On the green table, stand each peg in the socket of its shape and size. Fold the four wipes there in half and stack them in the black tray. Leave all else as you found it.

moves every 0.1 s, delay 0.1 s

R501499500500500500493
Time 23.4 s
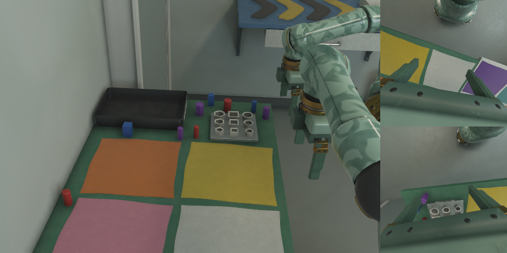C534 R576669529499600500504500400110e647603539 L564642428500600500503500400110e569598356

R499501502500499500500 L501500500
R497503506500496500475
R494506511500493500500
R491508517500490500460
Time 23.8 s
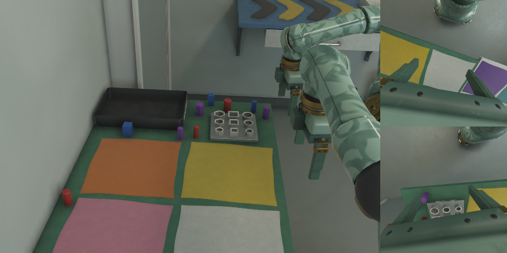C534 R575670531499600500508500400110e647604540 L564642428500600500503500400110e569598357

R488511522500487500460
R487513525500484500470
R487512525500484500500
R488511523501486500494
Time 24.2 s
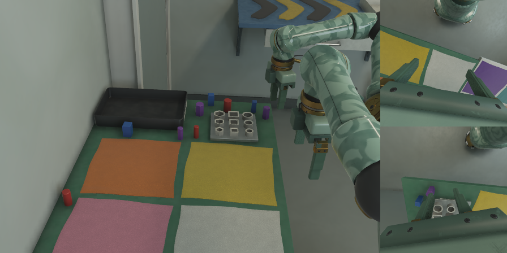C534 R569675541500600499529499404045e642611546 L564642428500600500503500400110e569598357

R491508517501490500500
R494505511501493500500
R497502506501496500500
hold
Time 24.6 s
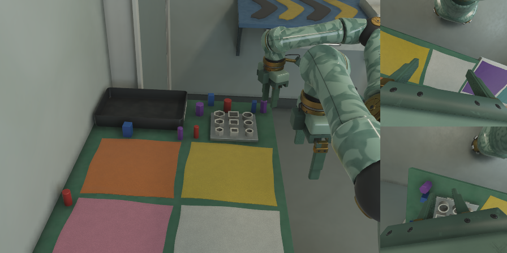C534 R565679548500600500542500409038e638617549 L564642428500600500503500400110e569598357

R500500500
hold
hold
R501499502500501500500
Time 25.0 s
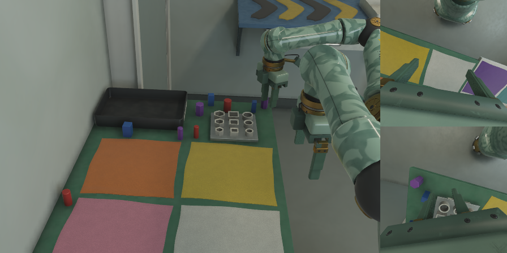C534 R565679548500600500542500409038e637618550 L564642428500600500503500400110e569598357

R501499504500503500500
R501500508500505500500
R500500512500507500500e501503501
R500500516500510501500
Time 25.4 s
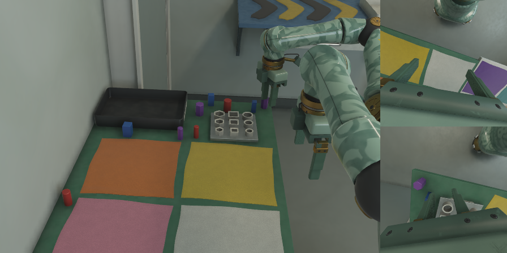C534 R565679551500600500537500407038e638617549 L564642428500600500503500400110e569598357

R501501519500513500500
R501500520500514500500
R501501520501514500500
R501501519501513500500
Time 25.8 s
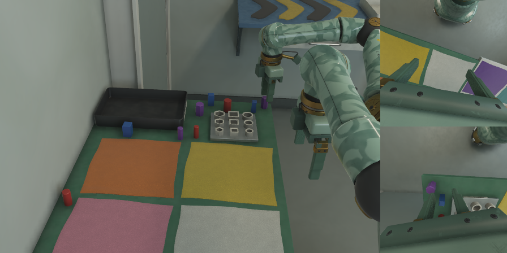C534 R565679559500600500518500402038e637618550 L564642428500600500503500400110e569598357

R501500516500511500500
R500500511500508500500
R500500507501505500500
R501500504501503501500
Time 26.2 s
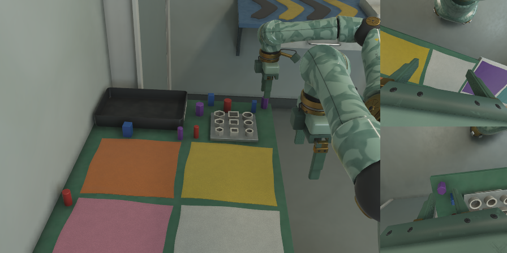C534 R565680566500600500503500400038e636617550 L564642428500600500503500400110e569598357

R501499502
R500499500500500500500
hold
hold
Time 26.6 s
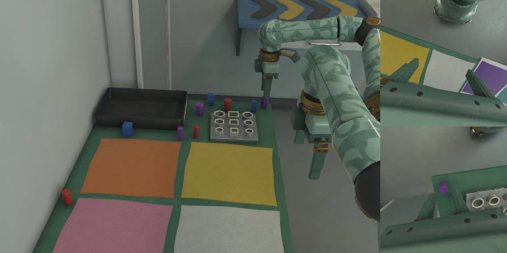C534 R565680567500600500502500400038e636617550 L564642428500600500503500400110e569598357

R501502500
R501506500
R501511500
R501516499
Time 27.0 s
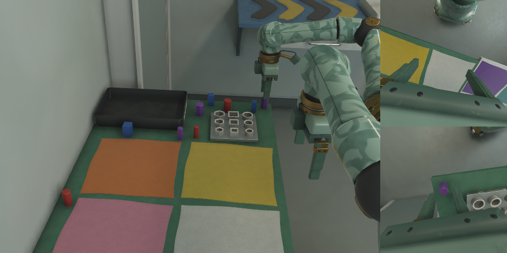C534 R565682567500600500502500400038e635618550 L564642428500600500503500400110e569598357

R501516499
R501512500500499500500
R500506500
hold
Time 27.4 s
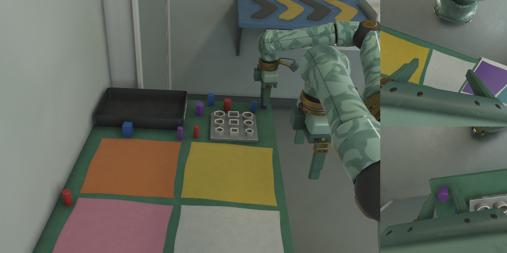C534 R565688567500600500503500400038e635620551 L564642428500600500503500400110e569598357

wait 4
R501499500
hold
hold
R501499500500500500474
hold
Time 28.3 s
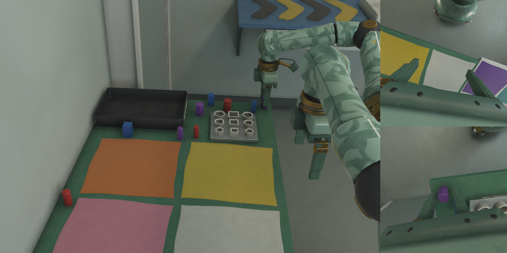C534 R565688567500600500502500400038e635620551 L564642428500600500503500400110e569598357

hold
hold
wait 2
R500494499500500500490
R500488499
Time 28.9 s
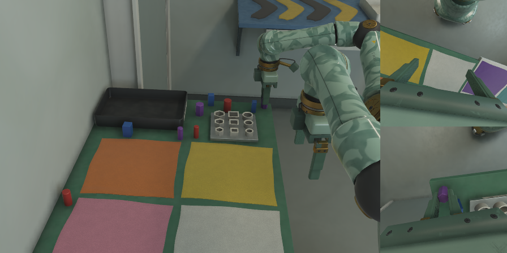C534 R566688567500600500502500400020e635620551 L564642428500600500503500400110e569598357

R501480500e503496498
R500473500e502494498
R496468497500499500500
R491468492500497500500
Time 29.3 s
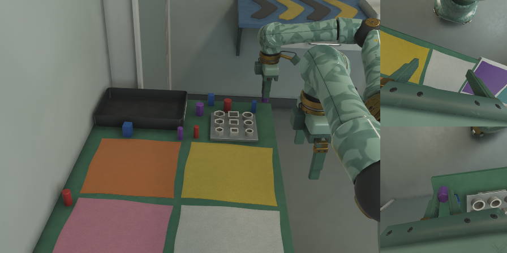C534 R565680566500600500503500400020e636618550 L564642428500600500503500400110e569598357

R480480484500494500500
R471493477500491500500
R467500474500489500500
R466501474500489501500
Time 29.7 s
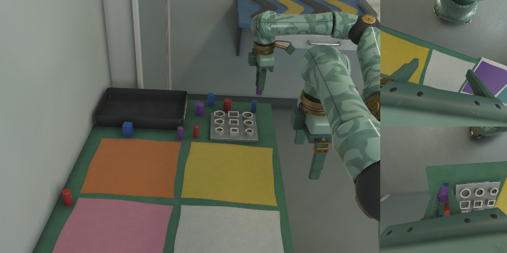C534 R557671560500600500511500401020e629616550 L564642428500600500503500400110e569598357

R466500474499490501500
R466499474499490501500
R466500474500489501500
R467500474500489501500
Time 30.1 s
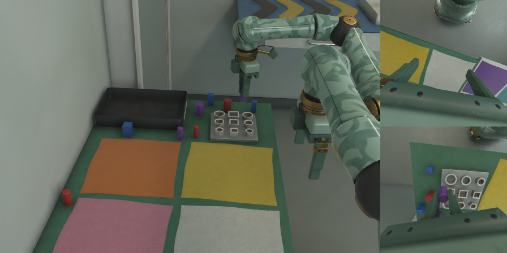C534 R542671548501600500527500404020e614616548 L564642428500600500503500400110e569598357

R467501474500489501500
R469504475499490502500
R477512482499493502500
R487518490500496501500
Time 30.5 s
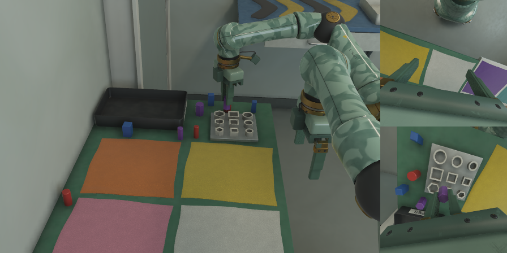C534 R528672537501600500542500409020e600611542 L564642428500600500503500400110e569598357

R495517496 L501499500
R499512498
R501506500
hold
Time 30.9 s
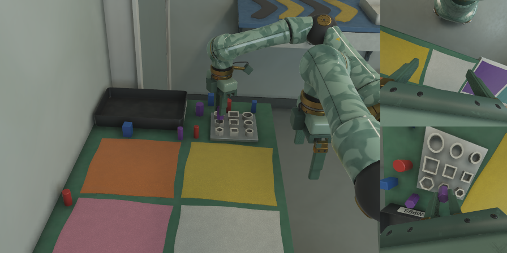C534 R524679534500600500545500411020e595612541 L564642428500600500503500400110e569598357

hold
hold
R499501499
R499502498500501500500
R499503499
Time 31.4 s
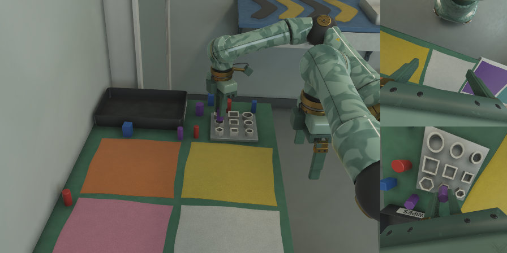C534 R524680534500600500545500411020e595613541 L564642428500600500503500400110e569598356

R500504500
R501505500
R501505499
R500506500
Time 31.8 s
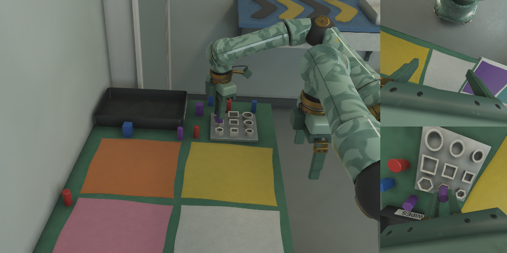C534 R524682534500600500545500411020e595613541 L564642428500600500503500400110e569598356

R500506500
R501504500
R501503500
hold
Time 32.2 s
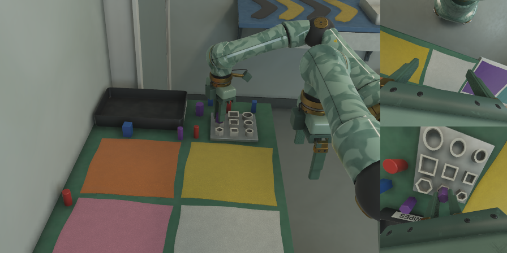C534 R524685534500600500545500411020e594614541 L564642428500600500503500400110e569598356

hold
R500500500500500500513
hold
hold
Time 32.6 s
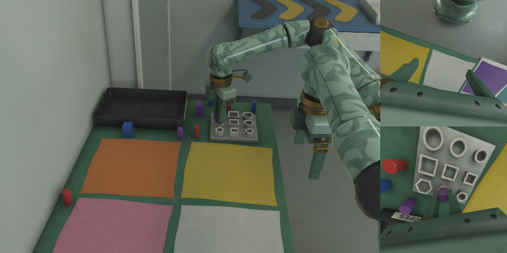C534 R524685534500600500545500410032e594614541 L564642428500600500503500400110e569598356

hold
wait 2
R501494500
R501488500
R500481500
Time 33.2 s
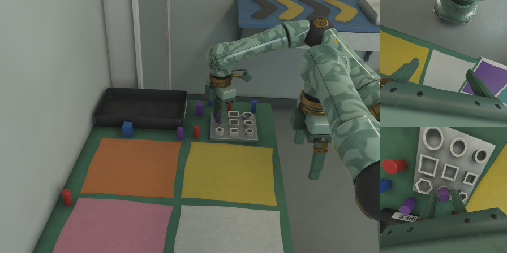C534 R524684534500600500545500411033e594614541 L564642428500600500503500400110e569598356

R497477503500500500503
R490484515500498500500
R481495527500497500504
R477502531500497500500
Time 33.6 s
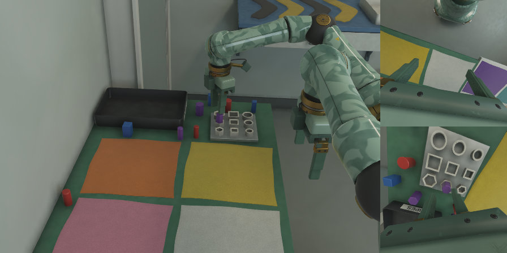C534 R522676537500600500546500411036e593612539 L564642428500600500503500400110e569598356

R477502531501497500500
R480502527501497501500e477516492
R484503521500497501500e480520495
R490506515e486515496
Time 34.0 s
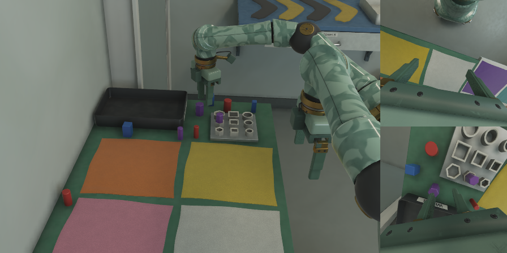C534 R512677550500600500550500413040e582617535 L564642428500600500503500400110e569598356

R495506508501499501503e492509499
R498503503
hold
hold
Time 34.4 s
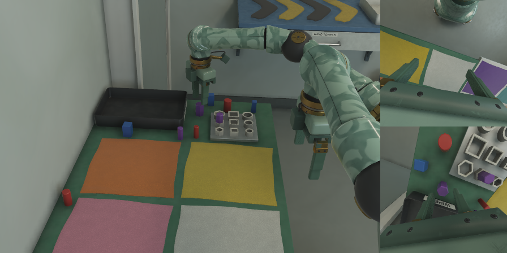C534 R509680554500600500552500414043e579622534 L564642428500600500503500400110e569598356

hold
hold
hold
R500504500500499500500
R500509500500498500500
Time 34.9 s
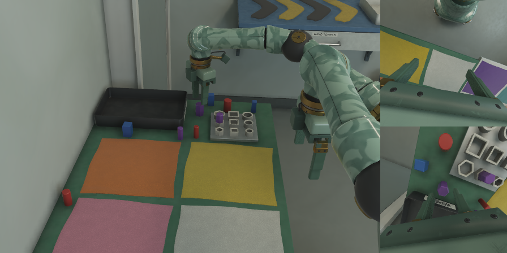C534 R509680554500600500552500414043e579622534 L564642428500600500503500400110e569598357

R499514500500497500500e499512504 Le500500499
R499517500500496500500
R500515501500497500500
R500510500500497500500
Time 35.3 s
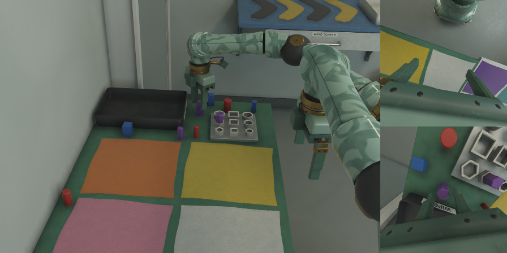C534 R508686554500600500555500417043e578626535 L564642428500600500503500400110e569598356

hold
hold
hold
R501500500500500500474
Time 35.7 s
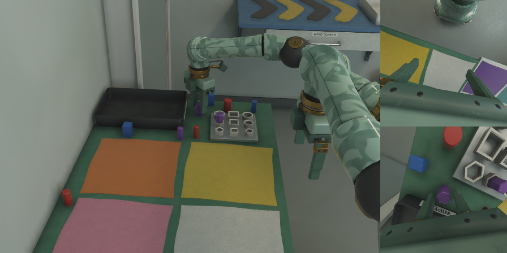C534 R508689554500600500557500418043e578627535 L564642428500600500503500400110e569598357

hold
hold
hold
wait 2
R501494499
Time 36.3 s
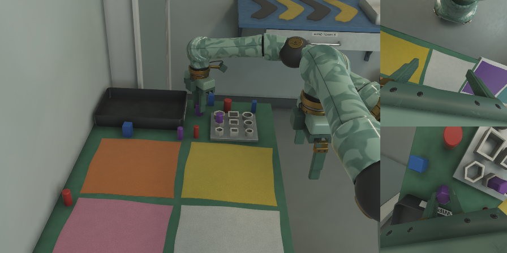C534 R508689554500600500558500418025e578627535 L564642428500600500503500400110e569598357

R501487499
R500479500
R501474499500501500500
R510474495500503500500
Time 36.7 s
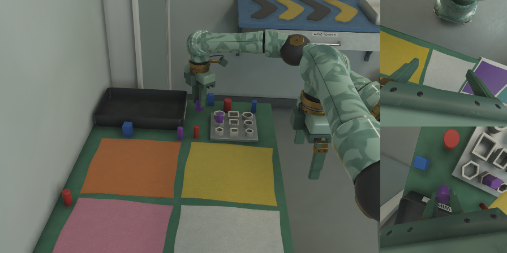C534 R508682554500600500557500418025e578625535 L564642428500600500503500400110e569598357

R520477490500505500500
R529485486500507500500
R533496483500508499500
R529506484499507499500
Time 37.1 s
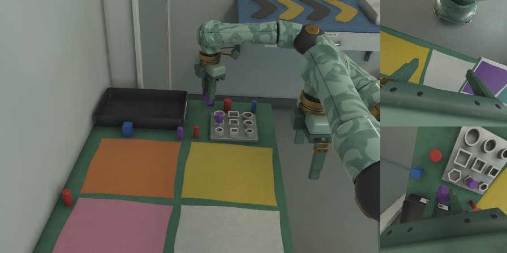C534 R518674550499600501550501413025e588620540 L564642428500600500503500400110e569598357

R521512488499505499500
R511513494
R504511498
R501506500
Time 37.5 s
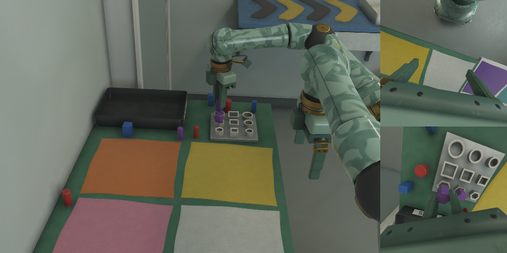C534 R525679545500600500545500411025e597621545 L564642428500600500503500400110e569598356

hold
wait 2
R501500499
R501502499500500499500
R501503499
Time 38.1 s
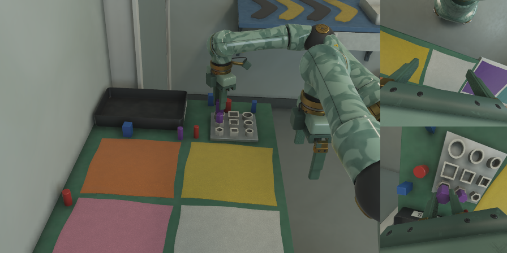C534 R525680545500600500545500411025e597622545 L564642428500600500503500400110e569598357

R500503500
R501504500
R501505500
R501506500
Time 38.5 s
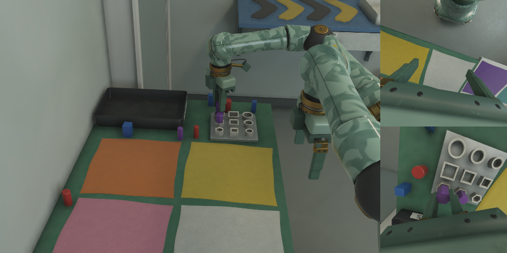C534 R525682545501600500545500411025e596622545 L564642428500600500503500400110e569598357

R501506500
R501504500
R501502500
R501501499
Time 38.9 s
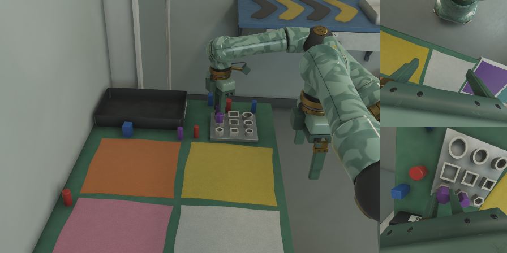C534 R525685545501600500545500411025e596623546 L564642428500600500503500400110e569598357

hold
hold
hold
R501499500500499500513
hold
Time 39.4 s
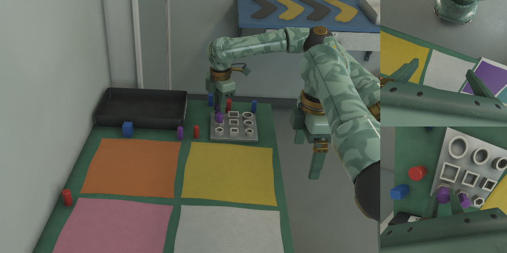C534 R525685545501600500545500411025e596623546 L564642428500600500503500400110e569598357

hold
hold
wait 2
R500494500
R500488500
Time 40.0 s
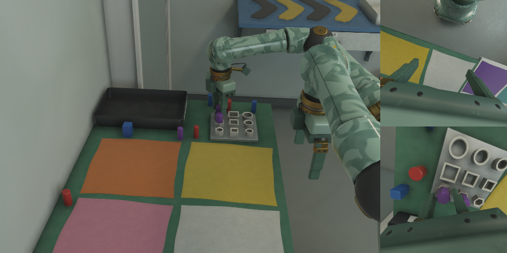C534 R525685545501600500546500411038e596623546 L564642428500600500503500400110e569598357

R500481501500501500500
R500477504500502500500e500494498
R497484514500507500500e497497497
R495495524500513500500e492499496
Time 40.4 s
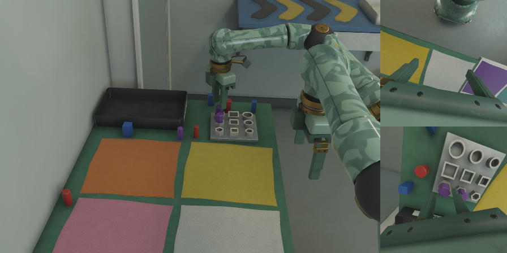C534 R525678546501600500544500410038e596621545 L564642428500600500503500400110e569598357

R493501529501515500500e490500495
R493501530501516501500e488502495
R494501530500516501500
R493501528500515501500
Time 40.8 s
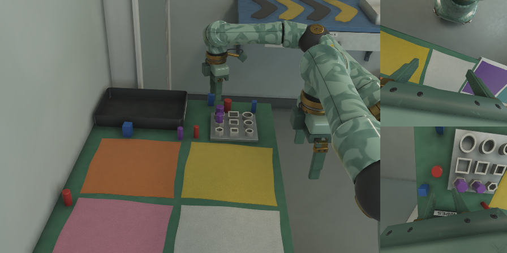C534 R522677556501600500527500404038e592621543 L564642428500600500503500400110e569598357

R494501523501513501500
R497502516501510501500
R498505511501505500500
R498506507501502500500
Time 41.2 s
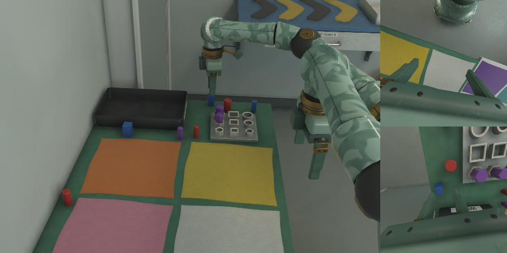C534 R519678568500600499504499400038e586623540 L564642428500600500503500400110e569598356

R499504504
hold
hold
hold
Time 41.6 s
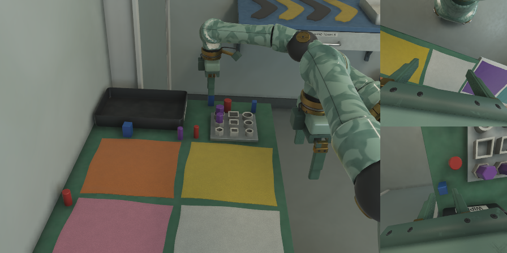C534 R519680570500600500502500400038e584624539 L564642428500600500503500400110e569598357

R501504500
R501508500
R501513501
R501516501
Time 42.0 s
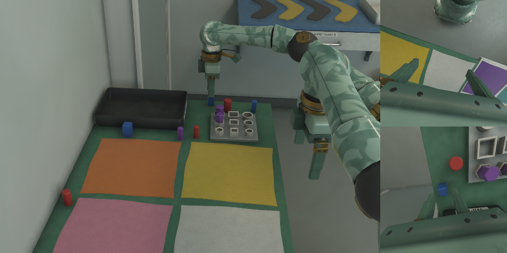C534 R519682570500600500502500400038e584625540 L564642428500600500503500400110e569598357

R501514501
R501509500
R501504499
hold
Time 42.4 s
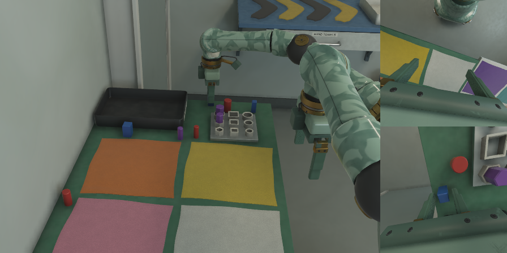C534 R519689571500600500502500400038e584627540 L564642428500600500503500400110e569598357

R500499500
hold
R500499500500499500474
hold
hold
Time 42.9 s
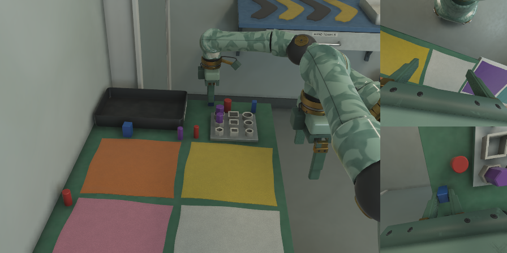C534 R519689571500600500503500400021e584628540 L564642428500600500503500400110e569598357

hold
hold
R501499500
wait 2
R501494500
R501488500
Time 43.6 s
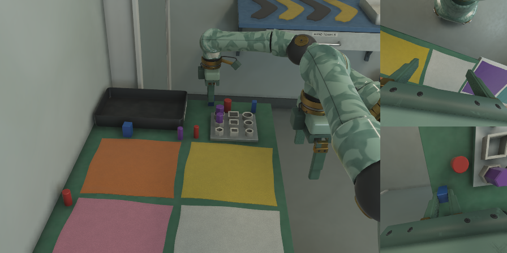C534 R519688571500600500503500400020e584628540 L564642428500600500503500400110e569598357

R500480499
R501473498
R503467495500501500500
R505467490
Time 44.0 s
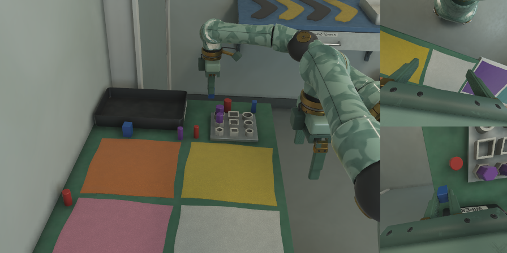C534 R519679570500600500503500400020e584624539 L564642428500600500503500400110e569598357

R510479478500501500500e520488508
R516493467500502500500e529493515
R519499462499503500500e530498515
R519500460499503499500
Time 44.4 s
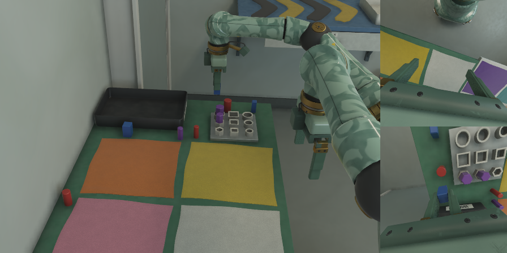C534 R524671559499600501500501400020e593619543 L564642428500600500503500400110e569598357

R518500460499502499500
R518501461499502499500
R518501461499503499500
R517503464499503499500
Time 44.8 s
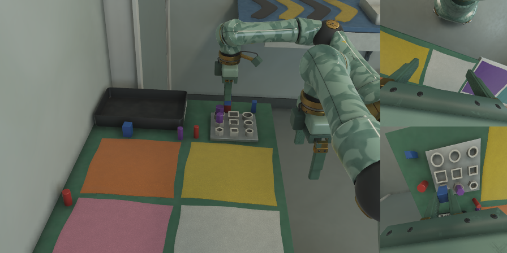C534 R531671544499600501497501400020e603619547 L564642428500600500503500400110e569598356

R512511476
R506520488
R503520495e500512504
R501513498
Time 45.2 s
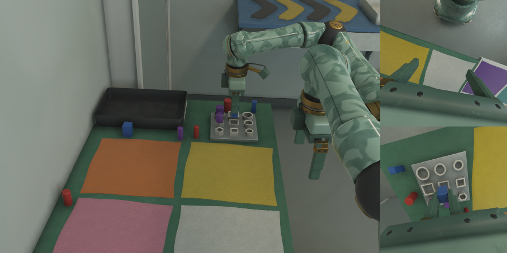C534 R536678533501600501494501400020e606620548 L564642428500600500503500400110e569598356

R501505500
hold
hold
hold
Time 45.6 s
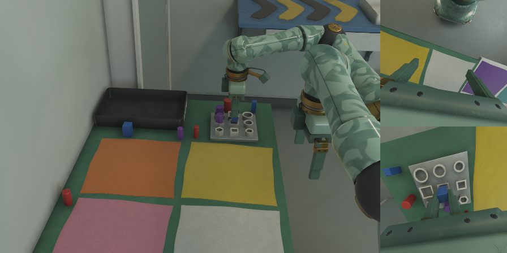C534 R536680533500600500494500400020e606623549 L564642428500600500503500400110e569598357

R499501499
R499502499500501499500
R500503500
R500504500
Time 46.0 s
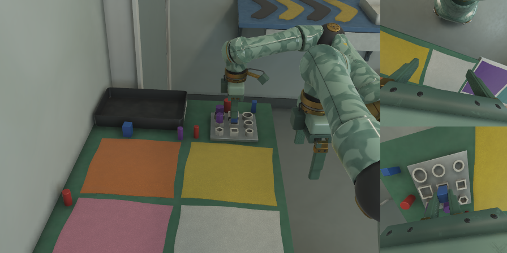C534 R535681533501600500494500400020e605622549 L564642428500600500503500400110e569598357

R500505500
R501506500
R501506500
R500505500
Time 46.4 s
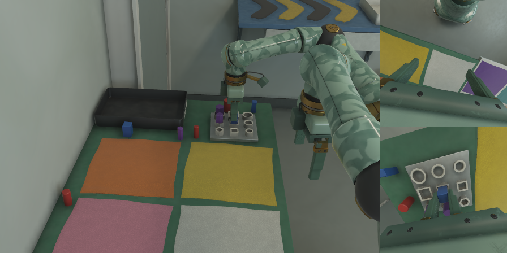C534 R535684533501600500494500400020e605623549 L564642428500600500503500400110e569598357

R500504500
R501503500
hold
hold
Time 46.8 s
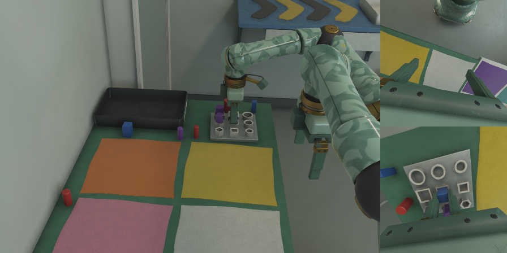C534 R535686533501600500494500400020e605624549 L564642428500600500503500400110e569598357

hold
R500500499500500500513
hold
hold
hold
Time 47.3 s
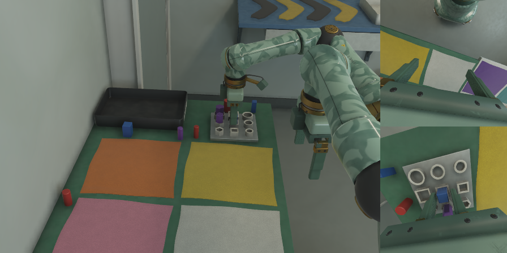C534 R535686533501600500494500400033e605624549 L564642428500600500503500400110e569598357

R501499500
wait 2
R500494500
R500487500
R500480502
R500477507500500500503
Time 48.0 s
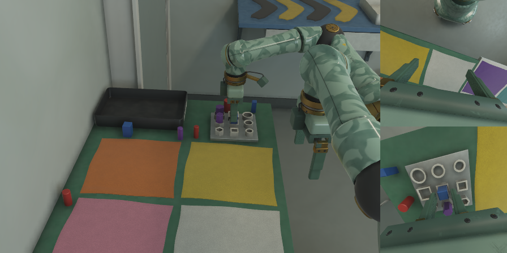C534 R535682533501600500494500400033e605623549 L564642428500600500503500400110e569598357

R499485520
R497496534500500501504e502509504
R497502541e500511504
R497502541e498508502
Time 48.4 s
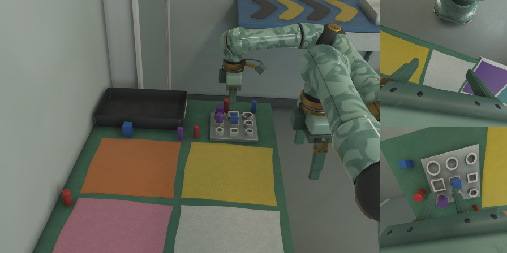C534 R534677544500600500494500400040e606622549 L564642428500600500503500400110e569598356

R497502535
R498503529
R499505519
R499505510501500501503
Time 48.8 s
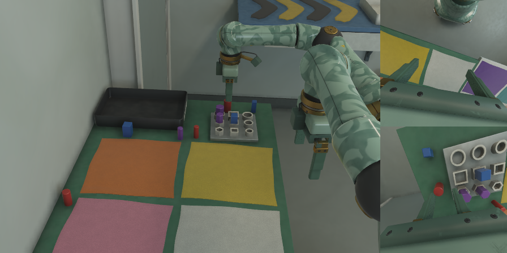C534 R533679559501600499494499400040e605625549 L564642428500600500503500400110e569598356

R500503505
hold
hold
R500499499500500500503
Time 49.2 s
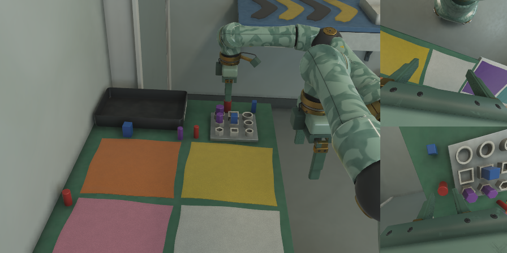C534 R533680561500600500494500400043e604626550 L564642428500600500503500400110e569598356

hold
hold
R501504500
R501509500
R501513501
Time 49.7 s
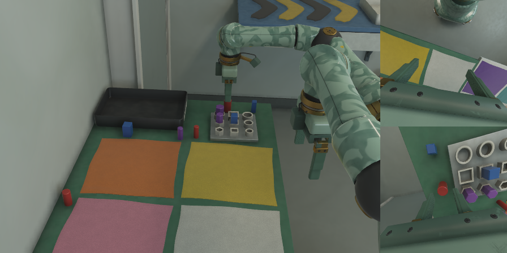C534 R533681560500600500494500400043e604626550 L564642428500600500503500400110e569598356

R500515502
R501514501
R501509500
R501504500
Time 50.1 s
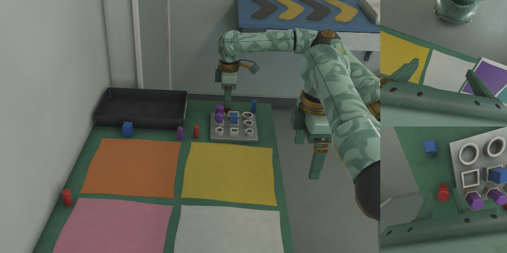C534 R533687561500600500493500400043e604628550 L564642428500600500503500400110e569598356

hold
hold
R500499500
R500499500500499500474
hold
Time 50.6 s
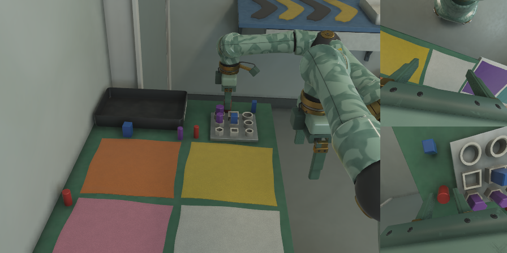C534 R533688561500600500493500400043e604629550 L564642428500600500503500400110e569598356

hold
hold
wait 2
R501494500500501500490
R501488500
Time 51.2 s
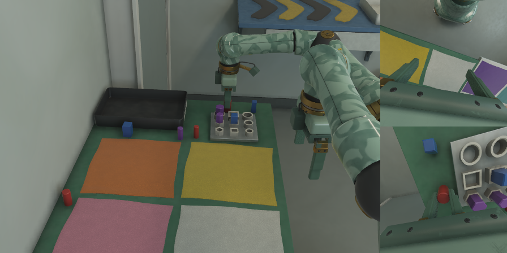C534 R533688561500600500494500400025e604628550 L564642428500600500503500400110e569598356

R500480499
R502474498
R511477489
R520485479500499500500
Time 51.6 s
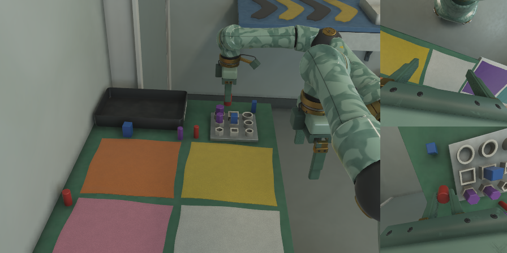C534 R533680561500600500493500400025e605626550 L564642428500600500503500400110e569598356

R526492473e524519510
R527498470e520527509
R524503473
R519505479
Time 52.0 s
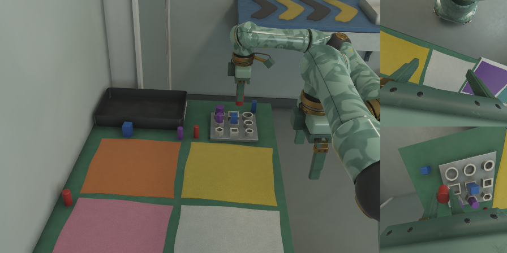C534 R543676550499600501494501400025e615633554 L564642428500600500503500400110e569598357

R512507487
R506509494
R502507498
hold
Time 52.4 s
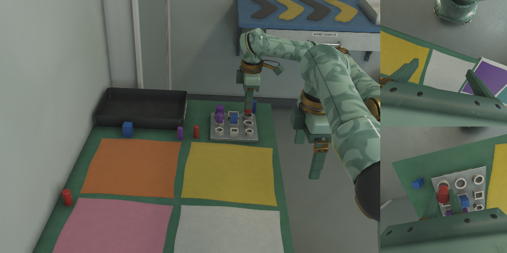C534 R548679544500600500494500400025e617645555 L564642428500600500503500400110e569598357

hold
hold
R501500501
R501502501
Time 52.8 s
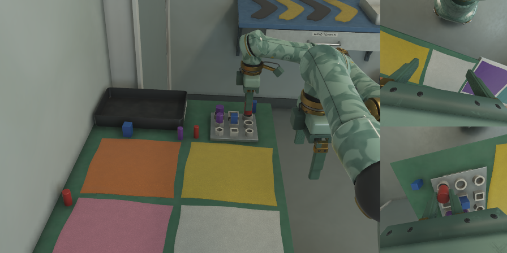C534 R548680544500600500494500400025e617645555 L564642428500600500503500400110e569598357

R501503500e500501501
R501504500e501501500
R501504500
R500506500
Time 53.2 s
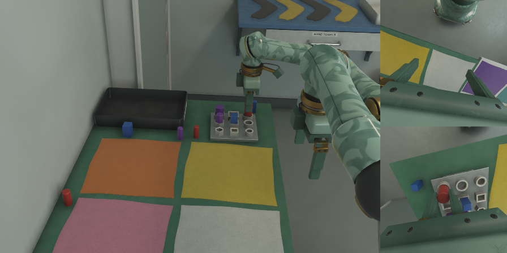C534 R548682544500600500494500400025e617646555 L564642428500600500503500400110e570598356

R500506500
R501506500
R501504500
R500503500
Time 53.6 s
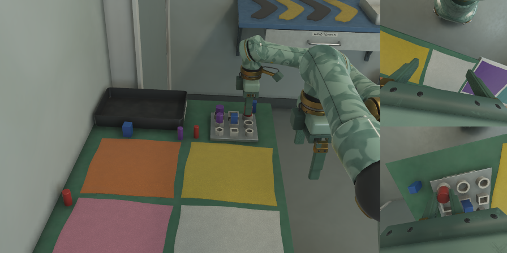C534 R548685544500600500494500400025e617649555 L564642428500600500503500400110e569598356

hold
hold
R501499500500500500513
hold
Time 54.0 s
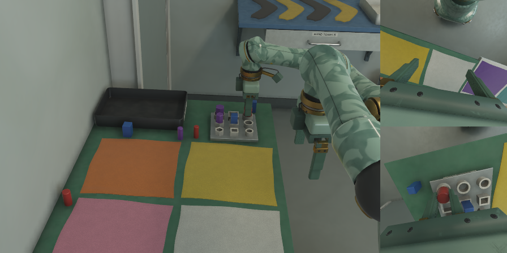C534 R548685544500600500494500400026e617649555 L564642428500600500503500400110e569598356

hold
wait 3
R500494499
R501488500
R501481501
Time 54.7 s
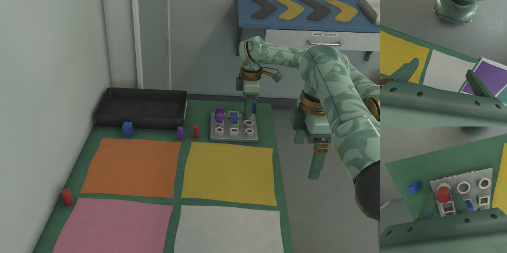C534 R548685544500600500494500400038e617648555 L564642428500600500503500400110e569598356

R503477504500500500497
R508485516500503500500
R513497528500506500500e504527500
R514504530500507500500e508521500
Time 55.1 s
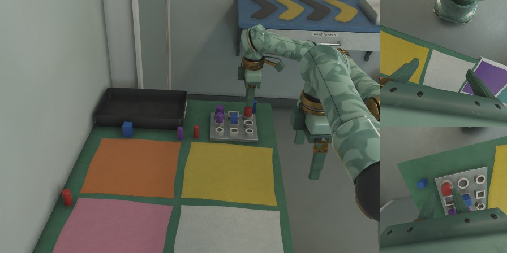C534 R550677548500600500492500400038e617647555 L564642428500600500503500400110e569598356

R514505525501506499500
R509505516501503499497
R505506508
R503505504
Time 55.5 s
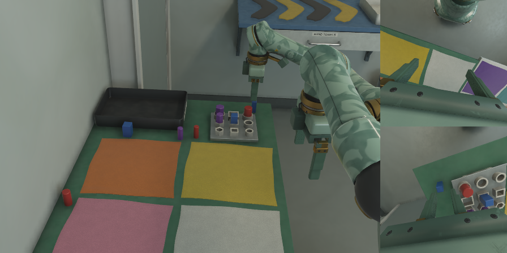C534 R555679558500600499485499401032e620655555 L564642428500600500503500400110e569598356

hold
hold
hold
R501503500
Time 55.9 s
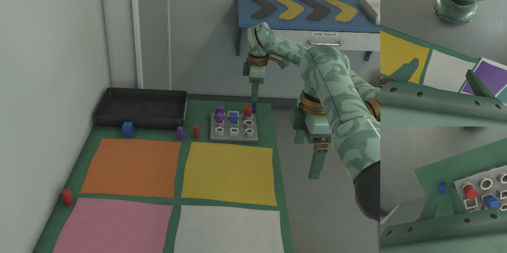C534 R555680559500600500485500401032e621656555 L564642428500600500503500400110e569598357

R501508500e503502500
R501513500e504506499
R501515501e504508499
R501513501e504507499
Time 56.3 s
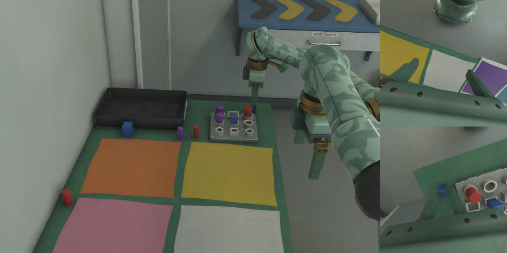C534 R556685560500600500485500401032e622658555 L564642428500600500503500400110e569598357

R501510500500501500500e503506499
R501504499e502501500
Re501501500
hold
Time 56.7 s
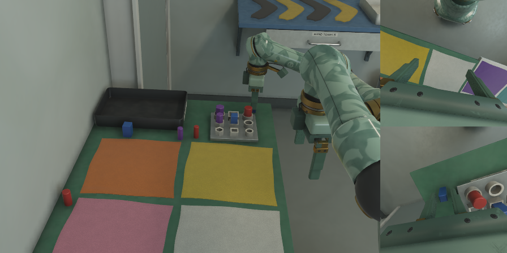C534 R556688560500600500484500401032e623660554 L564642428500600500503500400110e569598356

hold
R501499500500500500477
hold
hold
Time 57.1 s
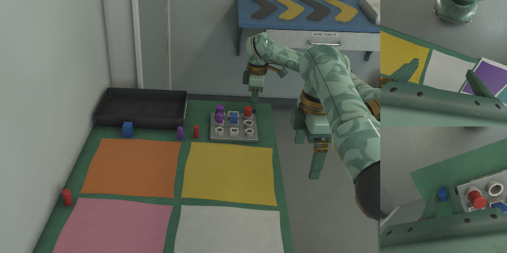C534 R556688560500600500484500401016e623660554 L564642428500600500503500400110e569598356

hold
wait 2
R500494500
R500488500
R501480500e500481503
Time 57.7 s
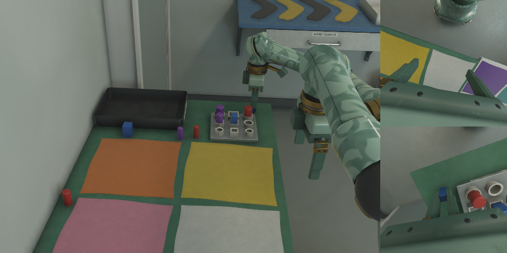C534 R556687560500600500484500401015e623659554 L564642428500600500503500400110e569598357

R501473499e499476503
R497468494500499500500
R493468488
R488480476500498500500
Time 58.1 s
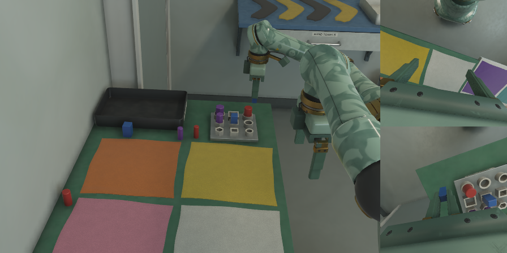C534 R555676559500600500484500401015e622650555 L564642428500600500503500400110e569598357

R483493467500497500500
R480499463500498500500
R480500462499498500500
R480500462499497500500
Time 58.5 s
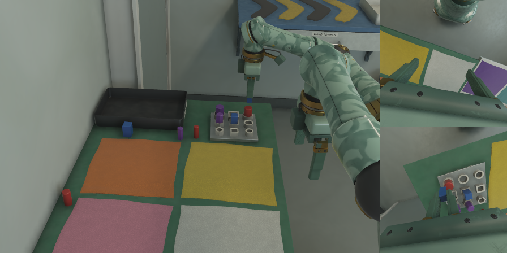C534 R548671546500600501487501401015e615641555 L564642428500600500503500400110e569598357

R480500462499497501500
R480501462499497501500
R481503465499497501500
R487511476
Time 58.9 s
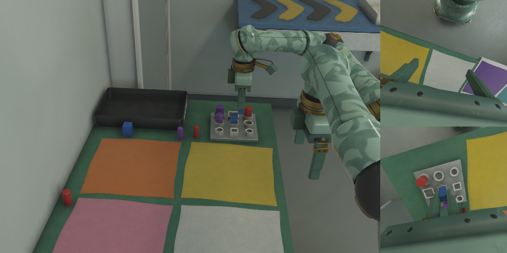C534 R539671529501600500492500400015e606630551 L564642428500600500503500400110e569598357

R494519487500499501500
R498518496
R500513499
R501506500
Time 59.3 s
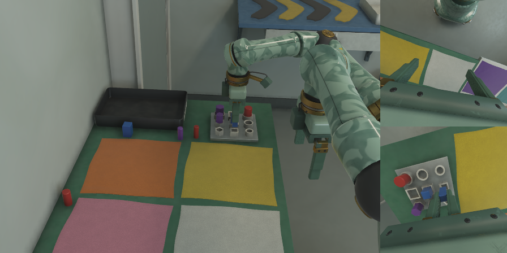C534 R535678522500600500494500400015e602628549 L564642428500600500503500400110e569598357

hold
hold
R500501499
R500502499499500500500
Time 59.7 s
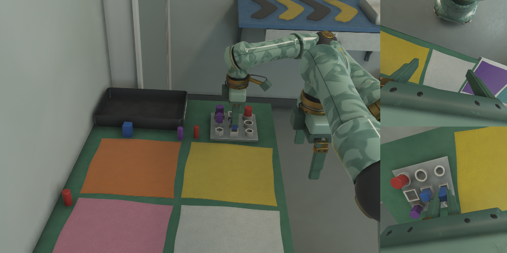C534 R535680522500600500493500400015e602629549 L564642428500600500503500400110e569598356

R501503499
R501503499
R500504500
R500505500
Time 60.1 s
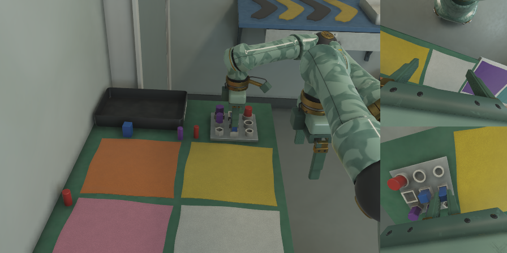C534 R535681521500600499493499400015e602629550 L564642428500600500503500400110e569598356

R501506500
R501506500
R501505500
R501503500
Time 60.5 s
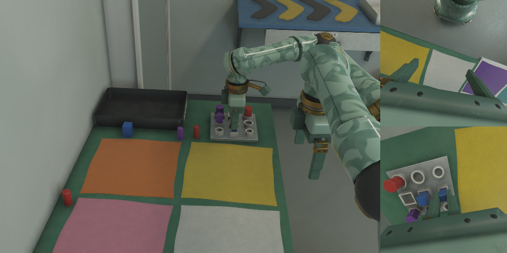C534 R535684522500600499493499400015e602630550 L564642428500600500503500400110e569598356

hold
hold
hold
R500499500500500500513
hold
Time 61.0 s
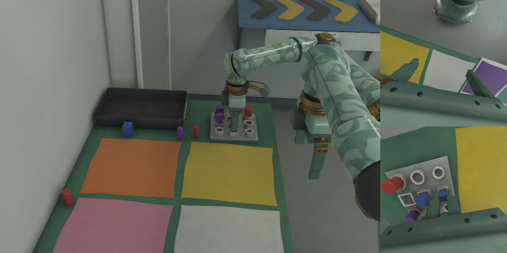C534 R535685522500600499493499400015e602631550 L564642428500600500503500400110e569598357

hold
hold
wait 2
R501494499
R500487499
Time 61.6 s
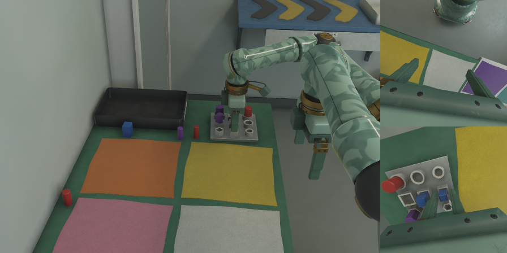C534 R535685522500600499493499400028e602630550 L564642428500600500503500400110e569598357

R497480500e496493497
R491477500e492491495
R476486499e478487488
R462497499501500500503e468486482
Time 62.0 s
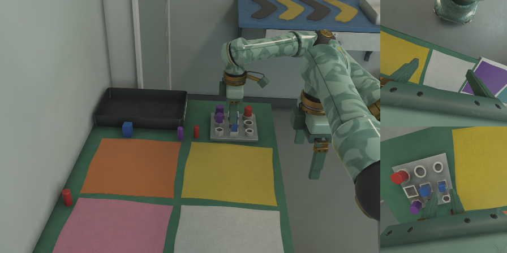C534 R532676521500600499493499400028e600627549 L564642428500600500503500400110e569598357

R456502499e463489478
R457502499501500501503e464494477
R462503499
R468504499
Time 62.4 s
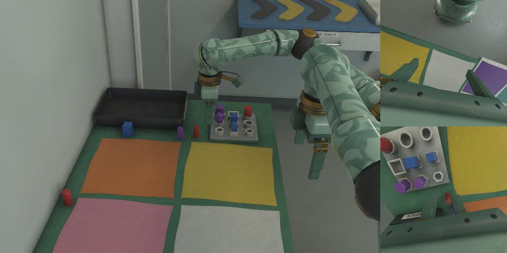C534 R513677521501600500493500400032e585623539 L564642428500600500503500400110e569598357

R479506499
R490507500
R496505500
hold
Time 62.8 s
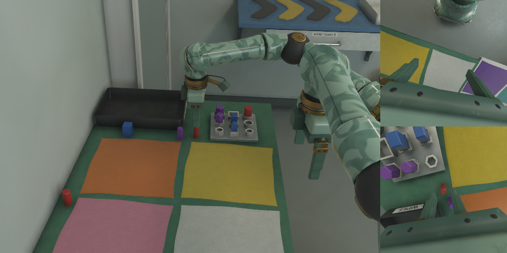C534 R505680520500600500493500400032e577623533 L564642428500600500503500400110e569598357

hold
hold
R501503501
R501508501
R501513501
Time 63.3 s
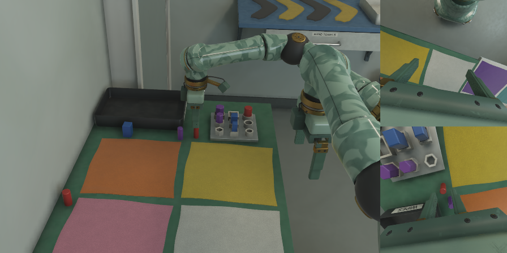C534 R505681520500600500493500400032e576624533 L564642428500600500503500400110e569598356

R501515500
R501513500
R501509500
R501504500
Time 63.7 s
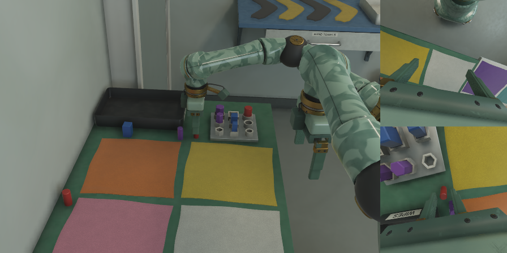C534 R505687521500600500493500400032e576626533 L564642428500600500503500400110e569598356

hold
hold
R500500500500500500476
hold
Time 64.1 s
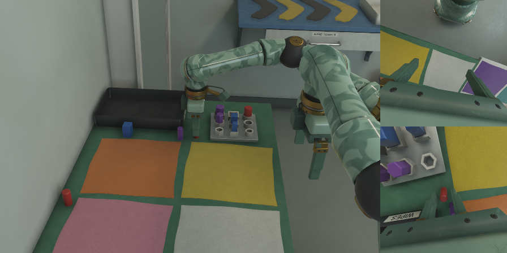C534 R505688521500600500493500400032e576627534 L564642428500600500503500400110e569598356

hold
R501499500
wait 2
R500494500
R500487500
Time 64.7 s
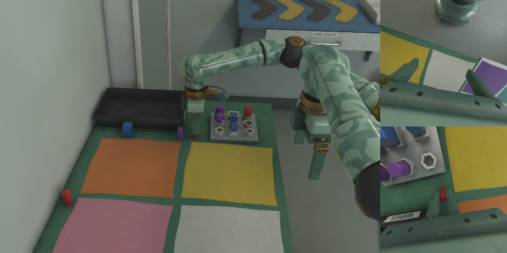C534 R505688521500600500493500400015e576627533 L564642428500600500503500400110e569598357

R501479500
R502473499
R506468499e505489500
R513468500e510491505
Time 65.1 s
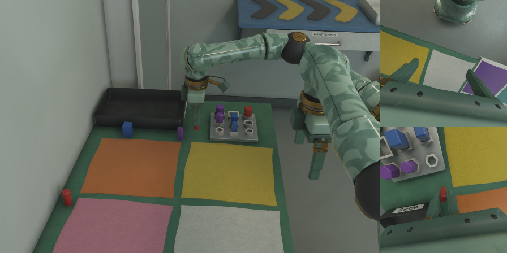C534 R506678521500600500493500400015e577623533 L564642428500600500503500400110e569598357

R526479500e522493514
R538493500e531499522
R543499500
R544499500
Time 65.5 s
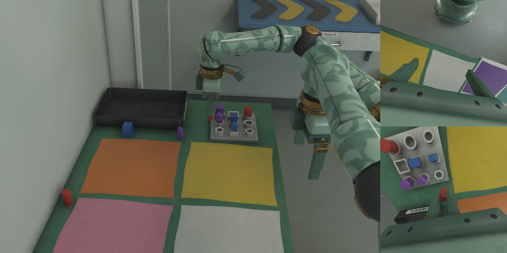C534 R518671521499600501493501400015e586620539 L564642428500600500503500400110e569598356

R544500500
R544501500
R544501499e532521517
R540503499e528524514
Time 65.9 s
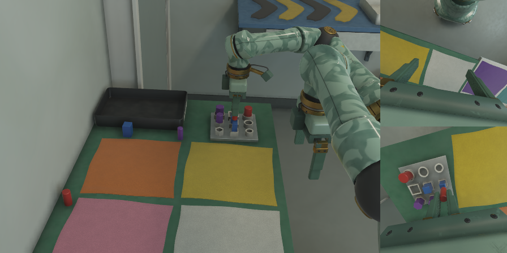C534 R537671521499600501493500400015e602625548 L564642428500600500503500400110e569598356

R527512499
R514520499
R506519500
R502513500
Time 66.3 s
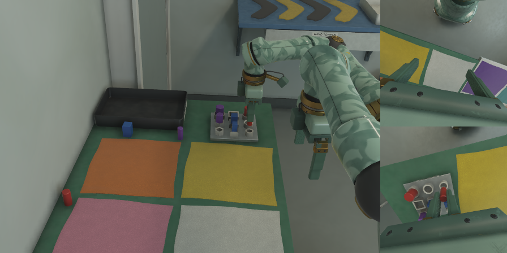C534 R547677521500600501493501400015e610634553 L564642428500600500503500400110e569598356

R501507500
hold
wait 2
R500500499
R500502499499500500500
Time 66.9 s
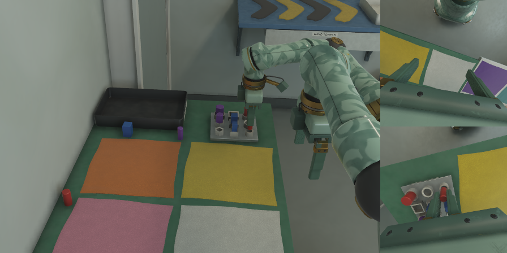C534 R547680521500600500493500400015e611636553 L564642428500600500503500400110e569598357

R500503499
R500504500
R500505500
R501506499
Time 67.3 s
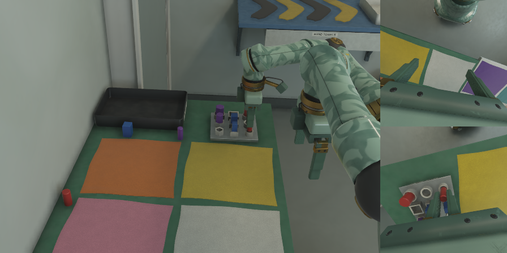C534 R547682521500600500493500400015e611636553 L564642428500600500503500400110e569598357

R501506499
R500506500
R501504500
R501503500
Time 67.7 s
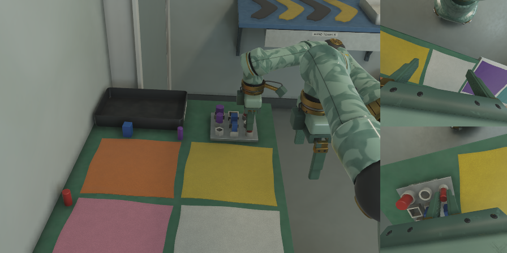C534 R547684521500600500493500400015e611637553 L564642428500600500503500400110e569598357

hold
hold
hold
R500499500500500500513
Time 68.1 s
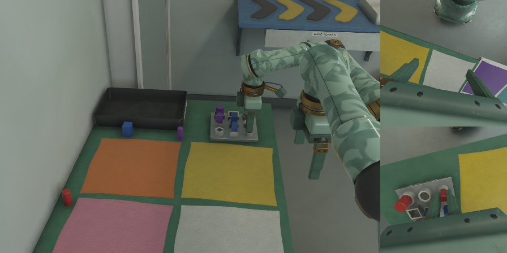C534 R547685521500600500493500400015e611637553 L564642428500600500503500400110e569598356

hold
R501500499
hold
hold
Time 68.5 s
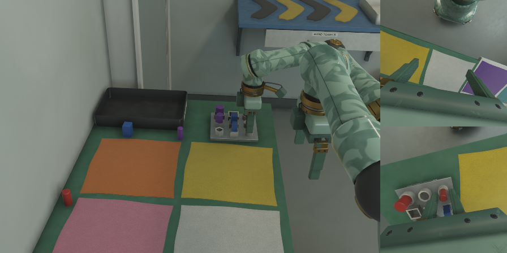C534 R547685521500600500493500400028e611637553 L564642428500600500503500400110e569598357

hold
R500493500
R499486500
R495480500500501500500
R488478500501502500500
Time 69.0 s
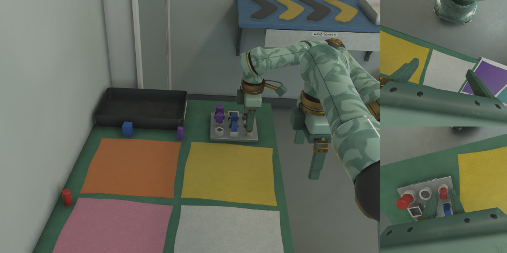C534 R547683521500600499493499400028e611636553 L564642428500600500503500400110e569598357

R474486499501505500500e478477490
R460496498500507500503e468476485
R454501498500508500500e463479481
R453501498500509501500e462485479
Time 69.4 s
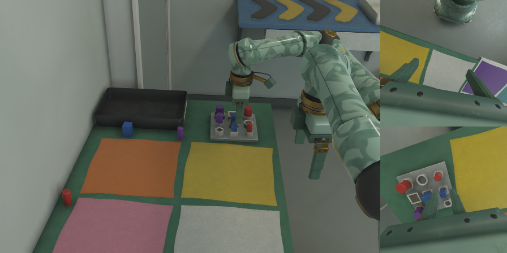C534 R538677520501600500488500401030e601626549 L564642428500600500503500400110e570598357

R453501499500509501500e461489476
R453501499500508502500e462492474
R453501499501508502500e462497472
R454501498501508501500
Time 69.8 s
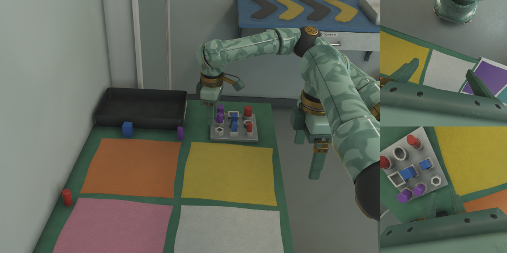C534 R514677519501600499474500404031e584621538 L564642428500600500503500400110e569598357

R459501498501508501500
R465503499501507502500
R476505500e480514483
R488506500e490512493
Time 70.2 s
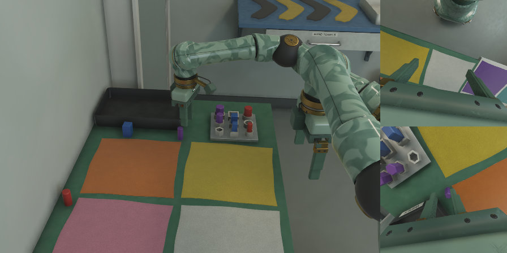C534 R496678518501600500463500407031e568622523 L564642428500600500503500400110e569598357

R495504500500501501500e497507498
R499500500e499502500
hold
hold
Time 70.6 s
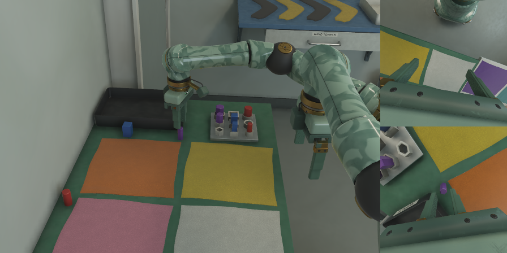C534 R493680518500600500461500408031e565626521 L564642428500600500503500400110e569598357

R500504500
R500508500
R501513500
R501516501
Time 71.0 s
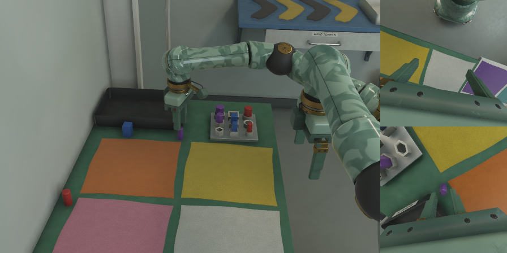C534 R493682518500600500461500408031e565626521 L564642428500600500503500400110e569598357

R501513501
R501509500
R500504500
R500501500
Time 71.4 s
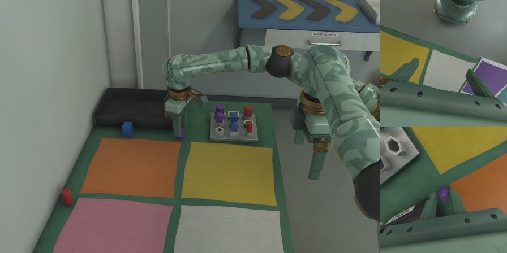C534 R493688519500600500461500408031e565629522 L564642428500600500503500400110e569598357

hold
R501499500
R501499500500499500478
hold
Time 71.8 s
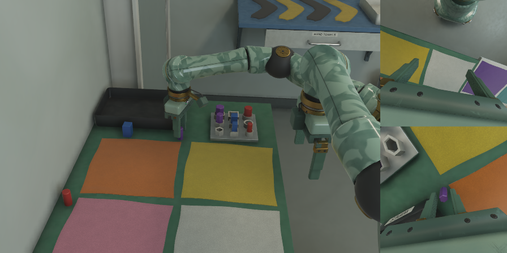C534 R493688519500600500461500408031e565629522 L564642428500600500503500400110e569598357

hold
hold
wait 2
R501494500
R501487500
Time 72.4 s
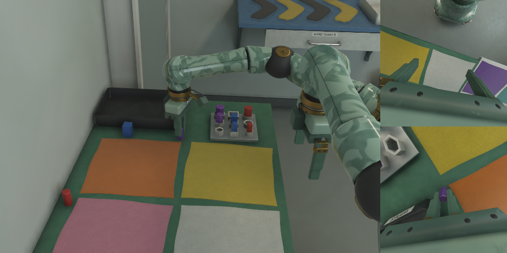C534 R493688519500600500462500407015e565629522 L564642428500600500503500400110e569598357

R500479500
R502474500500501500500
R514475501500503500500
R527481503500505500500
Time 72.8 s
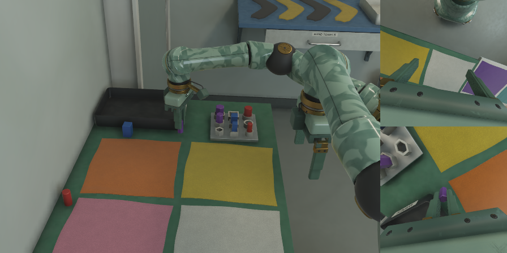C534 R493680519500600500461500408015e565625521 L564642428500600500503500400110e569598357

R537490505500506500500
R542497505499507499500e537495532
R544499505499507499500e536502531
R542500505500507499500e533504526
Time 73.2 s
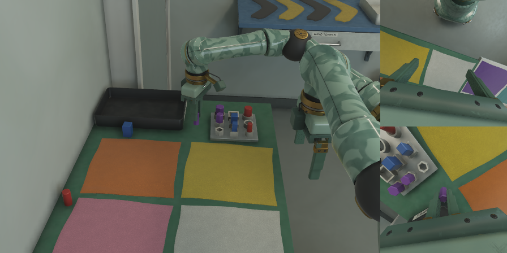C534 R507675521499600500453500412015e579620534 L564642428500600500503500400110e569598357

R535504503500506499500e528506520
R527508502499505499500
R515510501
R506510501500501499500
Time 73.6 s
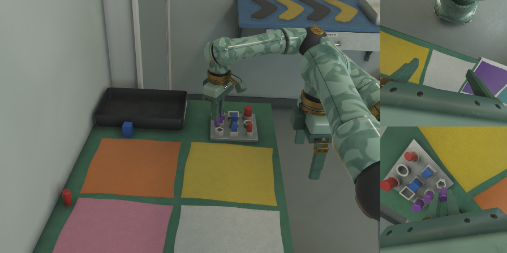C534 R522677522499600500446499416015e592623543 L564642428500600500503500400110e569598356

R502507500
hold
hold
hold
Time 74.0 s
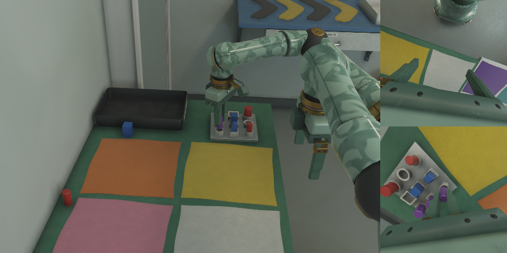C534 R524680523500600500445500417015e593624544 L564642428500600500503500400110e569598356

R500500499
R499501499
R500503499
R501504500
R501505500
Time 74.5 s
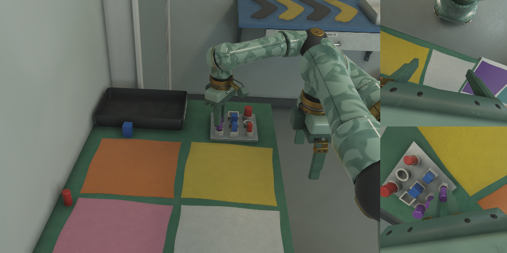C534 R523681522500600500445500417015e592624544 L564642428500600500503500400110e569598357

R500506500
R500506500
R501505500
R501504500
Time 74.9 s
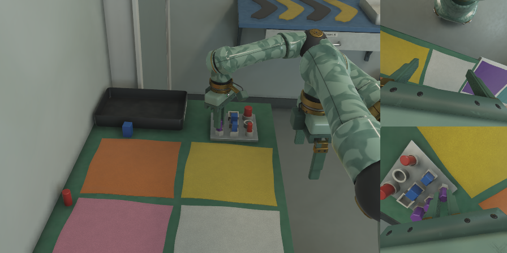C534 R523684522500600500445500417015e592625544 L564642428500600500503500400110e569598357

R501503500
hold
hold
hold
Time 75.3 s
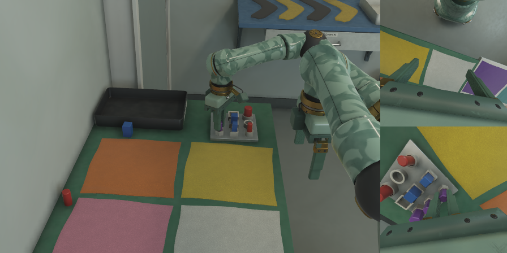C534 R523685522500600500445500417015e592626545 L564642428500600500503500400110e569598357

R500499500500500500513
hold
hold
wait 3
R501495500
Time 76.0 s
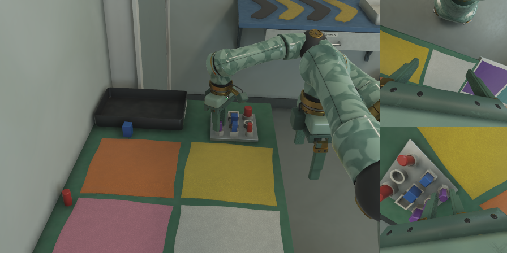C534 R523685522500600500445500417028e592626544 L564642428500600500503500400110e569598356

R501490500
R500484500
R500480499
R500478499
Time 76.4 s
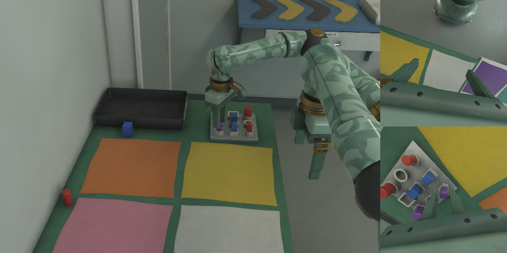C534 R523681523500600500445500417028e592624544 L564642428500600500503500400110e569598357

R501479500e500494498
R501484500e499498499
R501490500e499496498
R500494500e499496498
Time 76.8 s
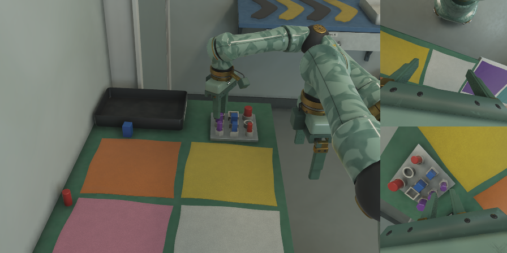C534 R523673522500600500445500417028e593621543 L564642428500600500503500400110e569598357

R500497500e498499499
hold
hold
hold
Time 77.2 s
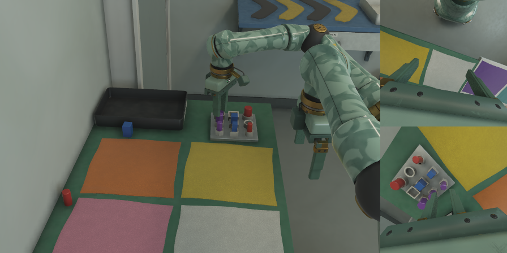C534 R523672522500600500445500417028e592621543 L564642428500600500503500400110e569598357

B501500500
B503500500
B506500500
B508500500
B510500500
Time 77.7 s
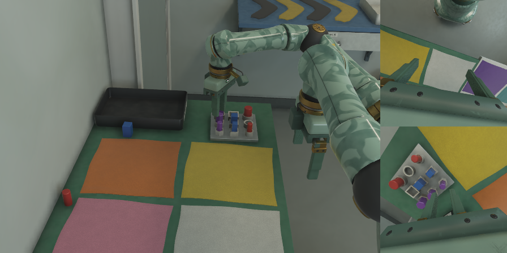C534 R522672522500600500445500417028e591621543 L563642428500600500503500400110e568598356

B513500500
B515500500
B516500500
B517500500
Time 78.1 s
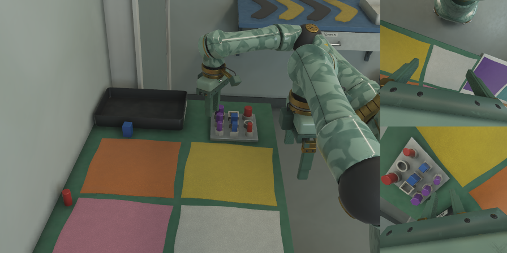C534 R516672522500600500445500417028e586621543 L557642428500600500503500400110e563598356

B518500500
B519500501
B520500501
B520500500
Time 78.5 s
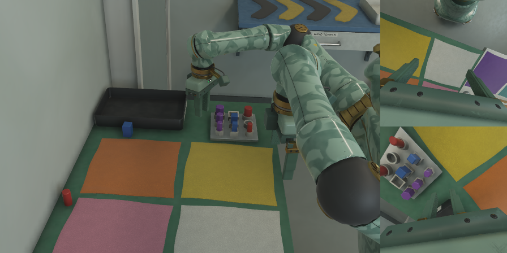C534 R508672522500600500445500417028e578621542 L549642428500600500503500400110e555598356

B520500500
B520500500
B520500500
B519500500
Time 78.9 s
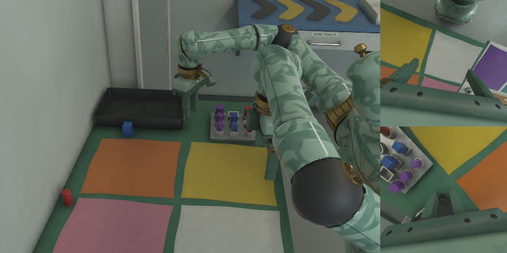C534 R499672521500600500445500417028e569621542 L540642427500600500503500400110e546598355

B518500500
B517500500
B515500500
B513500500
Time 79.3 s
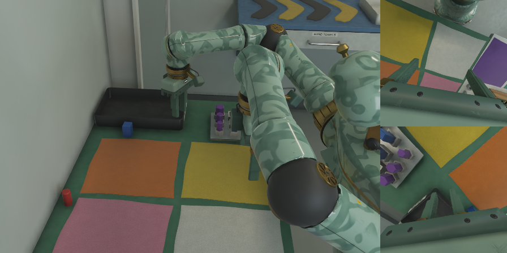C534 R491672521500600500445500417028e560621542 L532642427500600500504500400110e538598355

B511500500
B508500500
B506500500
B504500500
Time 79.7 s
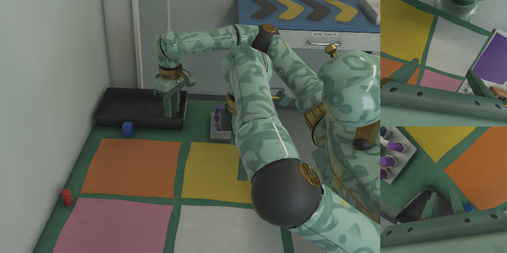C534 R486672521500600500445500417028e556621541 L527642427500600500504500400110e533598355

hold
hold
hold
R496500500500498501500
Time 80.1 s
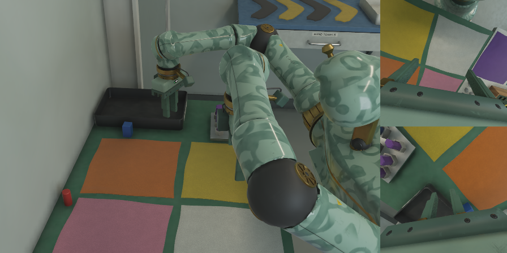C534 R485672521500600500445500417028e555621541 L526642427500600500504500400110e532598355

R491501501501496502503
R485501501501494503500
R480501501501492504505
R474502503502489505500
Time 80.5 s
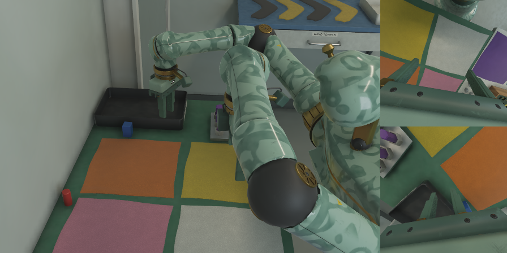C534 R481672521498600501450499414031e552621540 L526642427500600500504500400110e532598355

R469502503502487506503
R467503503502486506500
R467503502503486507504
R468503502503486507500e484509491
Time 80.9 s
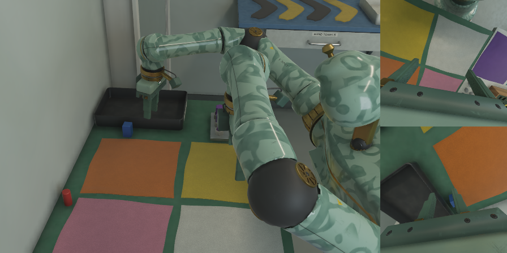C534 R470673522491600502464499407037e545621535 L526642427500600500504500400110e532598355

R469503502502487507500
R474506502501490506500
R480508501501493504500
R487508500
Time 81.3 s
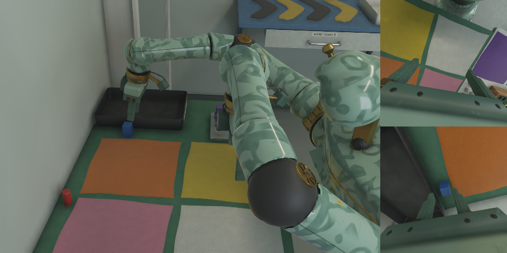C534 R455676523481598502485499401041e537625531 L526642427500600500503500400110e532598355

R492507500
R497504500
hold
hold
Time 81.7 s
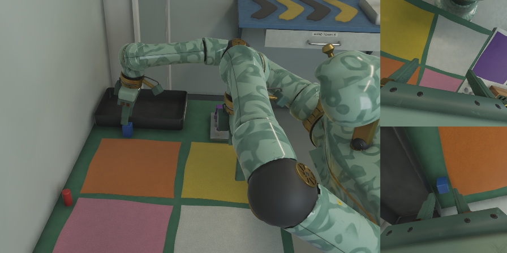C534 R451679523480598502488500401041e534627528 L526642427500600500503500400110e532598355

hold
R500504500501500500495
R500509500
R500513500
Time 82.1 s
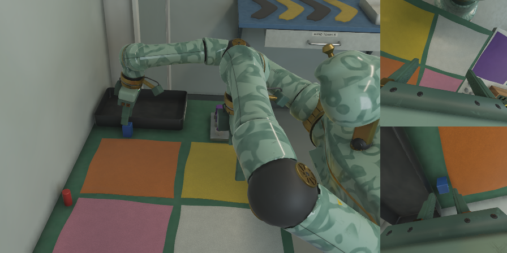C534 R451680523479598503488500401036e534627528 L526642427500600500504500400110e532598355

R500516500
R500514500
R501509500
R501504500
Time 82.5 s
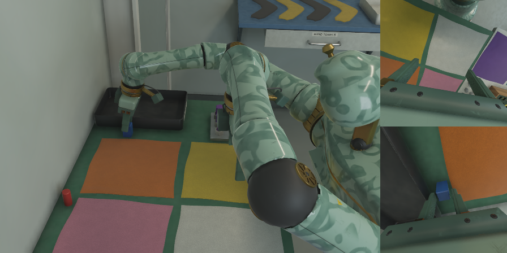C534 R450686523480598503488501401036e534629528 L526642427500600500504500400110e532598355

hold
hold
R501499500500500500481
hold
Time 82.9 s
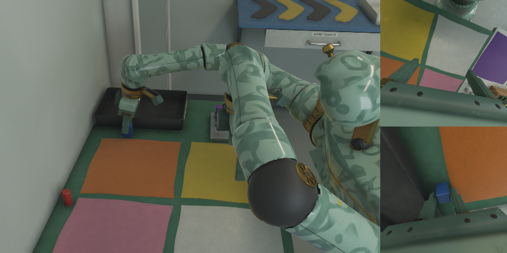C534 R450688523479598503488501401036e534630529 L526642427500600500504500400110e532598355

hold
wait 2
R500499499500500501490
hold
R501500500500500500500
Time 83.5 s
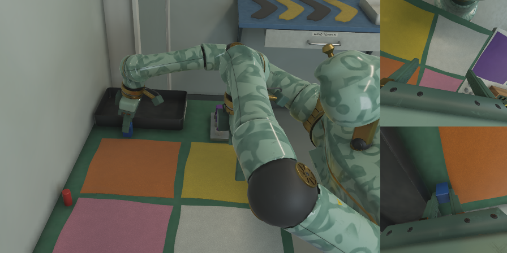C534 R450687523479598503488500401025e534630529 L526642427500600500504500400110e532598355

hold
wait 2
R501493500
R501486500
R500476499
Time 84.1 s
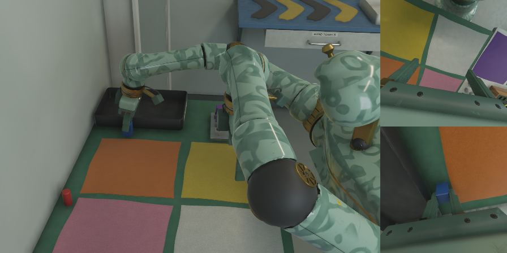C534 R451686523479598503488501401025e534629529 L526642427500600500503500400110e532598355

R501469500
R509467502e507491504
R518470504e515491512
R530481508
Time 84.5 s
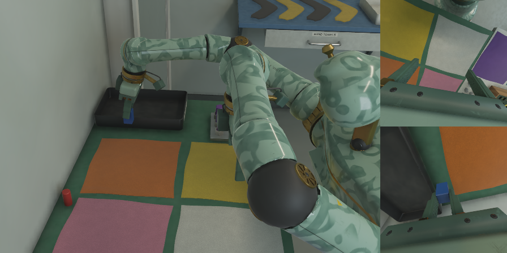C534 R452675523479598503488500401025e536625529 L526642427500600500504500400110e532598355

R541493510500499500500
R546499511
R546500510499499499500
R546500510
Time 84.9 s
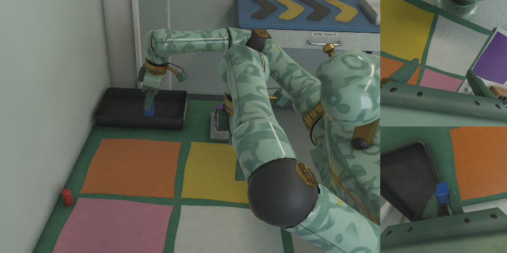C534 R468670528478597503489501401025e551624540 L526642427500600500503500400110e532598355

R546500510500499499500e536519520
R546500510500498499500e537526518
R545500511
R545499511
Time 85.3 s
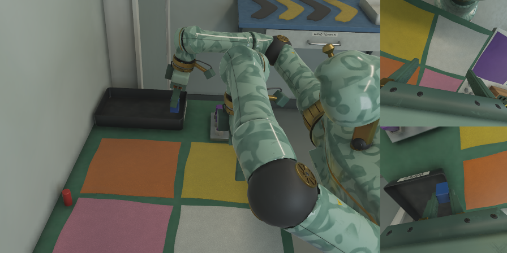C534 R490670533478597503491501400025e568633550 L526642427500600500504500400110e532598355

R546499510500499499500
R546500510
R545500510500499499500
R545500510
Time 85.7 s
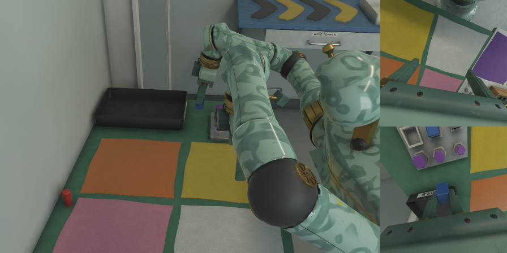C534 R510670538477597502492501400025e583647554 L526642427500600500504500400110e532598355

R545500511500499498500e533521498
R545500511e536511496
R542502510500499498500e538507494
R531511507e533507493
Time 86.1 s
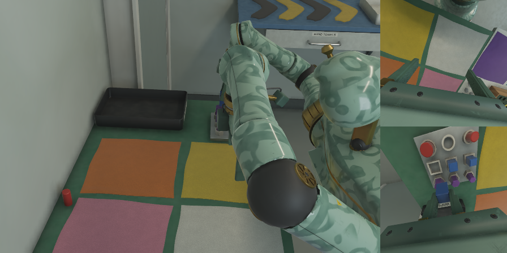C534 R529670543478597502494501400025e597658553 L526642427500600500504500400110e532598355

R518521503e525509493
R506520501e515508495
R502514500e508506497
R502506500500500501500e505504498
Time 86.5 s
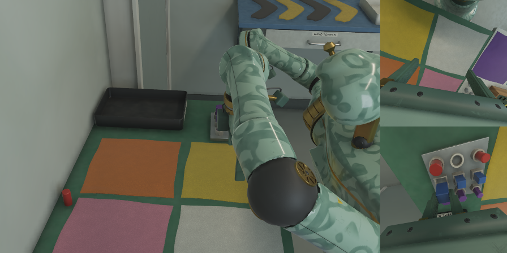C534 R536678545479598502494501400025e608662550 L526642427500600500504500400110e532598355

Re503501499
hold
hold
R501501501
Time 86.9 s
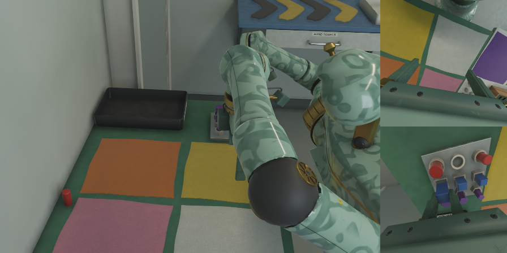C534 R536679545478598502494501400025e610662550 L527642427500600500504500400110e532598355

R502503502e504499499
R502504501e505498499
R502505500e504498499
R501505500e503500499
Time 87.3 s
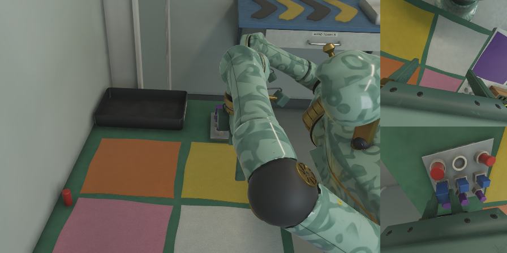C534 R536680545478598502494501400025e611662549 L526642427500600500504500400110e532598355

R500505500e501503499
R501506499e500505498
R501506499
R501504500
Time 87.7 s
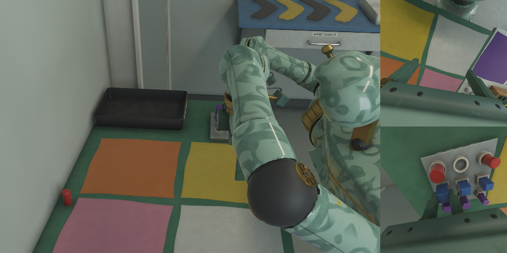C534 R536683545478598502494501400025e612664549 L526642427500600500503500400110e532598355

R500504500
hold
hold
hold
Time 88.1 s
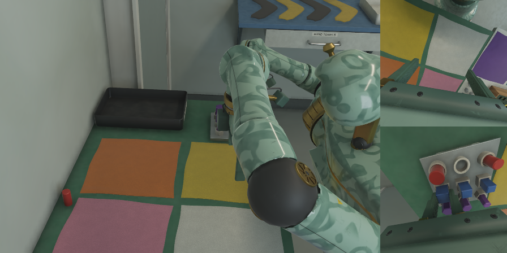C534 R536685545478598502494501400025e612665548 L526642427500600500503500400110e532598355

hold
R501499500500500500510
hold
hold
hold
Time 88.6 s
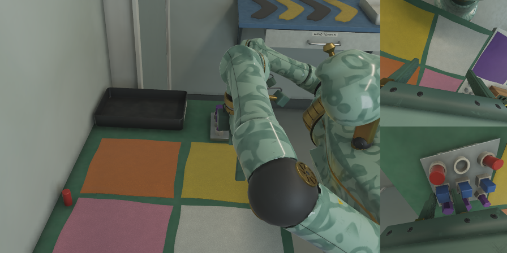C534 R537685545478598502494501400035e612665548 L526642427500600500504500400110e532598355

hold
hold
R500495500
R500489500
R501481499
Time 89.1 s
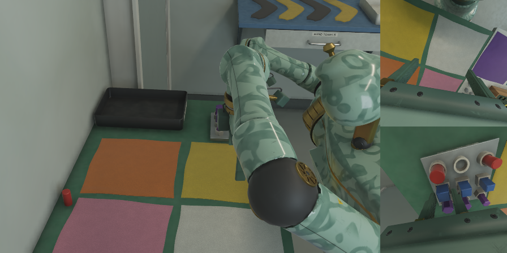C534 R536683545478598502494501400035e612664549 L526642427500600500504500400110e532598355

R499476498
R488475495500500503500
R477477492500500506500
R468482488501500508500
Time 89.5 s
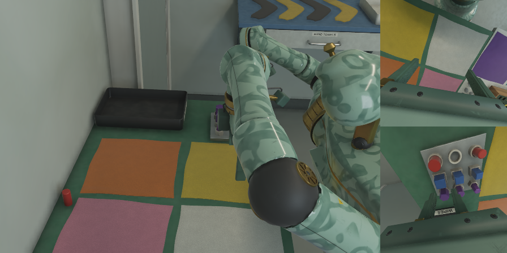C534 R533673544475597502494501400035e609658551 L526642427500600500504500400110e532598355

R463487485501501509500
R462488485500501510500
R464489486500500510500
R469490488501500509500
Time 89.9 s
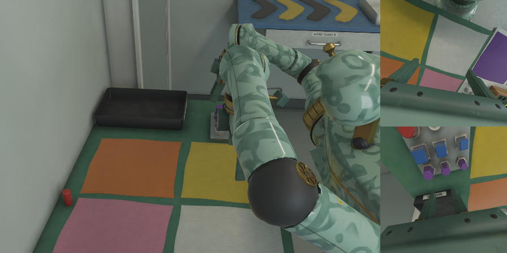C534 R517667538463593503493500400035e598654553 L526642427500600500504500400110e532598355

R475492489501500508500
R482494492500500506500
R489496495500500504500
R495498498
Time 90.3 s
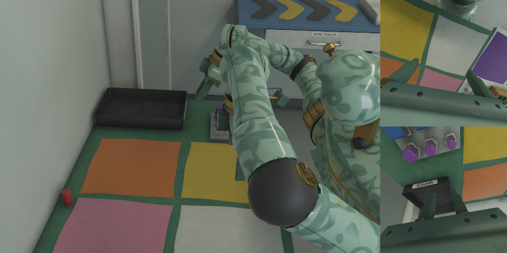C534 R507664533454589504493500400035e591650554 L526642427500600500503500400110e532598355

hold
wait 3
R500500500
R499500499
R499501498499500501500e498505499
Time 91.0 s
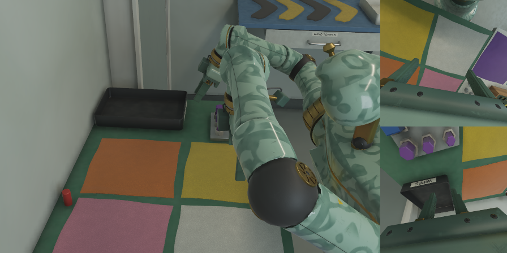C534 R506664533453588504493500400035e591650554 L526642427500600500504500400110e532598355

R499501498
R498501498498500500500
R497502497e496503499
R497503497498499500500e494505499
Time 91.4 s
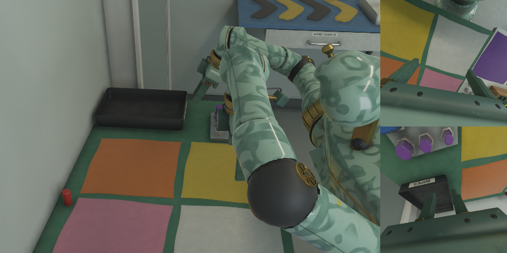C534 R505665532453588502493498400035e590651554 L526642427500600500504500400110e532598355

R496502497498499500500e497505500
R496503496498500500500e494504499
R495502494498500500500e495504500
R494502494497499500500e493504499
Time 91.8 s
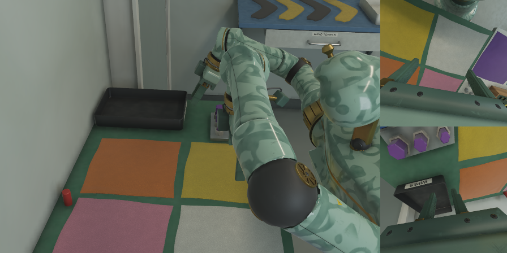C534 R503666531453588499493496400035e587653554 L526642427500600500504500400110e532598355

R494503493497499500500e492505499
R493502493498499501500e492504499
R492502492498499500500e493503500
R492501492498499500500e490502499
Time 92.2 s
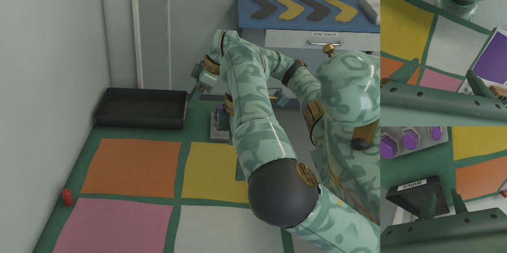C534 R500668528453588495495492400035e584655554 L526642427500600500504500400110e532598355

R492501492e490503499
R492501492499499501500e489502498
R492500491499498500500e491501499
R492499491e490500499
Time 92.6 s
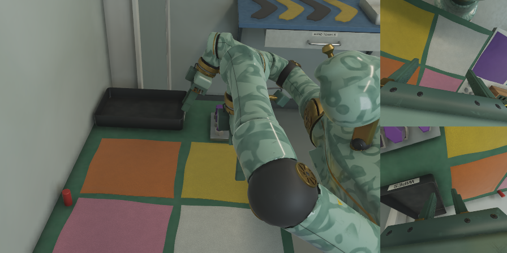C534 R496668524453588493496490401035e580655553 L526642427500600500503500400110e532598355

R491498492499499500500e490499499
R491498492e490498499
R492497493501499500500e490497499
R493497494e492496499
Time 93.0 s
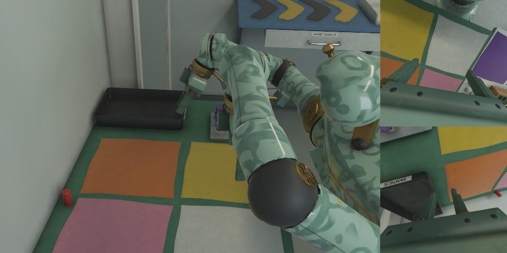C534 R492668520454588491498489401035e575654552 L526642427500600500504500400110e532598355

R493496495501499501500e493495499
R493496496501500501500e493493499
R493496497501500500500e493492499
R495495498502500500500e494492499
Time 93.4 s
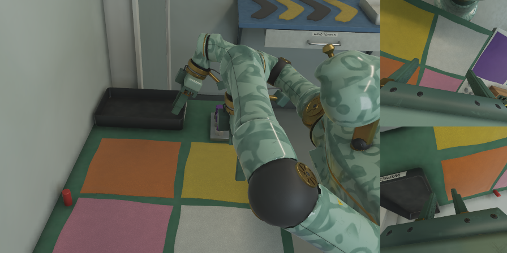C534 R488667518454588492499491400035e571652552 L526642427500600500504500400110e532598355

R496495499502501501500e495493499
R496495500502501501500e496491499
R496495501502501500500e498491500
R497495502502501500500e498491500
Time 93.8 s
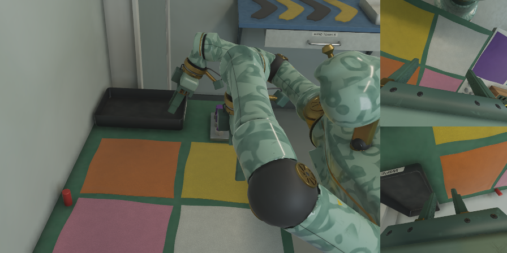C534 R486665518454588495498494400035e569648551 L526642427500600500504500400110e532598355

R498496502502501500500e499493500
R498496503502501500500e499494500
R499496503502502501500e500494500
R499496503e500494500
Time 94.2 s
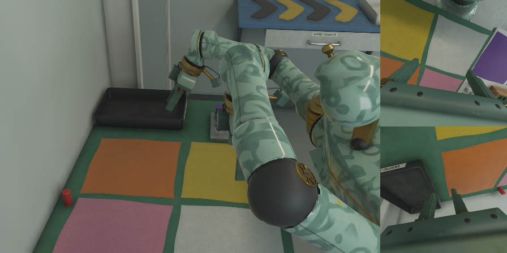C534 R485663519454589499496497400035e568645551 L526642427500600500504500400110e532598355

R499496503501501500500e500495500
R500497503501501500500e500496500
R500498502501501500500e500496500
R500498502501501500500e500497500
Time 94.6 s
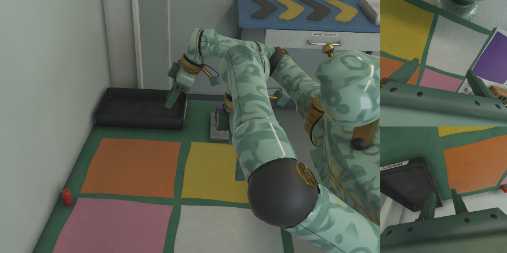C534 R484662520453588502494499400035e568643551 L526642427500600500503500400110e532598355

R500498501e499497500
R501498501
hold
hold
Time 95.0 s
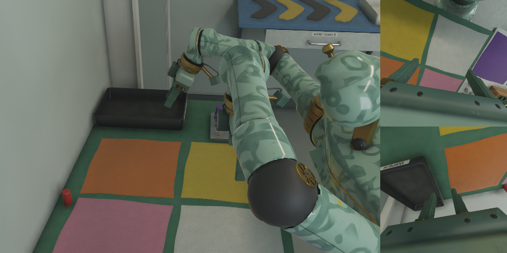C534 R484662521454588503493500400035e568642551 L526642427500600500504500400110e532598355

hold
hold
R497500495
R493501490
R488503484
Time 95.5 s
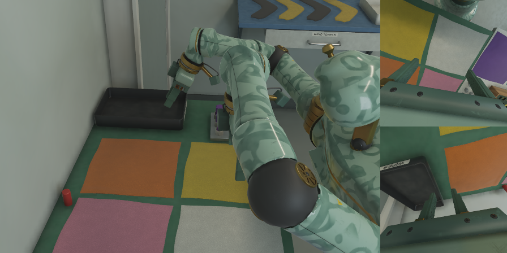C534 R483662520453588503493500400035e567642551 L526642427500600500504500400110e532598355

R484505479
R479506473
R476506469
R474507467501500501500
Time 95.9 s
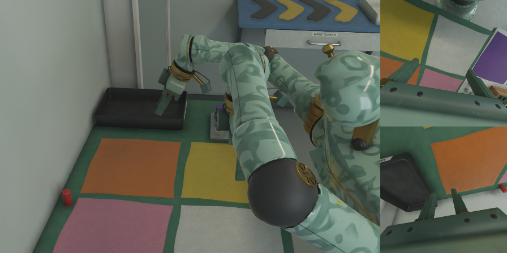C534 R476664511454589503493500400035e558641547 L526642427500600500504500400110e532598355

R474507466
R475507466
R475507466
R474507466
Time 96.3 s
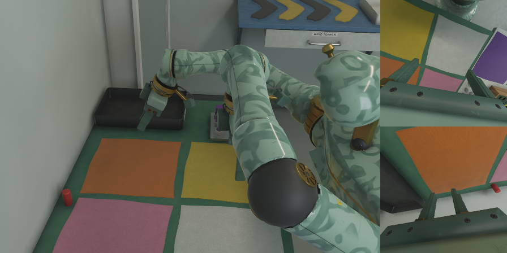C534 R465667496454588504493500400035e543641539 L526642427500600500503500400110e532598355

R474506466500500501503
R474506466
R474507467
R474507467
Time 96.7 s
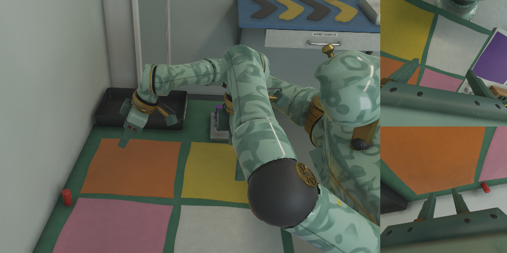C534 R453671481454589504493500400038e530641527 L526642427500600500504500400110e532598355

R474507466
R474506466
R474506467
R474506467
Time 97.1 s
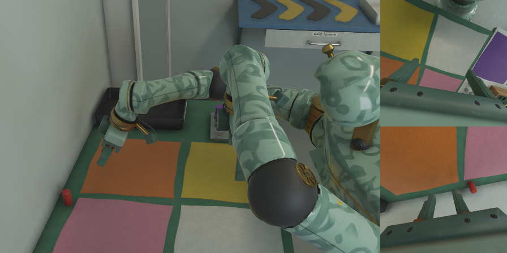C534 R441674466454589503493500400038e519642511 L526642427500600500504500400110e532598355

R475506468
R478505472
R482504477
R487502483
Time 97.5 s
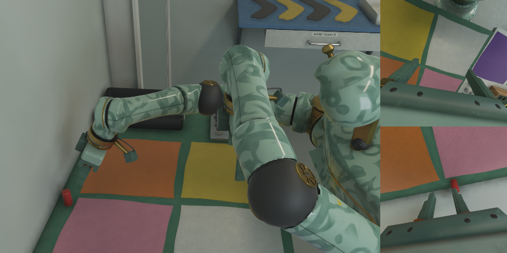C534 R430677452454589503493500400038e513643493 L526642427500600500504500400110e532598355

R492501489
R496500496
R499499499
hold
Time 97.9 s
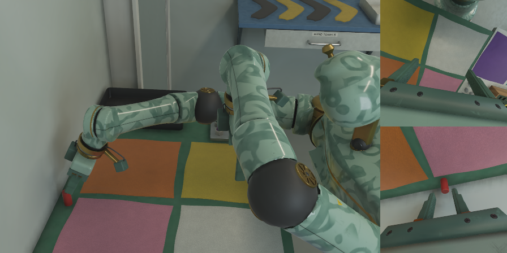C534 R426679446454589503493500400038e511643484 L526642427500600500503500400110e532598355

hold
R498503501500500500497
R495509500
R492514499
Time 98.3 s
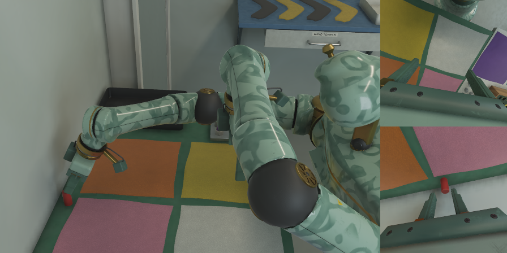C534 R425680446454588503493500400035e511643484 L526642427500600500504500400110e532598355

R490516499500500501500
R492513499
R495509499
R497504500
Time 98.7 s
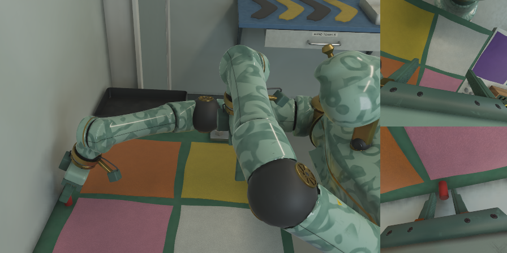C534 R422687446453588503493500400035e511646479 L526642427500600500504500400110e532598355

hold
R501499500
hold
R501499500500500500477
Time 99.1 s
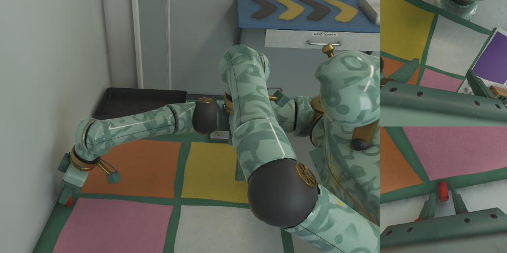C534 R421687446453588503493500400035e511647478 L526642427500600500503500400110e532598355

hold
hold
hold
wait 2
R502493500500500500490
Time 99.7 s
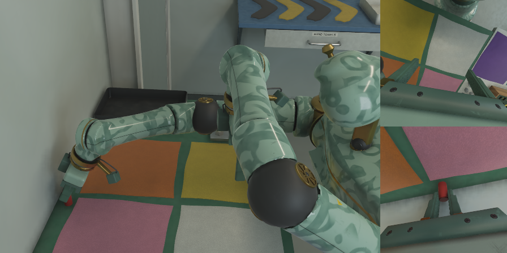C534 R421687446453588503493500400020e511647478 L526642427500600500504500400110e532598355

R503486500
R505477500
R508470501e501483507
R515467506e502482519
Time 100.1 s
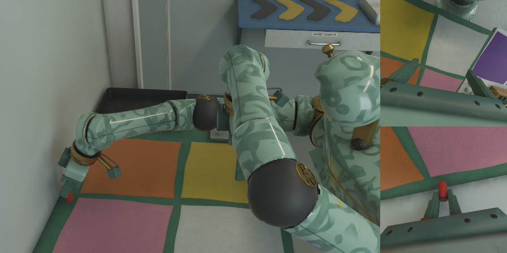C534 R422682446453588503493500400020e511644479 L526642427500600500504500400110e532598355

R523469511500499500500
R530482518500498499500
R536494524500497499500
R539500527500497499500
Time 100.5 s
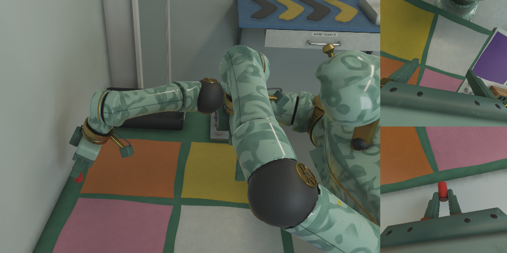C534 R431670451452588503495500400020e513639493 L526642427500600500503500400110e532598355

R539501527500497498500
R539500526500497498500
R539500526500497499500
R539501526500496499500
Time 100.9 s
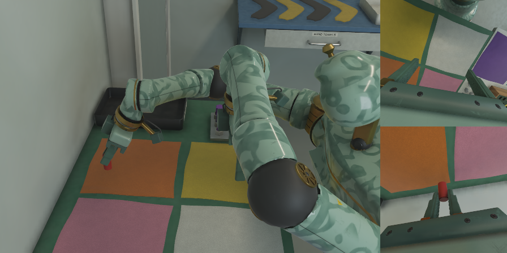C534 R448669462452588501500500400020e521640514 L526642427500600500504500400110e532598355

R539501527500496498500
R539500527500497498500
R539500526500497499500
R539500526500497499500
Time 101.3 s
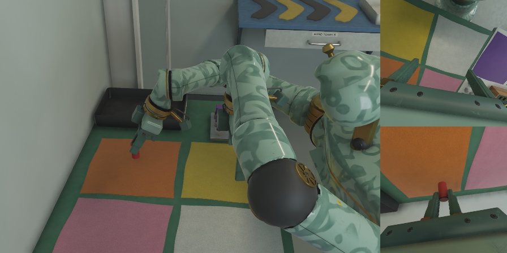C534 R465670474452588498505500400020e533641531 L526642427500600500504500400110e532598355

R539500526500497499500
R538500526500497499500
R538500526500497499500
R539500526500496499500
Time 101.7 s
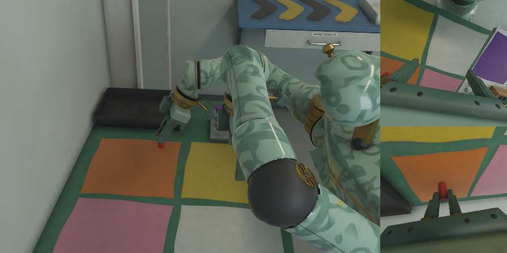C534 R481670486452588496510501400020e550642543 L526642427500600500504500400110e532598355

R539500526500496499500
R539500526500497499500
R538500526500497499500
R538499526500497499500
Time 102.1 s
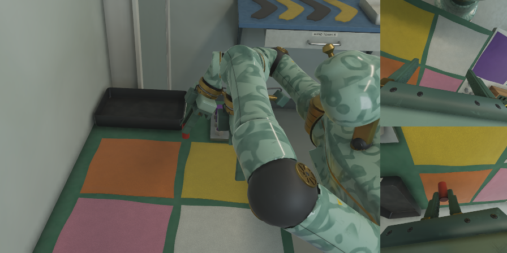C534 R498670498453588494515501401020e571643552 L526642427500600500504500400110e532598355

R539499527500497499500
R539500526499497500500e560506498
R538500526499496500500e558509493
R538500526500496499500e554510489
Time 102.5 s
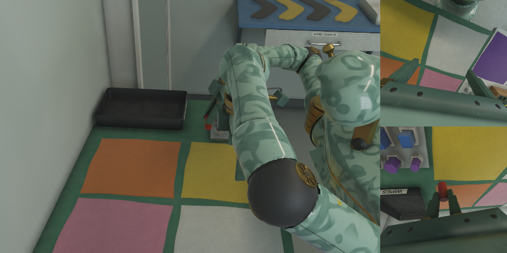C534 R515670510453588491519500402020e597644554 L526642427500600500504500400110e532598355

R538499526500497499500e551511485
R538499527500497500500e549513481
R538499527500497500500e544515479
R538500527500497500500
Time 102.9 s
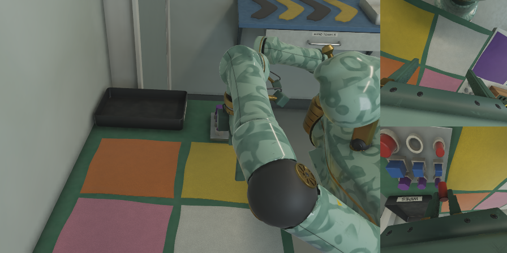C534 R531670521454588488525500403020e621650547 L526642427500600500504500400110e532598355

R536502525500497499500
R525511517501498499500e524513482
R513521509e514517487
R505521504500499500500e508515491
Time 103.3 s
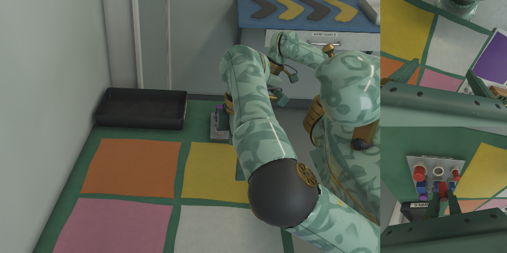C534 R546672531454588487529500404020e636656538 L527642427500600500504500400110e532598355

R502514501e503510495
R501506500e501505498
Re499501500
hold
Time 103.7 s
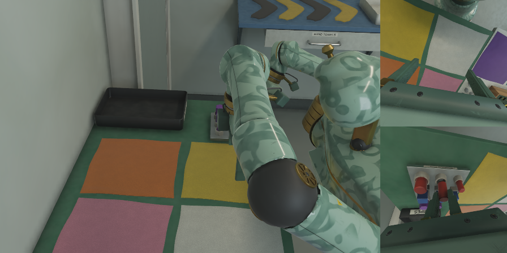C534 R547679532454588486530500404020e638661536 L526642427500600500504500400110e532598355

hold
R500501501
R500502501
R501503501
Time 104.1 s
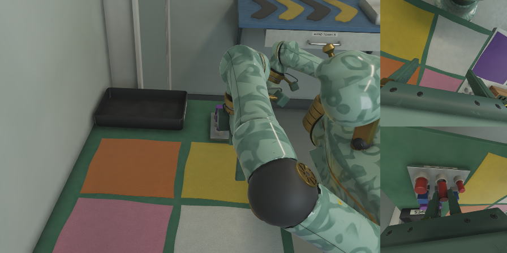C534 R547679533455588486530500404020e638661536 L526642427500600500503500400110e532598355

R501505500
R500506500
R500506500
R501506500
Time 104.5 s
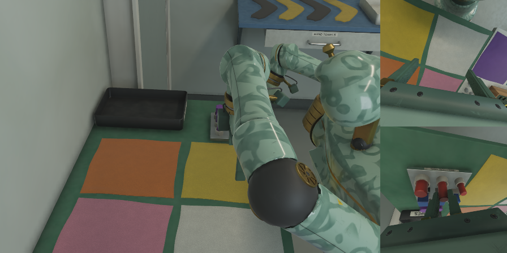C534 R547681533454588486529500404020e638663535 L526642427500600500504500400110e532598355

R501505500
R500504500
R500503500
hold
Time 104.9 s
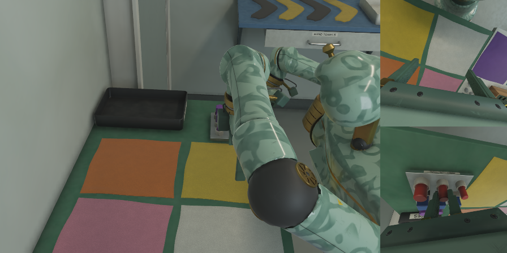C534 R547684533454588486530500404020e638664534 L526642427500600500504500400110e532598355

hold
hold
R501500500500500500510
hold
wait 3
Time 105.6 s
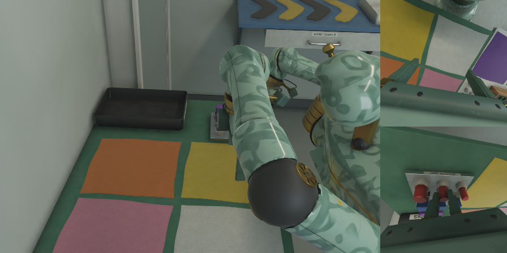C534 R547685533454588486530500404020e638664534 L526642427500600500504500400110e532598355

hold
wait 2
R500494500
R500487500e498494504
R499479499e495489507
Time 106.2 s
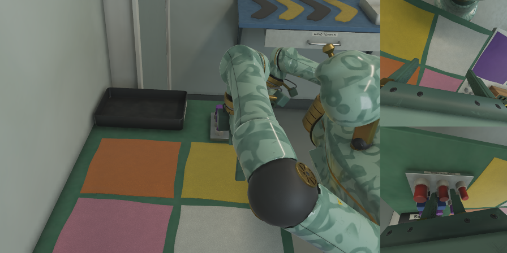C534 R547684533455588486529500404030e638663534 L526642427500600500503500400110e532598355

R497474499500501499503e491482511
R491478498501504494500
R485485496501507490500
R480489494501509488500
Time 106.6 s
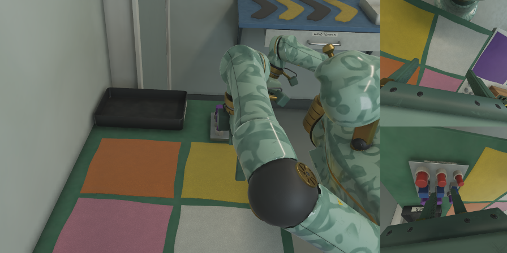C534 R545674532458590488527500404033e634655540 L527642427500600500504500400110e532598355

R479490494502510487505
R479491494502510487500e453473520
R479491493501509487504
R478490493501509488500
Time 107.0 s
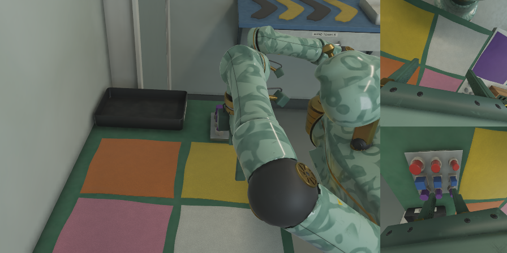C534 R536669529475597495512498401038e616639549 L526642427500600500504500400110e532598355

R479491493502509488500
R482492494502508489500
R485493495501507491500
R490494497501505494500e471504500
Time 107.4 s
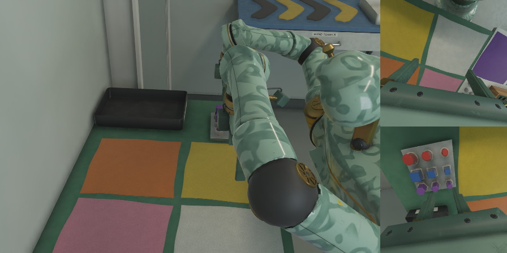C534 R526666526493600499499499400042e593636553 L526642427500600500504500400110e532598355

R493496498501503497503e485496499
R497498498501502499500e493496499
hold
R500499500500500500500
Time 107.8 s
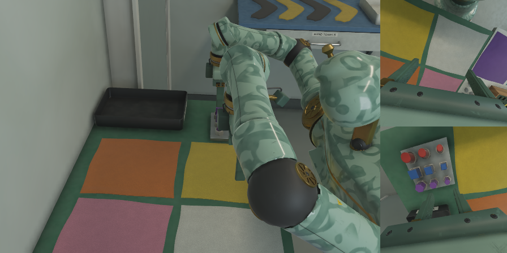C534 R523664525500600500493500400045e584637553 L526642427500600500503500400110e532598355

hold
hold
hold
hold
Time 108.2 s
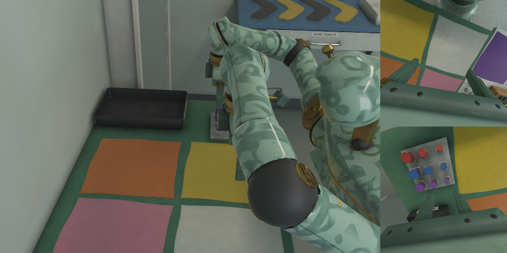C534 R523664525500600500493500400045e584637553 L526642427500600500504500400110e532598355

R500500499 L500500500
Re501499500 Le500498500
R501500500e502497501 Le500496499
Re502498501 L501500499
Re502496500 L501501500e500496499
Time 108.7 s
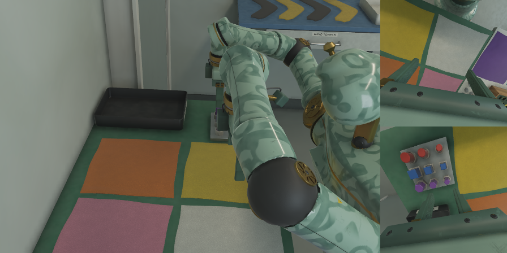C534 R523664525500600500493500400045e584636554 L526642427500600500504500400110e532597355

Re503493500 Le501495499
R500500500e504490500 Le501493499
Re504489500 L501500499e501492499
R501500499e504488500 Le502491499
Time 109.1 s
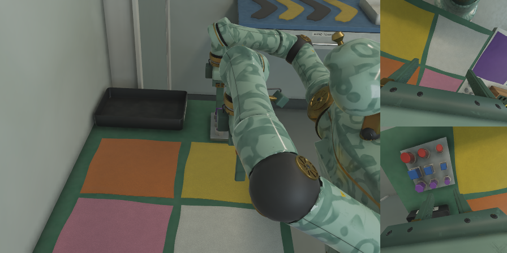C534 R523664525500600500493500400045e585633554 L526642427500600500504500400110e532595355

Re504488500 Le501492499
Re504486500 Le502491500
Re504485500 L501500500e502490500
Re504486500 Le502490500
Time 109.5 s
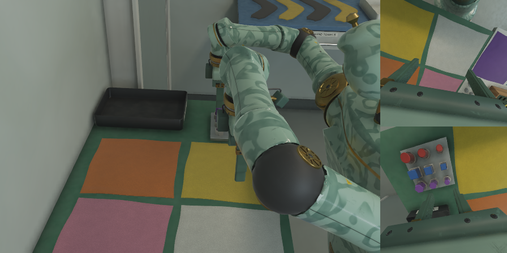C534 R523664525500600500493500400045e587627554 L526642427500600500504500400110e533591354

Re504486500 Le503489500
Re504486500 Le503489500
Re503487499 Le503490500
Re503488499 Le503490500
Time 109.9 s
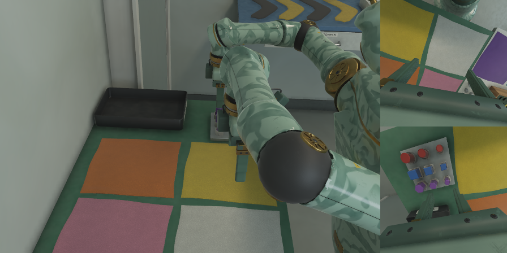C534 R523665525500600500493500400045e588621554 L526642427500600500504500400110e534586354

Re503488499 Le503490501
R501499500e503488499 Le503490501
Re503489499 L501499499e503491501
Re502490499 Le503491501
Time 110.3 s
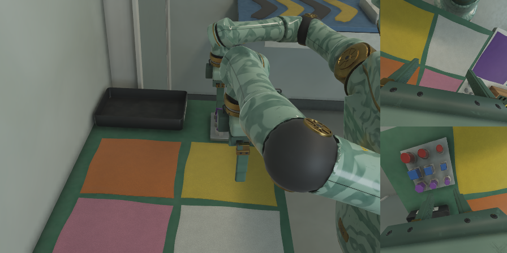C534 R523665525500600500493500400045e589616553 L526642427500600500504500400110e536581355

Re502492499 Le502492501
R500498499e502493498 Le502493501
Re502491498 Le503492502
Re502491498 L501499500e503492502
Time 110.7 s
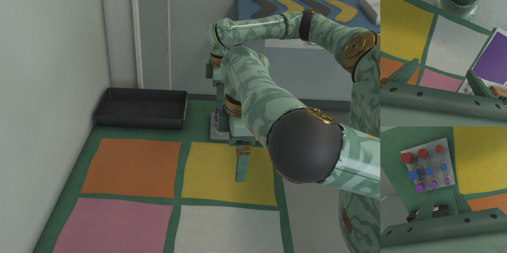C534 R523664525500600500492500400045e590613552 L526642427500600500504500400110e537578355

R501499500e502494499 Le502494501
Re502495499 Le502495501
hold
Re501497499 Le501497500
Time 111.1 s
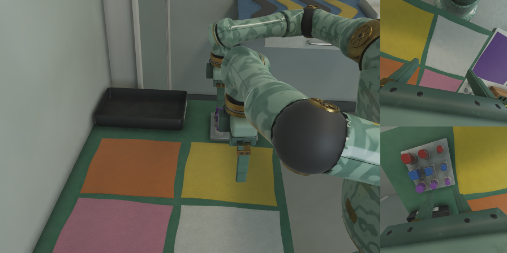C534 R523664525500600500493500400045e591610552 L526642427500600500504500400110e538575356

L501498499
R500498500
hold
L500499500
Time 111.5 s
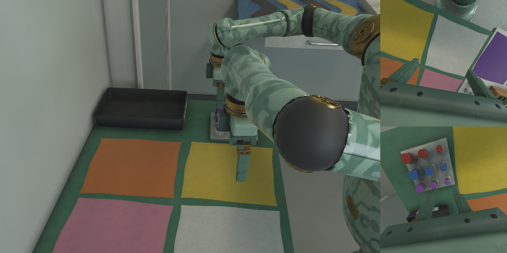C534 R523664525500600500492500400045e591609551 L526642427500600500504500400110e538574356

hold
hold
R502499495 L499501499
R505500488 L497503499500501500493
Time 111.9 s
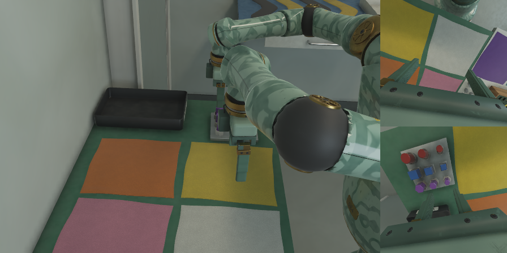C534 R523664525500600500493500400045e591609551 L526642427500600500504500400110e538574356

R507500479 L494505498
R510501471 L491508498500501500493
R512501464 L488510497500502500500
R513502459 L487511497500502500493
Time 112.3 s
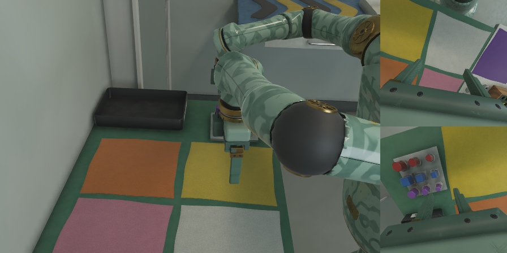C534 R527665515500600501492501400045e590610551 L523645426500600500502500400096e537576356

R514502457499499500500 L487512497500502500500
R515502457 L487512496500502501493
R515502457 L487512496500502501500
R514502457 L488512496500502500493
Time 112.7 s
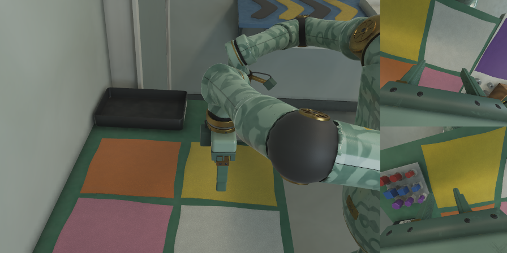C534 R533666496499600500493500400045e585616548 L517651425500600500499500400082e537580356

R514502457 L489513496500502500500
R514502457 L489513497500502501493
R514502456 L490514497500502501500
R513503456e472517474 L490514496500502500493
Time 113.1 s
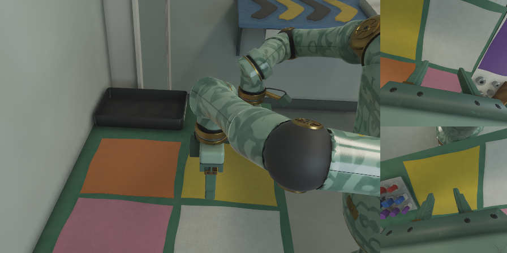C534 R539667476500600500493500400045e574623541 L512657423500600500496500400068e536583357

R512505457e472517471 L491514496500502500500
R510507457e472516468 L492515496500502501496
R507508457e473515465 L492517495
R505510457e476515463 L493519494500500500497
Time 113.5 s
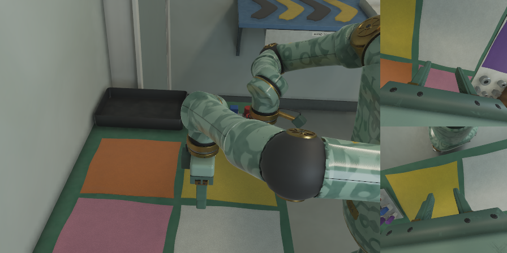C534 R544670457500600500493500400045e561630528 L507664421500600500493500400057e535588357

R504513457e480516461 L494520494
R502514457e484516460 L495520495500500500497
R500515458e489517460 L495520494
R499517459e493517460 L497522494500500501496
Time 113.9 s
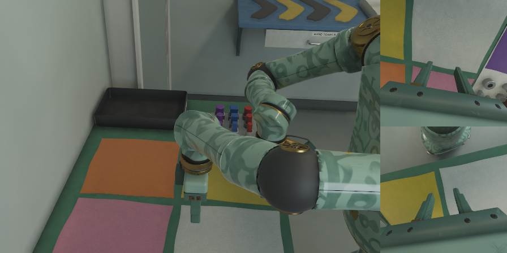C534 R545675440500600500493500400045e552637510 L505672419500600500493500400051e535594357

R498517459e497517461 L498522493
R498517459e500516461 L499521494
R499515464499500501500e502514466 L500519494
R499512471e504511472 L500516495500500500497
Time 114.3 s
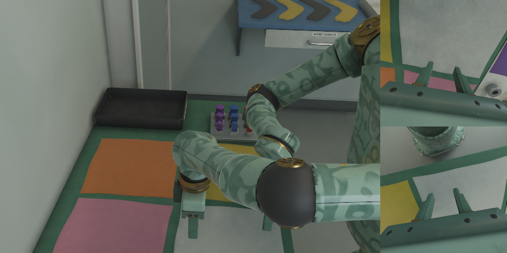C534 R545684420500600501493501400045e550644492 L503683416500600500493500400047e535600357

R499509479e504508480 L500511497
R499505486e503506488 L500507499
R500502494
hold
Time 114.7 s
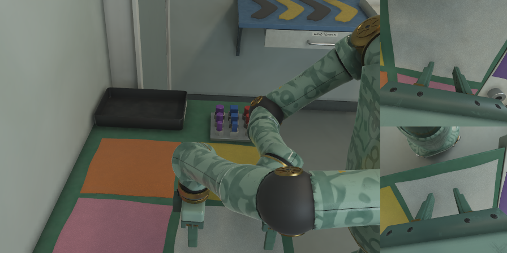C534 R544687412500600500493500400045e551647482 L503688415500600500493500400044e536603357

L501499500
R501500500
hold
hold
R500503499 L500503500
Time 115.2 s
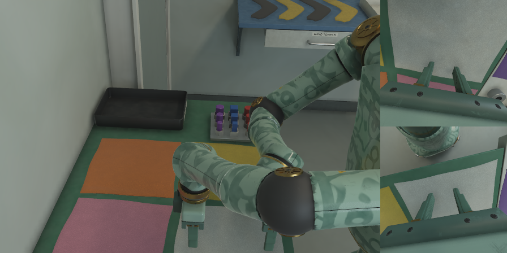C534 R544687411500600500493500400045e551648482 L503688415500600500493500400044e536604357

R500507499 L500506500
R500510498 L501509500
R500510498 L501510500
R500509498 L501509500
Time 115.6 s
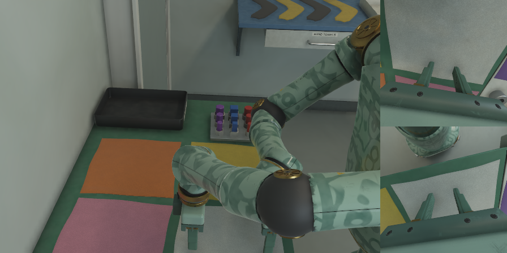C534 R544690411500600500493500400045e553649482 L503690415500600500493500400044e536605357

R500508499 L500507500
R500507499 L500506500
R500505499 L501504500
L501503500
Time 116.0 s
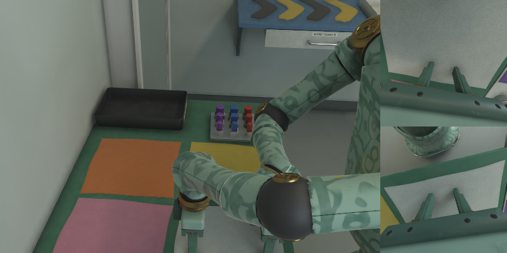C534 R544694410500600500493500400045e555651481 L503694415500600500493500400043e536608358

R500502500500500500497
R500502500500500500496
R500502499500500500509
hold
R500502500500500500490
hold
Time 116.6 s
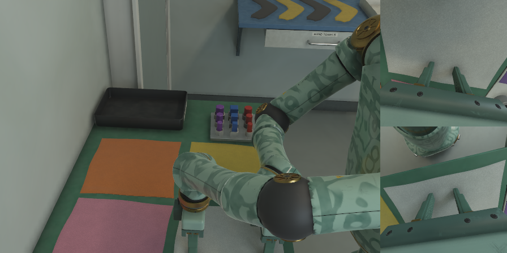C534 R544694410499600500493500400044e555651481 L503694415500600500493500400043e536608358

R500502500500500500504
hold
hold
hold
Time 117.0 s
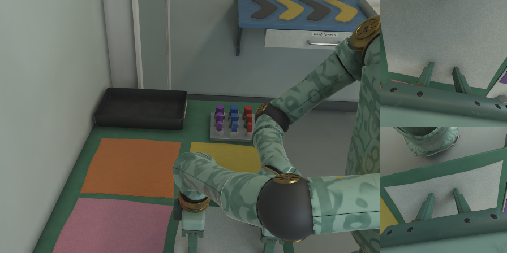C534 R544694410499600500493500400043e555651481 L503694415500600500493500400043e536608358

R501502501500500499494 L501502499500500500494
R501502501500500499490 L501501499500500500490
hold
R500501500 L500501500
R500501500500500500493 L500501500499500500493
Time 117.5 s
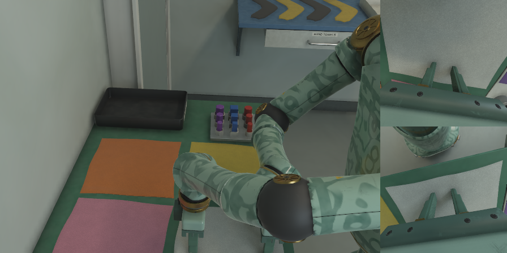C534 R544694410500600500493500400034e555651481 L503694415500600500493500400034e536608357

hold
L500501499500500500500
hold
R500502500500500500495 L501501499500500500495
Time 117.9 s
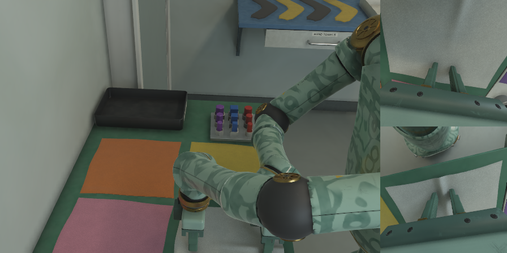C534 R544694410500600500493500400028e555651481 L503694415500600500493500400027e536608358

hold
hold
hold
R501501500500500500493 L500501499500500499494
hold
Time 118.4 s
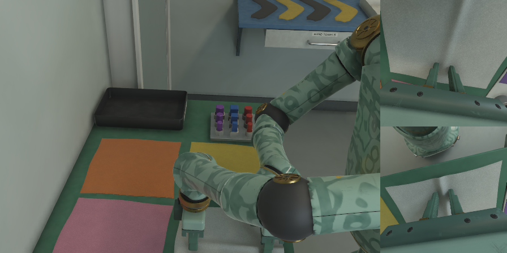C534 R544694410500600500493500400024e555651481 L503694415499600500493500400023e536608358

hold
hold
R500502500500500500495 L500501499499500500495
hold
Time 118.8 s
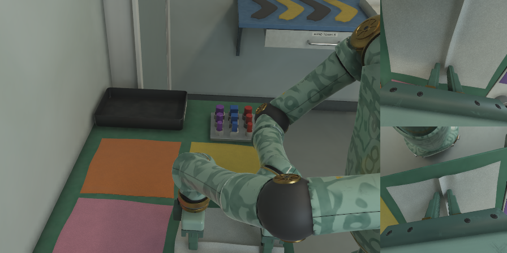C534 R544694410499600500493500400013e555651481 L503694415500600500493500400014e536608358

hold
hold
R500501501500500500496 L501501500500500500496
hold
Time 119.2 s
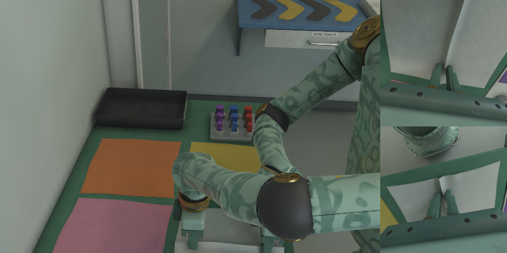C534 R544694410499600500493500400009e555651481 L503694415500600499493500400009e536608358

hold
hold
R501502500500500500497 L500501500500500500497
hold
R501501500500500499504 L500501500500500500504
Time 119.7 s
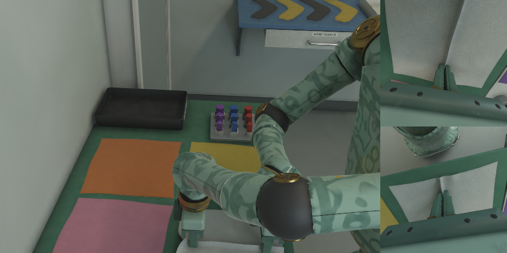C534 R544694410499600499493499400003e555651481 L503694415500600500493500400003e536608358

hold
R501502500500500500495 L500501500500500500495
hold
hold
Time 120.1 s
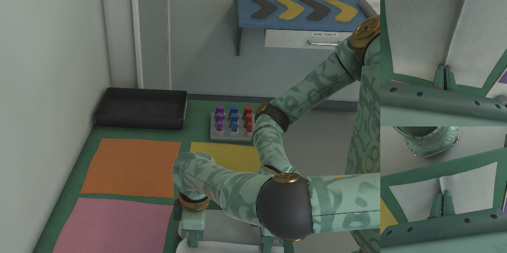C534 R544694410500600499493499400002e555651481 L503694415500600500493500400002e536608358

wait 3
R501498501 L500498500
R501494501 L500493500
R500488500e495495499 L500488500
R500484500e493492498 L501484500
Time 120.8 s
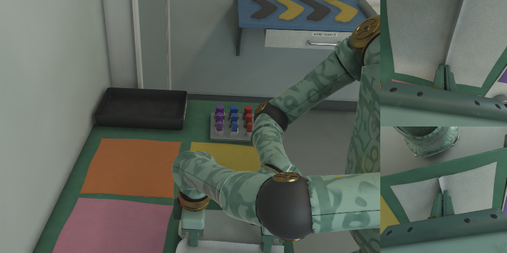C534 R544693410500600499493499400002e554651481 L503693415500600499493499400002e536607358

R501480500e489488499 L500480500
R501478501e486484499 L500477500
R500476500e484481499 L501475500
R500475500e484479498 L500474501
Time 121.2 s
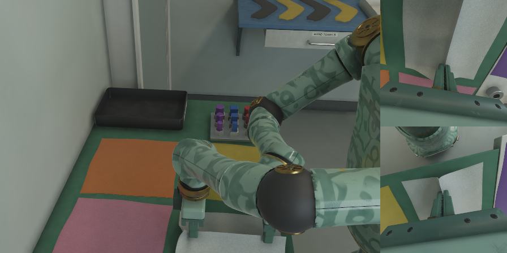C534 R544685410499600499493499400002e550646481 L503684415500600499493499400002e535601356

R500474500e482474499 L500474500
R501474500e480470500 L500475500
R501475500501500499500e483472499 L501475500
R500475500e487475498 L501474500
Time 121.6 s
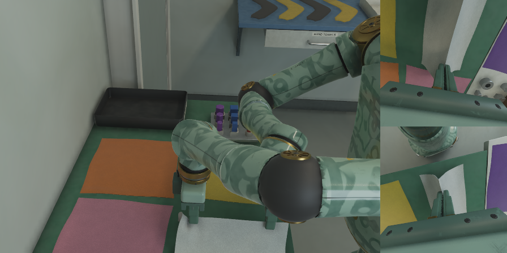C534 R544673410499600499494499400002e542635481 L503673415500600500493500400002e535594354

R500475500 L500475500
R501477501 L500477500
R500481501e490474501 L500480500
R500484500 L500484500
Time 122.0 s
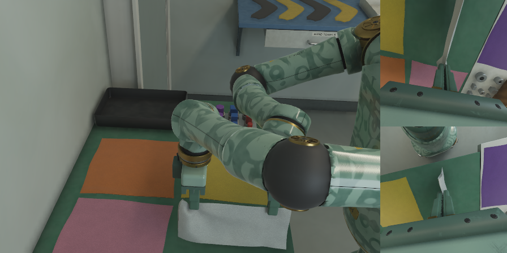C534 R544662410500600500494500400002e536624480 L503662415500600499493499400002e536587353

R500488499 L500488501
R501492500 L501492501
R500495500 L501495500
R500498500
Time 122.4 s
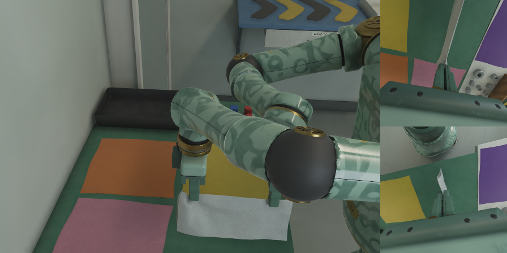C534 R544657410500600500494500400002e534617480 L504657415500600499493499400002e536584353

hold
L500500500
hold
hold
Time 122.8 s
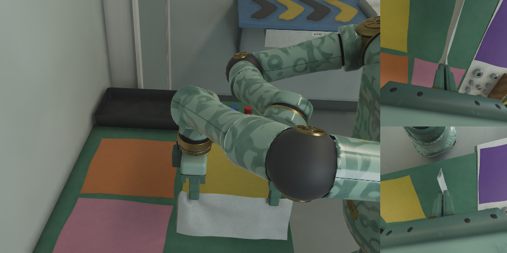C534 R544657410500600500494500400002e534616480 L503656415500600499493499400002e536583353

hold
hold
hold
hold
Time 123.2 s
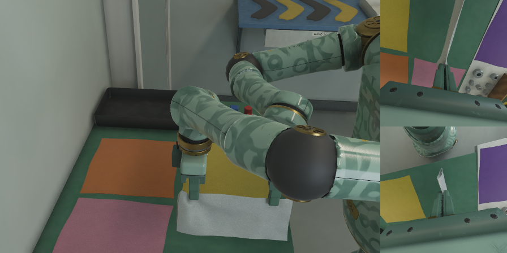C534 R544657410500600500494500400002e534616480 L503656415500600499493499400002e536583353

hold
hold
hold
hold
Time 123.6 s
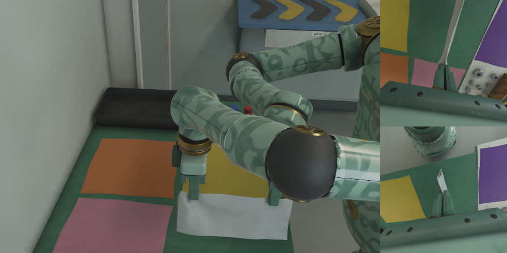C534 R544657410500600500494500400002e534616480 L503656415500600499493499400002e536583353

hold
R496499500499501502500 L496499500501500501500
R491499501497501503500 L491499501501500503500
R486500501496501504500 L486499501500500504500
R481500501495501505500 L481499502500500505500
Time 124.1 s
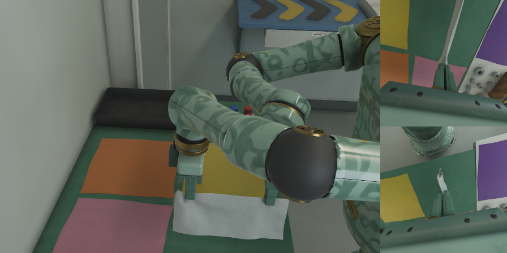C534 R541657410497600497492497400002e534617482 L501656415497600500493500400002e536583353

R475499502493501507500e507517512 L475499502501500507500
R470498502492501509500e509521514 L470499502501500509500
R467499502491501510500e511522513 L468498503501500509500
R467499502491501510500e512523512 L467498503501500509500
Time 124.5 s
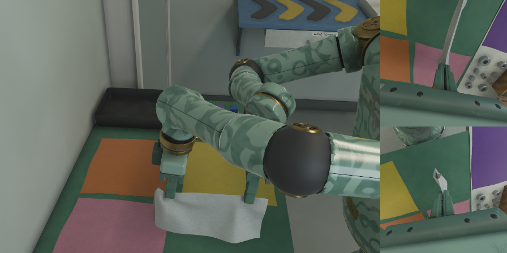C534 R529656411486598487492486401002e537623487 L489656416487599501493500400002e536585356

R467498503491502510500e512522510 L468499503500500509500
R469498503492502510500 L470498502500500509500
R474498502493501508500 L474497502501500508500
R479498501494501507500 L480498502501500507500
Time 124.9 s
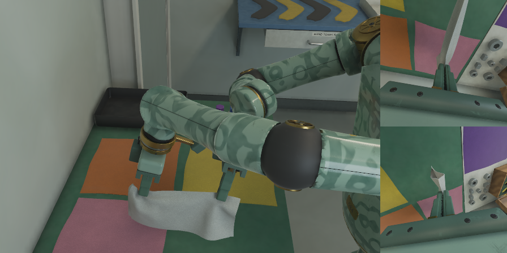C534 R517656412474594476492474404002e542632491 L476655417477597501493500400002e536587362

R485499501495501505500 L485499501500500505500
R491499500497501504500 L490499501500500503500
R496499500498500502500 L495499501
hold
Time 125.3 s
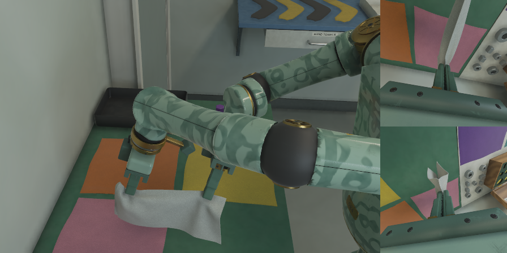C534 R509655413467589470493466406002e544636493 L469655417470595502493500400002e536589365

hold
hold
hold
hold
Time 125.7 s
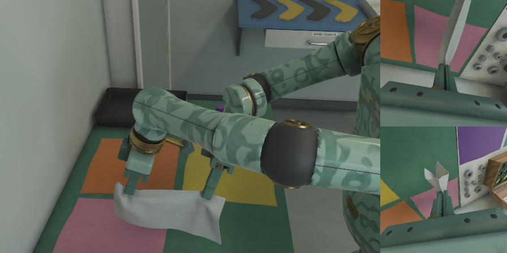C534 R509655413467589469494466406002e545636493 L469655417469595502493500400002e536589365

hold
hold
hold
B501495500
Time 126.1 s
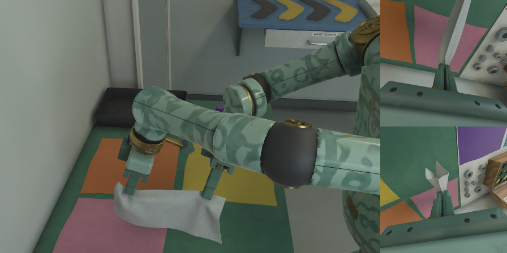C534 R509655413467589469494466406002e545636493 L469655417469595502493500400002e536589365

B503487500
B505479500
B506470500
B507463501
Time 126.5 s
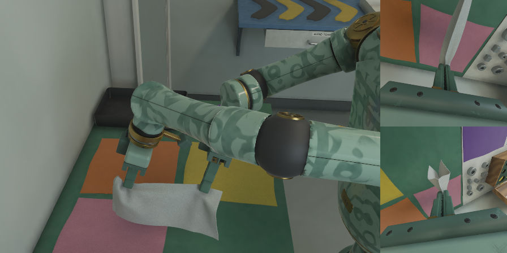C534 R507655418467589470494466406002e543636499 L467655422469595502493500400002e534589371

B509456501
B511450500
B512444500
B512440500
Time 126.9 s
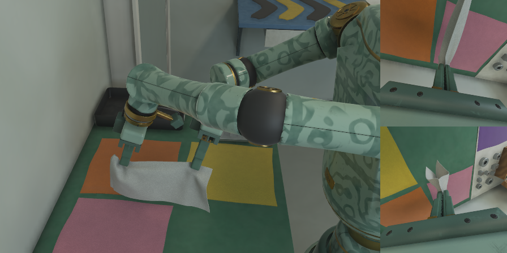C534 R502655440467589470494466406002e538636517 L462655444469595502493500400002e530589389

B513437501
B514434501
L500500500 B514433500
B513433500
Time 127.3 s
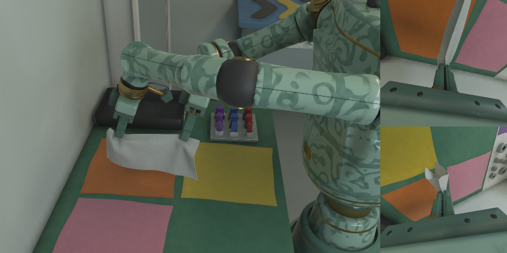C534 R495655468467589469494466406002e531636545 L455655472469595502493500400002e523589417

B513434501
B513436501
B513440500
B512444500
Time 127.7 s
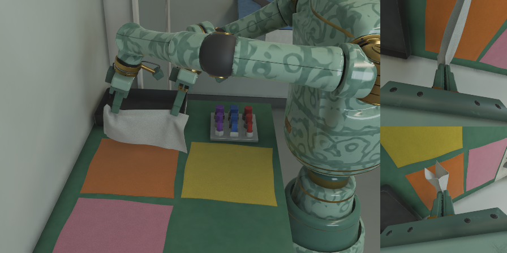C534 R488655496467589469494466406002e524636574 L448655501469595502493500400002e516589446

B510449500
B509456501
B508463501
B506470500
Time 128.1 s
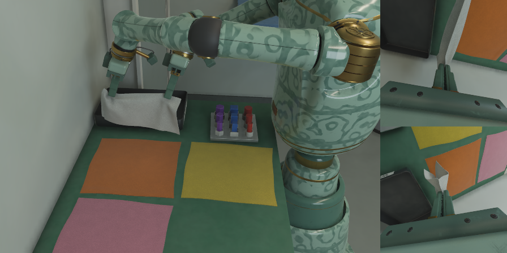C534 R483655518467589469494465406002e518636596 L443655522469595502494500400002e511589468

B504478500
B503487500
hold
hold
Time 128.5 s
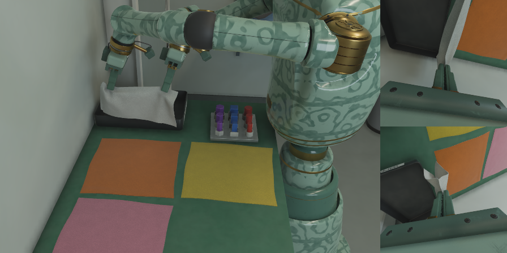C534 R481655526467589469494465406002e516636606 L441655530469595502494500400002e508589478

hold
hold
hold
hold
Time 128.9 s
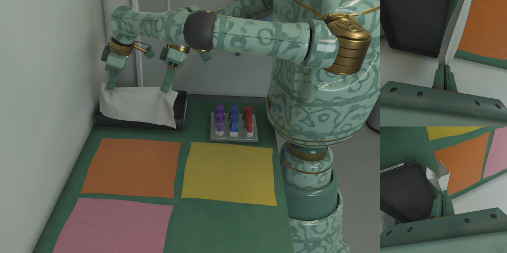C534 R481655525467589469494466406002e516636606 L441655530469595502494500400002e508589478

hold
hold
hold
hold
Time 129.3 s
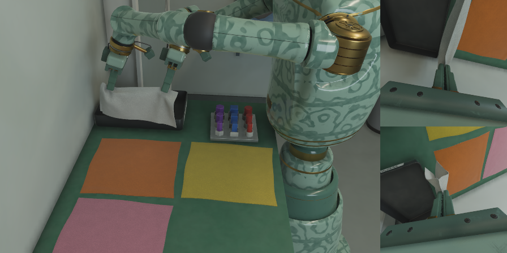C534 R481655525467589469494466406002e516636606 L441655530469595502494500400002e508589478

hold
hold
hold
hold
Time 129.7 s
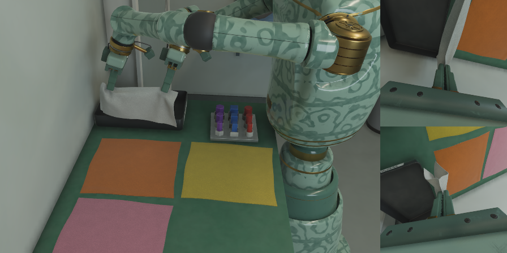C534 R481655525467589469494466406002e516636606 L441655530469595502494500400002e508589478

hold
hold
hold
hold
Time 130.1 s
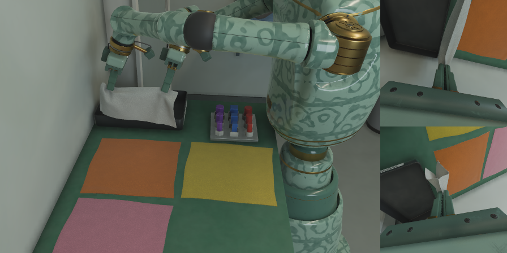C534 R481655525467589469494466406002e516636606 L441655530469595502494500400002e508589478

hold
hold
hold
hold
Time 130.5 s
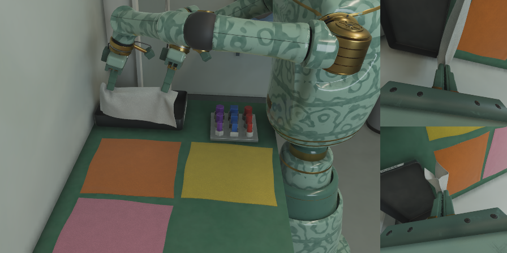C534 R481655525467589469494466406002e516636606 L441655530469595502494500400002e508589478

hold
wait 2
R501499498 L501499498 B500499499
R501499496500499500500 L501499495500499500500 B500499497
R500500495 L500500493 B500500494
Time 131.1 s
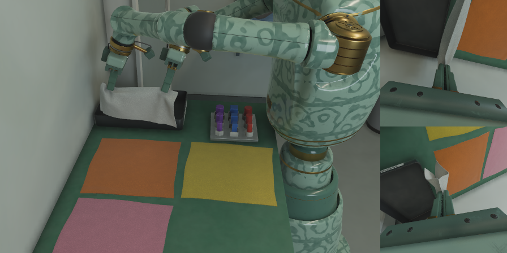C534 R481655525467589469494466406002e516636606 L441655530469595502494500400002e508589478

R501500492500498500500 L500500491500499500500 B500499492
R501499490 L500499488500498500500 B500499491
R501499490500498500500 L501499486500497500500 B500499489
R501499487500497500500 L501500483500497500500 B499498487
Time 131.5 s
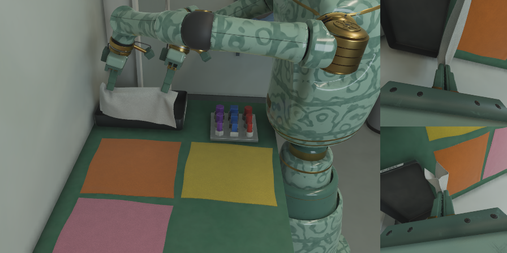C534 R481656525467589469494466406002e517636605 L440655530469595502493500400002e506588477

R501499486500497500500 L500500481500497500500 B499498485
R501499485499497501500 L501499480500497500500 B500498483
R501500483499496501500 L500500478500496500500 B500498482
R501500481500496500500 L500500476500496500500 B500498481
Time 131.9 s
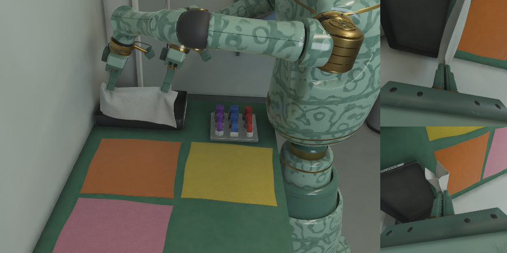C534 R480655525467589469494466406002e519636605 L441655530469595502494500400002e504587474

R501499480500496500500 L501499475500496500500 B499497480
R502499479500496500500 L501499473500496500500 B499497479
R502498480500496500500 L501499473500496500500 B500497478
R501499478500495500500 L500500472500495500500 B500497477
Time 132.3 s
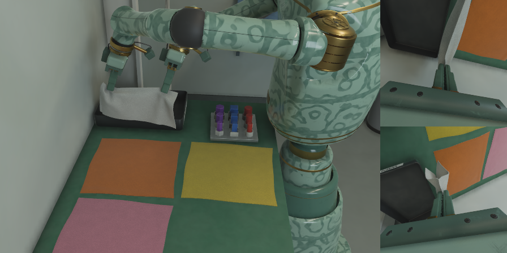C534 R481656525467589470494466406002e522635604 L441655529469595502494500400002e501585472

R501500478499495500500 L500500471499495500500 B499497477
R502499478499495501500 L501499471499495500500 B499497477
R503498477500495501500e499501481 L502499471500495500500 B499497477
R501499477500496500500 L501500471500495500500 B499497477
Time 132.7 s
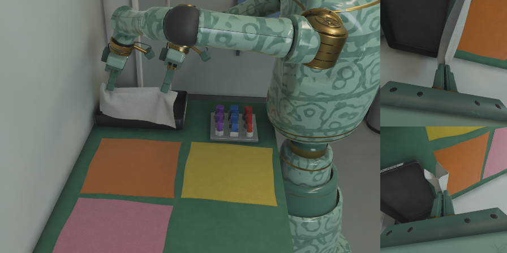C534 R481655525467589469495466406002e526634603 L441655529469595502494500400002e497583470

R501500478500496500500 L500500471500496500500 B500497477
R501500479499495500500 L501499472500496499500 B500497477
R501499479499495500500 L501499473500495499500 B499497478
R502498479500496501500 L501500474500495500500 B499498479
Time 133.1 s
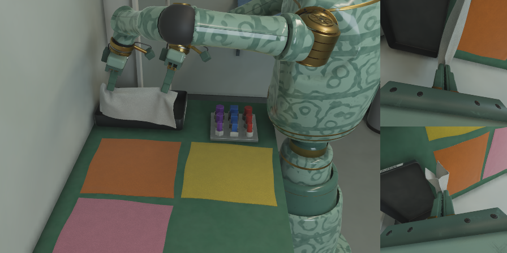C534 R480656525467589469495466406002e530633601 L441655529469595502494500400002e494582469

R502499480500496501500 L501500475500496500500 B500498479
R501500482500496500500 L500499476500497500500 B500498480
R500499484500497500500 L500499479499497500500 B499498482
R501498484500497500500 L501499480499496500500 B499498484
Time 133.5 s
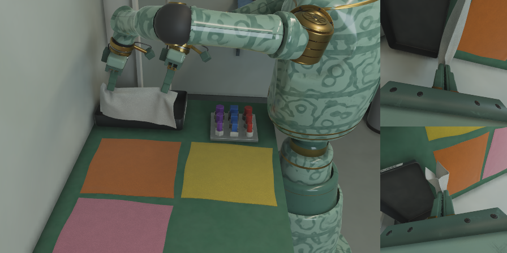C534 R480656525467589470495466406002e534632600 L440655529469595502494500400002e492581468

R502499486500497500500 L501499481500496500500 B500498486
R501500488499497500500 L500500483 B500498487
R500500489 L500501486500498500500 B500498488
R501499491500498501500 L501499489 B500499490
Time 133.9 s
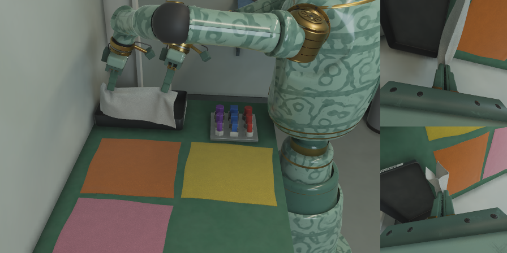C534 R481656525467589469495466406002e537631599 L441655529469595502494500400002e491581467

R501499493 L501499491500499500500 B500499493
R501499494500499500500 L500500493500499500500 B500499495
L500500496500499500500 B500500496
hold
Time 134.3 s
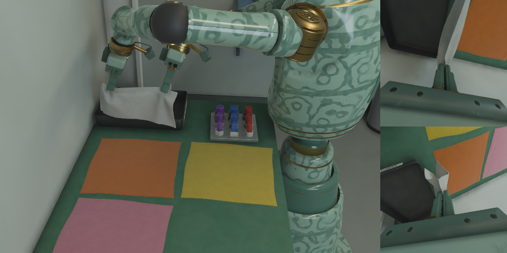C534 R481655525467589469495466406002e538630598 L441655529469595502493500400002e490581467

hold
L501499500
hold
hold
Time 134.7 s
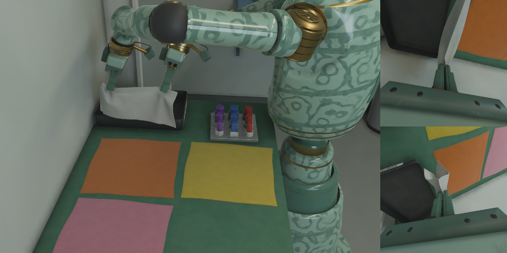C534 R481655525467589469494466406002e538630598 L441655529469595502494500400002e490581467

hold
hold
hold
hold
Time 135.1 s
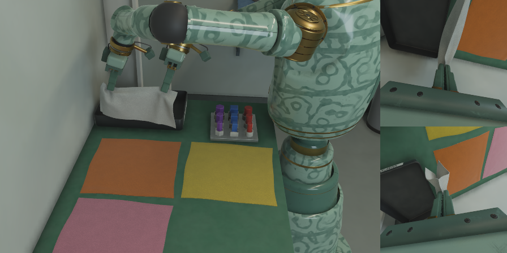C534 R480655525467589469494466406002e538630598 L441655529469595502494500400002e490581467

hold
hold
hold
R501502500499499498500 L500502501500500497500
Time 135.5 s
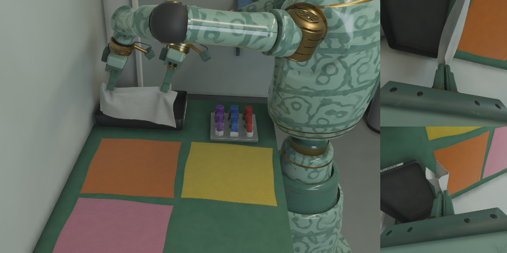C534 R480655525467589469494466406002e538630598 L441655529469595502494500400002e490581467

R501505501498498494500 L500505501500500494500
R500509502497497491500 L500509502499500492500
R500511502496496489500 L499512502499500490500
R501512503496495489500 L499512503499501488500
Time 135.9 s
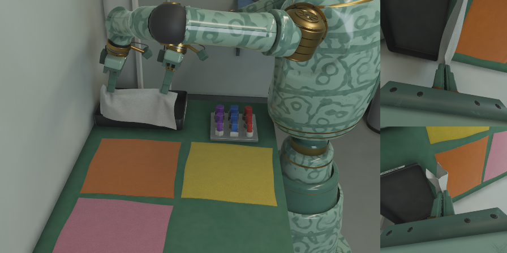C534 R481658526475591466494464407002e538630598 L440657530477597502494500400002e489583470

R501511503496496489500 L500511503499501489500
R500508502497497491500 L500508502499500491500
R500505501498498494500 L500505501500500494500
R501502501 L501502501
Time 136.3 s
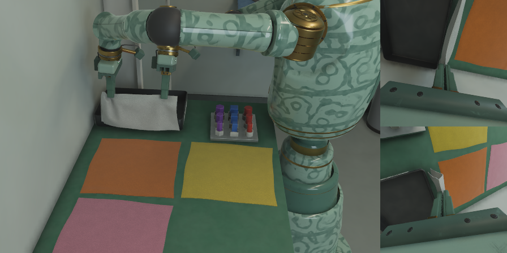C534 R481663527493591460493460409002e538629595 L440663531494600500493500400002e487587477

hold
R501500500
hold
hold
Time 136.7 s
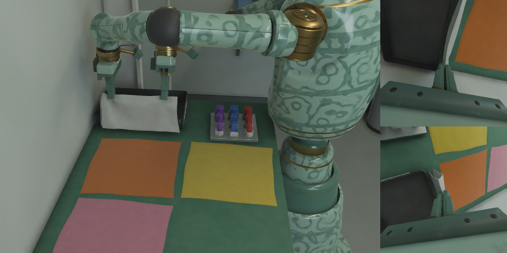C534 R481664527495591459493459409002e538629595 L440663531496600501493500400002e487587478

hold
hold
hold
hold
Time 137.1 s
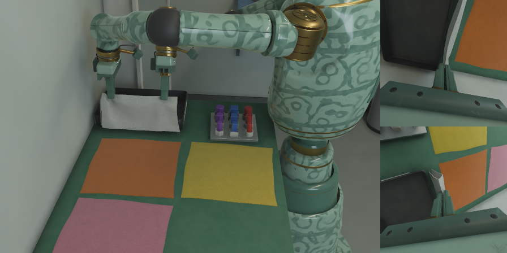C534 R481664527495591459493459409002e538629595 L440663531496600501493500400002e487587478

hold
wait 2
R501500503 L500500503
R501501507 L500502506
R501502511 L501503510
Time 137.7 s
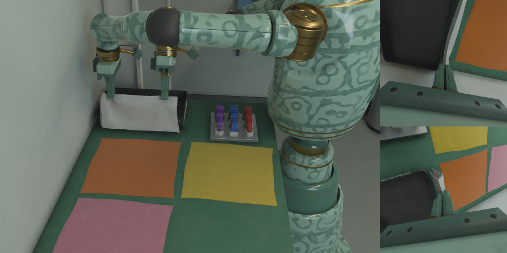C534 R481664528495591460493459409002e538629595 L440664532496600501493500400002e487588478

R501503513 L502503513
R502504515 L502503516
R502505517 L502504517
R502505518 L501505517
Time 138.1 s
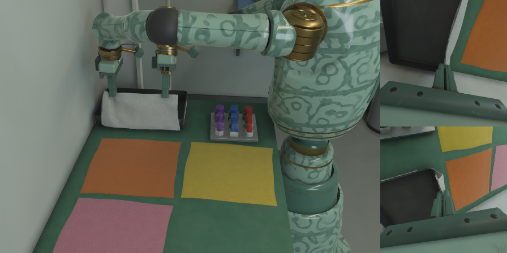C534 R481666534495591459493459409002e539631600 L441665538496600501493500400002e487589483

R502506517500499499500 L501506517
R502507517501499499500 L502506517
R502508517 L502507517
R502509517501500500500 L502508517500500501500
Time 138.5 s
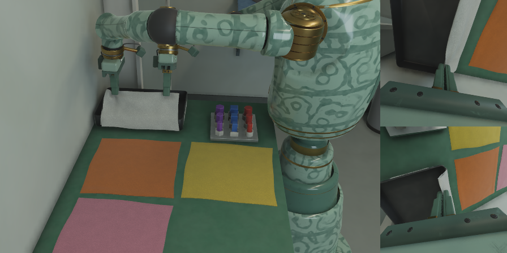C534 R482669542496592460494460409002e540634606 L441668546496600501493500400002e486592490

R502509515501500500500 L501509516
R502510515502500500500 L501510515500500501500
R501511515 L502511515
R501511514501500500500 L501511514500500502500
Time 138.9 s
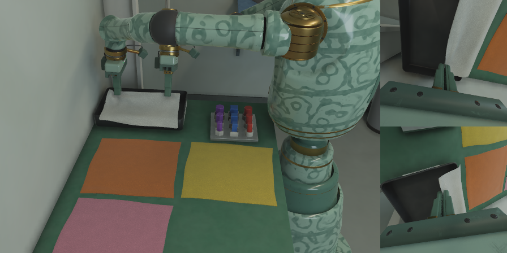C534 R482673549496592462494462408002e542636610 L441673553495600500493500400002e487595498

R502511514502500500500 L501511514
R502512513 L502512513500500502500
R502513512502500500500 L502513512
R501513512 L501513512501500502500
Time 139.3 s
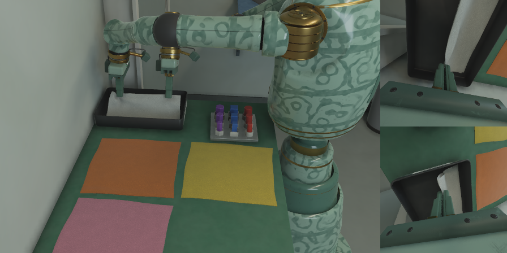C534 R482679555496593464493464407002e545639614 L442679559493600500493499400002e488600505

R501513511502500500500 L501514512501500502500
R502514510 L501514510
R502514509502500500500 L501515509500500502500
R501513508502500500500 L501513508
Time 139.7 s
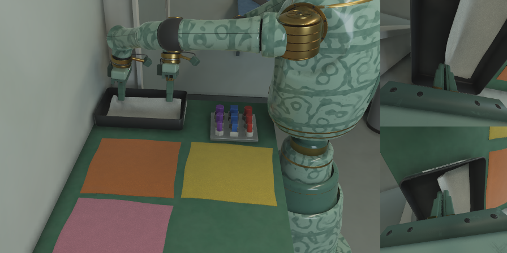C534 R483684559496594466494466406002e547641616 L442684564492600501493500400002e491605511

R501511507502500500500 L501511506
R501508505 L501508505500500501500
R501506503501500500500 L501506504
L500503501
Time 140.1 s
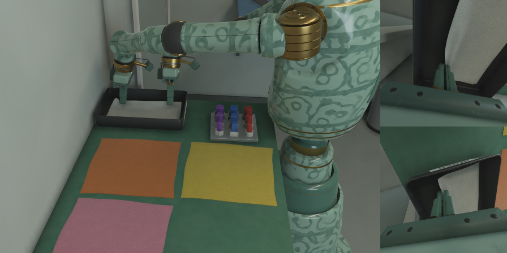C534 R483690563496595469494469405002e548642616 L443690567490599501493500400002e493609515

hold
hold
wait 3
R500499501500500500512 L500499501500500500512
R501500502500500500520 L500499502500500500520
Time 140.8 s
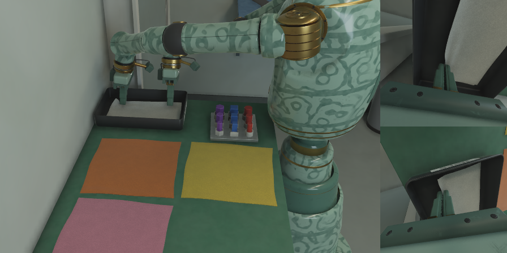C534 R483690563496595469494469405002e548642616 L442691567490599501493500400002e493610516

R501500502 L501500502
R501499502 L501500502
R500499501 L501499501
hold
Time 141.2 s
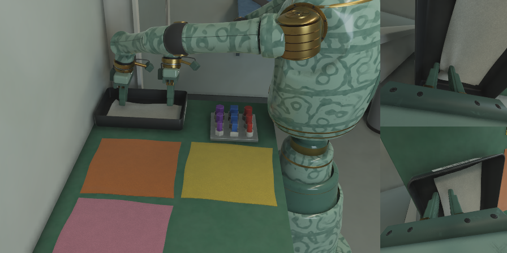C534 R483690564496595469493469405022e548642617 L442691568490599501493500400022e494611517

hold
hold
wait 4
R501496501 L501495501
R501491503 L501490501
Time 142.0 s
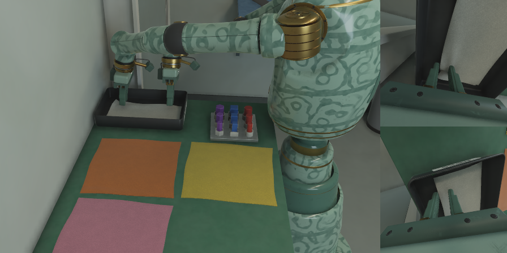C534 R483690564496595469493469405022e548642617 L442690568490599501493500400022e494611517

R501486504 L501485502
R501482504501500500508 L501482503500500500508
R503481500505500499500 L504481500
R504482496510500498507 L505481495500500499507
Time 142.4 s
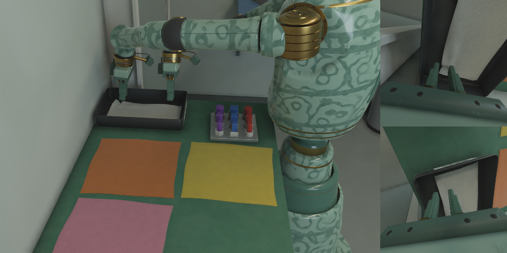C534 R483684565496595470494469405030e547641619 L443685569490599500493500400030e493606516

R505483491513500498500 L506483491500500497500
R506485489514500498505 L507485490500500497505
R505487490513500498500 L507487492500500498500
R504489492510500499500 L506489493500500498500
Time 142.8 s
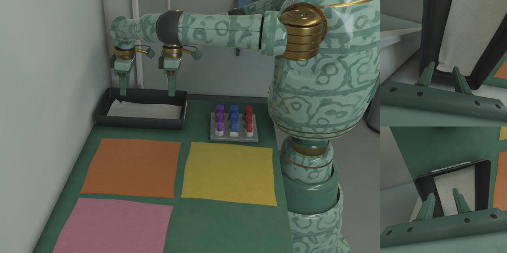C534 R485677562498599487493487401042e542633615 L445677566492600500493500400042e490600510

R503492494507500499500 L504492494500500498500
R502495497505500499500 L503495496
R501497498
R501499499501500500503 L501498500500500500503
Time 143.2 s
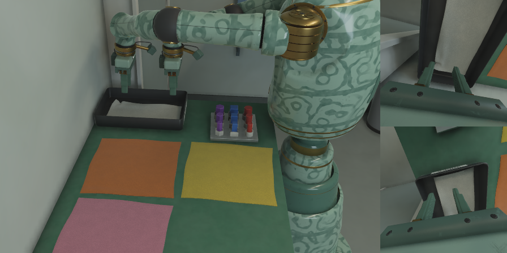C534 R486674559500600498493498400042e538628610 L447674564494600501493500400042e489597506

hold
hold
hold
hold
L499503501500500501494
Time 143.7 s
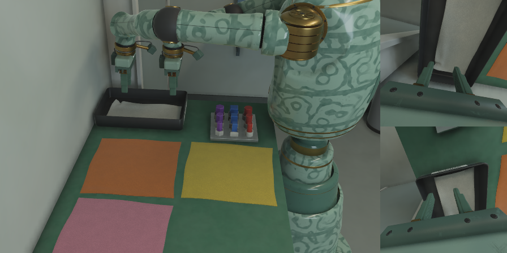C534 R487674559500600500493500400045e538628610 L447673563494600501493500400045e489596505

L496505503500500503485
L494507505500500505500
L492510506501500507487
L491512508501500509500
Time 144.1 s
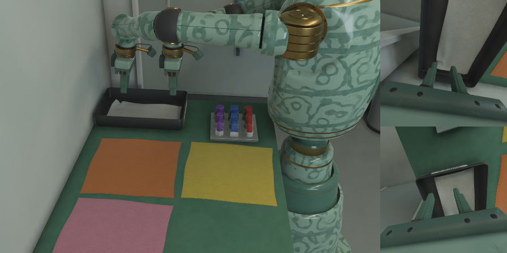C534 R487674559500600500493500400045e538628610 L445676565489599501493500400018e489598507

L491513509501500510491
L490513509501500510500
L490513508501500509500
L491513506501500507500
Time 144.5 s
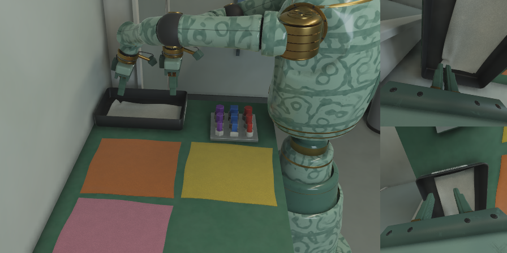C534 R487674559500600500493500400045e538628610 L440683569475597502493500400005e490602510

L492512504500500505500
L494511502500500503500
L494510501500501503504
L494508502500501503504
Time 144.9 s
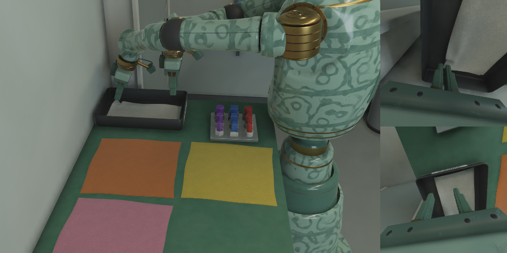C534 R487674559500600500493500400045e538628610 L437688570469595502493500400005e492607514

L494506502501500503500
L495505501501500503500
L495504501500500503500
L495503501500500503500
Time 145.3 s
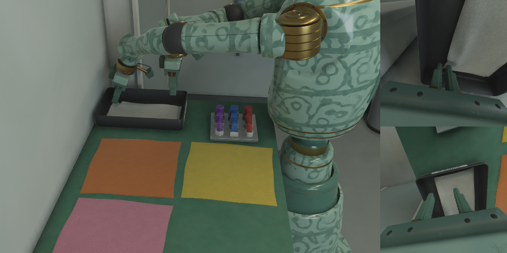C534 R487674559500600500493500400045e538628610 L434691571465594503493500400009e494610516

L496501501500500502497
L497500500
hold
hold
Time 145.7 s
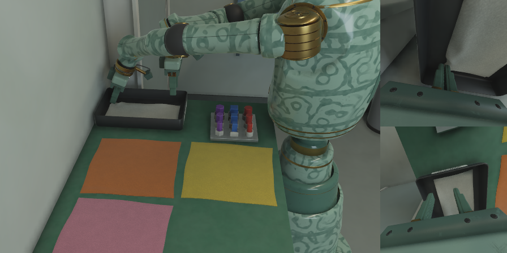C534 R487674559500600500493500400045e538628610 L433692571463593502493500400002e495612518

hold
L501496500
L501491500
L502486499500500499500
L504482498500500497512
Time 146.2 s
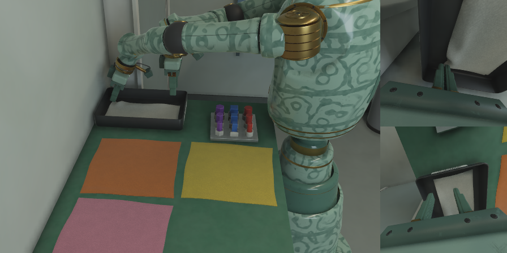C534 R487674559500600500493500400045e538628610 L433689571463593502493500400002e494610517

L509479495500500493500
L516479491499499489515
L520481489499499487500
L521483488499500486510
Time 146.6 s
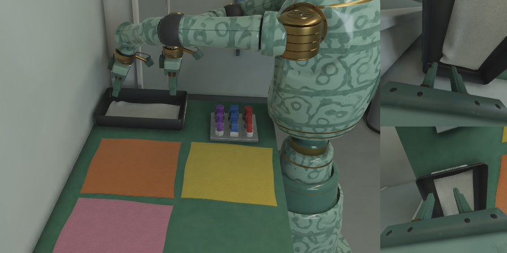C534 R487674559500600500493500400045e538628610 L438681569474597502493500400029e491603512

L520485489499500487500
L517488491499500489505
L512491493499500492500
L509494495499500495500
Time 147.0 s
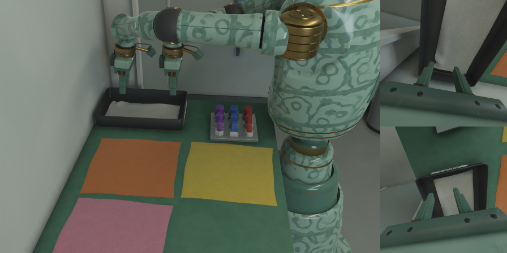C534 R487674559500600500493500400045e538628610 L445675564491600501493500400044e489598507

L505496497500500497500
hold
hold
hold
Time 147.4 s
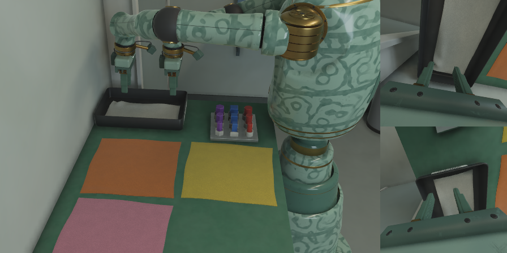C534 R487674559500600500493500400045e538628610 L447674563495600501493500400044e489596505

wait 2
B499504500
B497511500
B494518500
B492524500
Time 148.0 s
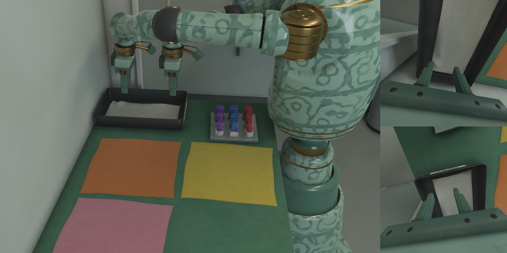C534 R486674557500600500492500400045e538628608 L447674562495600500493500400044e488596503

B491530500
B489536500
B487541499
B486545499
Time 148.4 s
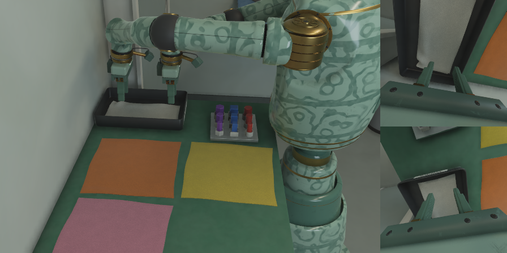C534 R485674543500600500493500400045e537628594 L446674548495600500493500400044e487596490

B486547500
B485548500
B485548500
B485547500
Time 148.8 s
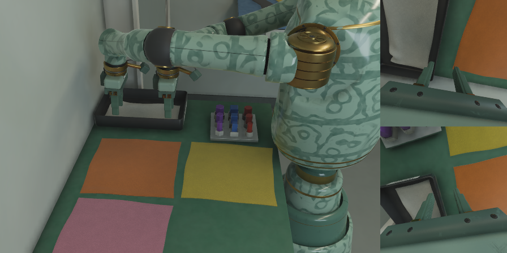C534 R484674522500600500492500400045e535628572 L444674526495600501493500400044e486596468

B486545500
B487542500
B489537500
B490532500
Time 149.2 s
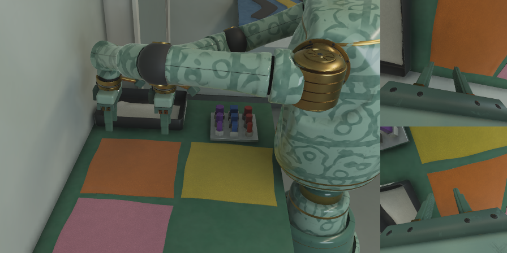C534 R483674501500600500492500400045e534628552 L443674505495600501493500400044e484596447

B492526500
B494519500
B496511500
hold
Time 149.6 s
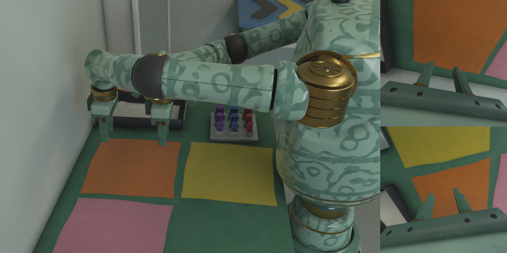C534 R482674488500600500492500400045e533628539 L442674493495600501493501400044e484596435

hold
hold
hold
R501500499 L500500499
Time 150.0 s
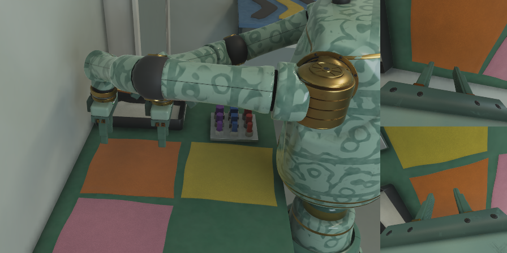C534 R482674488500600500492500400045e533628538 L442674492495600501493500400044e484596434

R501504499 L500503499
R500508497 L501508497
R499513495 L500514495
R500517493 L499518493500500499500
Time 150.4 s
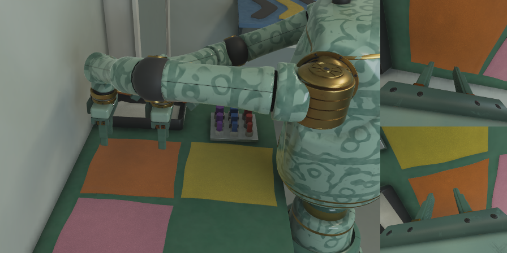C534 R482676487500600500492500400045e534629537 L442675492495600501493500400044e484597434

R500520493500499500500 L499519493
R500520494 L499518494500500499500
R500518495 L500518495
R500516497 L500516497
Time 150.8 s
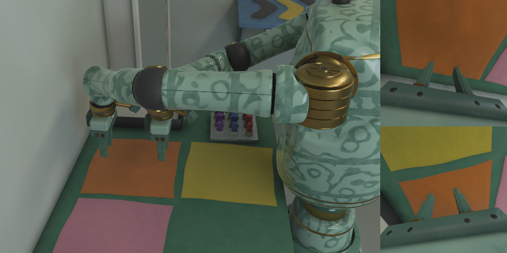C534 R482684484500600500493500400045e535632533 L442684489497600500493500400044e484603434

R500514498 L500514498
R501513499 L501512500
R501511500 L501510500
R500508500 L500509500
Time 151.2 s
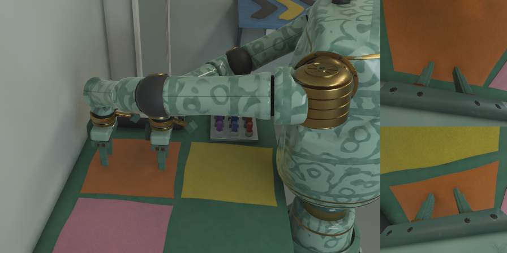C534 R482691483500600500493500400045e536635531 L442691488497600501493500400044e485607435

R500506500 L500507500
R501505500 L500504500
R501503500 L501502500
R501502500500500500497
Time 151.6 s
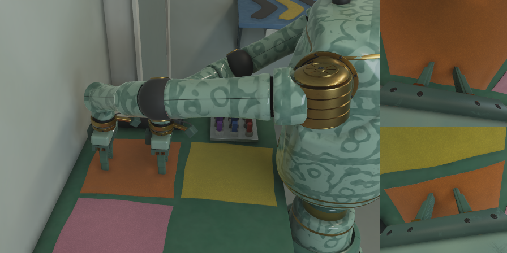C534 R481694483500600500493500400045e537636530 L441694488497600501493500400044e486610436

hold
hold
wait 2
R501502501500500500495 L501501500500500500493
hold
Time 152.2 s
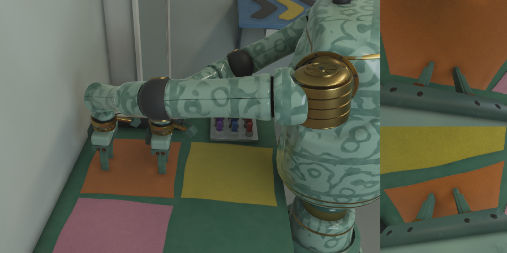C534 R481694483500600500493500400043e537636530 L441694488496600501493500400044e486610436

hold
hold
R501501501500500499494 L500501500500500500495
hold
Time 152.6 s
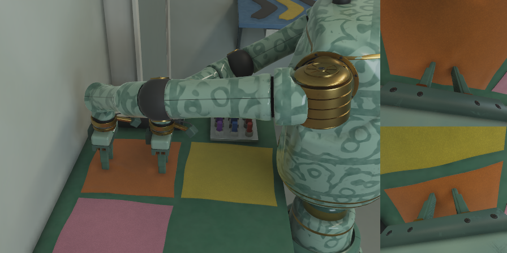C534 R481694483499600500493500400038e537636530 L442694488496600501493501400038e485610436

hold
hold
R500501500500500500495 L500501499499500500494
hold
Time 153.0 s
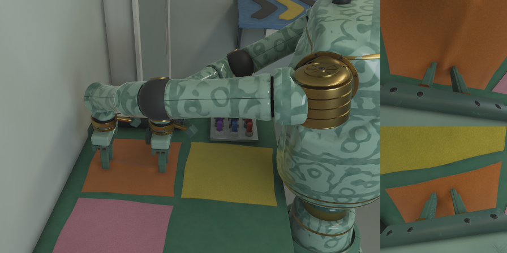C534 R481694483500600500493500400033e537636530 L442694488496600501493501400033e486610436

L500501500500500500500
hold
R501501500500500500494 L501501499500500500495
hold
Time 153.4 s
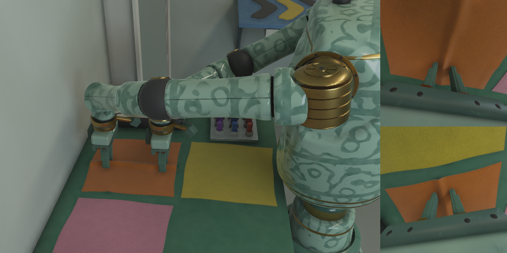C534 R481694483500600500493500400028e537636530 L442694488497600501493500400028e486610436

L500501499
hold
R500501500500500500494 L500501499500500500494
hold
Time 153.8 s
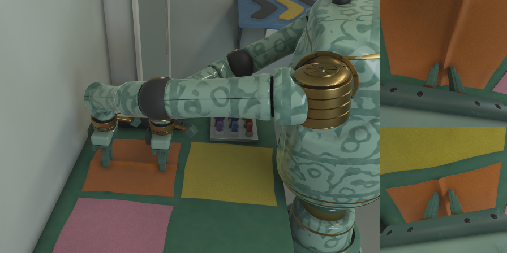C534 R481694483500600500493500400018e537636530 L442694488497600501493500400018e486610436

hold
hold
R501501500500500500495 L500501499500500500495
hold
hold
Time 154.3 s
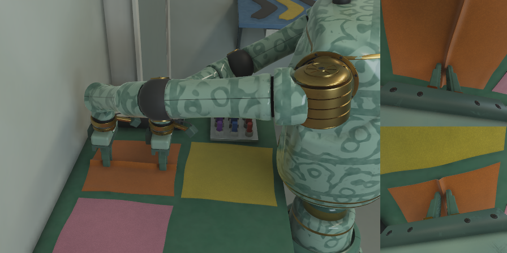C534 R481694483500600500493500400013e537636530 L442694488497600501493501400013e486610436

hold
R500501501500500500496 L500501500499500500496
hold
hold
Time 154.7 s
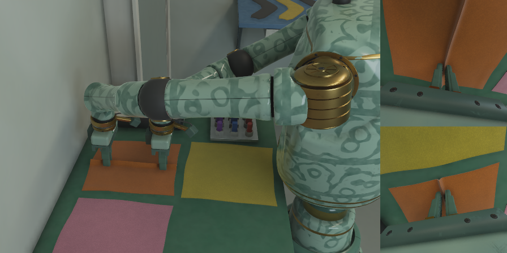C534 R481694483500600500493500400009e537636531 L441694488497600500493500400008e486610436

hold
R501501500501500500497 L500501499500500500497
hold
R500501500500500500504 L501501499500500501505
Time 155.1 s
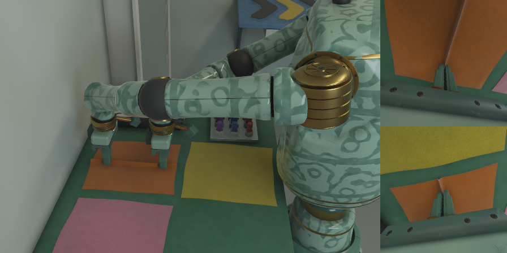C534 R481694483499600500493500400003e537636530 L441694488497600500493500400002e486610436

hold
L500501500
L500501500500500499497
R501501500500500499495
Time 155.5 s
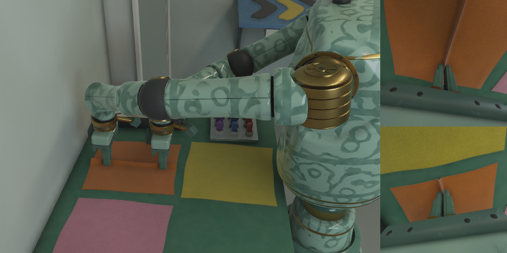C534 R481694483499600500493500400003e537636530 L442694488496600500493500400002e486610436

hold
R500501500500500500500
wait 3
R500498500 L500497499
R500494500499500500500 L500494499
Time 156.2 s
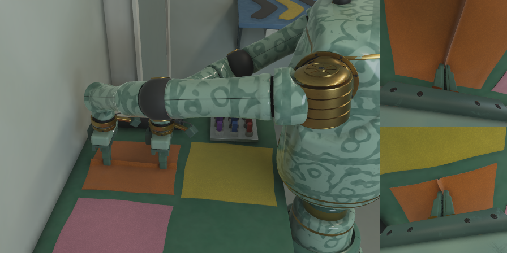C534 R481694483500600500493500400002e537636530 L442694488497600500493500400002e486610436

R500489499498500500500 L500489499
R500485498497500500500 L500485499
R500482498497500500500 L500481497
R499479497497500500500 L499478497
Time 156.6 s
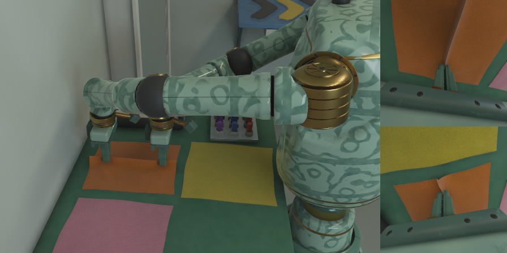C534 R481690483500600497493497400002e536635532 L441690487497600500493500400002e485607434

R499477496497500500500 L499477496
R499477495496500500500 L499477495
R497477493495500501500 L497477492
R497478490494500501500 L497478490
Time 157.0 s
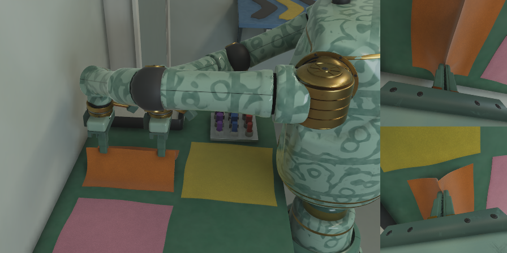C534 R481680481499600492493492401002e535632534 L441680486497600500493500400002e483600430

R496479487492500501500 L496479488
R495480485490500501500 L496480486
R495483485490500501500 L496483485
R496486486491501501500 L495486485
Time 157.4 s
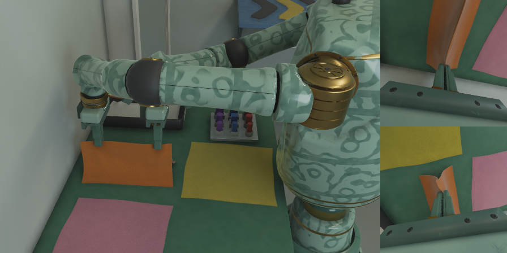C534 R479671476498598480493480402002e533629534 L439670480497600500493500400002e482593424

R496488487492501501500 L496488487
R497490489494500502500 L497490489
R498493492496500501500 L497492492
R499494494496500501500 L498495495
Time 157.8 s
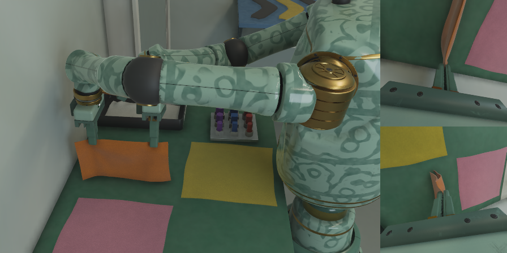C534 R477665470496595469493469405002e533629533 L437665475497600500493500400002e482590419

L500497497
L501499499
hold
hold
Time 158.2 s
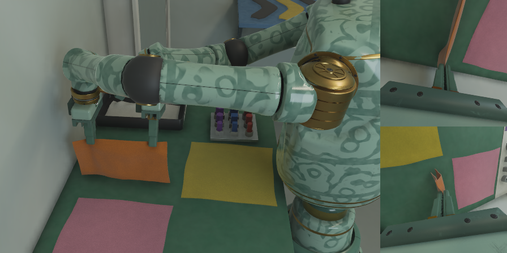C534 R476664469495594466494466406002e533629533 L436664473497600500493500400002e482589418

hold
hold
hold
hold
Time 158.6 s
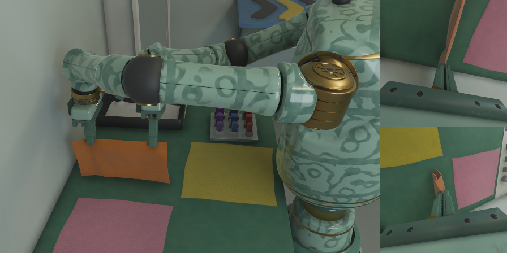C534 R476664469495594466494466406002e533629533 L436664473497600500493500400002e482589418

hold
hold
hold
hold
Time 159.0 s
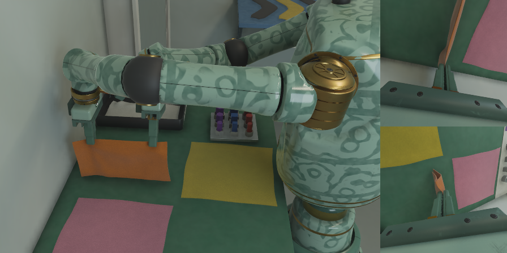C534 R476664469495594466494466406002e533629533 L436664473497600500493500400002e482589418

hold
hold
hold
B501498500
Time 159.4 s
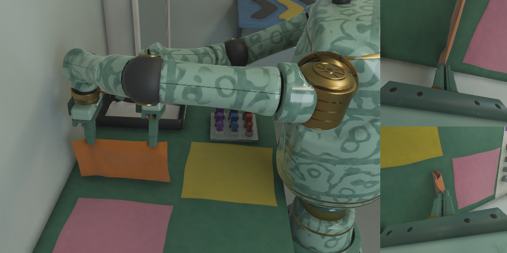C534 R476664469495594466494466406002e533629533 L436664473497600500493500400002e482589418

B503491500
B506479500
R500499502 B510468500
B513459500
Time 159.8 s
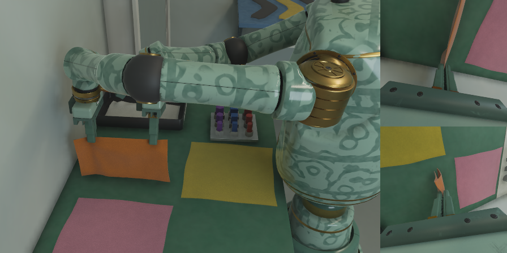C534 R477664473496594466494466406002e533629538 L436664477497600501493501400002e482589423

B516451500
B518445501
B518441501
B518439500
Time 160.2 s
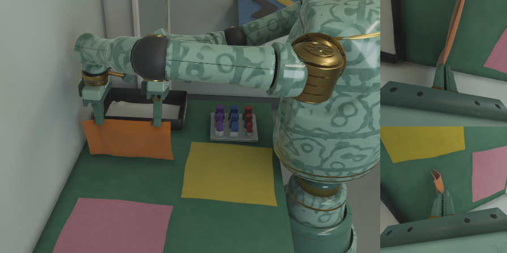C534 R477664492495594466494466406002e535629560 L438664496497600500493500400002e483589445

B519441500
B518445500
B515451500
B513459500
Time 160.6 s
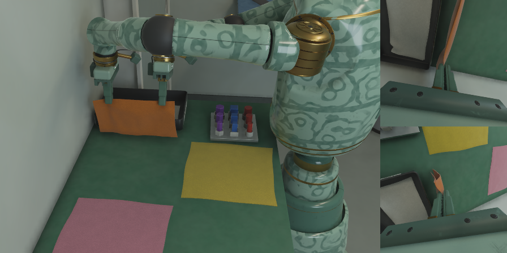C534 R479664523495594466494465406002e536629587 L440664527497600500493500400002e485589472

B510468500
B506479500
B503491500
hold
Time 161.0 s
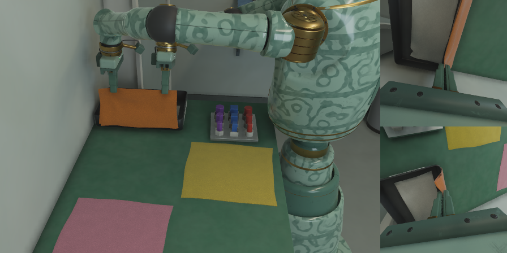C534 R481664538496594466494465406002e537629602 L441664542497600500493500400002e486589487

hold
R501500500
hold
hold
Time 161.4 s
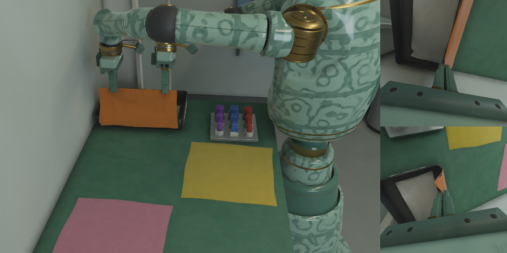C534 R481664538496594466494466406002e537629602 L441664542497600500493500400002e486589487

hold
hold
hold
R501501503 L501501503
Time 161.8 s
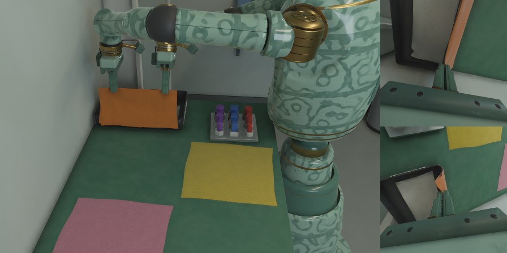C534 R481664538496594466494466406002e537629602 L441664542497600500493500400002e486589487

R501504506 L501504506
R501506509 L501506510
R501508512 L501507512500500501500
R502510514 L502509514
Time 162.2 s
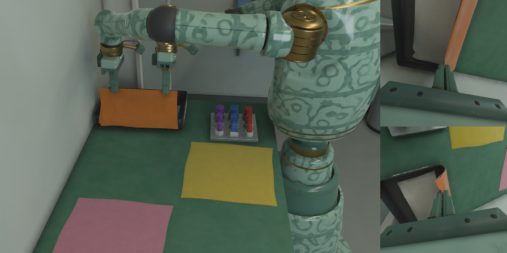C534 R481666540495594466494466406002e538630604 L441666545497600500493500400002e486591490

R503510515 L502511516
R502511516 L502511516500500501500
R501511516500500499500 L501511516
R502511515 L501511515501500502500
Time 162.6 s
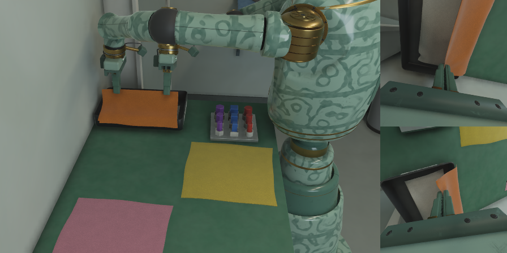C534 R481671547495594466494466406002e541634609 L442671551496600500493500400002e487594497

R502512514 L502511515
R502512514501500500500 L502512514500500502500
R502513514 L501513514500500502500
R502514513501500500500 L501514513500500502500
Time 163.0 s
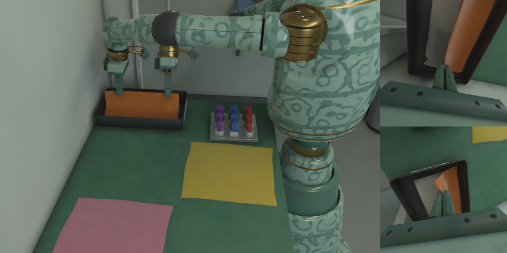C534 R482676554496594466493466406002e543636613 L442676558494600500493500400002e488599504

R501514512 L501514512500500502500
R502515512501500500500 L501515511500500502500
R502515510501500500500 L501515510
R501513508 L501514509501500502500
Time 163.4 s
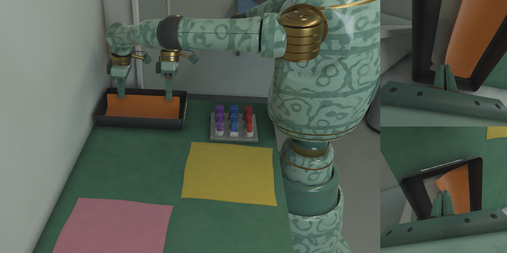C534 R482682559496594467493467406002e546639615 L442682563492600500493500400002e491605511

R501512507501500500500 L501512507
R501509505 L500509505500500502500
R501506504501500500500 L501507504
R501503502
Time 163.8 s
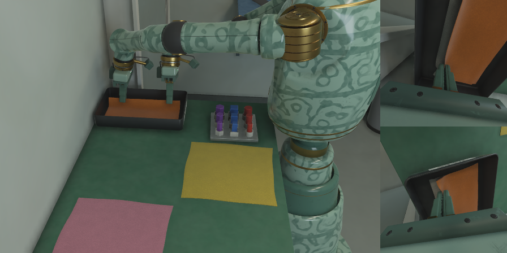C534 R482688562496595469493469405002e547641616 L443688567490599501493500400002e493609515

hold
hold
R501499501500500500512 L500499501500500500512
R501499502500500500520 L500500502500500500520
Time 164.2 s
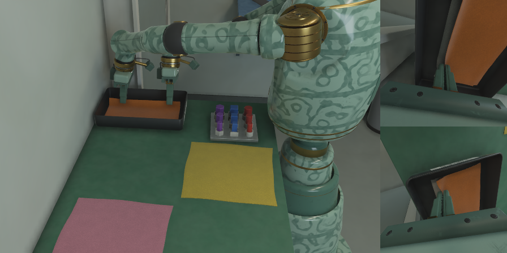C534 R483689563496595469493469405002e547641616 L443689567489599501493500400002e494610516

R500499502 L501500503
R500499502
hold
R501500500
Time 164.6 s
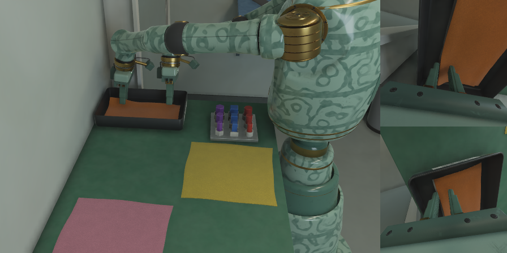C534 R483689564496595469493469405022e548641617 L443689568489599501493500400022e495610517

hold
hold
R500495501 L501495501
R501491502 L501491502
R501486503 L501486503
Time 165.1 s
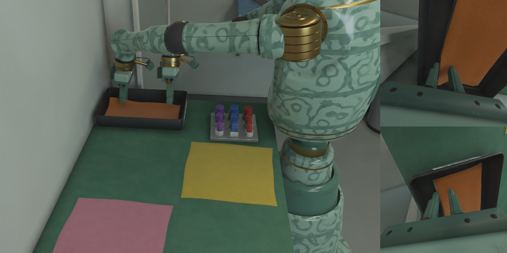C534 R483689564496595469493469405022e548641617 L443689568489599501493500400022e494610517

R501483503501500500508 L501482502500500499508
R503481498505500500500 L503481496
R504482492510500499511 L504482491500500498507
R505485485513500498500 L505484485500500497500
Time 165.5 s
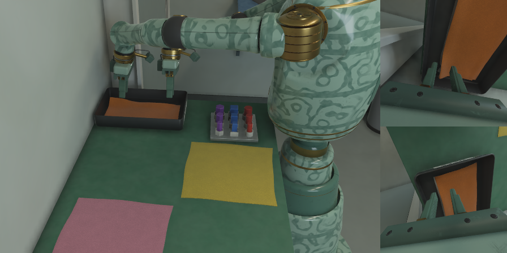C534 R483682565496596472493472404030e546638619 L443682569490599501493500400030e492605515

R505487482514500497505 L506486483500500496505
R505489484512500498500 L505488485500500497500
R505490487510500499500 L504491488500500497500
R504493491508500499500 L504493491
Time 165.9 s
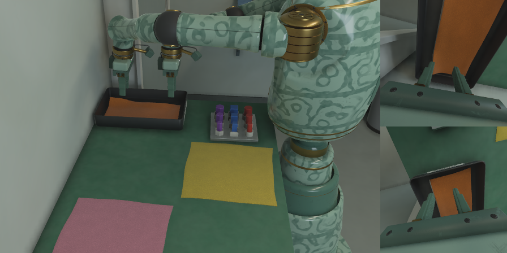C534 R485676558499600492493491401042e539631611 L445676562494600501493500400042e489598506

R502495494505500499500 L503495494
R501497497 L501497496499500499500
L501499499499500499503
hold
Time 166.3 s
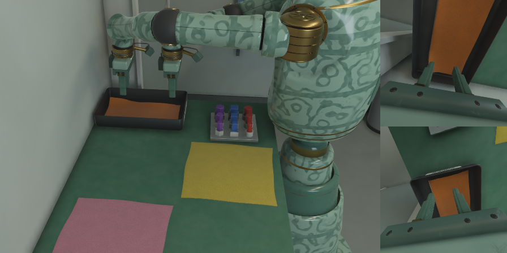C534 R486674555500600500492500400042e537627607 L446674559496600500493500400042e488596503

hold
hold
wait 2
L498502503501500502492
L495504506501500504478
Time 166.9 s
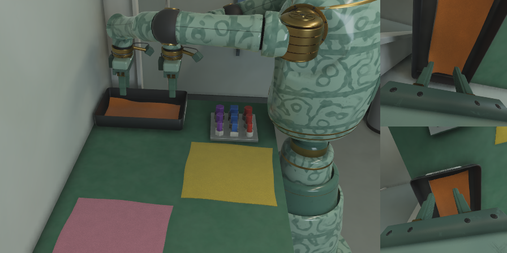C534 R486674555500600500493500400042e537627607 L446674559497600500493500400045e488597503

L493507509500500505500
L491509511500500507486
L490511513501500508500
L489511513501500509500
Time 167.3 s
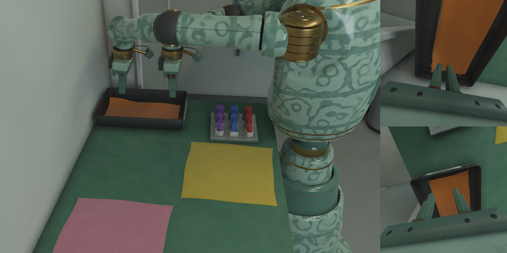C534 R486674555500600500493500400042e537627607 L443677563489599500493500400008e489599507

L491512512501500508500
L494514509501500506500
L496514506500500504500
L497513505500501503503
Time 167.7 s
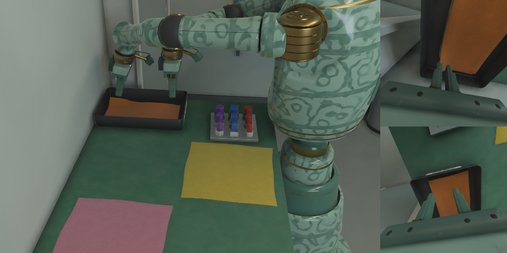C534 R486674555500600500493500400042e537627607 L439682568480598501493500400008e491604512

L499512503500500502503
L500510503500500502495
L500509502
L500508501
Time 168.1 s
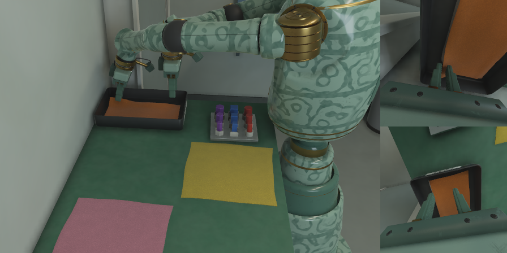C534 R486674555500600500493500400042e537627607 L438688570476597501493500400007e494609516

L500505501501500501500
L500504501
L500503500
hold
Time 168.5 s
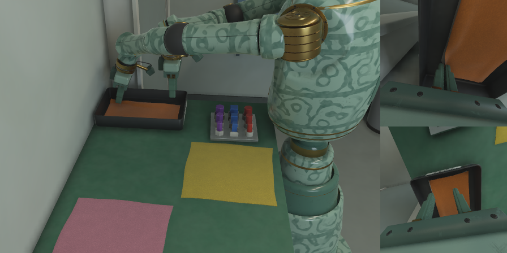C534 R486674555500600500493500400042e537627607 L438691570475597502493500400003e495611517

hold
L501496500
L501491499
L501486499
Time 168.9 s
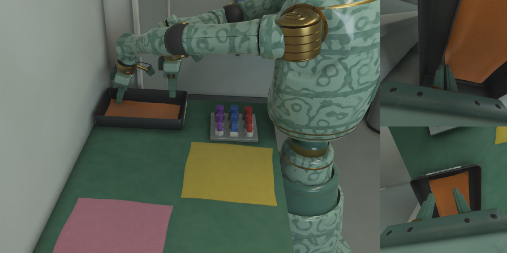C534 R486674555500600500493500400042e537627607 L438691570475597502493500400003e495611517

R501499499501500500500 L502482498500500498510
L505479494499500496500
L508478489499500494516
L511480485499500491500
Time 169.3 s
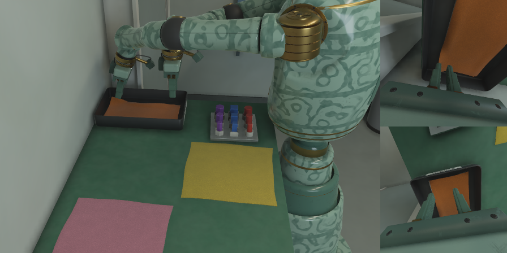C534 R486674555500600500493500400042e537627606 L439684569477597502493500400013e492605513

L513483483499500489510
R500500500 L512486484500500490500
L510488487500500492505
L508491490499500494500
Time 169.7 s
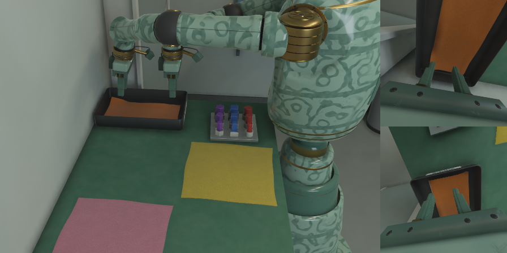C534 R486674555500600500493500400042e537627606 L444676562490600501493500400039e489598505

L506494493499500496500
hold
hold
hold
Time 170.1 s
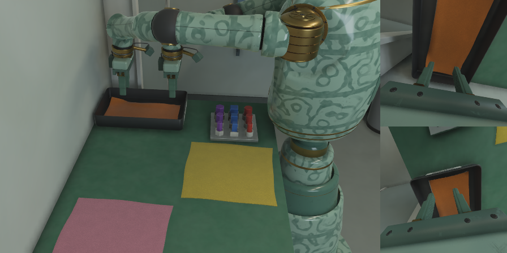C534 R486674555500600500493500400042e537627606 L446674559496600500493500400044e488596503

B500501500
B499504500
B497508500
B496513500
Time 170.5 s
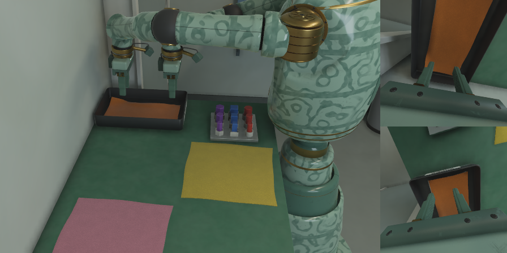C534 R486674554500600500493500400042e537627605 L446674558497600500493500400044e488597502

B494518500
B493522500
L501499499 B492526500
B491530500
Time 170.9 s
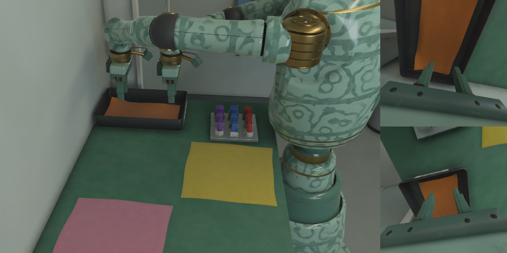C534 R486674545500600500493500400042e536627597 L446674549497600500493500400044e487597494

B489534500
B488538500
B487540500
B487543500
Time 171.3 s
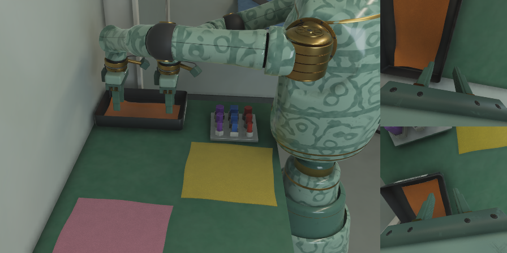C534 R485674528500600500493500400042e535627582 L445674533496600500493500400044e486596478

B486546500
B485548500
B484549500
B484550500
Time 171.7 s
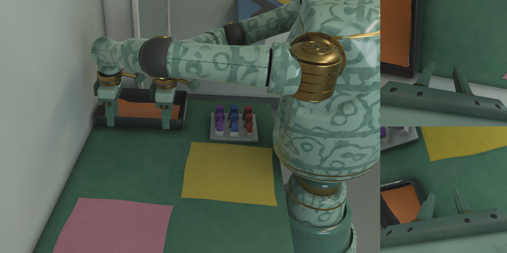C534 R483674507500600500493500400042e534627561 L443674511497600500493500400044e485596457

B484551500
B484552500
B484552500
B484552500
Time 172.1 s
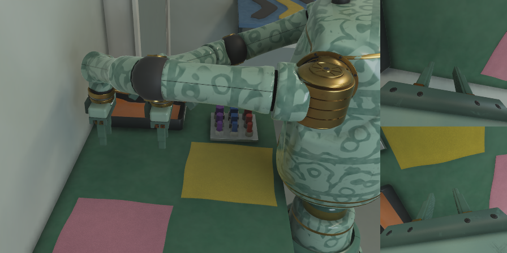C534 R481674483500600500493500400042e532627537 L441674487497600500493500400044e484596434

B484551500
B484550500
B485548500
B485546500
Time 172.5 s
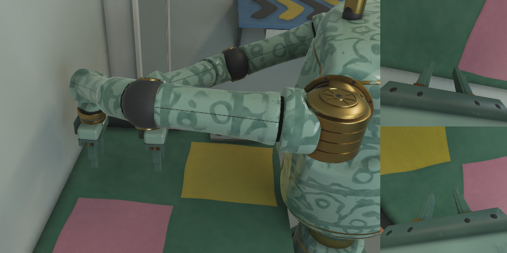C534 R480674459500600500493500400042e531627513 L440674464497600500493500400044e482596410

B486544500
B487541500
B488538500
B489535500
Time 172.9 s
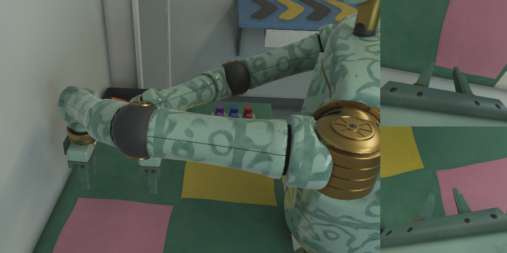C534 R479674439500600501493501400042e530627493 L439674444497600500493500400044e481596389

B490531500
B492528500
B493524500
B494519500
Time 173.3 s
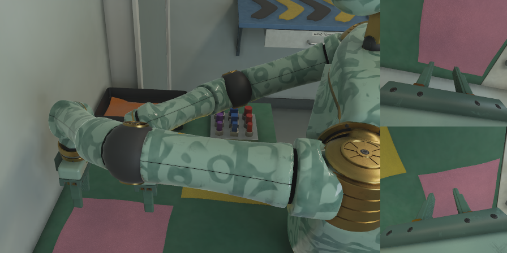C534 R478674425500600501493500400042e528627478 L438674430496600500493500400044e480596374

B495514500
R501499501 B497510500
B498506500
hold
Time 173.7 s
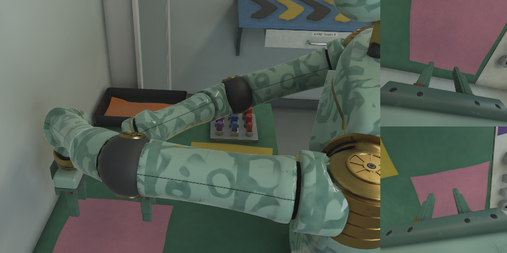C534 R478674419500600500493500400042e528627471 L437674424496600500493500400044e479596367

hold
hold
hold
hold
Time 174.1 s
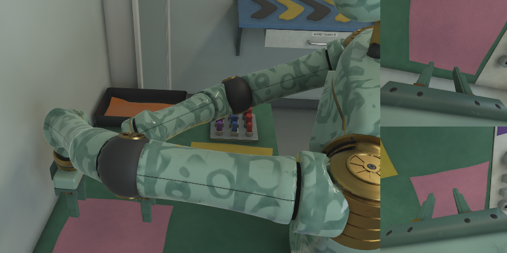C534 R478674419500600500493500400042e528627470 L438674423497600500493500400044e479596367

R500504498 L500503499
R500508497500501500500 L500508498500501500500
R499514495 L499514497
R499518494500501500500 L499518496500501500500
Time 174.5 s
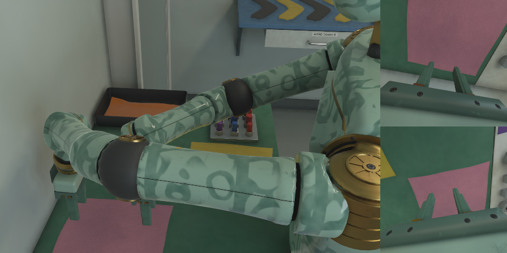C534 R477675418500600500492500400042e528628469 L437675423497600500492500400044e479598367

R499519493500502500500 L499519496500502500500
R499519493 L499518497
R499518494499501501500 L500518498500501500500
R499516497 L499516498
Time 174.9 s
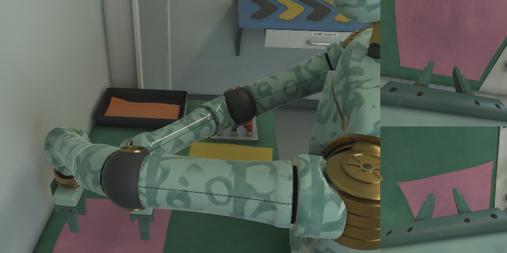C534 R477685415501600500490500401042e530631465 L437685421497600500490500401044e480603368

R500515499 L500514499
R501513499 L501513499
R501510500 L500510500
R501508499 L501508500
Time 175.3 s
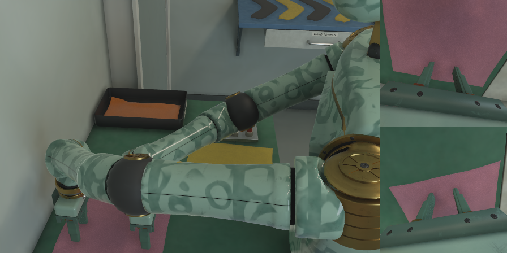C534 R476692415500600500489500401042e531634463 L436691421497600500490500401044e481608369

R500507500 L501507500
R500505500 L500505500
L500502500
hold
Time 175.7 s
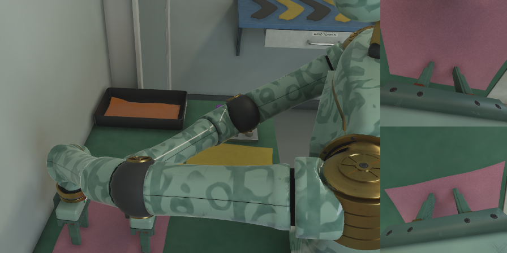C534 R476694415500600500489500401042e532635462 L436694421497600500490500401044e482610370

hold
R500502500500500500495 L500501500500501500493
R500501500
hold
hold
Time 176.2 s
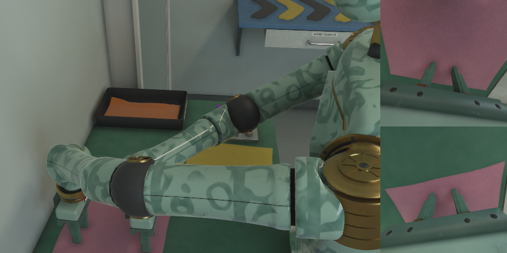C534 R476694415500600500489500401038e532635462 L436694421497600501489500401037e482610370

R501501500500500500494 L500501499500499500496
hold
hold
hold
R500501500500500500495 L500501499499500501494
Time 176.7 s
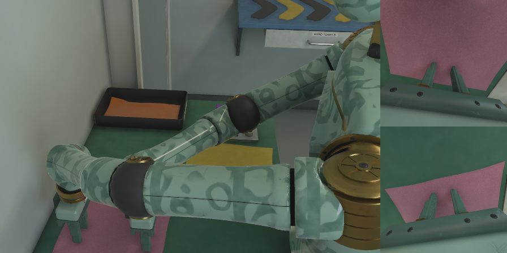C534 R476694415500600500489500401033e532635462 L436694421497600501489501401033e482610370

hold
L500501499500500500500
hold
R500501500500500500493 L500501499500500500495
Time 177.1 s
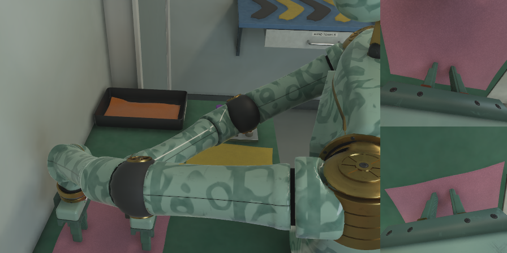C534 R476694415500600500489500401029e532635462 L436694421497600501489500401028e482610370

hold
hold
hold
R501501501500500500495 L500501499500500500494
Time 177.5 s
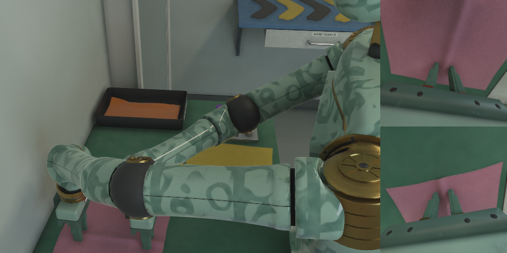C534 R476694415500600500489500401023e532635462 L436694421497600501489501401023e482610370

hold
hold
R500501500
R500501500500501499495 L500501499499500500494
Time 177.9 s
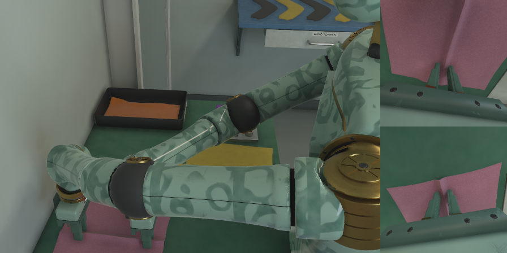C534 R476694415500600500489500401018e532635462 L436694421497600501489501401018e482610370

hold
R500501500500500500500
hold
R501501501500500500495 L501501500500500500496
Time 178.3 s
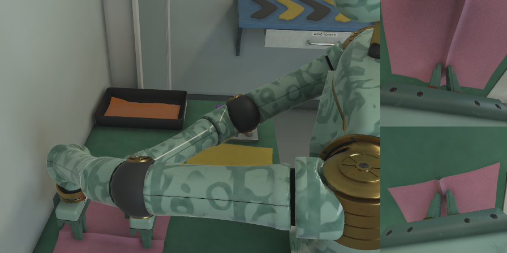C534 R476694415500600500489500401014e532635462 L436694421497600500489500401013e482610370

hold
hold
hold
R500501500500500500497 L500502500500500500497
hold
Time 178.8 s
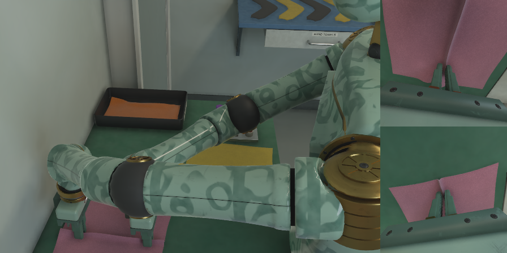C534 R476694415500600500489500401008e532635462 L436694421496600500489500401009e482610370

R500501500501500500505 L501501500500500500504
hold
R500501501500500500495 L500501500501500500495
hold
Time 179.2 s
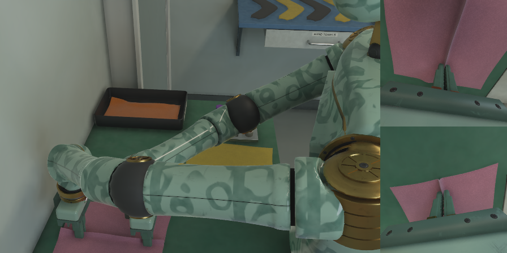C534 R476694415500600500489500401004e532635461 L436694421496600500489500401003e482610370

hold
hold
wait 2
R501498501499500500500 L501498500
R501494501 L501494500
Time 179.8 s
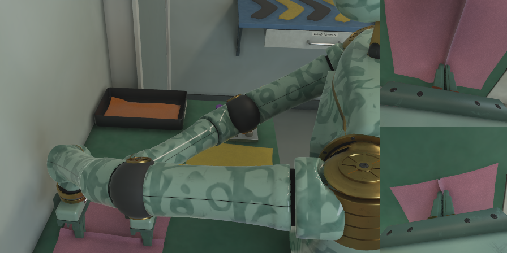C534 R476694415500600500489500401002e532635462 L436694421496600501489500401002e482610370

R500489500498499500500 L500488500
R500484499496499500500 L500484500
R501481500496499500500 L500481500
R501479501495498500500 L500478500
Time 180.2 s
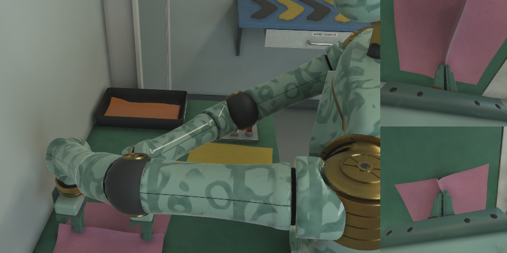C534 R476689415500600495490495401002e531634465 L436689421496600501489500401002e480607368

R500477501494498500500 L500476500
R499476501494498501500 L499475500
R498475501492499501500 L498475500
R497476502490500501500 L497476500500499499500
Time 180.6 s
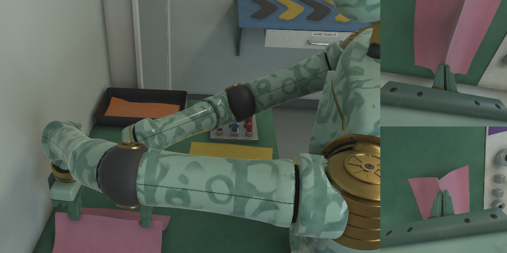C534 R476678415498599486493486401002e531632470 L436678421496600501489500401002e479600366

R497477502489500501500 L496477500500498499500
R496479502488500501500 L496478501499498500500
R496482502489500501500 L496482500499498500500
R497485502491500501500 L497485500500498500500
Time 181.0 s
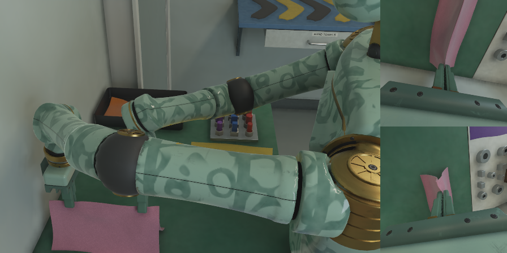C534 R474668416497595470493469405002e531631476 L434668421497600500491500400002e479594366

R498489502494500501500 L498489500
R499492501496500501500 L498492500
hold
R500499500499500500500
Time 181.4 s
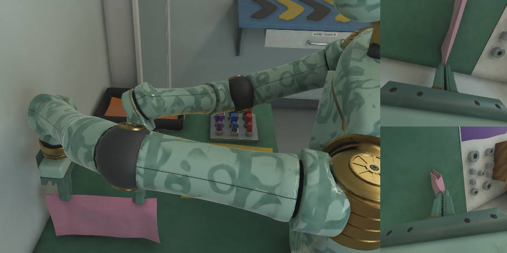C534 R473664417495592462494461408002e532631480 L433664421497600500493500400002e479592366

hold
hold
hold
hold
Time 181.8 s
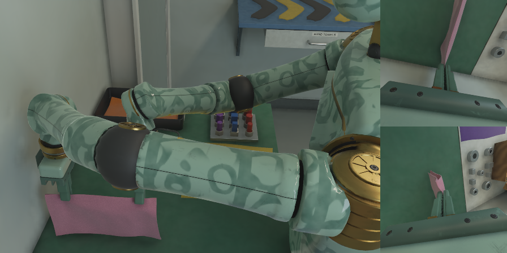C534 R473664417496592461494461408002e532632480 L433664421497600500493500400002e479592366

hold
hold
hold
hold
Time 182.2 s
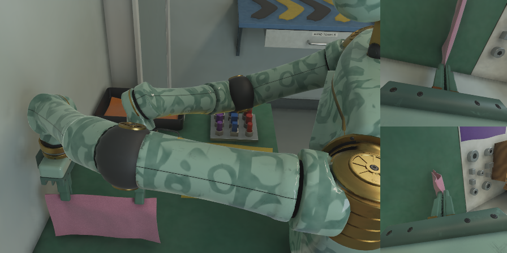C534 R473664417496592461494461408002e532632480 L433664421497600500493500400002e479592366

B500498500
B502493500
B505486500
B507478500
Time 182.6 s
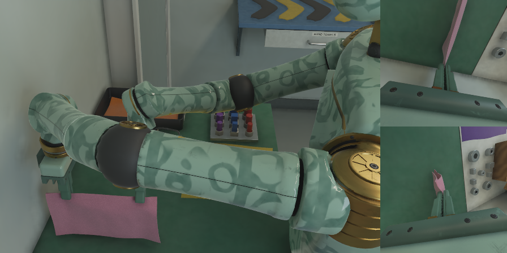C534 R473664419496592462494461408002e532632481 L433664423497600501493500400002e479592368

B509470499
B512463499
B514457500
B515451499
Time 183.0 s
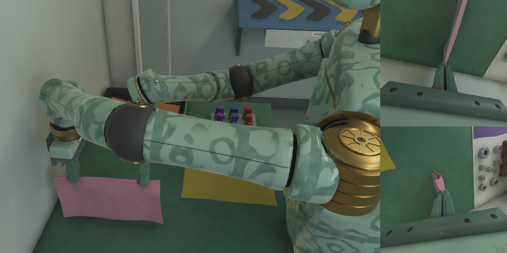C534 R474664434496592461494461408002e533631495 L434664439497600500493500400002e480592381

B517446499
B519442499
B520438499
B520436499
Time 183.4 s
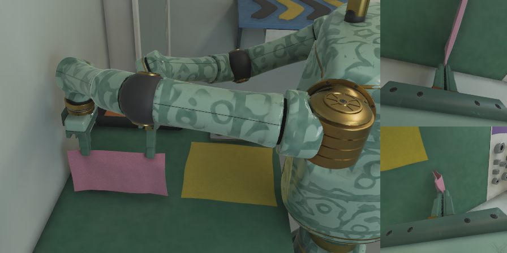C534 R476664460495592461493461408002e535631519 L436664465497600500492500400002e482592406

B520435499
B521434499
B521434499
B521435499
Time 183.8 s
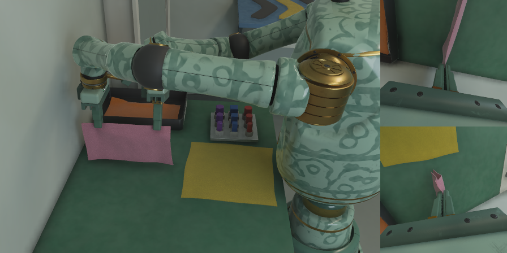C534 R478664491495592461493461408002e537632550 L438664496497600500492500400002e484592437

B520437499
B518441499
B517445499
B516449500
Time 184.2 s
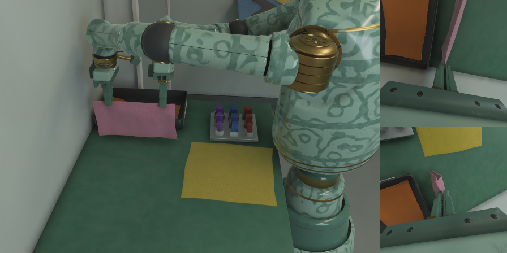C534 R480664520495592461493461408002e540632579 L440664525497600500492500400002e486592466

B515455500
B513461499
B510468499
B507475500
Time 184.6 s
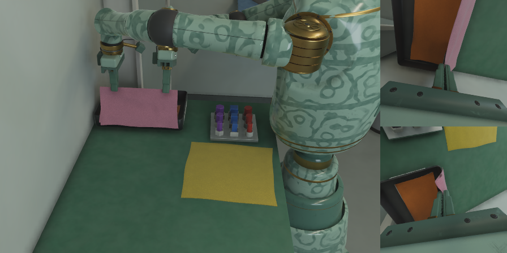C534 R481664541495592461493461408002e541632601 L441664546497600500492500400002e487592488

B505483500
B503491500
hold
hold
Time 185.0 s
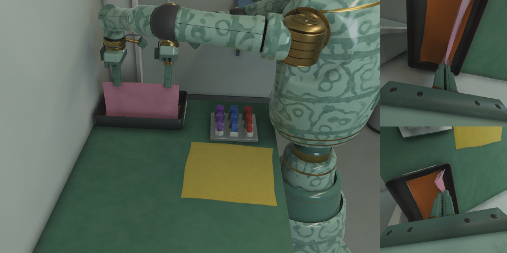C534 R482664547495592461493461408002e542632609 L442664552497600500492500400002e488592496

hold
hold
hold
hold
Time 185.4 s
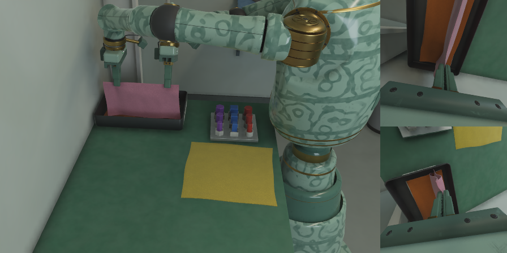C534 R482664547495592461493461408002e542632609 L442664552497600500492500400002e488592496

hold
hold
hold
hold
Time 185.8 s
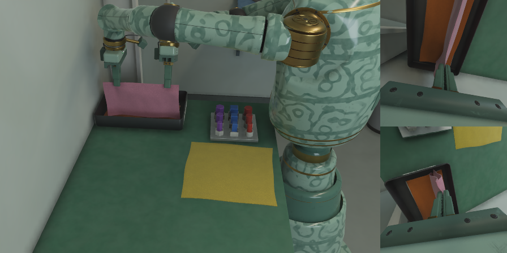C534 R482664547495592461493461408002e542632609 L442664552497600500492500400002e488592496

hold
hold
R500496498 L500496498
R500493495 L500493495
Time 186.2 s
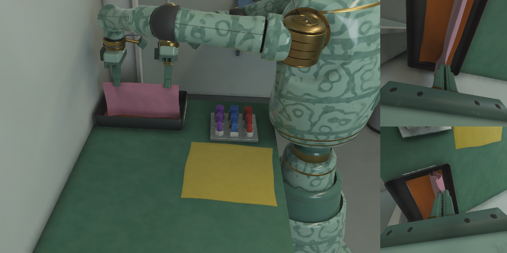C534 R482664547495592461493461408002e542632609 L442664552497600500492500400002e488592496

R500489492 L500489492500499500500
R499486490500499500500 L500486490
R499484487 L499484486
R499484483 L498485482500499500500
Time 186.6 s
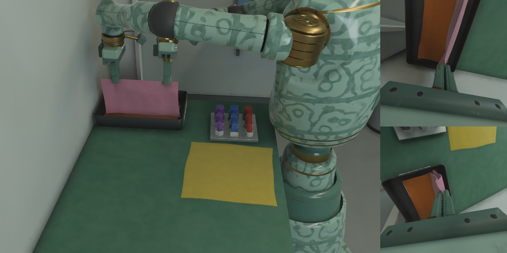C534 R482659543496592461493461408002e540629607 L442659548497600500492500400002e487588492

R498489478 L498488478
R498494475 L499493474
R498497473 L499497473
R499499473 L499500474
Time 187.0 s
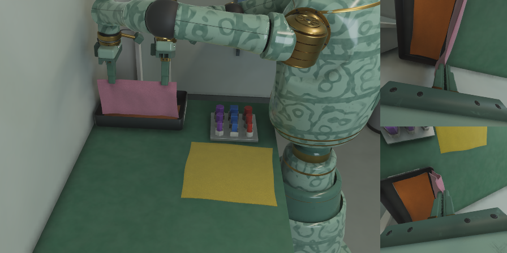C534 R481655533496592461493461408002e537624600 L441655538496600501493500400002e486584483

R499503475 L499504475
R499508479 L499508478
R500515489 L500515489
R501520501 L501520501
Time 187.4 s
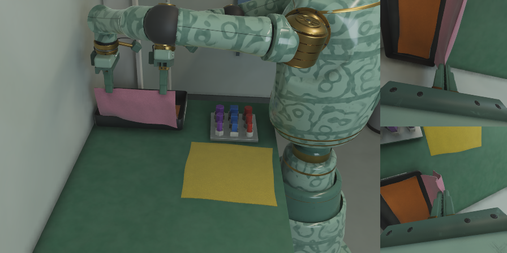C534 R480658523496592461493461408002e536623591 L440657528496600501493500400002e486584473

R501518514 L501518513498500500500
R502512521 L502512521
R503508524 L503508525498500501500
R503506525 L502506525498500501500
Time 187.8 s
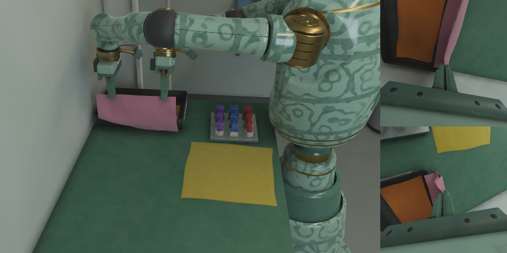C534 R480665530495592461493461408002e538628595 L441665534497600498493498400002e486589479

R503506524 L502506524498500501500
R502506523 L502506523498500501500
R502505519 L502505520498500500500
R502505516 L502504516498500500500
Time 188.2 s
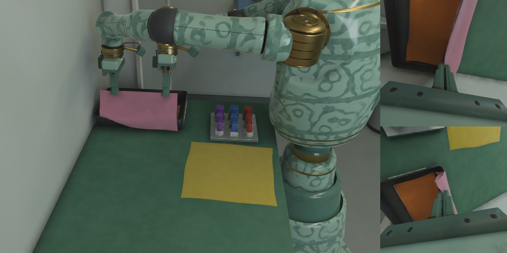C534 R481668540495592461493461408002e541631603 L441668545497600495493495400002e487592491

R502504512 L501503512
R501502507 L501502508
R501501504 L501500503500500501500
R501500501
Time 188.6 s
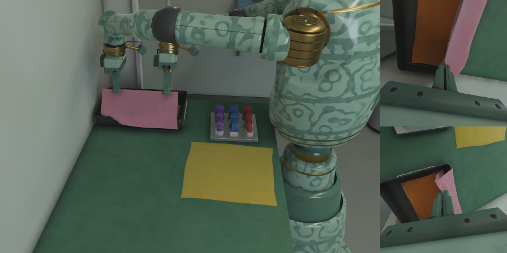C534 R481669545496592461493461408002e542633607 L442669549496600493493493400002e488595499

L500499500
hold
hold
hold
hold
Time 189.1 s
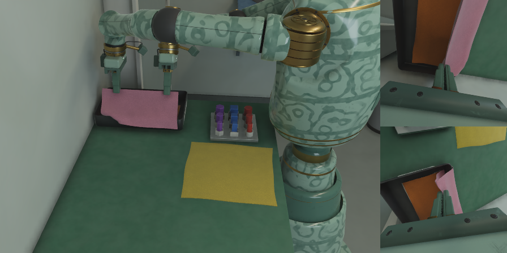C534 R482669545496592461493461408002e542633607 L442669549496600493493493400002e488595499

hold
R500496499 L501496499
R500492498e499499497 L500492498
R501488496 L500489496501500500500
R501486496 L501486495502500499500
R500482495499499500500 L500482495
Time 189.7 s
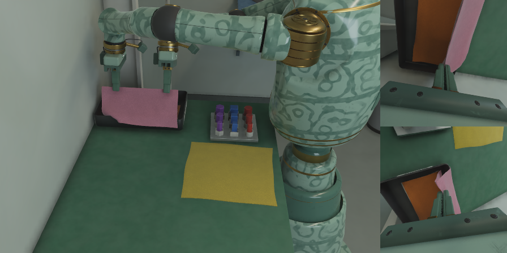C534 R482666544496592461493461408002e542632606 L441666549496600494493494400002e488592497

R500480494 L500479494502500500500
R500478494 L500478493502500500500
R500477492 L500477493502500499500
R500478490499500500500 L500478491502500499500
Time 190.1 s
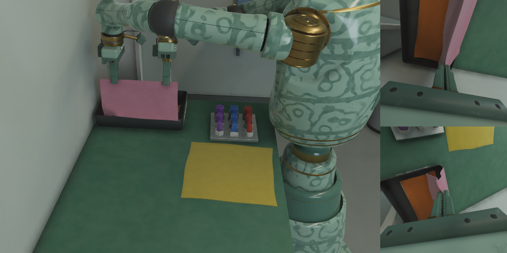C534 R481659542496592460494460408002e539627606 L441659546496600497493496400002e487587492

R499480488 L500480488502500500500
R499484484497500500500 L500484484
R499489480496500501500 L499488480
R499494478496500501500 L499494478
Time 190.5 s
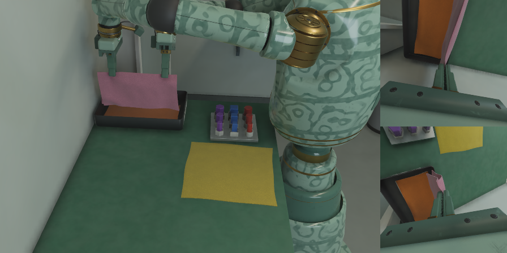C534 R481649536496591458494458409002e536622603 L441649541496600500493500400002e487581484

R499497477495500501500 L499498477
R499499476495501501500 L499500476
R499500476495500500500 L499499476
R499501477495500500500 L499500476
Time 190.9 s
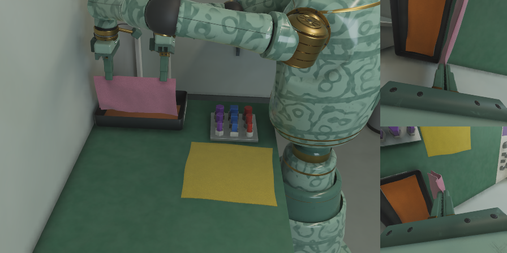C534 R480648526495588452494452412002e536622597 L440648531496600500493500400002e487579475

R499503479495500501500 L499504478
R499510486 L500512486
R500518493498500501500 L500519493
R500522498498500500500 L500521498
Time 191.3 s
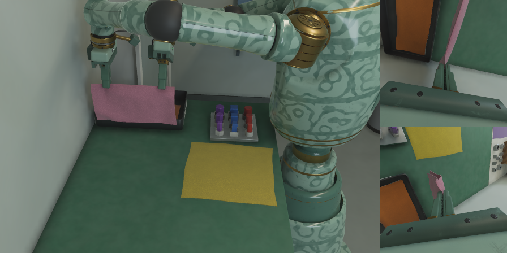C534 R480650517495585447495447415002e536624591 L440650522496600500493500400002e488580468

R500521500498501500500 L501520500
R501517500 L501517500
R501514500499500501500 L501514500
R501510500 L500510500501500500500
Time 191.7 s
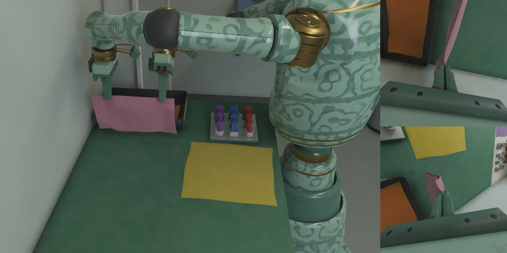C534 R480660517495583445494445417002e538629591 L440659521497600499493499400002e487585468

R501507500 L501507500
R500503500 L501503500
hold
L500499500
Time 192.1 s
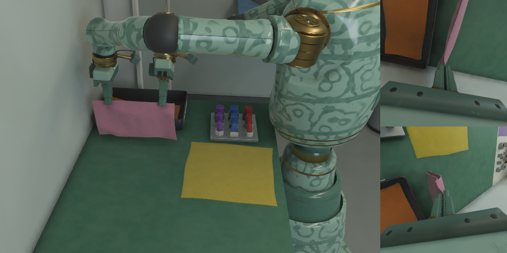C534 R480663517494583445495444417002e539631590 L440663521497600500493500400002e487587468

hold
hold
hold
hold
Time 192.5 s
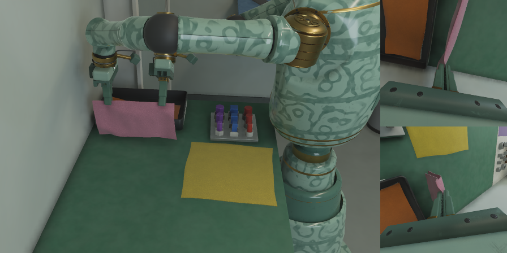C534 R480663517494583445495444417002e539631590 L440663521497600500493500400002e487587468

R501500500
hold
hold
hold
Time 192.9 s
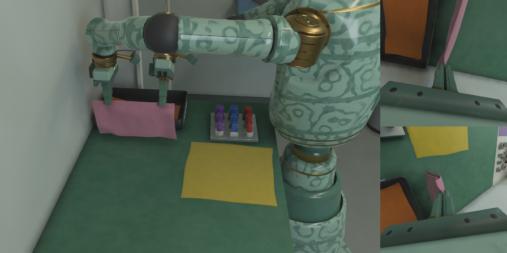C534 R480663517494583445495444417002e540631590 L440663521497600500493500400002e487587468

B502495500
B506484500
B510470500
B513461500
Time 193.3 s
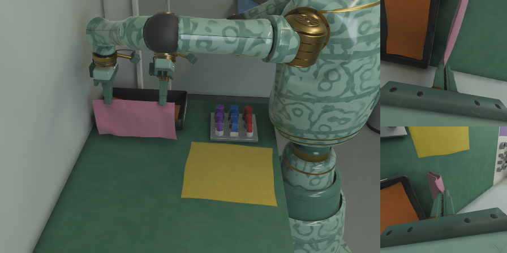C534 R480663519494583445495445417002e540631594 L440663524497600501493501400002e487587471

R501498503499500500500 B514460500
B512466500
B507480500
R501500497
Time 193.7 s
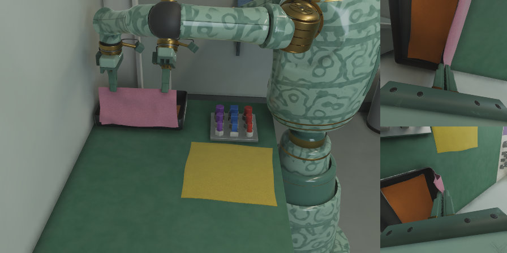C534 R481663538494583444494444417002e540631611 L441663543497600500493500400002e488587489

hold
hold
hold
hold
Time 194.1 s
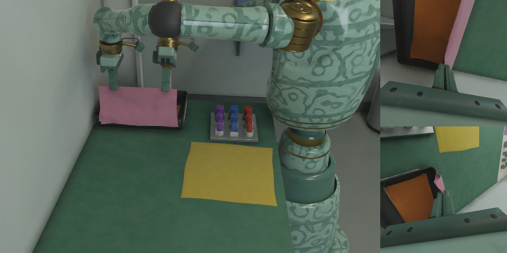C534 R481663539494583445495444417002e541631613 L441663543497600501493500400002e488587490

hold
hold
hold
hold
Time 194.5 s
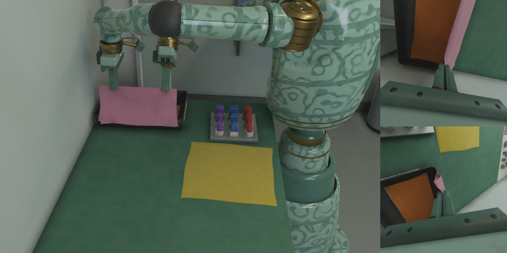C534 R481663539494583444494444417002e541631613 L441663544497600500493500400002e488587490

R501502503501500500500 L501502503499500500500
R501505505 L501504505
R501507508502500500500 L501507508498500501500
R501509510503500500500 L502509510497500501500
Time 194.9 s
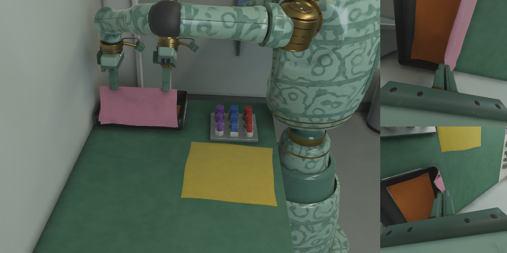C534 R481664540494583445494445417002e541632614 L441664545497600499493499400002e487588492

R502511512503500499500 L502511512496500501500
R502512513504500499500 L501512513496500502500
R502512513504500500500 L501512513496500502500
R502512513504500500500 L502512513496500501500
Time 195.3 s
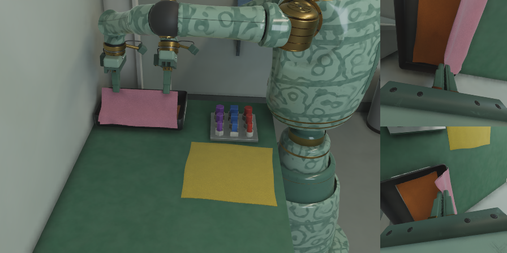C534 R481669545495586449494449414002e542633616 L441669550495600494493494400002e487590499

R502513513504500500500 L502512513496500502500
R501513513503500500500 L501512513496500503500
R501512514502500500500 L501512513496501503500
R502513514502500499500 L502513513496501502500
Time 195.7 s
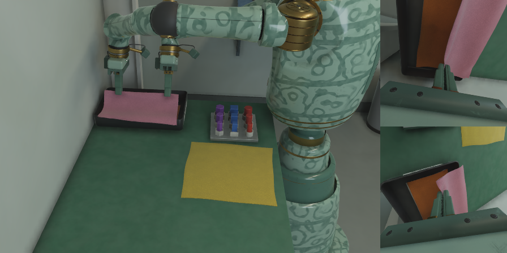C534 R482675551495589454494454411002e543635618 L442675556493599488493487401002e487594509

R502513513502500499500 L501513513496500503500
R501513512503500500500 L501512513496500503500
R501514512 L501513512496501503500
R502514511502500500500 L501514511496501502500
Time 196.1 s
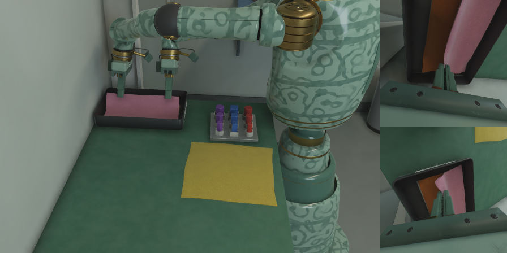C534 R482681557495590457494457410002e544637621 L442681562489598482493481402002e489599519

R502513509 L501513509497500502500
R501512508501500500500 L501511508497500502500
R501509505 L501508506
R501506503 L501505504499500501500
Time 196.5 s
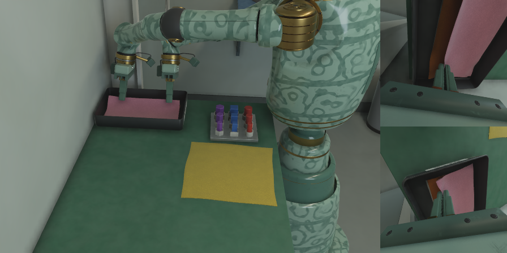C534 R482687561496591459494459409002e546639623 L442687566487596476493475403002e492605528

R501503502 L500502501
hold
hold
hold
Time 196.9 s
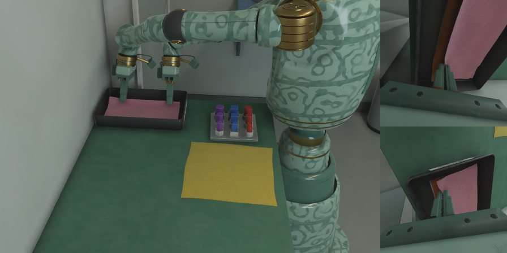C534 R482689562495591459494459409002e547640623 L442688567486596476494475404002e493606530

R500499501500500500510 L501499502500500500510
R500499502500500500516 L501499503500500500516
R501500504 L501500504
R501500504 L501500504
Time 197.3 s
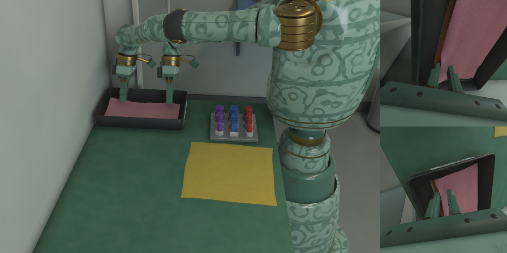C534 R482689563495591459494459409018e547640623 L442688568486596476494475403018e493607530

hold
R501499501
L500499500
hold
hold
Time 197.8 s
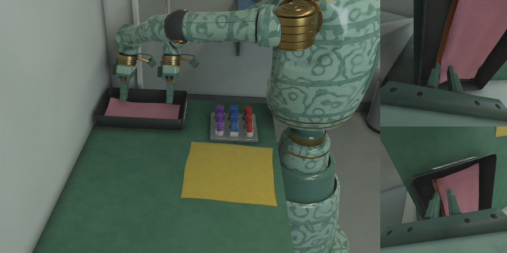C534 R483689564496591459494459409018e547640624 L443688569486596476494475404018e494607532

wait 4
R500497502 L500496503
R501493505 L501493506
R501488507 L501489507
R501484507500500500503 L501484506
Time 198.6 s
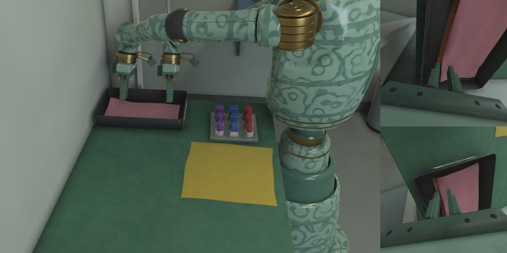C534 R483688565496591459494459409018e547640625 L443687570486596476494475403018e494607533

R502478505 L503477507
R505475503501500500503 L507474505500501500506
R516479497504500499500 L516478501502501499500
R526487491508501499505 L527485496505501497505
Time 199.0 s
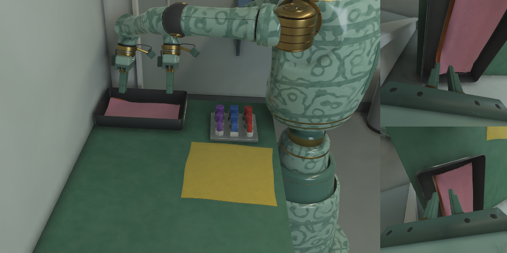C534 R483679566496592460494460409024e546637629 L443679570486596475494474404023e493601531

R529493487509501499500 L531491489506501496500
R528495484510501498504 L529494485506501496505
R528496484510501498500 L529495485506500496500
R530495485510501498504 L531495487506500496504
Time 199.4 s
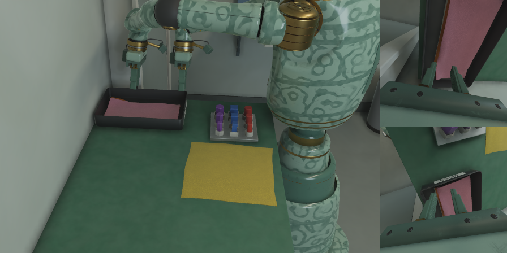C534 R495675562496596473491472404033e545635630 L455675567490598483491483402033e488591516

R530495485509501498500 L531494487506501496500
R529495484509500498504 L530495486505501495503
R527495485509500498500e491489485 L527495487505500496500
R525495487508501498500 L525495489505500496503
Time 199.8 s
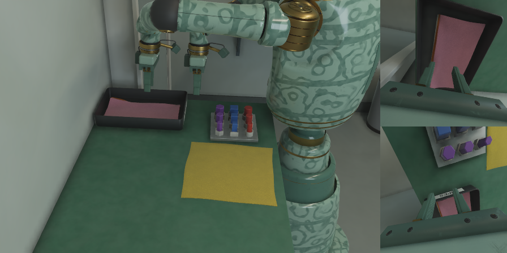C534 R508673555498599487490486401041e541630627 L468672561495600492489492401040e487588501

R521496490507501498500 L522496491504500497500
R516497492506500499503 L518497492503500497500
R512498494504500499500 L513498494502501498500
R508498496502500499500 L508499496
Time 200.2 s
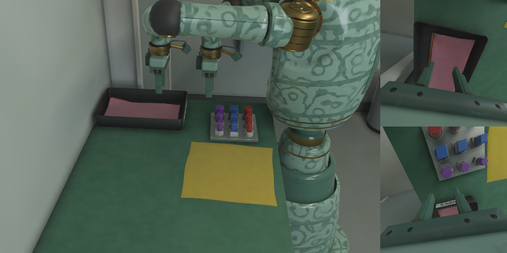C534 R517671551499600498489498401044e538625621 L477671557499600499489498401043e487587492

R504499498 L504499498501500499500
L502499500
R501499500
hold
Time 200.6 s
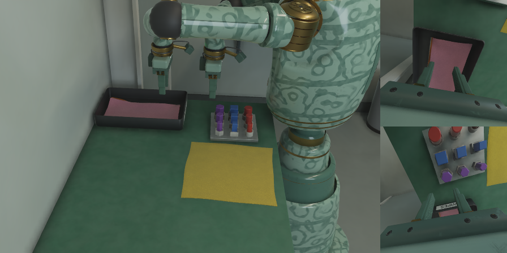C534 R519671549500600500489500401044e537624619 L479671556500600500488500401043e488587489

hold
B498502500
B494506500
B489511500
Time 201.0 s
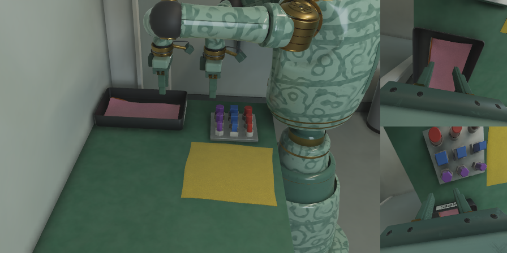C534 R519671549500600499489499401044e537623619 L479671556500600500488500401043e488587489

B484516500
B480520500
B477523500
B474527500
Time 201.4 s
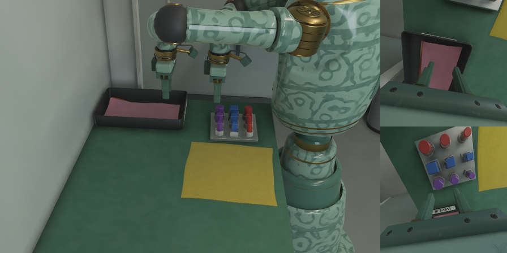C534 R523671540500600499489499401044e541624610 L483671547500600500488500401043e492587480

B471530501
R501500498501500500500 B468532501
R501500499 B467533500
B466534500
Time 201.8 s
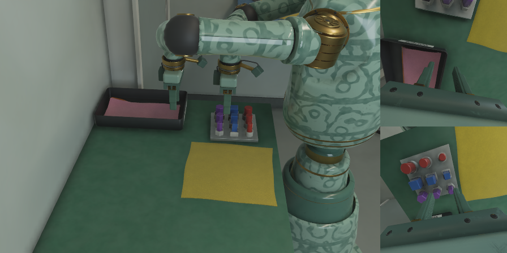C534 R530671523500600500489500401044e548623593 L490671530500600500488500401043e499587463

B466535501
B466535501
B467533500
B469531500
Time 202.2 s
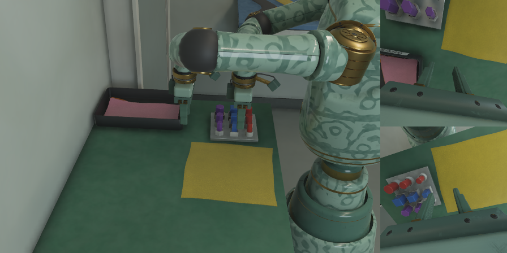C534 R538671503500600500489500401044e556623573 L498671510500600500489500401043e507587443

B471530501
B473527501
B477523500
B481520500
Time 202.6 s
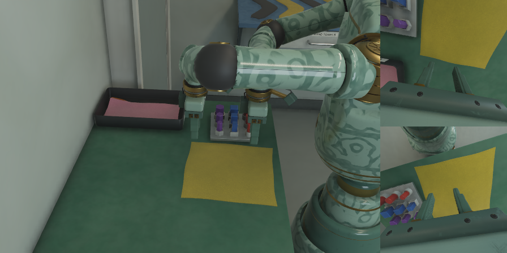C534 R545671486500600500489500401044e563623556 L505671492500600500489500401043e515587426

B485515500
B489511500
B494507500
hold
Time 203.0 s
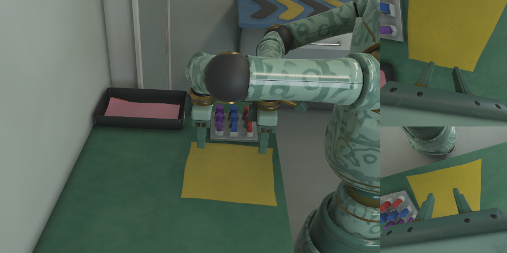C534 R549671477500600500489500401044e567623547 L509671483500600500489500401043e518587417

hold
hold
hold
hold
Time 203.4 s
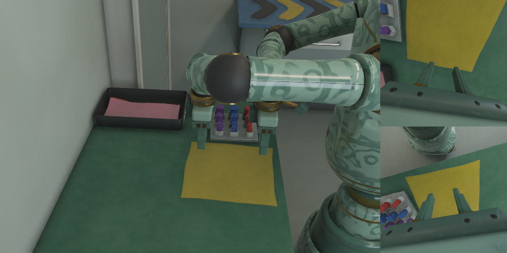C534 R549671477500600500489500401044e567623546 L509671483500600500489500401043e519587416

hold
hold
R501504500 L501504500
R501510500 L501510500500500501500
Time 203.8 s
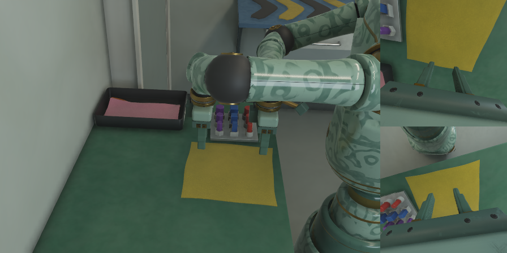C534 R549671476500600500489500401044e567623546 L509671483500600500489500401043e519587416

R501516501 L501516501
R501521501 L501521501500500501500
R501523501 L501522501500500502500
R502522501 L502522501500500502500
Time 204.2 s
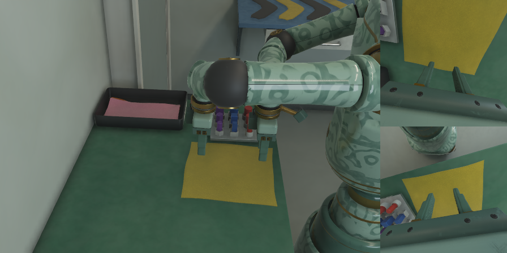C534 R550678477500600500489500401044e569628546 L510678483499600500489500401043e518591418

R501521501e509517500 L502521501
R501519500e509516499 L501518501
R501516500 L501516500501500501500
R501514500 L500514499
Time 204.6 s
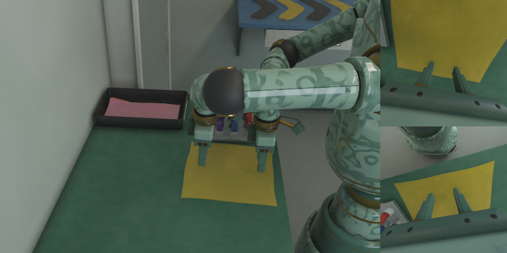C534 R550687477500600500489500401044e573635546 L510687484497600500489500401043e518597420

R501512500 L500512500
R500510500 L501510500
R500507500 L501507500
R501505499 L500505500
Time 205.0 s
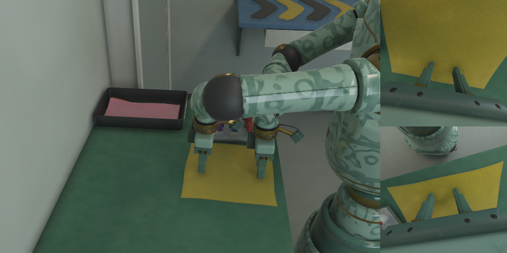C534 R550693477500600500489500401044e575638545 L510693484497600501489500401043e518600421

hold
R501502500500501500500
hold
hold
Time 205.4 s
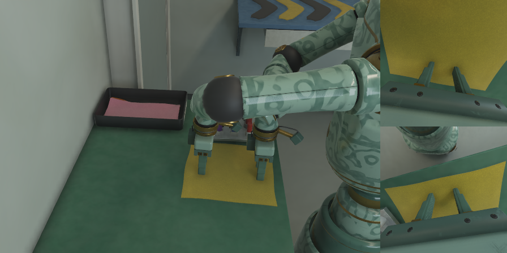C534 R550694477500600500489500401044e575639545 L510694484497600501489500401043e518601421

R500502500500500500493 L500501500500501500494
R500501500
hold
hold
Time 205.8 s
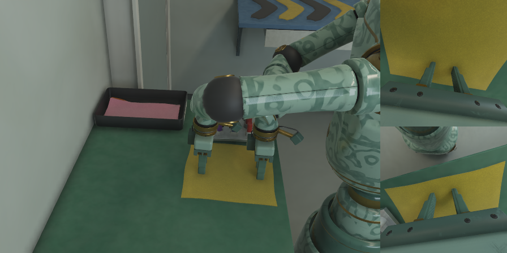C534 R550694477500600500489500401038e575639545 L510694484497600501488500401038e518601422

R500501500500500500495 L501501500500500500494
hold
hold
hold
R501501500500500500494 L500501499500500500495
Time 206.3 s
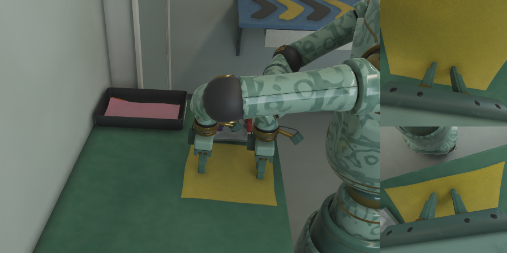C534 R550694477500600500489500401033e575639545 L510694484497600501488500401032e518601421

hold
hold
hold
R500501500500500500494 L501501500499500500494
hold
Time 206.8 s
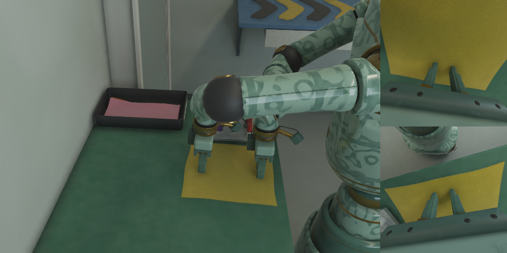C534 R550694477500600500489500401023e575639545 L510694484497600501488500401023e518601421

hold
hold
R500501500500500500495 L500501499500500500496
hold
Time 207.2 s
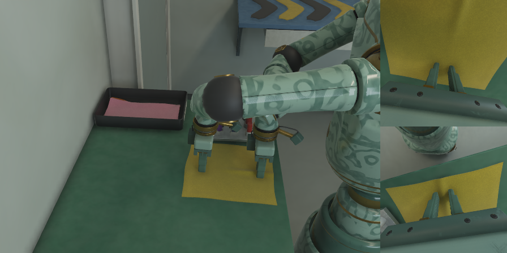C534 R550694477500600500489500401023e575639545 L510694484497600500488500401022e518601422

hold
hold
R500501500500500500493 L501501500500500500493
hold
hold
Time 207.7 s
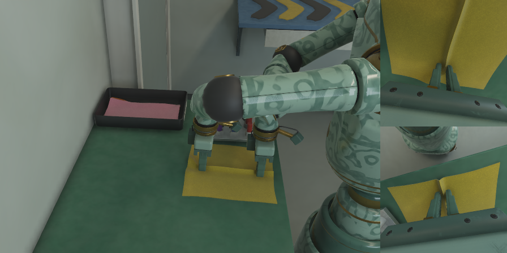C534 R550694477500600500489500401013e575639545 L510694484497600501488500401013e518601422

hold
R501501500500501500497 L500501499500500500496
R501501500500501500497
hold
hold
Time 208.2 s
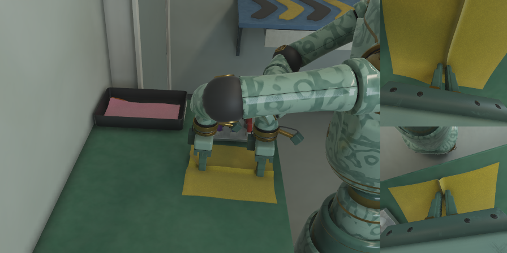C534 R550694477499600500488500401010e575639545 L510694484497600501488500401008e518601422

R500501500500500499496 L500501500500500500497
hold
R500501500500500500504 L501501500500500500505
hold
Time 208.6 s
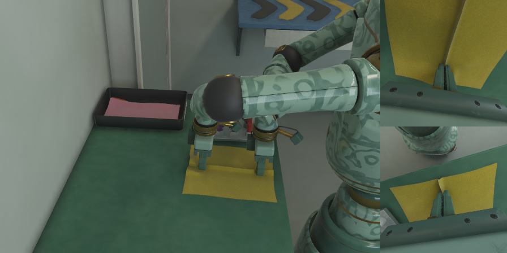C534 R550694477500600500488500401003e575639545 L510694484497600501488500401003e518601422

R500501501500500500495 L500501500500500500495
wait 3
R500501500
hold
hold
R500498500 L500497500
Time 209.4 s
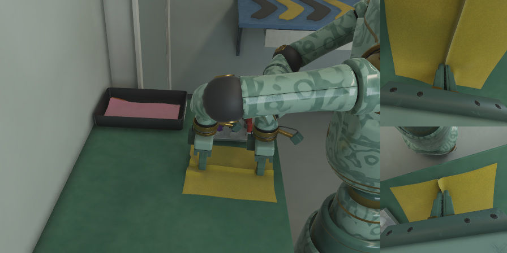C534 R550694477500600500488500401002e575639545 L510694484497600501488500401002e518601422

R500494500 L500493500
R500488500 L500488500500499501500
R500484500500499500500 L500484500
R499481500 L500481500500500501500
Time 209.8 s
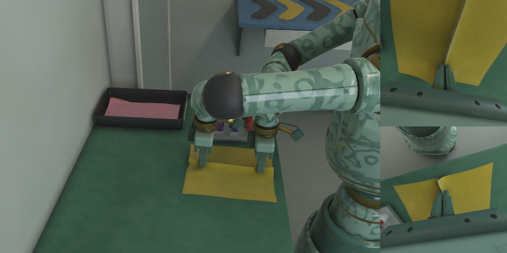C534 R550690477500600500489500401002e574637546 L510690484496600501489500401002e518599421

R499478500 L499478499500500502500
R499476500 L498476499500499502500
R497476499e493486499 L497475499500499502500
R493477498499499500500e494488498 L493477498
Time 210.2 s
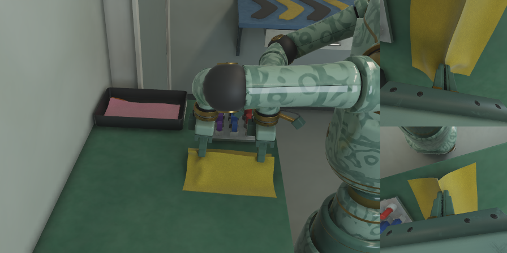C534 R549682477500600500489500401002e571631547 L509682483493600501489500401002e518593419

R489479498498499500500e495490499 L489479496500499501500
R484483496494500501500 L485482495
R481487494490500501500 L481486495
R479491495490499501500 L479490494500499499500
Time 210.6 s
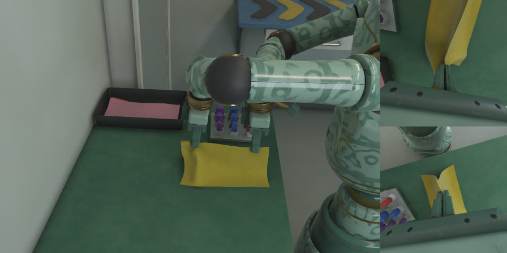C534 R543672475499600493490493401002e569627546 L504672481492600501490500400002e519587416

R478493495490499502500 L478492493
R478494493490500502500 L477494492
R477495493490500502500 L477495492
R477494494490500502500 L477494493499499500500
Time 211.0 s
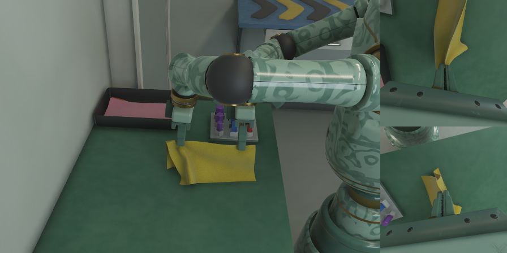C534 R533669473498598478491478403002e570630547 L493668478493600501491500400002e519586414

R477494494490500502500 L477494493
R477494494490499502500 L478494493500499499500
R478494494490499502500 L478494493
R479494493490500502500 L478494493
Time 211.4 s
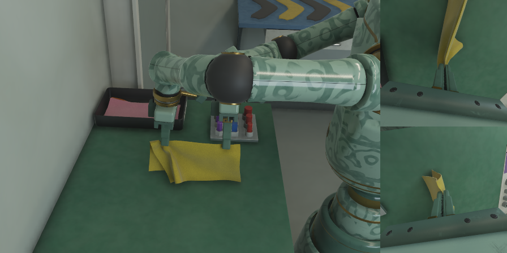C534 R523667470497593463493463407002e571631545 L483666475494600501492500400002e519586414

R480494494491500502500 L480495493
R483495496493500502500 L483496494500499500500
R486496496494500501500 L486496496
R490497497495500501500 L490496497
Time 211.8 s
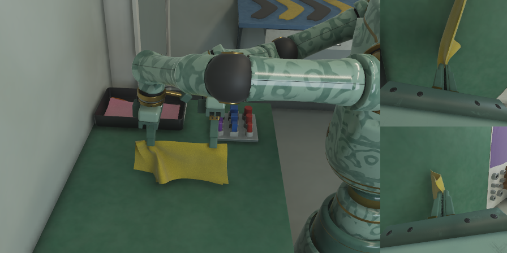C534 R515664468495588452494452412002e571631542 L475664472495600501493500400002e519586416

R493497498497500501500 L493497498
R497498499
hold
hold
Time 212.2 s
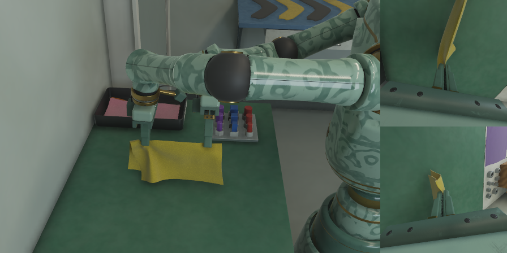C534 R512664467495586449494449414002e570630540 L472663472495600501493500400002e518587417

hold
hold
R500500500499500500500 L500499499
hold
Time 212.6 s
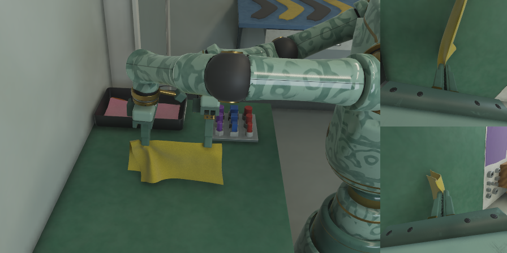C534 R512664467495586449494449414002e570630540 L472663472495600501493500400002e518587417

R501499500 L501500499
hold
hold
hold
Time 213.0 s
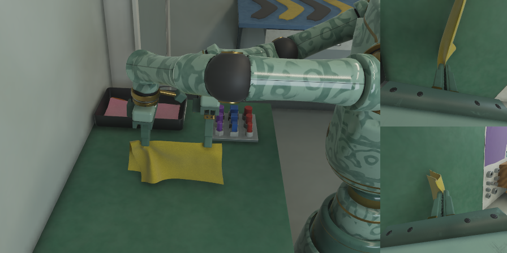C534 R512664467495586448494448415002e570631540 L472663471494600501493500400002e519587417

hold
hold
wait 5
B502498500
L500499500 B505495500
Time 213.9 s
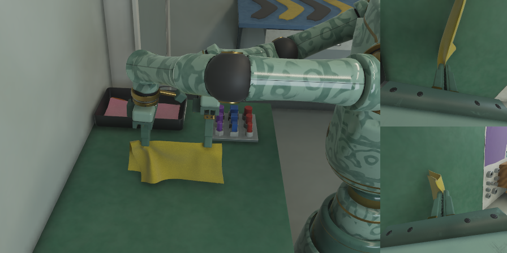C534 R512664467495586448494448415002e570630540 L472663471494600501493500400002e519587417

B508492500
B510490500
B512488500
B514486500
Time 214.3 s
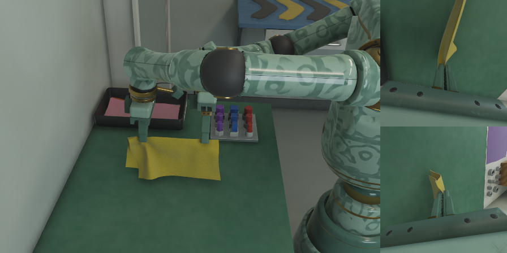C534 R510664472495586448494448415002e568630544 L470663476495600501493500400002e517587421

B515484500
B517482500
B519481500
B521480500
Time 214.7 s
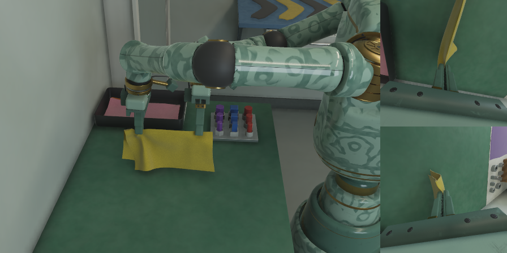C534 R506664482495586448494448415002e565630553 L466663486494600501493500400002e513587430

B522478500
B522477500
B523476500
B524476500
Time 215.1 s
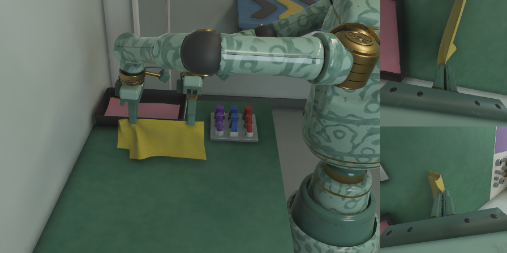C534 R501664493495586448494448415002e559630566 L461663497495600501493500400002e508587442

B524476500
B524476500
B524476500
B523476500
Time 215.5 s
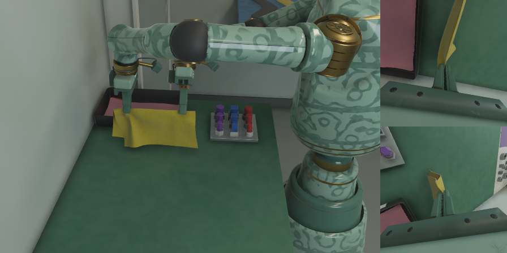C534 R494664508495586448494448415002e553630580 L454663512495600501493500400002e502587456

B522477500
B521478500
B520480500
B519481500
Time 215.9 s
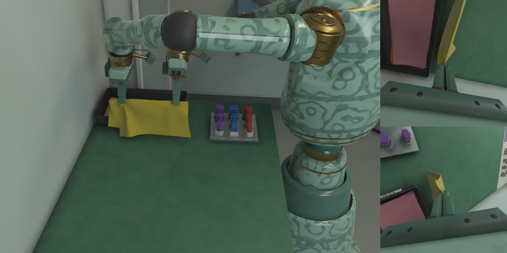C534 R489664521495586448494448415002e548630593 L449663525495600501493500400002e496587469

B518482500
B516484500
B514486500
B512488500
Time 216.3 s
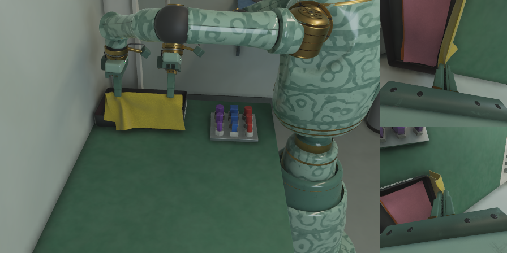C534 R485664531495585448494448415002e544630603 L445663535495600501493500400002e492587480

B509490500
B507493500
B505495500
hold
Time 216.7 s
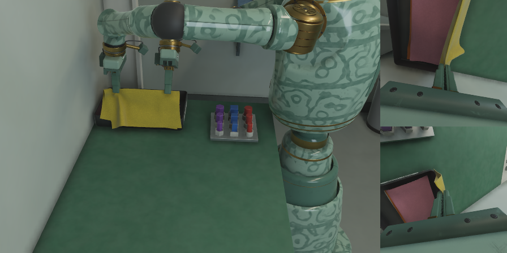C534 R483664536495585448494448415002e541630609 L443663540494600501493500400002e489587485

hold
hold
hold
hold
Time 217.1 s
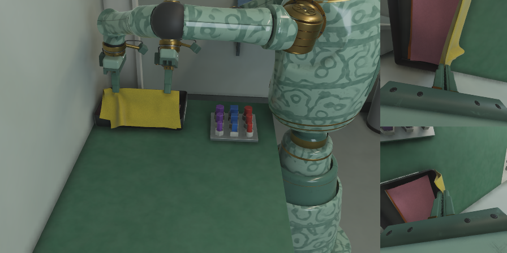C534 R483664537495586448494448415002e541630610 L442663541494600501493500400002e489587486

hold
hold
R501502502 L500502502
R500505505501500500500 L500505505499500500500
R500507508 L500507508498500501500
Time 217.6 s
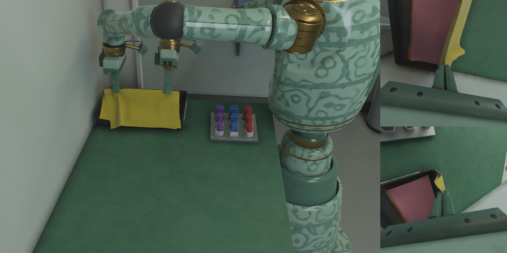C534 R483664537495586449494448415002e541631610 L442664541495600501493500400002e489587487

R500509510501500500500 L500509510498500501500
R500511511502500500500 L500511512498500501500
R500511512 L500511512498500501500
R500511512502500500500 L500511512498500502500
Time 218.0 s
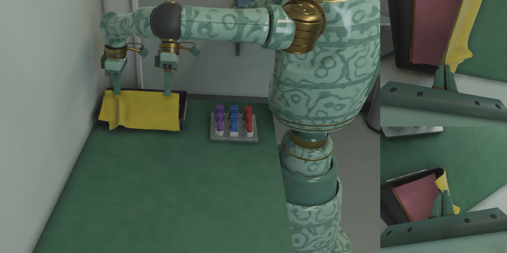C534 R482669542495587451494450413002e542632612 L442669546494600497493497400002e488589493

R500511513 L500511512497500502500
R500511513501500500500 L500510513497500502500
R500510513501500500500 L500510514497500502500
R501510513502500500500 L500510513497500502500
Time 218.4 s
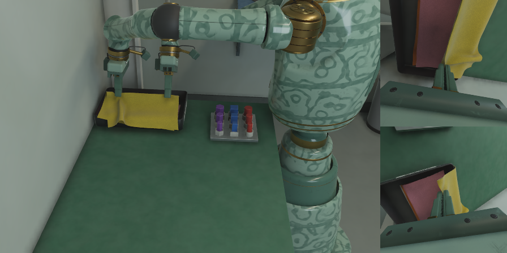C534 R482674547495588452494452412002e543635615 L442674552491599493493492401002e488593500

R501510513502500500500 L501510513497500502500
R501510512502500500500 L501510513498501502500
R501511513502500500500 L501509513498501502500
R501511512502500500500 L501510513497500502500
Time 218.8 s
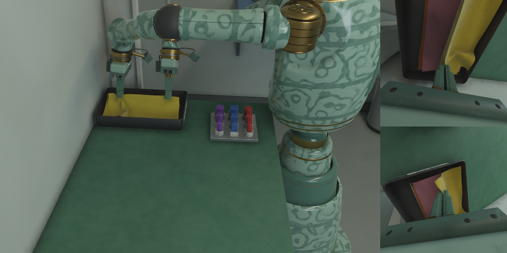C534 R482678552495589455494454411002e545636618 L442678557489599489493489401002e489596509

R501510512502500500500 L501510513497500503500
R502511512 L501510513497500503500
R502511512502500499500 L501510513497501502500
R502510511 L501509512498501502500
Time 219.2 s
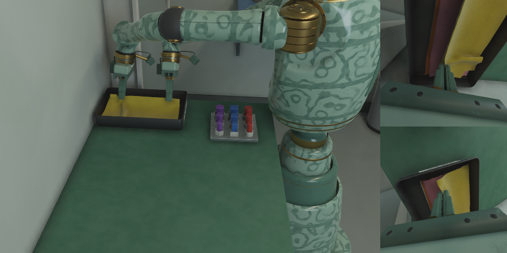C534 R482684559495590457494457410002e546638620 L442683563486598484494483402002e491601518

R501509509502500500500 L501508510498500503500
R501507507 L501506508498500502500
R501505506 L501504506498500501500
L501502503499500501500
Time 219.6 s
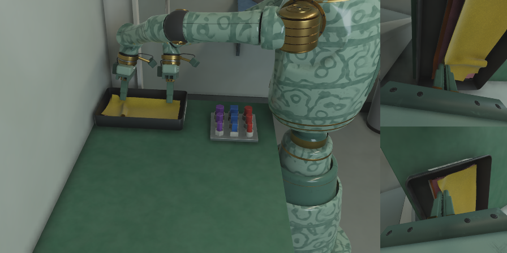C534 R483688562496591459494459409002e547639622 L443687568484597481493480402002e494605525

hold
hold
hold
hold
L500499502500500500512
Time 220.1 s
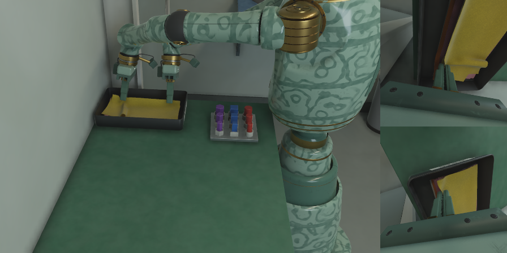C534 R483688563496591459494459409002e548640622 L443687568483597481494479402002e495606527

L500499503500500500522
L501500503
L501500503
hold
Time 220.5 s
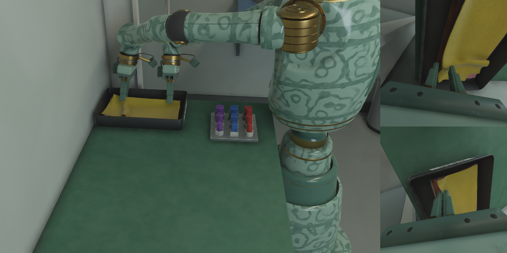C534 R483688563496591459494459409002e548640622 L443687569483597481494479402024e495607528

hold
hold
L501495501
L501490502
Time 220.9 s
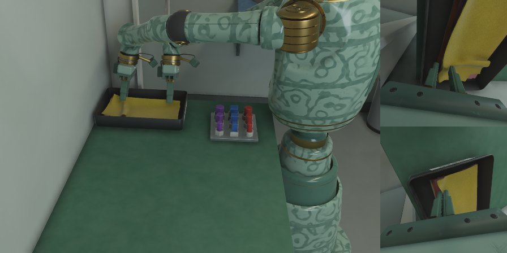C534 R483688563496591459494459409002e548640622 L443687570483597481494479402024e496607529

L500485501
L500480500500500500497
L499478495502500500500
L498479489505500500493
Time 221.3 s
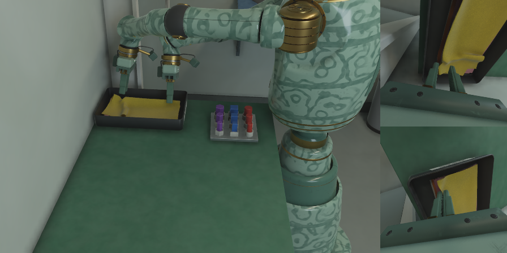C534 R483688563496591459494459409002e548640622 L443680570483597481493480402024e494602528

L497486482508500499500
L497492477510500499489
L497495479510500500500
L497496482508500500495
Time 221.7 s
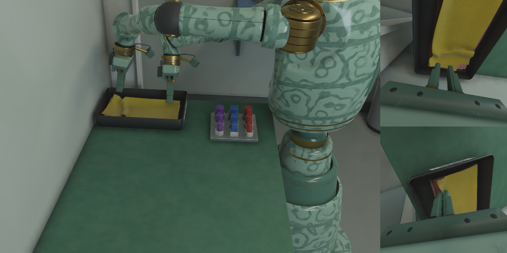C534 R483688563496591459494459409002e548640622 L441675562483598493493492401013e489595512

L498498487506500500500
L499498491504500500500
L500499495
hold
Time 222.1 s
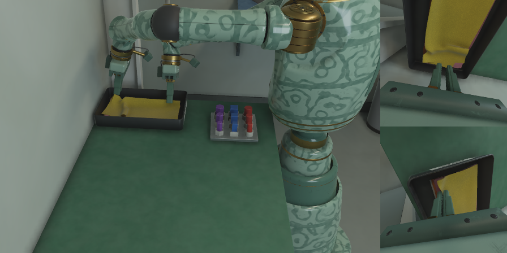C534 R483688563496591459494459409002e548640622 L440674557482598501493500400011e488593500

hold
hold
L498502498500499500503
L496506497500498501496
L494510497500497502500
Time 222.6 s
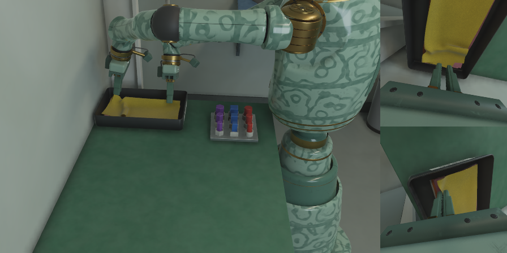C534 R483688563496591459494459409002e548640622 L440674556482598501494500400012e488594500

L493513496500496503485
L492514495500495504500
L492515496500495503500
L494514497500497502500
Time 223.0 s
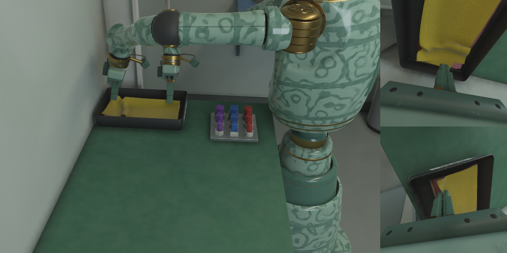C534 R483688563496591459494459409002e548640622 L436680554478598500500500400000e488598501

L496513498500498502500
L498512498
L500511499
L500509500
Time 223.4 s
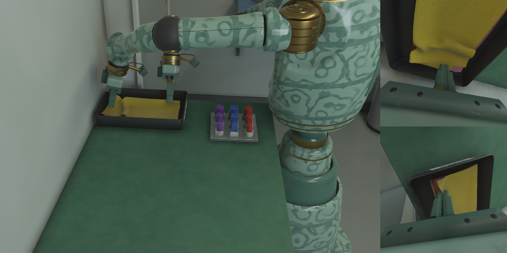C534 R483688563496591459494459409002e548640622 L434686553476597499504500400000e488602503

L501508500
L501507500
L500504500
L500502500
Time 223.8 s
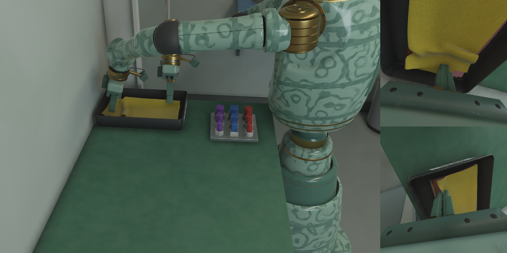C534 R483688563496591459494459409002e548640622 L434690553476597499504500400000e489605503

hold
L501500500
hold
hold
L499500502500502500500
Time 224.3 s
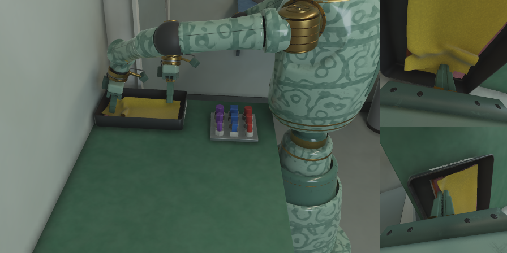C534 R483688563496591459494459409002e548640622 L434691553476597499504500400000e489605504

L498500505500503500500
L497500506500504500500
L497500506500504500500
L498500506500504500500
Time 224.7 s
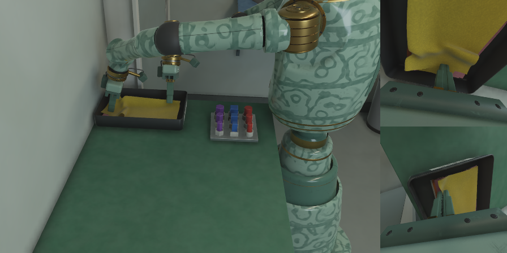C534 R483688563496591459494459409002e548640622 L433691555476597500499500400000e489606505

L498499505500503501500
hold
hold
L500500500
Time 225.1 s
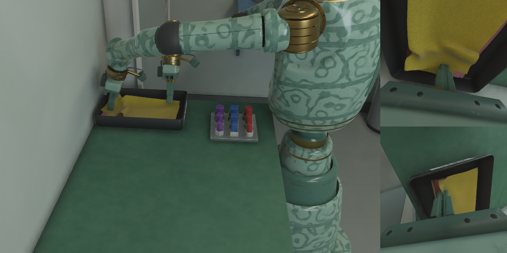C534 R483688563496591459494459409002e548640622 L433691557476597501495500400000e489606507

hold
L500500500
hold
L500500499
L502500497500499500500
L503500496500497500500
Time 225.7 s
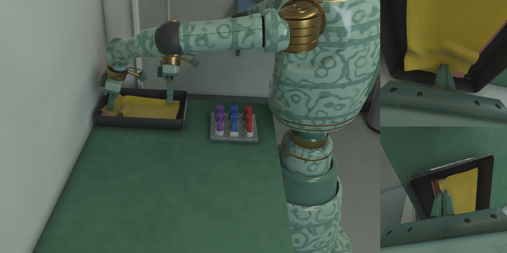C534 R483688563496591459494459409002e548640622 L433691557476597501496500400000e489606507

L503500495500496500500
L503500495500496500500
L503500495500497500500
L503500495500497500500
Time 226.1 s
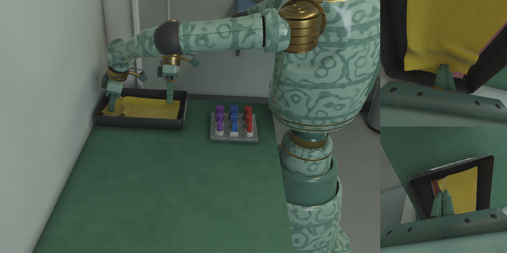C534 R483688563496591459494459409002e548640622 L434691555476597500501500400000e489606505

L503500495500497500500
L503500496
hold
hold
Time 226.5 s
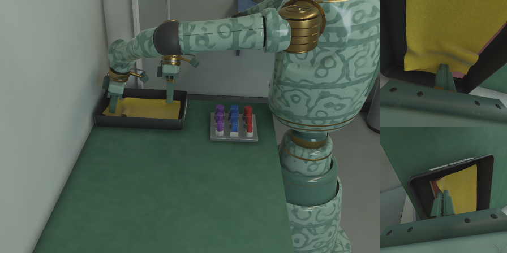C534 R483688563496591459494459409002e548640622 L435691553476597499504500400000e489605503

hold
L500495500500500499500
L501489500500500498500
L502481499500500498500
L503478499500499497510
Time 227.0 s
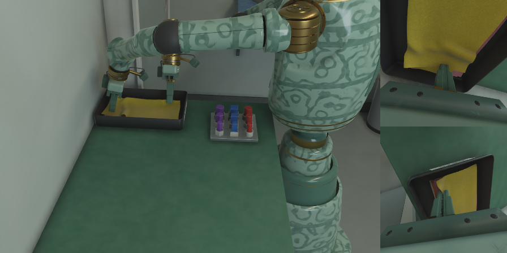C534 R483688563496591459494459409002e548640622 L435689553477597499504500400000e489603503

L502484498501493497507
L503493498502486498509
L503496497502483498500
L504496497502483498504
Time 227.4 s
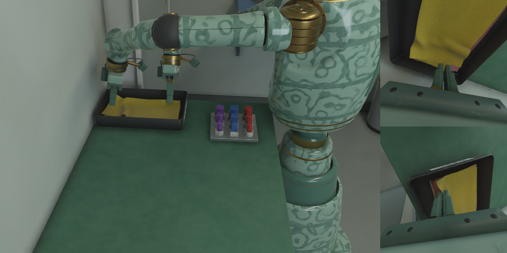C534 R483688563496591459494459409002e548640622 L436682552481598498512501401005e488599501

L505496497502484498500
L505497497501484498503
L505498496501483498500
L505498497502483498504
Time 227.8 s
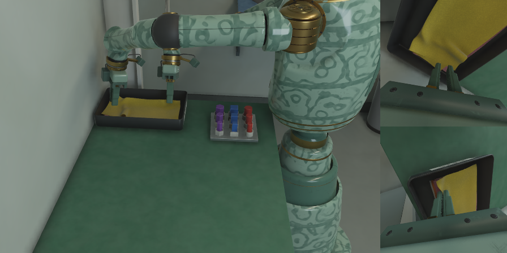C534 R483688563496591459494459409002e548640622 L438681551485599496540503408015e488599501

L505497497502483498500
L505497496502483498504
L505497496502483499500
L505497497501484498504
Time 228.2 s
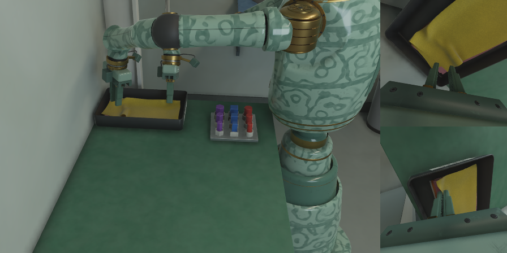C534 R483688563496591459494459409002e548640622 L439680550489599496563504422023e488598499

L505497497501484498500
L505498497502483498504
L505497497502483498500
L505497497502483498504
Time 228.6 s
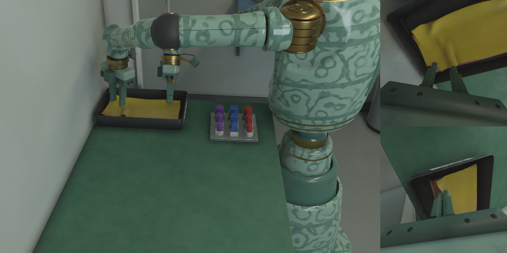C534 R483688563496591459494459409002e548640622 L441679548493600496581503441031e488598497

L505497497502483498500
L505498497502484498503
L504498497502484498500
L504497497502484498503
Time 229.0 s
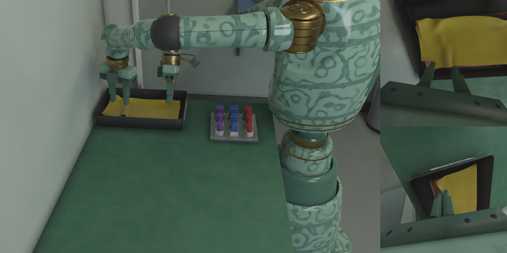C534 R483688563496591459494459409002e548640622 L443678547497600498593502464038e488598495

L504497498501486499500
L504498498501489499500
L503498499501492499500
L502499499501495499500
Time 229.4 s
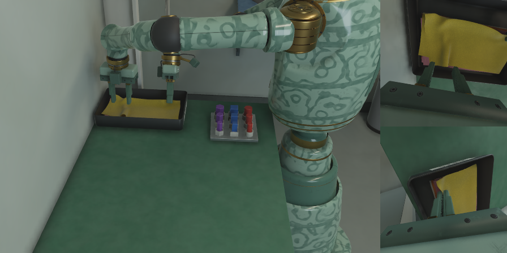C534 R483688563496591459494459409002e548640622 L445677546499600499599500485041e488598493

L501499499500497500500
hold
hold
hold
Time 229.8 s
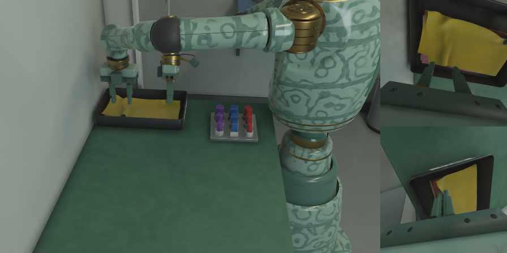C534 R483688563496591459494459409002e548640622 L445677546500600500600500490041e488598492

L501503500
L501506500
L501509499
L501511499
L501513499
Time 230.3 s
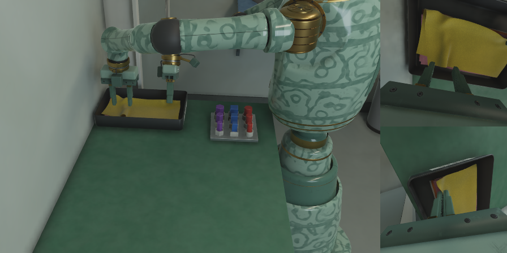C534 R483688563496591459494459409002e548640622 L446679545500600500600500490041e488599492

L501513499
L500512499
L501510499
L501509499
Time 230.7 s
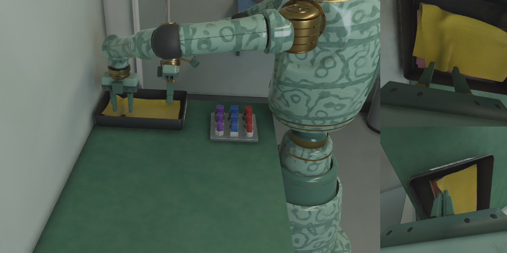C534 R483688563496591459494459409002e548640622 L446685545500600500600500490041e488603493

L500507499
L501506499
L501504500
L501502500
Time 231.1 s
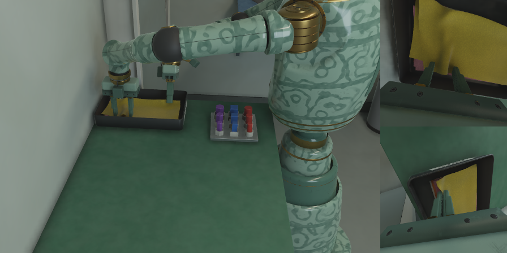C534 R483688563496591459494459409002e548640622 L446689545500600500600500490041e489605494

hold
hold
hold
L500499500500500500491
hold
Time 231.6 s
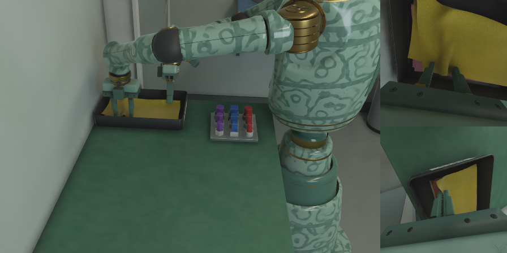C534 R483688563496591459494459409002e548640622 L446690545500600500600500490041e489605494

hold
L501499500500500500503
L501499500500500500496
hold
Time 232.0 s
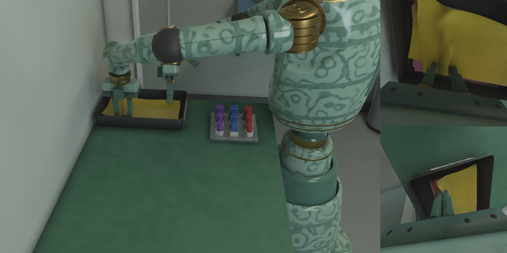C534 R483688563496591459494459409002e548640622 L446690545500600500600500490035e489605494

hold
hold
L500500500500500500493
hold
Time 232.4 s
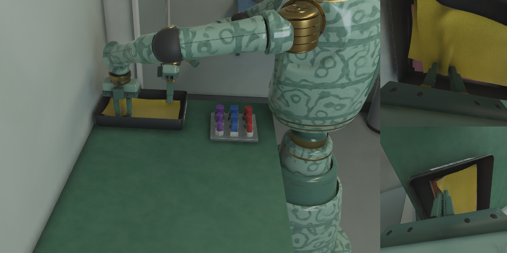C534 R483688563496591459494459409002e548640622 L446690545500600500600500490028e489605494

L501499500
hold
L500499499500500500490
L500500500500500500490
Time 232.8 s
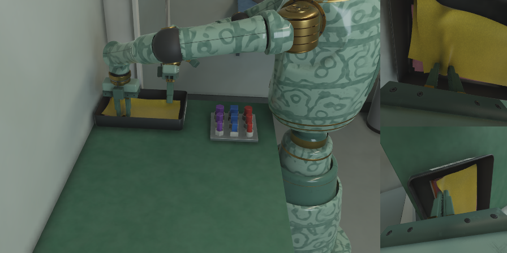C534 R483688563496591459494459409002e548640622 L446689545500600500600500490012e489605494

hold
L501499500
L501499500500500500496
hold
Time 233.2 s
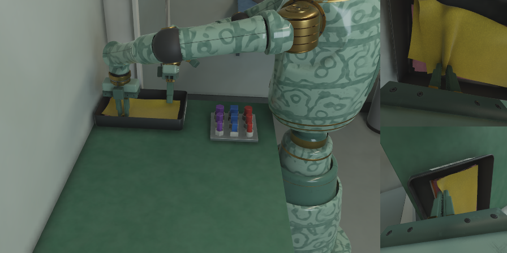C534 R483688563496591459494459409002e548640622 L446690545500600500600500490012e489605494

hold
hold
L500499500500501500495
hold
hold
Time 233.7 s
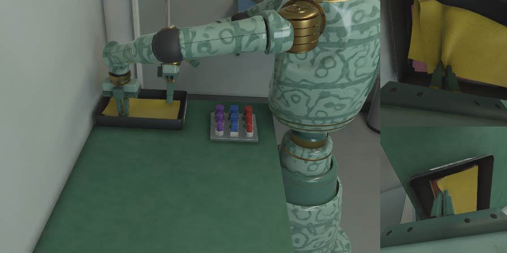C534 R483688563496591459494459409002e548640622 L446690545500600500599500490009e489605494

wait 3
L501496500
L501492501
L501489503
L501486505
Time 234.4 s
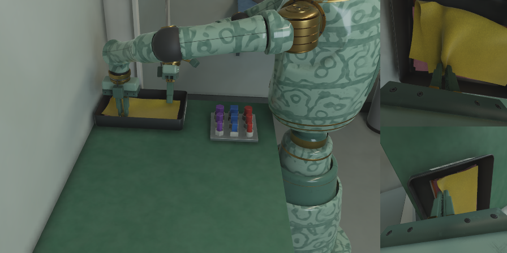C534 R483688563496591459494459409002e548640622 L446688545500600500599500489009e489604494

L501482507500500501500
L501480508
L502480510500500501500
L502480513500500501500
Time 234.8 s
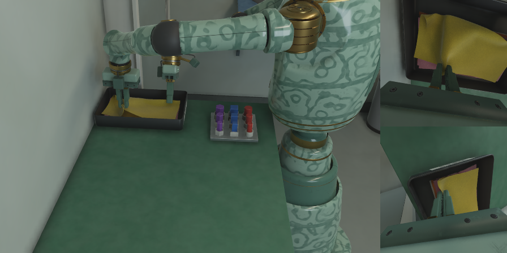C534 R483688563496591459494459409002e548640622 L446682547499600500599501490009e488600494

L502480514500500502500
L503481515
L503482516501500501500
L503484518501500501500
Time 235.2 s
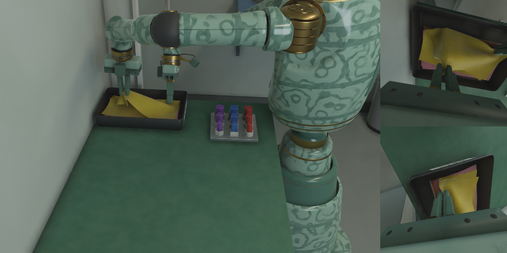C534 R483688563496591459494459409002e548640622 L447672554497600500599503490009e488595497

L502486518500500501500
L502488518500500501500
L503491517500500502500
L502493515
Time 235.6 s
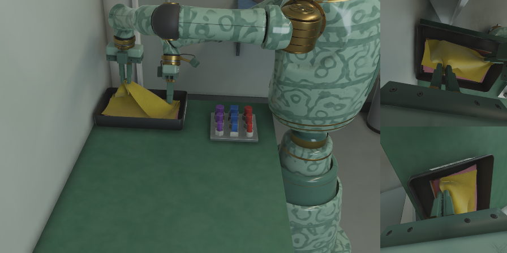C534 R483688563496591459494459409002e548640622 L448666562496600500599504490009e488592502

L502495513500500501500
L502496511
L501497509500500501500
L500497506
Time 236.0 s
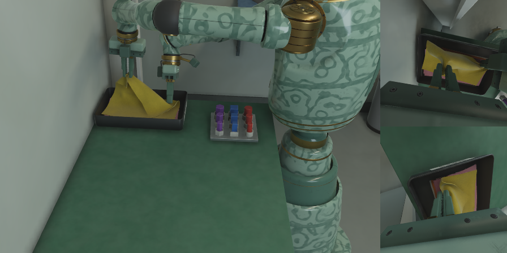C534 R483688563496591459494459409002e548640622 L449664568494600500599506490009e489592507

L501498503501500501500
hold
hold
hold
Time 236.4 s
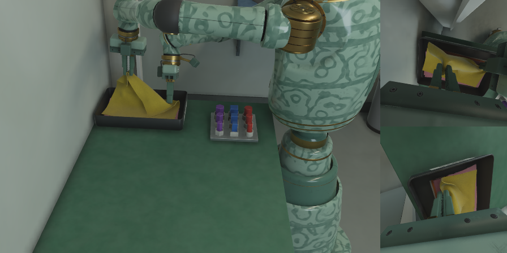C534 R483688563496591459494459409002e548640622 L449663570493600501599507490009e489591508

R501496500 L500496500
R501492500 L500492500
R501488500 L501487500
R501484500 L501484500500500499500
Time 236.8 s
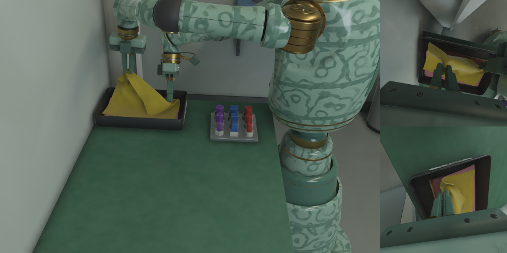C534 R483686563495591459494459409002e547639623 L449661570493600501599507490009e489591508

R501480500 L501480499
R501478501 L501476499
R503476501 L502475499
R504475501 L503474500500500499500
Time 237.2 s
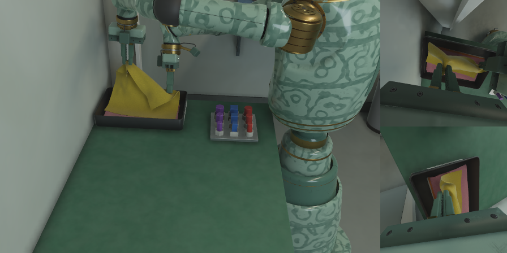C534 R483677563495591459494459409002e546636625 L449652569494600501599506490009e489586507

R505475501 L505474500
R507475501501500499500 L506475500499500499500
R509476502 L508476500499500498500
R510477502501499500500 L510476501500500498500
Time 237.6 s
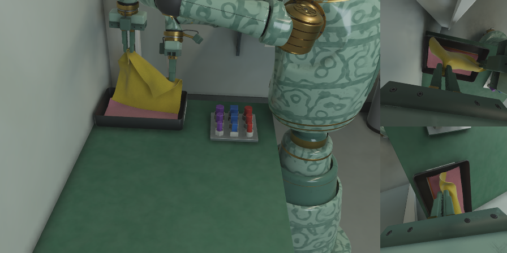C534 R485666564495592460494460409002e544632629 L451641569495600500599505490009e490579507

R511478503501499500500 L511478501500500498500
R512480503502500499500 L511480501500500498500
R511483502 L510482501500500498500
R509486501 L508485500
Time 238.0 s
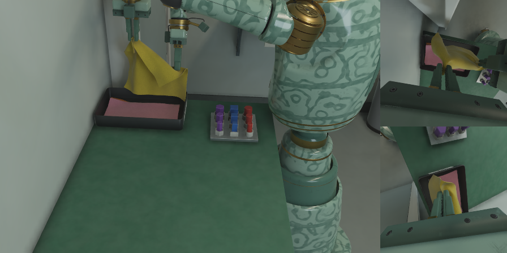C534 R490656565495592462494462408002e543627633 L456632570498600500599502490009e491574506

R506490501 L506489501500500499500
R504493501 L505493501
R502496501
hold
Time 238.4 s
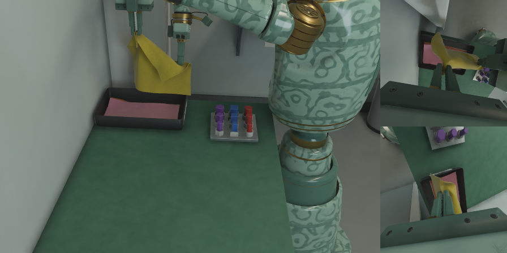C534 R492652566496592462494462408002e543624636 L458628570500600500599500490009e492571506

hold
R501500499501500500500
hold
L501499499
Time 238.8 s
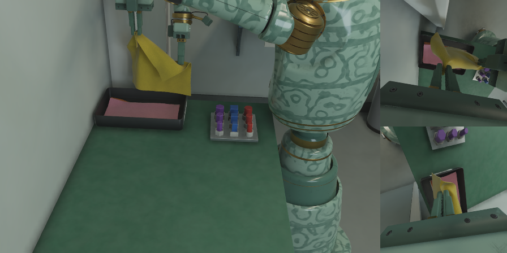C534 R492652566496593463494463407002e543624636 L458628570500600500599500490009e492571506

hold
hold
hold
hold
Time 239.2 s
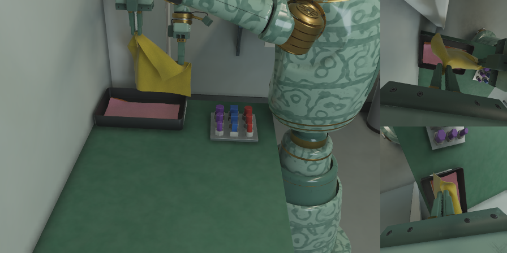C534 R492652566496593463494463407002e543624636 L458628570500600500599500490009e492571505

hold
hold
hold
hold
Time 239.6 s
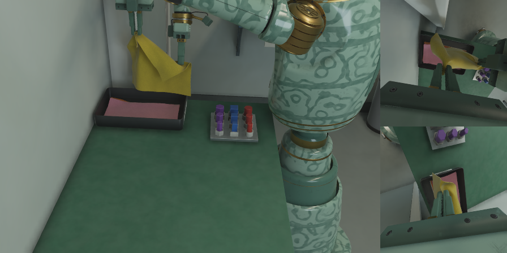C534 R492652566496593463494463407002e543624636 L458628570500600500599500490009e492571505

hold
hold
L500499500 B498505500
B495513500
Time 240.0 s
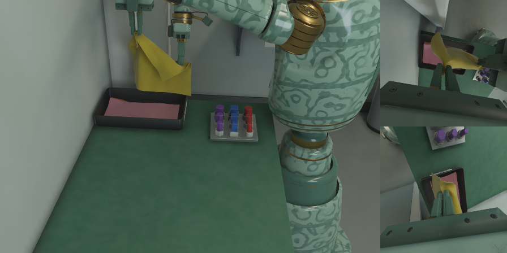C534 R492652566496593463494463407002e543624636 L458628570500600500599500490009e492571505

B492522500
B489529500
B487535499
B485540499
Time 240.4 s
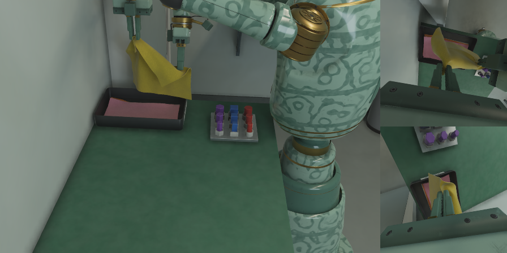C534 R492652554496593463494463407002e543624626 L458628558500600500599500490009e492571496

B483543500
B483544500
B484544499
B485541499
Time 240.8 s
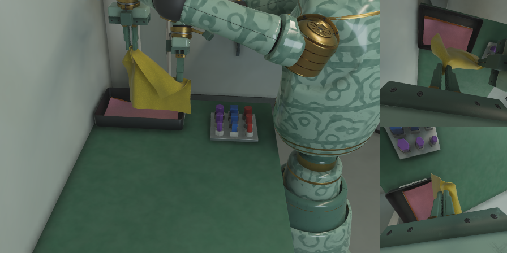C534 R492652534496593463494463407002e543624606 L458628538500600500599500489009e492571476

B486536500
B488530500
R501499501 B491523500
B495515500
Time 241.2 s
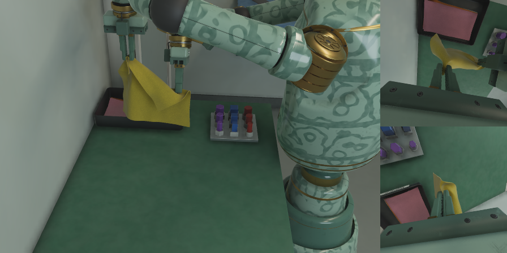C534 R492652518496593463493463407002e542624589 L458628522500600501599500489009e491571459

hold
hold
L501499502499500500500
hold
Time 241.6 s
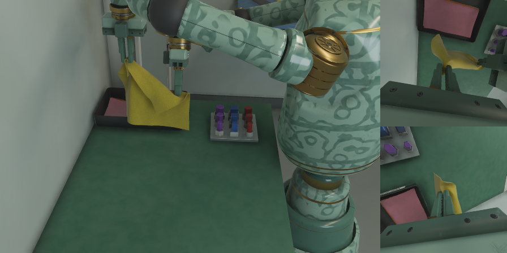C534 R491652515496593463493463407002e542624585 L457628520500600500599500489009e491571455

hold
hold
hold
hold
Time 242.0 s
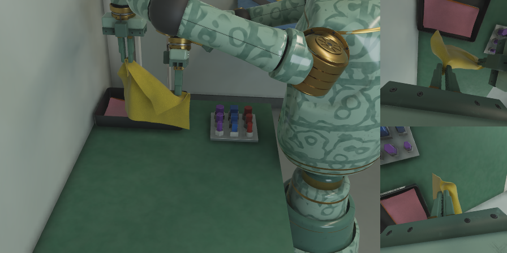C534 R491652515496593463493463407002e542624585 L457628520500600500599500489009e491571456

hold
hold
hold
hold
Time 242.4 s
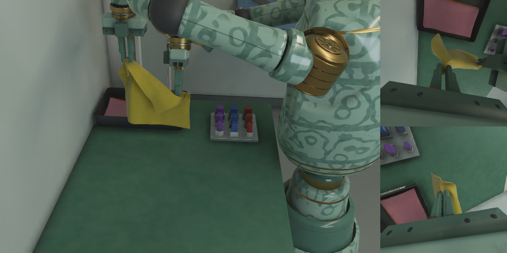C534 R491652516496593463493463407002e542624585 L457628520500600500599500489009e491571456

hold
hold
hold
hold
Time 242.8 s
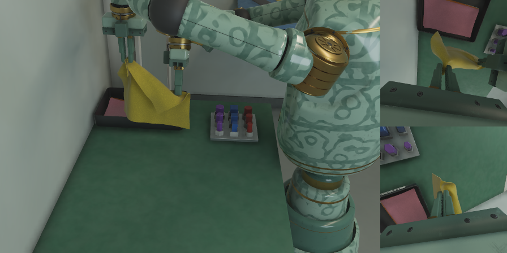C534 R491652516496593463493463407002e542624585 L457628520500600500599500489009e491571456

hold
hold
hold
hold
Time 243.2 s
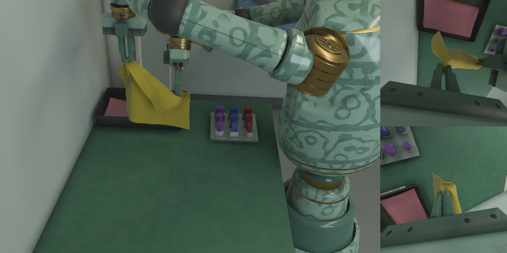C534 R491652516496593463493463407002e542624585 L457628520500600500599500489009e491571456

hold
hold
hold
hold
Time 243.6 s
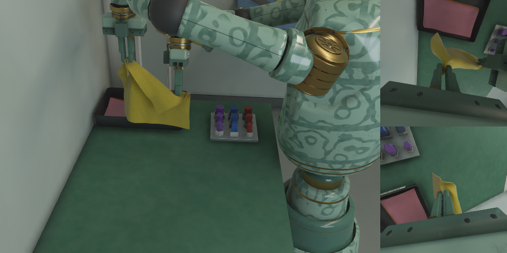C534 R491652516496593463493463407002e542624585 L457628520500600500599500489009e491571456

hold
hold
R501502499 L501502499500497500500
R501506497 L501505497500494500500
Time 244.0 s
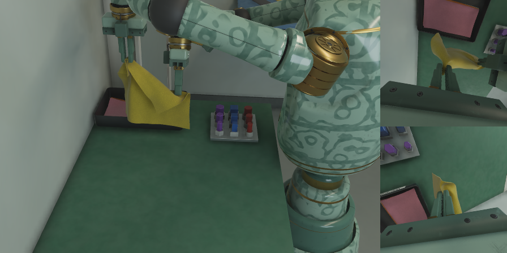C534 R491652516496593463493463407002e542624585 L457628520500600500599500490009e491571456

R501509495499500500500 L501509495500492500500
R501511494 L501512494500489500500
R502514493499500500500 L501514493500486500500
R502516492498499500500 L501515492500485500500
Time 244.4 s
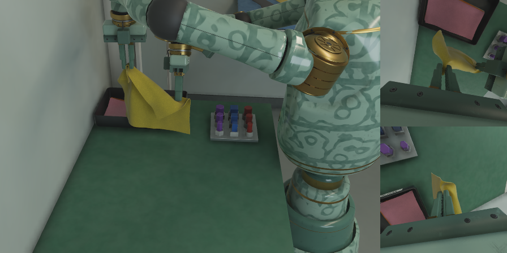C534 R492657513496592462493462408002e543626584 L458633518500600500600500505009e490573453

R502516491 L502515491501484501500
R503516490499500501500 L502515490501484501500
R503515488498500501500 L502515488500487500500
R503514487 L503515486500491500500
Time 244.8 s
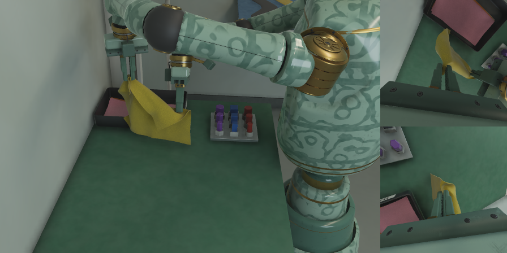C534 R492664509496592460494460409002e545632581 L458640513500600500596500529009e489577448

R504514486498500500500 L504514485500493500500
R504514485498500500500 L504513484500494500500
R505513485498500500500 L504513484500495500500
R505512484497500501500 L504512483500495500500
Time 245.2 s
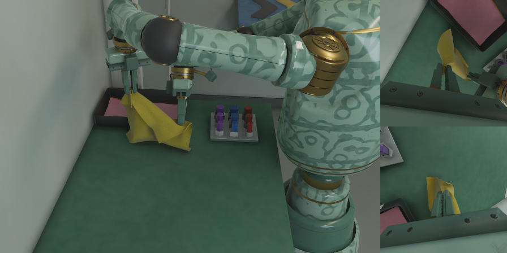C534 R494671503496590457494457410002e546636577 L459646507500600500592500539009e488580442

R504513483 L505512483500495500500
R504513484498500500500 L505512483500495500500
R504512484498500500500 L504512483500496500500
R504512484498500500500 L504512483
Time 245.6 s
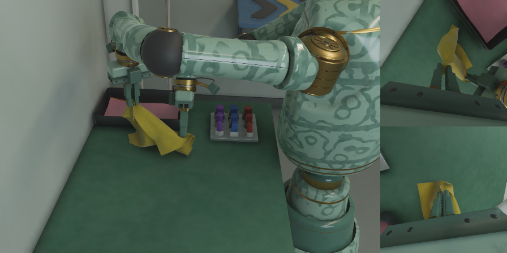C534 R495677496496589454494454411002e548640573 L461652499500600500589500546009e489583434

R504513484498500500500e506511487 L504512483
R504512484498500501500 L504512483500501500500
R504512485 L503512484500502500500
R504513485498500500500 L503512484500503500500
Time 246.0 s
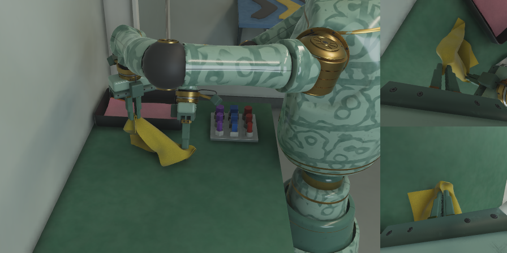C534 R497682489495588452495452413002e550644567 L463658492500600500589500545009e490586427

R503513485 L504513483
R503512485 L503512484500502500500
R503510488499500501500 L503510486
R503508490498500501500 L503508488500501500500
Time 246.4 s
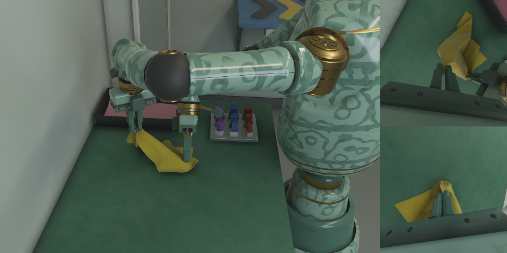C534 R498688482495587450495450413002e551647562 L464664484500600500591500542009e492588421

R502506492 L502506492500501500500
R501504495 L501504494500501500500
R501502497
R501500499 L501500499
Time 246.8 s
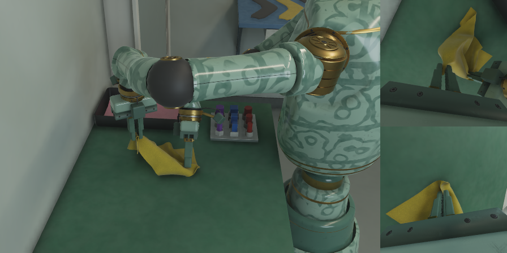C534 R499691479495586449495449414002e552648559 L465666481500600500591500541009e493590417

hold
hold
L499502499500498500500
L497505499500496500500
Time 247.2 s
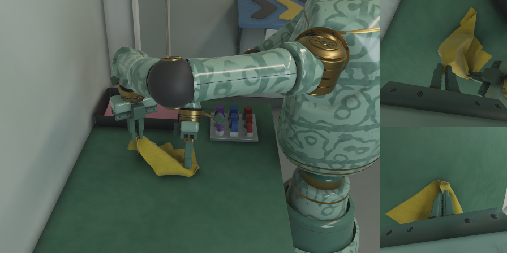C534 R499691479495586449495449414002e552648559 L465666481500600500591500541009e493590417

L495508498500495500500
L494510497500494501500
L494512496500492501500
L493513495500491500500
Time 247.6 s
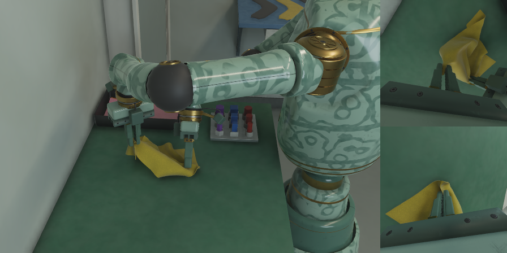C534 R499691479495586449495449414002e552648559 L462671480500600500587500549009e492592417

L493515494500493500500
L494515493500496500500
L496515492500497501500
L497515491500498501500
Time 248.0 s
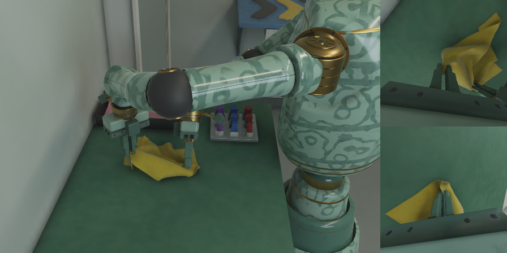C534 R499691479495586449495449414002e552648559 L459677477500600500582500557009e492596418

L498514490500500500500
L500512489500502500500
L503511487500504500500
L504510485500506500500
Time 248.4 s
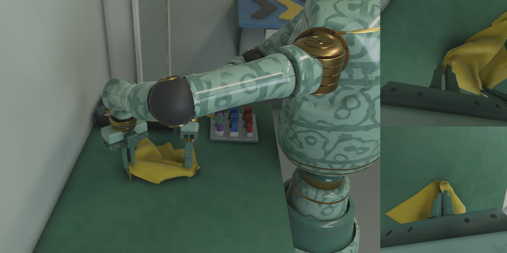C534 R499691479495586449495449414002e552648559 L459684472500600500582500557009e493599416

L505510485500507500500
L505509486500506500500
L504508488500505500500
L503506489500505500500
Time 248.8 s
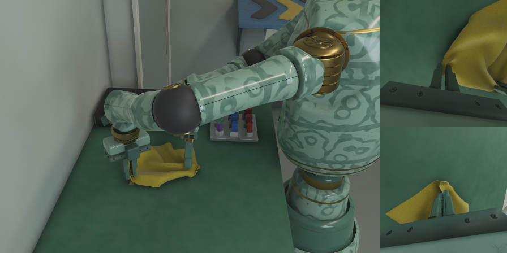C534 R499691479495586449495449414002e552648559 L460688466500600500587500549009e495601411

L503505492
L503503494500502500500
hold
L500500499
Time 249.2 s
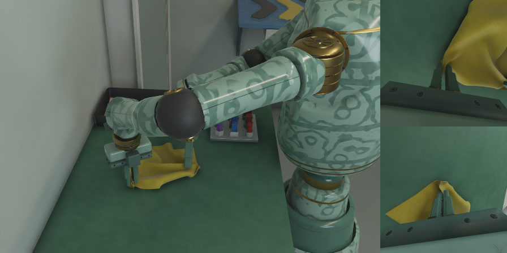C534 R499691479495586449495449414002e552648559 L461690463500600500590500544009e497601409

L500500500
hold
L501500500500500500510
L501499500500500500509
L500499500500500500507
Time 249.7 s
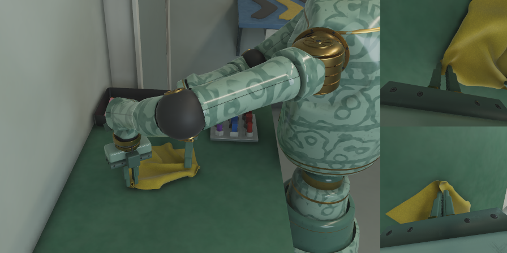C534 R499691479495586449495449414002e552648559 L461690463500600500590500544019e497601409

hold
hold
hold
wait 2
L500496501500500500504
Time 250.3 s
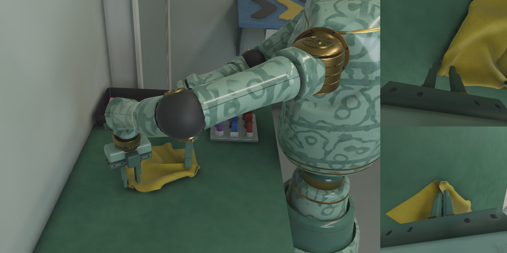C534 R499691479495586449495449414002e552648559 L461690463500600500590500544026e497601409

L499491501500501500506
L499489502500505500500
L498488504500509500500
L497486506500513500500
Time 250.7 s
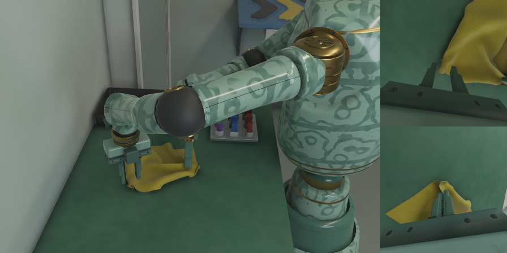C534 R499691479495586449495449414002e552648559 L461687463500600500592500540032e497600409

L496483507500515500506
L496482508500516500500
L496483509500517500500
L497486510500517500500
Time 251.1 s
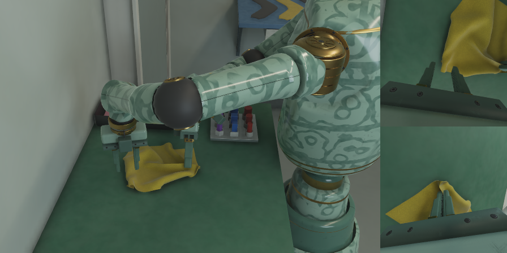C534 R499691479495586449495449414002e552648559 L459680466500600500599500517038e496596410

L497489510500517500500
L497492508500517500500
L498495506500517500503e497493507
L499497505500517500500
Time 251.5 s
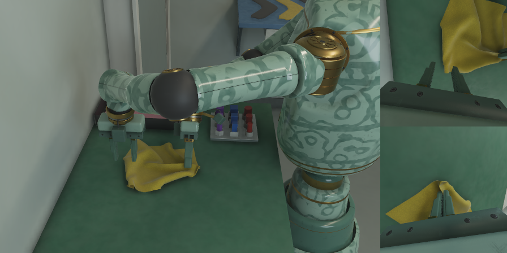C534 R499691479495586449495449414002e552648559 L457675470500600500600500490038e494594413

L499497505499517501500
L499497506499517501500
L499498507500517500500
L499498506500516500500
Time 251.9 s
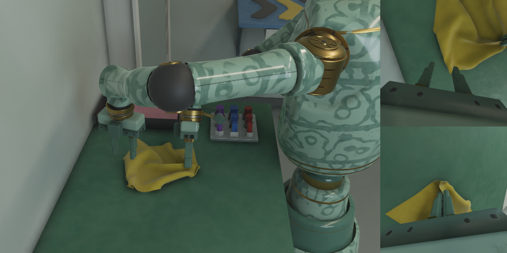C534 R499691479495586449495449414002e552648559 L457674473499600499593501464041e493592416

L499498506500516500500
L499498507500517500500
L499499507500517500500
L499499507500517501500
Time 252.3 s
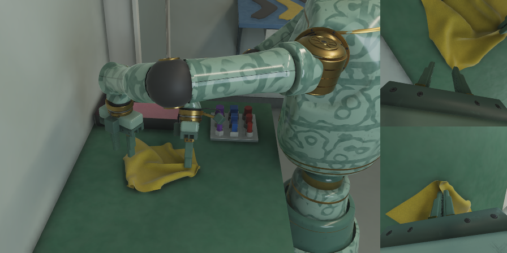C534 R499691479495586449495449414002e552648559 L456674475499600499583501444041e492591419

L499498507500517501500
L499498507500517500500
L499498507499517500500
L499498507499517500500
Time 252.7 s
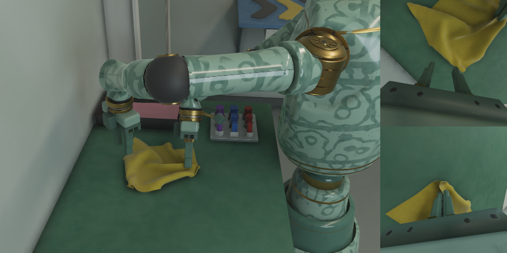C534 R499691479495586449495449414002e552648559 L455673479498600500563501422041e491590421

L499498507500517500500
L499499507500517501500
L499499507500516501503
L499498507500516500500
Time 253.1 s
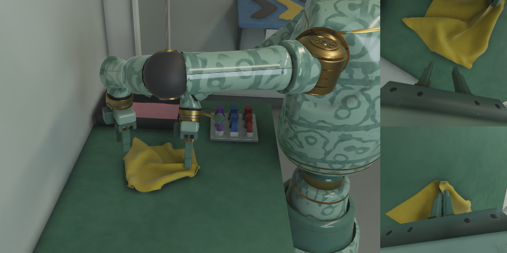C534 R499691479495586449495449414002e552648559 L455673482497600499540501408041e490590424

L499498507500517500500
L500499507500517500500
L500499507500517500500
L499498506500516500500
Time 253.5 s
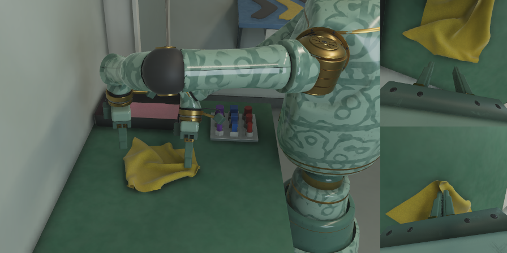C534 R499691479495586449495449414002e552648559 L454673485497600500515500401044e490589427

L499498506499515501500
L499499506499513501500
L499499505500511500500
L500499503500508500500
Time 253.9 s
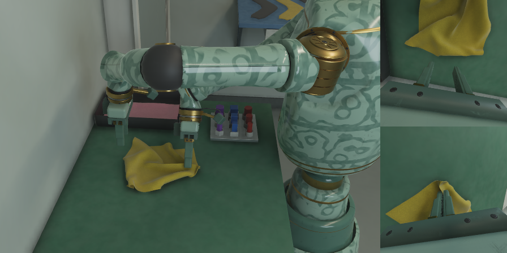C534 R499691479495586449495449414002e552648559 L454672488496600500493499400044e489589430

L501499502500505500500
hold
hold
hold
R504499499 L503501499
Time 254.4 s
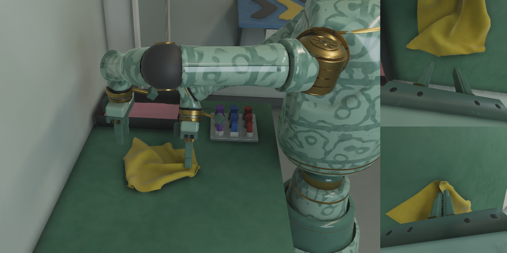C534 R499691479495586449495449414002e552648559 L454672489497600500486500401044e489589430

R507499499 L506502499
R511499499501500500500 L509502498
R514499499 L511503498
R515499498501500500500 L513504498
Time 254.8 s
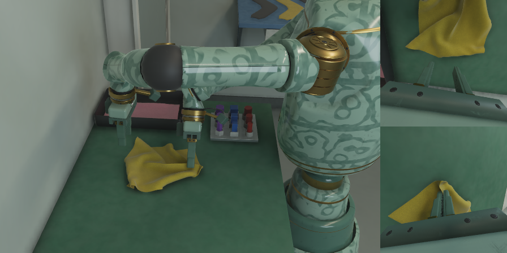C534 R502691479495586450495449414002e553649560 L456673488497600500487500401044e489589429

R516499498501500499500 L514504497
R517498498502500499500 L513504497
R517498498 L513504498
R515499498501500500500 L513504498
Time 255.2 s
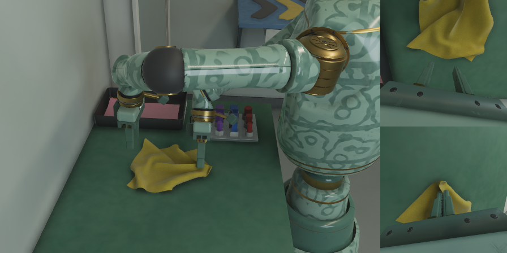C534 R508690478495587452494451413002e555651562 L461675487496600500487500401044e490589427

R514499498501499500500 L512504498
R511499499 L509503498
R507499499501500499500 L506502498
R504499499
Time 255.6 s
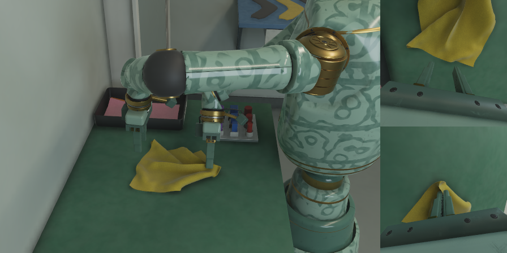C534 R514690478495588453495453412002e557652563 L466677486496600500487500401044e490590425

R501500500500500500500
hold
hold
R501499500 L501499500
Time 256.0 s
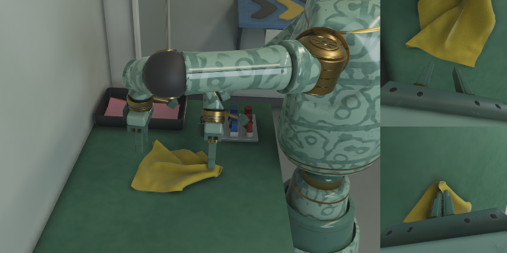C534 R515690478495588453494453412002e557652563 L467677486497600500487500401044e490590425

L501500500
L503503501500501500500
R500500500 L505506503500503500500
L508510504500504500500
L510513505501504500500
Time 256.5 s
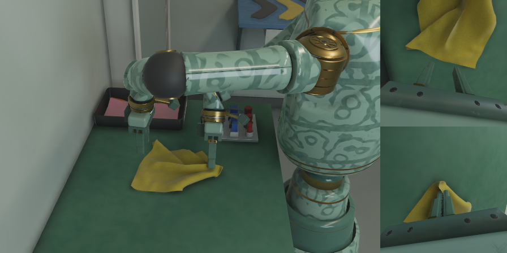C534 R515690478495588453494453412002e557652563 L468679487497600500485499401044e490590425

L510514505501505500500
L509515505500505500500
L507515504500503500500
L505514502500502500500
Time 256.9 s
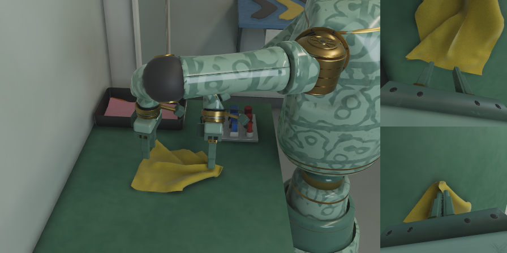C534 R515690477495588453494453412002e557652563 L472685489497600501478500403044e489594427

L503512501
L501511500
L500510500
L501508500
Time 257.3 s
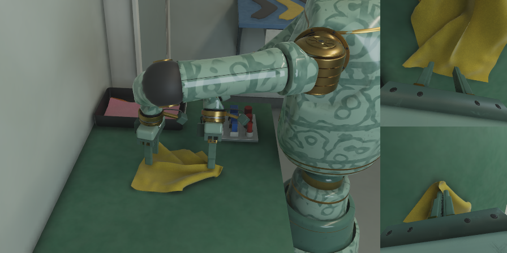C534 R515690477495588453494453412002e557652563 L473691490497600501476500403044e489597429

L501506500
L500504500
L500502500
hold
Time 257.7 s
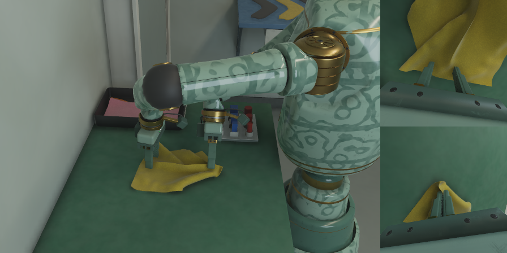C534 R515690477495588453494453412002e557652563 L473694490497600501476500403044e489599430

hold
L500502499500500500493
hold
L500501499
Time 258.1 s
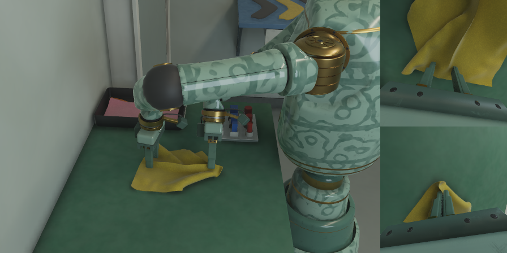C534 R515690478495588453494453412002e557652563 L473694490497600501476501403037e489599430

hold
L500501500500500501495
hold
hold
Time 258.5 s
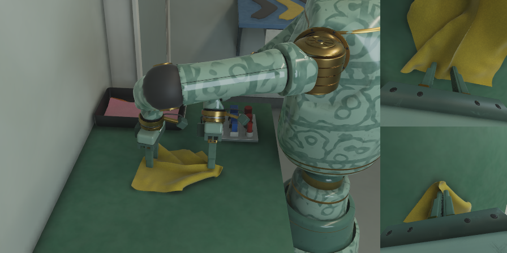C534 R515690478495588453494453412002e557652563 L473694490496600501476500403033e489599430

hold
L500501500500500500494
hold
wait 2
L500501499500500500495
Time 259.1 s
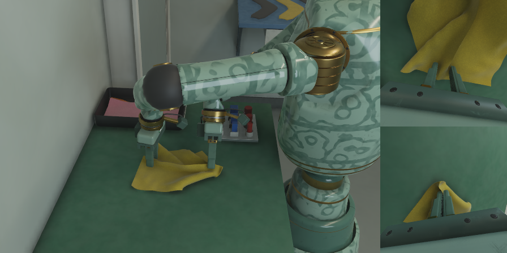C534 R515690477495588453494453412002e557652563 L473694490497600501476500403028e489599430

hold
hold
hold
L501501500500500500494
hold
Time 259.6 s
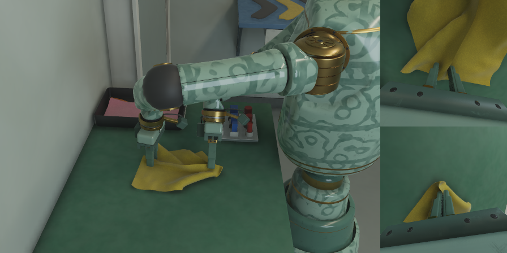C534 R515690478495588453494453412002e557652563 L473694490497600501476500403023e489599430

hold
hold
L500501500500500500495
hold
hold
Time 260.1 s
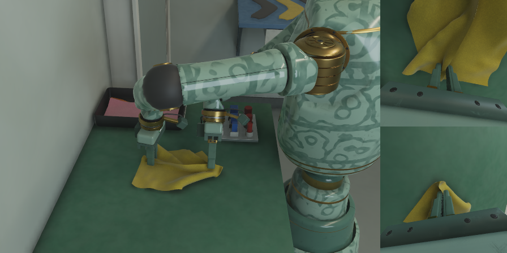C534 R515690477495588453494453412002e557652563 L473694490497600501476500403014e489599430

hold
L500501499500500500495
hold
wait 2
L501501500500500500495
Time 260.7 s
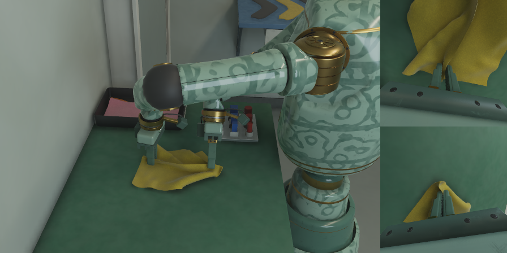C534 R515690478495588453494453412002e557652563 L473694490497600501476500403010e489599430

L501501500500500500495
hold
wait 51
R500497500 L500497500
R500493500 L500493500500499500500
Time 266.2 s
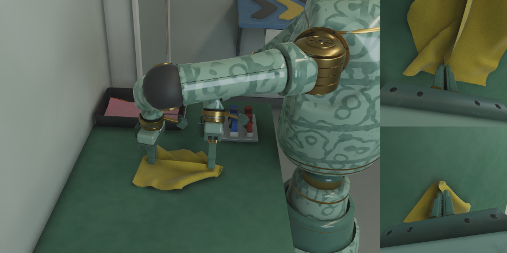C534 R515690478495588453494453412002e557652563 L473694490497600501476500403003e489599430

R500489501501500500500 L500488500
R501487501 L500484500500499500500
R500483501501500500500 L499479500
R499480501 L499476501500499500500e501483497
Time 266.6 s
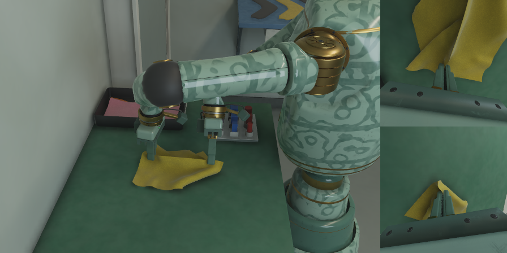C534 R515686478495589454494454411002e555651564 L473689490497600501477500403003e489596428

R498479501501500500500 L497474501500498500500
R496478502502500500500 L495473501
R494477503 L493473500499498500500
R492476503 L490474500500498500500
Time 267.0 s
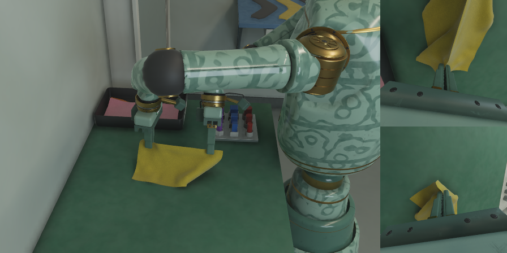C534 R514676479495590456494456411002e551646564 L472678490496600501479500402003e490589427

R489477504 L488475500500497500500
R487478504 L486476500
R486478505499500500500e491489499 L485477500500497500500
R485479505 L484477500500497500500
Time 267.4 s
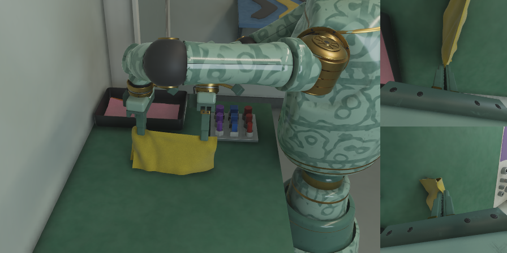C534 R509666480495590456494456410002e546639565 L466667490496600501482500402003e490584426

R483481505 L481480499500497500500
R480484505499500500500 L479483499499497500500
R477492505498500500500 L476491499498497500500
R475500505498499501500 L474499500498497501500
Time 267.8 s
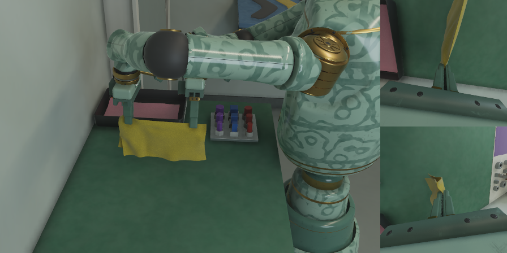C534 R501658482496589455494455411002e542633564 L458658489497600500487500401003e491580427

R474506504497499501500 L475507499498496501500
R476511503 L476511498497497502500
R478513503498500501500 L477512499497498502500
R481513503498499501500 L480512500498498502500
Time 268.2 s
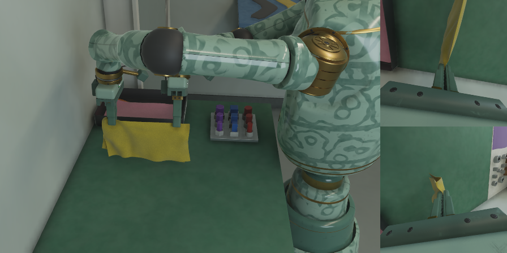C534 R490660484497588452495452413002e541632561 L447660489496600497492496400003e489583434

R484511503498500501500 L483510500499498501500
R487509501498500501500 L486508499499498501500
R490506501 L491506499
R493504501 L494504500499499501500
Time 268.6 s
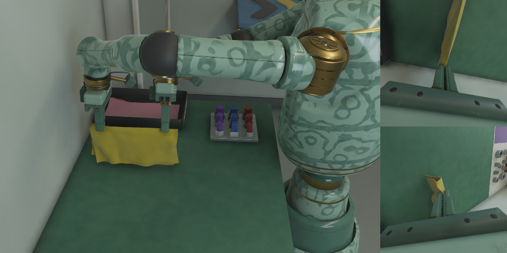C534 R483665485497586449497449414002e541631557 L439665489495600494495494400003e487587441

hold
L499500500
hold
hold
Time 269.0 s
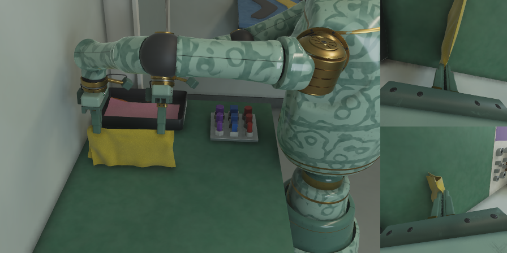C534 R481666485496586449497449414002e540631556 L437666489495600493496493400003e487588442

hold
hold
hold
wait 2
R501502502 L501501502
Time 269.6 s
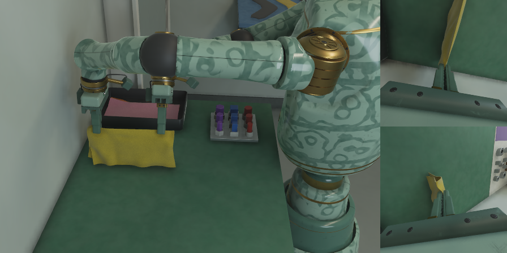C534 R481666485496586449497449414002e540631556 L437666489495600493496493400003e487588442

R501504505502500500500 L501504505500501500500
R501506508503501500500 L501507508
R501508510504501500500 L501508511
R501510512505501500500 L501510513501501500500
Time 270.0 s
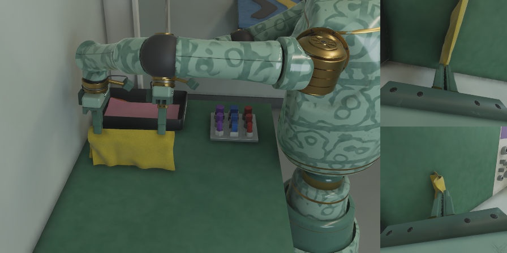C534 R481669488496587452496452413002e541631557 L437669491495600493495493400003e487590444

R501511514505501501500 L502513514
R502512514506501501500 L502513515501501501500
R502513514506501500500 L501513516
R501513515506501500500 L501513515
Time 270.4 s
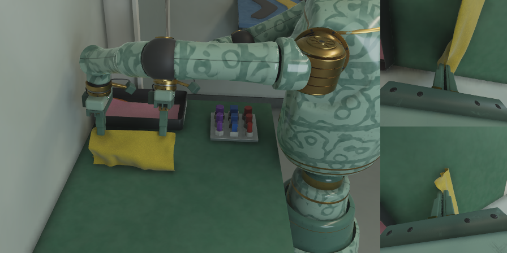C534 R481674494494591459495459409002e541633560 L437674498494600495494494400003e487594450

R502513515505501500500 L502514515501501500500
R502512514504500501500 L502514515
R501512514504500501500 L501514515
R502513514504501500500 L501514515
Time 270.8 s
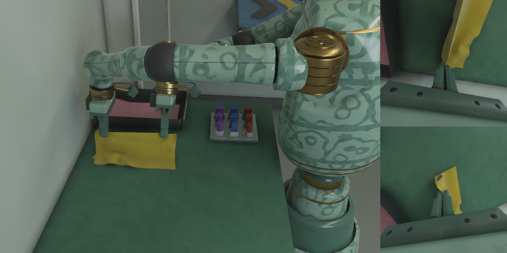C534 R481680501493594466494466406002e543635563 L438681505495600495493495400003e488599457

R502513514504501500500 L502514515501500500500
R502513514504500501500 L502514514
R502512513504500501500 L501513514501500501500
R501510512504500501500 L501511514
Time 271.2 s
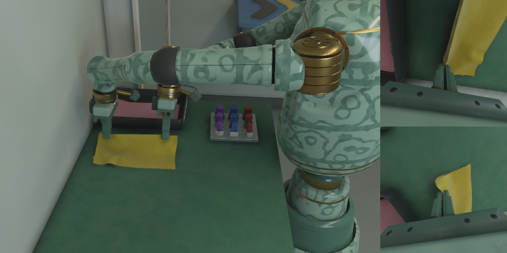C534 R482686507492596472494471404002e544637565 L438687511495600496493496400003e490606465

R501509512503500501500 L501510512501500500500
R502508510502500501500 L501508510502500500500
R502506508 L501506509502500501500
R501504507501501501500 L501505507502500501500
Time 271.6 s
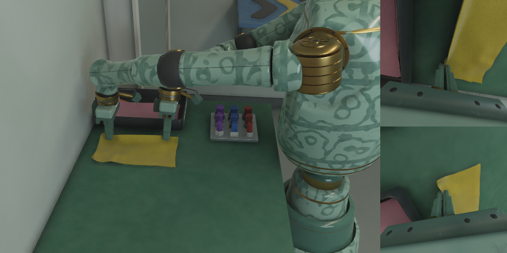C534 R482690511491596475494475403002e546639568 L439691516495600498493498400003e493611472

R500503505 L500503505
L500501503501500500500
hold
R501499500
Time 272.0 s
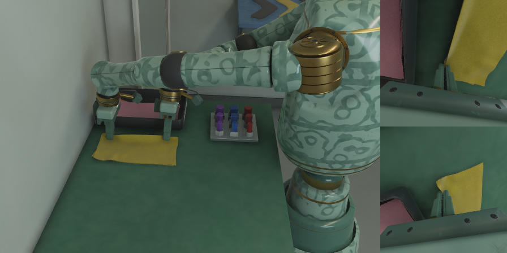C534 R482691513490597476493476403002e546640569 L439693518495600500493500400003e494613474

hold
L500499500500500500511
hold
L501499500
L503498500
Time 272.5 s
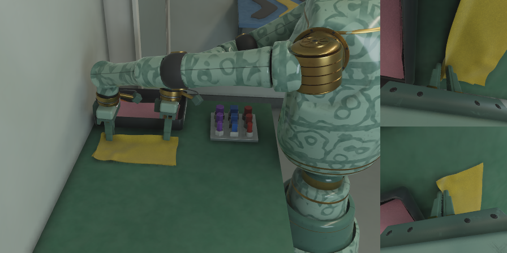C534 R482691513490597476494475403002e546640570 L439693518495600500493500400014e494613475

L504498499
L507499499
L509499499
L511499499
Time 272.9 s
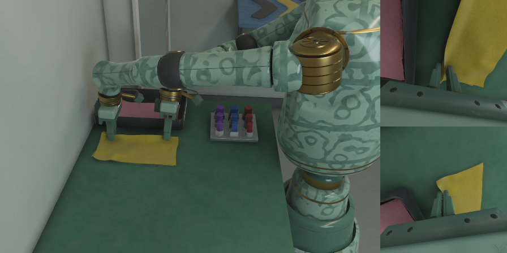C534 R482691513490597476494475403002e546640570 L441693518495600500493500400014e493611471

L512499499
L510499499
L509500499
L507500499
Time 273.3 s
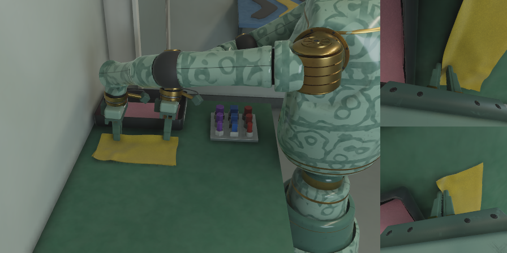C534 R482691513490597476494475403002e546640570 L445693518494600500493500400014e490608466

L503500499
hold
hold
hold
L501499500500500500493
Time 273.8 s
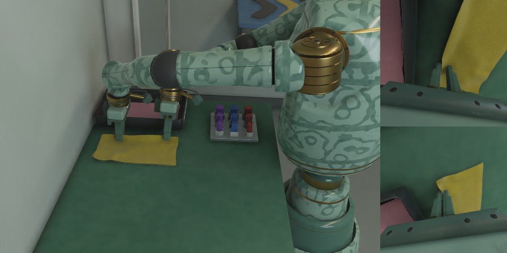C534 R482691513490597476494475403002e546640570 L447693518495600500493500400014e490608465

L501499500500500500493
L501500500500500500495
hold
hold
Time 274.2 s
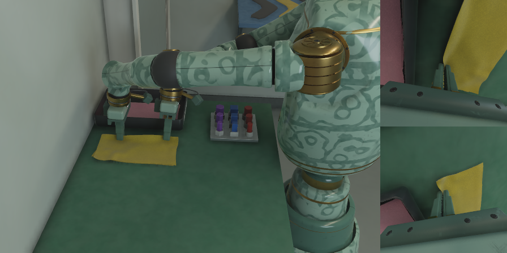C534 R482691513490597476494475403002e546640570 L447693518495600500493500400004e490608465

hold
hold
hold
R500497498 L500497499
R500493497 L500494497
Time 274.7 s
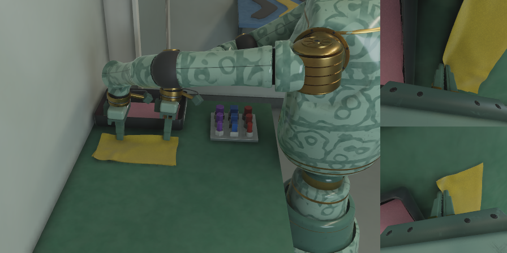C534 R482691513490597476493476403002e546640570 L447692517495600500493500400003e490608465

R500489495499500500500 L500490495
R500487493498499500500 L500486493
R500484491498499500500 L500482490499500500500
R500482489497500499500 L499479489
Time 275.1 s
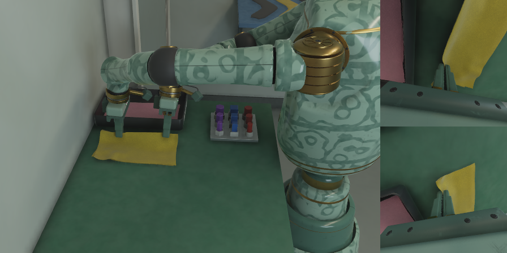C534 R482686511490596474494474404002e545638569 L447688515494600500493500400002e489604462

R499481488497500499500 L499479488
R499480488497500499500 L500479486499500499500
R500480486496500500500 L500479485
R500480485495500500500 L499479485499500500500
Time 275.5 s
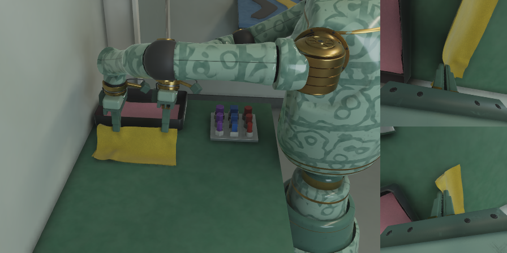C534 R482678505491595470494469405002e543635567 L446678509495600499493499400002e487597455

R499481485495500500500 L499480484498500501500
R499482483495499500500 L499481483
R499483482494499500500 L499482482498499500500
R499484482494500500500 L499482481
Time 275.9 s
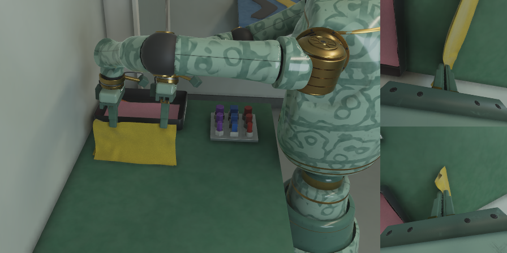C534 R481669498492592462494462408002e541632565 L445670502493600497493497400002e487590448

R499487481494500500500 L499486480498500501500
R499490481494499500500 L500490480
R500494482494499500500 L499494482499499500500
R500497485494499501500 L499497484499498500500
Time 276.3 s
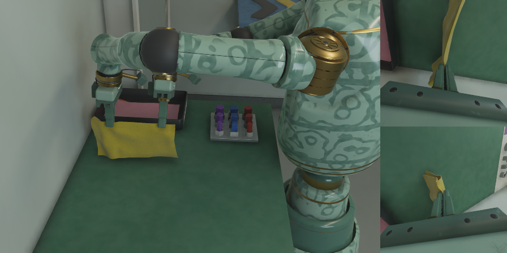C534 R481664490492588454495454412002e540631561 L445664493493600495494494400002e488585440

R500499489496499501500 L500498488499498500500
R500500492497499500500 L501499492499499500500
R500500496
L500500499
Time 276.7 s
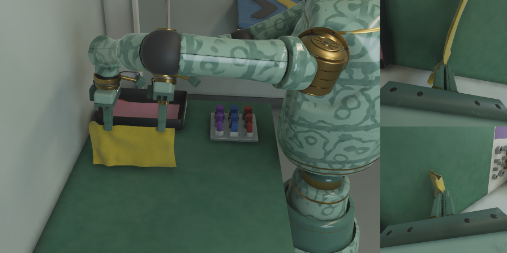C534 R481664485493586449496449414002e541631558 L445664488493600494496493400002e488584436

hold
hold
hold
hold
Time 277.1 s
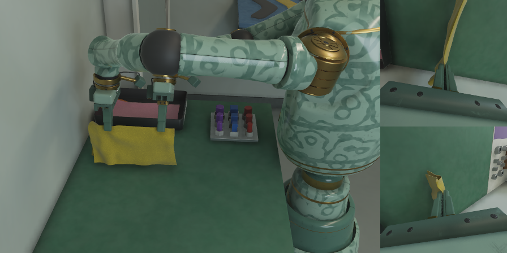C534 R481664485493586449496448414002e541631557 L445664488493600493496493400002e488584436

hold
hold
hold
hold
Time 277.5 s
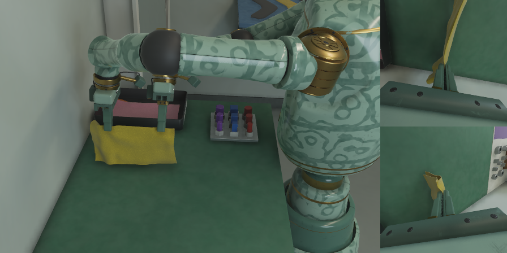C534 R481664485493586449496448414002e541631557 L445664488493600493496493400002e488584436

hold
hold
hold
hold
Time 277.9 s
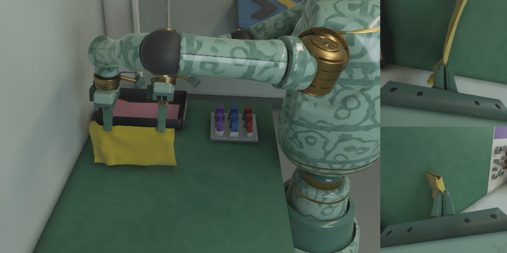C534 R481664485493586449496449414002e541631558 L445664488493600493496493400002e488584436

hold
hold
hold
hold
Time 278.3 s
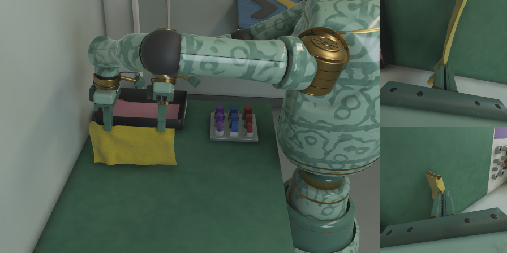C534 R481664485493586449496449414002e541631558 L445664488493600493496493400002e488584436

hold
hold
hold
hold
hold
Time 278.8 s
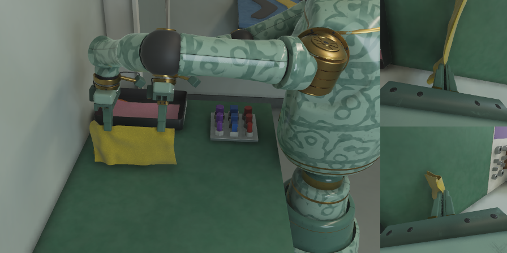C534 R481664485493586449496448414002e541631558 L445664488493600493496493400002e488584436

hold
hold
R500497500 L500496500
R500493500 L500493500
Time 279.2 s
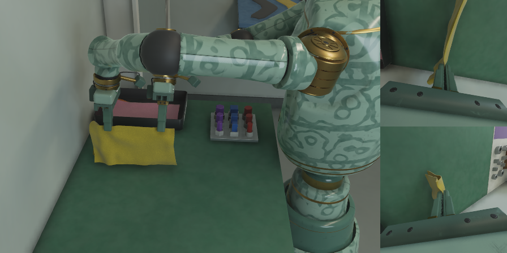C534 R481664485493586449496449414002e541631557 L445664488493600493496493400002e488584436

R500490499 L500490500
R500487499500501500500 L500487500501501500500
R500485499 L499485500
R499484499500501500500 L499484500
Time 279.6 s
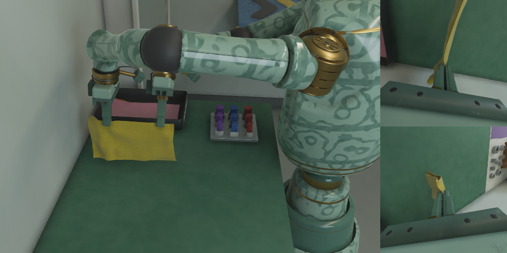C534 R480660485493586449496449414002e540629558 L444659488493600494495494400002e489582436

R499485499 L499485500500501500500
R500487499 L499487500
R500490499500501500500 L499490500
R500493500 L500493500
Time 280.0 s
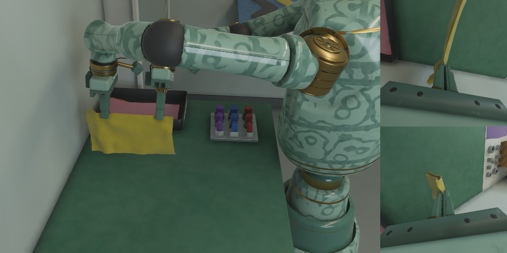C534 R480654485492586449495449414002e538626558 L444653488493600495494494400002e489579435

R500496500 L501496500
hold
hold
L500500500501501500500
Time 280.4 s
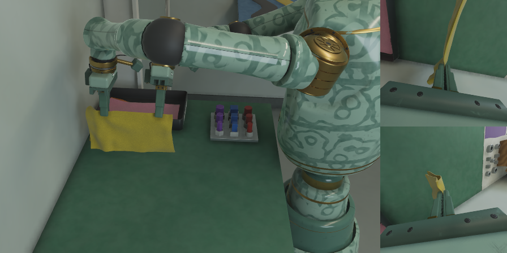C534 R480652485492586449494449414002e538625558 L444652488493600495494494400002e490578435

hold
L501499500500500500500
L501499500
hold
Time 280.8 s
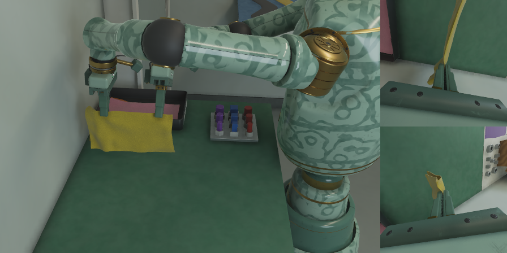C534 R480652485492586449494449414002e538625558 L443652488493600495493495400002e490578435

B502494500
B507483500
B511473500
B515463500
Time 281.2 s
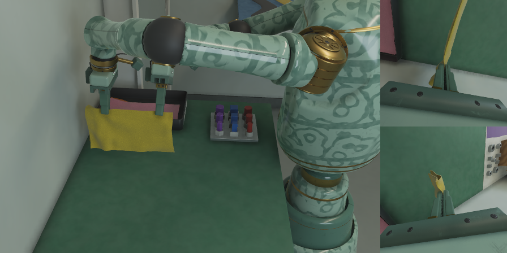C534 R480652489492586450494449414002e538625561 L443652493493600496493495400002e490578438

B518456500
B519452501
B520449500
B520450500
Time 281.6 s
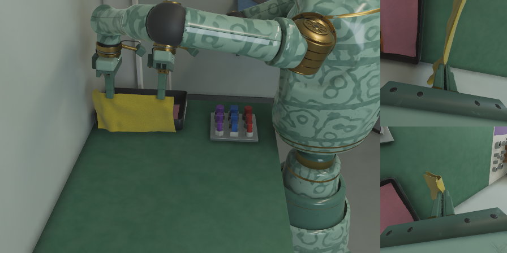C534 R480652511492586449494449414002e538625581 L443652515493600495493495400002e490578458

B518454500
B516461500
B512470500
B508480500
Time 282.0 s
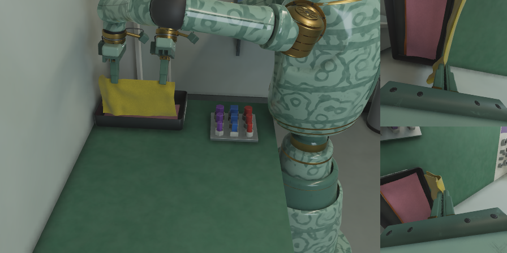C534 R480652532492586449494448415002e538625603 L443652536493600495493494400002e490578480

hold
hold
hold
hold
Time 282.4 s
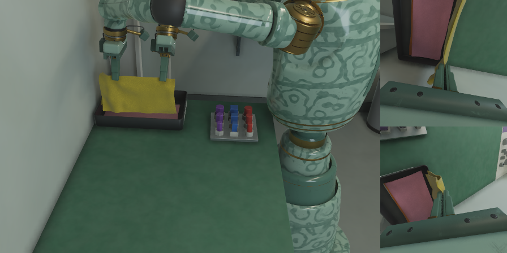C534 R479652535492586449494449414002e538625608 L443652539493600495493495400002e490578486

hold
hold
hold
hold
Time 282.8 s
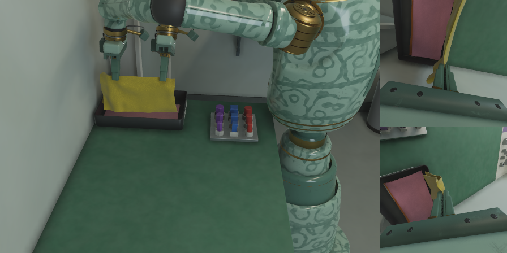C534 R479652536492586449494449414002e538625608 L443652539493600495493495400002e490578486

hold
hold
hold
hold
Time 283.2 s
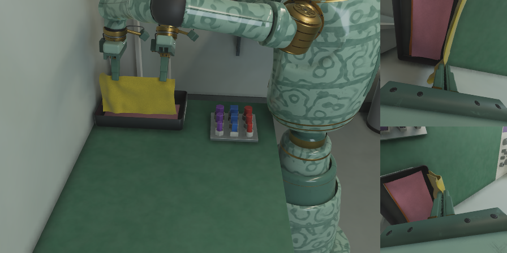C534 R479652535492586449494449414002e538625608 L443652539493600495493495400002e490578485

hold
hold
hold
hold
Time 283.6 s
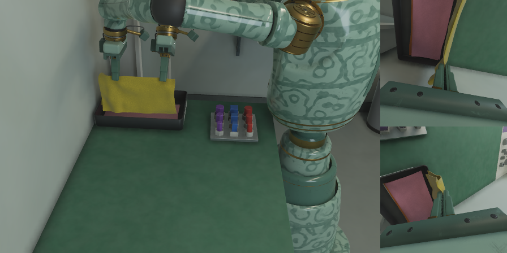C534 R479652535492586449494449414002e538625608 L443652539493600495493495400002e490578485

hold
hold
hold
hold
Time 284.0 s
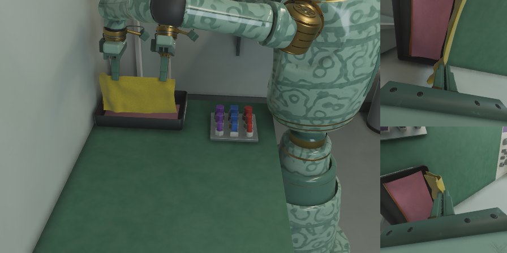C534 R479652535492586449494449414002e538625608 L443652539493600495493495400002e490578485

hold
hold
hold
hold
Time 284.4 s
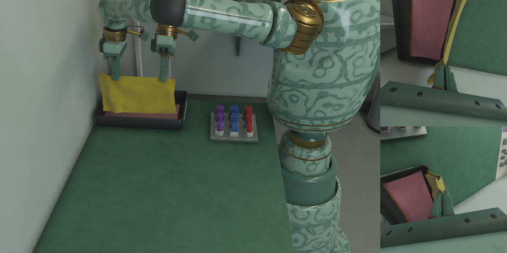C534 R479652535492586449494449414002e538625608 L443652539493600495493495400002e490578485

hold
hold
hold
hold
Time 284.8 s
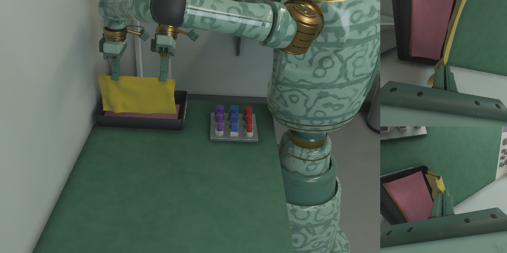C534 R479652535492586449494449414002e538625608 L443652539493600495493495400002e490578485

hold
hold
hold
hold
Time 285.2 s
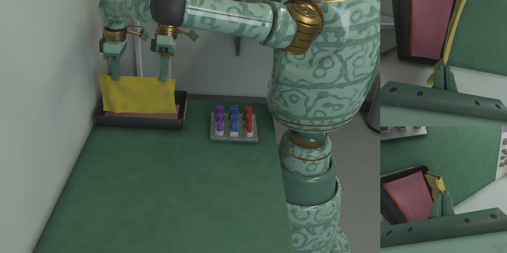C534 R479652535492586449494449414002e538625608 L443652539493600495493495400002e490578485

R500503500 L501503500
R500506500 L501507500
R501510500 L500510500
R501513501 L500513501
R500516502 L500516502
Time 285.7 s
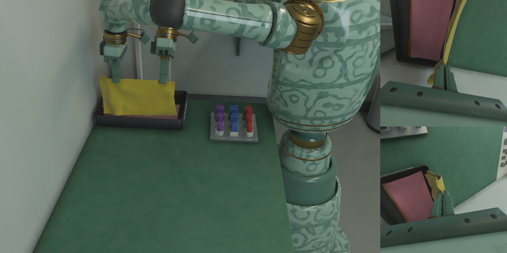C534 R479654535492586449494449414002e538626608 L444654539493600495493495400002e489580486

R500518502 L500518503
R500518506501500501500 L500517506499500501500
R501516510502500500500 L501515510
R502514513503500499500 L502514513499500501500
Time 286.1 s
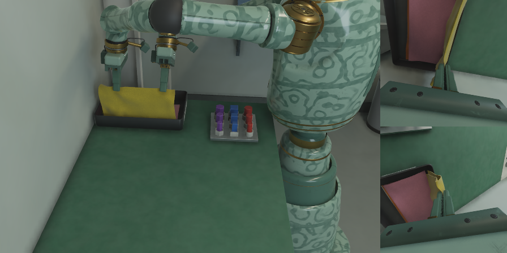C534 R479663537492586450495449414002e540630609 L443663541492600495493494400002e488584488

R501514514503500499500 L501513514498500501500
R501514513503500500500 L501513514498500501500
R501514514503499499500 L501513514
R502513514503499499500 L501513514499500501500
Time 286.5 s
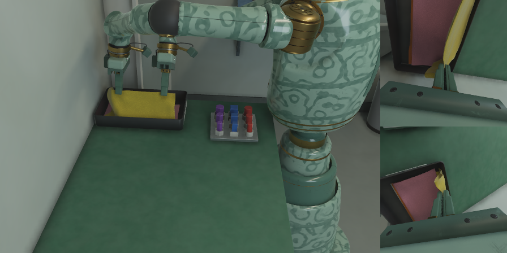C534 R479670543492588454494453412002e541633611 L443669547492599492494491401002e487588496

R502513514503500499500 L501513514498500501500
R502513515 L502513515498500501500
R501513515502500500500 L501512515498500501500
R501513514502500500500 L501512514497500501500
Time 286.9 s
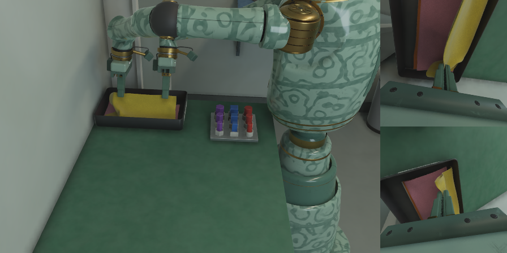C534 R480676549494590457494457410002e542635614 L444675553491599490494489401002e487593504

R502514515502500500500 L501511514497500501500
R502514515502500500500 L502512515
R501513514502500500500 L502512515498500500500
R501512513502500500500 L501510513497500500500
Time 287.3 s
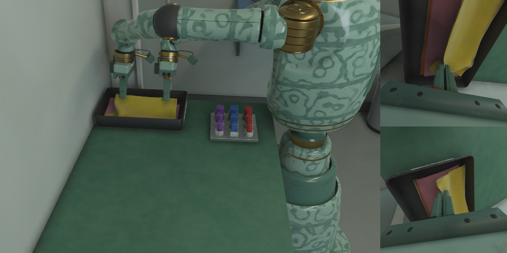C534 R480682556494591460494459409002e544637618 L444681560490599486494485401002e488598513

R502510513 L501508512497500501500
R502508511501500500500 L501506511498501501500
R501506509502500500500 L501505509498501501500
R501504506 L501503507498500501500
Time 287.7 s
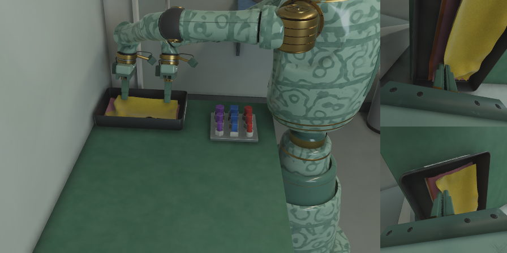C534 R481687561494592461494461408002e546639620 L445685565490598482494481402002e491603523

R501503505 L501502505
L501501503
hold
hold
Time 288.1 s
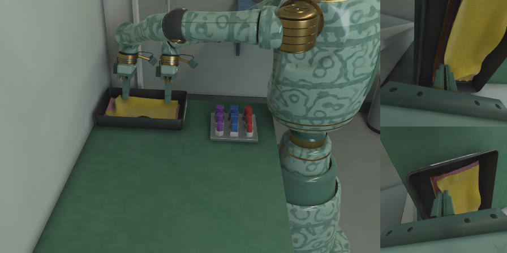C534 R481688564494593463494462408002e547640621 L445686568490597480494480402002e493605527

R500497498 L500497498
R500494496500500501500 L500494495501500500500
R501491493499501502500 L501492492502500500500
R501489491499501502500 L501490491502500501500
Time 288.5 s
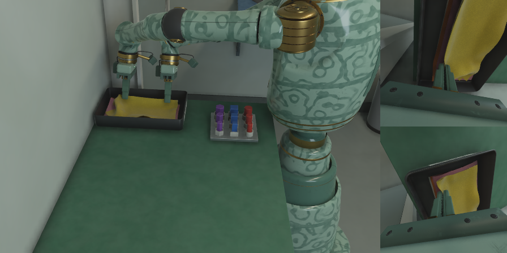C534 R481687563493593463494462408002e546639621 L445685567489598481494480402002e492604525

R501488489499501502500 L500488490502499501500
R501487488498501502500 L501488488503499501500
R501488488498501502500 L502488487503498501500
R501488487498500502500 L501488487502498501500
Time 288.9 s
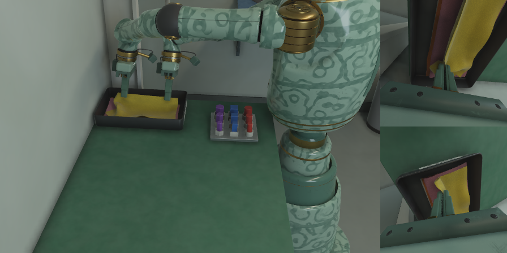C534 R481682558490592461494460408002e546639621 L445681562488598484495484401002e489598516

R501488487498500502500 L501488487502498501500
R501488487498501502500 L501488487502498502500
R501489488 L501489488502498502500
R501490490499500501500 L501491490502498501500
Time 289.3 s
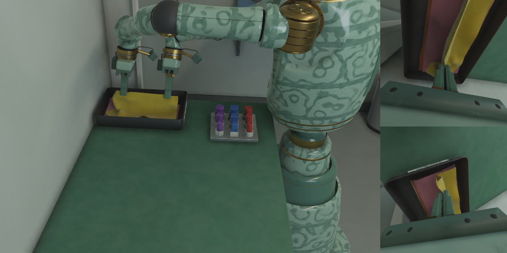C534 R481677553487590459494458410002e545639619 L445676557485598488498487401002e487592507

R501493493499500501500 L501493492
R501495495499500501500 L501495495501499500500
R500497497 L500497497
L500498499
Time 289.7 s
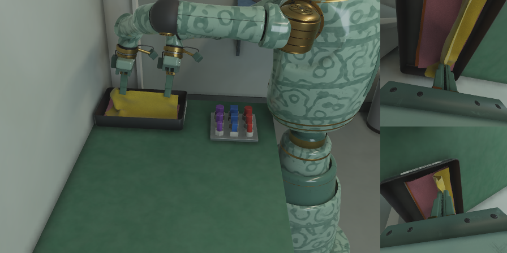C534 R481674549485589457495456410002e545638618 L445673553485598490500490401002e487589501

hold
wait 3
R501500501
L501500501
hold
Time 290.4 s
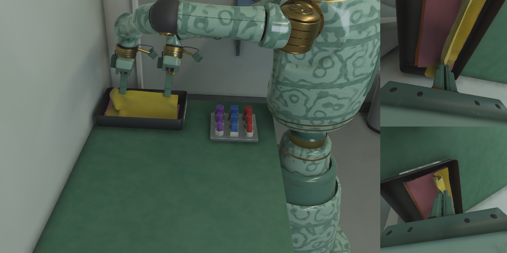C534 R481674549485589457495456410002e545638618 L445672553485598490501490401002e487589501

hold
L500499500
R501499499 L500499499
R501497497 L500497497
R500494494499500500500 L500494495500501500500
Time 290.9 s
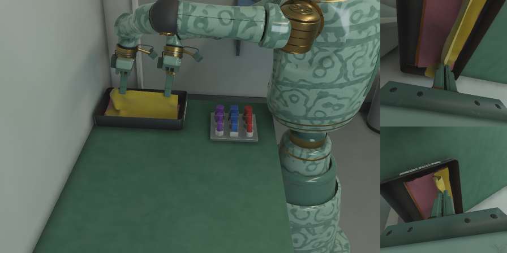C534 R481674549485589457495456410002e545638618 L445672553485598490501490401002e487589501

R500491491498500499500 L501491492501501499500
R500489490498500499500 L501490489501501499500
R500487488498499500500 L500488487501502498500
R500486487497499499500 L500487486501502498500
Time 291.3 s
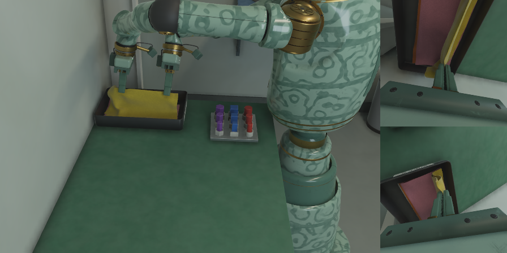C534 R481670545486588455494454411002e543636616 L445668549485599491499491400002e487587497

R500486486497499499500 L500487486502502498500
R500486487497499499500 L501488487
R500486488 L500488488501501499500
R500488489498500499500 L500489489501502498500
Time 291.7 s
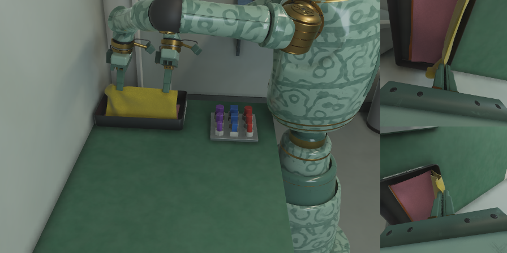C534 R481664539489587451495451413002e541633612 L445663543488599494496493400002e488583489

R500491491498500499500 L500491492
R500494494 L501495494
R500497497499500500500 L501497497
hold
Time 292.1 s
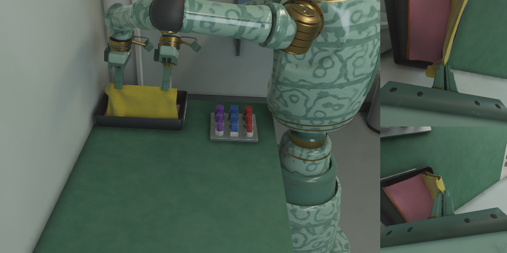C534 R481661536490586450494449414002e540631610 L445660540489599495494494400002e489582485

R501499500
hold
hold
hold
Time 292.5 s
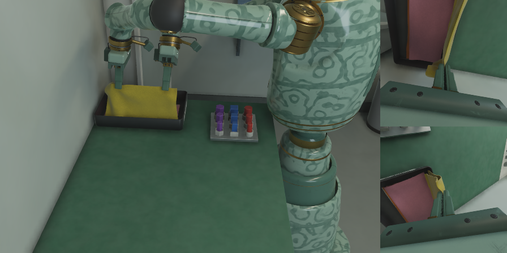C534 R481660536490586449494449414002e540631610 L445660540489599495494494400002e489581485

hold
hold
hold
hold
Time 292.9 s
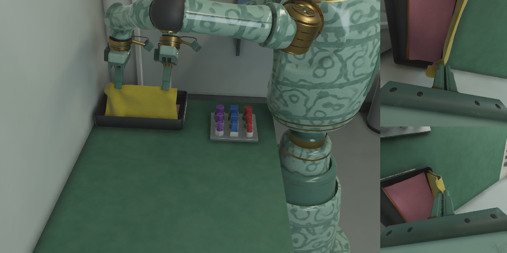C534 R481661536490586449494449414002e540631610 L445660540489599495494494400002e489581485

hold
hold
hold
hold
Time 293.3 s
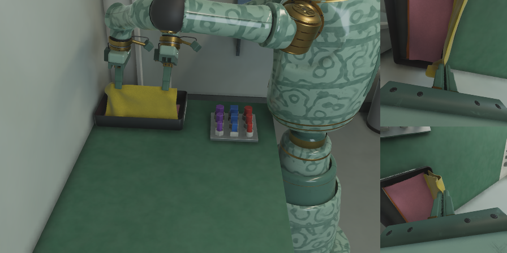C534 R481661536490586449494449414002e540631610 L445660540489599495494494400002e489581485

hold
hold
hold
hold
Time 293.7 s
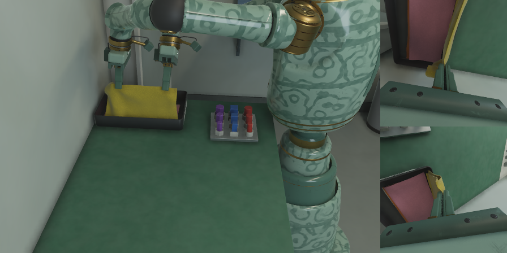C534 R481661536490586449494449414002e540631610 L445660540489599495494494400002e489581485

hold
hold
L501500500500501500509
hold
L500499500
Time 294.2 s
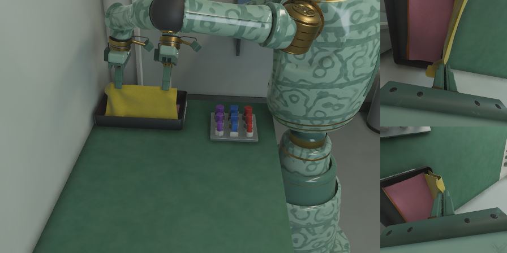C534 R481661536490586449494449414002e540631610 L445660540489599495494494400002e489581485

L499499500
L498499500
L498499500
L497499500
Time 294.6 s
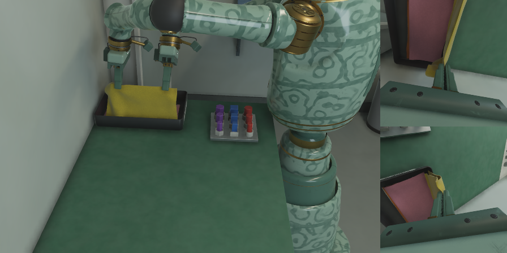C534 R481661536490586449494449414002e540631610 L444660540489599495493494400002e489581485

L497500500
L497500500
L497499500
L497499500
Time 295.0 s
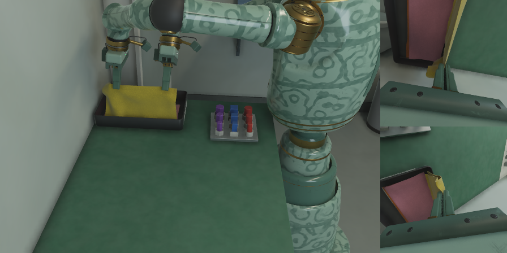C534 R481661536489586449494449414002e540631610 L443660540490599495493494400002e489582486

L497499500
hold
hold
hold
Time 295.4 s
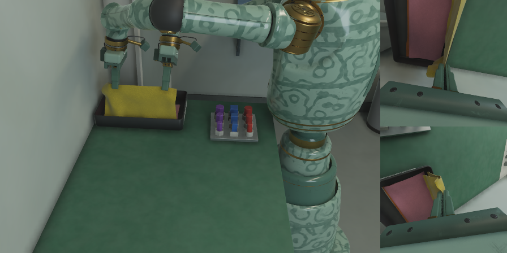C534 R481660536489586449494449414002e540631610 L442660540490599495493494400002e489582487

hold
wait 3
L499499500
hold
hold
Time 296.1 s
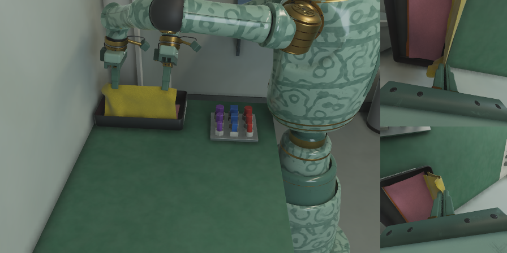C534 R481660536489586449494449414002e540631610 L442660540490599495493494400002e489582487

L498500500
L496500500
L496499500
L496499500501499501509
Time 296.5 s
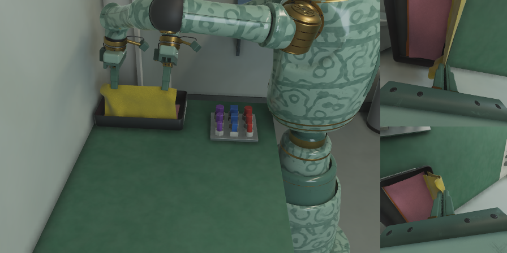C534 R481661536489586449494449414002e540631610 L441660540490599495493494400002e488582487

L496499500
L495499500500500501500
L496499500
L497499500
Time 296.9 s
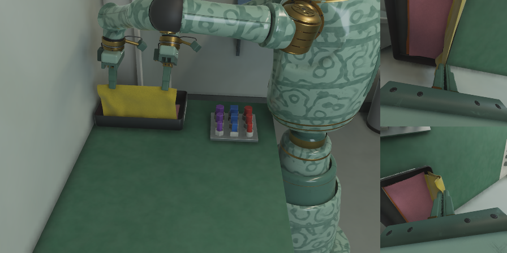C534 R481661536489586449494449414002e540631610 L440660540489599495494495400002e488583488

L497499500
hold
hold
hold
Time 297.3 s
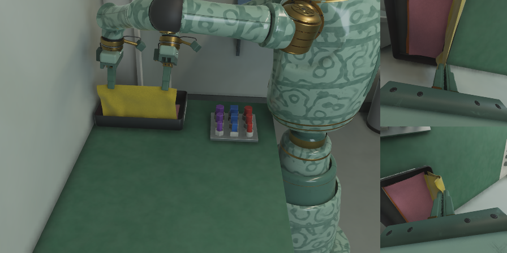C534 R481661536489586449494449414002e540631610 L439660540489599495494495400002e488583488

hold
L498499500
L497499500
L497499500
L496499500
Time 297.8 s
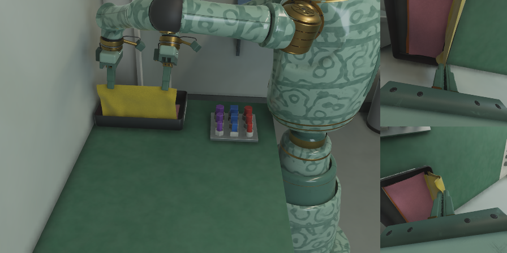C534 R481661536489586449494449414002e540631610 L439660540489599495494495400002e488583489

L496499500
L496499501
L496499501
L496499500
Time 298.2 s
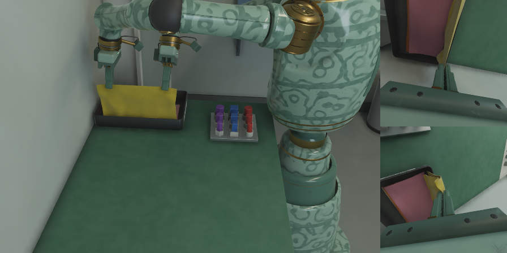C534 R481661536489586449494449414002e540631610 L437660540489599495494495400002e488584490

L497499499
L497500500
hold
L499499500
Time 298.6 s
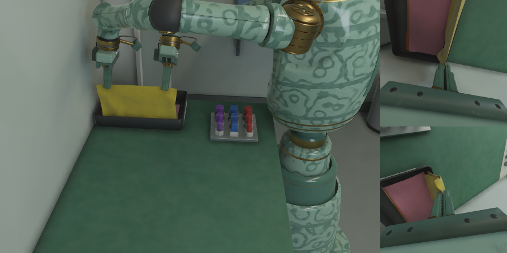C534 R481660536489586449494449414002e540631610 L436660540489599495494495400002e488584491

hold
hold
hold
L501499500500500500490
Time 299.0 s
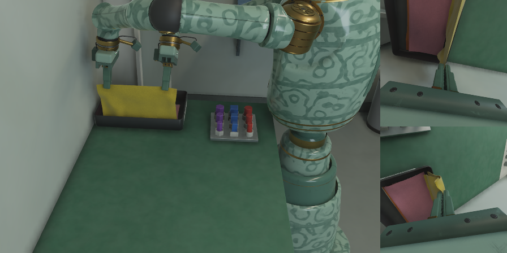C534 R481660536489586449494449414002e540631610 L436660540489599495494495400002e488584491

hold
L501499500
hold
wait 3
R501496499 L500496499
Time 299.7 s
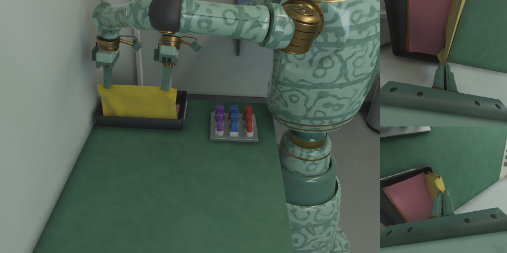C534 R481661536490586449494449414002e540631610 L436660540490599495494495400002e488584491

R501492499499500501500 L500492498
R501488498 L500488498
R500485497498500500500 L500485497
R500484494497500501500 L500484493
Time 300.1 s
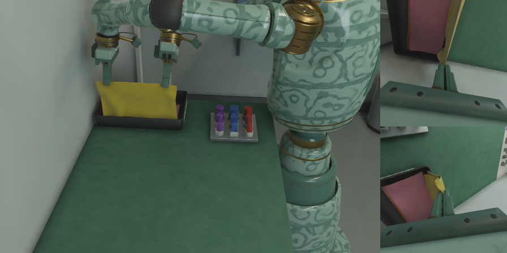C534 R481657535489585448495447415002e540630610 L436656540489599495494495400002e488582490

R500486491497501502500 L499485489
R499491486496501502500 L499490485
R498497484496501501500 L498497482
R498505485496501501500 L498504482
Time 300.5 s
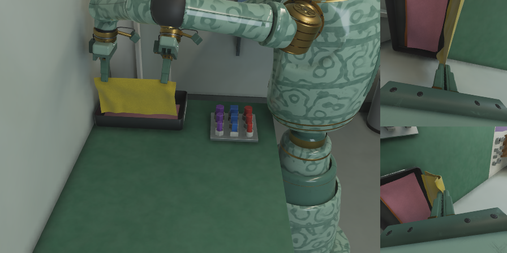C534 R480652530486582444495443418002e539628608 L436651534489599495494495400002e489579486

R499510487497501502500 L498510485
R500514492498500501500 L499514493
R500518497 L500517499
R500520501 L500519502
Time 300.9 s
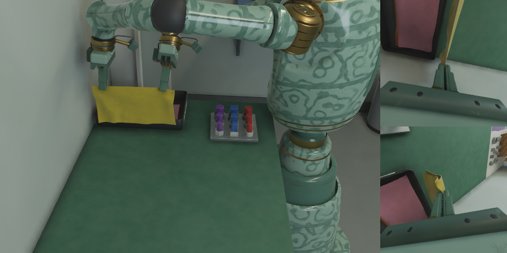C534 R480657526485579441495440420002e540631605 L435656529490599495494495400002e490581482

R500519504 L500518504
R501515509502500499500 L501514509
R502511513504500499500 L501510514
R502507516504499498500 L501507518499500501500
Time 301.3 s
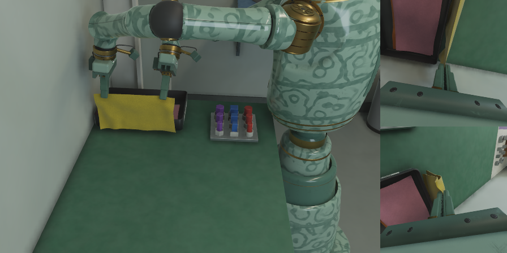C534 R479665528486581443495442419002e542634605 L435664532490599495494495400002e488585484

R502505518504499498500 L501505519
R502504518505499498500 L501504519
R502505518505498498500 L501505519499500501500
R502507517504499498500 L501506518
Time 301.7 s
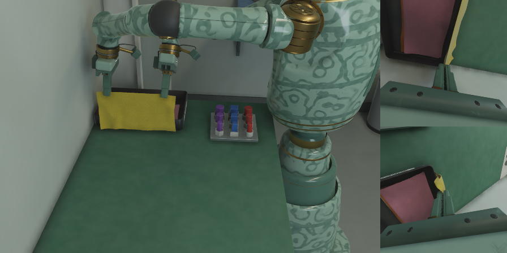C534 R480667536488585448495447415002e542634609 L435666541489599494494493400002e487588492

R502509518503499498500 L501507518499500501500
R502509518503499498500 L501508518499501501500
R502509516503499498500 L501508517499501502500
R502508515 L501507514499500502500
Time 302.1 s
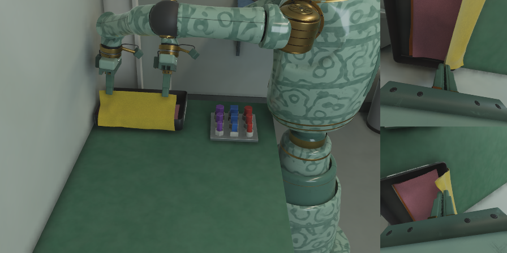C534 R480671544491587452495452413002e542634613 L436670549488599492493491401002e487591500

R502507513502500499500 L501506512499500501500
R502505510502500499500 L501505510
R502504506502499499500 L501504507
R501502502 L501501504500500501500
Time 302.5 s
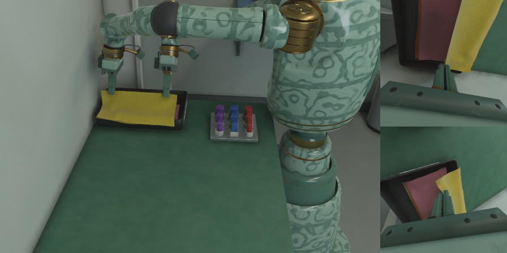C534 R481674549493589455494454411002e543635616 L436673554487599491494490401002e487593506

hold
R501499500
hold
hold
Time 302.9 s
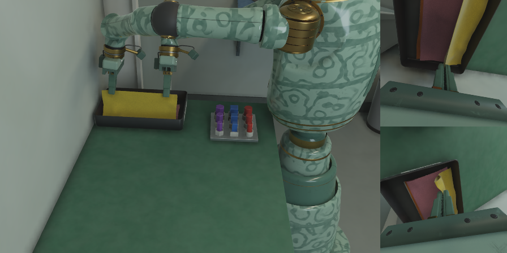C534 R481674550493589455495455411002e543635616 L436673554487599491494490401002e487594507

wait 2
R501502502 L500502502
R501505505 L500505505499500500500
R501507508501500499500 L501507508
R502509510 L501508510499500501500
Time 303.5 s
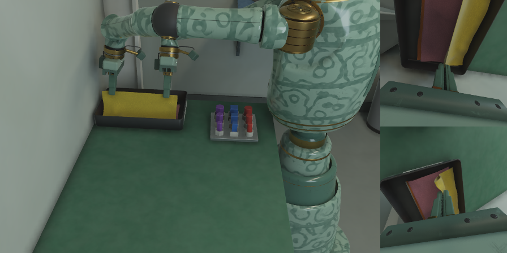C534 R481676551493589455495455411002e543636617 L436675556487599490494489401002e488595509

R502511511502500500500 L501509511499500502500
R502512512502500500500 L501511512
R502512512502500499500 L501511512499500501500
R501512513502500499500 L501510512499500501500
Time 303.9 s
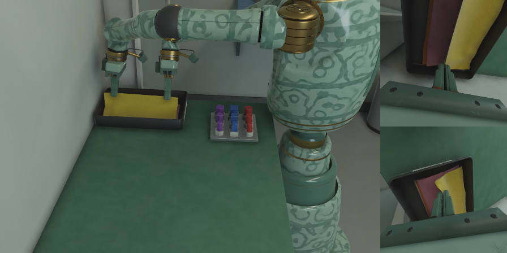C534 R481681556494590458494457410002e545638619 L437679561486598489494488401002e489599515

R502511513502500500500 L500510512499501502500
R502510511502500500500 L500510512
R502509509502500499500 L501509510
R501508509503500499500 L501507508500500501500
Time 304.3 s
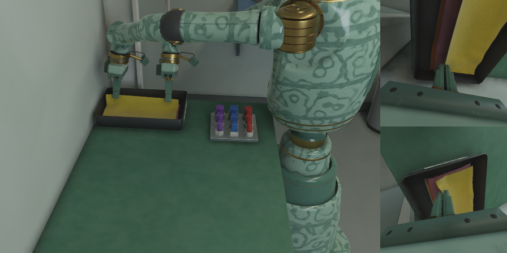C534 R481686561494592460494460409002e546639621 L437684566485598487493486401002e491604523

R501505507 L500505506
R501503505 L500504504
L500502502
hold
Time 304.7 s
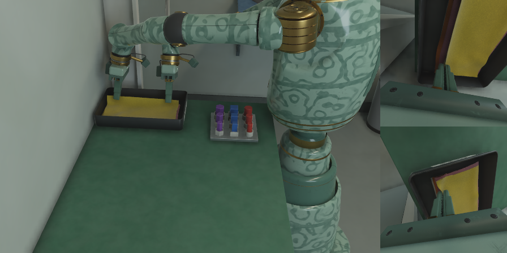C534 R481688564495592462494462408002e547640622 L437687568485598487493486401002e493607527

hold
hold
R501500501501500500510 L500499501500500500510
R501500503501500500516 L500499503500500500516
R501499504 L501500504
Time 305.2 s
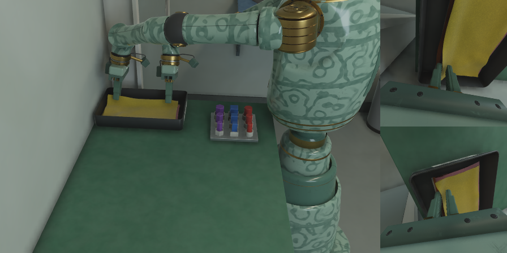C534 R482689564495593463494463407018e547640622 L437687569485598488494486401018e494608527

R501499504 L501500504
hold
L501499501
hold
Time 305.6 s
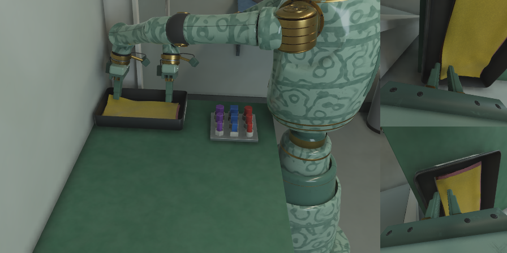C534 R482688566495593463494463407018e547640623 L437687570484598488493486401018e495609530

hold
R501497503 L500497502
R501493505 L501493505
R501488507 L501489507
R501484507 L501484506
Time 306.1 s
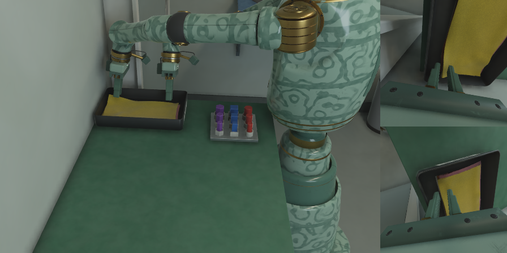C534 R482687567495593463494463407018e547640624 L437685572485598488493486401018e495608531

R501479505 L501479504
R503474502500500500512 L502475500500500500512
R507472496502500500500 L505473495502499499500
R510472491505499499512 L510472490504499498519
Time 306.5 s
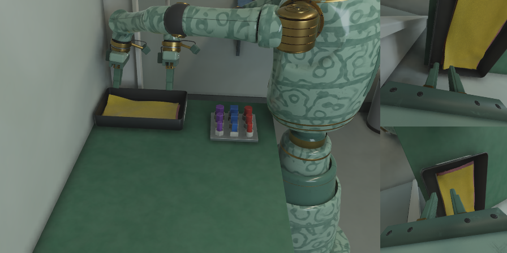C534 R483677569494593464494463407030e546637628 L438675573484598488494487401030e494602529

R513473488506499499500 L513472487505500497500
R515474487506500500509 L514473486505500497510
R514476489506500500500 L514476487504500497500
R513479489506500499506e491485494 L513478488504500497506
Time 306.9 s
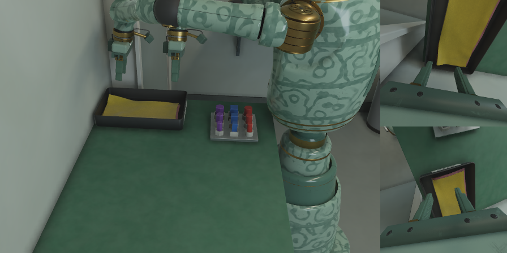C534 R488665564494596472494472404051e543630629 L443663567487599495494494400051e489589514

R511482490505500499500 L510482490504500497500
R508485492504500499503 L508485492503499498500
R506490495 L506489495502499498500
R504493497501500500500 L504493496
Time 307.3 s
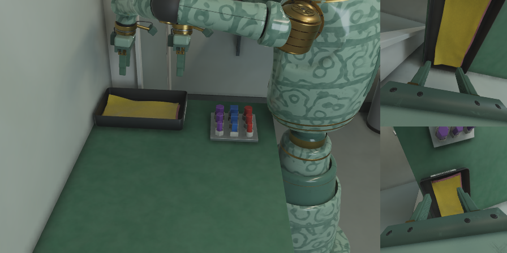C534 R493658560495598479494478403060e539624627 L447656563490600500494499400057e488583504

R502496499501500500500 L503497498
R501498500 L501498499500500500503
hold
hold
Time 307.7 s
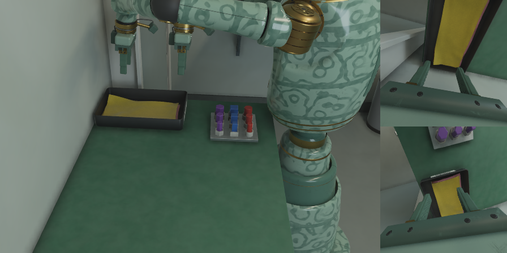C534 R493656560495598480494479402060e538622627 L448655563491600500494500400060e488582502

hold
hold
hold
hold
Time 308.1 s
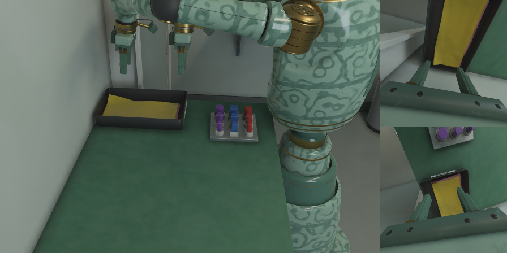C534 R493656560495598480494479402060e538622627 L448655563491600500494500400060e488582502

hold
hold
hold
hold
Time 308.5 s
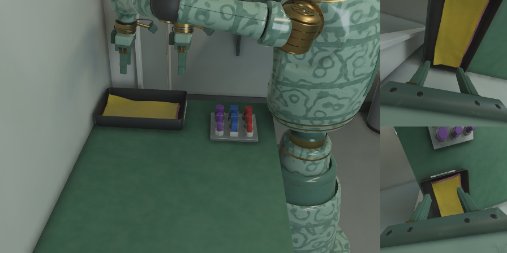C534 R493656560495598480494479402060e538622627 L448655563491600500494500400060e488582502

done
